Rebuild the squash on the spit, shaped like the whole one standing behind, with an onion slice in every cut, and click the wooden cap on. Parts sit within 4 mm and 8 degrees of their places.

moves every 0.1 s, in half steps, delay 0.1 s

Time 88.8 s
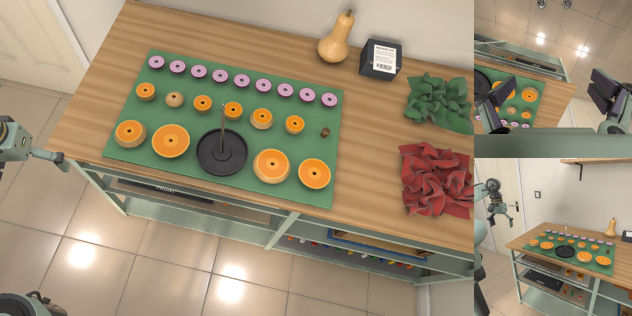C565 R400660315500600500400500494120e333643273

hold
R500494500
R500480500e500482500
R500464500e500464500
R500458500e499454498
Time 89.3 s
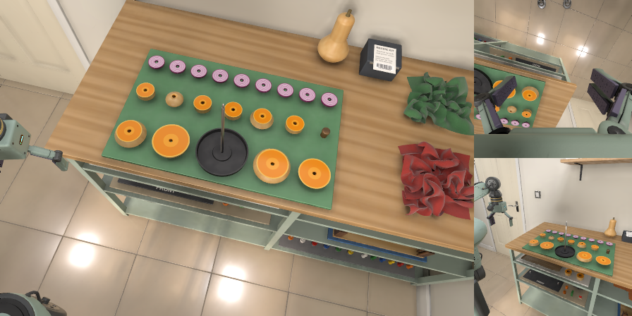C565 R400657315500600500400500494120e333641273

R500462500e497460499
R500476500e498474501
hold
hold
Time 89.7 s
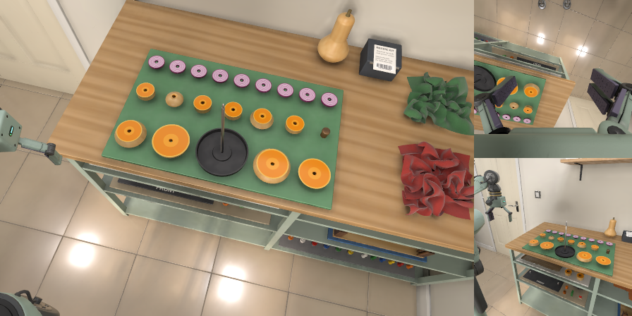C565 R400650315500600500400500494120e333633273

hold
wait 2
R503500501
R508502504503502498500
R516506506505504497500
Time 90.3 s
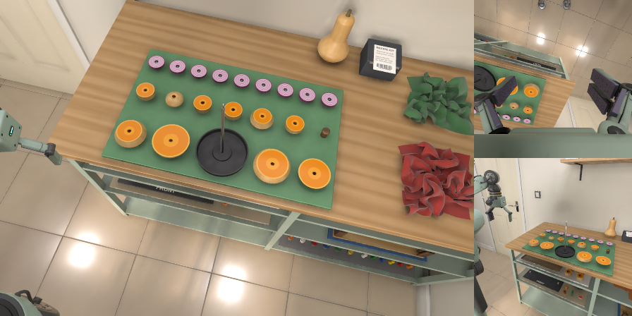C565 R401651315500600500400500494120e333633274

R526508509507504493500e502500503
R536508514510506490500e504498502
R547510516514508488500e503500505
R555512516514512485500e504502509
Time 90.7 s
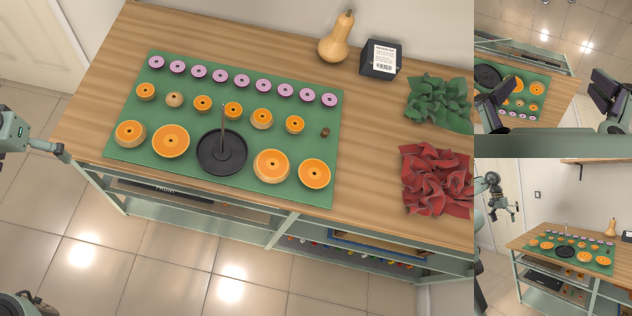C565 R406652317505600505400505497120e333633274

R566512518517514483500e504502512
R576510518521516481500e505504514
R583508515521516478500e505504514
R593506511522520475500e505506514
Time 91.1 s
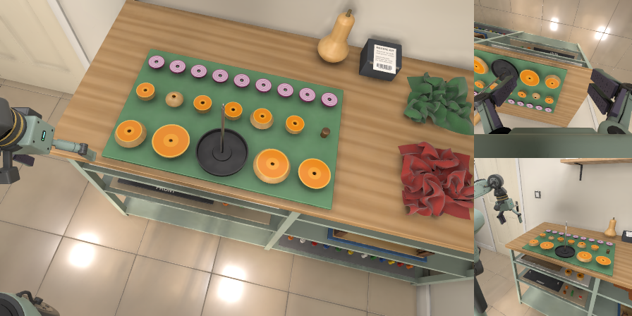C565 R418654320516597516401515508120e335634277

R601502508525524473500e506506515
R608498501527526469500e506506515
R616494493528530466500e505506518
R620488480528532464500e506508520
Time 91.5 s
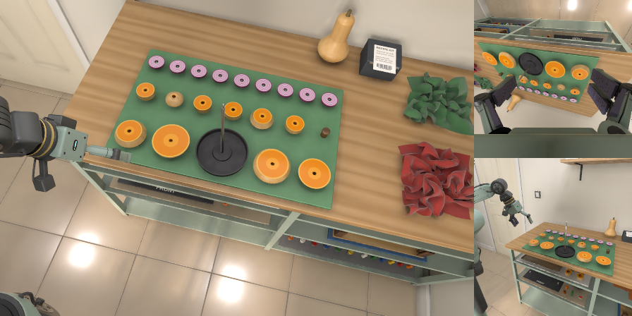C565 R439655322536589527408529526120e336634280

R620484466528536464500e508508522
R620476452529538461500e509508520
R618470435529542458500e512508521
R613462424533546456500e510510522
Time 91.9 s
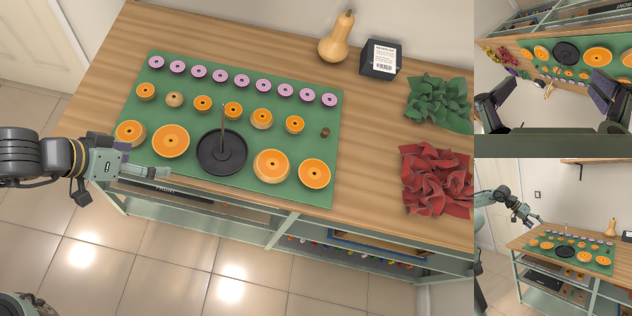C565 R463652316563571531427542554120e339635284

R602448422540548456500e510508522
R589432429556550454500e511506519
R576416433573550454500e511504516
R558410433587548457500e509502513
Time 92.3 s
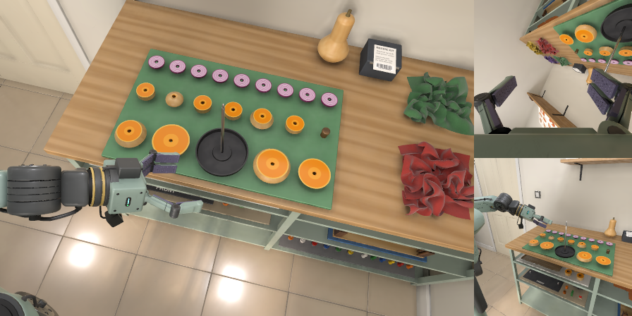C565 R487640299592535520468533589120e342635289

R541416426592546461500e508500509
R525428410595548461500e507500507
R511442396596550463500e506500505
R494456390598548466500e503502505
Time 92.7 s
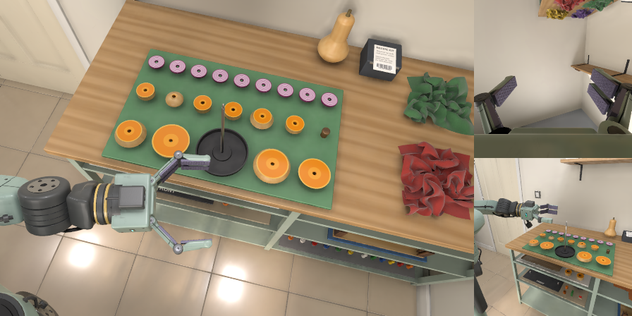C565 R494625286600505503498483599120e344635290

R478464398598544466500
R465468410602540464500
R456476426605534462500
R451488444605528462500e487522506
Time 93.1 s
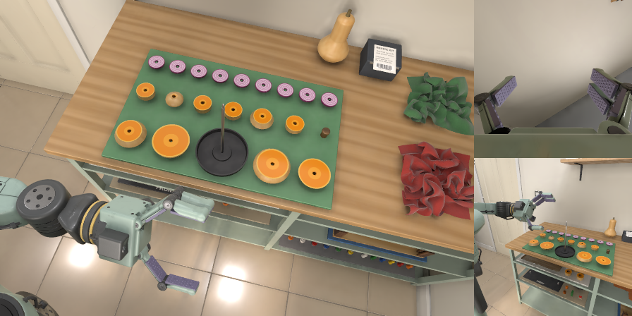C565 R491617265595492469513422562120e343634290

R451502456602524464500e486522505
R451518468599522468500e486520500
R452532477598522474500e485514496
R455546487593522480500e487514495
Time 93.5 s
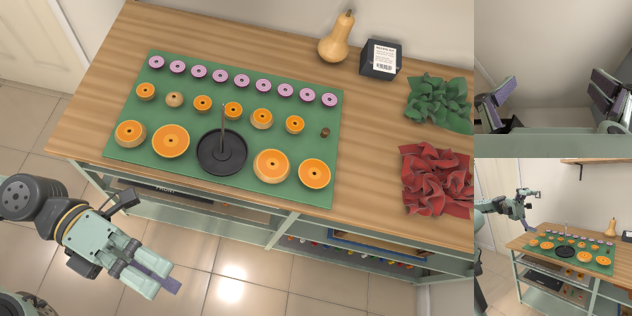C565 R481618255586500449495400492120e340638290

R454556497589522485500e485512493
R456564506585520490500e485514493
R457568515580520493500
R457570522574520498500
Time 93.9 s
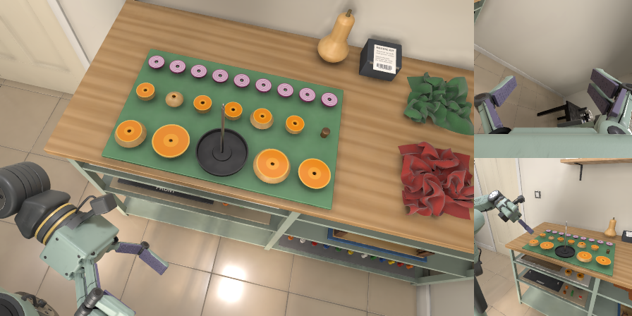C565 R471628254579525444478426436120e337641288

R458566531568518504500
R460560537561514507500e490508492
R466552538553512507500e492508496
R467546540547510509500e495506496
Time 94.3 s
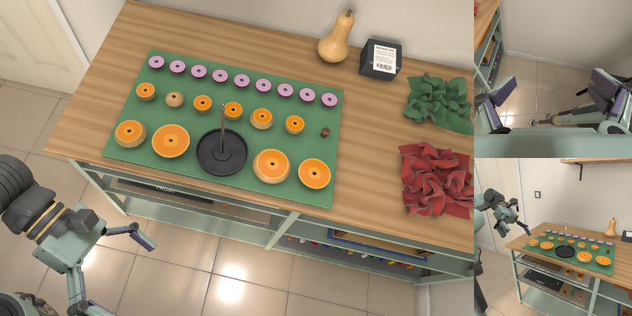C565 R462644261572553455467468411120e334645287

R470538538542508508500
R473530535535506508500
R477522530527506508500
R483516524522504507500
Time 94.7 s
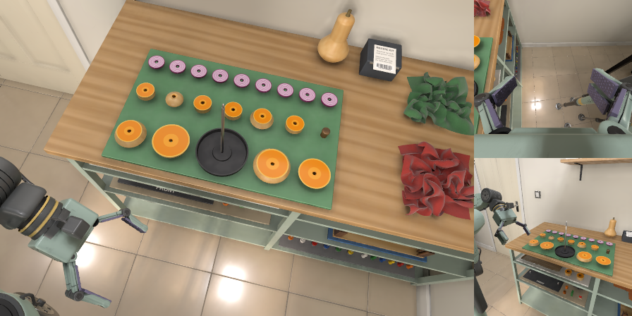C565 R456650267567566467463491407120e332646286

R490512517515502504500e501502502
R494506509
hold
R500500500501500502500
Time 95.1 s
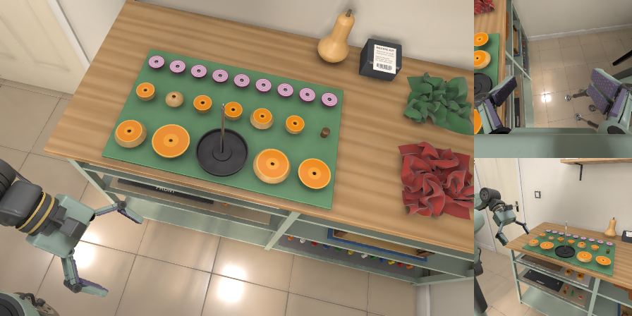C565 R454653271565572473462500408120e332647285

hold
hold
B501500500
B507500500
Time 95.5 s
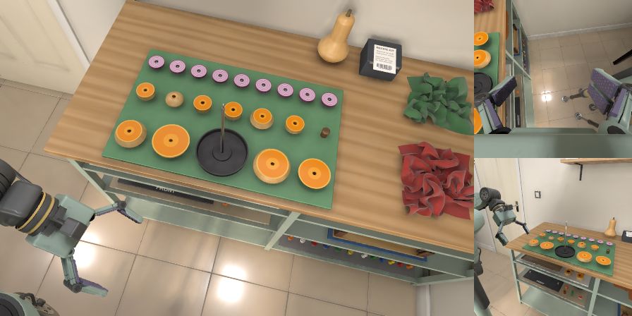C565 R454653271564572474462500408120e332646285

B518501500
B531502499
B543502499
B553503499
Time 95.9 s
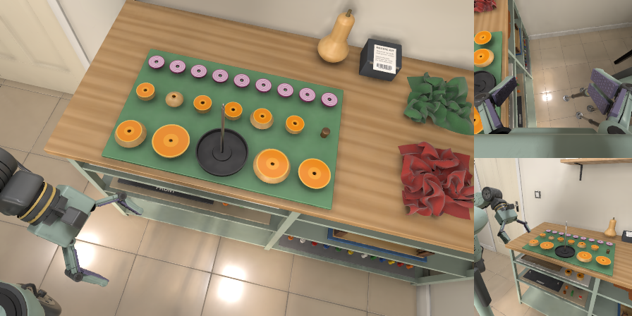C565 R453653277564572474462500408120e331646292

B560503499
B565503499
B569503499
B568503499
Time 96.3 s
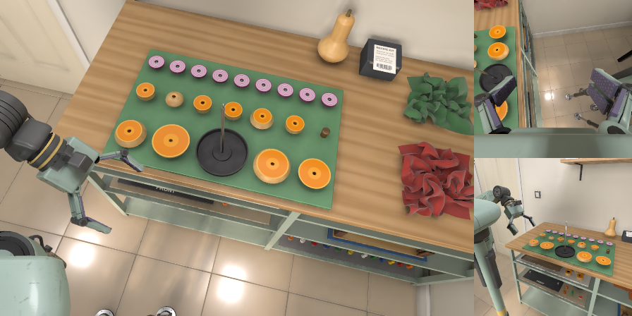C565 R451653301564572473461500408120e329646316

B566503499
B560503499
B553503499
B545503499
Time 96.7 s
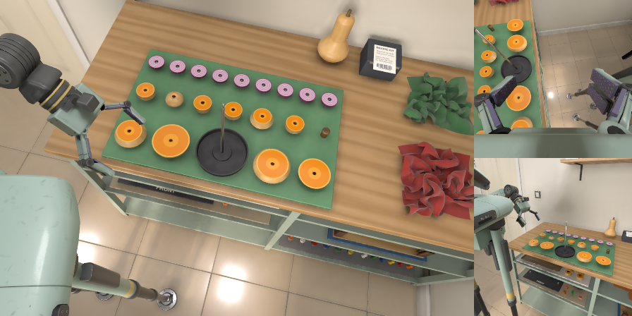C565 R448653328564572473461500408120e327646343

B534502499
B521501500
hold
hold
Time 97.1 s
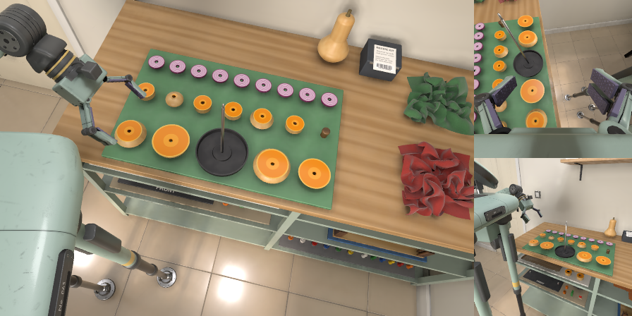C565 R447653343564572473461500408120e325646358

hold
hold
hold
hold
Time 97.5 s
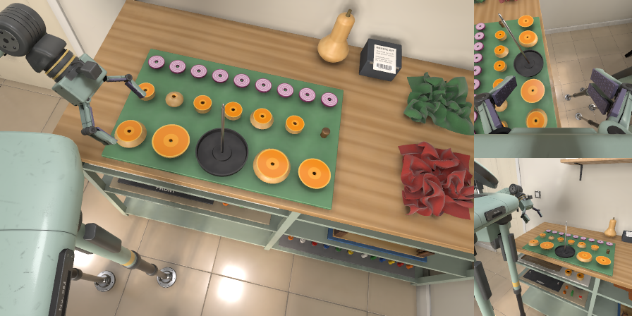C565 R447653343564572473461500408120e325646358

hold
R520496498500502500490
R545492498499504498500
R574488498497508499500e564464553
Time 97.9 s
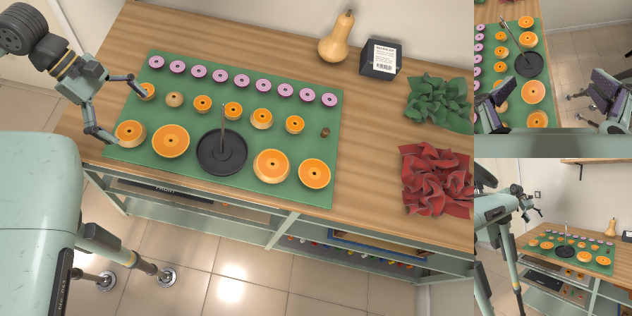C565 R449652343564572472460500408119e326645359

R593484497497510499500e593476586
R606480495496510498500e620490604
R611478496498510497500e635504604
R613478495498510497500e645514594
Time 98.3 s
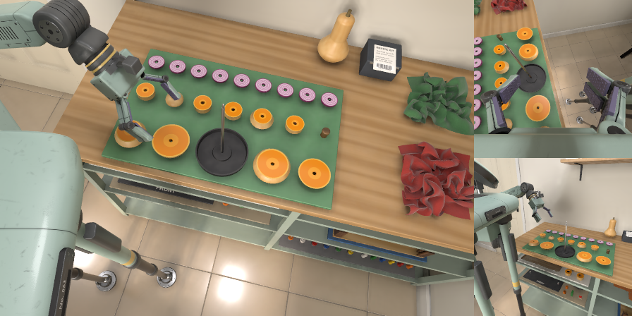C565 R471648342562571465453498412110e351640379

R615480494498510497500e652524583
R613482495495510496500e653534567
R614484497495510496500e648528546
R614494497496510498500e628514524
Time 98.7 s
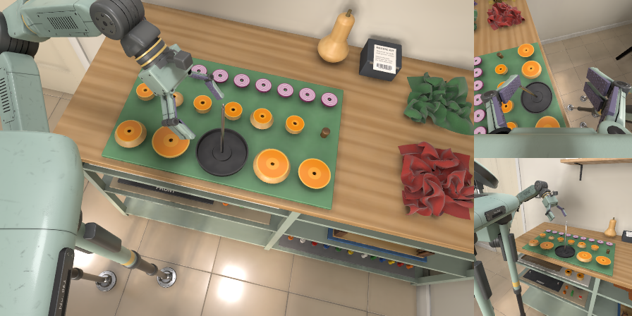C565 R491645341560569459447496416110e375644391

R611506496498512497500
R611520496498512497500
R610534497496512498500
R601546496495510496500
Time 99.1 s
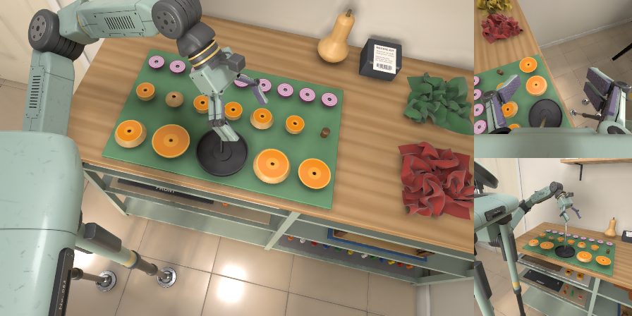C565 R514647340556568453439495421110e400646394

R595560497495510496500
R587572499496510498500
R579580499496512498500
R572586499496512498500
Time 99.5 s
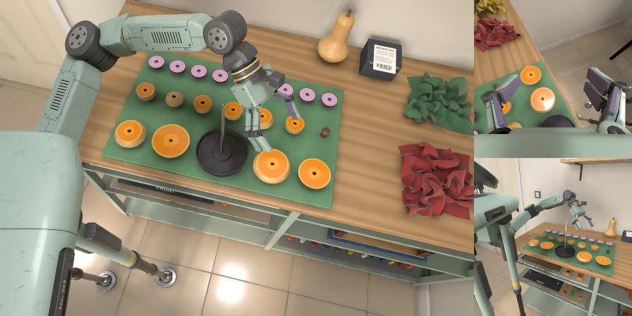C565 R533660339552566446433493426110e418653394

R569590501496510498500
R568590500498508497500
R568590497497510499500
R568590497497510499500
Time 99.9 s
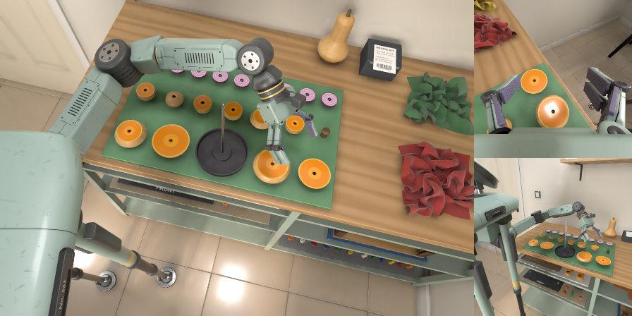C565 R548678339549564440427492432110e432665392

R567590498497510499500
R562586498497508499500
R557576497497508499500
R543554499499506498500
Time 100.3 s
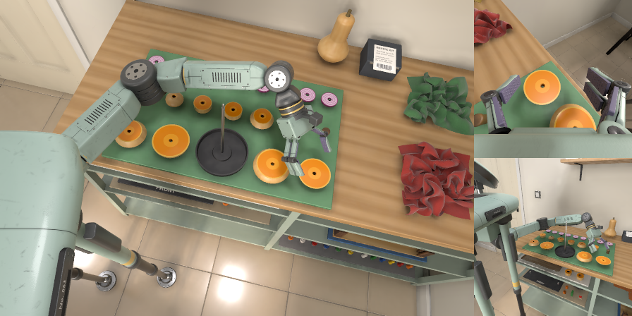C565 R561696338544562435422490438110e445676386

R529536500
R513516501
R503506501500500500500
hold
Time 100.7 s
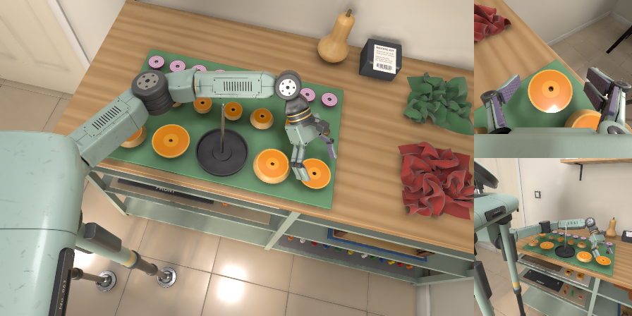C565 R566702338542562434421490440110e451681382

R500498500
R500500500
R500512500
R502528499
R502538499
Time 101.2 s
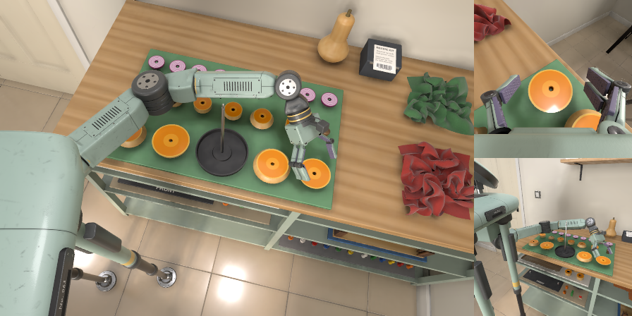C565 R566703338542562434420490440110e451682382

R502538499
R499528498
R499516498
R500508500
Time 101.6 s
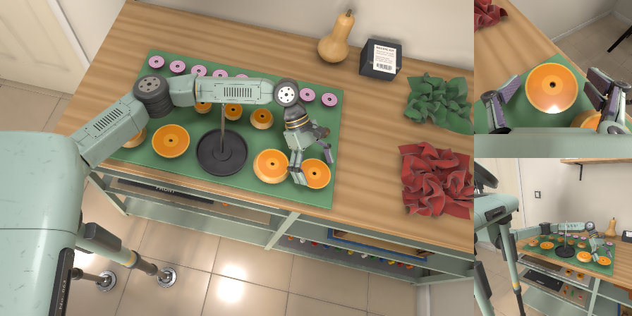C565 R566710338542562433420490440110e451685382

hold
hold
R500498500499500498478
hold
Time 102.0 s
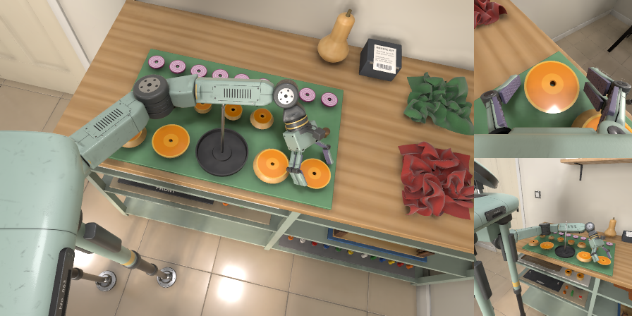C565 R566711338542562434420490440110e451686382

R500500500
hold
hold
hold
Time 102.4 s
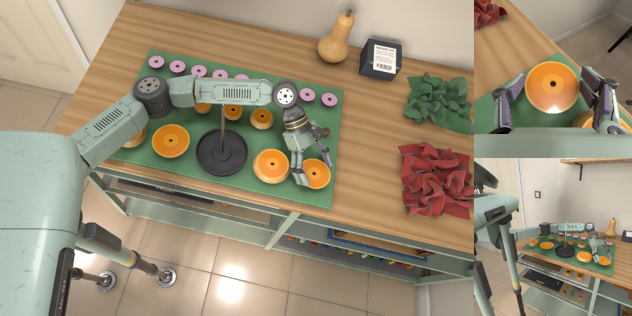C565 R566711338543561433420491440094e450686382

R500500500
R500496500
R498488501
R496466501
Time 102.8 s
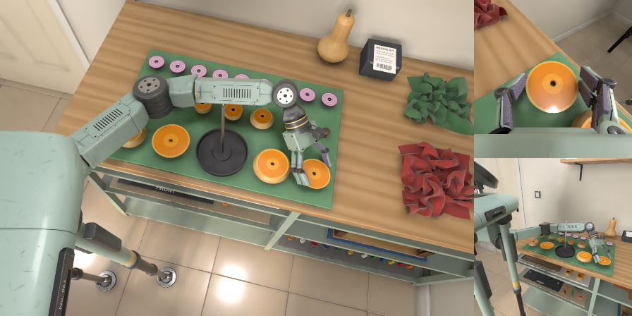C565 R566711338543561433420490440091e450686382

R489446502500498500500
R471426508500492500500
R450412515500486500500
R433408519500484500500
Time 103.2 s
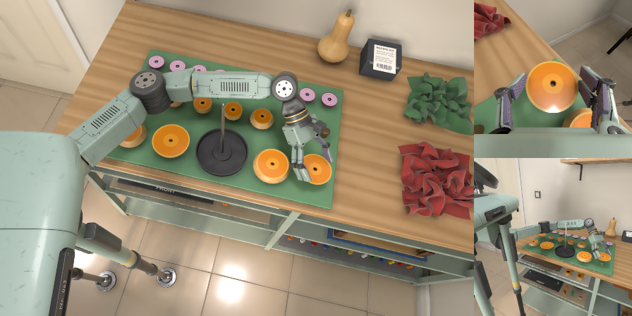C565 R564701338544561434422490438091e448681384

R429410520500484500500
R429412520498484501500
R429410520498484501500
R428412518498484501500
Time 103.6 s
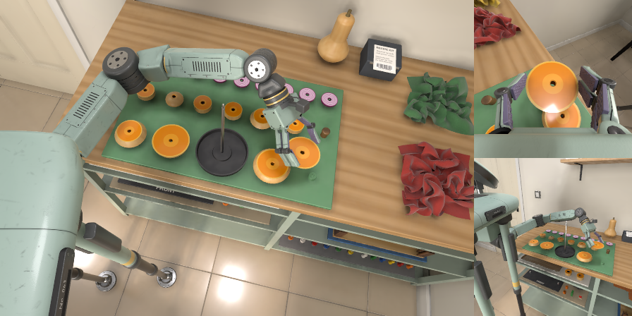C565 R550683342552561440430491429091e432671393

R430412519500484500500
R430412519500482500500
R430412519500482500500
R424416521500482500500
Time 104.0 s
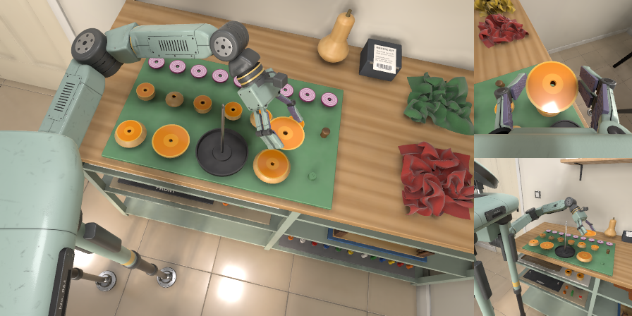C565 R535665346559561447440491421091e416660396

R419422524498484501500
R411440525498482501500
R404458527500482500500
R406478526500484500500
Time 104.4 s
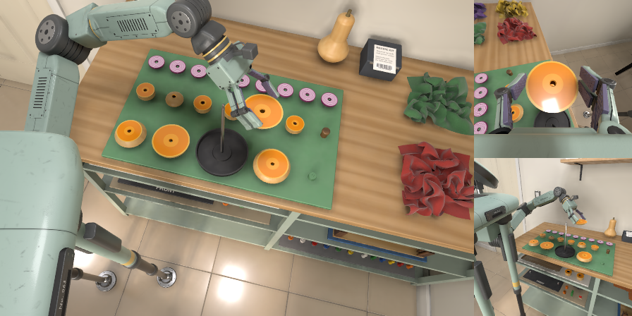C565 R518649351566561456451490414091e398651396

R415492525498486501500
R436500520498490501500
R457502512
R482502505501498502500
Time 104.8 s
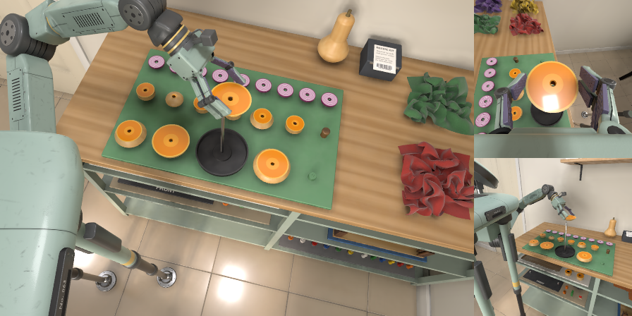C565 R500646356570561463461490409091e378651395

hold
hold
R498512501
R497526502
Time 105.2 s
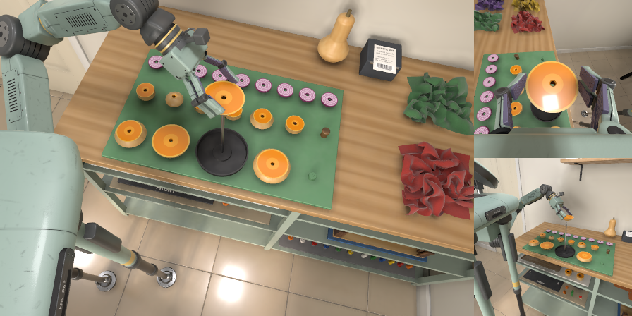C565 R499647356570561464461490408091e377651395

R498534504
R499538503
R500552500
R500568500
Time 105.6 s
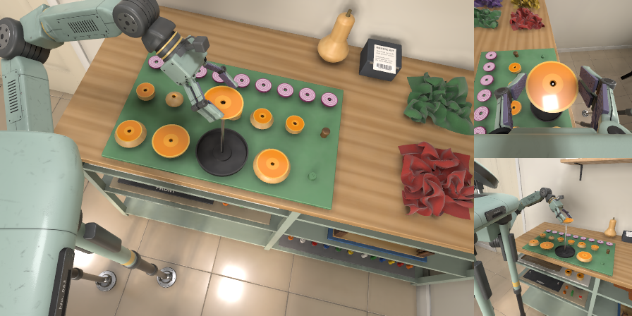C565 R498653357570561464461490408091e375654396

R500586500
R500600500
R498608501
R498608501
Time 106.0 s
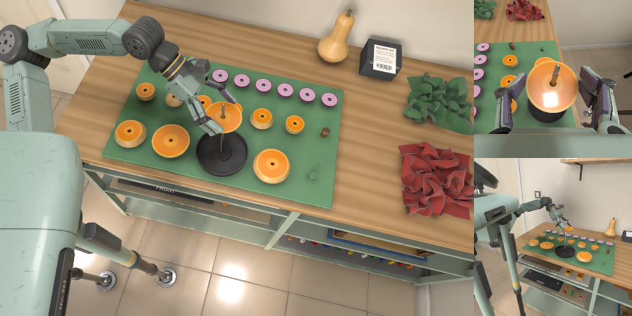C565 R499670357570561464461490408091e372662397

R499608498
R500606500
R498604501
R498596501
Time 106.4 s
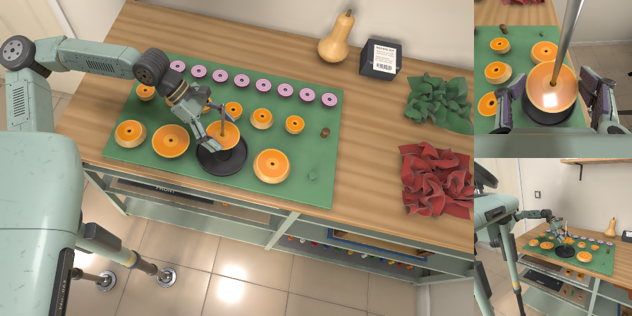C565 R499692357570561464461490408091e369672398

R499578498
R500554500500500500500
R498532501
R498518501500500500517
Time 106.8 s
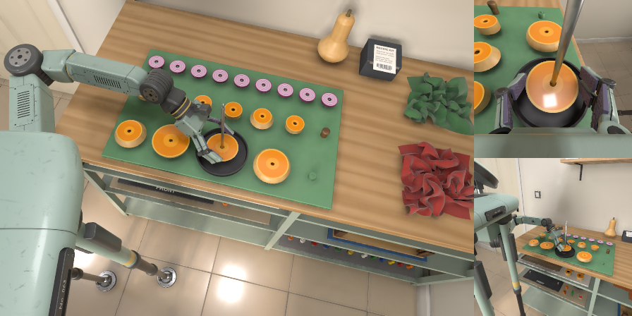C565 R499709356570561463461490408091e367679398

R500508500
hold
hold
hold
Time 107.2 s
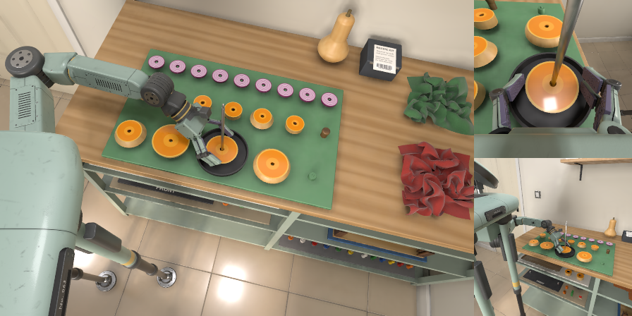C565 R498711357570561463461490408102e367681398

hold
hold
hold
R486484507
R468468517500500500462
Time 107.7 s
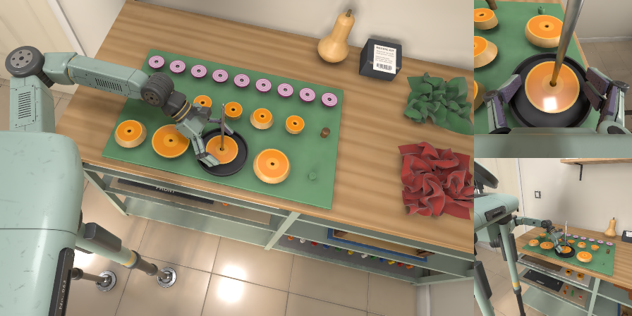C565 R498711357570561463461490408108e367681398

R448460541501500502500
R438464565499500503500
R434478587501500504500
R433492597499502506500
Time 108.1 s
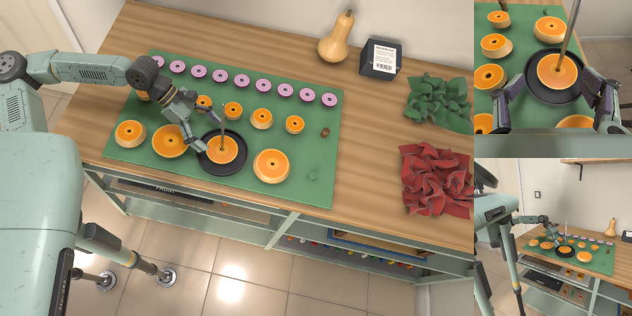C565 R488704366570562464461490408094e358682394

R437500602500502507500
R437502602
R438504604502500506500
R438504601502500506500
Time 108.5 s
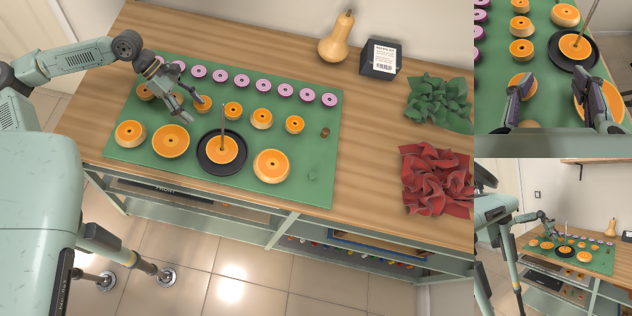C565 R473704389567564463461489409070e347688389

R436502605500500507500
R436502605500500507500
R438502601502502506500
R438502601502502506500
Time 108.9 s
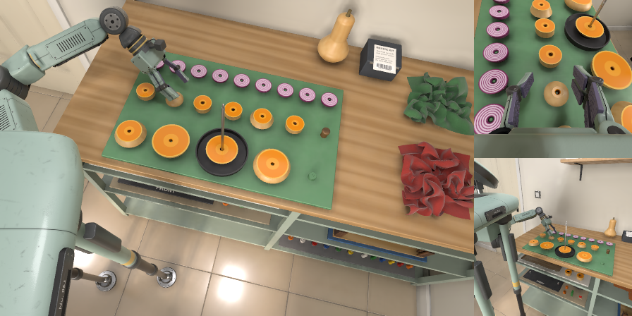C565 R462704408565567463461487409070e346688388

R436502605502500506500
R438504601502500506500
R442504596502500506500
R448502587502500506500
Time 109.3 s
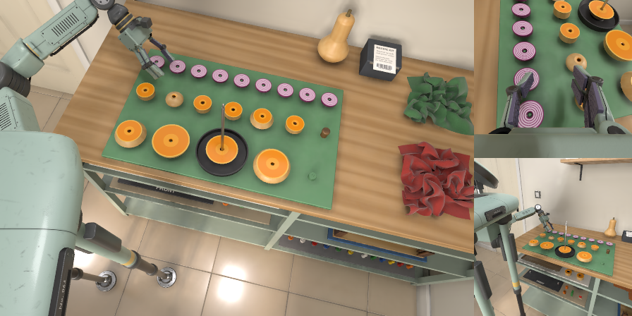C565 R448704428562569463461487409070e348686389

R461502566
R476502543
R489502522
hold
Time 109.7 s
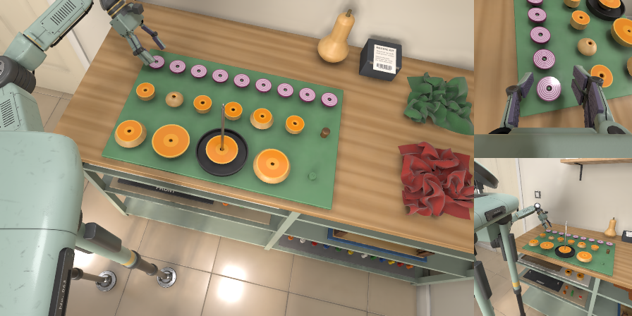C565 R441704440561570463461486409070e352684392

R500500500501500502500
hold
R500502500
R503514501
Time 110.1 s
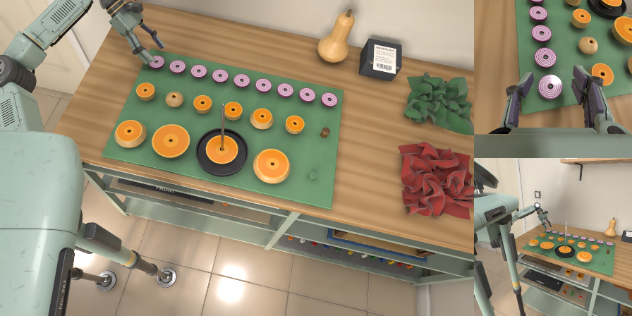C565 R441704441560571464461486409070e353683392

R503528501
R502536499
R500536500
R500528500
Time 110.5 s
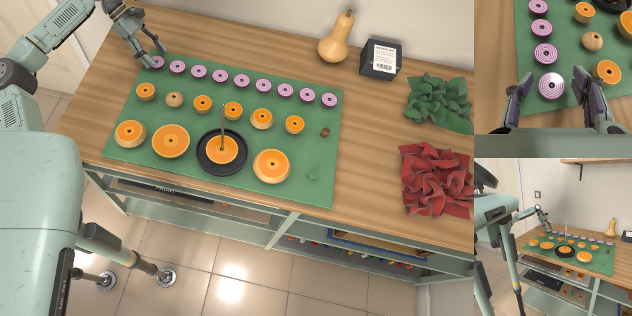C565 R441710441560571464461486409070e352686392

R500518500
R500508500
hold
R500500500500500500480
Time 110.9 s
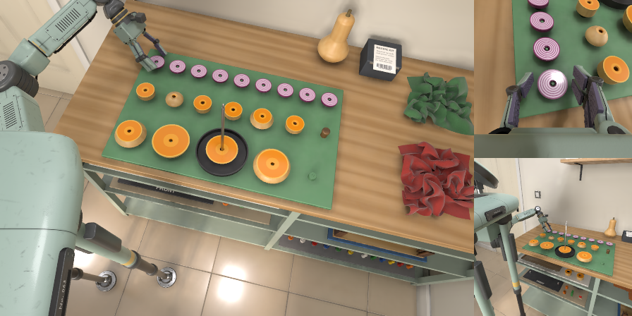C565 R441713441560571464461486409070e352688392

hold
hold
hold
hold
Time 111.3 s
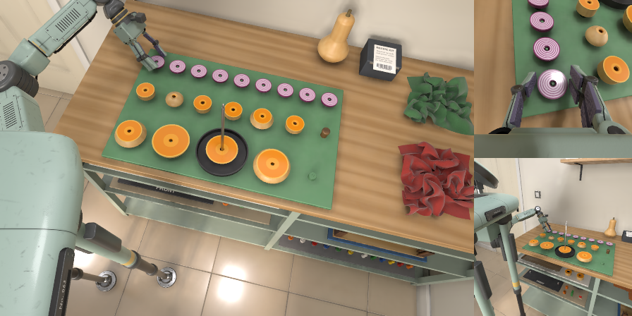C565 R441713441560571464461486409056e352688392

hold
hold
R500494500
R500486500
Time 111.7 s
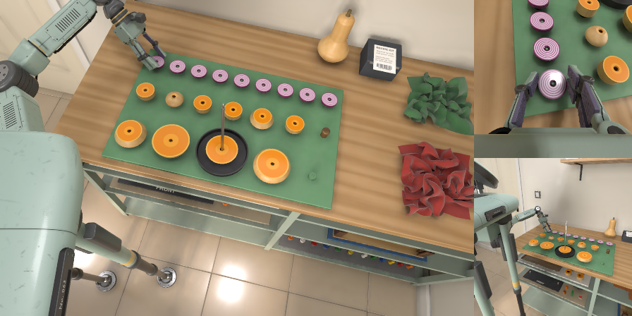C565 R441713441560571464461486409052e352688392

R504464495
R510446486
R526432463e496462501
R541432440
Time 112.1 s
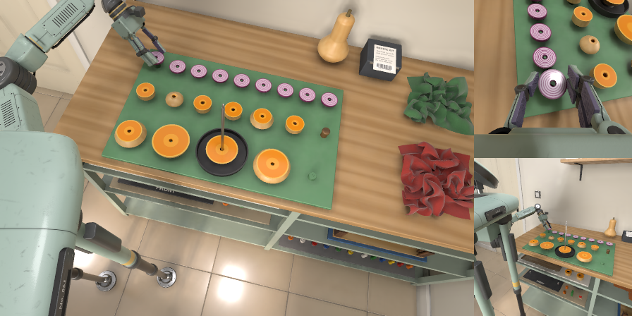C565 R443705439560571464461486409052e352685392

R551432426
R552436423
R552436423
R553434422
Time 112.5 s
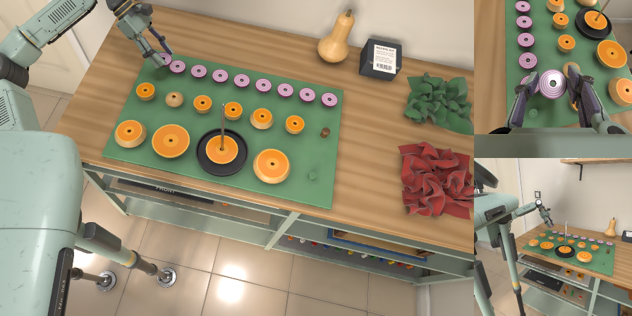C565 R453691424560571464461487409052e351678391

R554434424
R553436425
R553436425e518456502
R553434422e523448501
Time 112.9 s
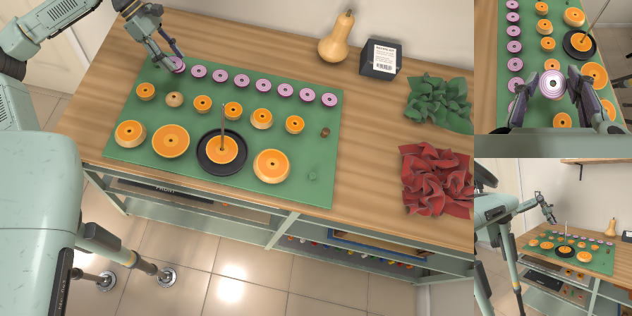C565 R464678408560571464461486409052e353670391

R553436422
R552436423
R553436422
R552436423
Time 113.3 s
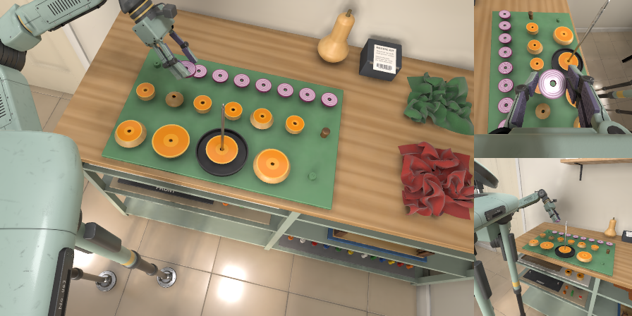C565 R475664392560572464461486409052e358659391

R553436422
R553438422
R557448417e553460500
R559460416e563478507
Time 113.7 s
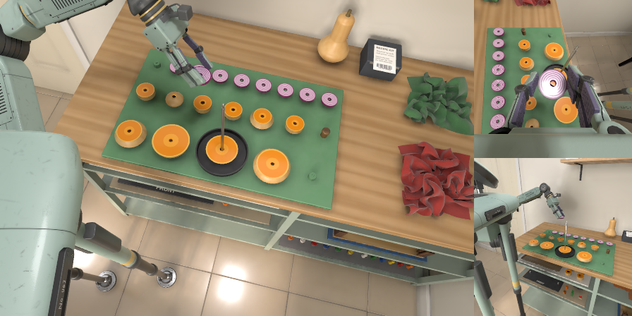C565 R486651376560571464461486409052e367648391

R556480420e565500516
R549492427e558502514
R535502449
R522502468
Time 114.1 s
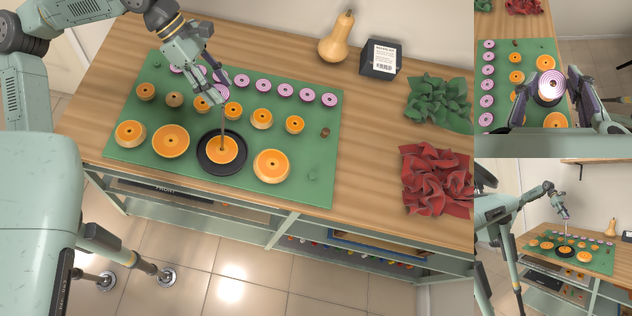C565 R497648360560571464461486409052e379646393

R510504486
R504502495
hold
hold
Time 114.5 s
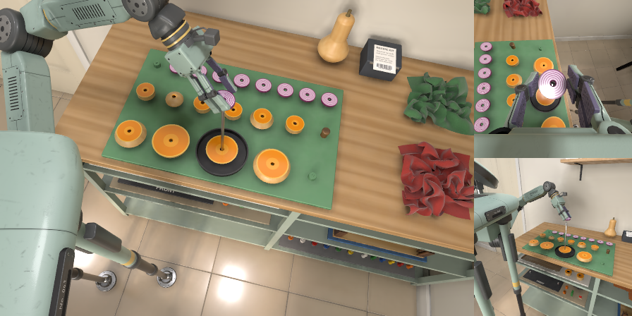C565 R499648357560571464461486409052e382645393

R500514500
R500528500
R500536500
R500540500
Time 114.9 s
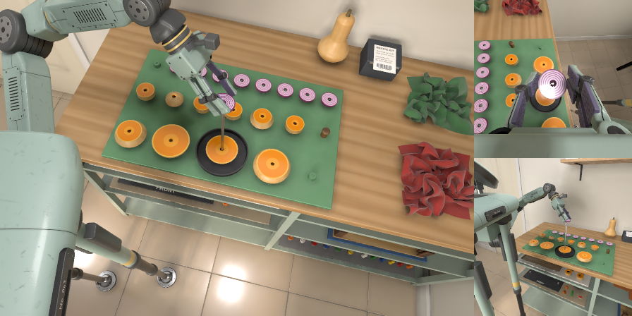C565 R499652357560571464461486409052e381646393

R500558500
R500580500
R500596500
R500610500
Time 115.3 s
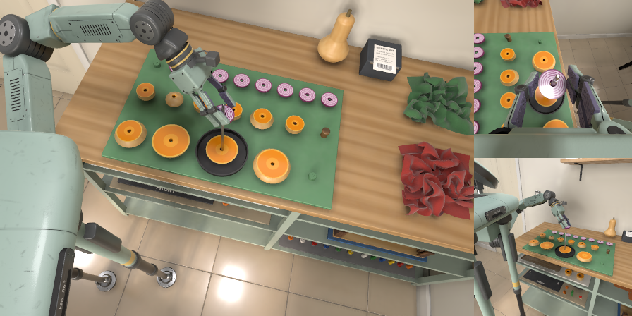C565 R499665357560571464461486409052e379651395

R498614501
R498616501
R498616501
R500608500
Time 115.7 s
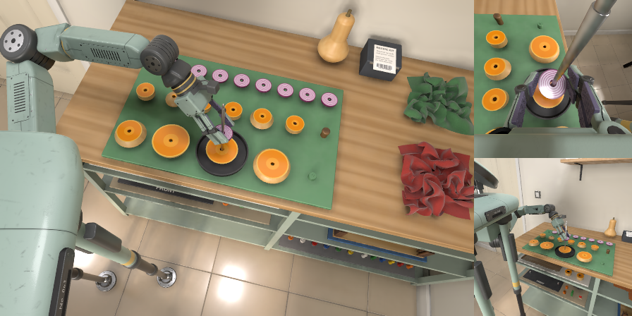C565 R499689357560571463461486409052e375661397

R500590500
R500566500
R497540499
R498522501501500502516
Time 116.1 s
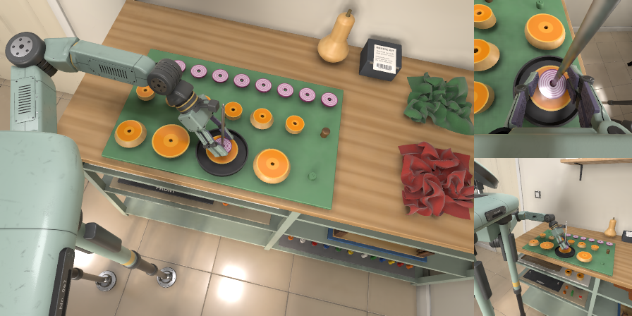C565 R499707357560571463461486409052e374670399

R500508500
R500502500
hold
hold
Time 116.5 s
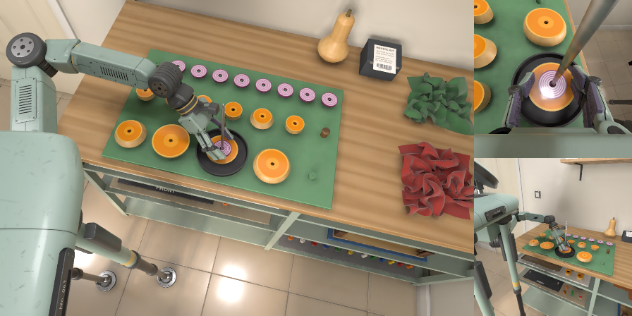C565 R499708357560571464461486409068e374670399

hold
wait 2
R485490506
R467478513500500500540
R442468521499502498540
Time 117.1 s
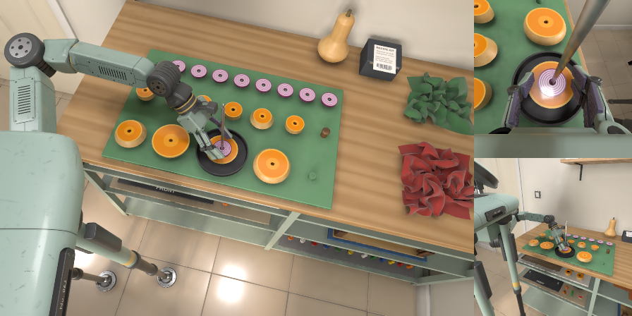C565 R497707358560571464461486409068e373670399

R421466523499506498540
R403478518502510496540
R398494510504516495538
R397506503504518495500
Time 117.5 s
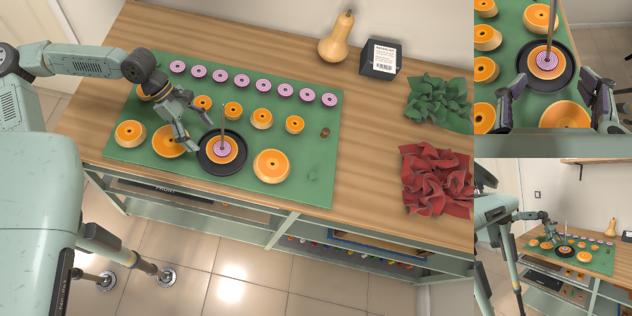C565 R480701362560570462457488411095e358674394

R410514499504518495500
R434514497502514496500
R457510498502510499500
R480504499500506500500
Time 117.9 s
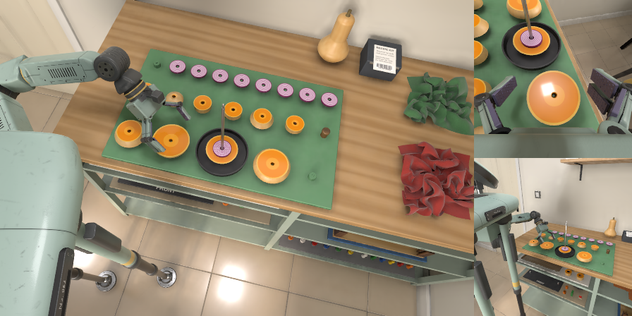C565 R464703362558569457447492415120e342685385

hold
R500500500
hold
R500504500
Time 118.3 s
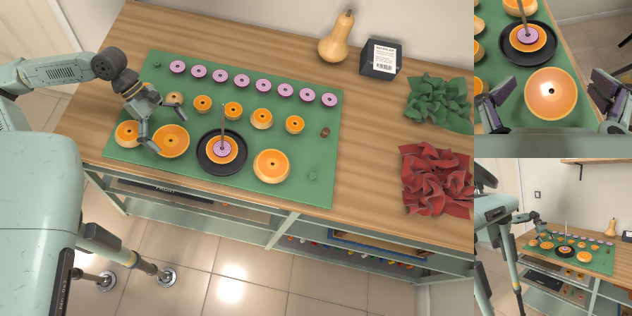C565 R462703361558569456446492416120e340686384

R500516500
R500528500
R500536500
R500538500
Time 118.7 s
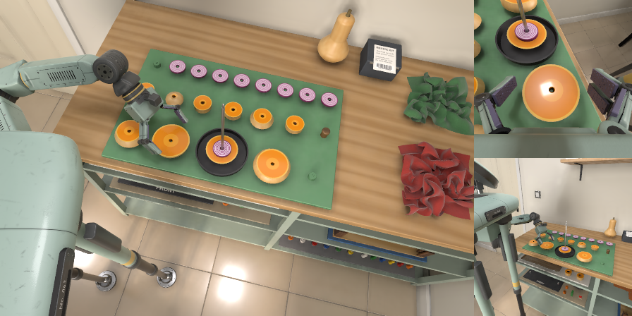C565 R462707361558569456446492416120e340688384

R500530500
R500520500
R500508500
hold
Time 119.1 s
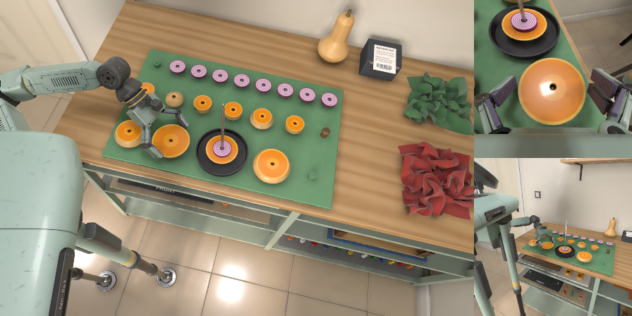C565 R462713361558569456446492416120e339691383

hold
R500500500500500500484
hold
hold
hold
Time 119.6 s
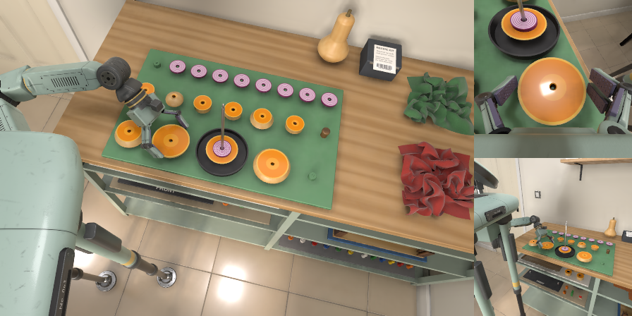C565 R462713361558569456446492416114e339691383

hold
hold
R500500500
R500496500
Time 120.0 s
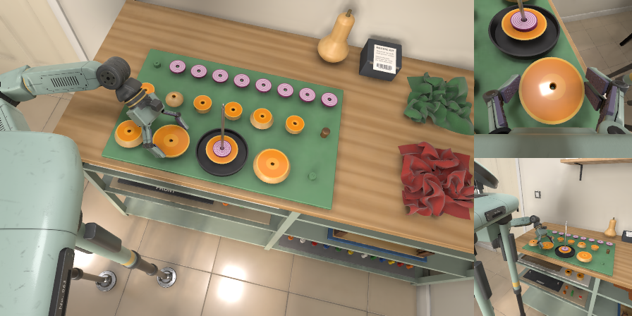C565 R462713362558569456446492416107e339691383

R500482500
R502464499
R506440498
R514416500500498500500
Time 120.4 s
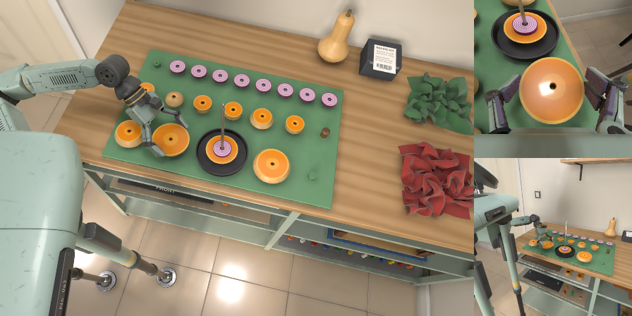C565 R462709361558569456446492416106e339690383

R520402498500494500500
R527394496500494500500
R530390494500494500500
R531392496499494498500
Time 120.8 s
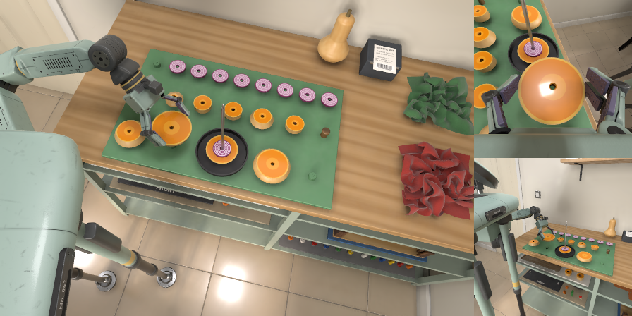C565 R466690361558570458448492415109e345677387

R529394497499492498500
R529390497501492497500
R534394493502494499500
R546400493500494500500
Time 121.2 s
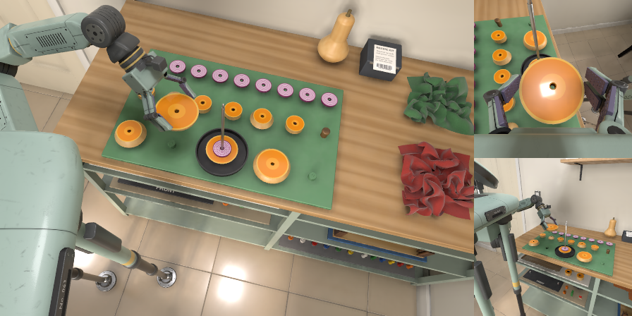C565 R472668360560569461453492412106e352662389

R564414490499492498500
R581432488499490498500
R590456486499492498500e586456511
R589480488502494499500e587482518
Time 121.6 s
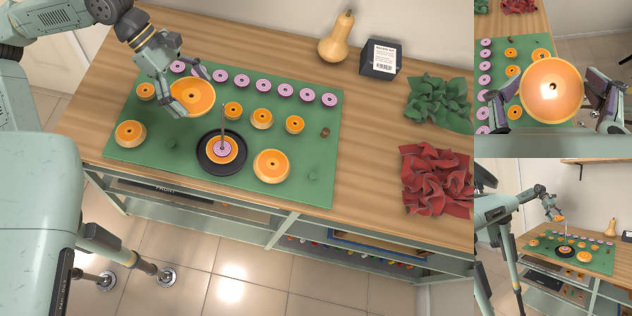C565 R484650358562569464457492410106e365647390

R573496489501494497500e573500518
R549502493e551508514
R527504496e528510510
R510504500500498500500e512506504
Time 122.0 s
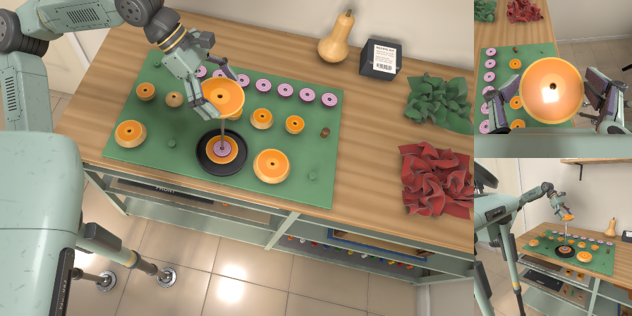C565 R500648356564569466460492409106e382645393

hold
hold
hold
R498512501
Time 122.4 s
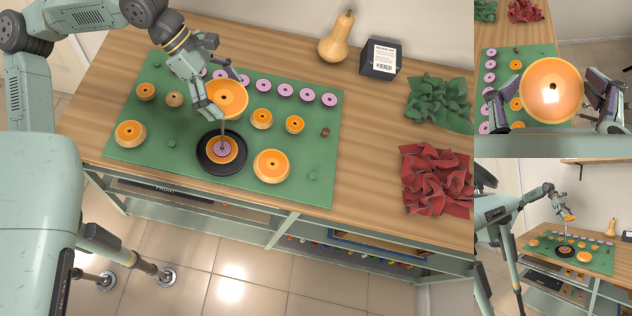C565 R500648356564569467461492408106e382646393

R498526501
R498538501
R500542500
R500558500
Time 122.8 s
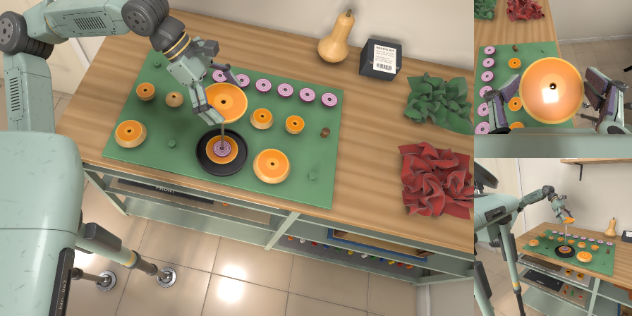C565 R500655356564569467461492408107e380649394

R500580500
R498598501
R498608501
R498614501
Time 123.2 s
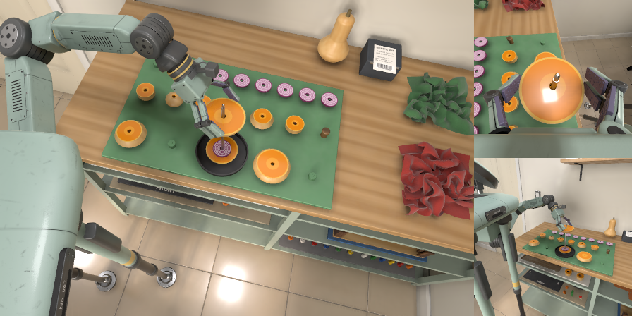C565 R500671356564569467461492408106e378655396

R500612500
R498612501
R497608499
R497586499
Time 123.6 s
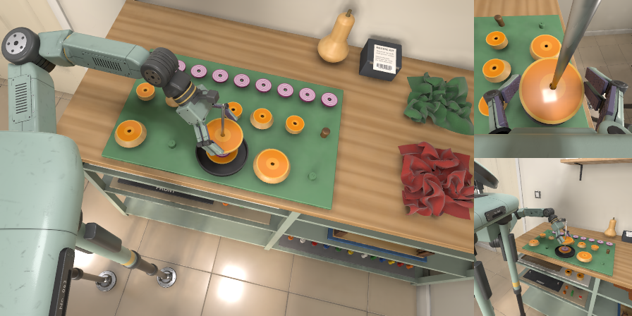C565 R500694356564569467461492408106e375664398

R500562500
R500538500
R500522500500500500511
R500508500
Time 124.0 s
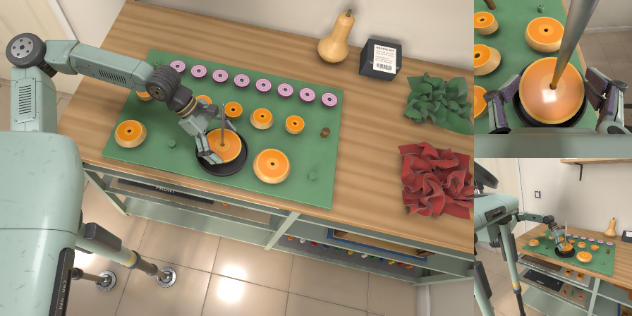C565 R500707356564569467461492408107e374670399

hold
hold
hold
hold
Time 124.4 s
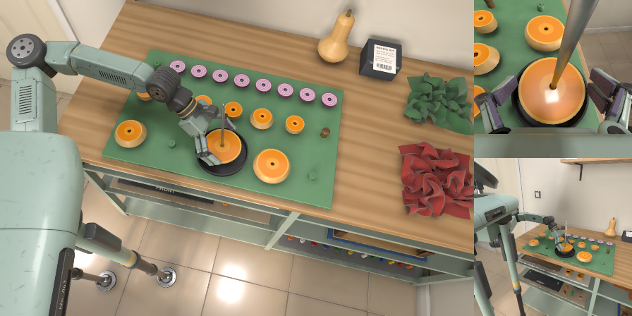C565 R500707356564569467461492408118e374670399

R486484507
R469468519500500500460
R451462546500500500460
R444470570499498503460
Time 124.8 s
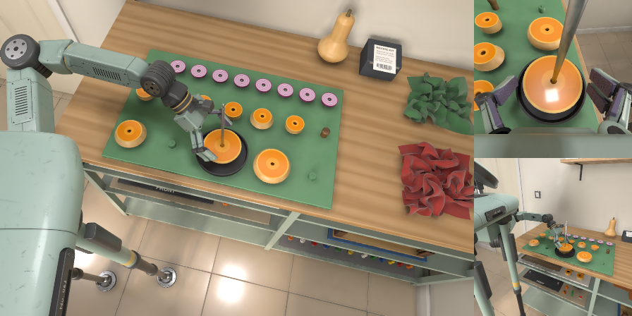C565 R496703358564569467461492408115e370670398

R442484596499498503460
R447498607497498502465
R452508611497498502500
R453508615498496504500
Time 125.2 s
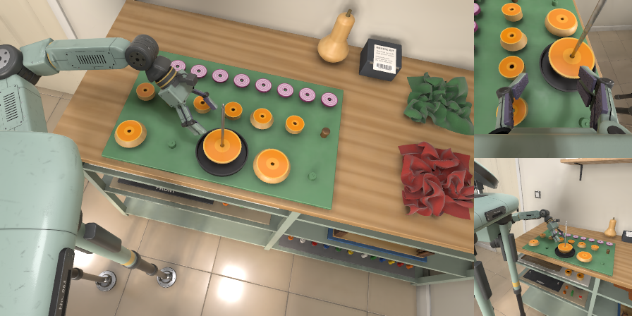C565 R485700377564569467463490408083e359676395

R452508611499496503500
R451508612499496503500
R452510611499496503500
R452508611499496503500
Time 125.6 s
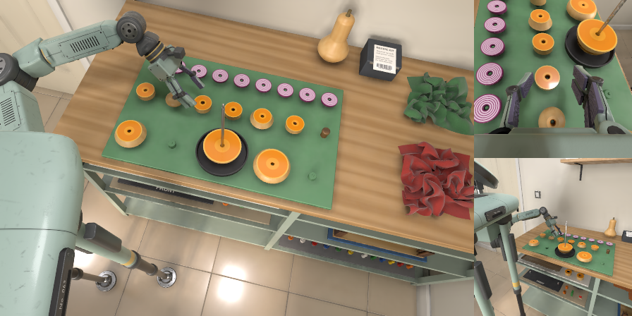C565 R475702400564570468465489407070e353682392

R454508609498496504500
R453508612498496504500
R456508606499496503500
R459508596499496503500
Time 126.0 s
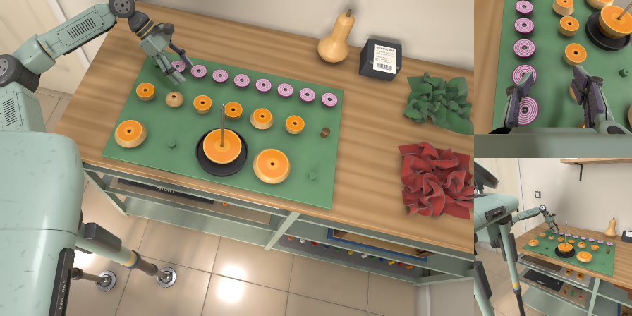C565 R465703423563571468467487406070e354684393

R471506571
R483504546
R491502523501498502500
hold
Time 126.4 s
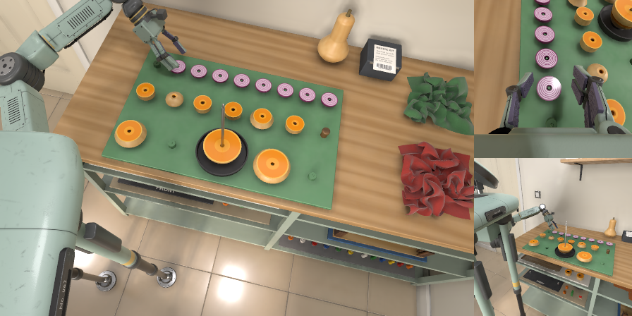C565 R460704436563571468469486406070e358683395

hold
hold
hold
R500514500
R500528500
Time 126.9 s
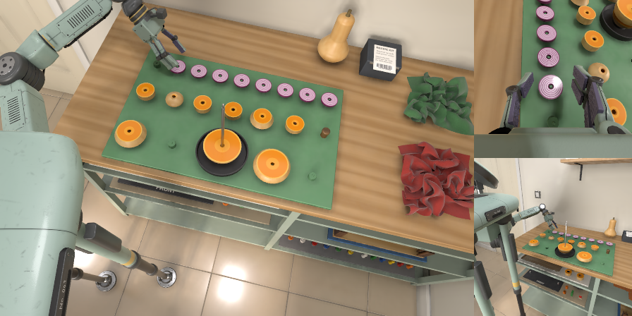C565 R459704437563571469469486406070e358683395

R500536500
R500534500
R500528500
R500518500
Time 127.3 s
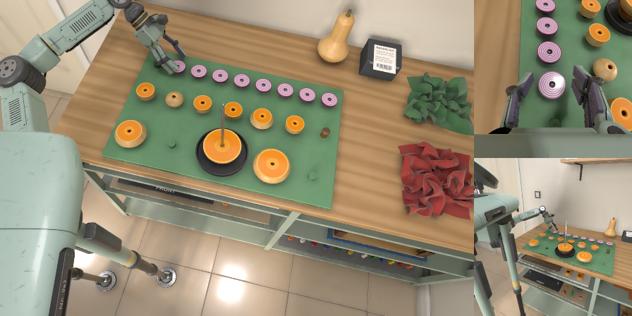C565 R459711437563571469469486406070e357686394

R500508500
hold
R500500500500500500480
hold
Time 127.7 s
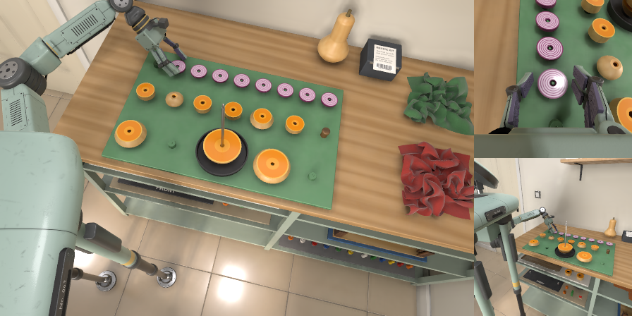C565 R459713437563571469469486406070e357688394

hold
hold
hold
hold
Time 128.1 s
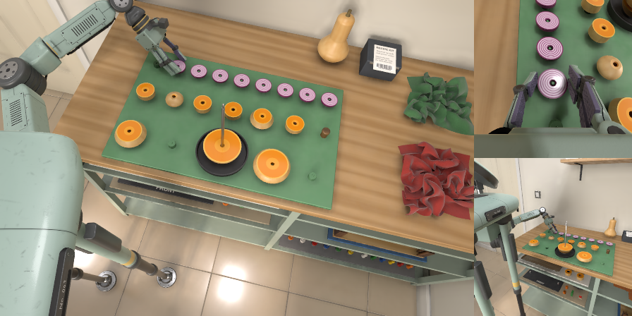C565 R459713437563571469469486406053e357688394

hold
R500494500
R500484500
R503462493
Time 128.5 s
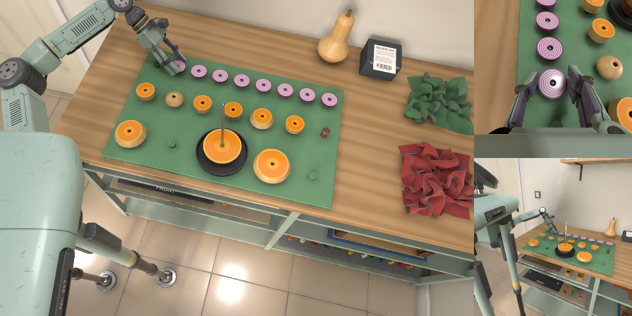C565 R459712437563571469469486406052e357687394

R509444484
R519432460500502500500
R530426438
R537426423500502500500
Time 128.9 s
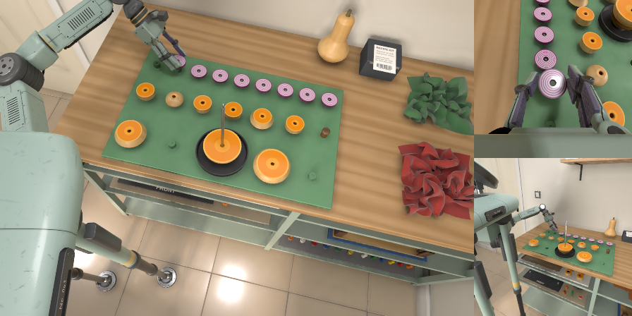C565 R461702433563571469469486406052e357682394

R539424420500502500500
R540428421499504498500
R540430421
R540430421500504500500
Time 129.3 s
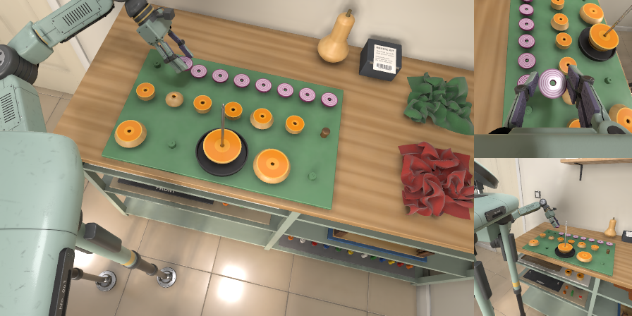C565 R469687417562571468467486406052e357674394

R539428420e516446499
R538428421e520446498
R539428420499504498500e522448497
R539430422e530452498
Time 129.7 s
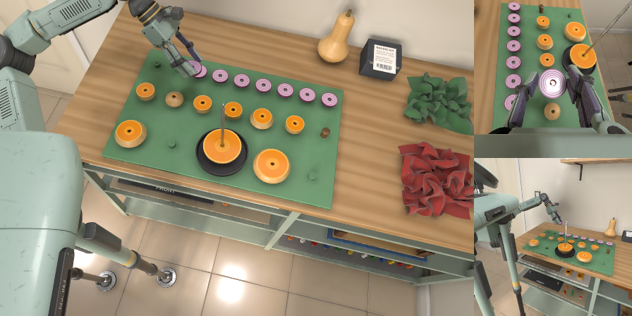C565 R477672400561572467466487407052e361664394

R540428421
R541426418499502498500
R540428417499504498500
R542440413
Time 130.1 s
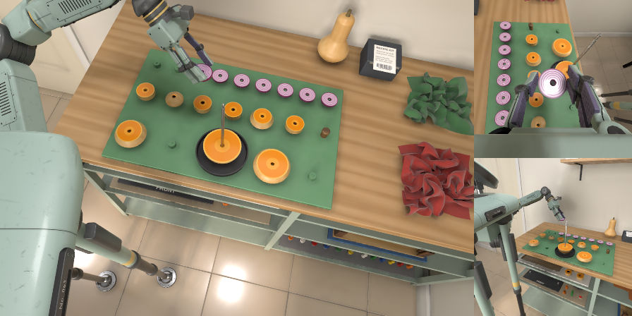C565 R485658384561571466464486408052e367653393

R545454411500504500500e549464498
R544474412e553486507
R540490421e552502513
R529502444499502498500e540510512
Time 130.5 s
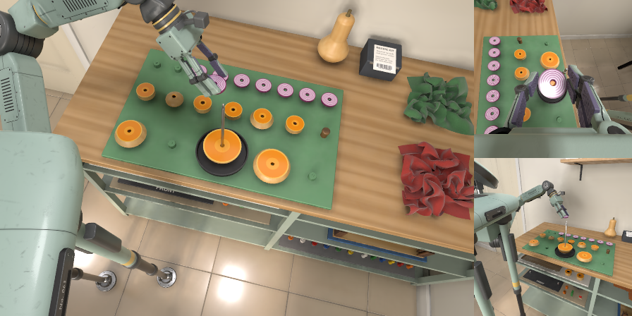C565 R494648366560572464462486409052e377645392

R518504463e528512510
R507502485e513510505
hold
hold
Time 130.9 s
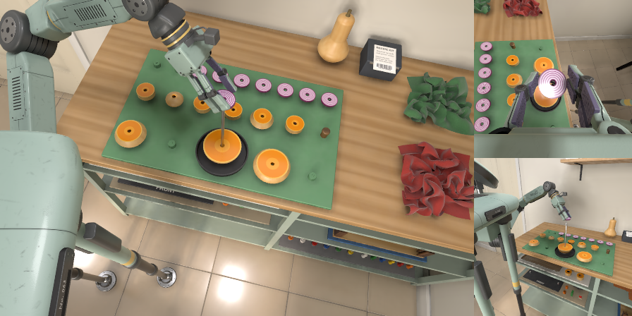C565 R499648357560571464461486409052e384647394

hold
R500514500
R499526498
R499534498
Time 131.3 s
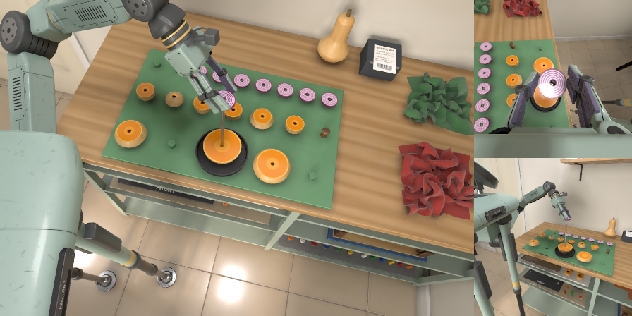C565 R499649357560571464461486409052e383648394

R500538500
R500550500
R498564501
R498584501
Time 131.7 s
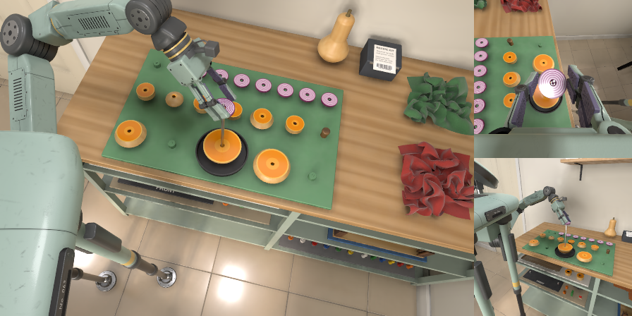C565 R499657357560571464461486409052e381652396

R500600500
R500610500
R498610501
R498606501
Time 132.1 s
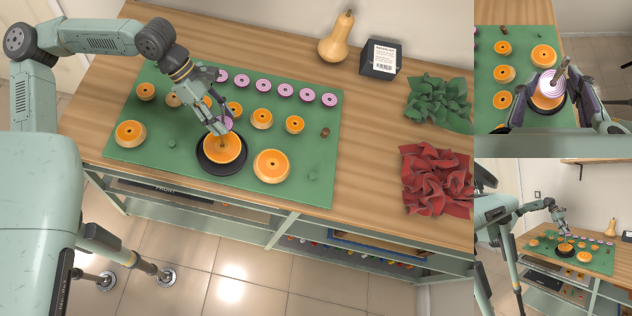C565 R499677357560571464461486409052e378661398

R500602500
R500582500
R499556498
R498534501
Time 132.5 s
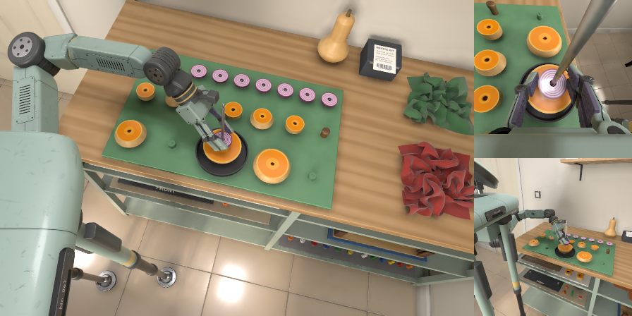C565 R499697357560571463461486409052e375670399

R500520500500500500516
R500508500
hold
hold
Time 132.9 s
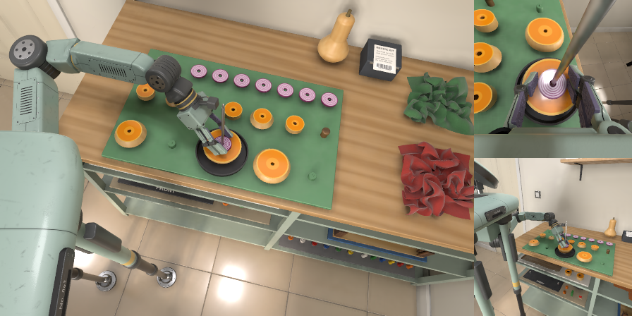C565 R499702357560571463461486409056e374672399

hold
hold
hold
hold
R481490508
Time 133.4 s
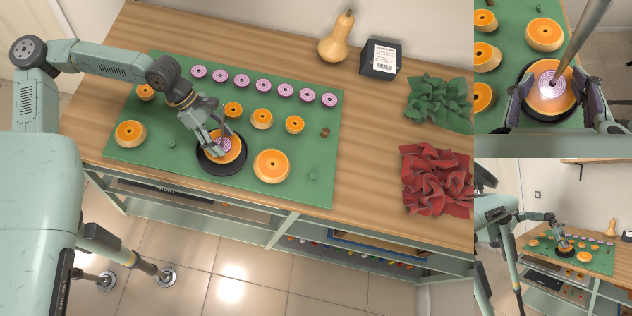C565 R498702357560571463461486409068e374672399

R460480520
R440466539
R435460557500504500500
R470468579500508500500
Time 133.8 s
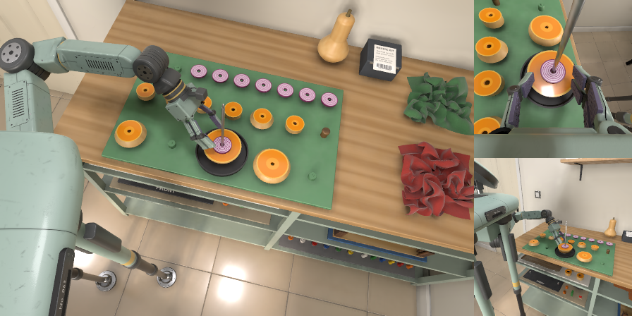C565 R490697362560571464461486409068e367673397

R514484595500512500500
R556502592502516499500
R581512583502516499540
R601518554503518498540
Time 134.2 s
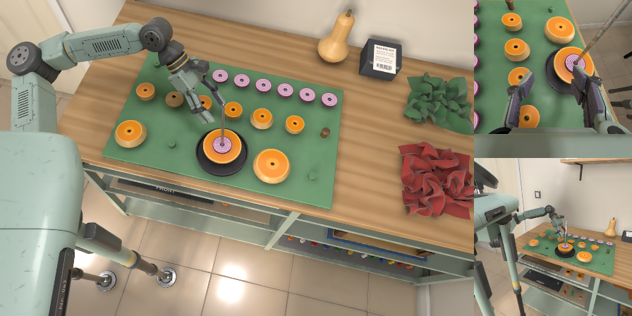C565 R494694380557570458452487413068e370677399

R609522524503520498540
R606522481503520498540
R596520441502520496540
R578518412502516496500
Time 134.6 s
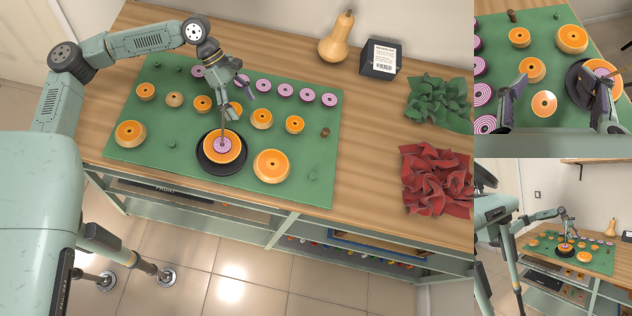C565 R514698382552570451440488421092e394679402

R566516399502514496500
R559514391502514496500
R556512391502514496500
R551512397501512497500
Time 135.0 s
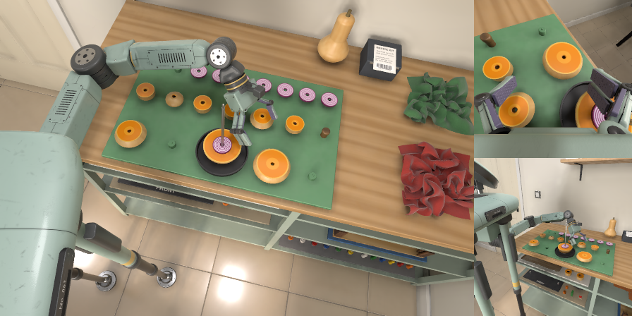C565 R528701362548570446432491428119e409680401

R546512408501512497500
R534508433
R524506454499506498500
R510502479
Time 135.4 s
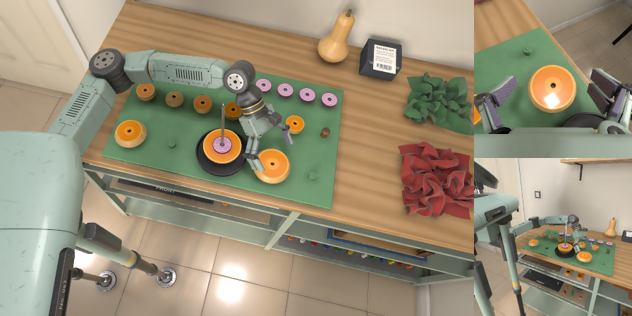C565 R537703344544569443426492433119e423680397

R503502493500502500500
hold
hold
R500518500
R500538500
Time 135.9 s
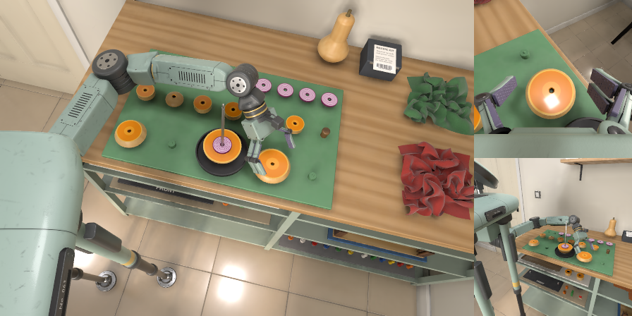C565 R537704343544569443426492434119e424680397

R500552500
R500552500
R498542501
R499526503
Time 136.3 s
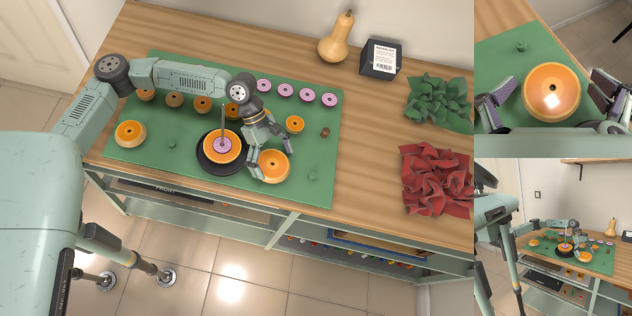C565 R537713343544569443426492434119e423685397

R501512502
hold
hold
R500500500500500500483
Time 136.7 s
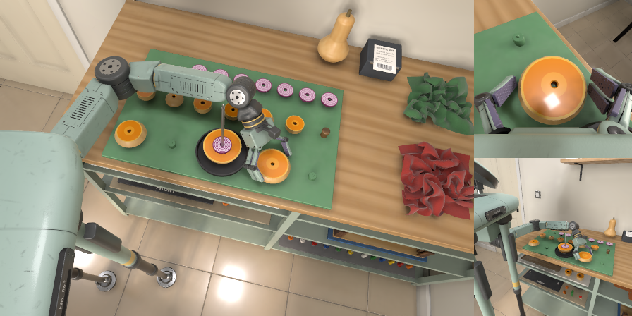C565 R537716344544569443426492434119e423687397

hold
hold
hold
hold
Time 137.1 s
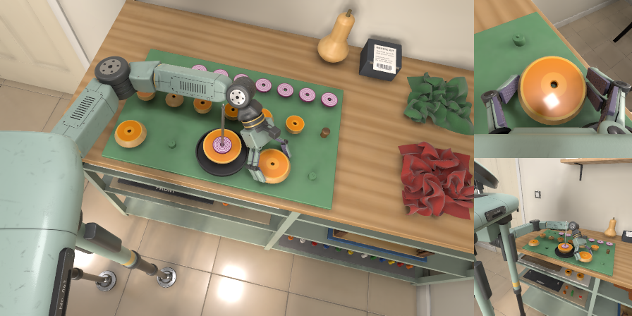C565 R537716344544569443426492434109e423687397

hold
hold
R498496501
R498490501
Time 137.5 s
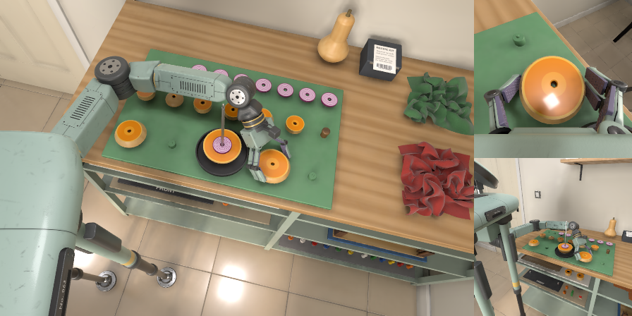C565 R537716344544569443426492434106e423686397

R498470501
R500450500
R497422499500498500500
R496402501500496500500
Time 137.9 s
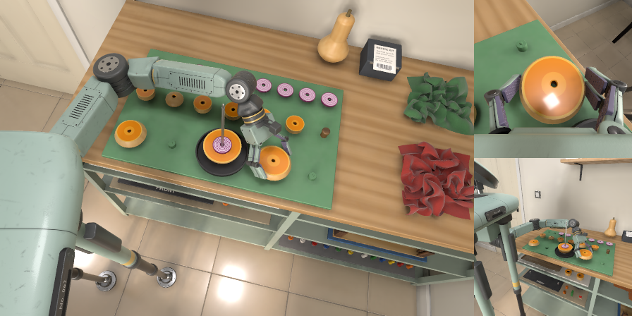C565 R537709344544569443426492434105e423684397

R489388502500494500500
R486386505500494500500
R482388505500492500500
R478386508500488500500
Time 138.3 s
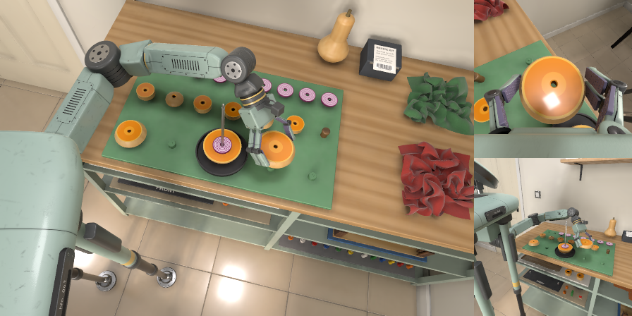C565 R535687345546569445429492430105e422672397

R472390509500484500500
R465392512500482500500
R453400516499480498500
R440410519499476498500
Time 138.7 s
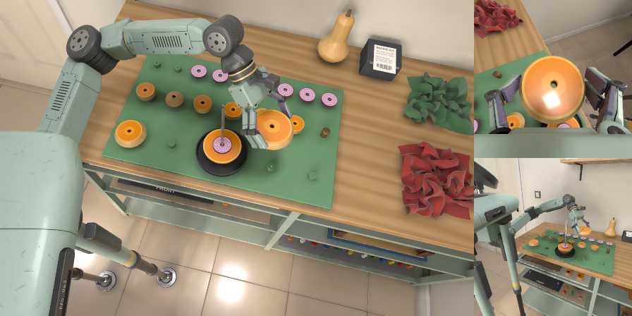C565 R528664347552569451437492422105e416659396

R422432525500474500500
R408450529500474500500
R407476530500476500500
R417492528498480501500
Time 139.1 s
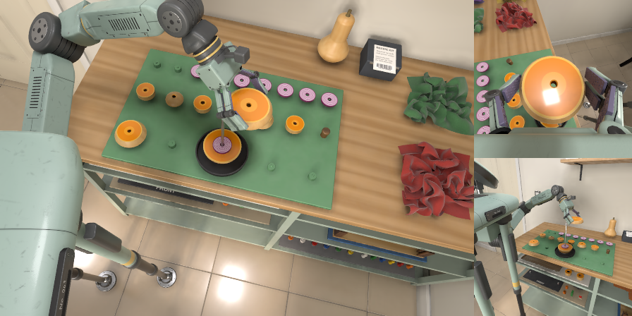C565 R512651352561569461453493412105e399649396

R439502520499488503500
R462504512499494503500
R482504505500496500500
R495502503500498500500
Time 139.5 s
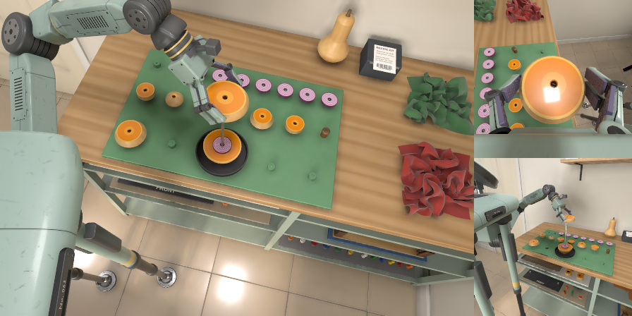C565 R501652355564569467461492408105e383649395

hold
hold
R500512500
R498524501
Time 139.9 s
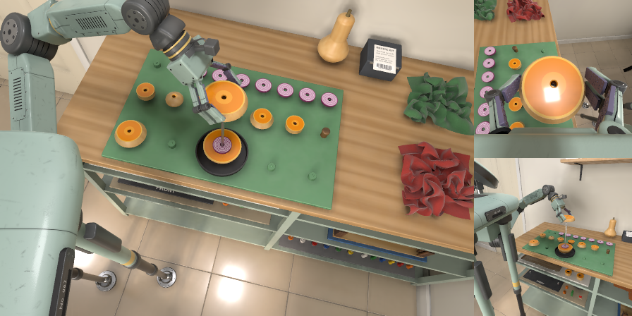C565 R500652356564569467461492408105e382649395

R498532501
R498536501
R500548500
R500566500
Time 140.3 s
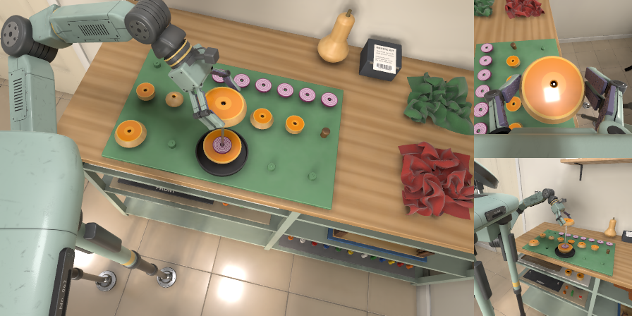C565 R500659356564569467461492408105e381652396

R500584500
R498600501
R498606501
R498608501
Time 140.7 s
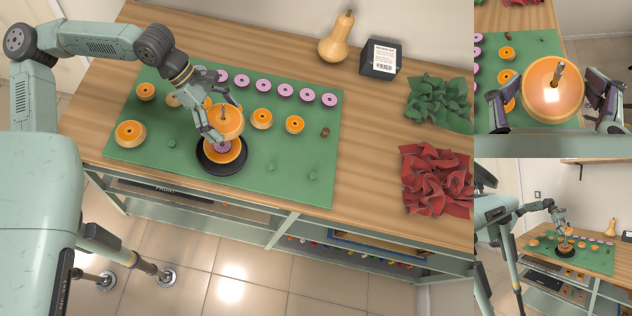C565 R500677356564569467461492408105e378660398

R499602498
R499594498
R498576501
R498554501
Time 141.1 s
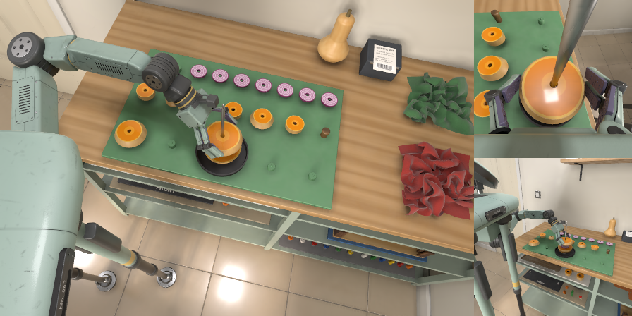C565 R500698356564569467461492408105e375669399

R500532500
R500518500500500500512
R500508500
hold
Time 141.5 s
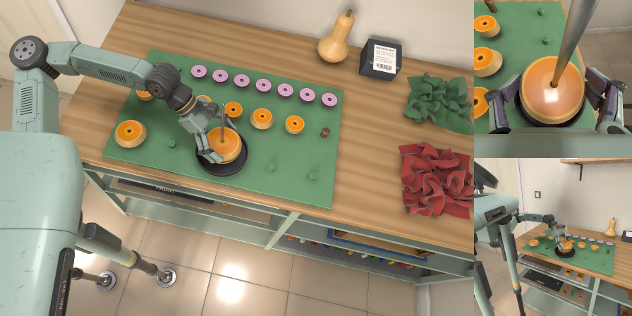C565 R500704356564569467461492408109e374673399

hold
hold
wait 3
R487486506
R474472515500500500460
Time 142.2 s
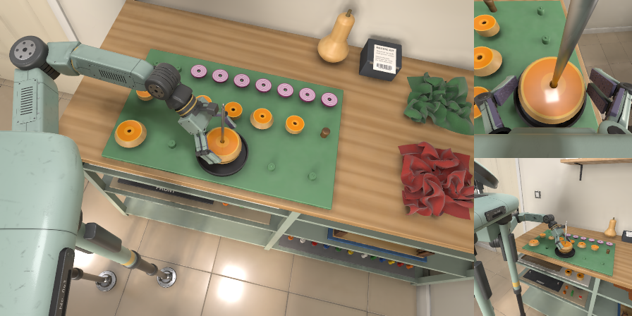C565 R500704356564569467461492408117e374673399

R460462540500496500460
R457466564498494501460
R463484587498490501460
R471502603498488504466
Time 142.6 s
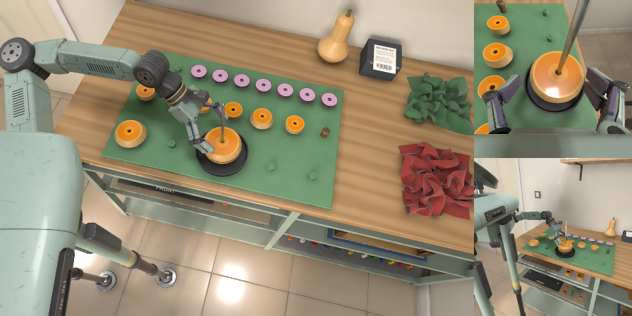C565 R493698363565569468463492407104e366673397

R476512609498486504500
R477514611498484504500
R478512605498484501500
R478512605498484501500
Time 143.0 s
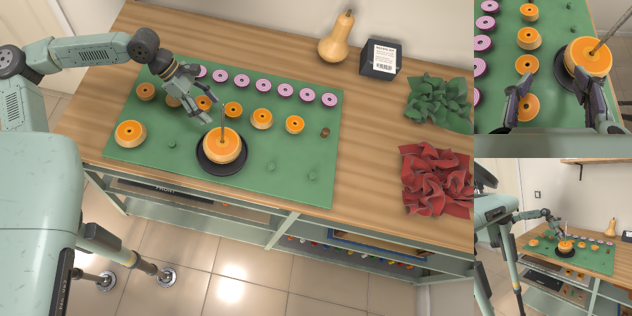C565 R488699385566570473472490405070e359677395

R476512609499484503500
R477512611499486503500
R479512607499486503500
R479512607498484501500
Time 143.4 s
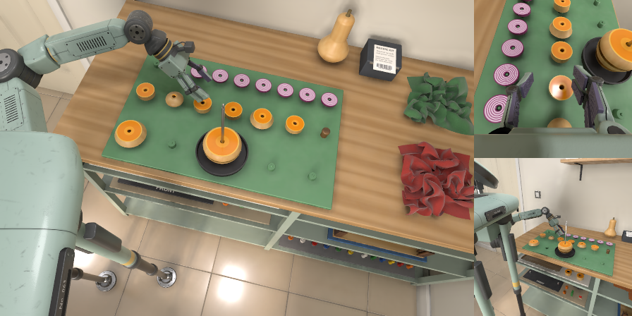C565 R483701406568570479482488402070e357680394

R479512600498486501500
R481510586498488501500
R487508562499490503500
R491504540
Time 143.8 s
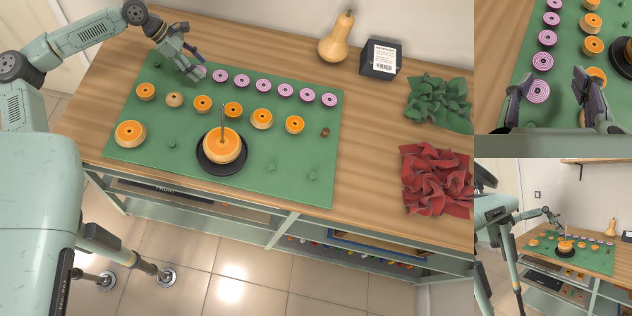C565 R479704427569571484491486401070e359682395

R496500522501496502500
R498500508
hold
hold
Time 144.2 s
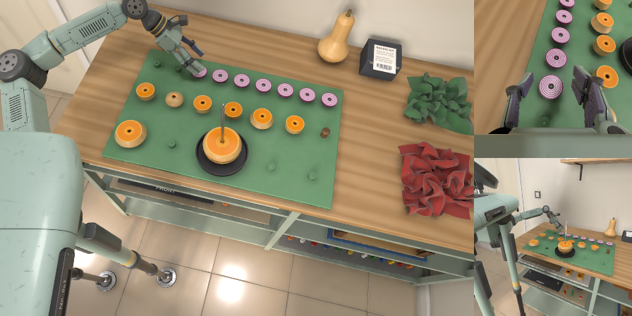C565 R477704432569571486495486401070e360681395

hold
hold
R500514500
R500528500
R500536500
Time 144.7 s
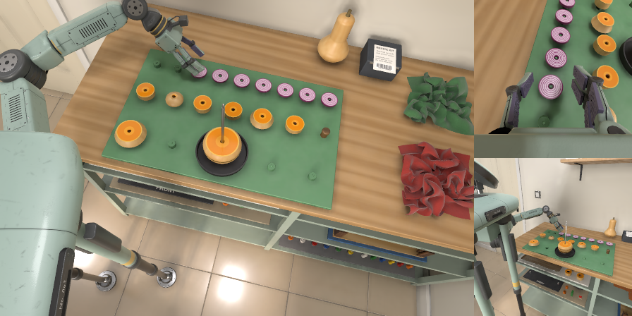C565 R477705432569571486495486401070e360682395

R500534500
R500528500
R500518500
hold
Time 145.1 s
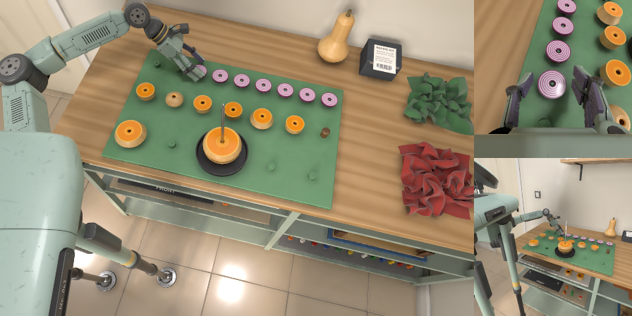C565 R477712432569571486495486401070e359685395

R500502500
R500500500500500500480
hold
hold
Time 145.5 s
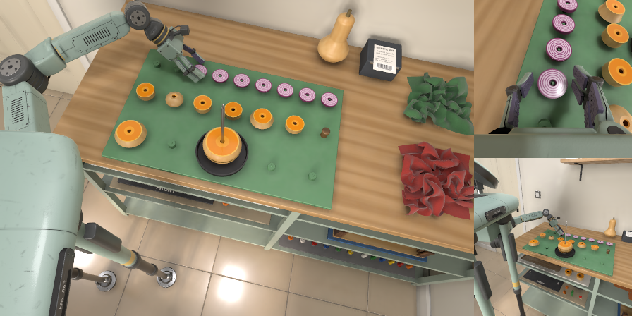C565 R477713432569571486495486401069e359686395

hold
hold
hold
hold
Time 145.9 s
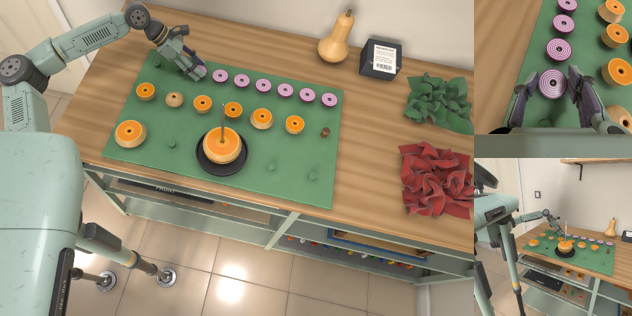C565 R477713432569571486495486401053e359686395

R500494500
R500484500
R503460493
R505440482500502500500
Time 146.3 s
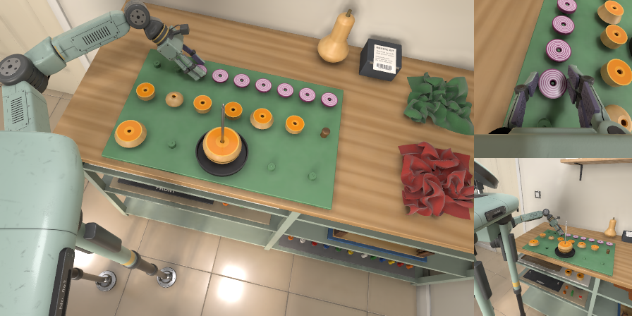C565 R477712432569571486495486401052e359685395

R512424458500506500500
R518420434500510500500
R523418421500512500500
R524418418500512500500
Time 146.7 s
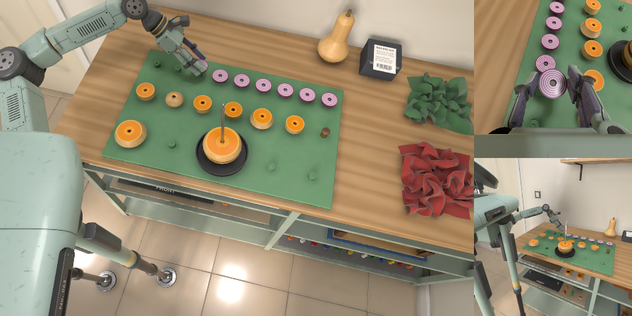C565 R480695422568571483490486401052e360675395

R524420418500512500500
R524422418499512498500
R523420416499512498500
R524418415500512500500
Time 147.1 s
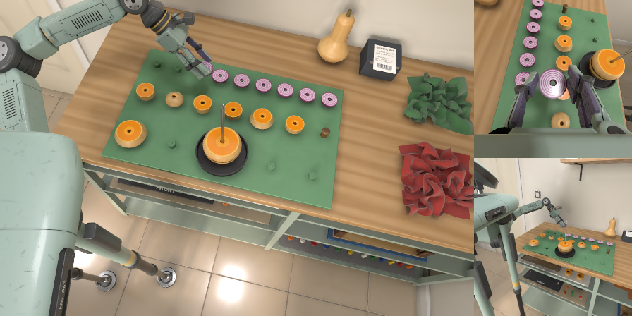C565 R484681408567571479483486402052e363668395

R524418418500512500500
R524420418497512499500
R523418416497514499500
R524422415500512500500
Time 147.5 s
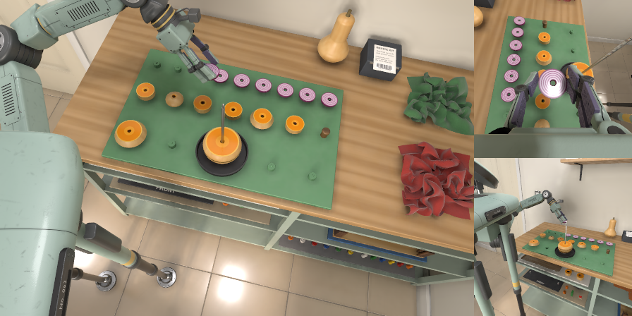C565 R489664390565571473475486404052e368658395

R525430410500512500500
R526444404500512500500
R527466406499512498500
R526486411499512498500
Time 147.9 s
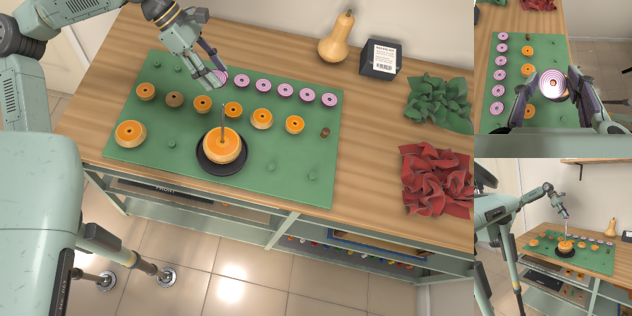C565 R494650372562572468467486407052e376648393

R518500434499508498500
R510504459e521504505
R506502481500502500500
hold
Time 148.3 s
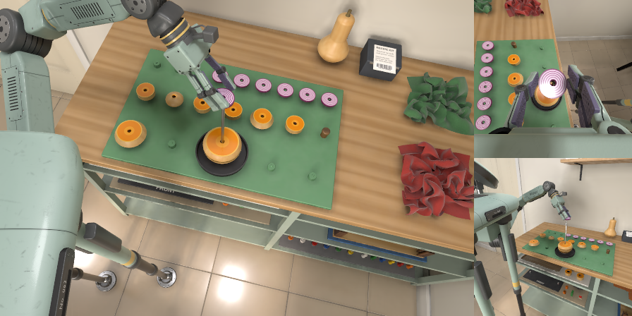C565 R498648358560571464462486409052e382645393

hold
hold
R498514501
R500528500
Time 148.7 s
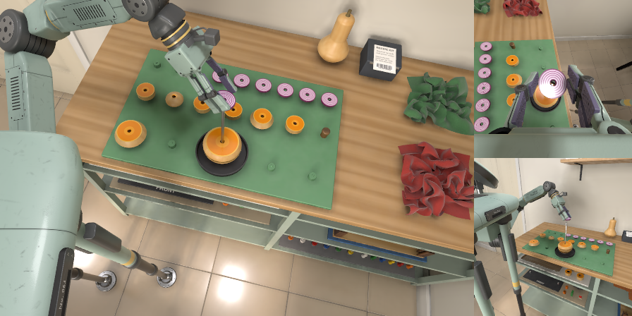C565 R499648357560571464461486409052e383646394

R500538500
R500542500
R498558501
R498578501
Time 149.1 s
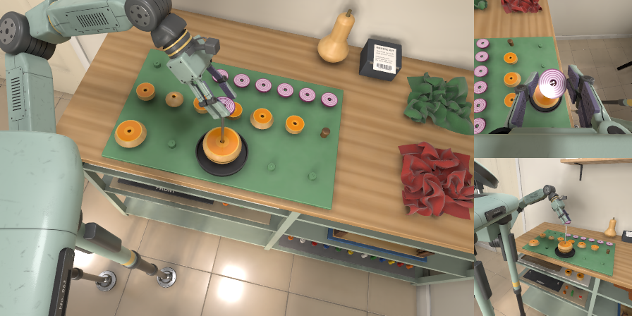C565 R499655357560571464461486409052e381649395

R500598500
R500610500
R500616500
R498612501
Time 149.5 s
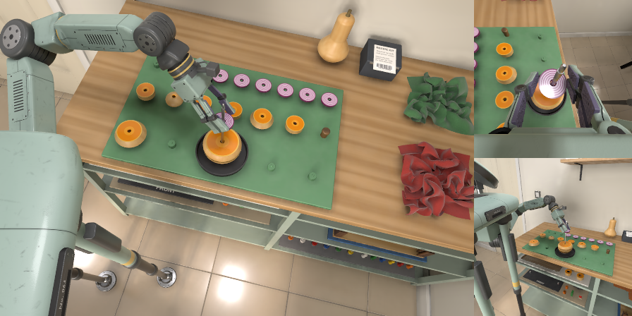C565 R499674357560571464461486409052e378657397

R500588500
R498566501
R498542501500500500500
R500524500500500500516
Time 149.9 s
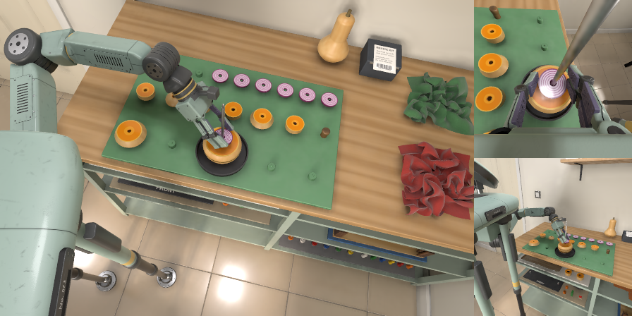C565 R499693357560571464461486409052e375666399

hold
R500502500
hold
hold
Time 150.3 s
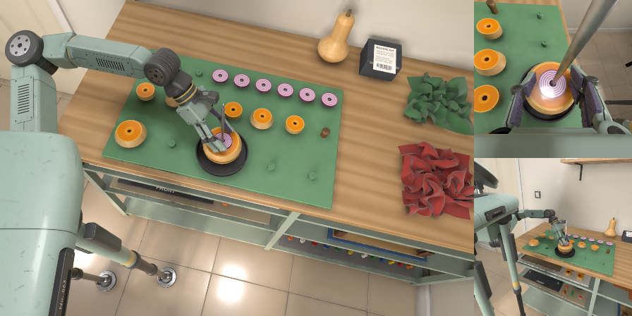C565 R499696357560571464461486409065e375667399

hold
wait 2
R485490506
R466478514500500500540
R440468522500502500540
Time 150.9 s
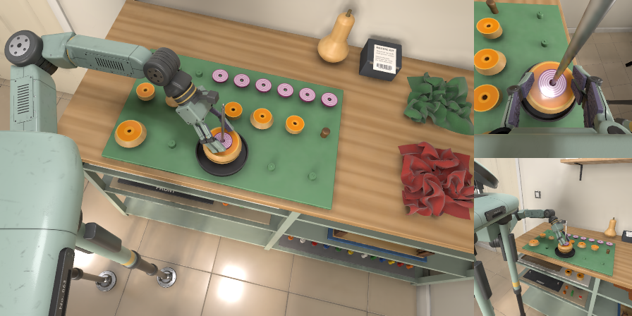C565 R498695357560571464461486409068e374667398

R419468527500502500540
R402482526500504500536
R397500523502508499500
R395516517502510499500
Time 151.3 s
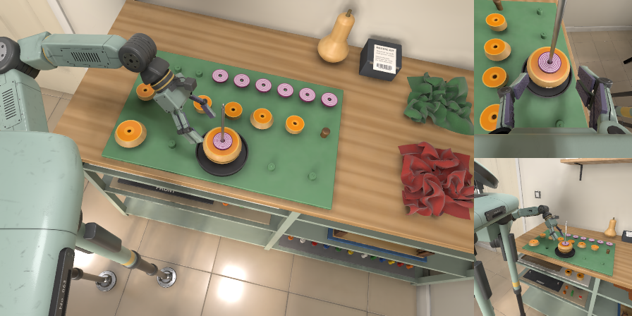C565 R480690363560571463460487409094e354673392

R394526515503510501500
R393530513503510501500
R393530513503510501500
R393530513500510500500
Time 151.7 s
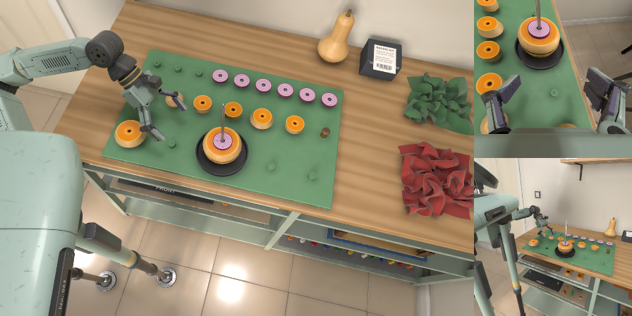C565 R461694366558571461454489412110e341683385

R393532513501510502500
R403530511503510501500
R415526510503510501500
R437518507501508502500
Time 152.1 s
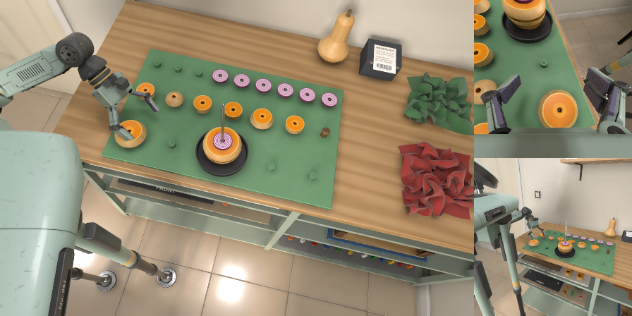C565 R440700368557571459449491414110e326695371

R459512504
R480508502
R491504501500502500500
hold
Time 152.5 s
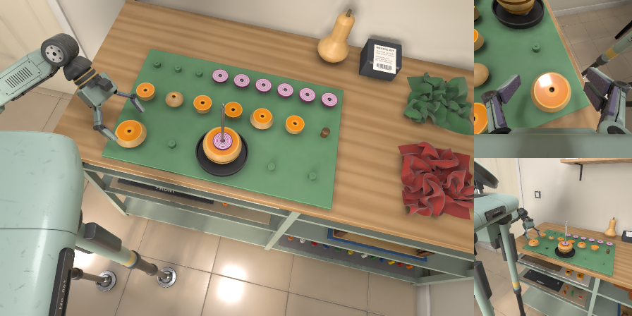C565 R430703369555571457446491416110e322700364

hold
R500518500
R500538500
R500552500
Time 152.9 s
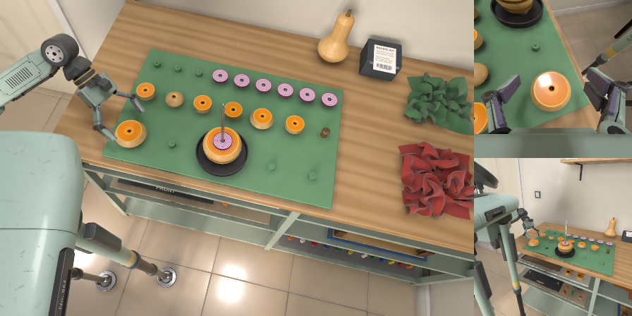C565 R430704369555571457445491417110e322701363

R500554500
R500542500
R500526500
R500512500
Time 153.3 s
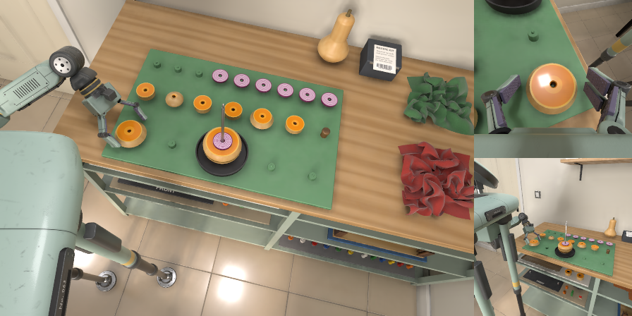C565 R430714369555571456445491417110e322707360

hold
hold
R500500500501500502478
hold
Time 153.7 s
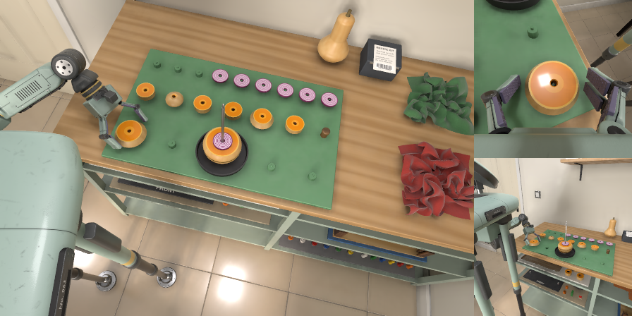C565 R430715369555571457445491417110e322708360

hold
hold
hold
hold
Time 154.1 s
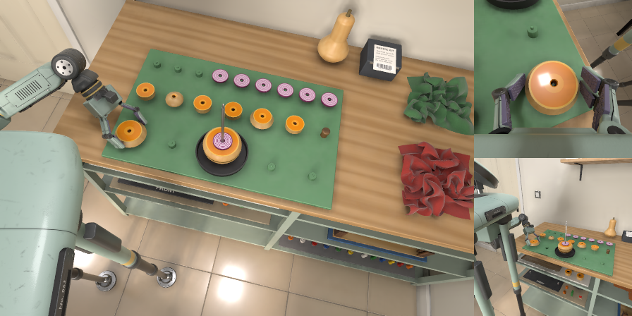C565 R430715369555572457445491417094e322708360

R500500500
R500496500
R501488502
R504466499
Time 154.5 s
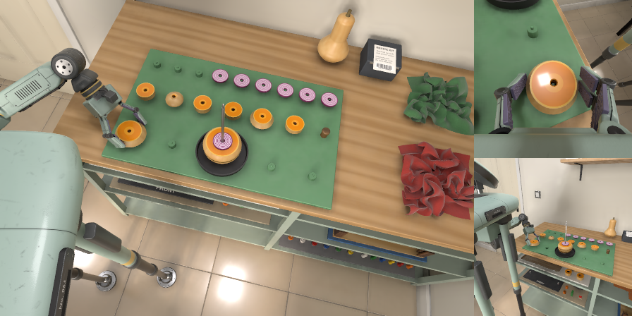C565 R430715369554572457445491417091e322708360

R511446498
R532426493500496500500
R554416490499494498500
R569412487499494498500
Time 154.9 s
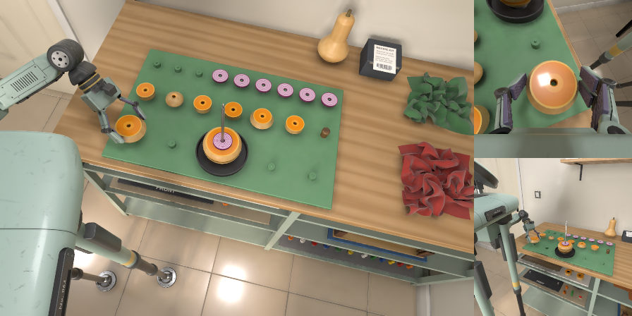C565 R432705369555572458446491416091e323700365

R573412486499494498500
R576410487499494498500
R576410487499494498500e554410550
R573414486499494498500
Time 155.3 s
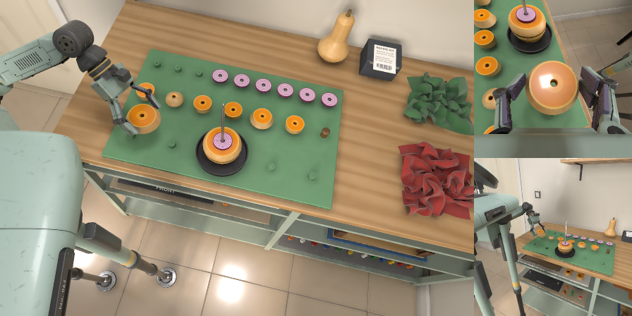C565 R447687366556572460450491414093e333684379

R572414484501494497500
R573412486501494497500
R576412487501494497500
R577418485499494498500
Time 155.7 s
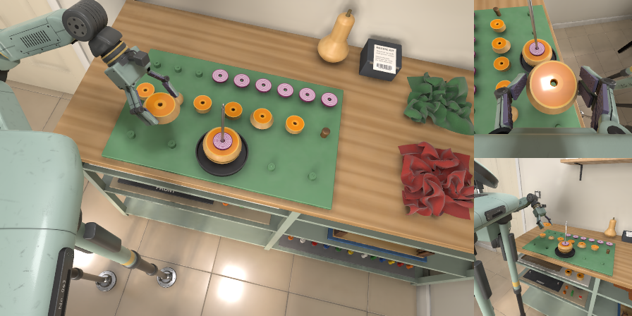C565 R464666363558572462454491412091e350661388

R584424484499494498500
R592440482499494498500
R600456480501492497500e591448512
R598476481502492499500e592472517
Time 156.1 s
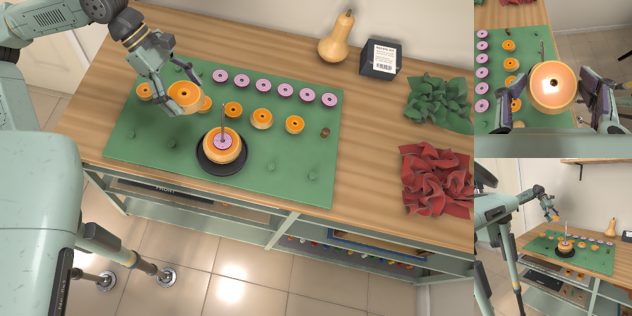C565 R479653360559572464457491410091e362649390

R588492483501494497500e587492518
R565502489e565504516
R540504494e542510512
R518502498500498500500e520508508
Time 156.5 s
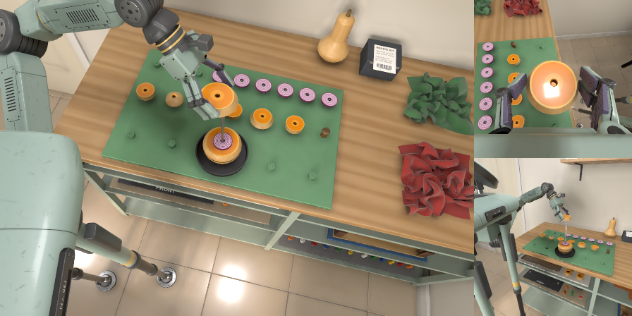C565 R497650356561572466460491409091e380645393

hold
hold
hold
R499514503
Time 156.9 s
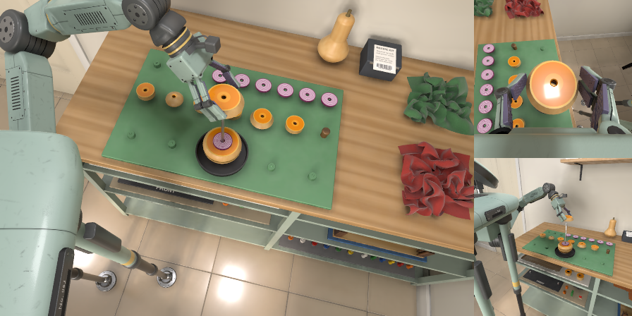C565 R500650356561572467461491408091e383646394

R498528501
R498538501
R500542500
R500556500
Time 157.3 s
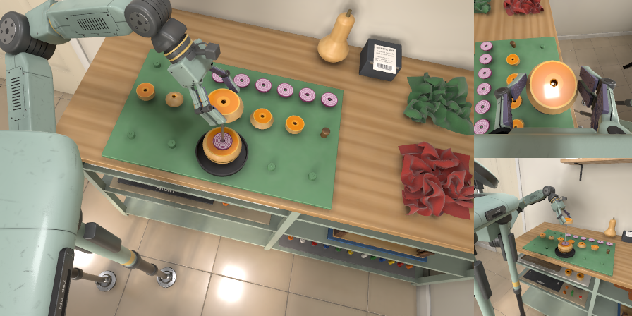C565 R500656356561572467461491408091e382648395

R500574500
R498594501
R498610501
R498614501
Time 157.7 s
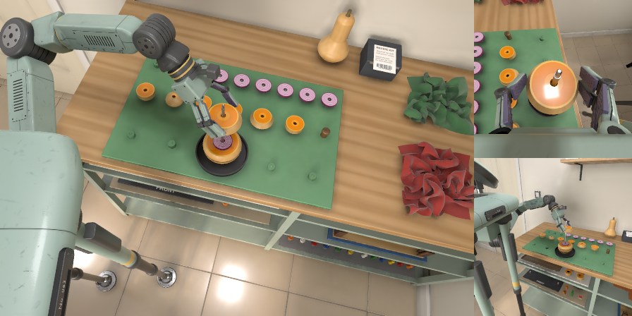C565 R500673356561572467461491408091e379655397

R500608500
R499586498
R497564499
R498538501
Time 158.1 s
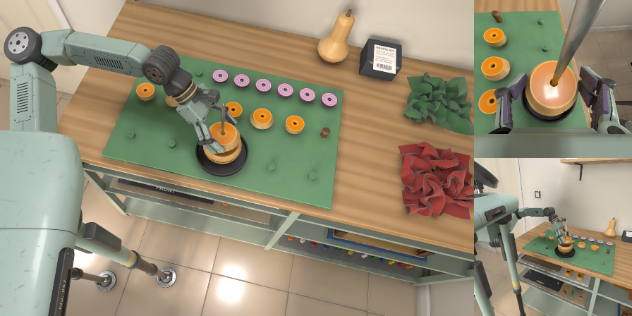C565 R500693356561572467461491408091e376664398

R500522500500500500517
R500510500
hold
hold
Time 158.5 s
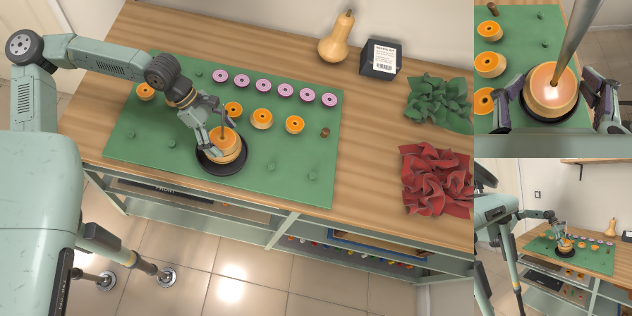C565 R500697356561572467461491408101e375667399

hold
hold
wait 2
R486484507
R474470518500500500462
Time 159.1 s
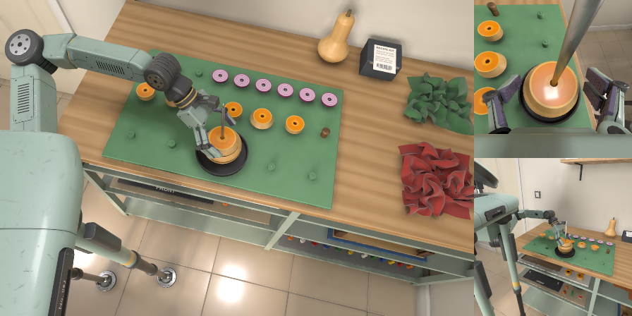C565 R499696356561572467461491408108e374666398

R468468549500504500500
R472478580498510501500
R485498602498514501500
R498516610498516501500
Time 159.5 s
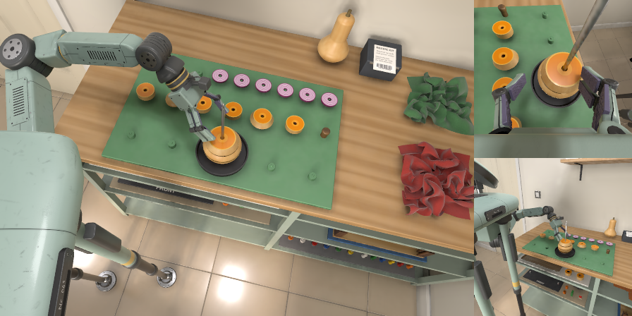C565 R493691368560572464457491410090e370669398

R505526613498516501500
R506528615497518502500
R507528616497518502500
R508528614499516503500
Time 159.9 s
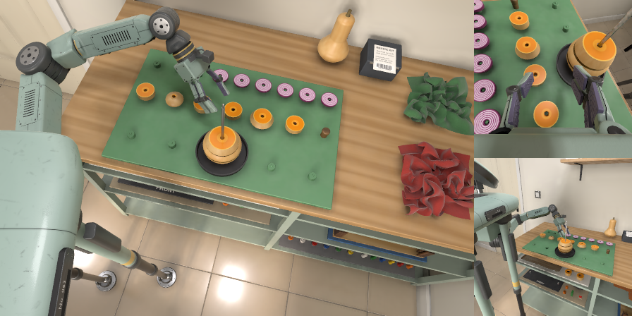C565 R494697394554571454445488417070e378680400

R508526614499516503500
R507526612499516503500
R508526606499514503500
R507522598501512502500
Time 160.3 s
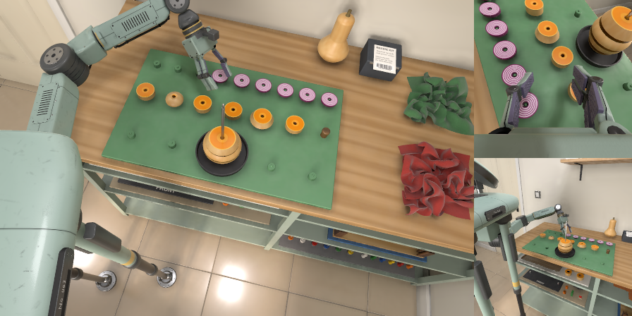C565 R495701414548571448437486424070e388681402

R504516573501510502500
R503512547501506502500
R503506522
R503502508
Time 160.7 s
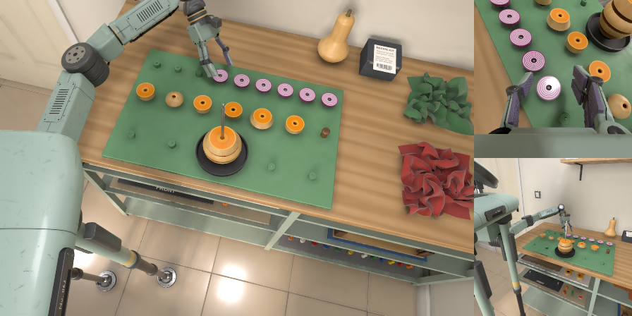C565 R496704427544571444432485428070e403679401

hold
hold
hold
R500514500
R500528500
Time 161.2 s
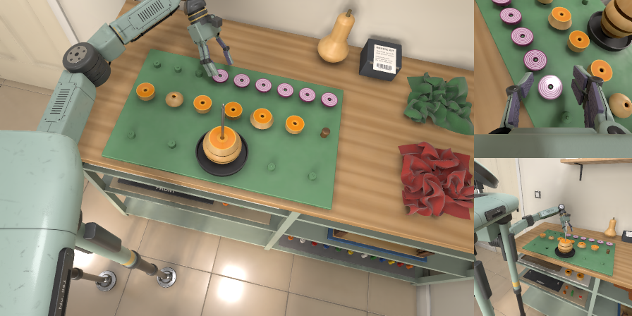C565 R496704428544571445433486428070e404679401

R500538500
R500536500
R500528500
R500518500
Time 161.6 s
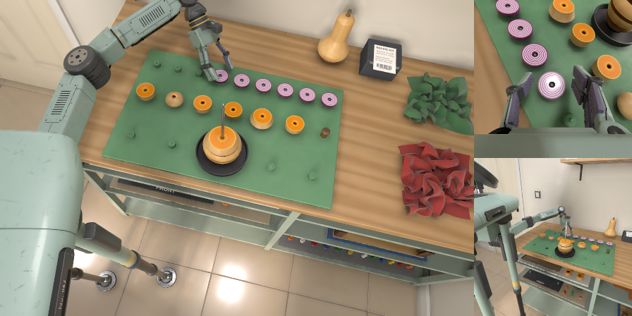C565 R496711428544571445433486428070e403682401

hold
hold
hold
R501500502500500500480
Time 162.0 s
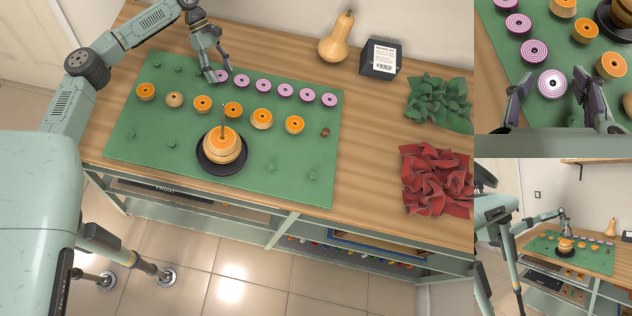C565 R496713428544571445433486427070e403684401

hold
R500500500
hold
hold
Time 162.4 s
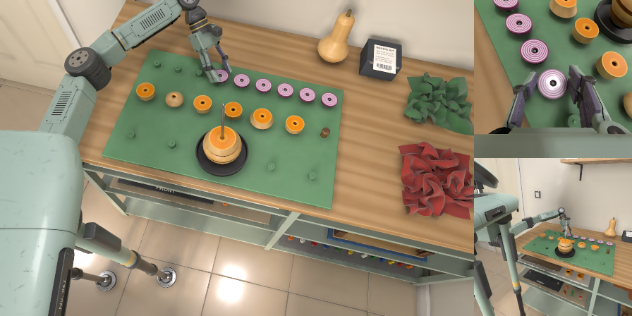C565 R496713428544571445433486427054e403684401

hold
R500498500
R500492500
R501474497
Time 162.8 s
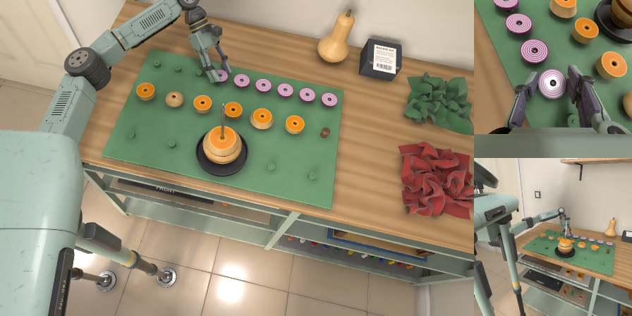C565 R496712428544571445433486427052e403683401

R500452493
R500434476500498500500
R500420451500492500500
R502416433500490500500
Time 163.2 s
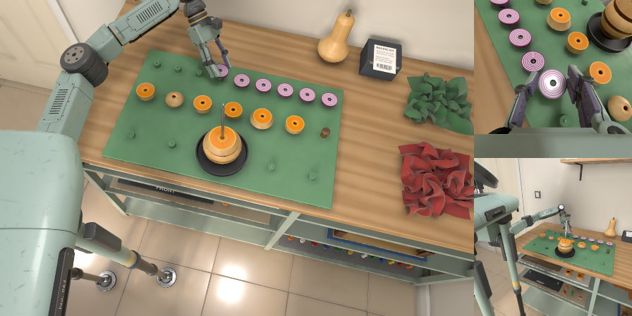C565 R496702425544571446433486427052e402680402

R503414423500488500500
R503416420499488498500
R503416423499488498500
R503416423499490498500
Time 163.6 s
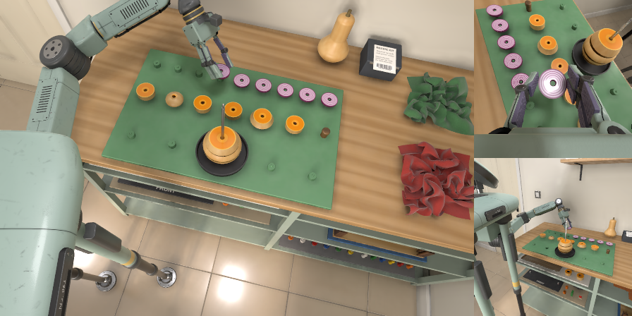C565 R497685409549571450440486421052e392674402

R503418423500490500500
R503416420498488501500
R503414420497488499500e481444486
R503418423499488498500
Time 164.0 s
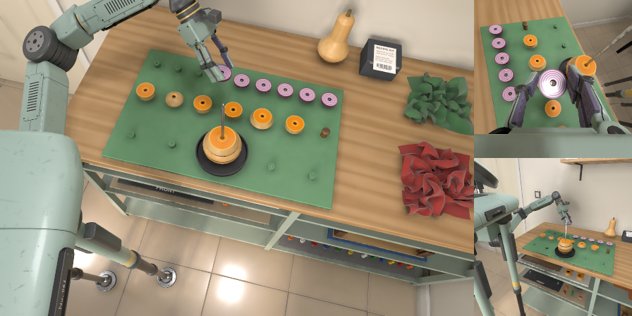C565 R497668393553572455447486416052e387664400

R503418423499490498500
R502424418500490500500
R504436410498488501500
R503458406500488500500
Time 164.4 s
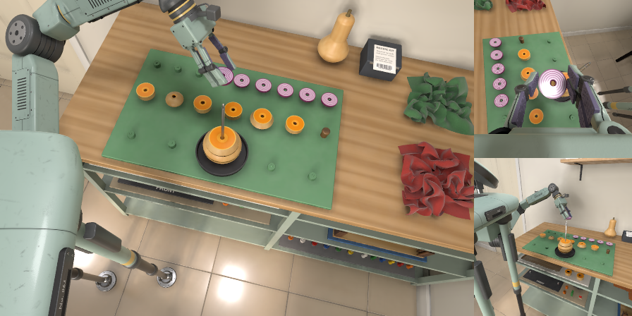C565 R498652376557572459454486412052e384652396

R502478408499490498500e494482492
R502494426499492498500e503502501
R502502450
R502504472499498498500
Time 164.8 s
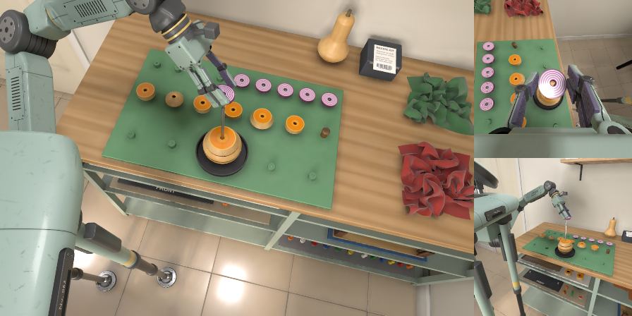C565 R498648358560571464461486409052e383646394

hold
R499500498498500501500
hold
R500500500
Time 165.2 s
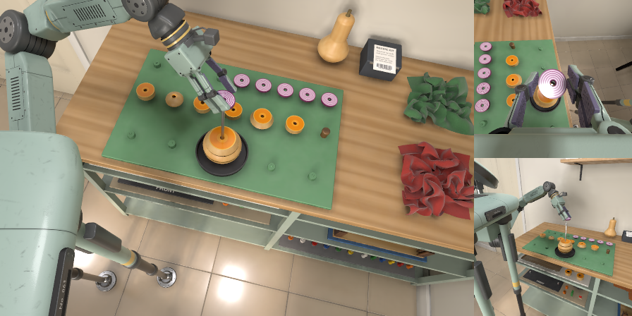C565 R498648357560571463461486409052e383646394

R500508500
R500520500
R500530500
R500534500
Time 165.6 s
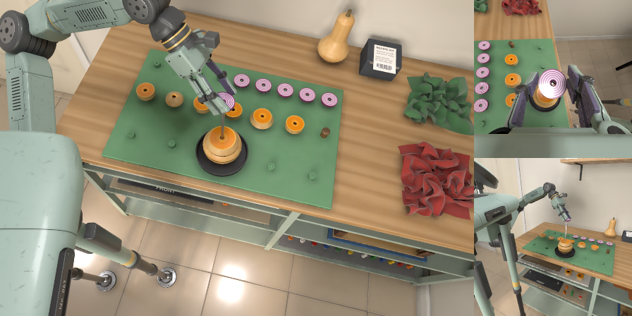C565 R499651357560571463461486409052e383647394

R500542500
R500554500
R500574500
R500592500
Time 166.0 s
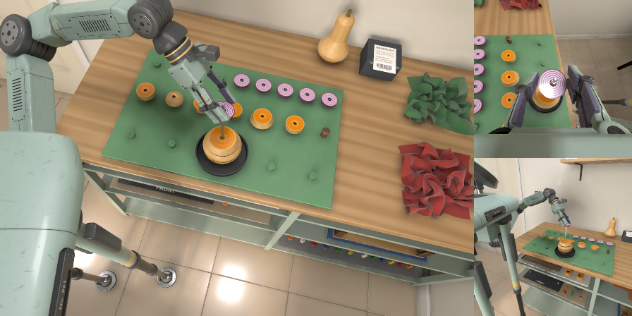C565 R499661357560571463461486409052e381651395

R500602500
R498602501
R498590501
R500570500
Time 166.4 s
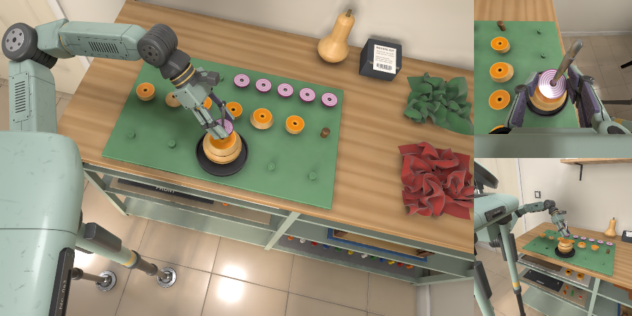C565 R499683357560571463461485409052e376662398

R500546500
R500526500
R498512501500500500516
hold
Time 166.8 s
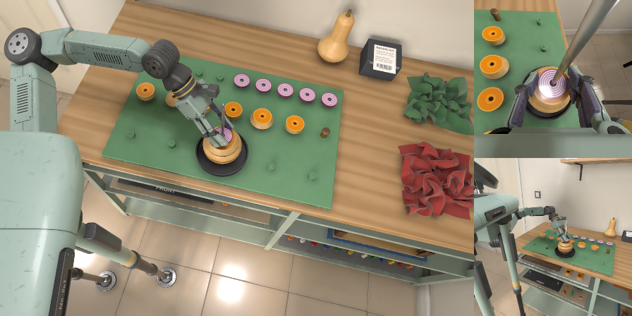C565 R499690357560571463461486409052e376665398

hold
hold
hold
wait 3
R486490507
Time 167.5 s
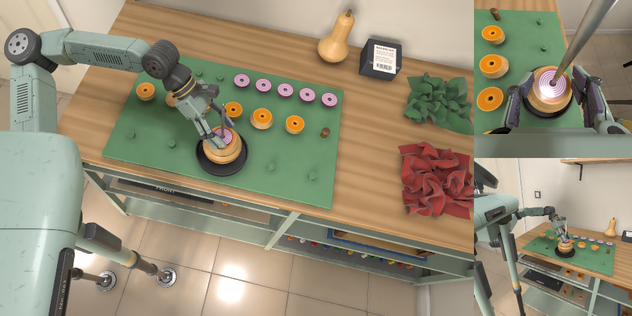C565 R499690357560571463461486409068e375665398

R470478516
R457468537
R459468557502500499500
R490484577
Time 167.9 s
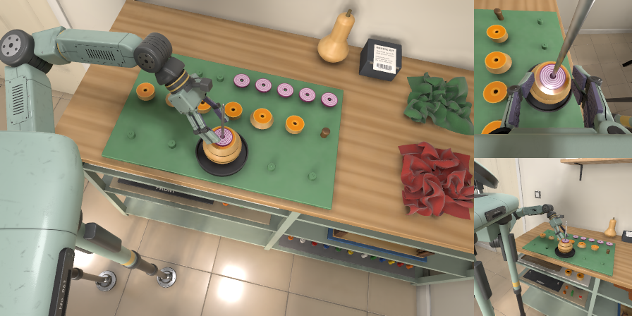C565 R492685362560571463461486409068e368667397

R527504588
R554522589501500502500
R566530586
R574534573
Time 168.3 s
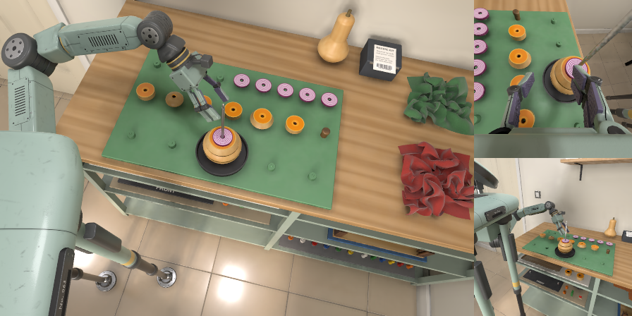C565 R496685377560571463461486409068e373669399

R583538557503498498522
R593544536
R593546516
R588544498504500499500
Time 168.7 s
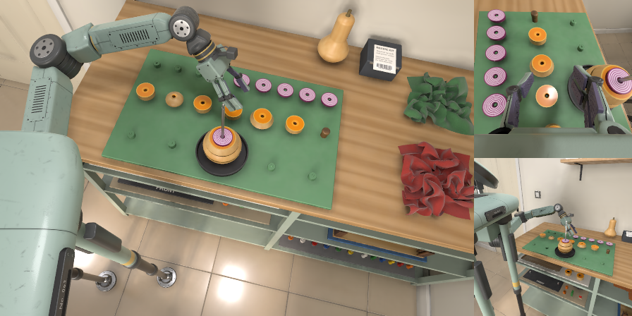C565 R512693389560571464461487409073e389673401

R579538484
R558528479
R539518483502498499500
R520508491
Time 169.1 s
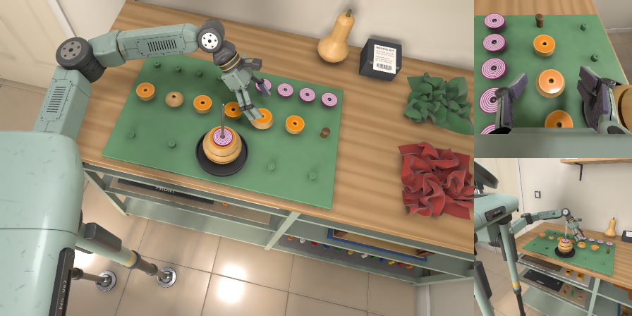C565 R528701388560572465460489409090e403675401

hold
hold
hold
R500520500
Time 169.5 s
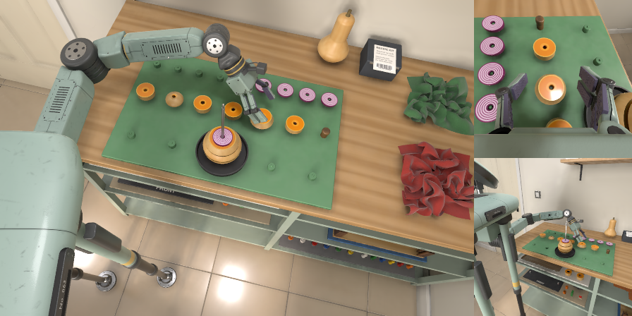C565 R530702386561572466461489409090e404675401

R500538500
R500554500
R500552500
R499542498
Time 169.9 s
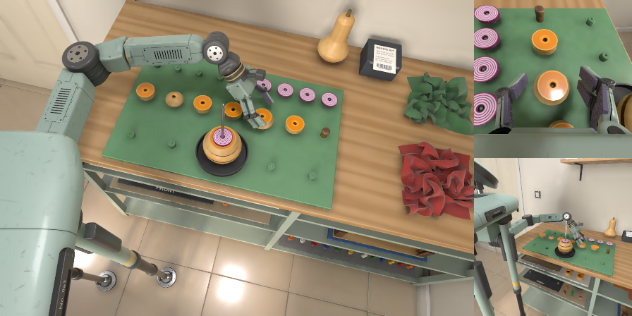C565 R530710386561572466461489409090e404678401

R498528501
hold
R500504500
hold
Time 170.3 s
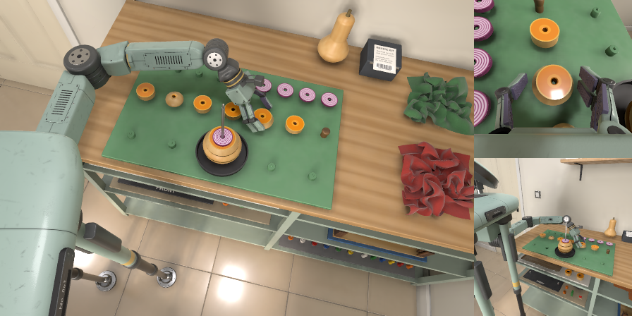C565 R530714386561571466461489409090e403681401

R500500500500500500479
hold
hold
hold
hold
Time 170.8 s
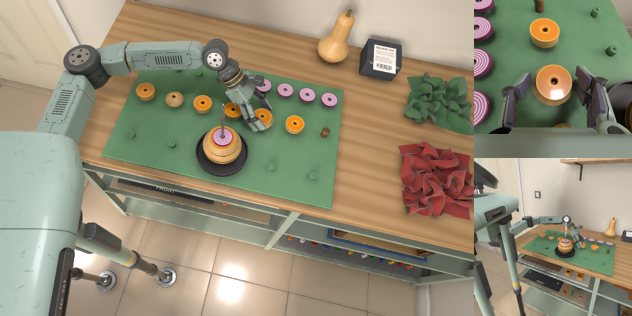C565 R530714386561571466461489409073e403681401

hold
R500498500
R500492500
R499478498
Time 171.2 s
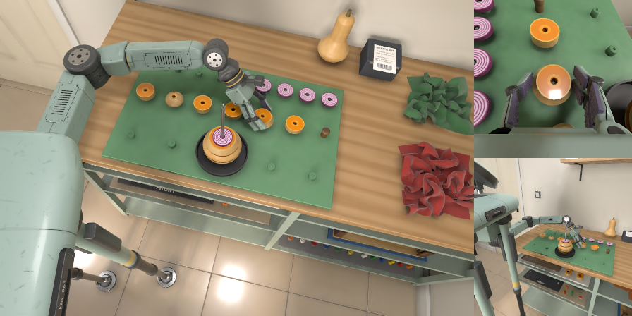C565 R530714387561572466461489409071e403681401

R498458497
R493434493
R484414484
R476402475
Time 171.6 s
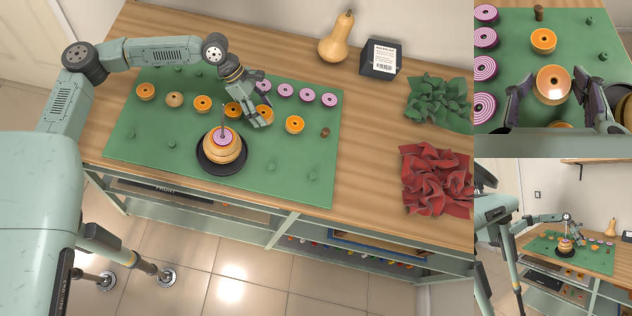C565 R530707386561571466461489409071e403677401

R470398470
R470398470
R468398471
R470400470
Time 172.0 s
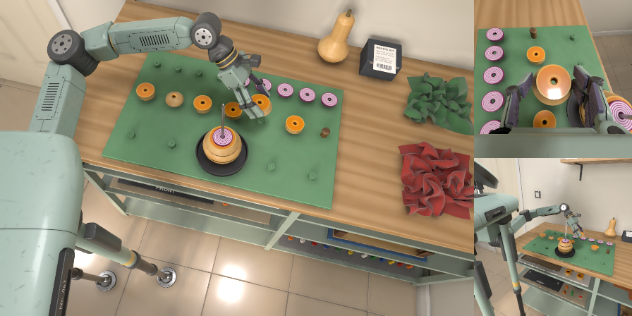C565 R524686380561572466461490408071e399666400

R470398470
R468400468
R466402468
R458410461
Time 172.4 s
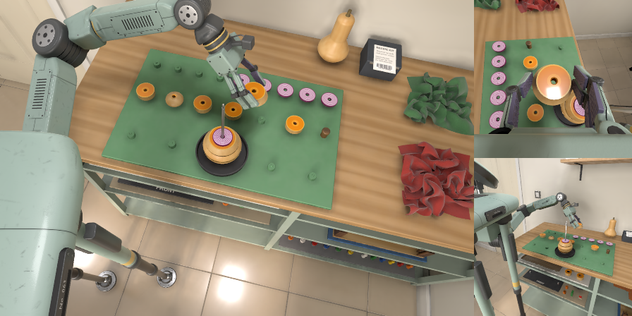C565 R517665374561572466461490408071e396655398

R445426448
R439452440
R440478442
R451496454
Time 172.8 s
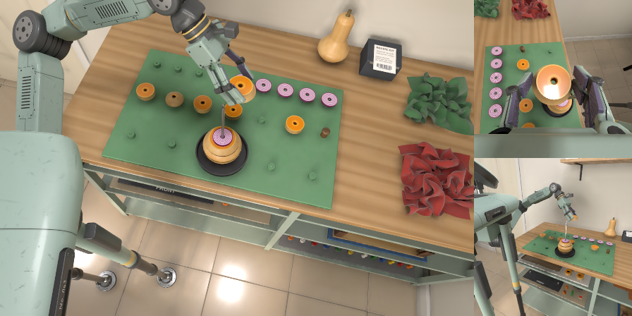C565 R507650364561572466461490408071e389647395

R465504466
R480502482
R493502493
hold
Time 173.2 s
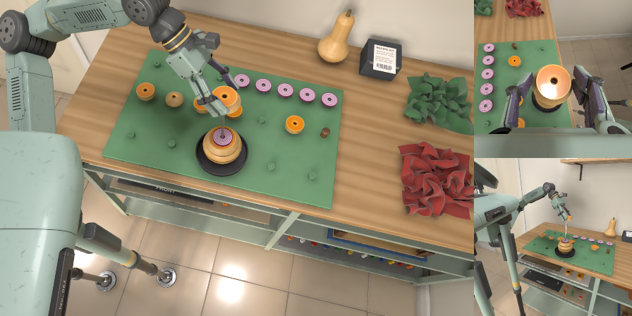C565 R499650357561571466461490408071e382647394

hold
hold
R500512500
R498524501
R498532501
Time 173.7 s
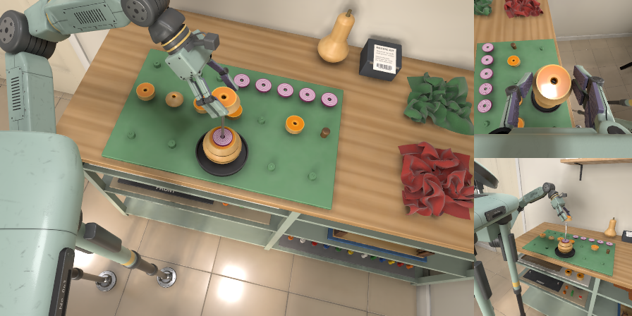C565 R499651356561572466461489409071e382648394

R498536501
R500548500
R500562500
R500582500
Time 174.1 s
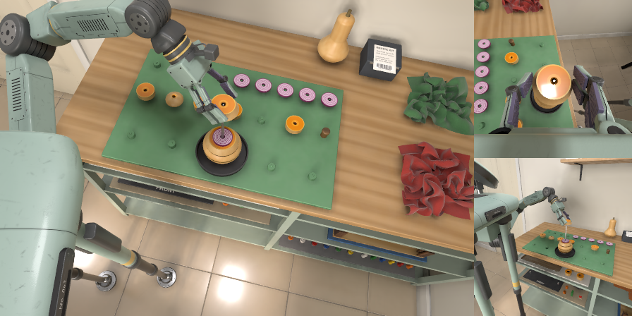C565 R499658357561571466461489409071e380651395

R500596500
R498600501
R498596501
R500576500
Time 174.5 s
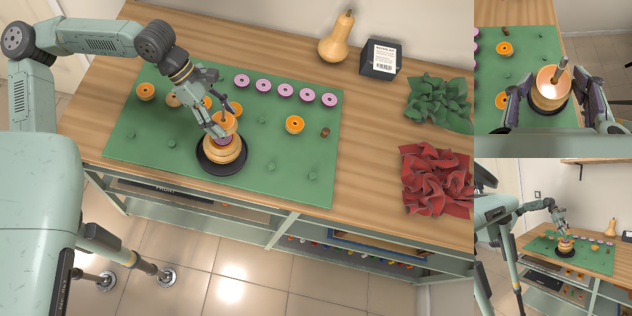C565 R499677357561571466461489409071e377659397

R500554500
R500532500
R498520501500500500517
hold
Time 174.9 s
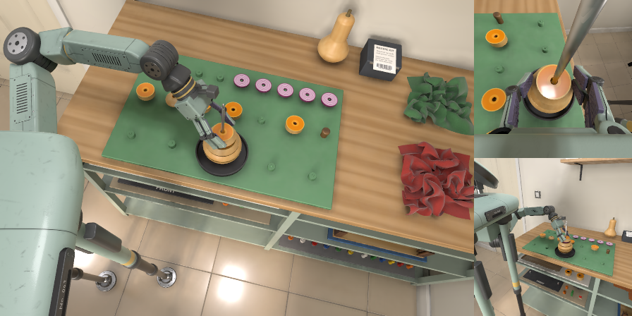C565 R499689357561571466461489409071e375665398

hold
hold
hold
hold
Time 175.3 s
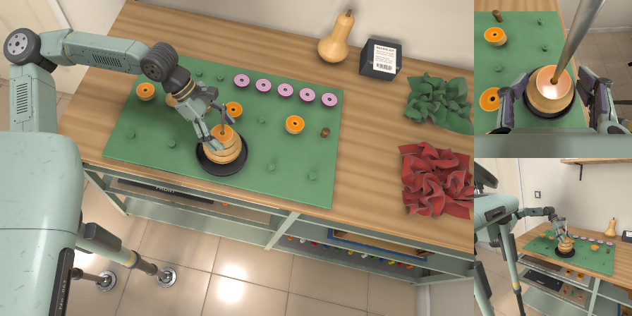C565 R499690357561571465461489409088e375665398

hold
hold
R483488507
R465476519500500500482
R452468547500498500500
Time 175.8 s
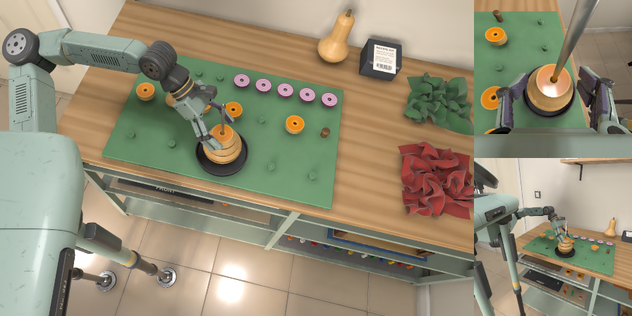C565 R497689358561571466461489409088e374665398

R457474576498496501500
R488498596498494501500
R523520603498492501500
R545536607498492501500
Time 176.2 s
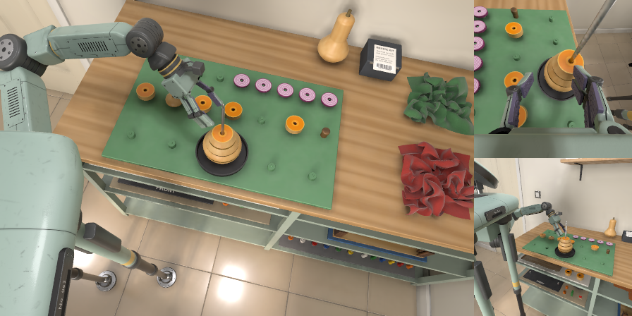C565 R492687376562571467464488407070e368670397

R548540605498492501500
R548540605500490500500
R548540605501490502500
R549540607501490502500
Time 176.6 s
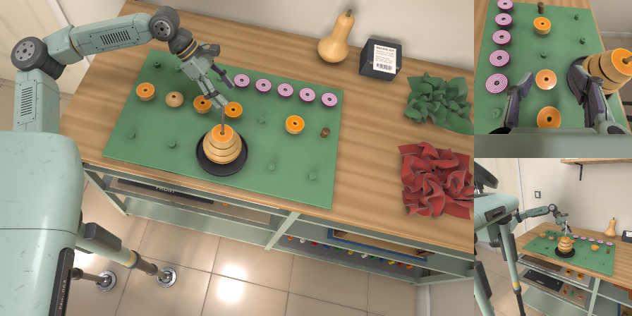C565 R501694395563571470469487406070e375674399

R549540602500490500500
R548538601500490500500
R544534591500492500500
R533526569500492500500
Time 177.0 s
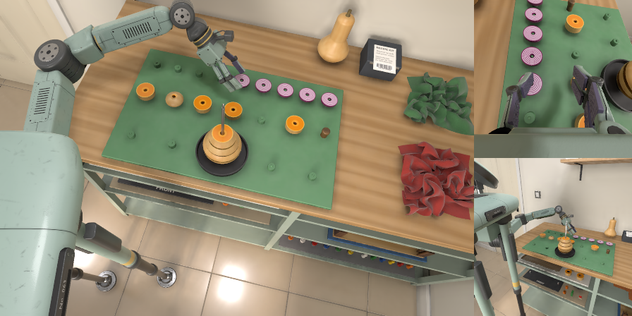C565 R510701416564571472475486404070e386677402

R522518546
R510506522
hold
hold
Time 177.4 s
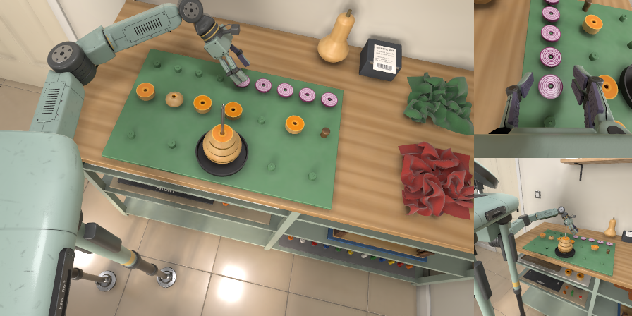C565 R514704424565571474477485404070e394679402

hold
hold
hold
R502514499
R502528499
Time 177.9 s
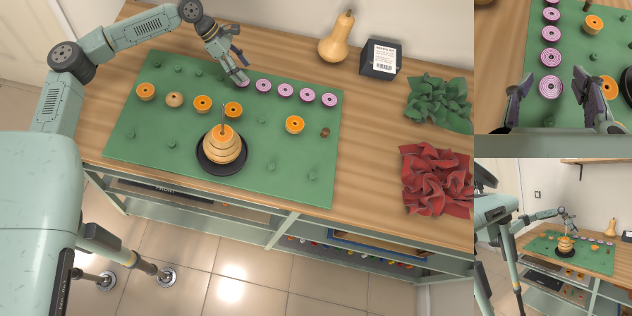C565 R514704424565571474477486404070e394679402

R500538500
R498536501
R500526500
R500516500
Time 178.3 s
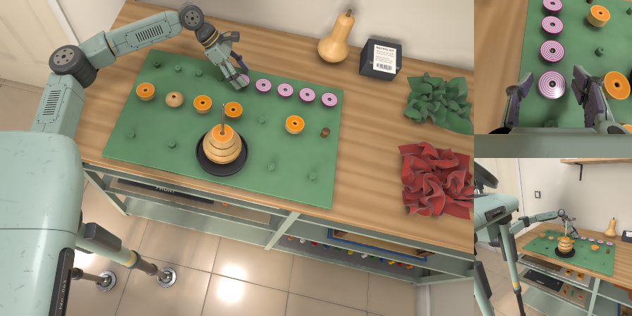C565 R514712424565571474477486404070e393683402

R500508500
hold
hold
R500500500500500500480
hold
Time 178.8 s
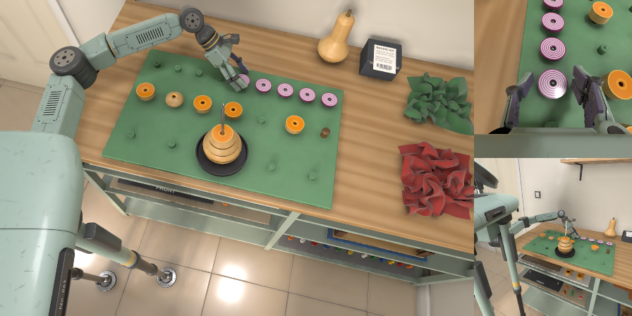C565 R514713424565571474477486404070e393684402

hold
hold
hold
hold
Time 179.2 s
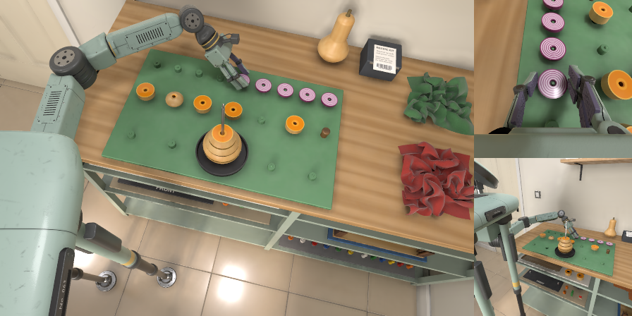C565 R514713424565571474477486404054e393684402

hold
hold
R500498500
R500492500
R499476498
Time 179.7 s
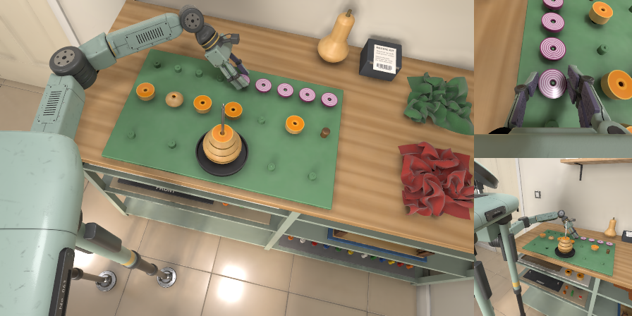C565 R514713424565571474477486404052e393684402

R498456494
R494434477500502500500
R491420455500504500500
R486416437500504500500
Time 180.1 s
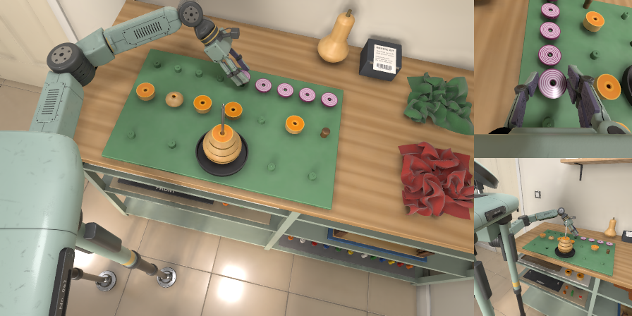C565 R514704422565571474477486404052e393679402

R483414429500506500500
R482416428500506500500
R484416428500506500500
R485416425500508500500
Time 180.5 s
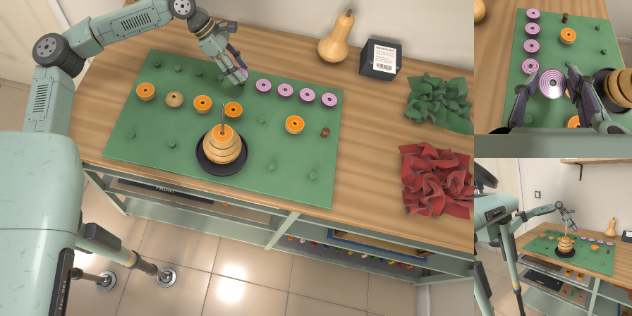C565 R510687409564571472474486404052e388670401

R483416426498508501500
R483416426497506499500
R483416426499506498500
R483420426500508500500
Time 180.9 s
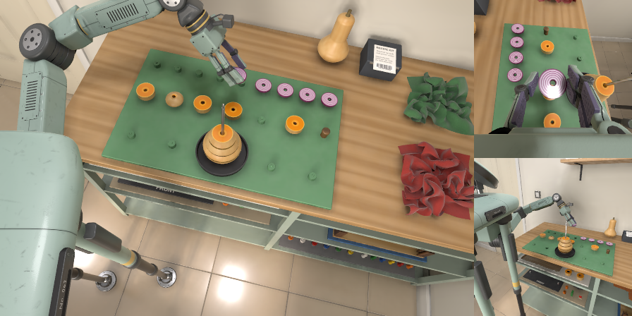C565 R507670393563571469470486406052e386661399

R483418426500508500500
R483424419500506500500
R480438414500506500500
R479458410498508501500
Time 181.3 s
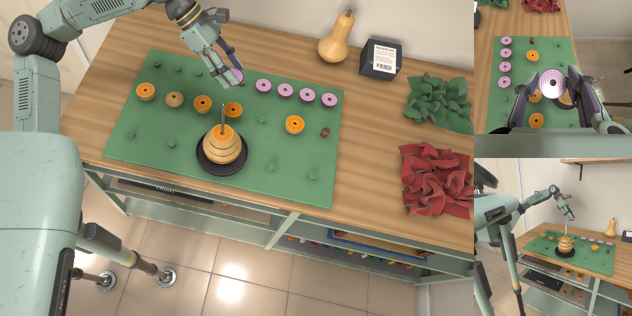C565 R503653378562571467466487407052e385651396

R480480414
R484496428499504498500
R488502450499504498500
R493502473
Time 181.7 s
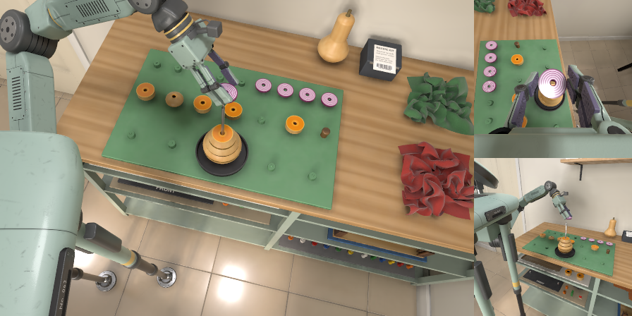C565 R499648360561571465463486408052e383646394

hold
hold
R500500500
hold
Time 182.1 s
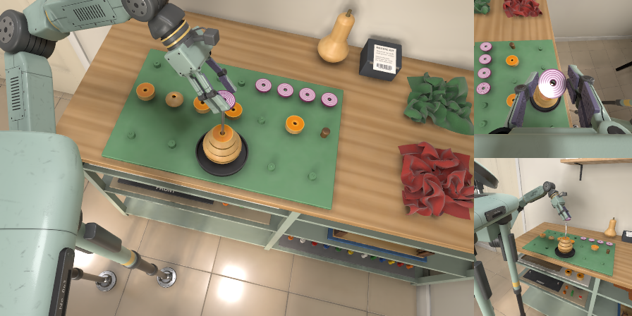C565 R499648357560571463461486409052e383646394

R500508500
R500520500
R500532500
R500538500
R498550501
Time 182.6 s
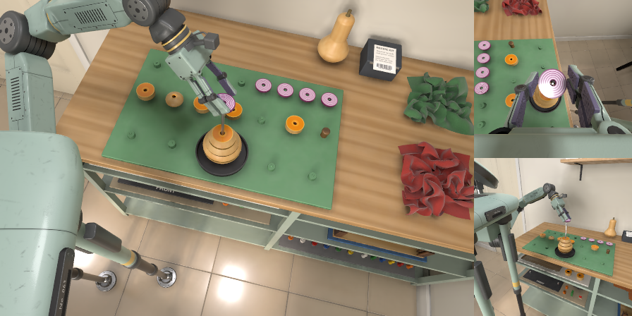C565 R499652357560571463461486409052e382648394

R498568501
R500588500
R500604500
R500596500
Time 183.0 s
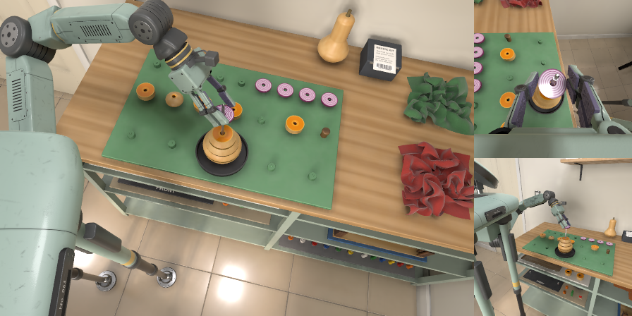C565 R498665357560571463461486409052e379654396

R500578500
R500554500
R500532500
R498516501501500502516
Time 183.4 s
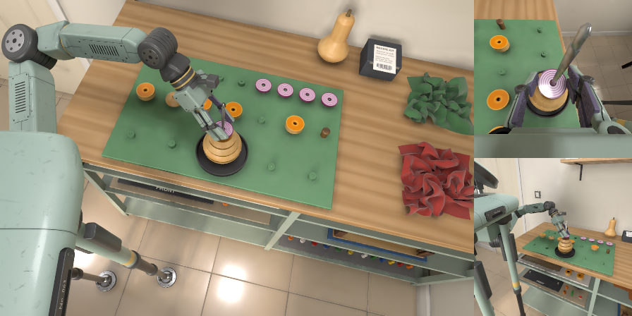C565 R499682357560571463461486409052e376662398

hold
hold
R500500500
hold
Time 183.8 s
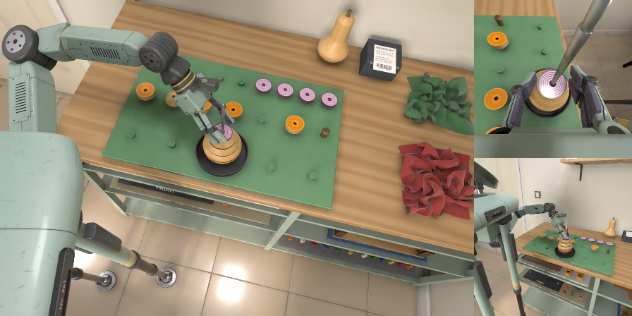C565 R498684357560571464461486409064e376662398

hold
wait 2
R485488506
R465478517500500500504
R441470531
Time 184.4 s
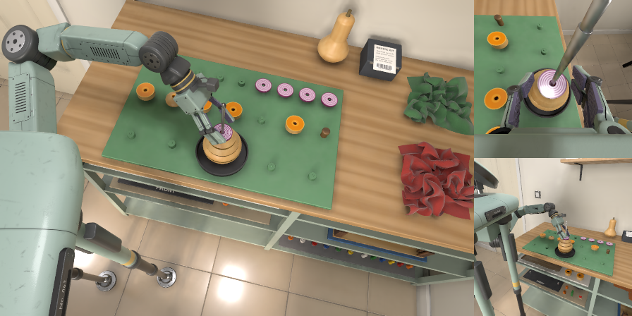C565 R498683357560571463461486409068e375662398

R425472542502498499500
R415488556503496498500
R415508563503494498500
R417528570504494499500
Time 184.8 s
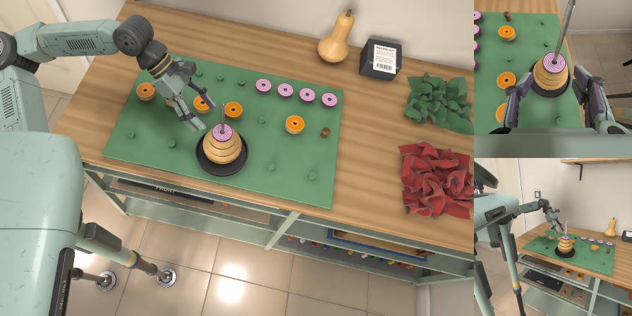C565 R483678365561571465463488408072e361666394

R418536571506492498500
R421540572506492498500
R422540573506492498500
R423540572506494501500
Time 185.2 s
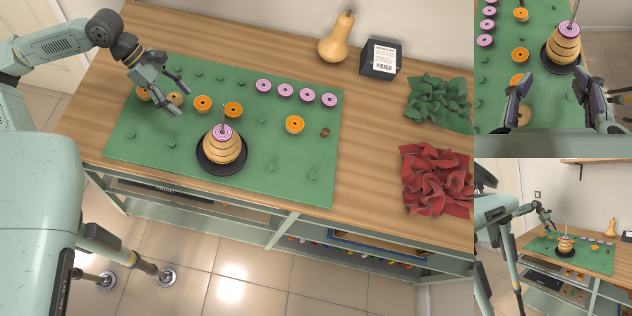C565 R466685380564571471467492406072e344677387

R422540571506492501500
R421540572507492500500
R421540572507492500500
R427536567506492501500
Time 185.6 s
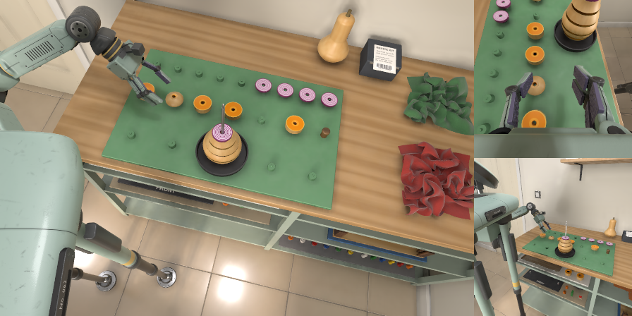C565 R450693395566571478472496404072e333687378

R434532560506494501500
R453524542504496499500
R470516528503496501500
R486508515
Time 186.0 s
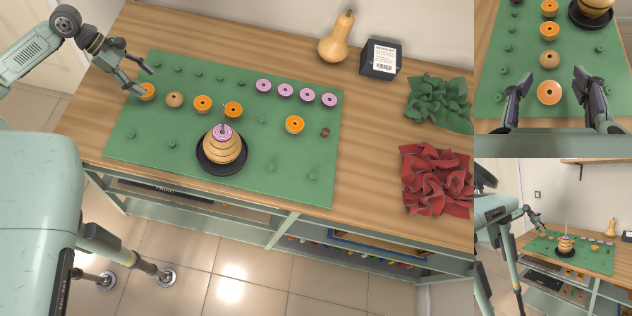C565 R437699406568572483476499403072e327693372

hold
hold
hold
hold
hold
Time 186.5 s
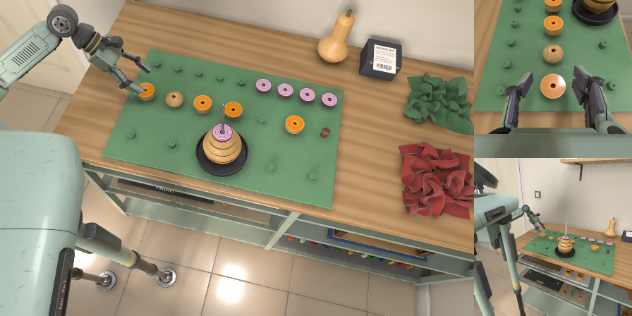C565 R435700408568572484477500403072e326693371

R502500499
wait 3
R499518498
R499536498
R500550500
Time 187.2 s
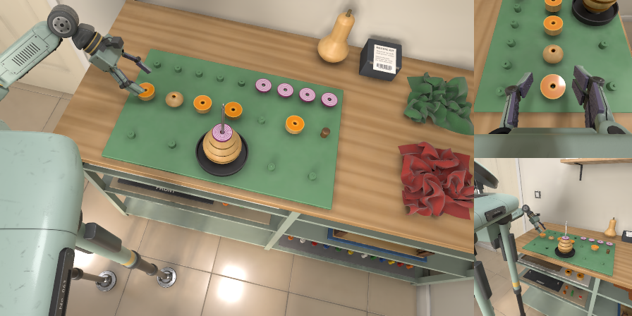C565 R436701408567572484477500403072e326694371

R500550500
R500540500
R500526500
hold
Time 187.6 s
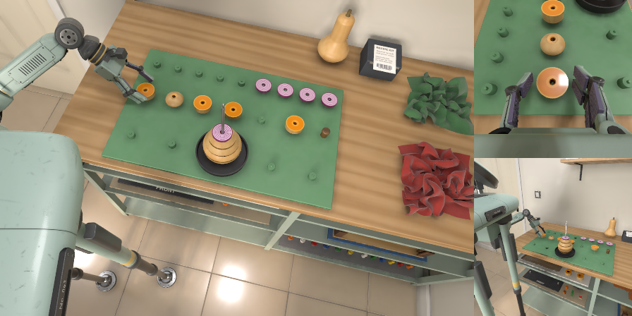C565 R436712408568572484477500403072e326700368

hold
hold
R500500500500500500482
hold
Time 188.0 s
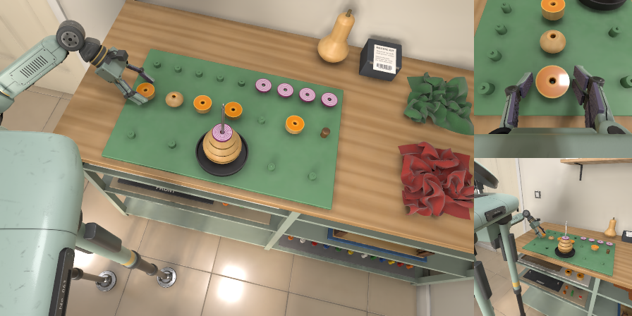C565 R436712408568572484477500403070e326701368

hold
hold
hold
hold
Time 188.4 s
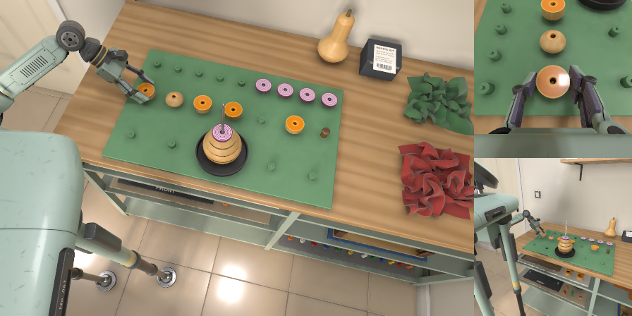C565 R436712408568572484477500403057e326701368

R500496500
R500490500
R503472498
R510450493
R525430480500502500500
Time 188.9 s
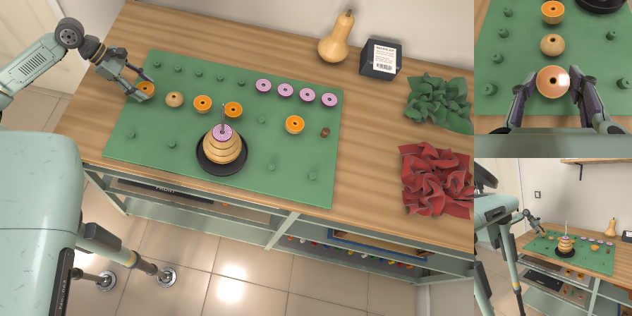C565 R436709408568572484478500403057e326699369

R544420462500504500500
R561418448500506500500
R568418443500506500500
R568420443502506499500
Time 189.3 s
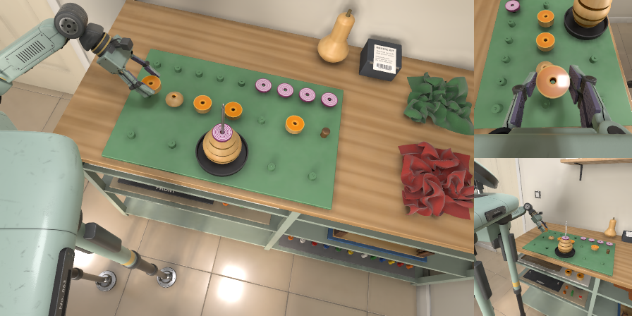C565 R446692400567572482475500403057e330689375

R570418442501506497500
R570418442499506498500
R570418442499506498500
R570418442499506498500
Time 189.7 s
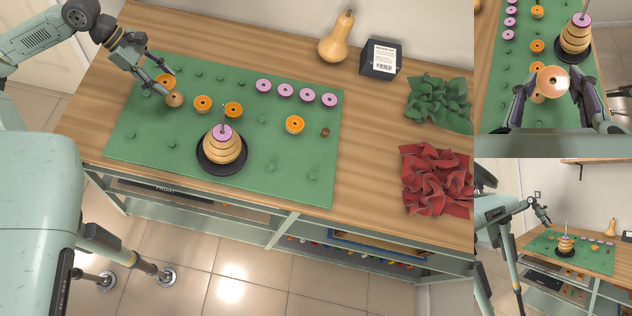C565 R462674386566572480470500405057e342671385

R570420442499506498500
R570420442499506498500
R569420445499506498500
R571426444500506500500
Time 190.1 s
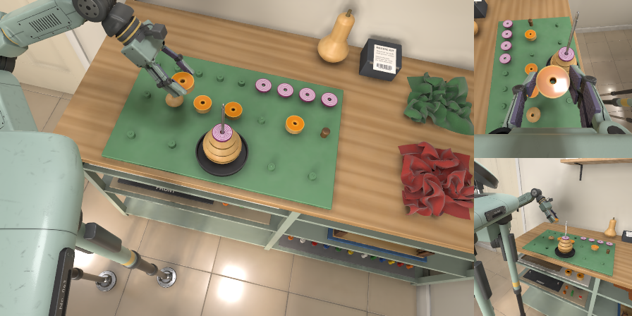C565 R474659376565572477467500406057e353660389

R576436438502506499500
R578454434501506497500
R577476435499506498500e583476515
R563494447499504498500e575494517
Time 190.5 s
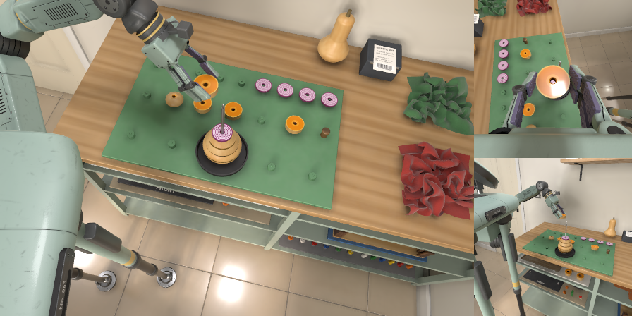C565 R490647363564572474463500407057e369646390

R545502467e552504513
R524504481501502497500e530508508
R509502492e515510507
R502502499500500500500
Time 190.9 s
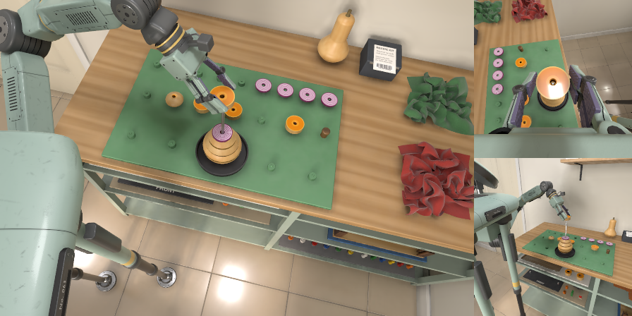C565 R498648356564572473461500408056e381645393

hold
hold
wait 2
R498500501
hold
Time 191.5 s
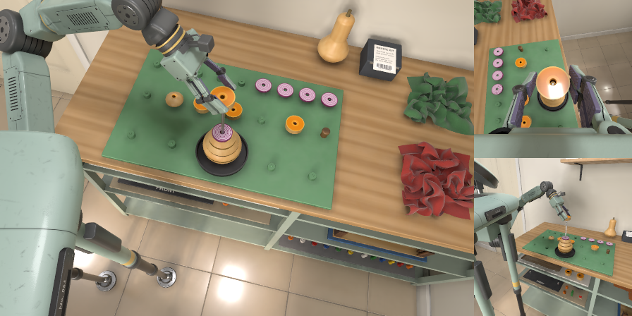C565 R498648356564572473461500408056e381646393

hold
hold
R503512498
R506526498
R504536499
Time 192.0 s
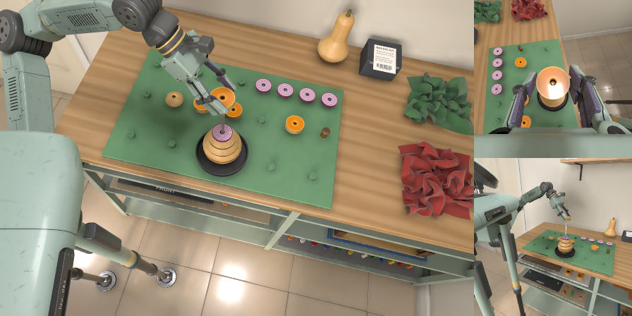C565 R498650356564572473461500408056e381647394

R500542500
R500558500
R500578500
R500594500
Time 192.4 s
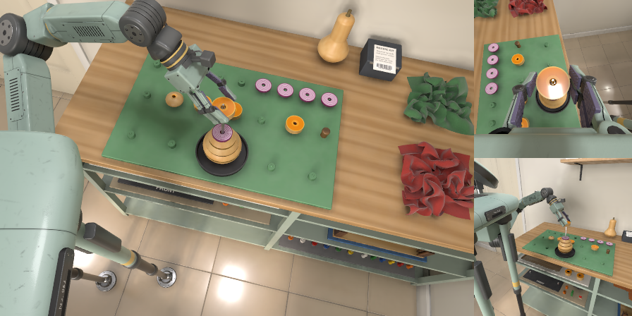C565 R499660356564572473461500408056e379650395

R498602501
R498588501
R500564500
R500540500
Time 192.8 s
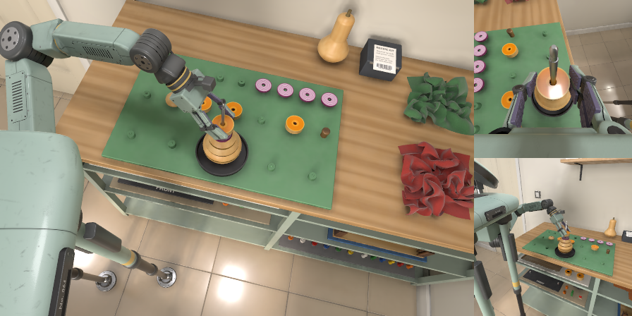C565 R499679356564572473461500408056e376658397

R499522498500500500513
R500508500
R500502500
hold
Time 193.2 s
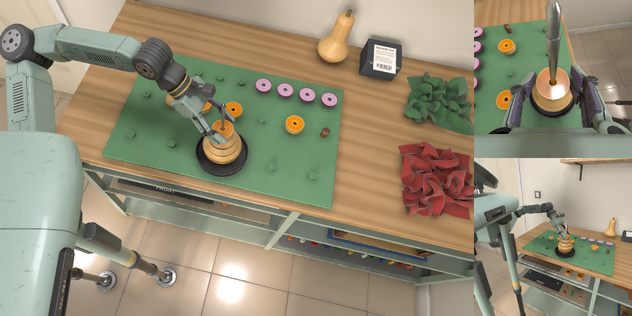C565 R499683356564572473461500408065e375661397

hold
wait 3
R487486506
R474474515
R463470542498500501500
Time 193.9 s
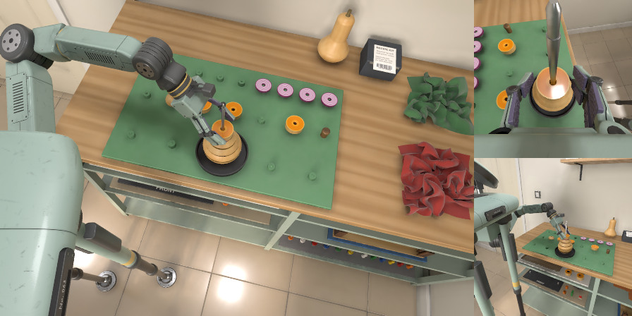C565 R498682357564572473461500408070e374661397

R460482569
R469506589497500502500
R484528596496500501500
R499540600494500502500
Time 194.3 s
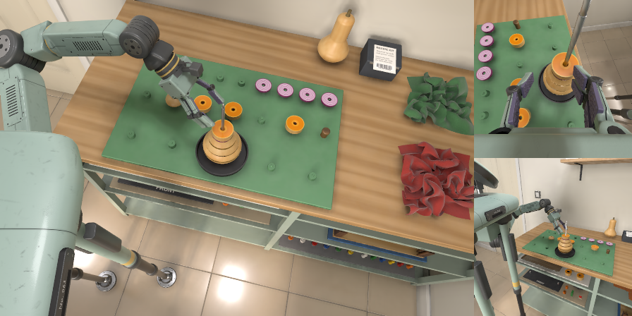C565 R490678369564572472461499408070e367665396

R509542601495500503500
R524544598495500503500
R539544595497500502500
R555542583497500502500
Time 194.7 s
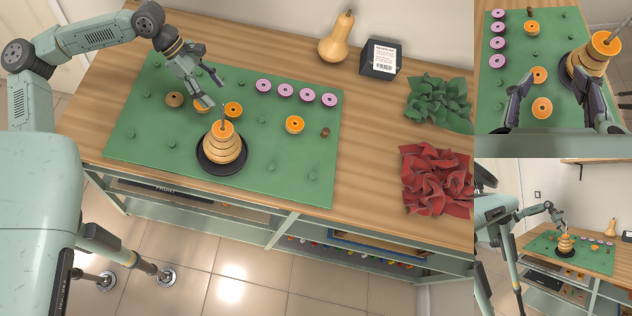C565 R492687390562571468460494408070e370674398

R569540576497498502500
R578536563497498502500
R586532555497498502500
R593530550
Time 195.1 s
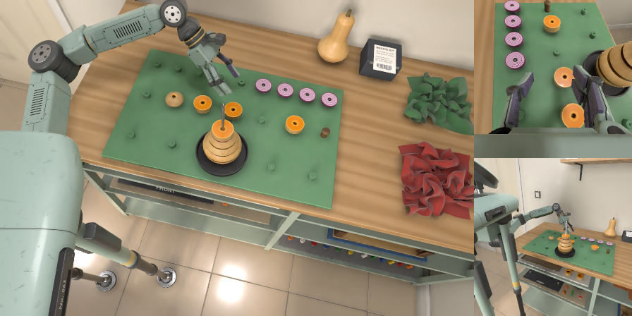C565 R505695406561571466460490409070e385678401

R595530546498498501500
R590528542498498501500
R581524536498498501500
R560516527
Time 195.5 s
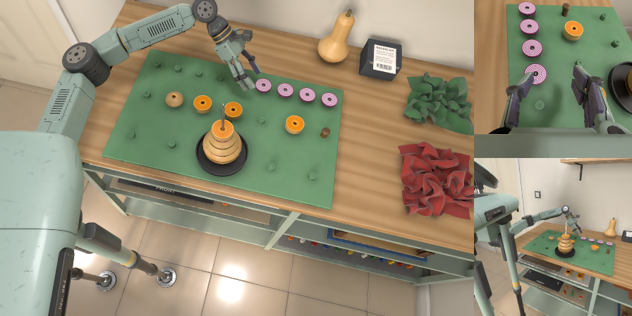C565 R523702415560571463460487409070e407679401

R541510518500498500500
R521502510
hold
R500498500
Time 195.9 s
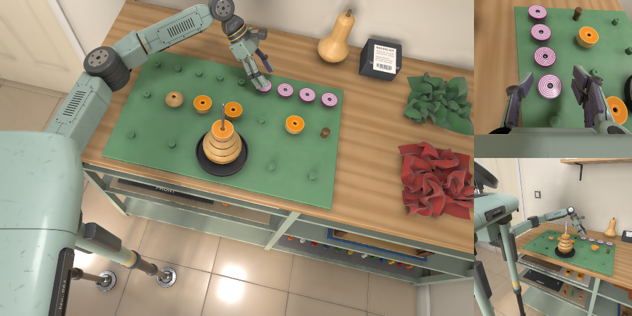C565 R532704419560571463461485409070e419679398

hold
R500502500
R501514502
R500528500
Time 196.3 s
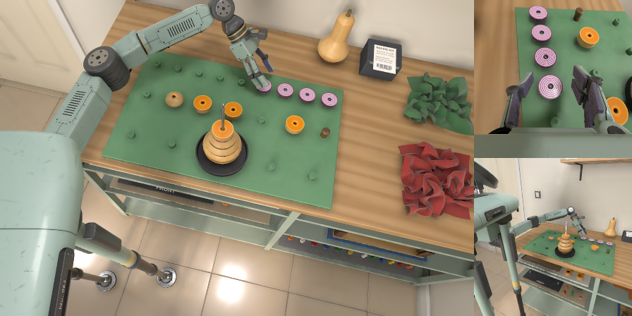C565 R532704419560571464461486409070e418679399

R500536500
R500536500
R500526500
R500518500
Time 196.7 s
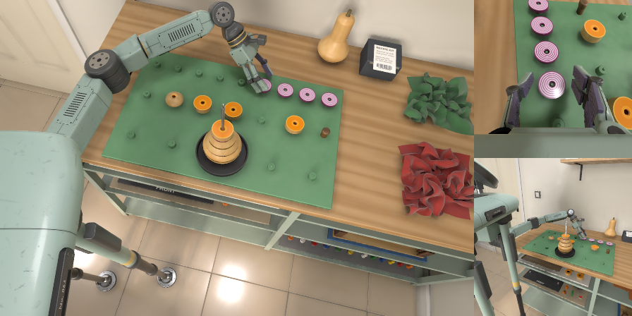C565 R532711420560571464461486409070e418682399

hold
hold
hold
R500500500500500500480
hold
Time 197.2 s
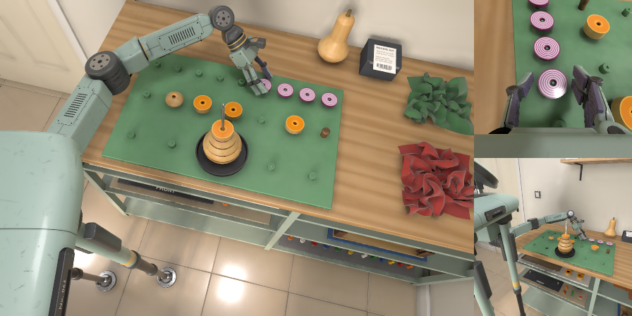C565 R532713420560571464461486409070e417683399

hold
hold
hold
hold
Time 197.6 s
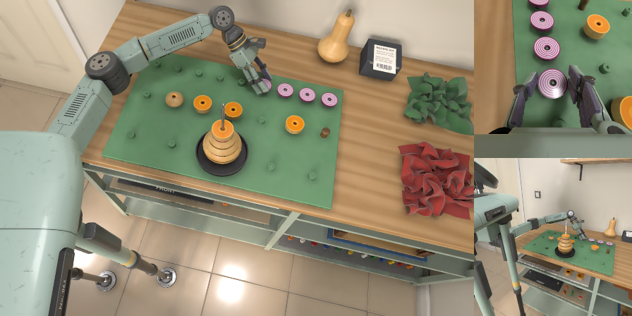C565 R532713420560571464461486409054e417684399

R500496500
R500490500
R498474497
R497454492
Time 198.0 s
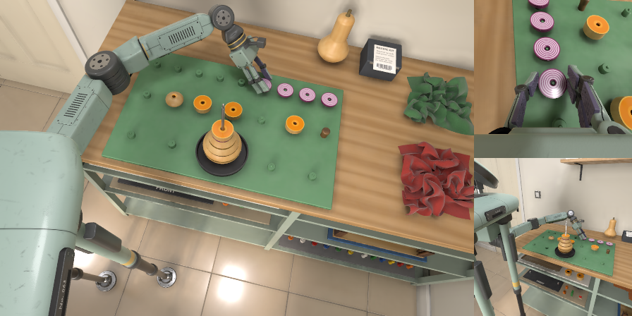C565 R532712420560571464461486409051e417683399

R488434479
R478420457
R466416441
R463414433
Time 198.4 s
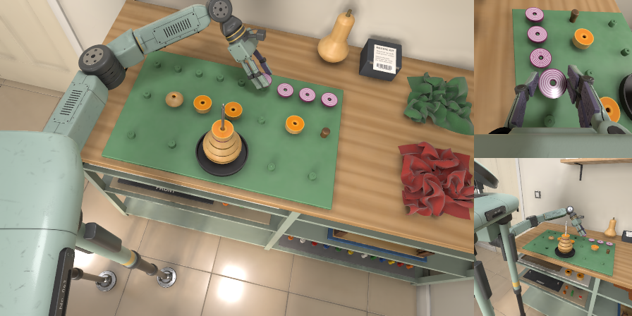C565 R530700415560571464461486409051e414678400

R463418433
R464416430
R462416431
R462416431
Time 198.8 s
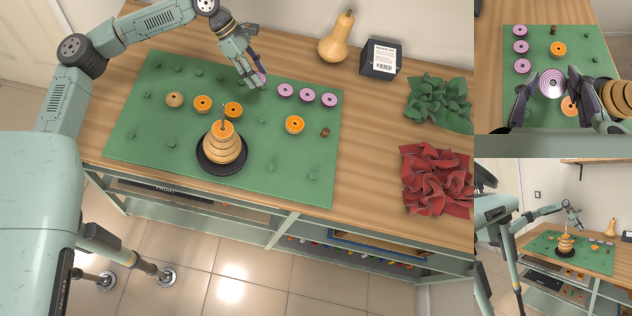C565 R523683401560571464462487409051e403669401

R464416430
R464416430
R463416428
R462418431
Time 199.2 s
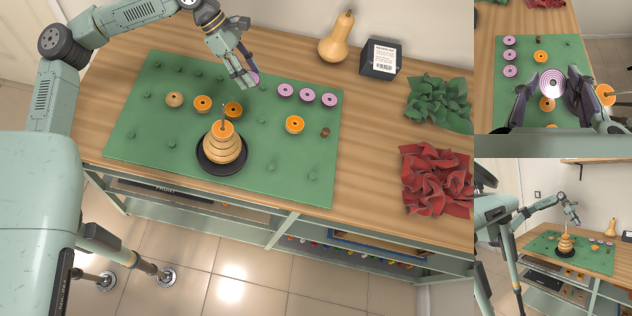C565 R515666387560571464462487409051e396660399

R460426428
R457438420
R455458417
R456478419
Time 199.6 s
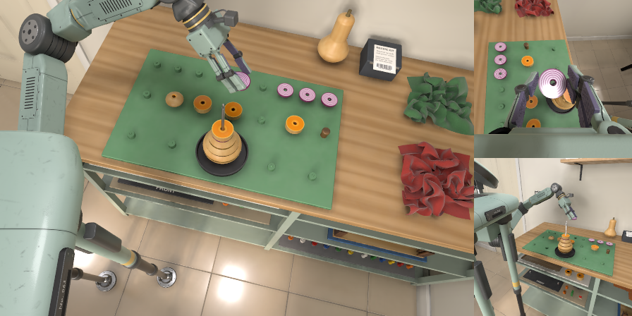C565 R507651372560571464462487409051e391651396

R466496436
R477502455
R487504475
hold
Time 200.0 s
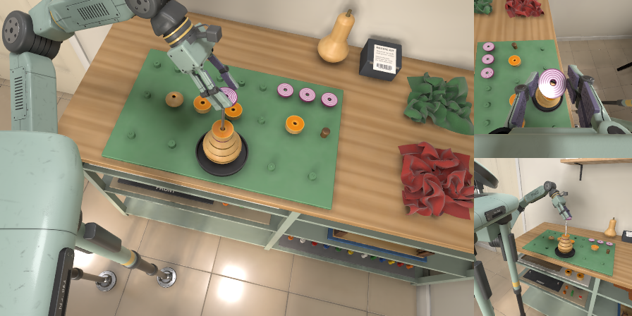C565 R499648357560571464462487409051e384648395

R499502498
hold
hold
R500512500
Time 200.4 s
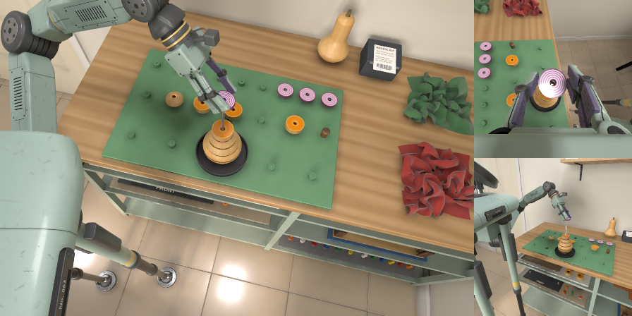C565 R498648357560571464461486409051e384648395

R500524500
R499534503
R498536501
R500548500
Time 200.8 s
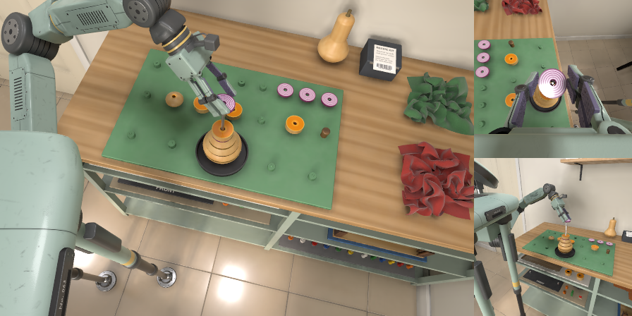C565 R498652357560571464461486409051e383650395

R500562500
R500578500
R500584500
R500574500
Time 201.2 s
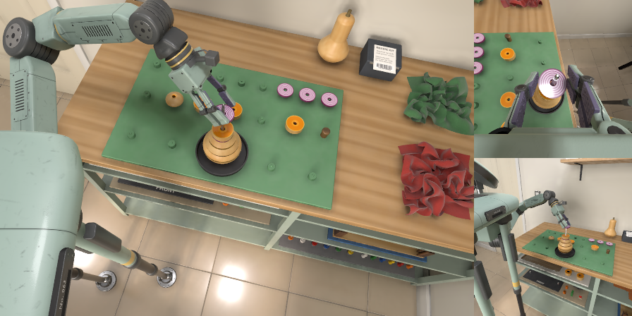C565 R499667357560571464461486409051e379658397

R500554500
R498532501
R500520500500500500516
hold
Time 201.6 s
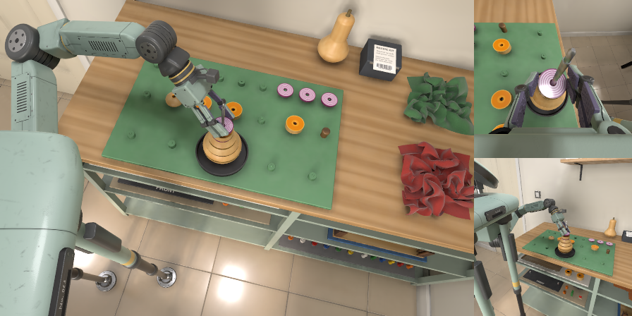C565 R498677357560571464461486409051e378661398

R500504500
hold
hold
hold
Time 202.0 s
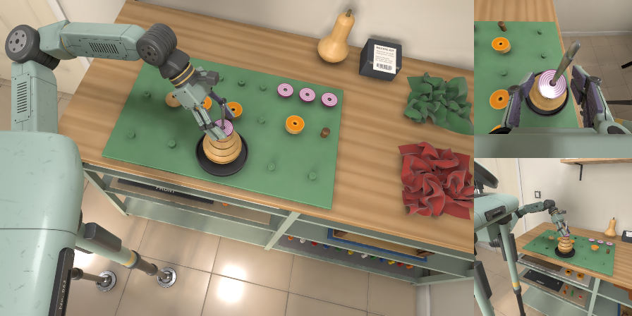C565 R498678357560571464461486409068e378662398

hold
hold
R486484507
R471472518500500500504
R456482545503496498500
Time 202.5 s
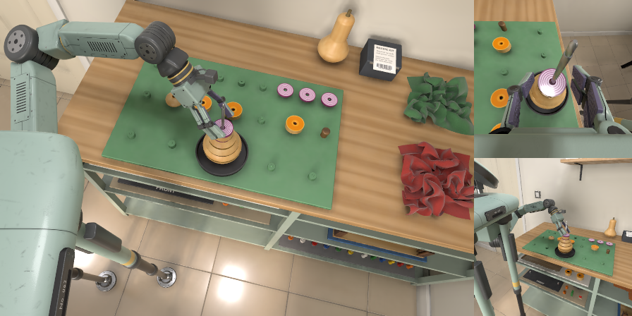C565 R497676358560571464461486409068e377662398

R454510571506492498500
R461542588508490497500
R470564591508488497500
R474574593509488499500
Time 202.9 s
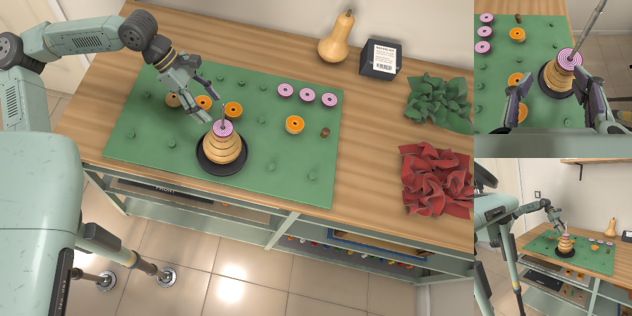C565 R488680372563571470466491406072e366666396

R475572590511488498500
R477570586511488498500
R478564578509488499500
R486546558507492500500
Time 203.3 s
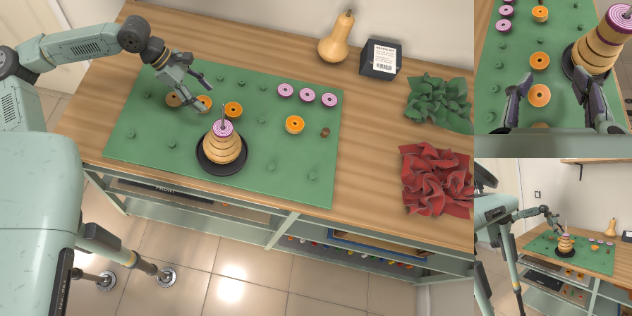C565 R483695391567572480474497404072e357676394

R490530538504494499500
R495516518
hold
hold
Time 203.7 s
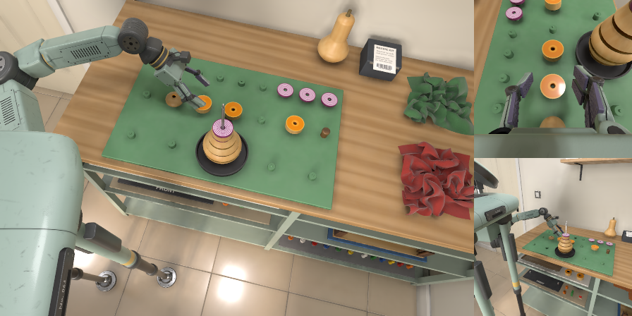C565 R482700397568572484477500403072e354681393

R500498500
hold
hold
R500518500
R500538500
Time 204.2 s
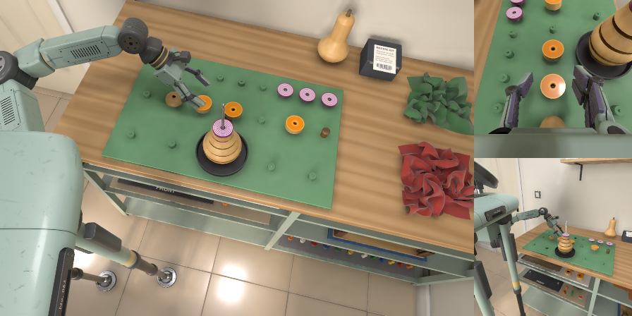C565 R482700397568572484477500403072e354681393

R500550500
R500550500
R500542500
R500526500
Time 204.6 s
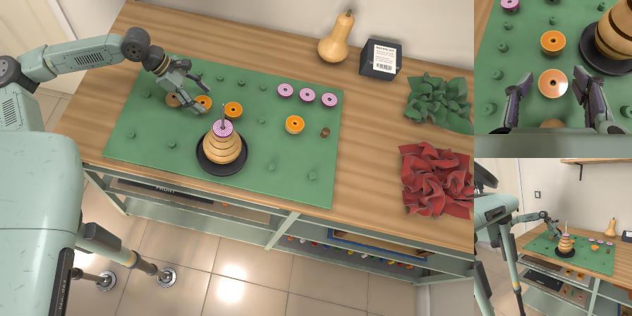C565 R482710397568572484477500403072e353686392

hold
hold
R500500500
R500500500500500500482
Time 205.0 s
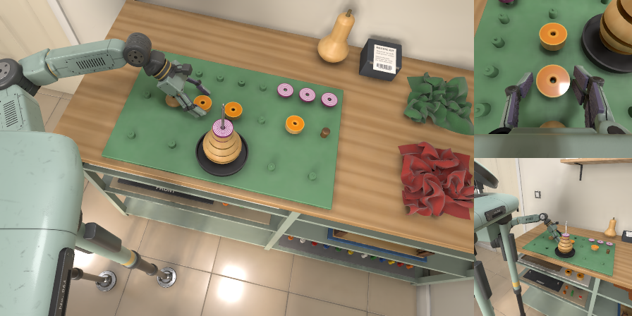C565 R482712397568572484477500403072e353687392

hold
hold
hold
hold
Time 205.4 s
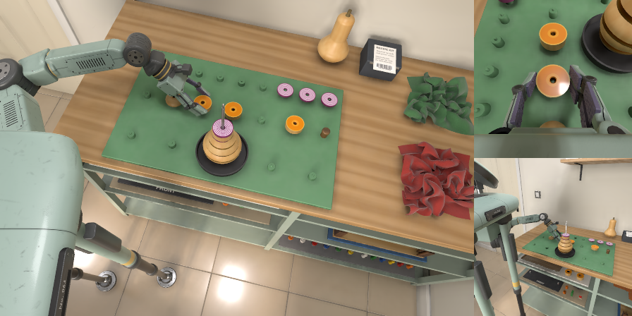C565 R482712397568572484477500403057e353687392

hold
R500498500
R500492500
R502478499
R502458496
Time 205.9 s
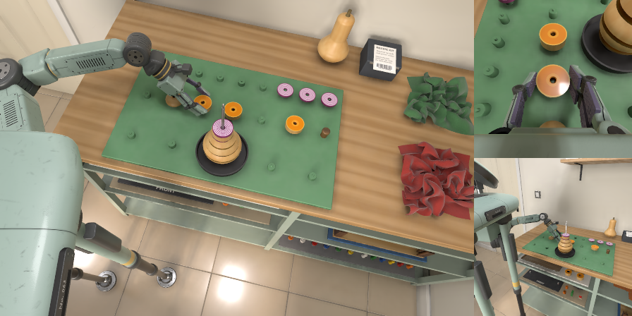C565 R482712397568572484477500403057e353686392

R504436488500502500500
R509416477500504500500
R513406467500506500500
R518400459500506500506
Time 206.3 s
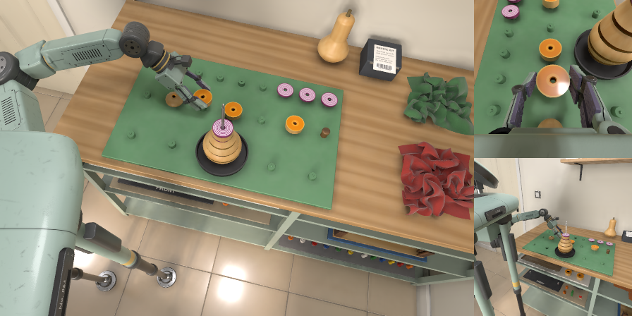C565 R482700395567572483476500403058e355680393

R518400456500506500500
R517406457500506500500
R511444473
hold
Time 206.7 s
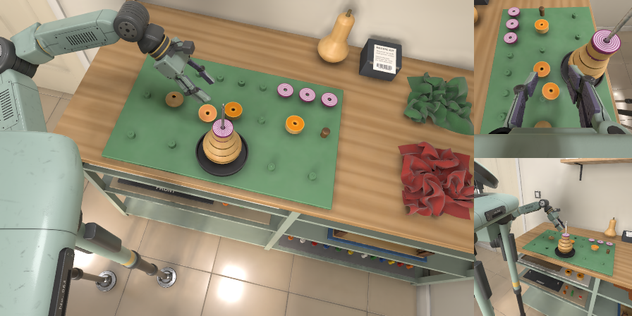C565 R486679387566572481472500404054e361667394

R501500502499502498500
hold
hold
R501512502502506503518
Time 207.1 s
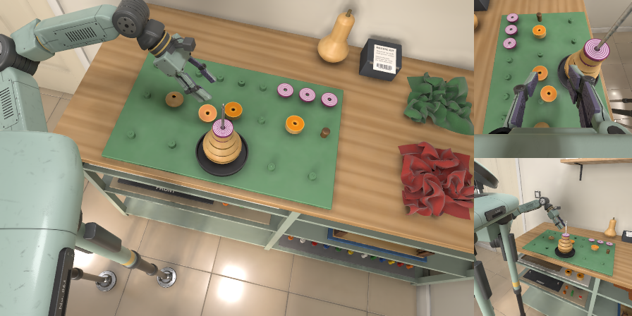C565 R486677385566572480471500404054e362666395

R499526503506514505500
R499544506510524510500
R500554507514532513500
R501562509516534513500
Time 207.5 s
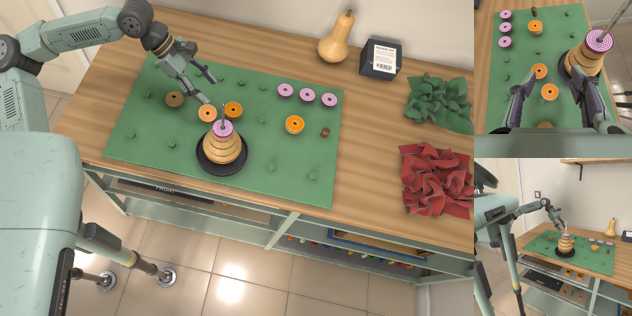C565 R486682386562575477462502407066e364668396

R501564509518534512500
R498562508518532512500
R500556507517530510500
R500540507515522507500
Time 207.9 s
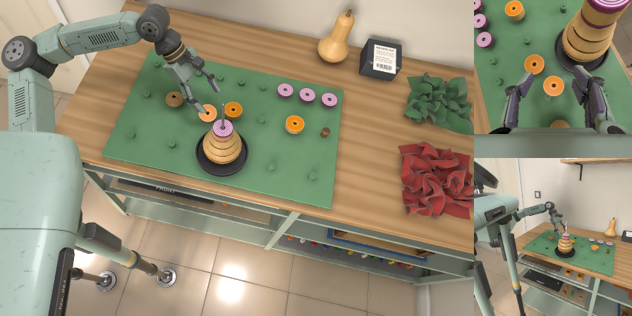C565 R486694387549583472441508420072e371672398

R499526503509514503500
R498512501504508502500
hold
hold
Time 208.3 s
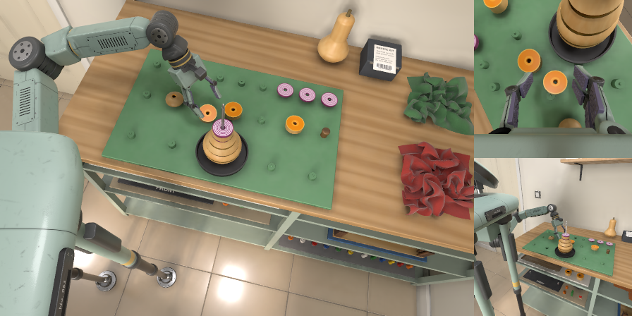C565 R486701388543586473431511428072e374673399

hold
R500518500
R500536500
R500552500
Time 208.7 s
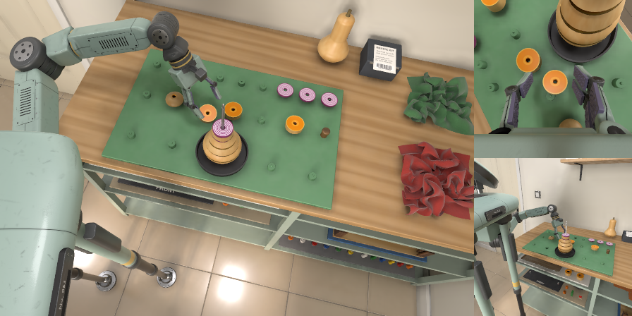C565 R486703388542586473431511429072e374674399

R501550502
R501540502502498499500
R500524500
R500510500
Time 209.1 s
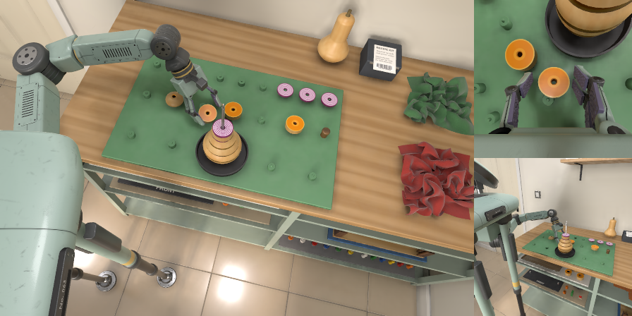C565 R487712389543586473431512428072e373679399

R500504500
hold
R500500500500500500482
hold
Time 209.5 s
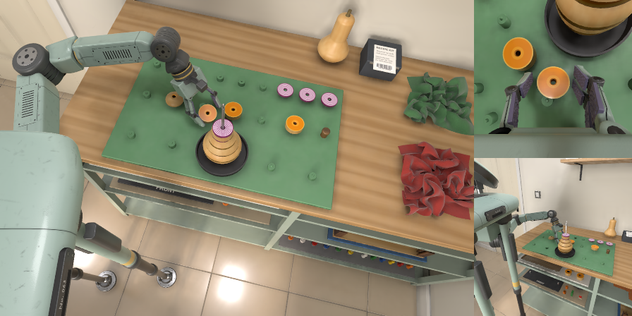C565 R487713389543586473432512428072e372679399

hold
hold
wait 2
R500496500
R500482500
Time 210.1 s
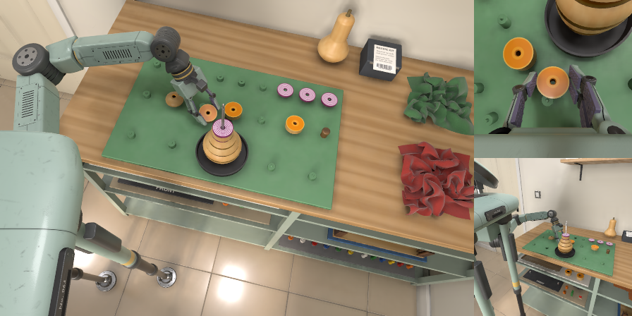C565 R487713389543586473432512428056e372679399

R501462497
R502434492497498499500
R504412485494494499500
R509396477492490496500
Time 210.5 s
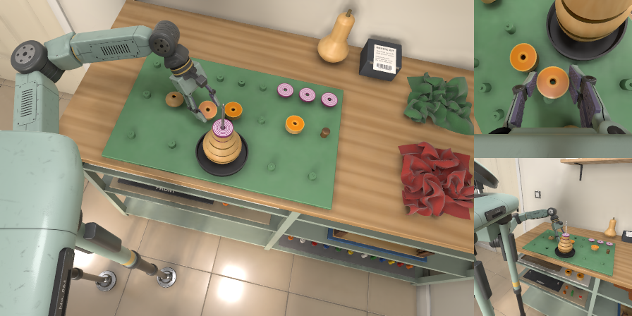C565 R487706388543586473432512428056e373676399

R511392470489488495500
R510392469489486495500
R511394470489486495500
R511396470491486494500
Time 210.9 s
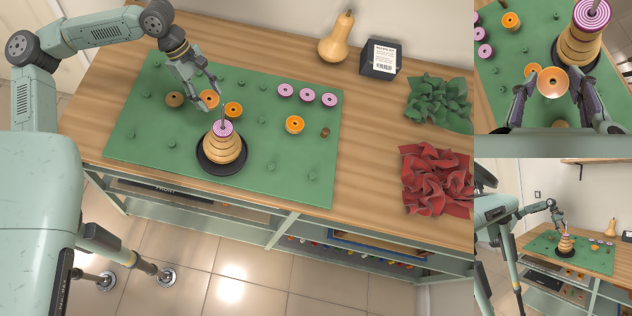C565 R489684383548583472439509422056e375665398

R511394470491486494500
R510392469490486492500
R512396468490486492500
R517406454490486492500
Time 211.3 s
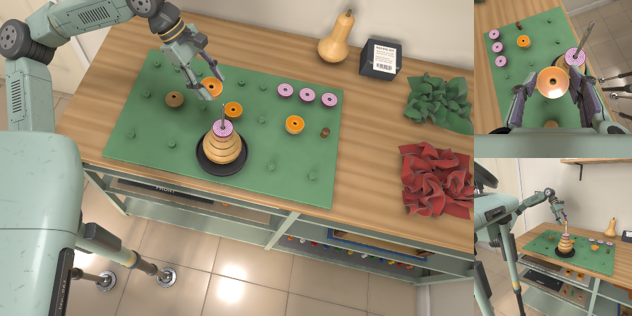C565 R491662377554579472447506415056e377655396

R523422438490484492500
R526454429490486492500
R524480430492488491500e509488496
R519498443494492495500e515504504
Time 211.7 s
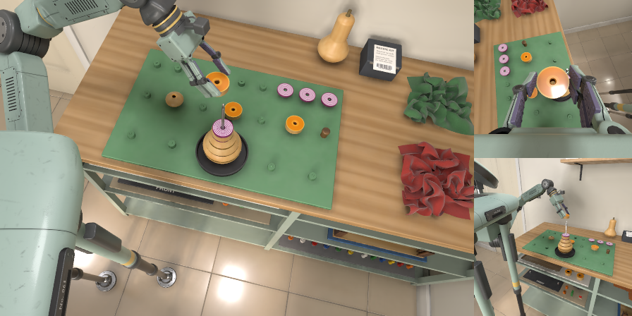C565 R496646363561574472458501409056e380644393

R511502463495494496500e515512507
R506502484e509510506
hold
hold
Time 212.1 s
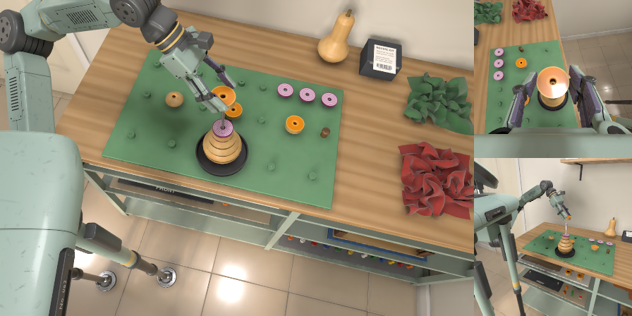C565 R498646356564572473461500408056e382646393

hold
R500514500
R503526501
R503534501
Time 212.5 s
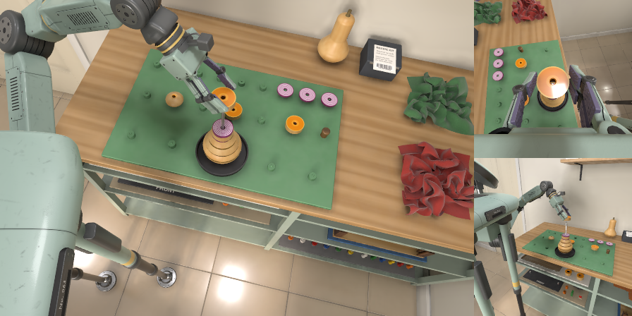C565 R498649356564572473461500408056e382647394

R501536502
R500546500
R498558501
R500578500
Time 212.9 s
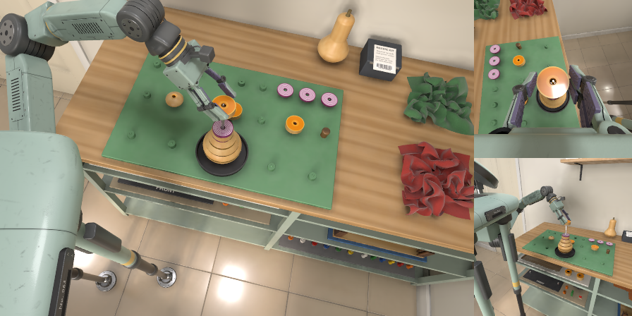C565 R498656356564572473461500408056e380650395

R500586500
R500574500
R498552501
R499534498
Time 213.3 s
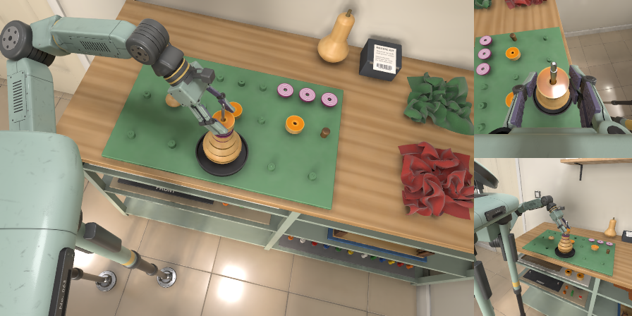C565 R498672357564572473461500408056e377657397

R499520498501500502513
hold
hold
hold
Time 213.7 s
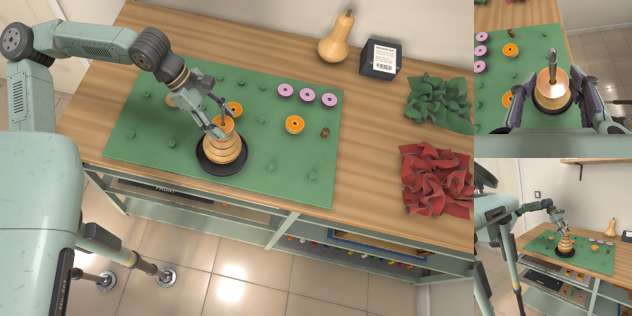C565 R498676356564572473461500408063e376659397

hold
hold
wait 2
R484492509
R464482518
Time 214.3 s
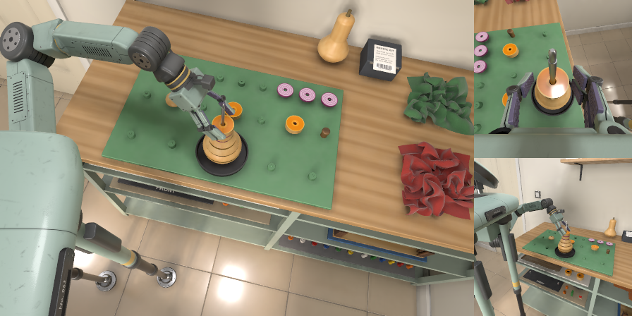C565 R498676356564572473461500408069e376659397

R441470534
R434468548
R461484573497500499500
R501508589496500501500
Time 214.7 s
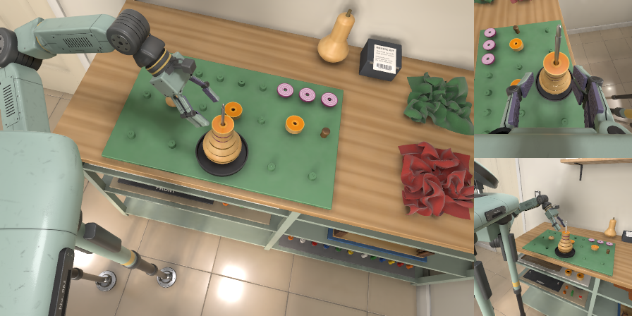C565 R486670364564572473461500408069e367662395

R539530592495500503500
R561540582495500503500
R573544574497500502500
R579546572497500502500
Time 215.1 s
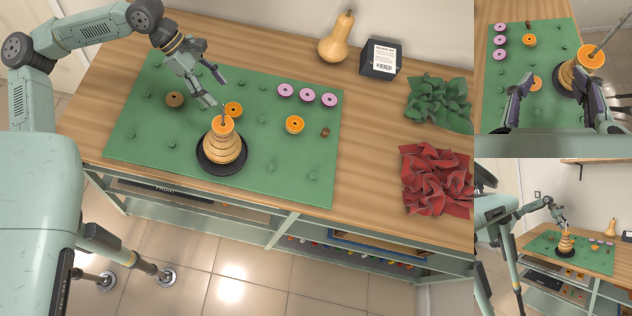C565 R495676382563572470461496408069e372668398

R581546568497500502500
R583546564497498502500
R586548562498498501500
R591548559498498501500
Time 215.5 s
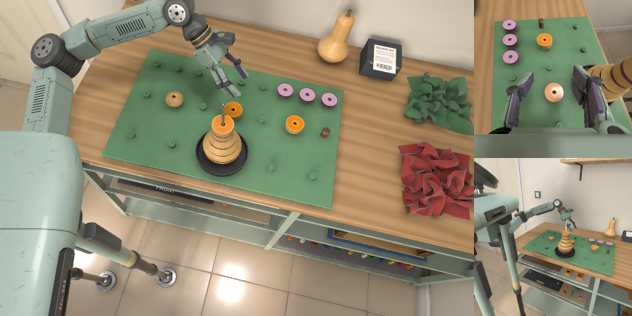C565 R513686397562572467460492408069e392673401

R595548553497498502500
R593546547497498502500
R597546545497498499500
R597546542497498499500
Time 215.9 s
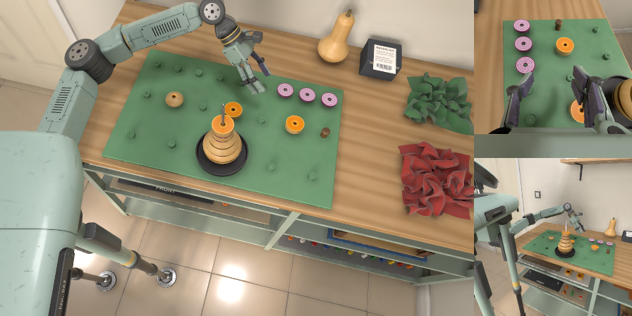C565 R529694407560572465461489409069e407675401

R594544537498498501500
R583538533498500501500
R563528525
R542518515500498500500
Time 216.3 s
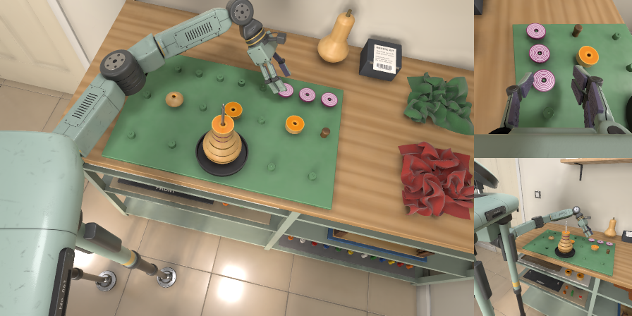C565 R547702414560571463460486409069e430677394

R520508508
hold
hold
hold
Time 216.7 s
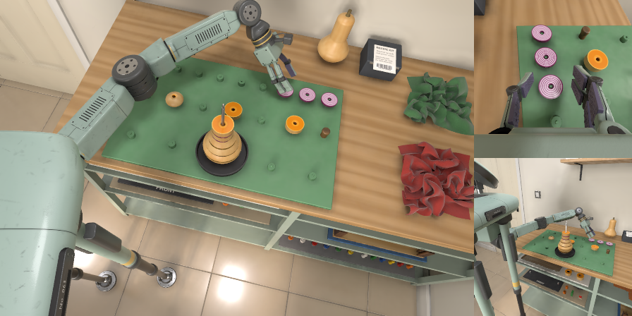C565 R551704415560571463461486409069e439676390

hold
hold
R502514499
R502528499
R500538500
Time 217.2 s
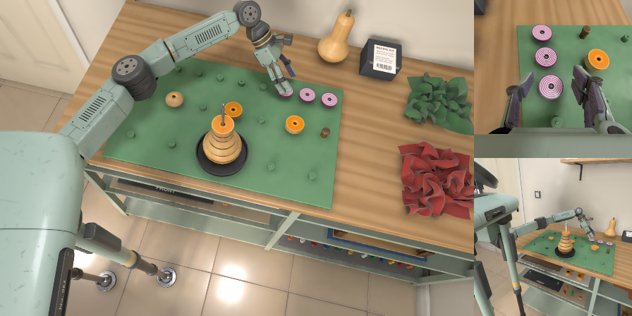C565 R551706415560571464461486409069e438677390

R501534502
R500526500
R500518500
R500510500
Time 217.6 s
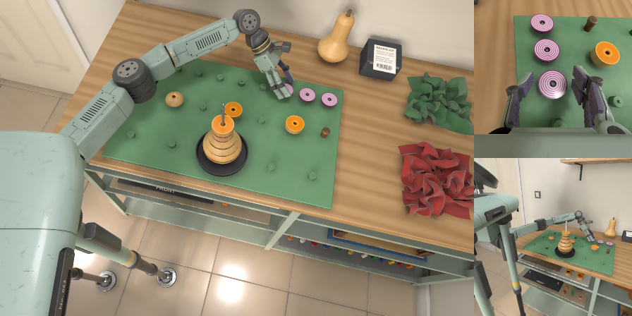C565 R551712415560571464461486409069e438681391

hold
hold
R500498500500500500480
hold
hold
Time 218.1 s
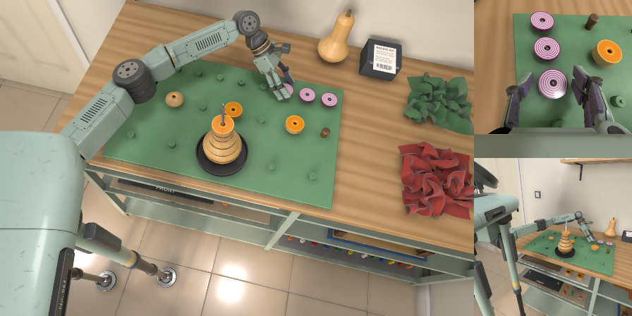C565 R551713415560571464461486409069e437681391

hold
hold
hold
hold
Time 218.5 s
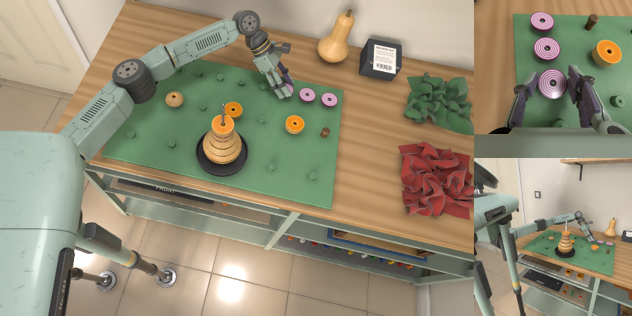C565 R551713415560571464461486409053e437681391

R500494500
R499484498
R495460493
R488438486
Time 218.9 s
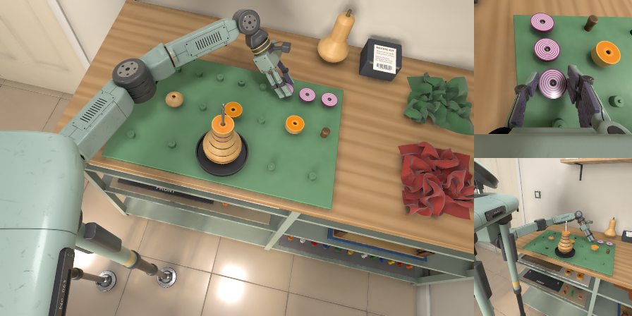C565 R551712415560571464461486409051e437681391

R471424469
R454420451
R442418438
R440416434
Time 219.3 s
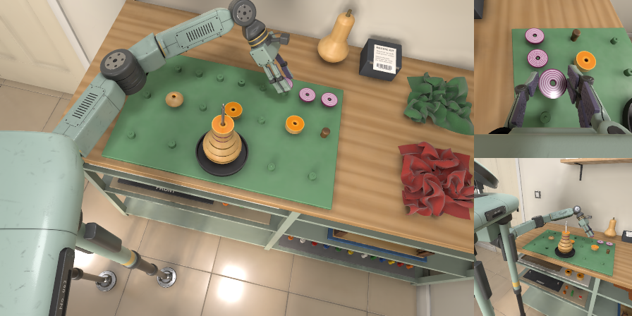C565 R546698409560571464461487409051e429675395

R442418433
R443418435
R442418433
R440418434
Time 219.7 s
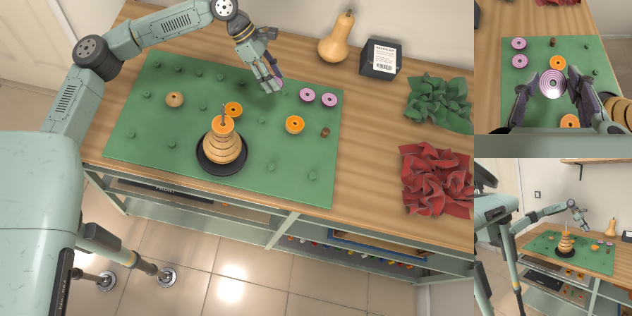C565 R532679395561571464462487409051e411666399

R440418434
R440416434
R443418435
R443420435
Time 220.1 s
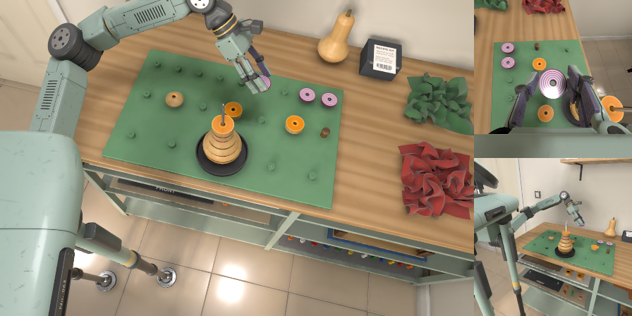C565 R521664383561571464462487409051e403659398

R440430430
R435444426
R433466424
R438486431
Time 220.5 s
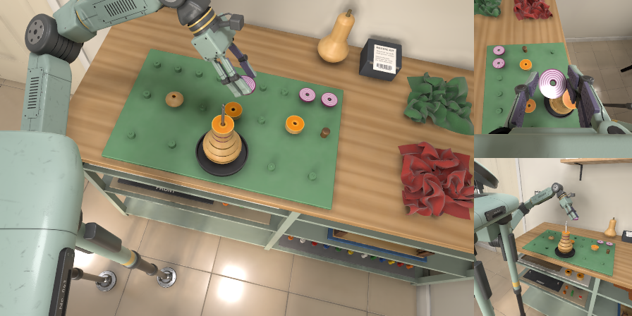C565 R507649367561571464462487409051e391650396

R455498449
R470502467
R487502485
hold
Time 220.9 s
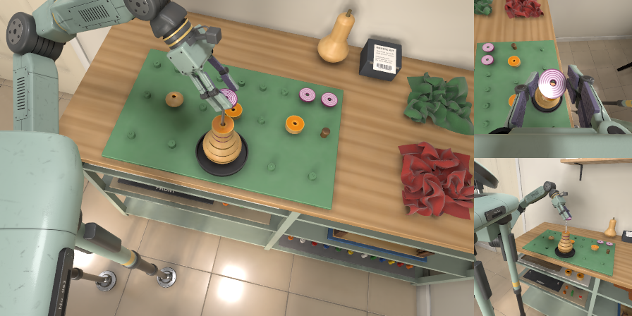C565 R499648357561571464462487409051e385649395

R500500500
hold
R500502500
R500514500
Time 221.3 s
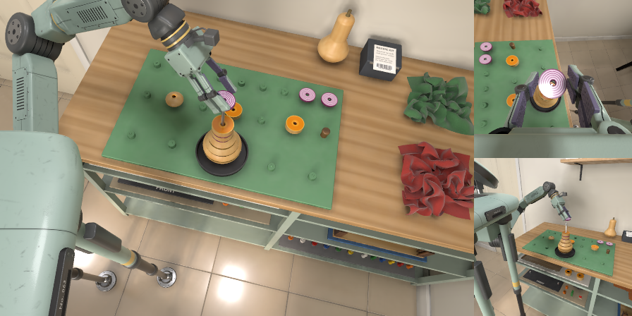C565 R499648357560571464461486409051e385650395

R500526500
R501536502
R500542500
R500558500
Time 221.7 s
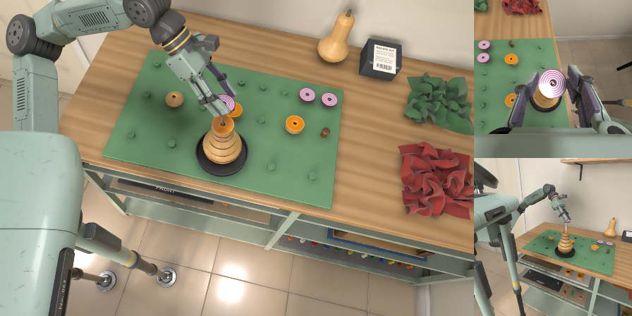C565 R499653357560571464461486409051e384652396

R498572501
R500574500
R500560500
R500538500
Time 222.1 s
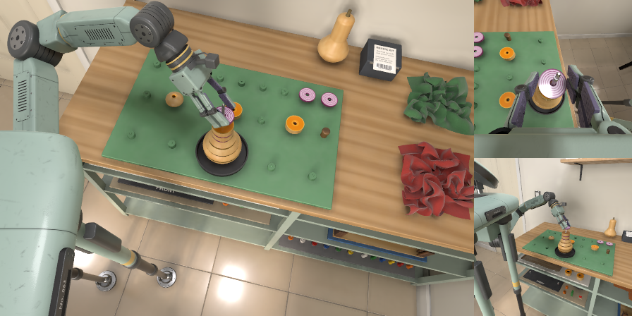C565 R499666357560571464461486409051e381659398

R498522501500500500517
hold
R500504500
hold
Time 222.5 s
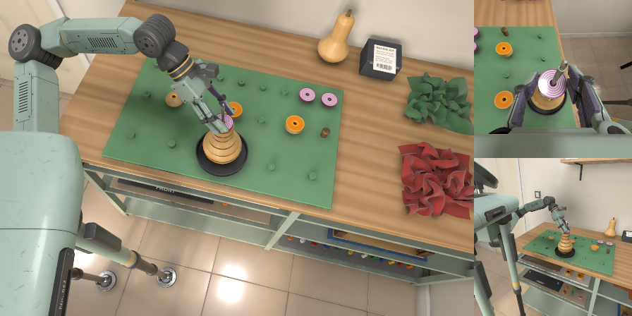C565 R498672357560571463461486409055e380662398

hold
hold
hold
hold
R485488506
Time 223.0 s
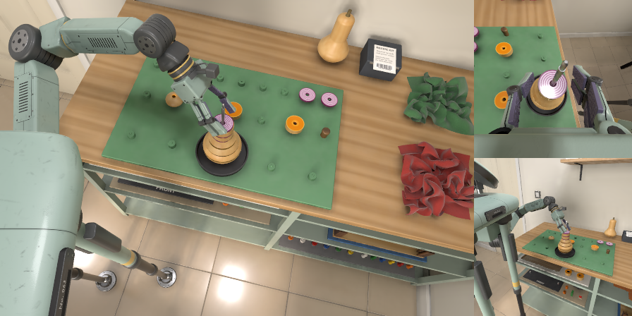C565 R499672357560571464461486409068e380662398

R466478518
R447472539503498501500
R442480560503496501500e449522494
R465512575504494499500e459532497
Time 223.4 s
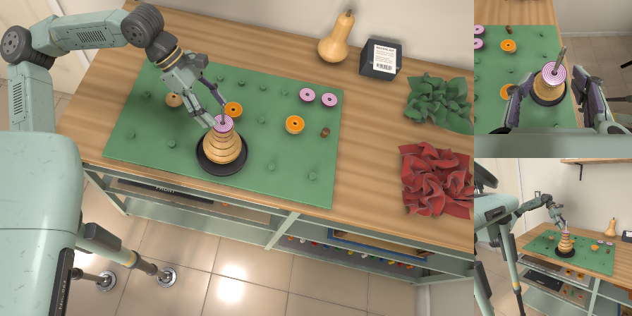C565 R491668362561571465462487408068e375662398

R498548582506492498500
R524572581508490497500
R536578573508488497503
R544582564509488499500
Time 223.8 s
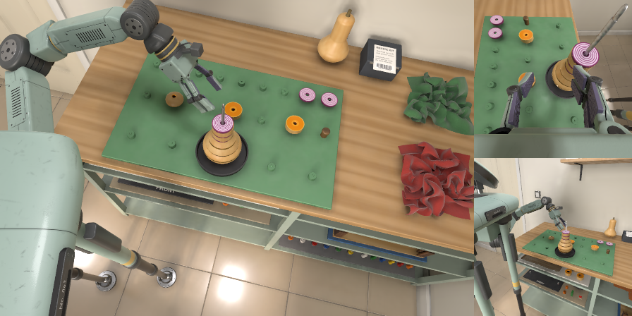C565 R491678379564571471467492406069e369669398

R551584557511488498500
R555580547511490498500
R553572534508490497500
R542552522506492498500
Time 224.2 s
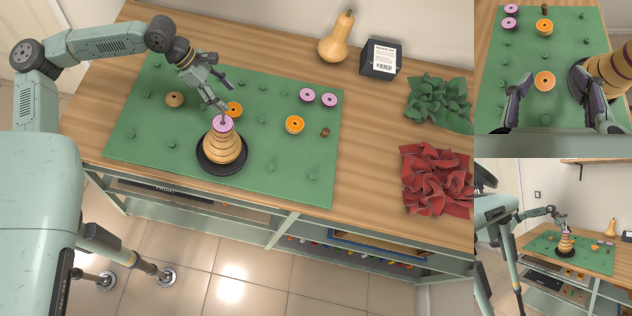C565 R501694389566572480474498403071e373675399

R528534512
R513516505
R506506501502498499500
hold
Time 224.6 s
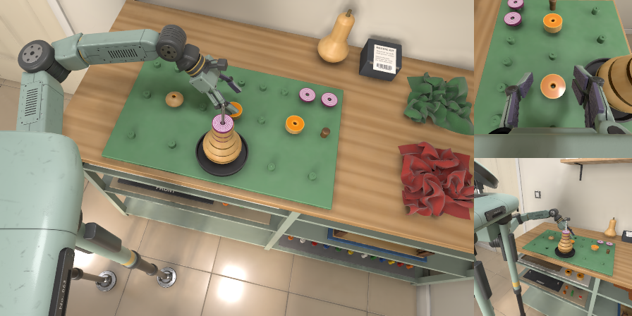C565 R506700392567572484477500403072e377677400

hold
R499518498
R500536500
R500550500
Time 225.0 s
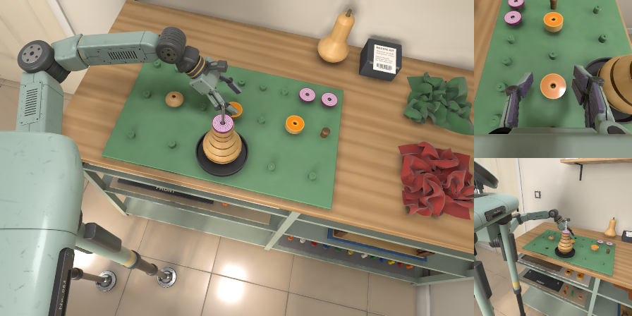C565 R506704392568572484477500403071e376678400

R500550500
R498540501
R498524501
R500512500
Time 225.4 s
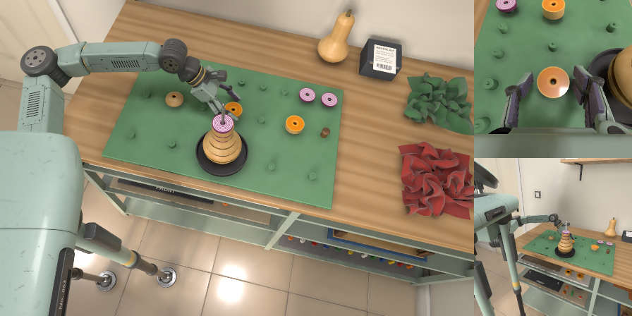C565 R506711392568572484477500403072e375682400

hold
R500500500
R500500500500500500483
hold
R500500500
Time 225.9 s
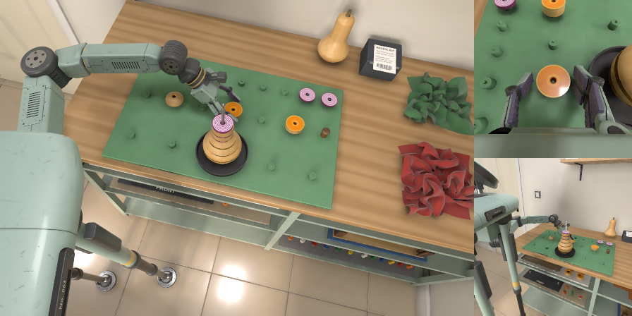C565 R506712392568572484477500403071e375683400

hold
hold
hold
R500498500
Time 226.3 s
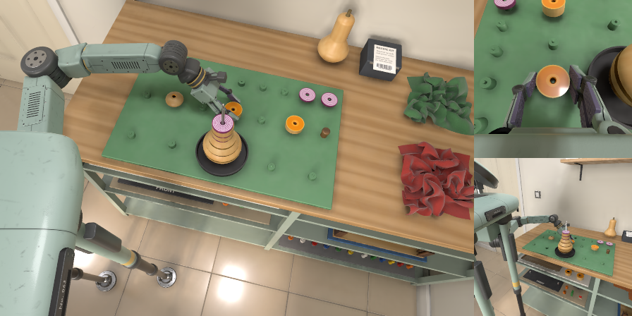C565 R506713392568572484477500403057e375683400

R500494500
R500484500
R499460498
R497436492500502500500
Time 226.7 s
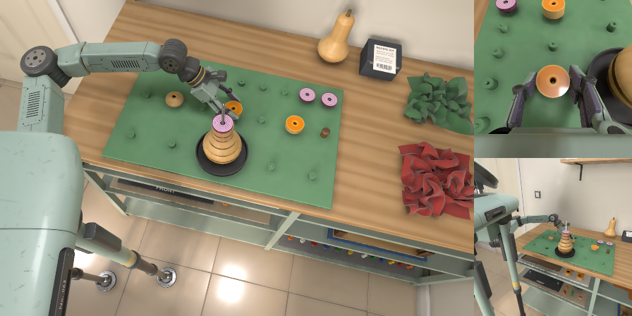C565 R506709392568572484477500403057e375681400

R496412481500504500500
R494396470500506500500
R493388466500506500500
R492388464500508500500
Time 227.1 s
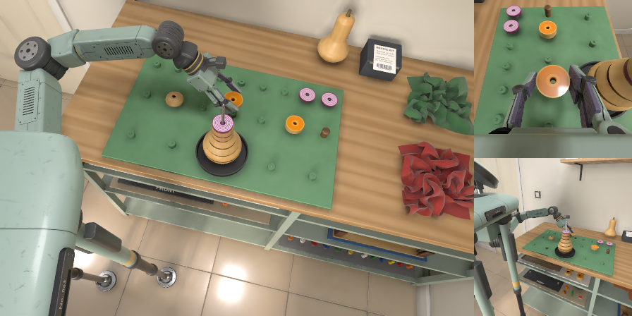C565 R505692388567572483475500403057e376674400

R493388461500508500500
R493388461500508500500
R492390464500508500500
R493390461499508498500
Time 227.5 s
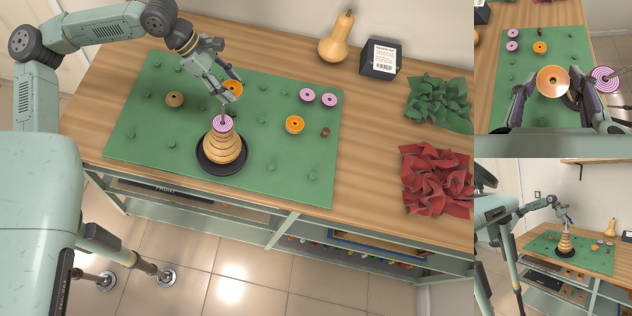C565 R503669380566572479470501405057e379662398

R489398449499508498500
R485412435500508500500e519458489
R482446425500508500500e510470490
R482474418498508501500
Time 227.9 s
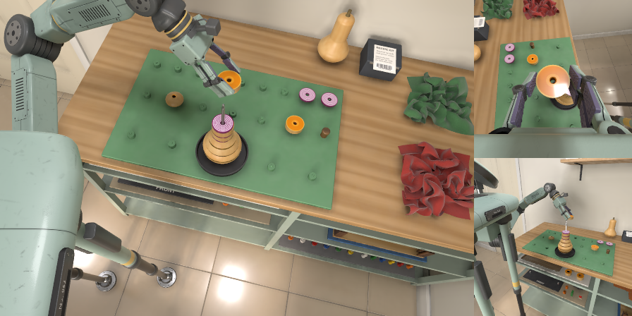C565 R501649369565572475464501407057e383651396

R486496437498506501500
R490500458
R495504482
R498502494
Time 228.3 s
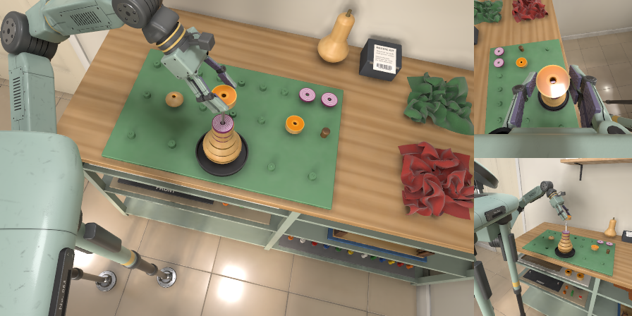C565 R498648357564572473461500408057e383648395

hold
hold
R500514500
R500528500
R501538502
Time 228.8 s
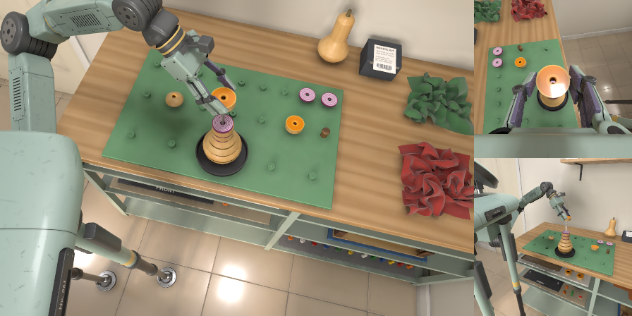C565 R498649356564572473461500408057e383648395

R500540500
R500556500
R500570500
R500572500
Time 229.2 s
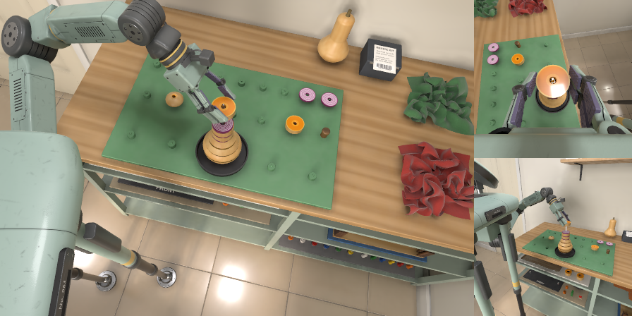C565 R498661356564572473461500408057e380655397

R500560500
R500538500
R498522501500500500513
hold
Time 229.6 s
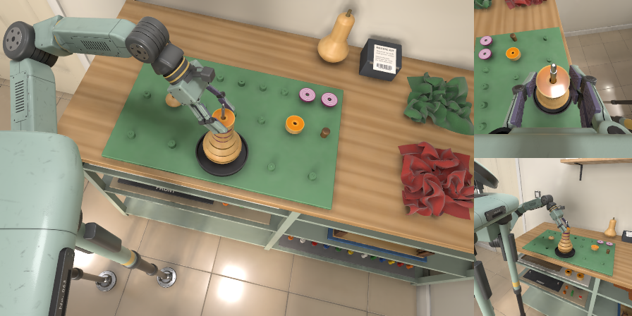C565 R498670357564572473461500408057e378658397

R500504500
hold
hold
hold
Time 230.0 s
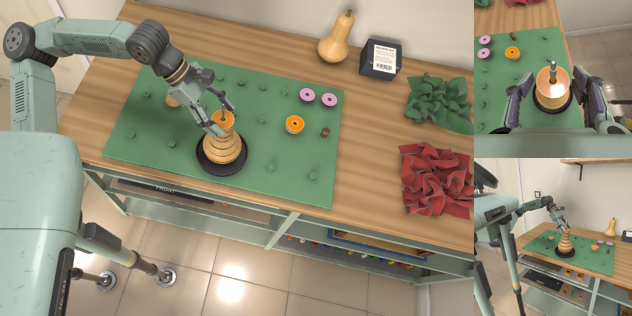C565 R498671356564572473461500408070e378659398

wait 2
R486484507
R473466517
R465448541
R469444565498498501500
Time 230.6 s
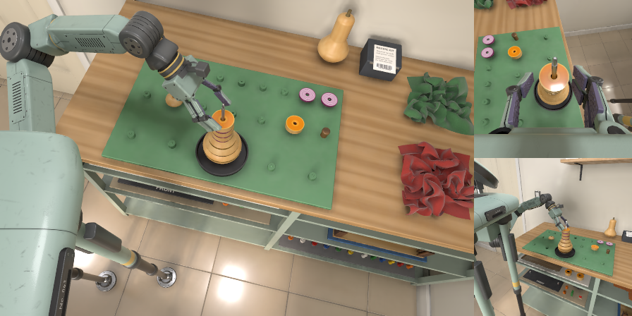C565 R494667359564572473461500408070e376659397

R489450590497496502500
R513466600496496501500
R543492597496494501500
R562512593497494502500
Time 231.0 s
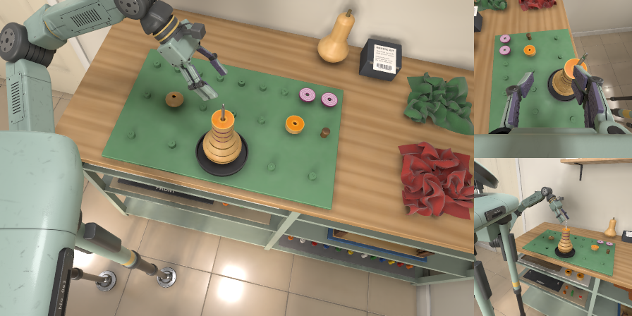C565 R494658377564572472463497407070e375659397

R578532575497494502500
R589546558497492502500
R594558545
R595562536498494501500
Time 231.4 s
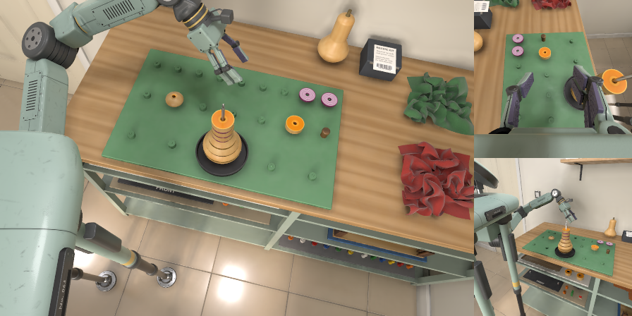C565 R510664392564572473467493406070e388660399

R595564529497494499500
R595564529497494499500
R595564529497494499500
R595564529497494499500
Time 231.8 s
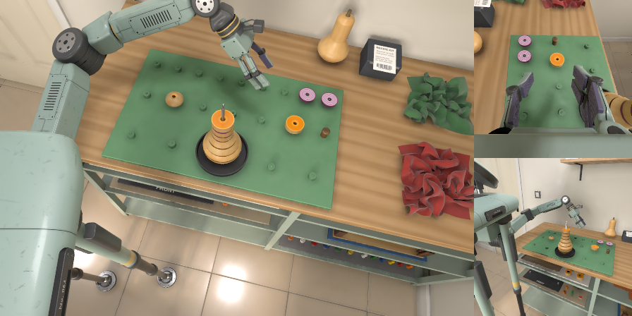C565 R529677398564572473470491405070e404665400

R595566529498494501500
R595564529498494501500
R598564530497494499500
R598566530499492498500
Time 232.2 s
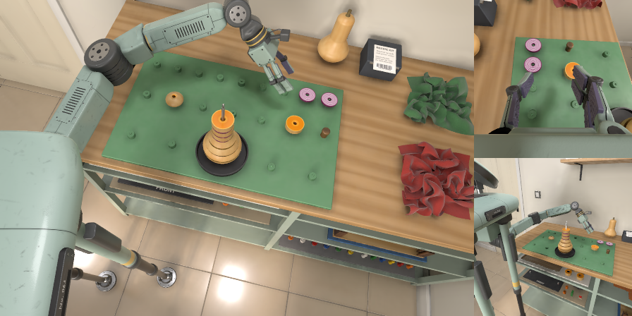C565 R548690405564572473473488404070e423670396

R590560528500494500500
R582554524500494500500
R563540517
R542528512500496500500
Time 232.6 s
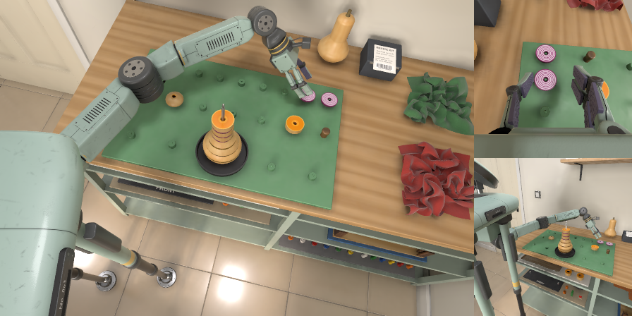C565 R565702410565571474476486404070e444674386

R522512507
R508504502
hold
hold
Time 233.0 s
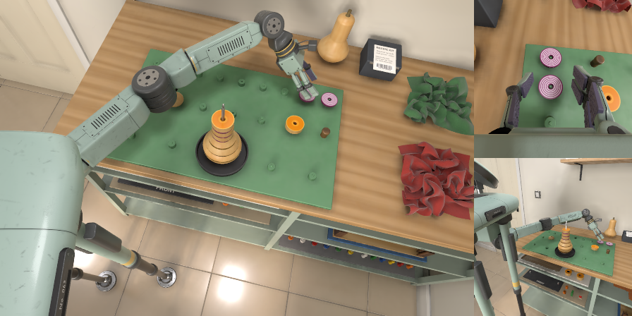C565 R569704411565571474477486404070e454674379

R502514499
R500528500
R500538500
R500536500
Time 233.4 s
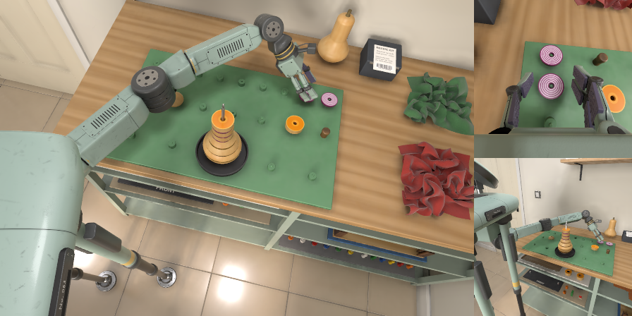C565 R569708411565572474477486404070e453676380

R500528500
R500518500
hold
hold
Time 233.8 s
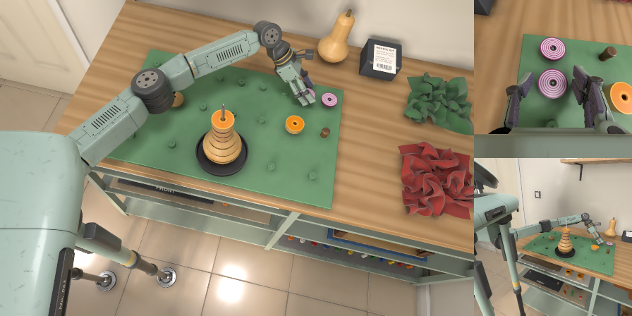C565 R569713411565571474477486404070e451679381

R500500500500500500480
hold
hold
hold
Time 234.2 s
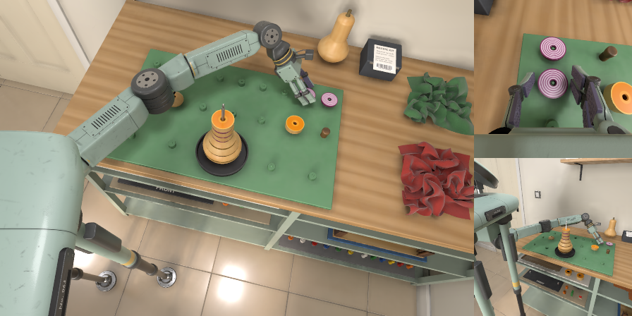C565 R569713411565571474477486404057e451679381

hold
hold
R500498500
R500494500
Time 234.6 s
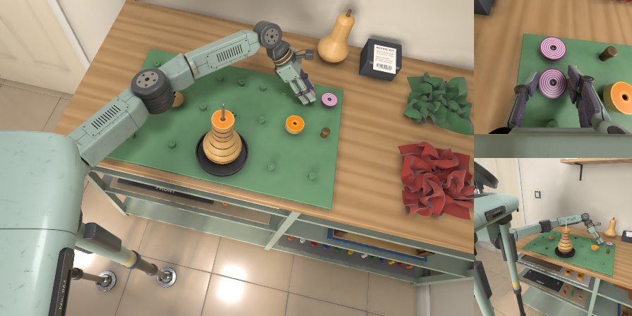C565 R569713411565571474477486404052e451679381

R500484500
R497464495
R488444489
R465430473500502500500
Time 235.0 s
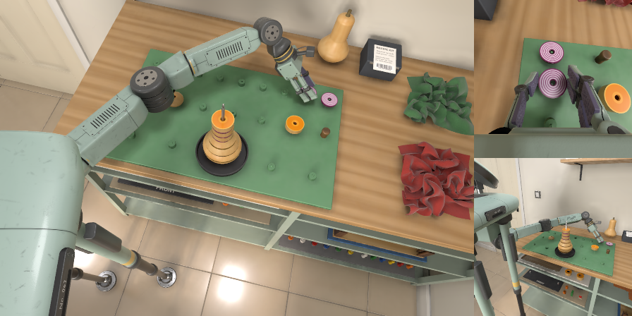C565 R569708410565571474477486404052e451677381

R443424459500504500500
R432426450500506500500
R431428446500506500500
R427428443497508499500
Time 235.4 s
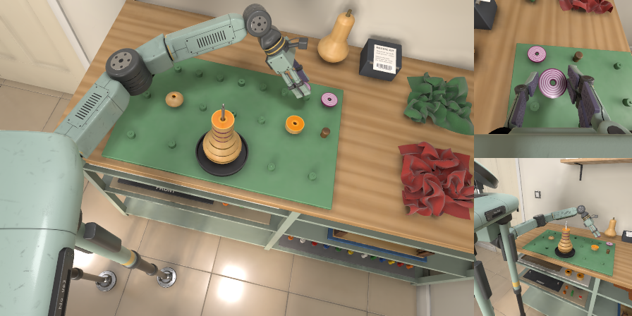C565 R557693402565571474475487404052e436672391

R427428443497508499500
R428428445498506501500
R430428444498506501500
R428426445498508501500
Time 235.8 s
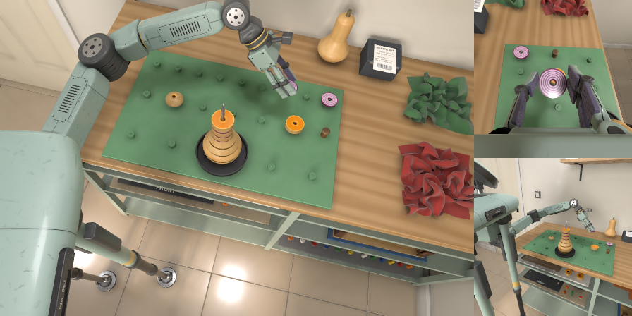C565 R543678391564571471472487405052e420665396

R428428445
R428426445500506500500
R429426442500506500500e454474500
R428426445498508501500e457474498
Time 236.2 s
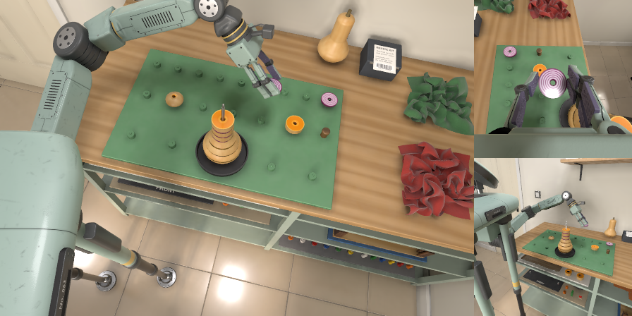C565 R526661378563571469468487406052e406657397

R428430445498508501500e458470495
R423438441498508501500e453474496
R419452435
R422474440498506501500
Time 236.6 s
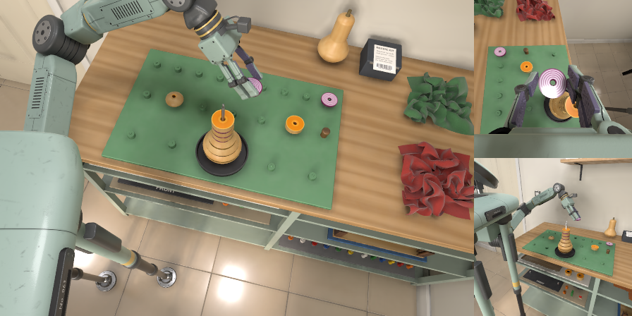C565 R512650368561571466464487408052e399652397

R430490448
R449500462498504501500
R467502474500504500500
R484502487
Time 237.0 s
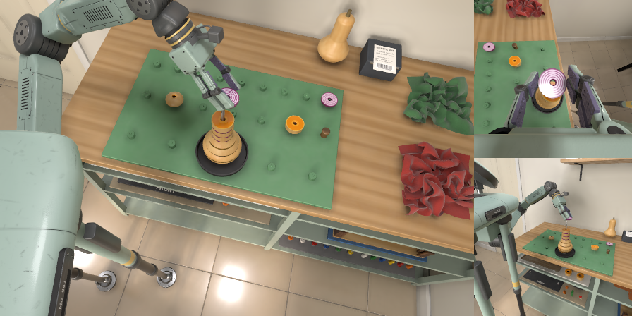C565 R500648358560571465462487408052e388651396

hold
hold
hold
hold
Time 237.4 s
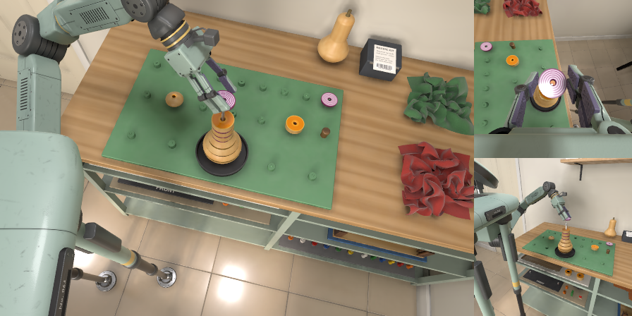C565 R499648357560571464461487409052e387652397

R500512500
R500524500
R500532500
R500534500
R500542500
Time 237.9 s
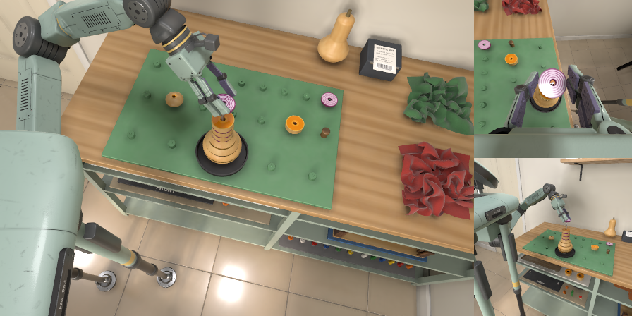C565 R499653357560571464461486409052e386655397

R498550501
R498550501
R500542500
R500528500
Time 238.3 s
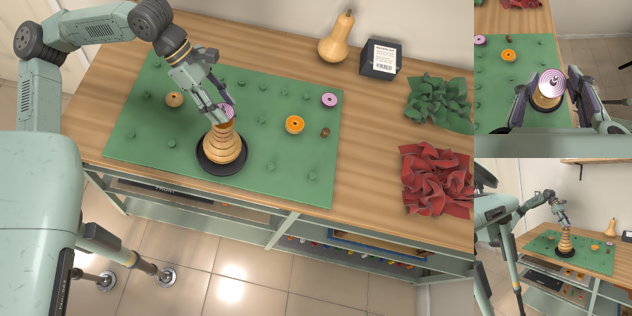C565 R498662357560571464461486409052e384659398

R500516500500500500516
R500508500
hold
hold
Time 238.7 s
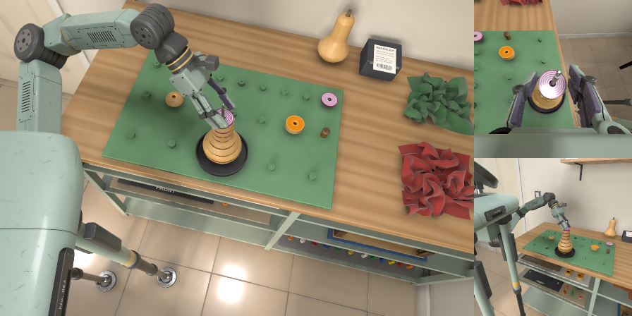C565 R498666357560571464461487409060e383661399

hold
hold
R482488510
R466476521
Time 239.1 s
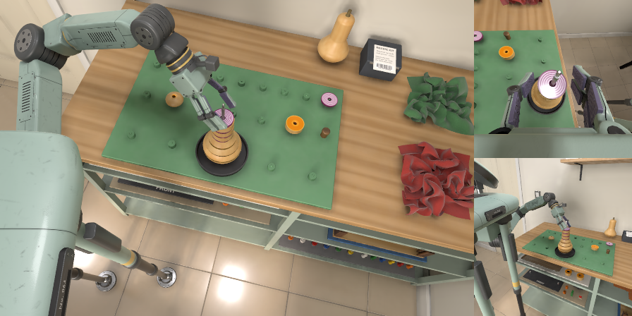C565 R498666357560571464461486409068e383661399

R457472547
R463480569502500499500
R497508587
R534536588503500498500
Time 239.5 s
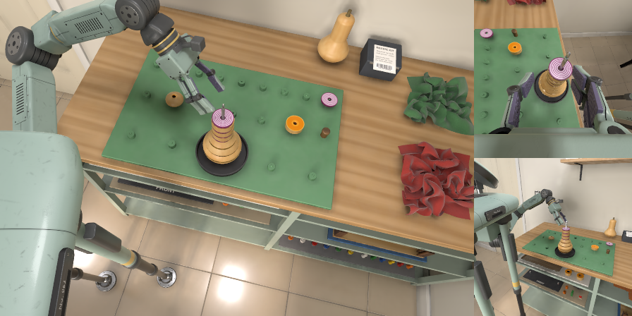C565 R491661368561571464461488409068e377663398

R561554584504500499500
R570558583506500498500
R578560570506500498500
R587562556506498498504
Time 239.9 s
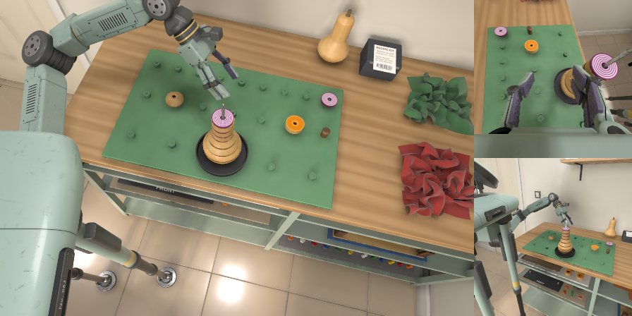C565 R502671385561571466460490409068e383668400

R597562538506498498500
R601562520508500497500
R605558498507500495500
R606556481507498495500
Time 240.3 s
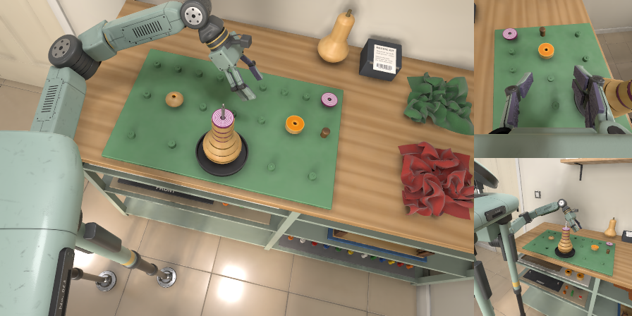C565 R521684392562572468460494409072e398672401

R607554468506498498500
R603550463506498498500
R599546461505498497500
R587540464505498497500
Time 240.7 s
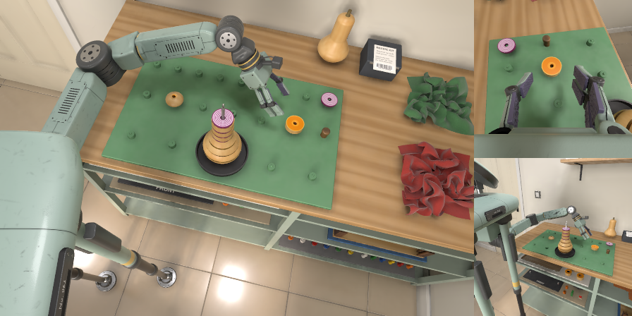C565 R542694386563572471460497408072e415675399

R566530472
R544520482503500498500
R522510490
hold
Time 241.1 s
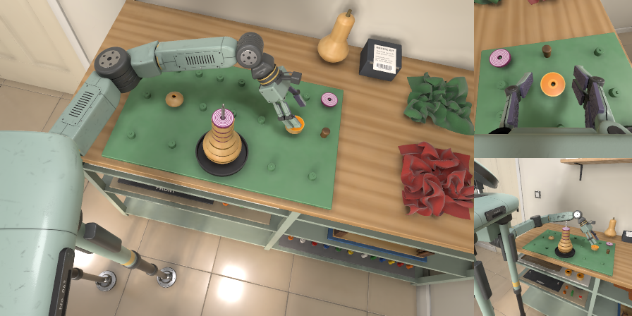C565 R555700381564572472461500408072e427676395

hold
hold
R500518500
R500538500
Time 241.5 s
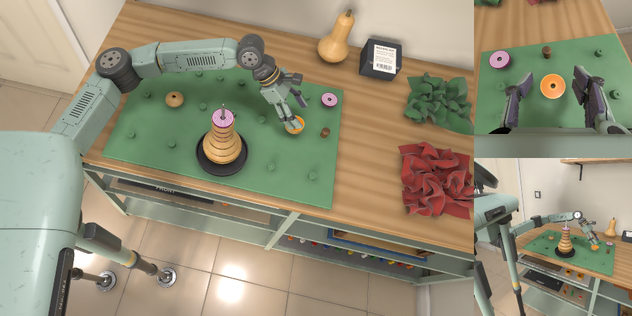C565 R555700380564572473461500408072e427676395

R500552500
R500552500
R500538500
R500526500
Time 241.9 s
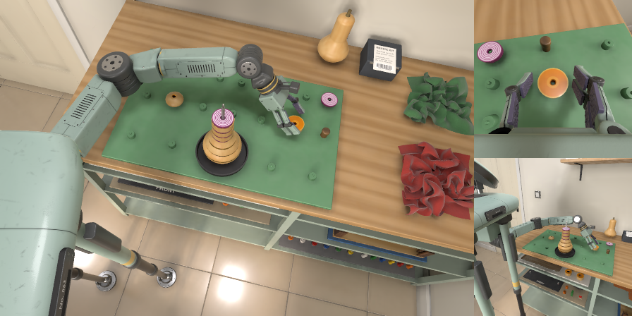C565 R555710380564572473461500408072e426681396

R500512500
R500504500
hold
R500500500500500500482
hold
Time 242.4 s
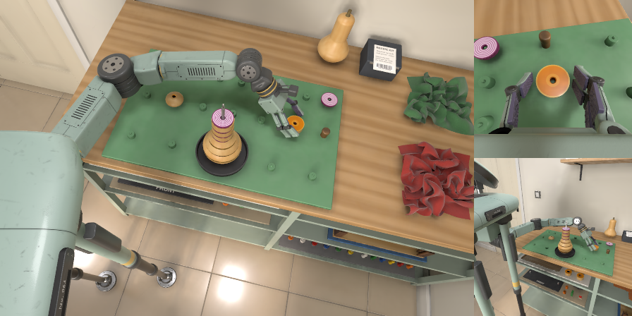C565 R555712380564572473461500408072e426682396

hold
hold
hold
hold
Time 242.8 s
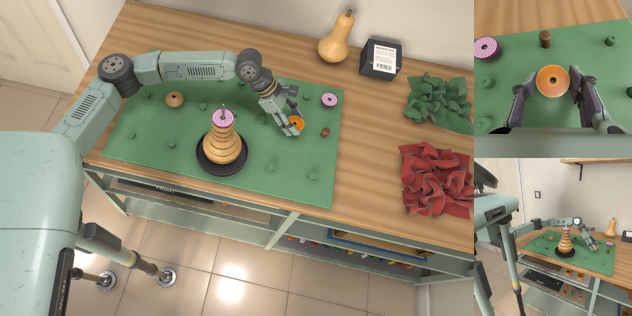C565 R555713380564572473461500408056e426682396

R500498500
R500492500
R498482501
R494460499
R487438495
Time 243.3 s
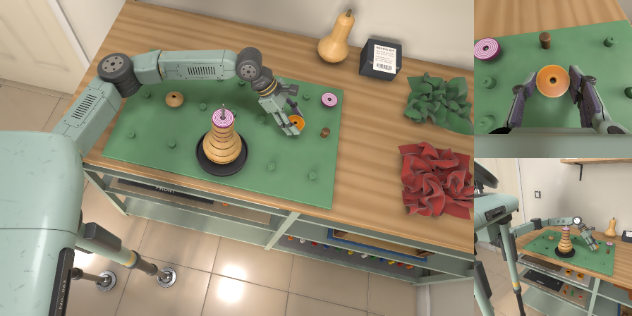C565 R555711380564572473461500408056e426682396

R467418487e480466506
R446406479e464460511
R435404472e452454511
R434406471
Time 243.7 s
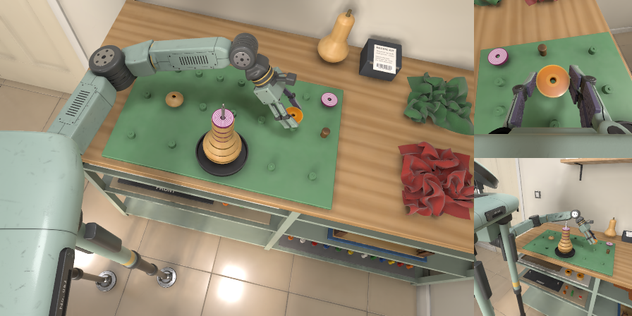C565 R548696378564572473461500408056e422675397

R431406470
R434408471
R434406471
R435406472
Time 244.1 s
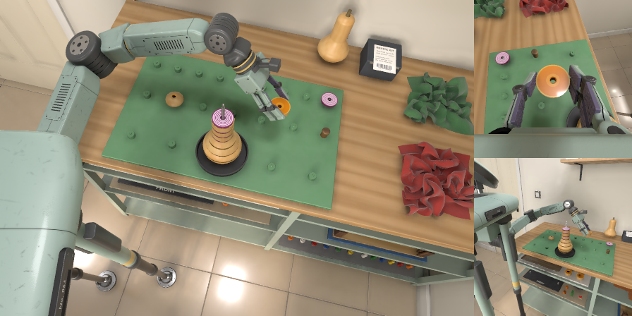C565 R534676372564572473461501408056e411665399

R432406472
R431406470
R424416467
R416430463
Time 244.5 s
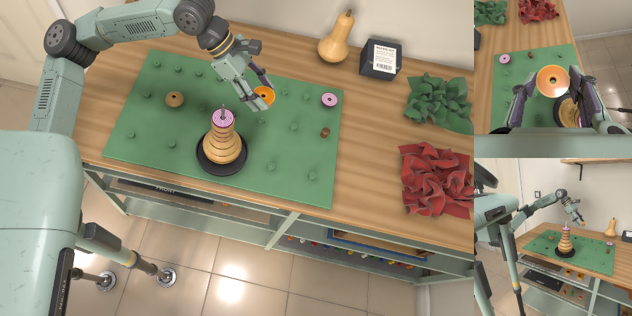C565 R519655365564572473461501408056e400653397

R412458464
R416482466
R437498475
R460502484
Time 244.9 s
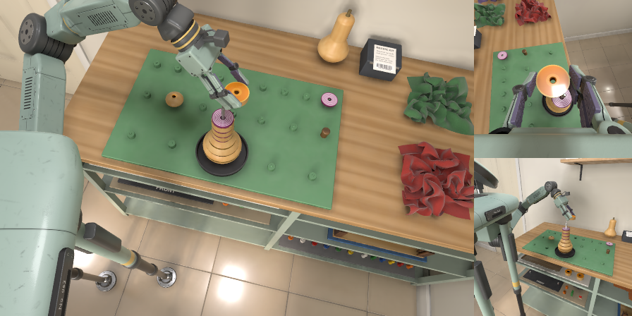C565 R503647359564572473461501408056e390651396

R482504491
hold
R500500500
hold
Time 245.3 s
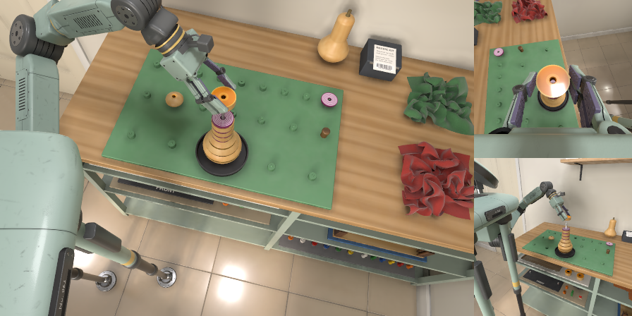C565 R498648357564572473461500408056e386652396

hold
hold
R500512500
R500524500
R500532500
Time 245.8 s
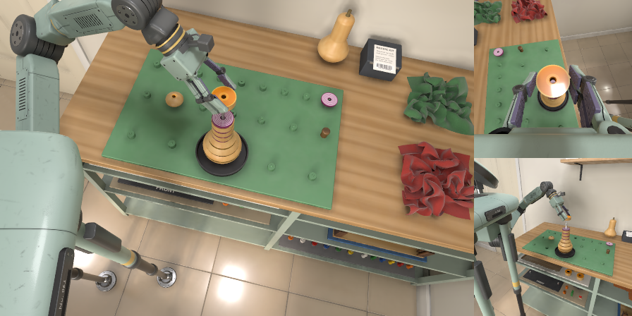C565 R498648357564572473461500408056e385652396

R500534500e497524507
R500540500
R500548500
R500546500
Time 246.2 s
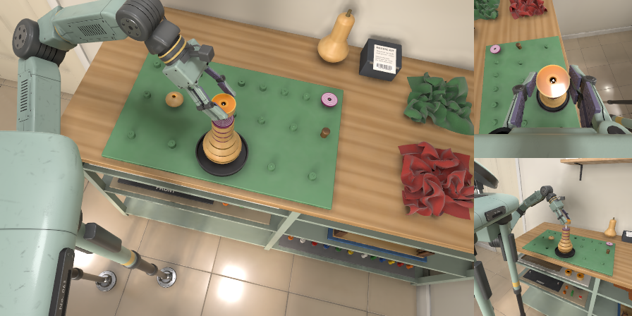C565 R498657357564572473461500408056e384658398

R500542500
R500528500
R500518500500500500514
hold
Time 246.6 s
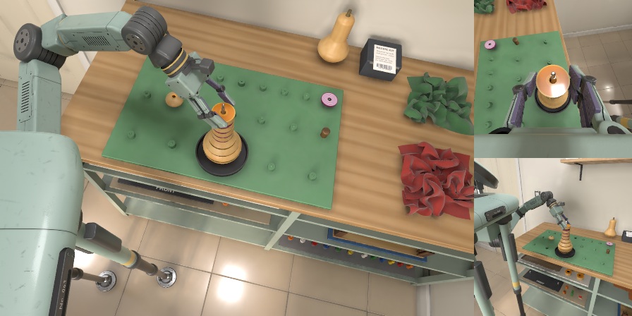C565 R498664357564572473461500408056e382661399

hold
hold
hold
hold
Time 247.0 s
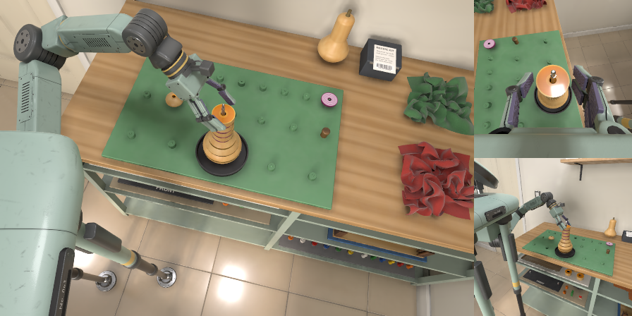C565 R498665357564572473461500408070e382662399

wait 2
R483488507
R466474518
R455454541500496500500
R466442560497494499500
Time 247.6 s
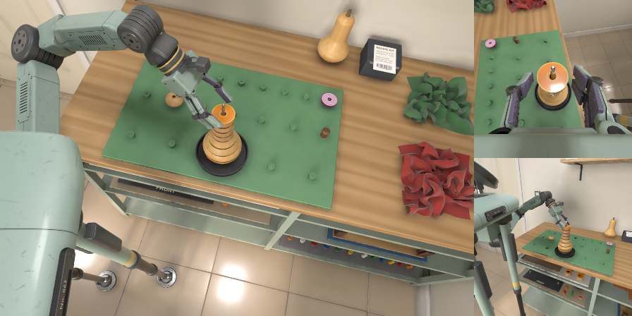C565 R494662359564572473461500408070e378661398

R506442576497490499500
R550458580494486499500
R583478581494482499500
R592492577495482496500
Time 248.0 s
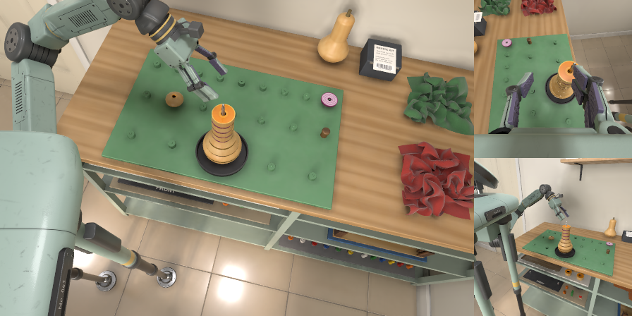C565 R497651374567571476468497405070e383657398

R598510568495482496500
R601526559495480496500
R603544548495480496500
R600556540497480495500
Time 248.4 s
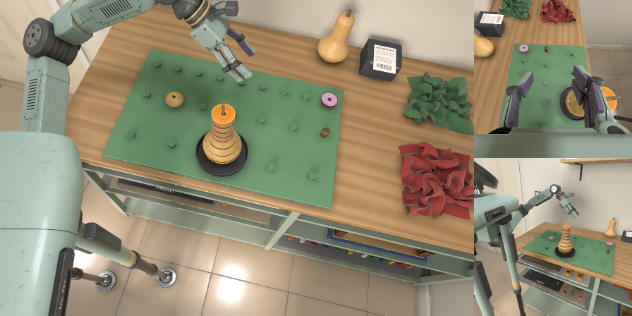C565 R514653386570569480478494403070e393656398

R599564534497482495500
R596568526498482497500e563526500
R596574523498482497500
R595574522497484495500
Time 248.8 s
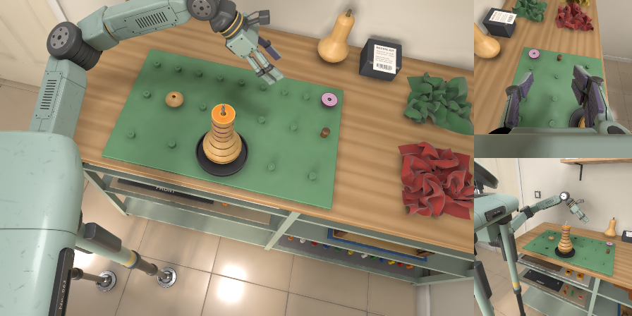C565 R534665394573567487491491401070e406659398

R596572523497484495500
R598574522497482495500
R595572522497482495500
R594572523497484495500
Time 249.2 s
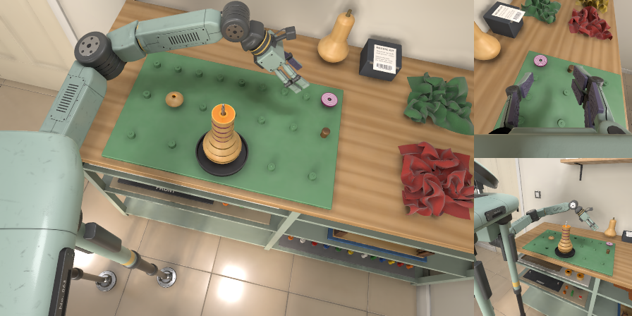C565 R553679398576565494502489401070e420665396

R596574523498484494500
R594572523498482494500
R588568522499484496500
R581560519499486496500
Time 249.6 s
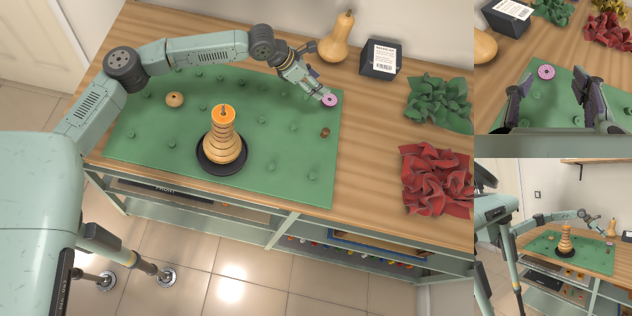C565 R572694403578563501512486402070e436672391

R562546513498488497500
R540530509
R519516504501496497500
hold
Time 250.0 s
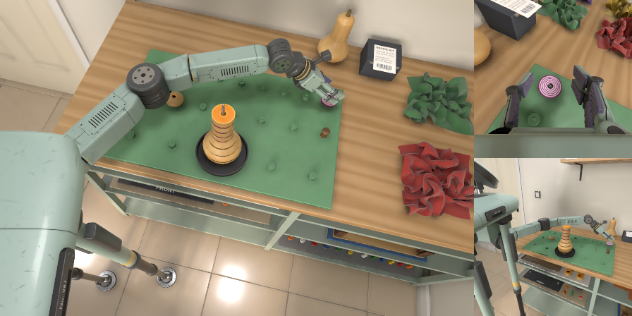C565 R586704407579561506520484403070e450677382

hold
hold
R502514499
R501528502
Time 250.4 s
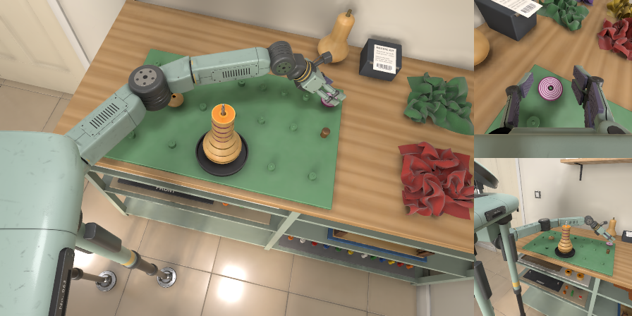C565 R586704407579561506520484403070e450677382

R500538500
R500534500
R499528498
R500518500
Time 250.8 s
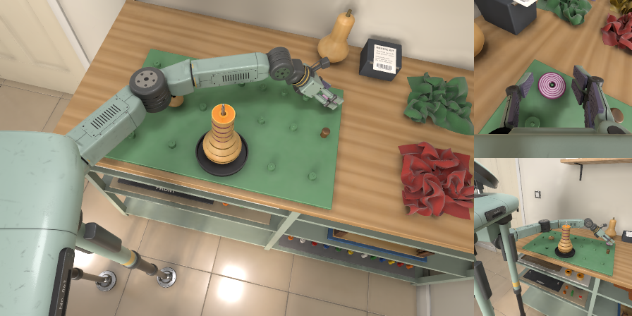C565 R586711407579561506520484403070e449681383

hold
hold
hold
R502500499500500500480
hold
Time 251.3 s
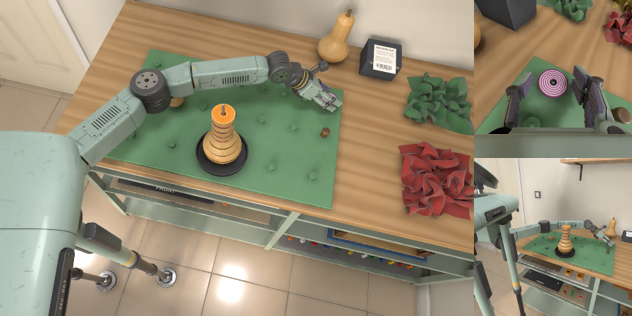C565 R586713407579560506520484403070e449682383

hold
hold
hold
hold
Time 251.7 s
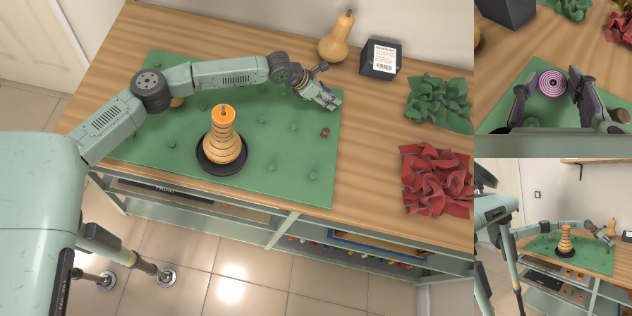C565 R586713407579560506520484403054e450682383

hold
hold
R500498500
R498492501
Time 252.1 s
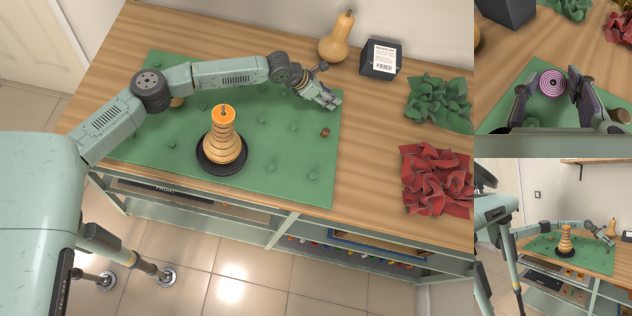C565 R586713407579560506520484403052e449682383

R496476498
R492454496
R475436485500506500500
R449430472500510500500
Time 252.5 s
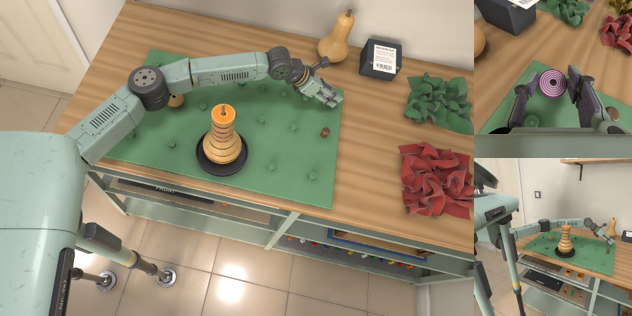C565 R585707406579560506520484403052e449679383

R428432462500514500500
R421434455500516500500
R418434455498518501500
R417436453498518501500
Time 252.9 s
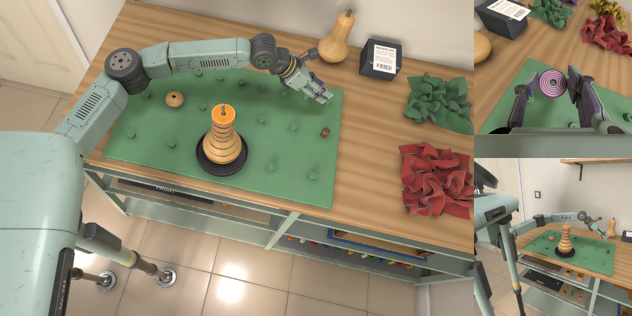C565 R571693398580560499510485402052e435672391

R418436455498518501500
R418436452499518503500
R419436454501518502500
R419434454500520500500
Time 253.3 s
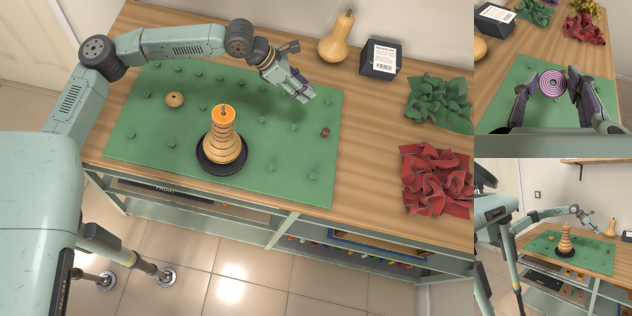C565 R554679389579561490499485401052e420667397

R418436455498520501500
R417434453498518501500
R418434452498518501500
R418436452498518501500
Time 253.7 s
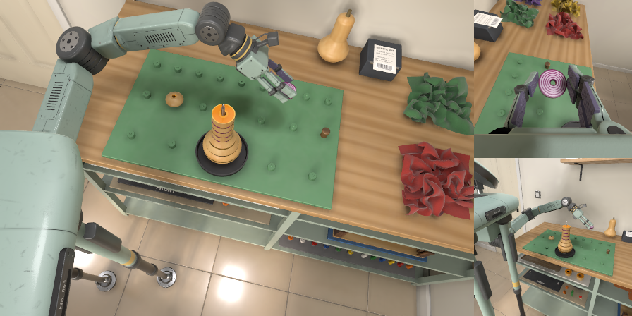C565 R535664378577561479485485402052e405662399

R418436455498518501500
R417434453500518500500e460494501
R413440451500520500500
R409452449498520501500
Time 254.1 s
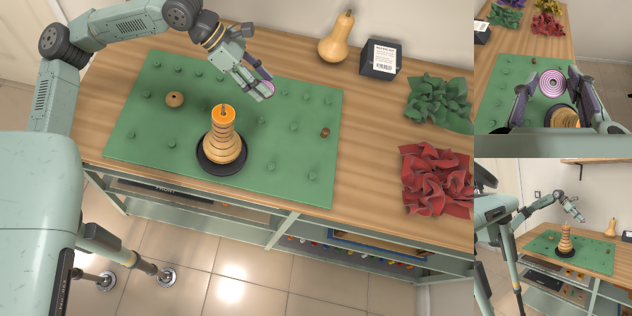C565 R520653370574561471475485404052e398660399

R410470450498518501500
R417486453498516501500
R435498462498512501500
R453504474498510501500
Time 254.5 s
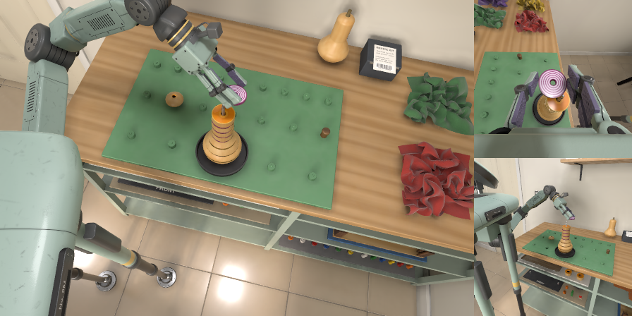C565 R501648359570561462464485408052e386662399

R475504485
R489502495
R499500498500502500500
hold
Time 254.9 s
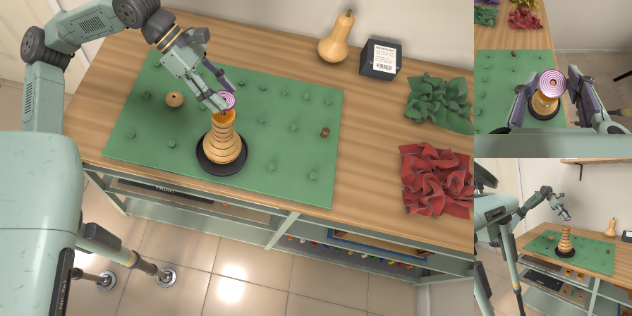C565 R498648357569561460462484409052e384664399

R500500500
R500506500
R500518500
R500528500
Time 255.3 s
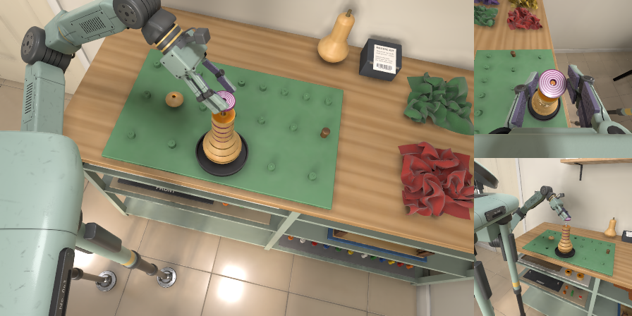C565 R498649357569561460461484409052e384664400

R500532500
R500534500
R500536500
R500530500
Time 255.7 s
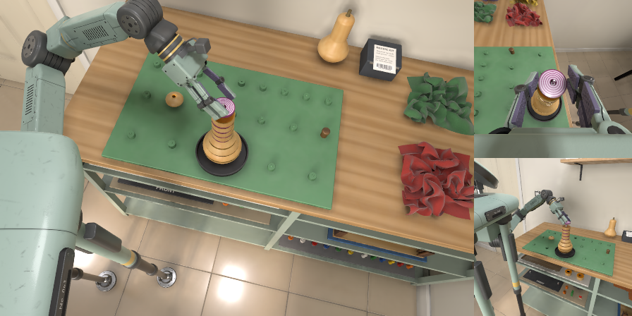C565 R498656357569561460461484409052e383668400

R500522500
R500512500500500500516
hold
hold
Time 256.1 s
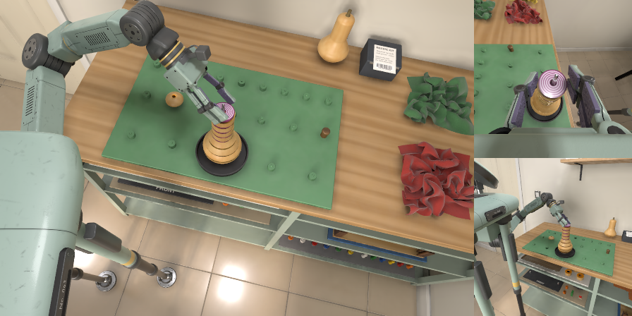C565 R498660357569561460461484409059e382671400

hold
hold
hold
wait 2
R486486507
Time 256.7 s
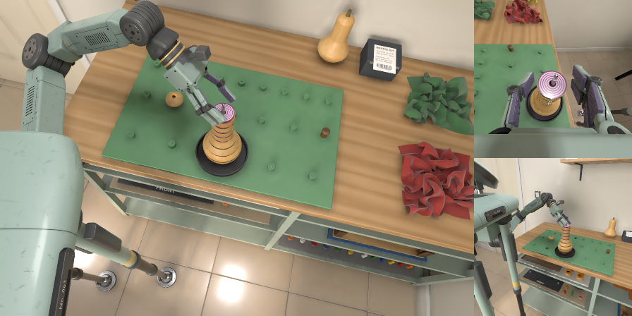C565 R498660357569561460461484409068e382671400

R468474517500498500504
R448484538501488502500
R437512556502478503500
R439546566502470506500
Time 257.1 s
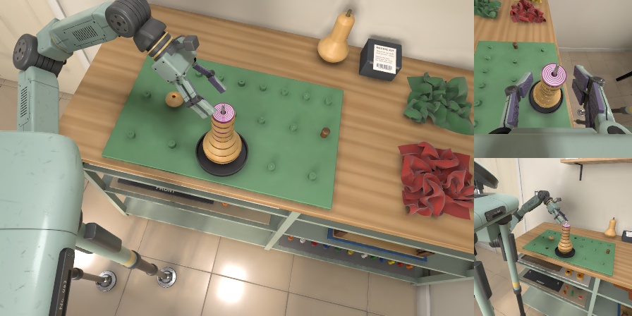C565 R491657363570561464466485407072e376670399

R444568570502466506500e415536476
R448582572503464508500
R448580570502464506500
R447582571501464509500
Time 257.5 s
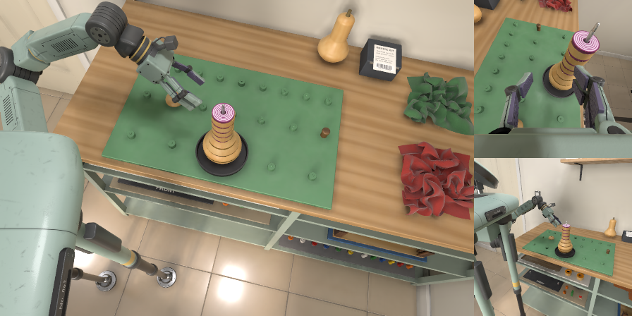C565 R479671377574565482490485402072e358677395

R447580571501464509500
R447582571501464509500
R447582571500464507500
R451574566500466507500
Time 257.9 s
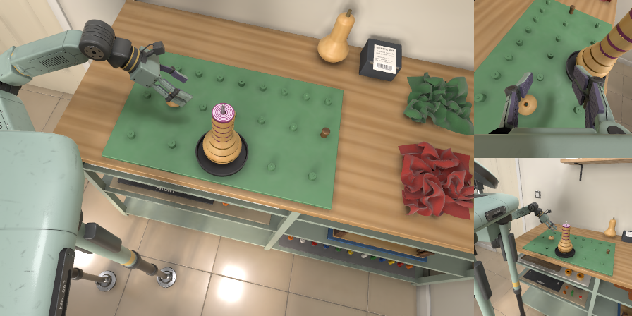C565 R468688391573568502516485402072e343683386

R455566558500468507500
R466550543501476504500
R477534530499484503500
R489516515
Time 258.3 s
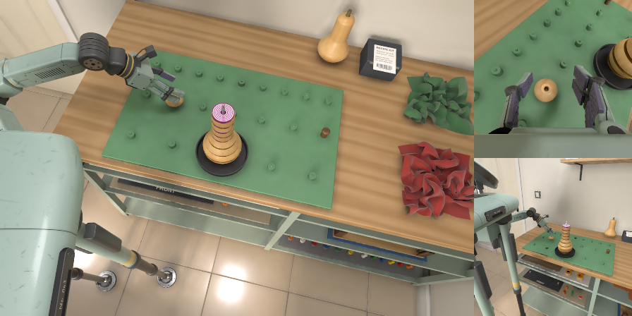C565 R460700402569571515535486407072e334687379

hold
hold
hold
R500518500
R500538500
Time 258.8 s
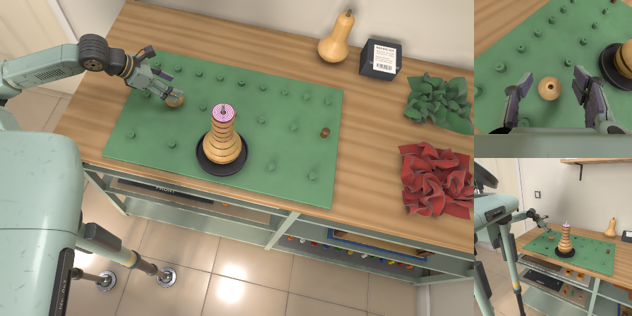C565 R459701403568571516537486408072e333688378

R500552500
R500552500
R500542500
R500526500
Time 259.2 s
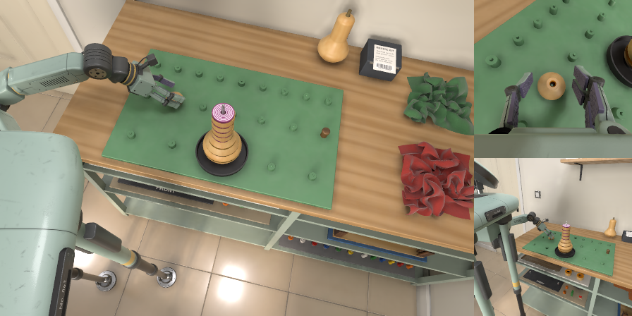C565 R459710403568571516537486408072e332693377

R500512500
hold
hold
R500500500501500502480
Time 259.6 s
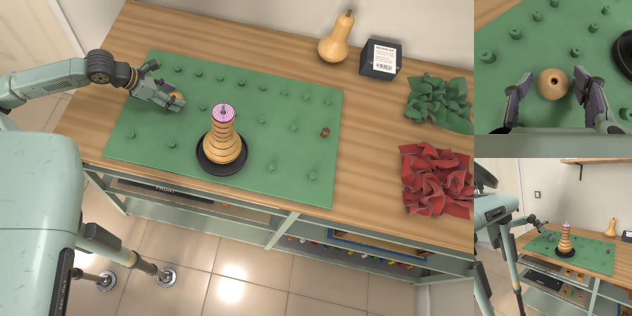C565 R459714403568571516537486408072e332695376

hold
R500500500500500500500
hold
hold
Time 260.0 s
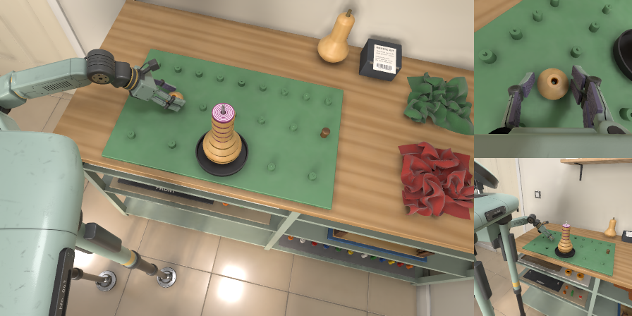C565 R459714403568571517537487408062e332695376

hold
hold
R500494500
R502484499
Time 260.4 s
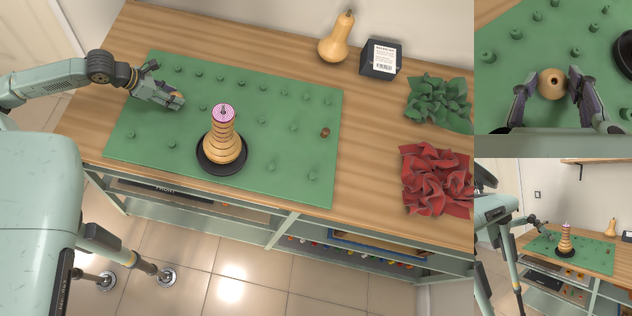C565 R459714403568571517537486408055e332695376

R504460495500502500500
R509438489500506500500
R522418472500514500500
R537410458500522500500e541456538
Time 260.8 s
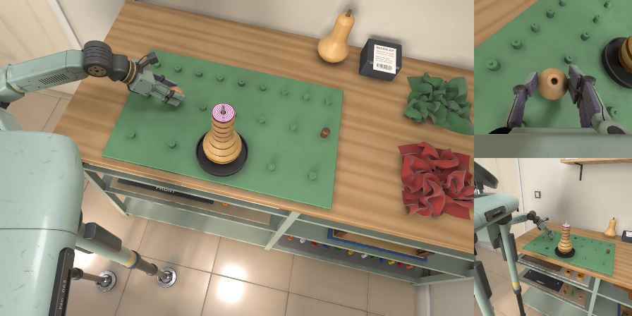C565 R460704402568571515534486407055e333690378

R547406448500528500500
R549404444500530500500
R549406444500532500500
R547406445500530500500
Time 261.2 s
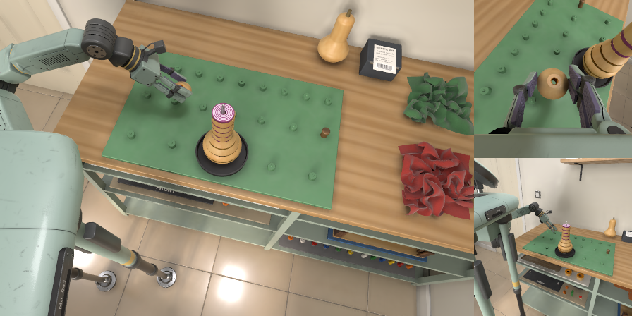C565 R471683390570572500513487402055e346677388

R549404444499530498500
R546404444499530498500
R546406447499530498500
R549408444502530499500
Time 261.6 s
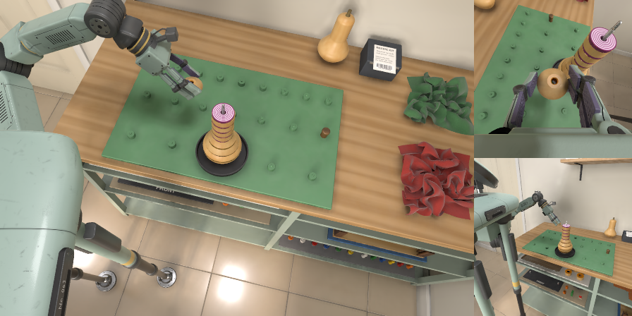C565 R479666380568572486494486401055e357669393

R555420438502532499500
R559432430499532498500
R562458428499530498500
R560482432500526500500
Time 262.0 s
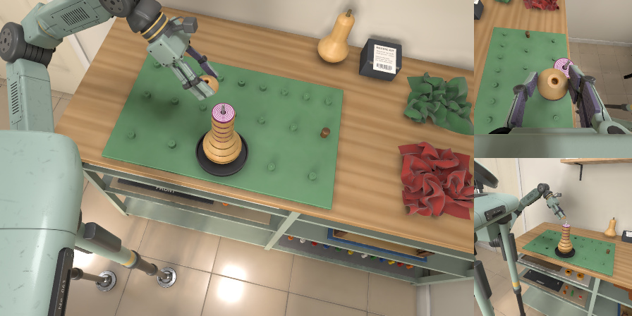C565 R492649365563571470470486405055e380656397

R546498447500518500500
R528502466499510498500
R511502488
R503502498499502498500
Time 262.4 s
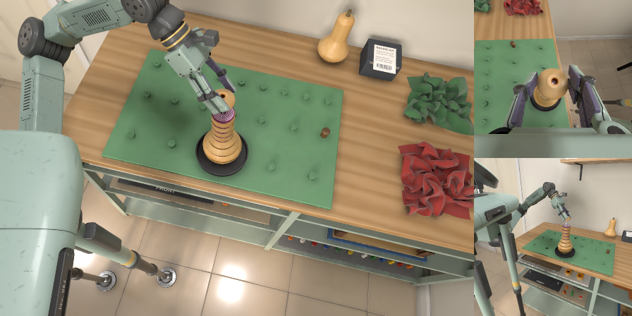C565 R499649357560571464462486409055e389655398

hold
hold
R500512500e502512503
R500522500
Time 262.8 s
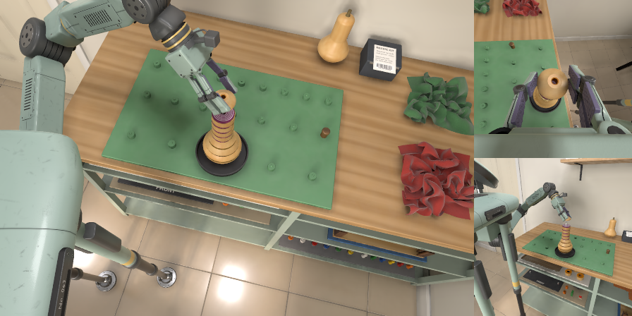C565 R499650357560571464461486409055e389656398

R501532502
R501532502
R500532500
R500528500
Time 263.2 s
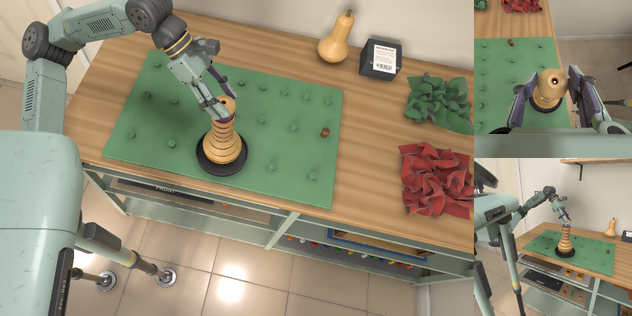C565 R499656357560571464461486409055e388659399

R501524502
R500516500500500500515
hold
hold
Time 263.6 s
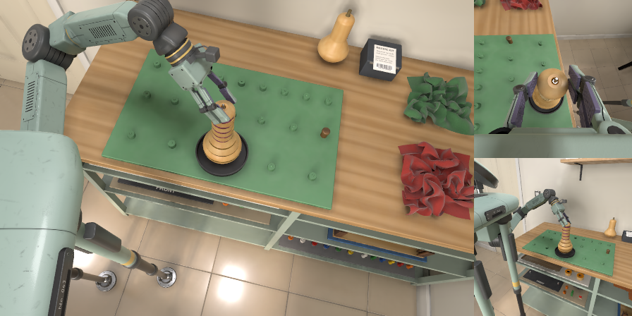C565 R499660357560571464461486409057e387662399

hold
hold
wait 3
R489486505
R482470512500500500470
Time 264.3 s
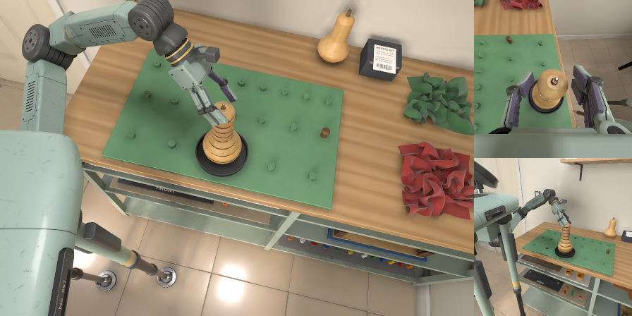C565 R499660357560571464461486409070e387662399

R500450522502500499500
R533444526503500501500
R572454523504500499500
R594470520
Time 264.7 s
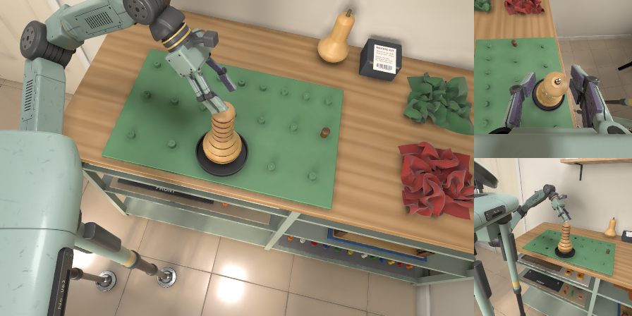C565 R500651361560571464461487409059e389657398

R606484519503500498500
R611494520503500498500
R610510519505498497500
R607524518505498497500
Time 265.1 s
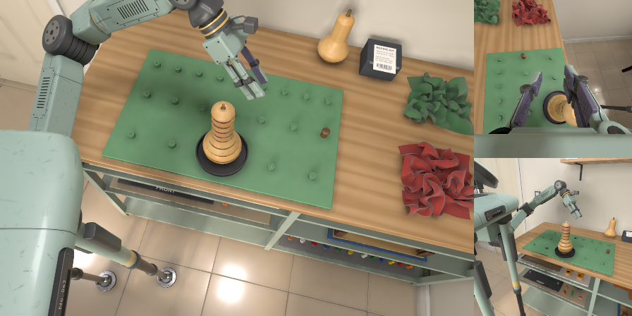C565 R520647365560572465460489409040e407651395

R600540518505498497500
R597556518505500497500
R589572516505500497500
R581580515505498497500
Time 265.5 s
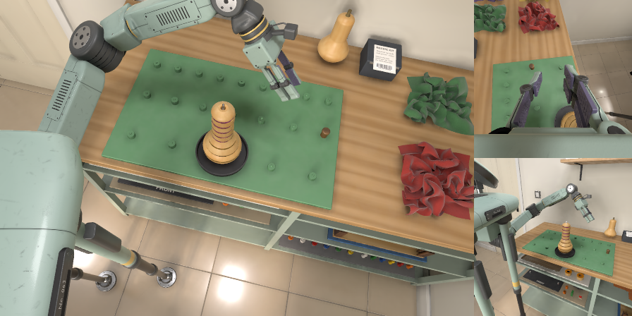C565 R541654369561572467460492409040e423652392

R573588515505498497500
R567592512
R564594512503500498500
R564594512505498497500
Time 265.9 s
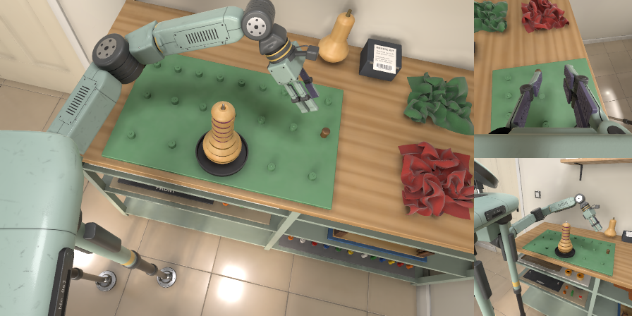C565 R556671371562572469460495408040e434660390

R564594512
R563594510503500498500
R558590511503500498500
R550578509
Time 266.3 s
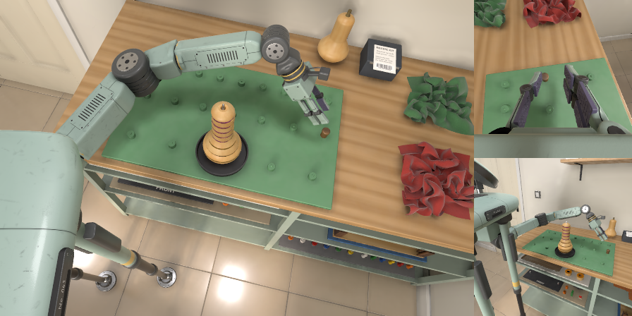C565 R569689374563572471460498408040e443669386

R539556507503498498500
R525538505
R512518504
R503506501
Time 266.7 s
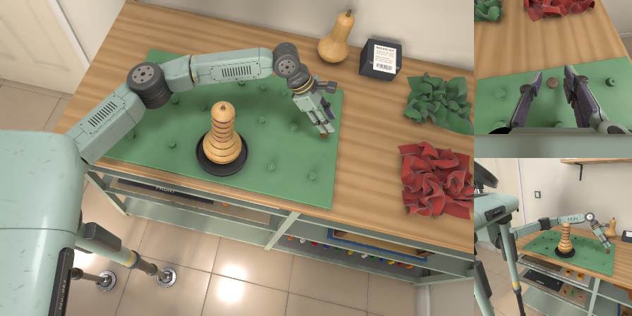C565 R577702375564572473461500408040e450675382

hold
hold
R500516500
R500534500
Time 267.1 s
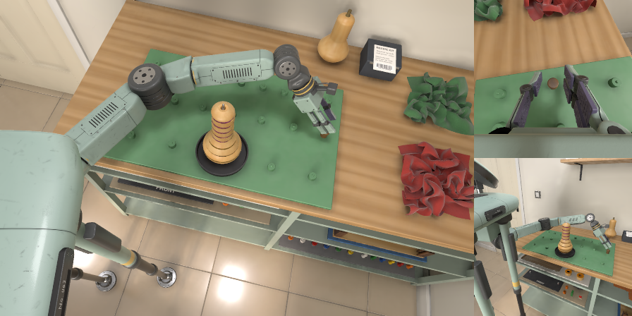C565 R578703375564572473461500408040e450676382

R500548500
R500544500
R500536500
R500522500
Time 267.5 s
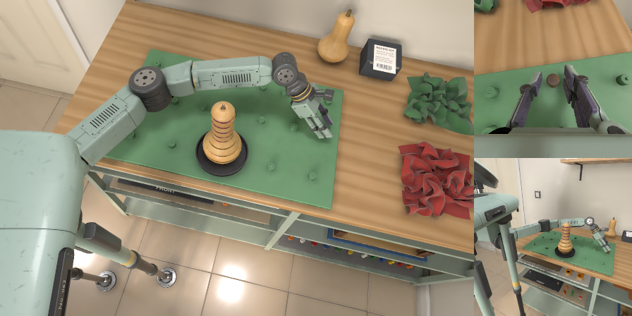C565 R578711375564572473461500408040e450679383

hold
R500504500
hold
R500500500500500500460
hold
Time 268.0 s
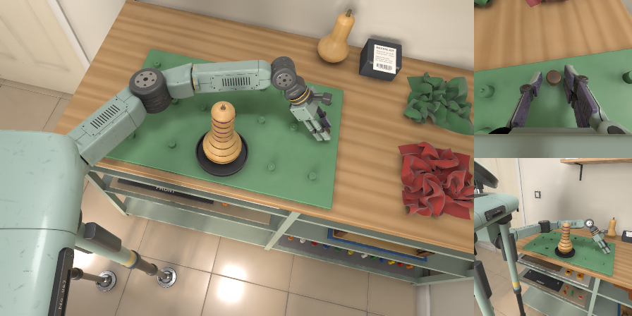C565 R578714375564572473461500408040e449681383

hold
hold
hold
hold
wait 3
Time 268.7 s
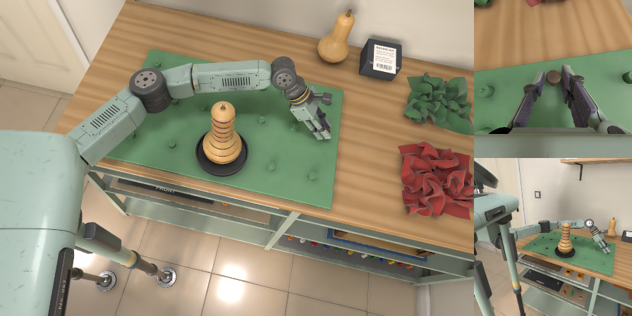C565 R578713376564572473461500408024e449681383

hold
hold
hold
R500490500
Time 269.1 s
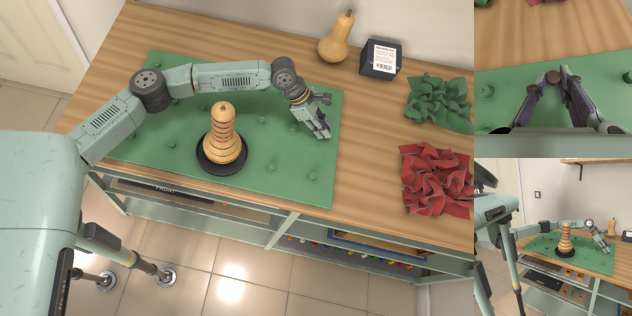C565 R578713376564572473461500408023e449681383

R499470498
R485446496
R463428492
R439420489
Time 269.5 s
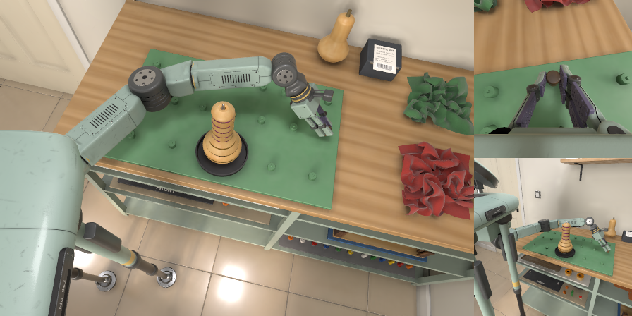C565 R576706375564572473461500408023e446676385

R423420483e432468539
R416424480
R413424480
R414424481
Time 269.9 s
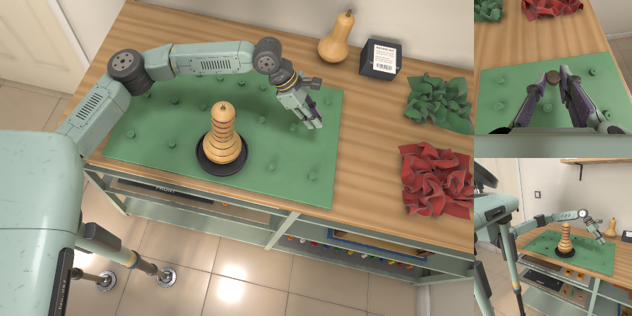C565 R562692372565572474462501408023e435671391

R414424481
R413422480
R413424480
R413422480
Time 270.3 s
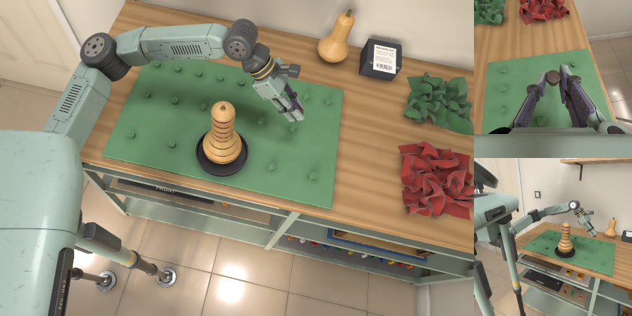C565 R545676368565572474462501408023e421663396

R414422481
R414422481
R414424481
R410424479
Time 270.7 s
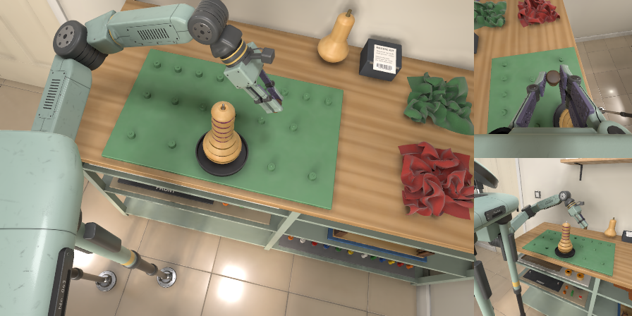C565 R527661364565572474462501408023e408655397

R408428479
R409444480
R411470481
R425490483
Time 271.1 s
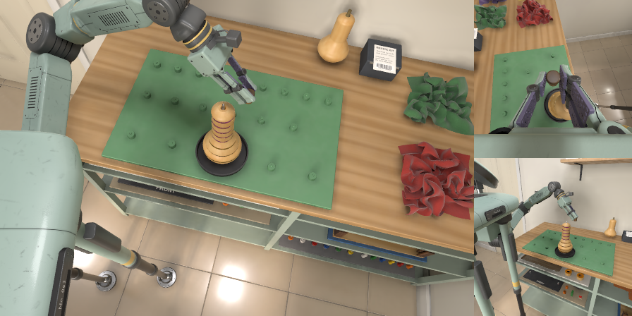C565 R509647360565572474462501408023e395650396

R446500489
R471504493
hold
hold
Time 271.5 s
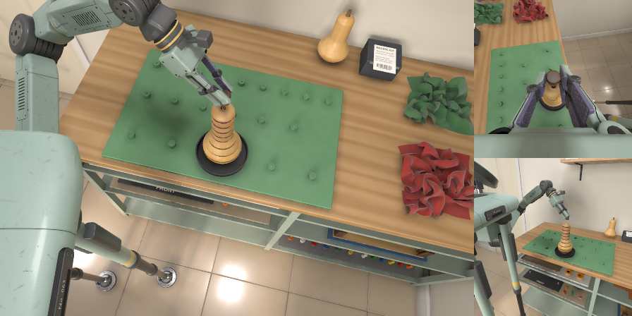C565 R497646357564572473461500408023e385651396

hold
hold
R498508501
R498518501e499518506
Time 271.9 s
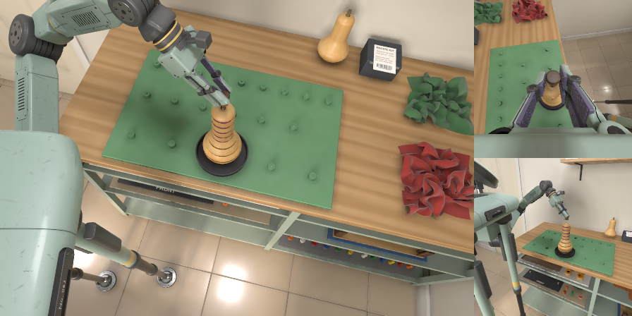C565 R497646357564572473461500408023e385651396

R498524501
R500524500
R500520500
R502518499
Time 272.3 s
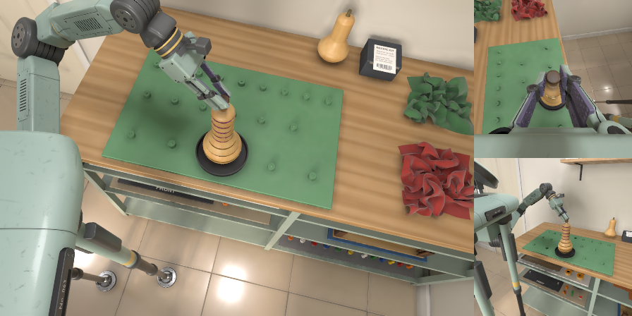C565 R497651357564572473461500408023e384655397

R503518501
R503524501
hold
hold
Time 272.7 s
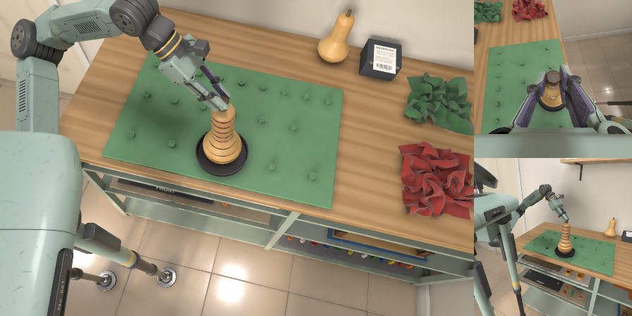C565 R496652357566570473461501408023e383656398

R503514501
R503508501
R502502499
R502496499
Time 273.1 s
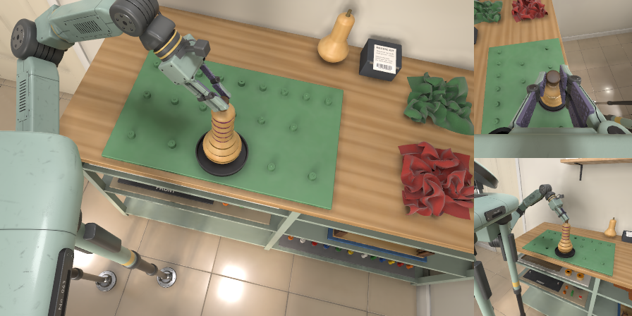C565 R497652357565571473461501408023e384656397

R500494500
hold
hold
R500500500500500500500
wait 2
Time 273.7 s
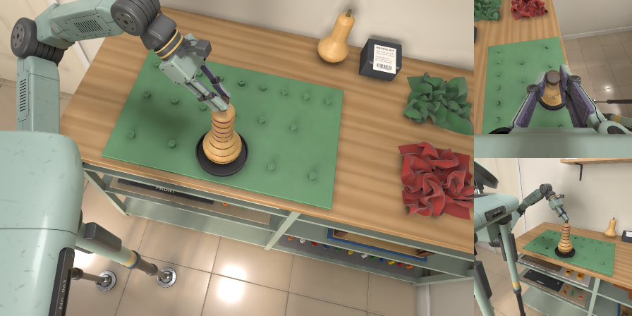C565 R497651357564572473461501408023e384655397

hold
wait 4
R500500500500500500523
hold
hold
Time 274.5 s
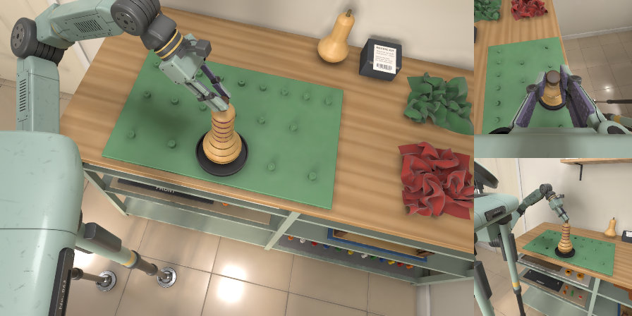C565 R497651357564572473461501408027e384655397

hold
hold
hold
R498496501
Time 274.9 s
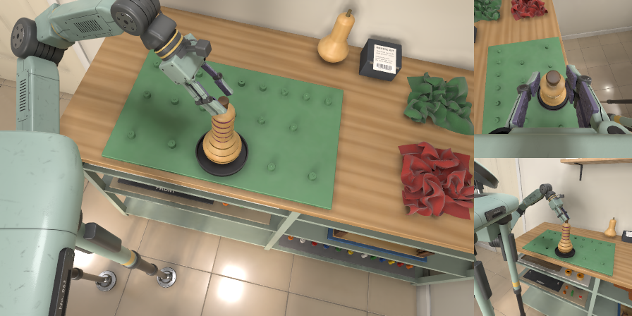C565 R497651357564572473461501408046e384655397

R489482505
R474468511500500500540
R452458521500500500540
R431458530498500501540
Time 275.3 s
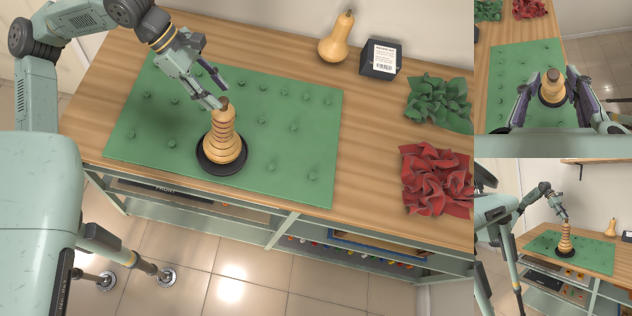C565 R493647359564572473461501408048e383654397

R416466536498500501540
R411480537
R417488535
R430490529
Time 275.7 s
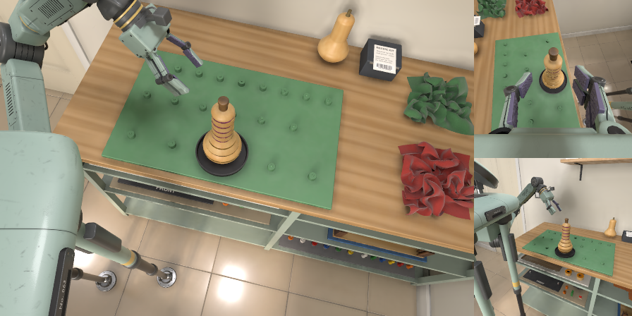C565 R476641366564572473461500408079e372656395

R452492521
R469496514
hold
hold
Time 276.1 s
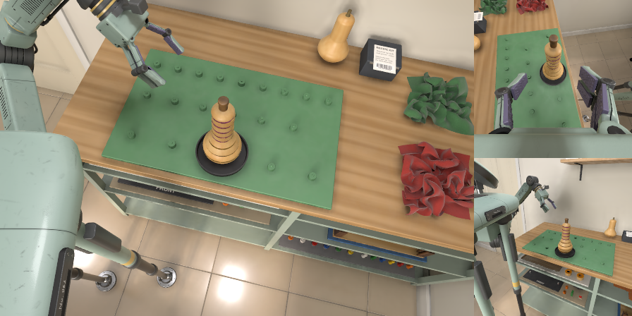C565 R467640370564572473461500408090e365659394

hold
R500500500
hold
hold
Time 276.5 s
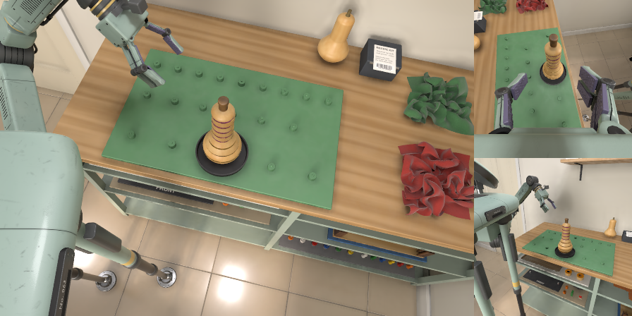C565 R467640370564572473461500408090e364659394

hold
hold
hold
hold
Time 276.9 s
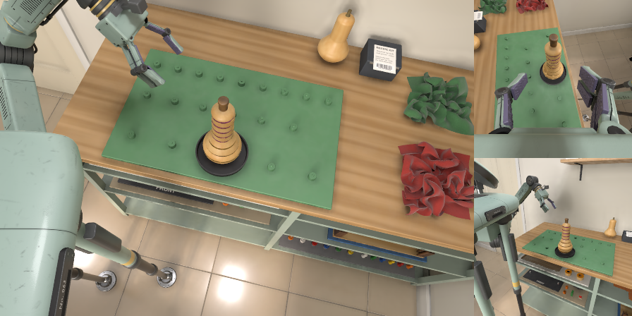C565 R467640370564572473461500408090e364659394

hold
hold
hold
hold
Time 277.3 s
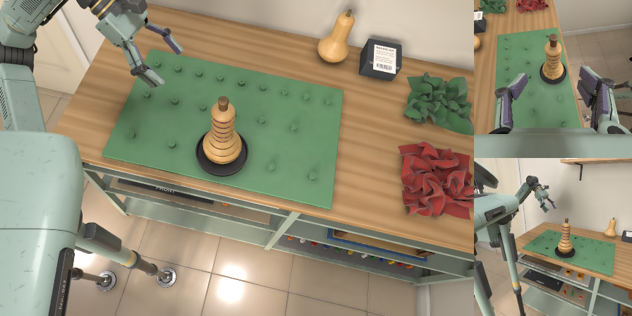C565 R467640370564572473461500408090e364659394

done
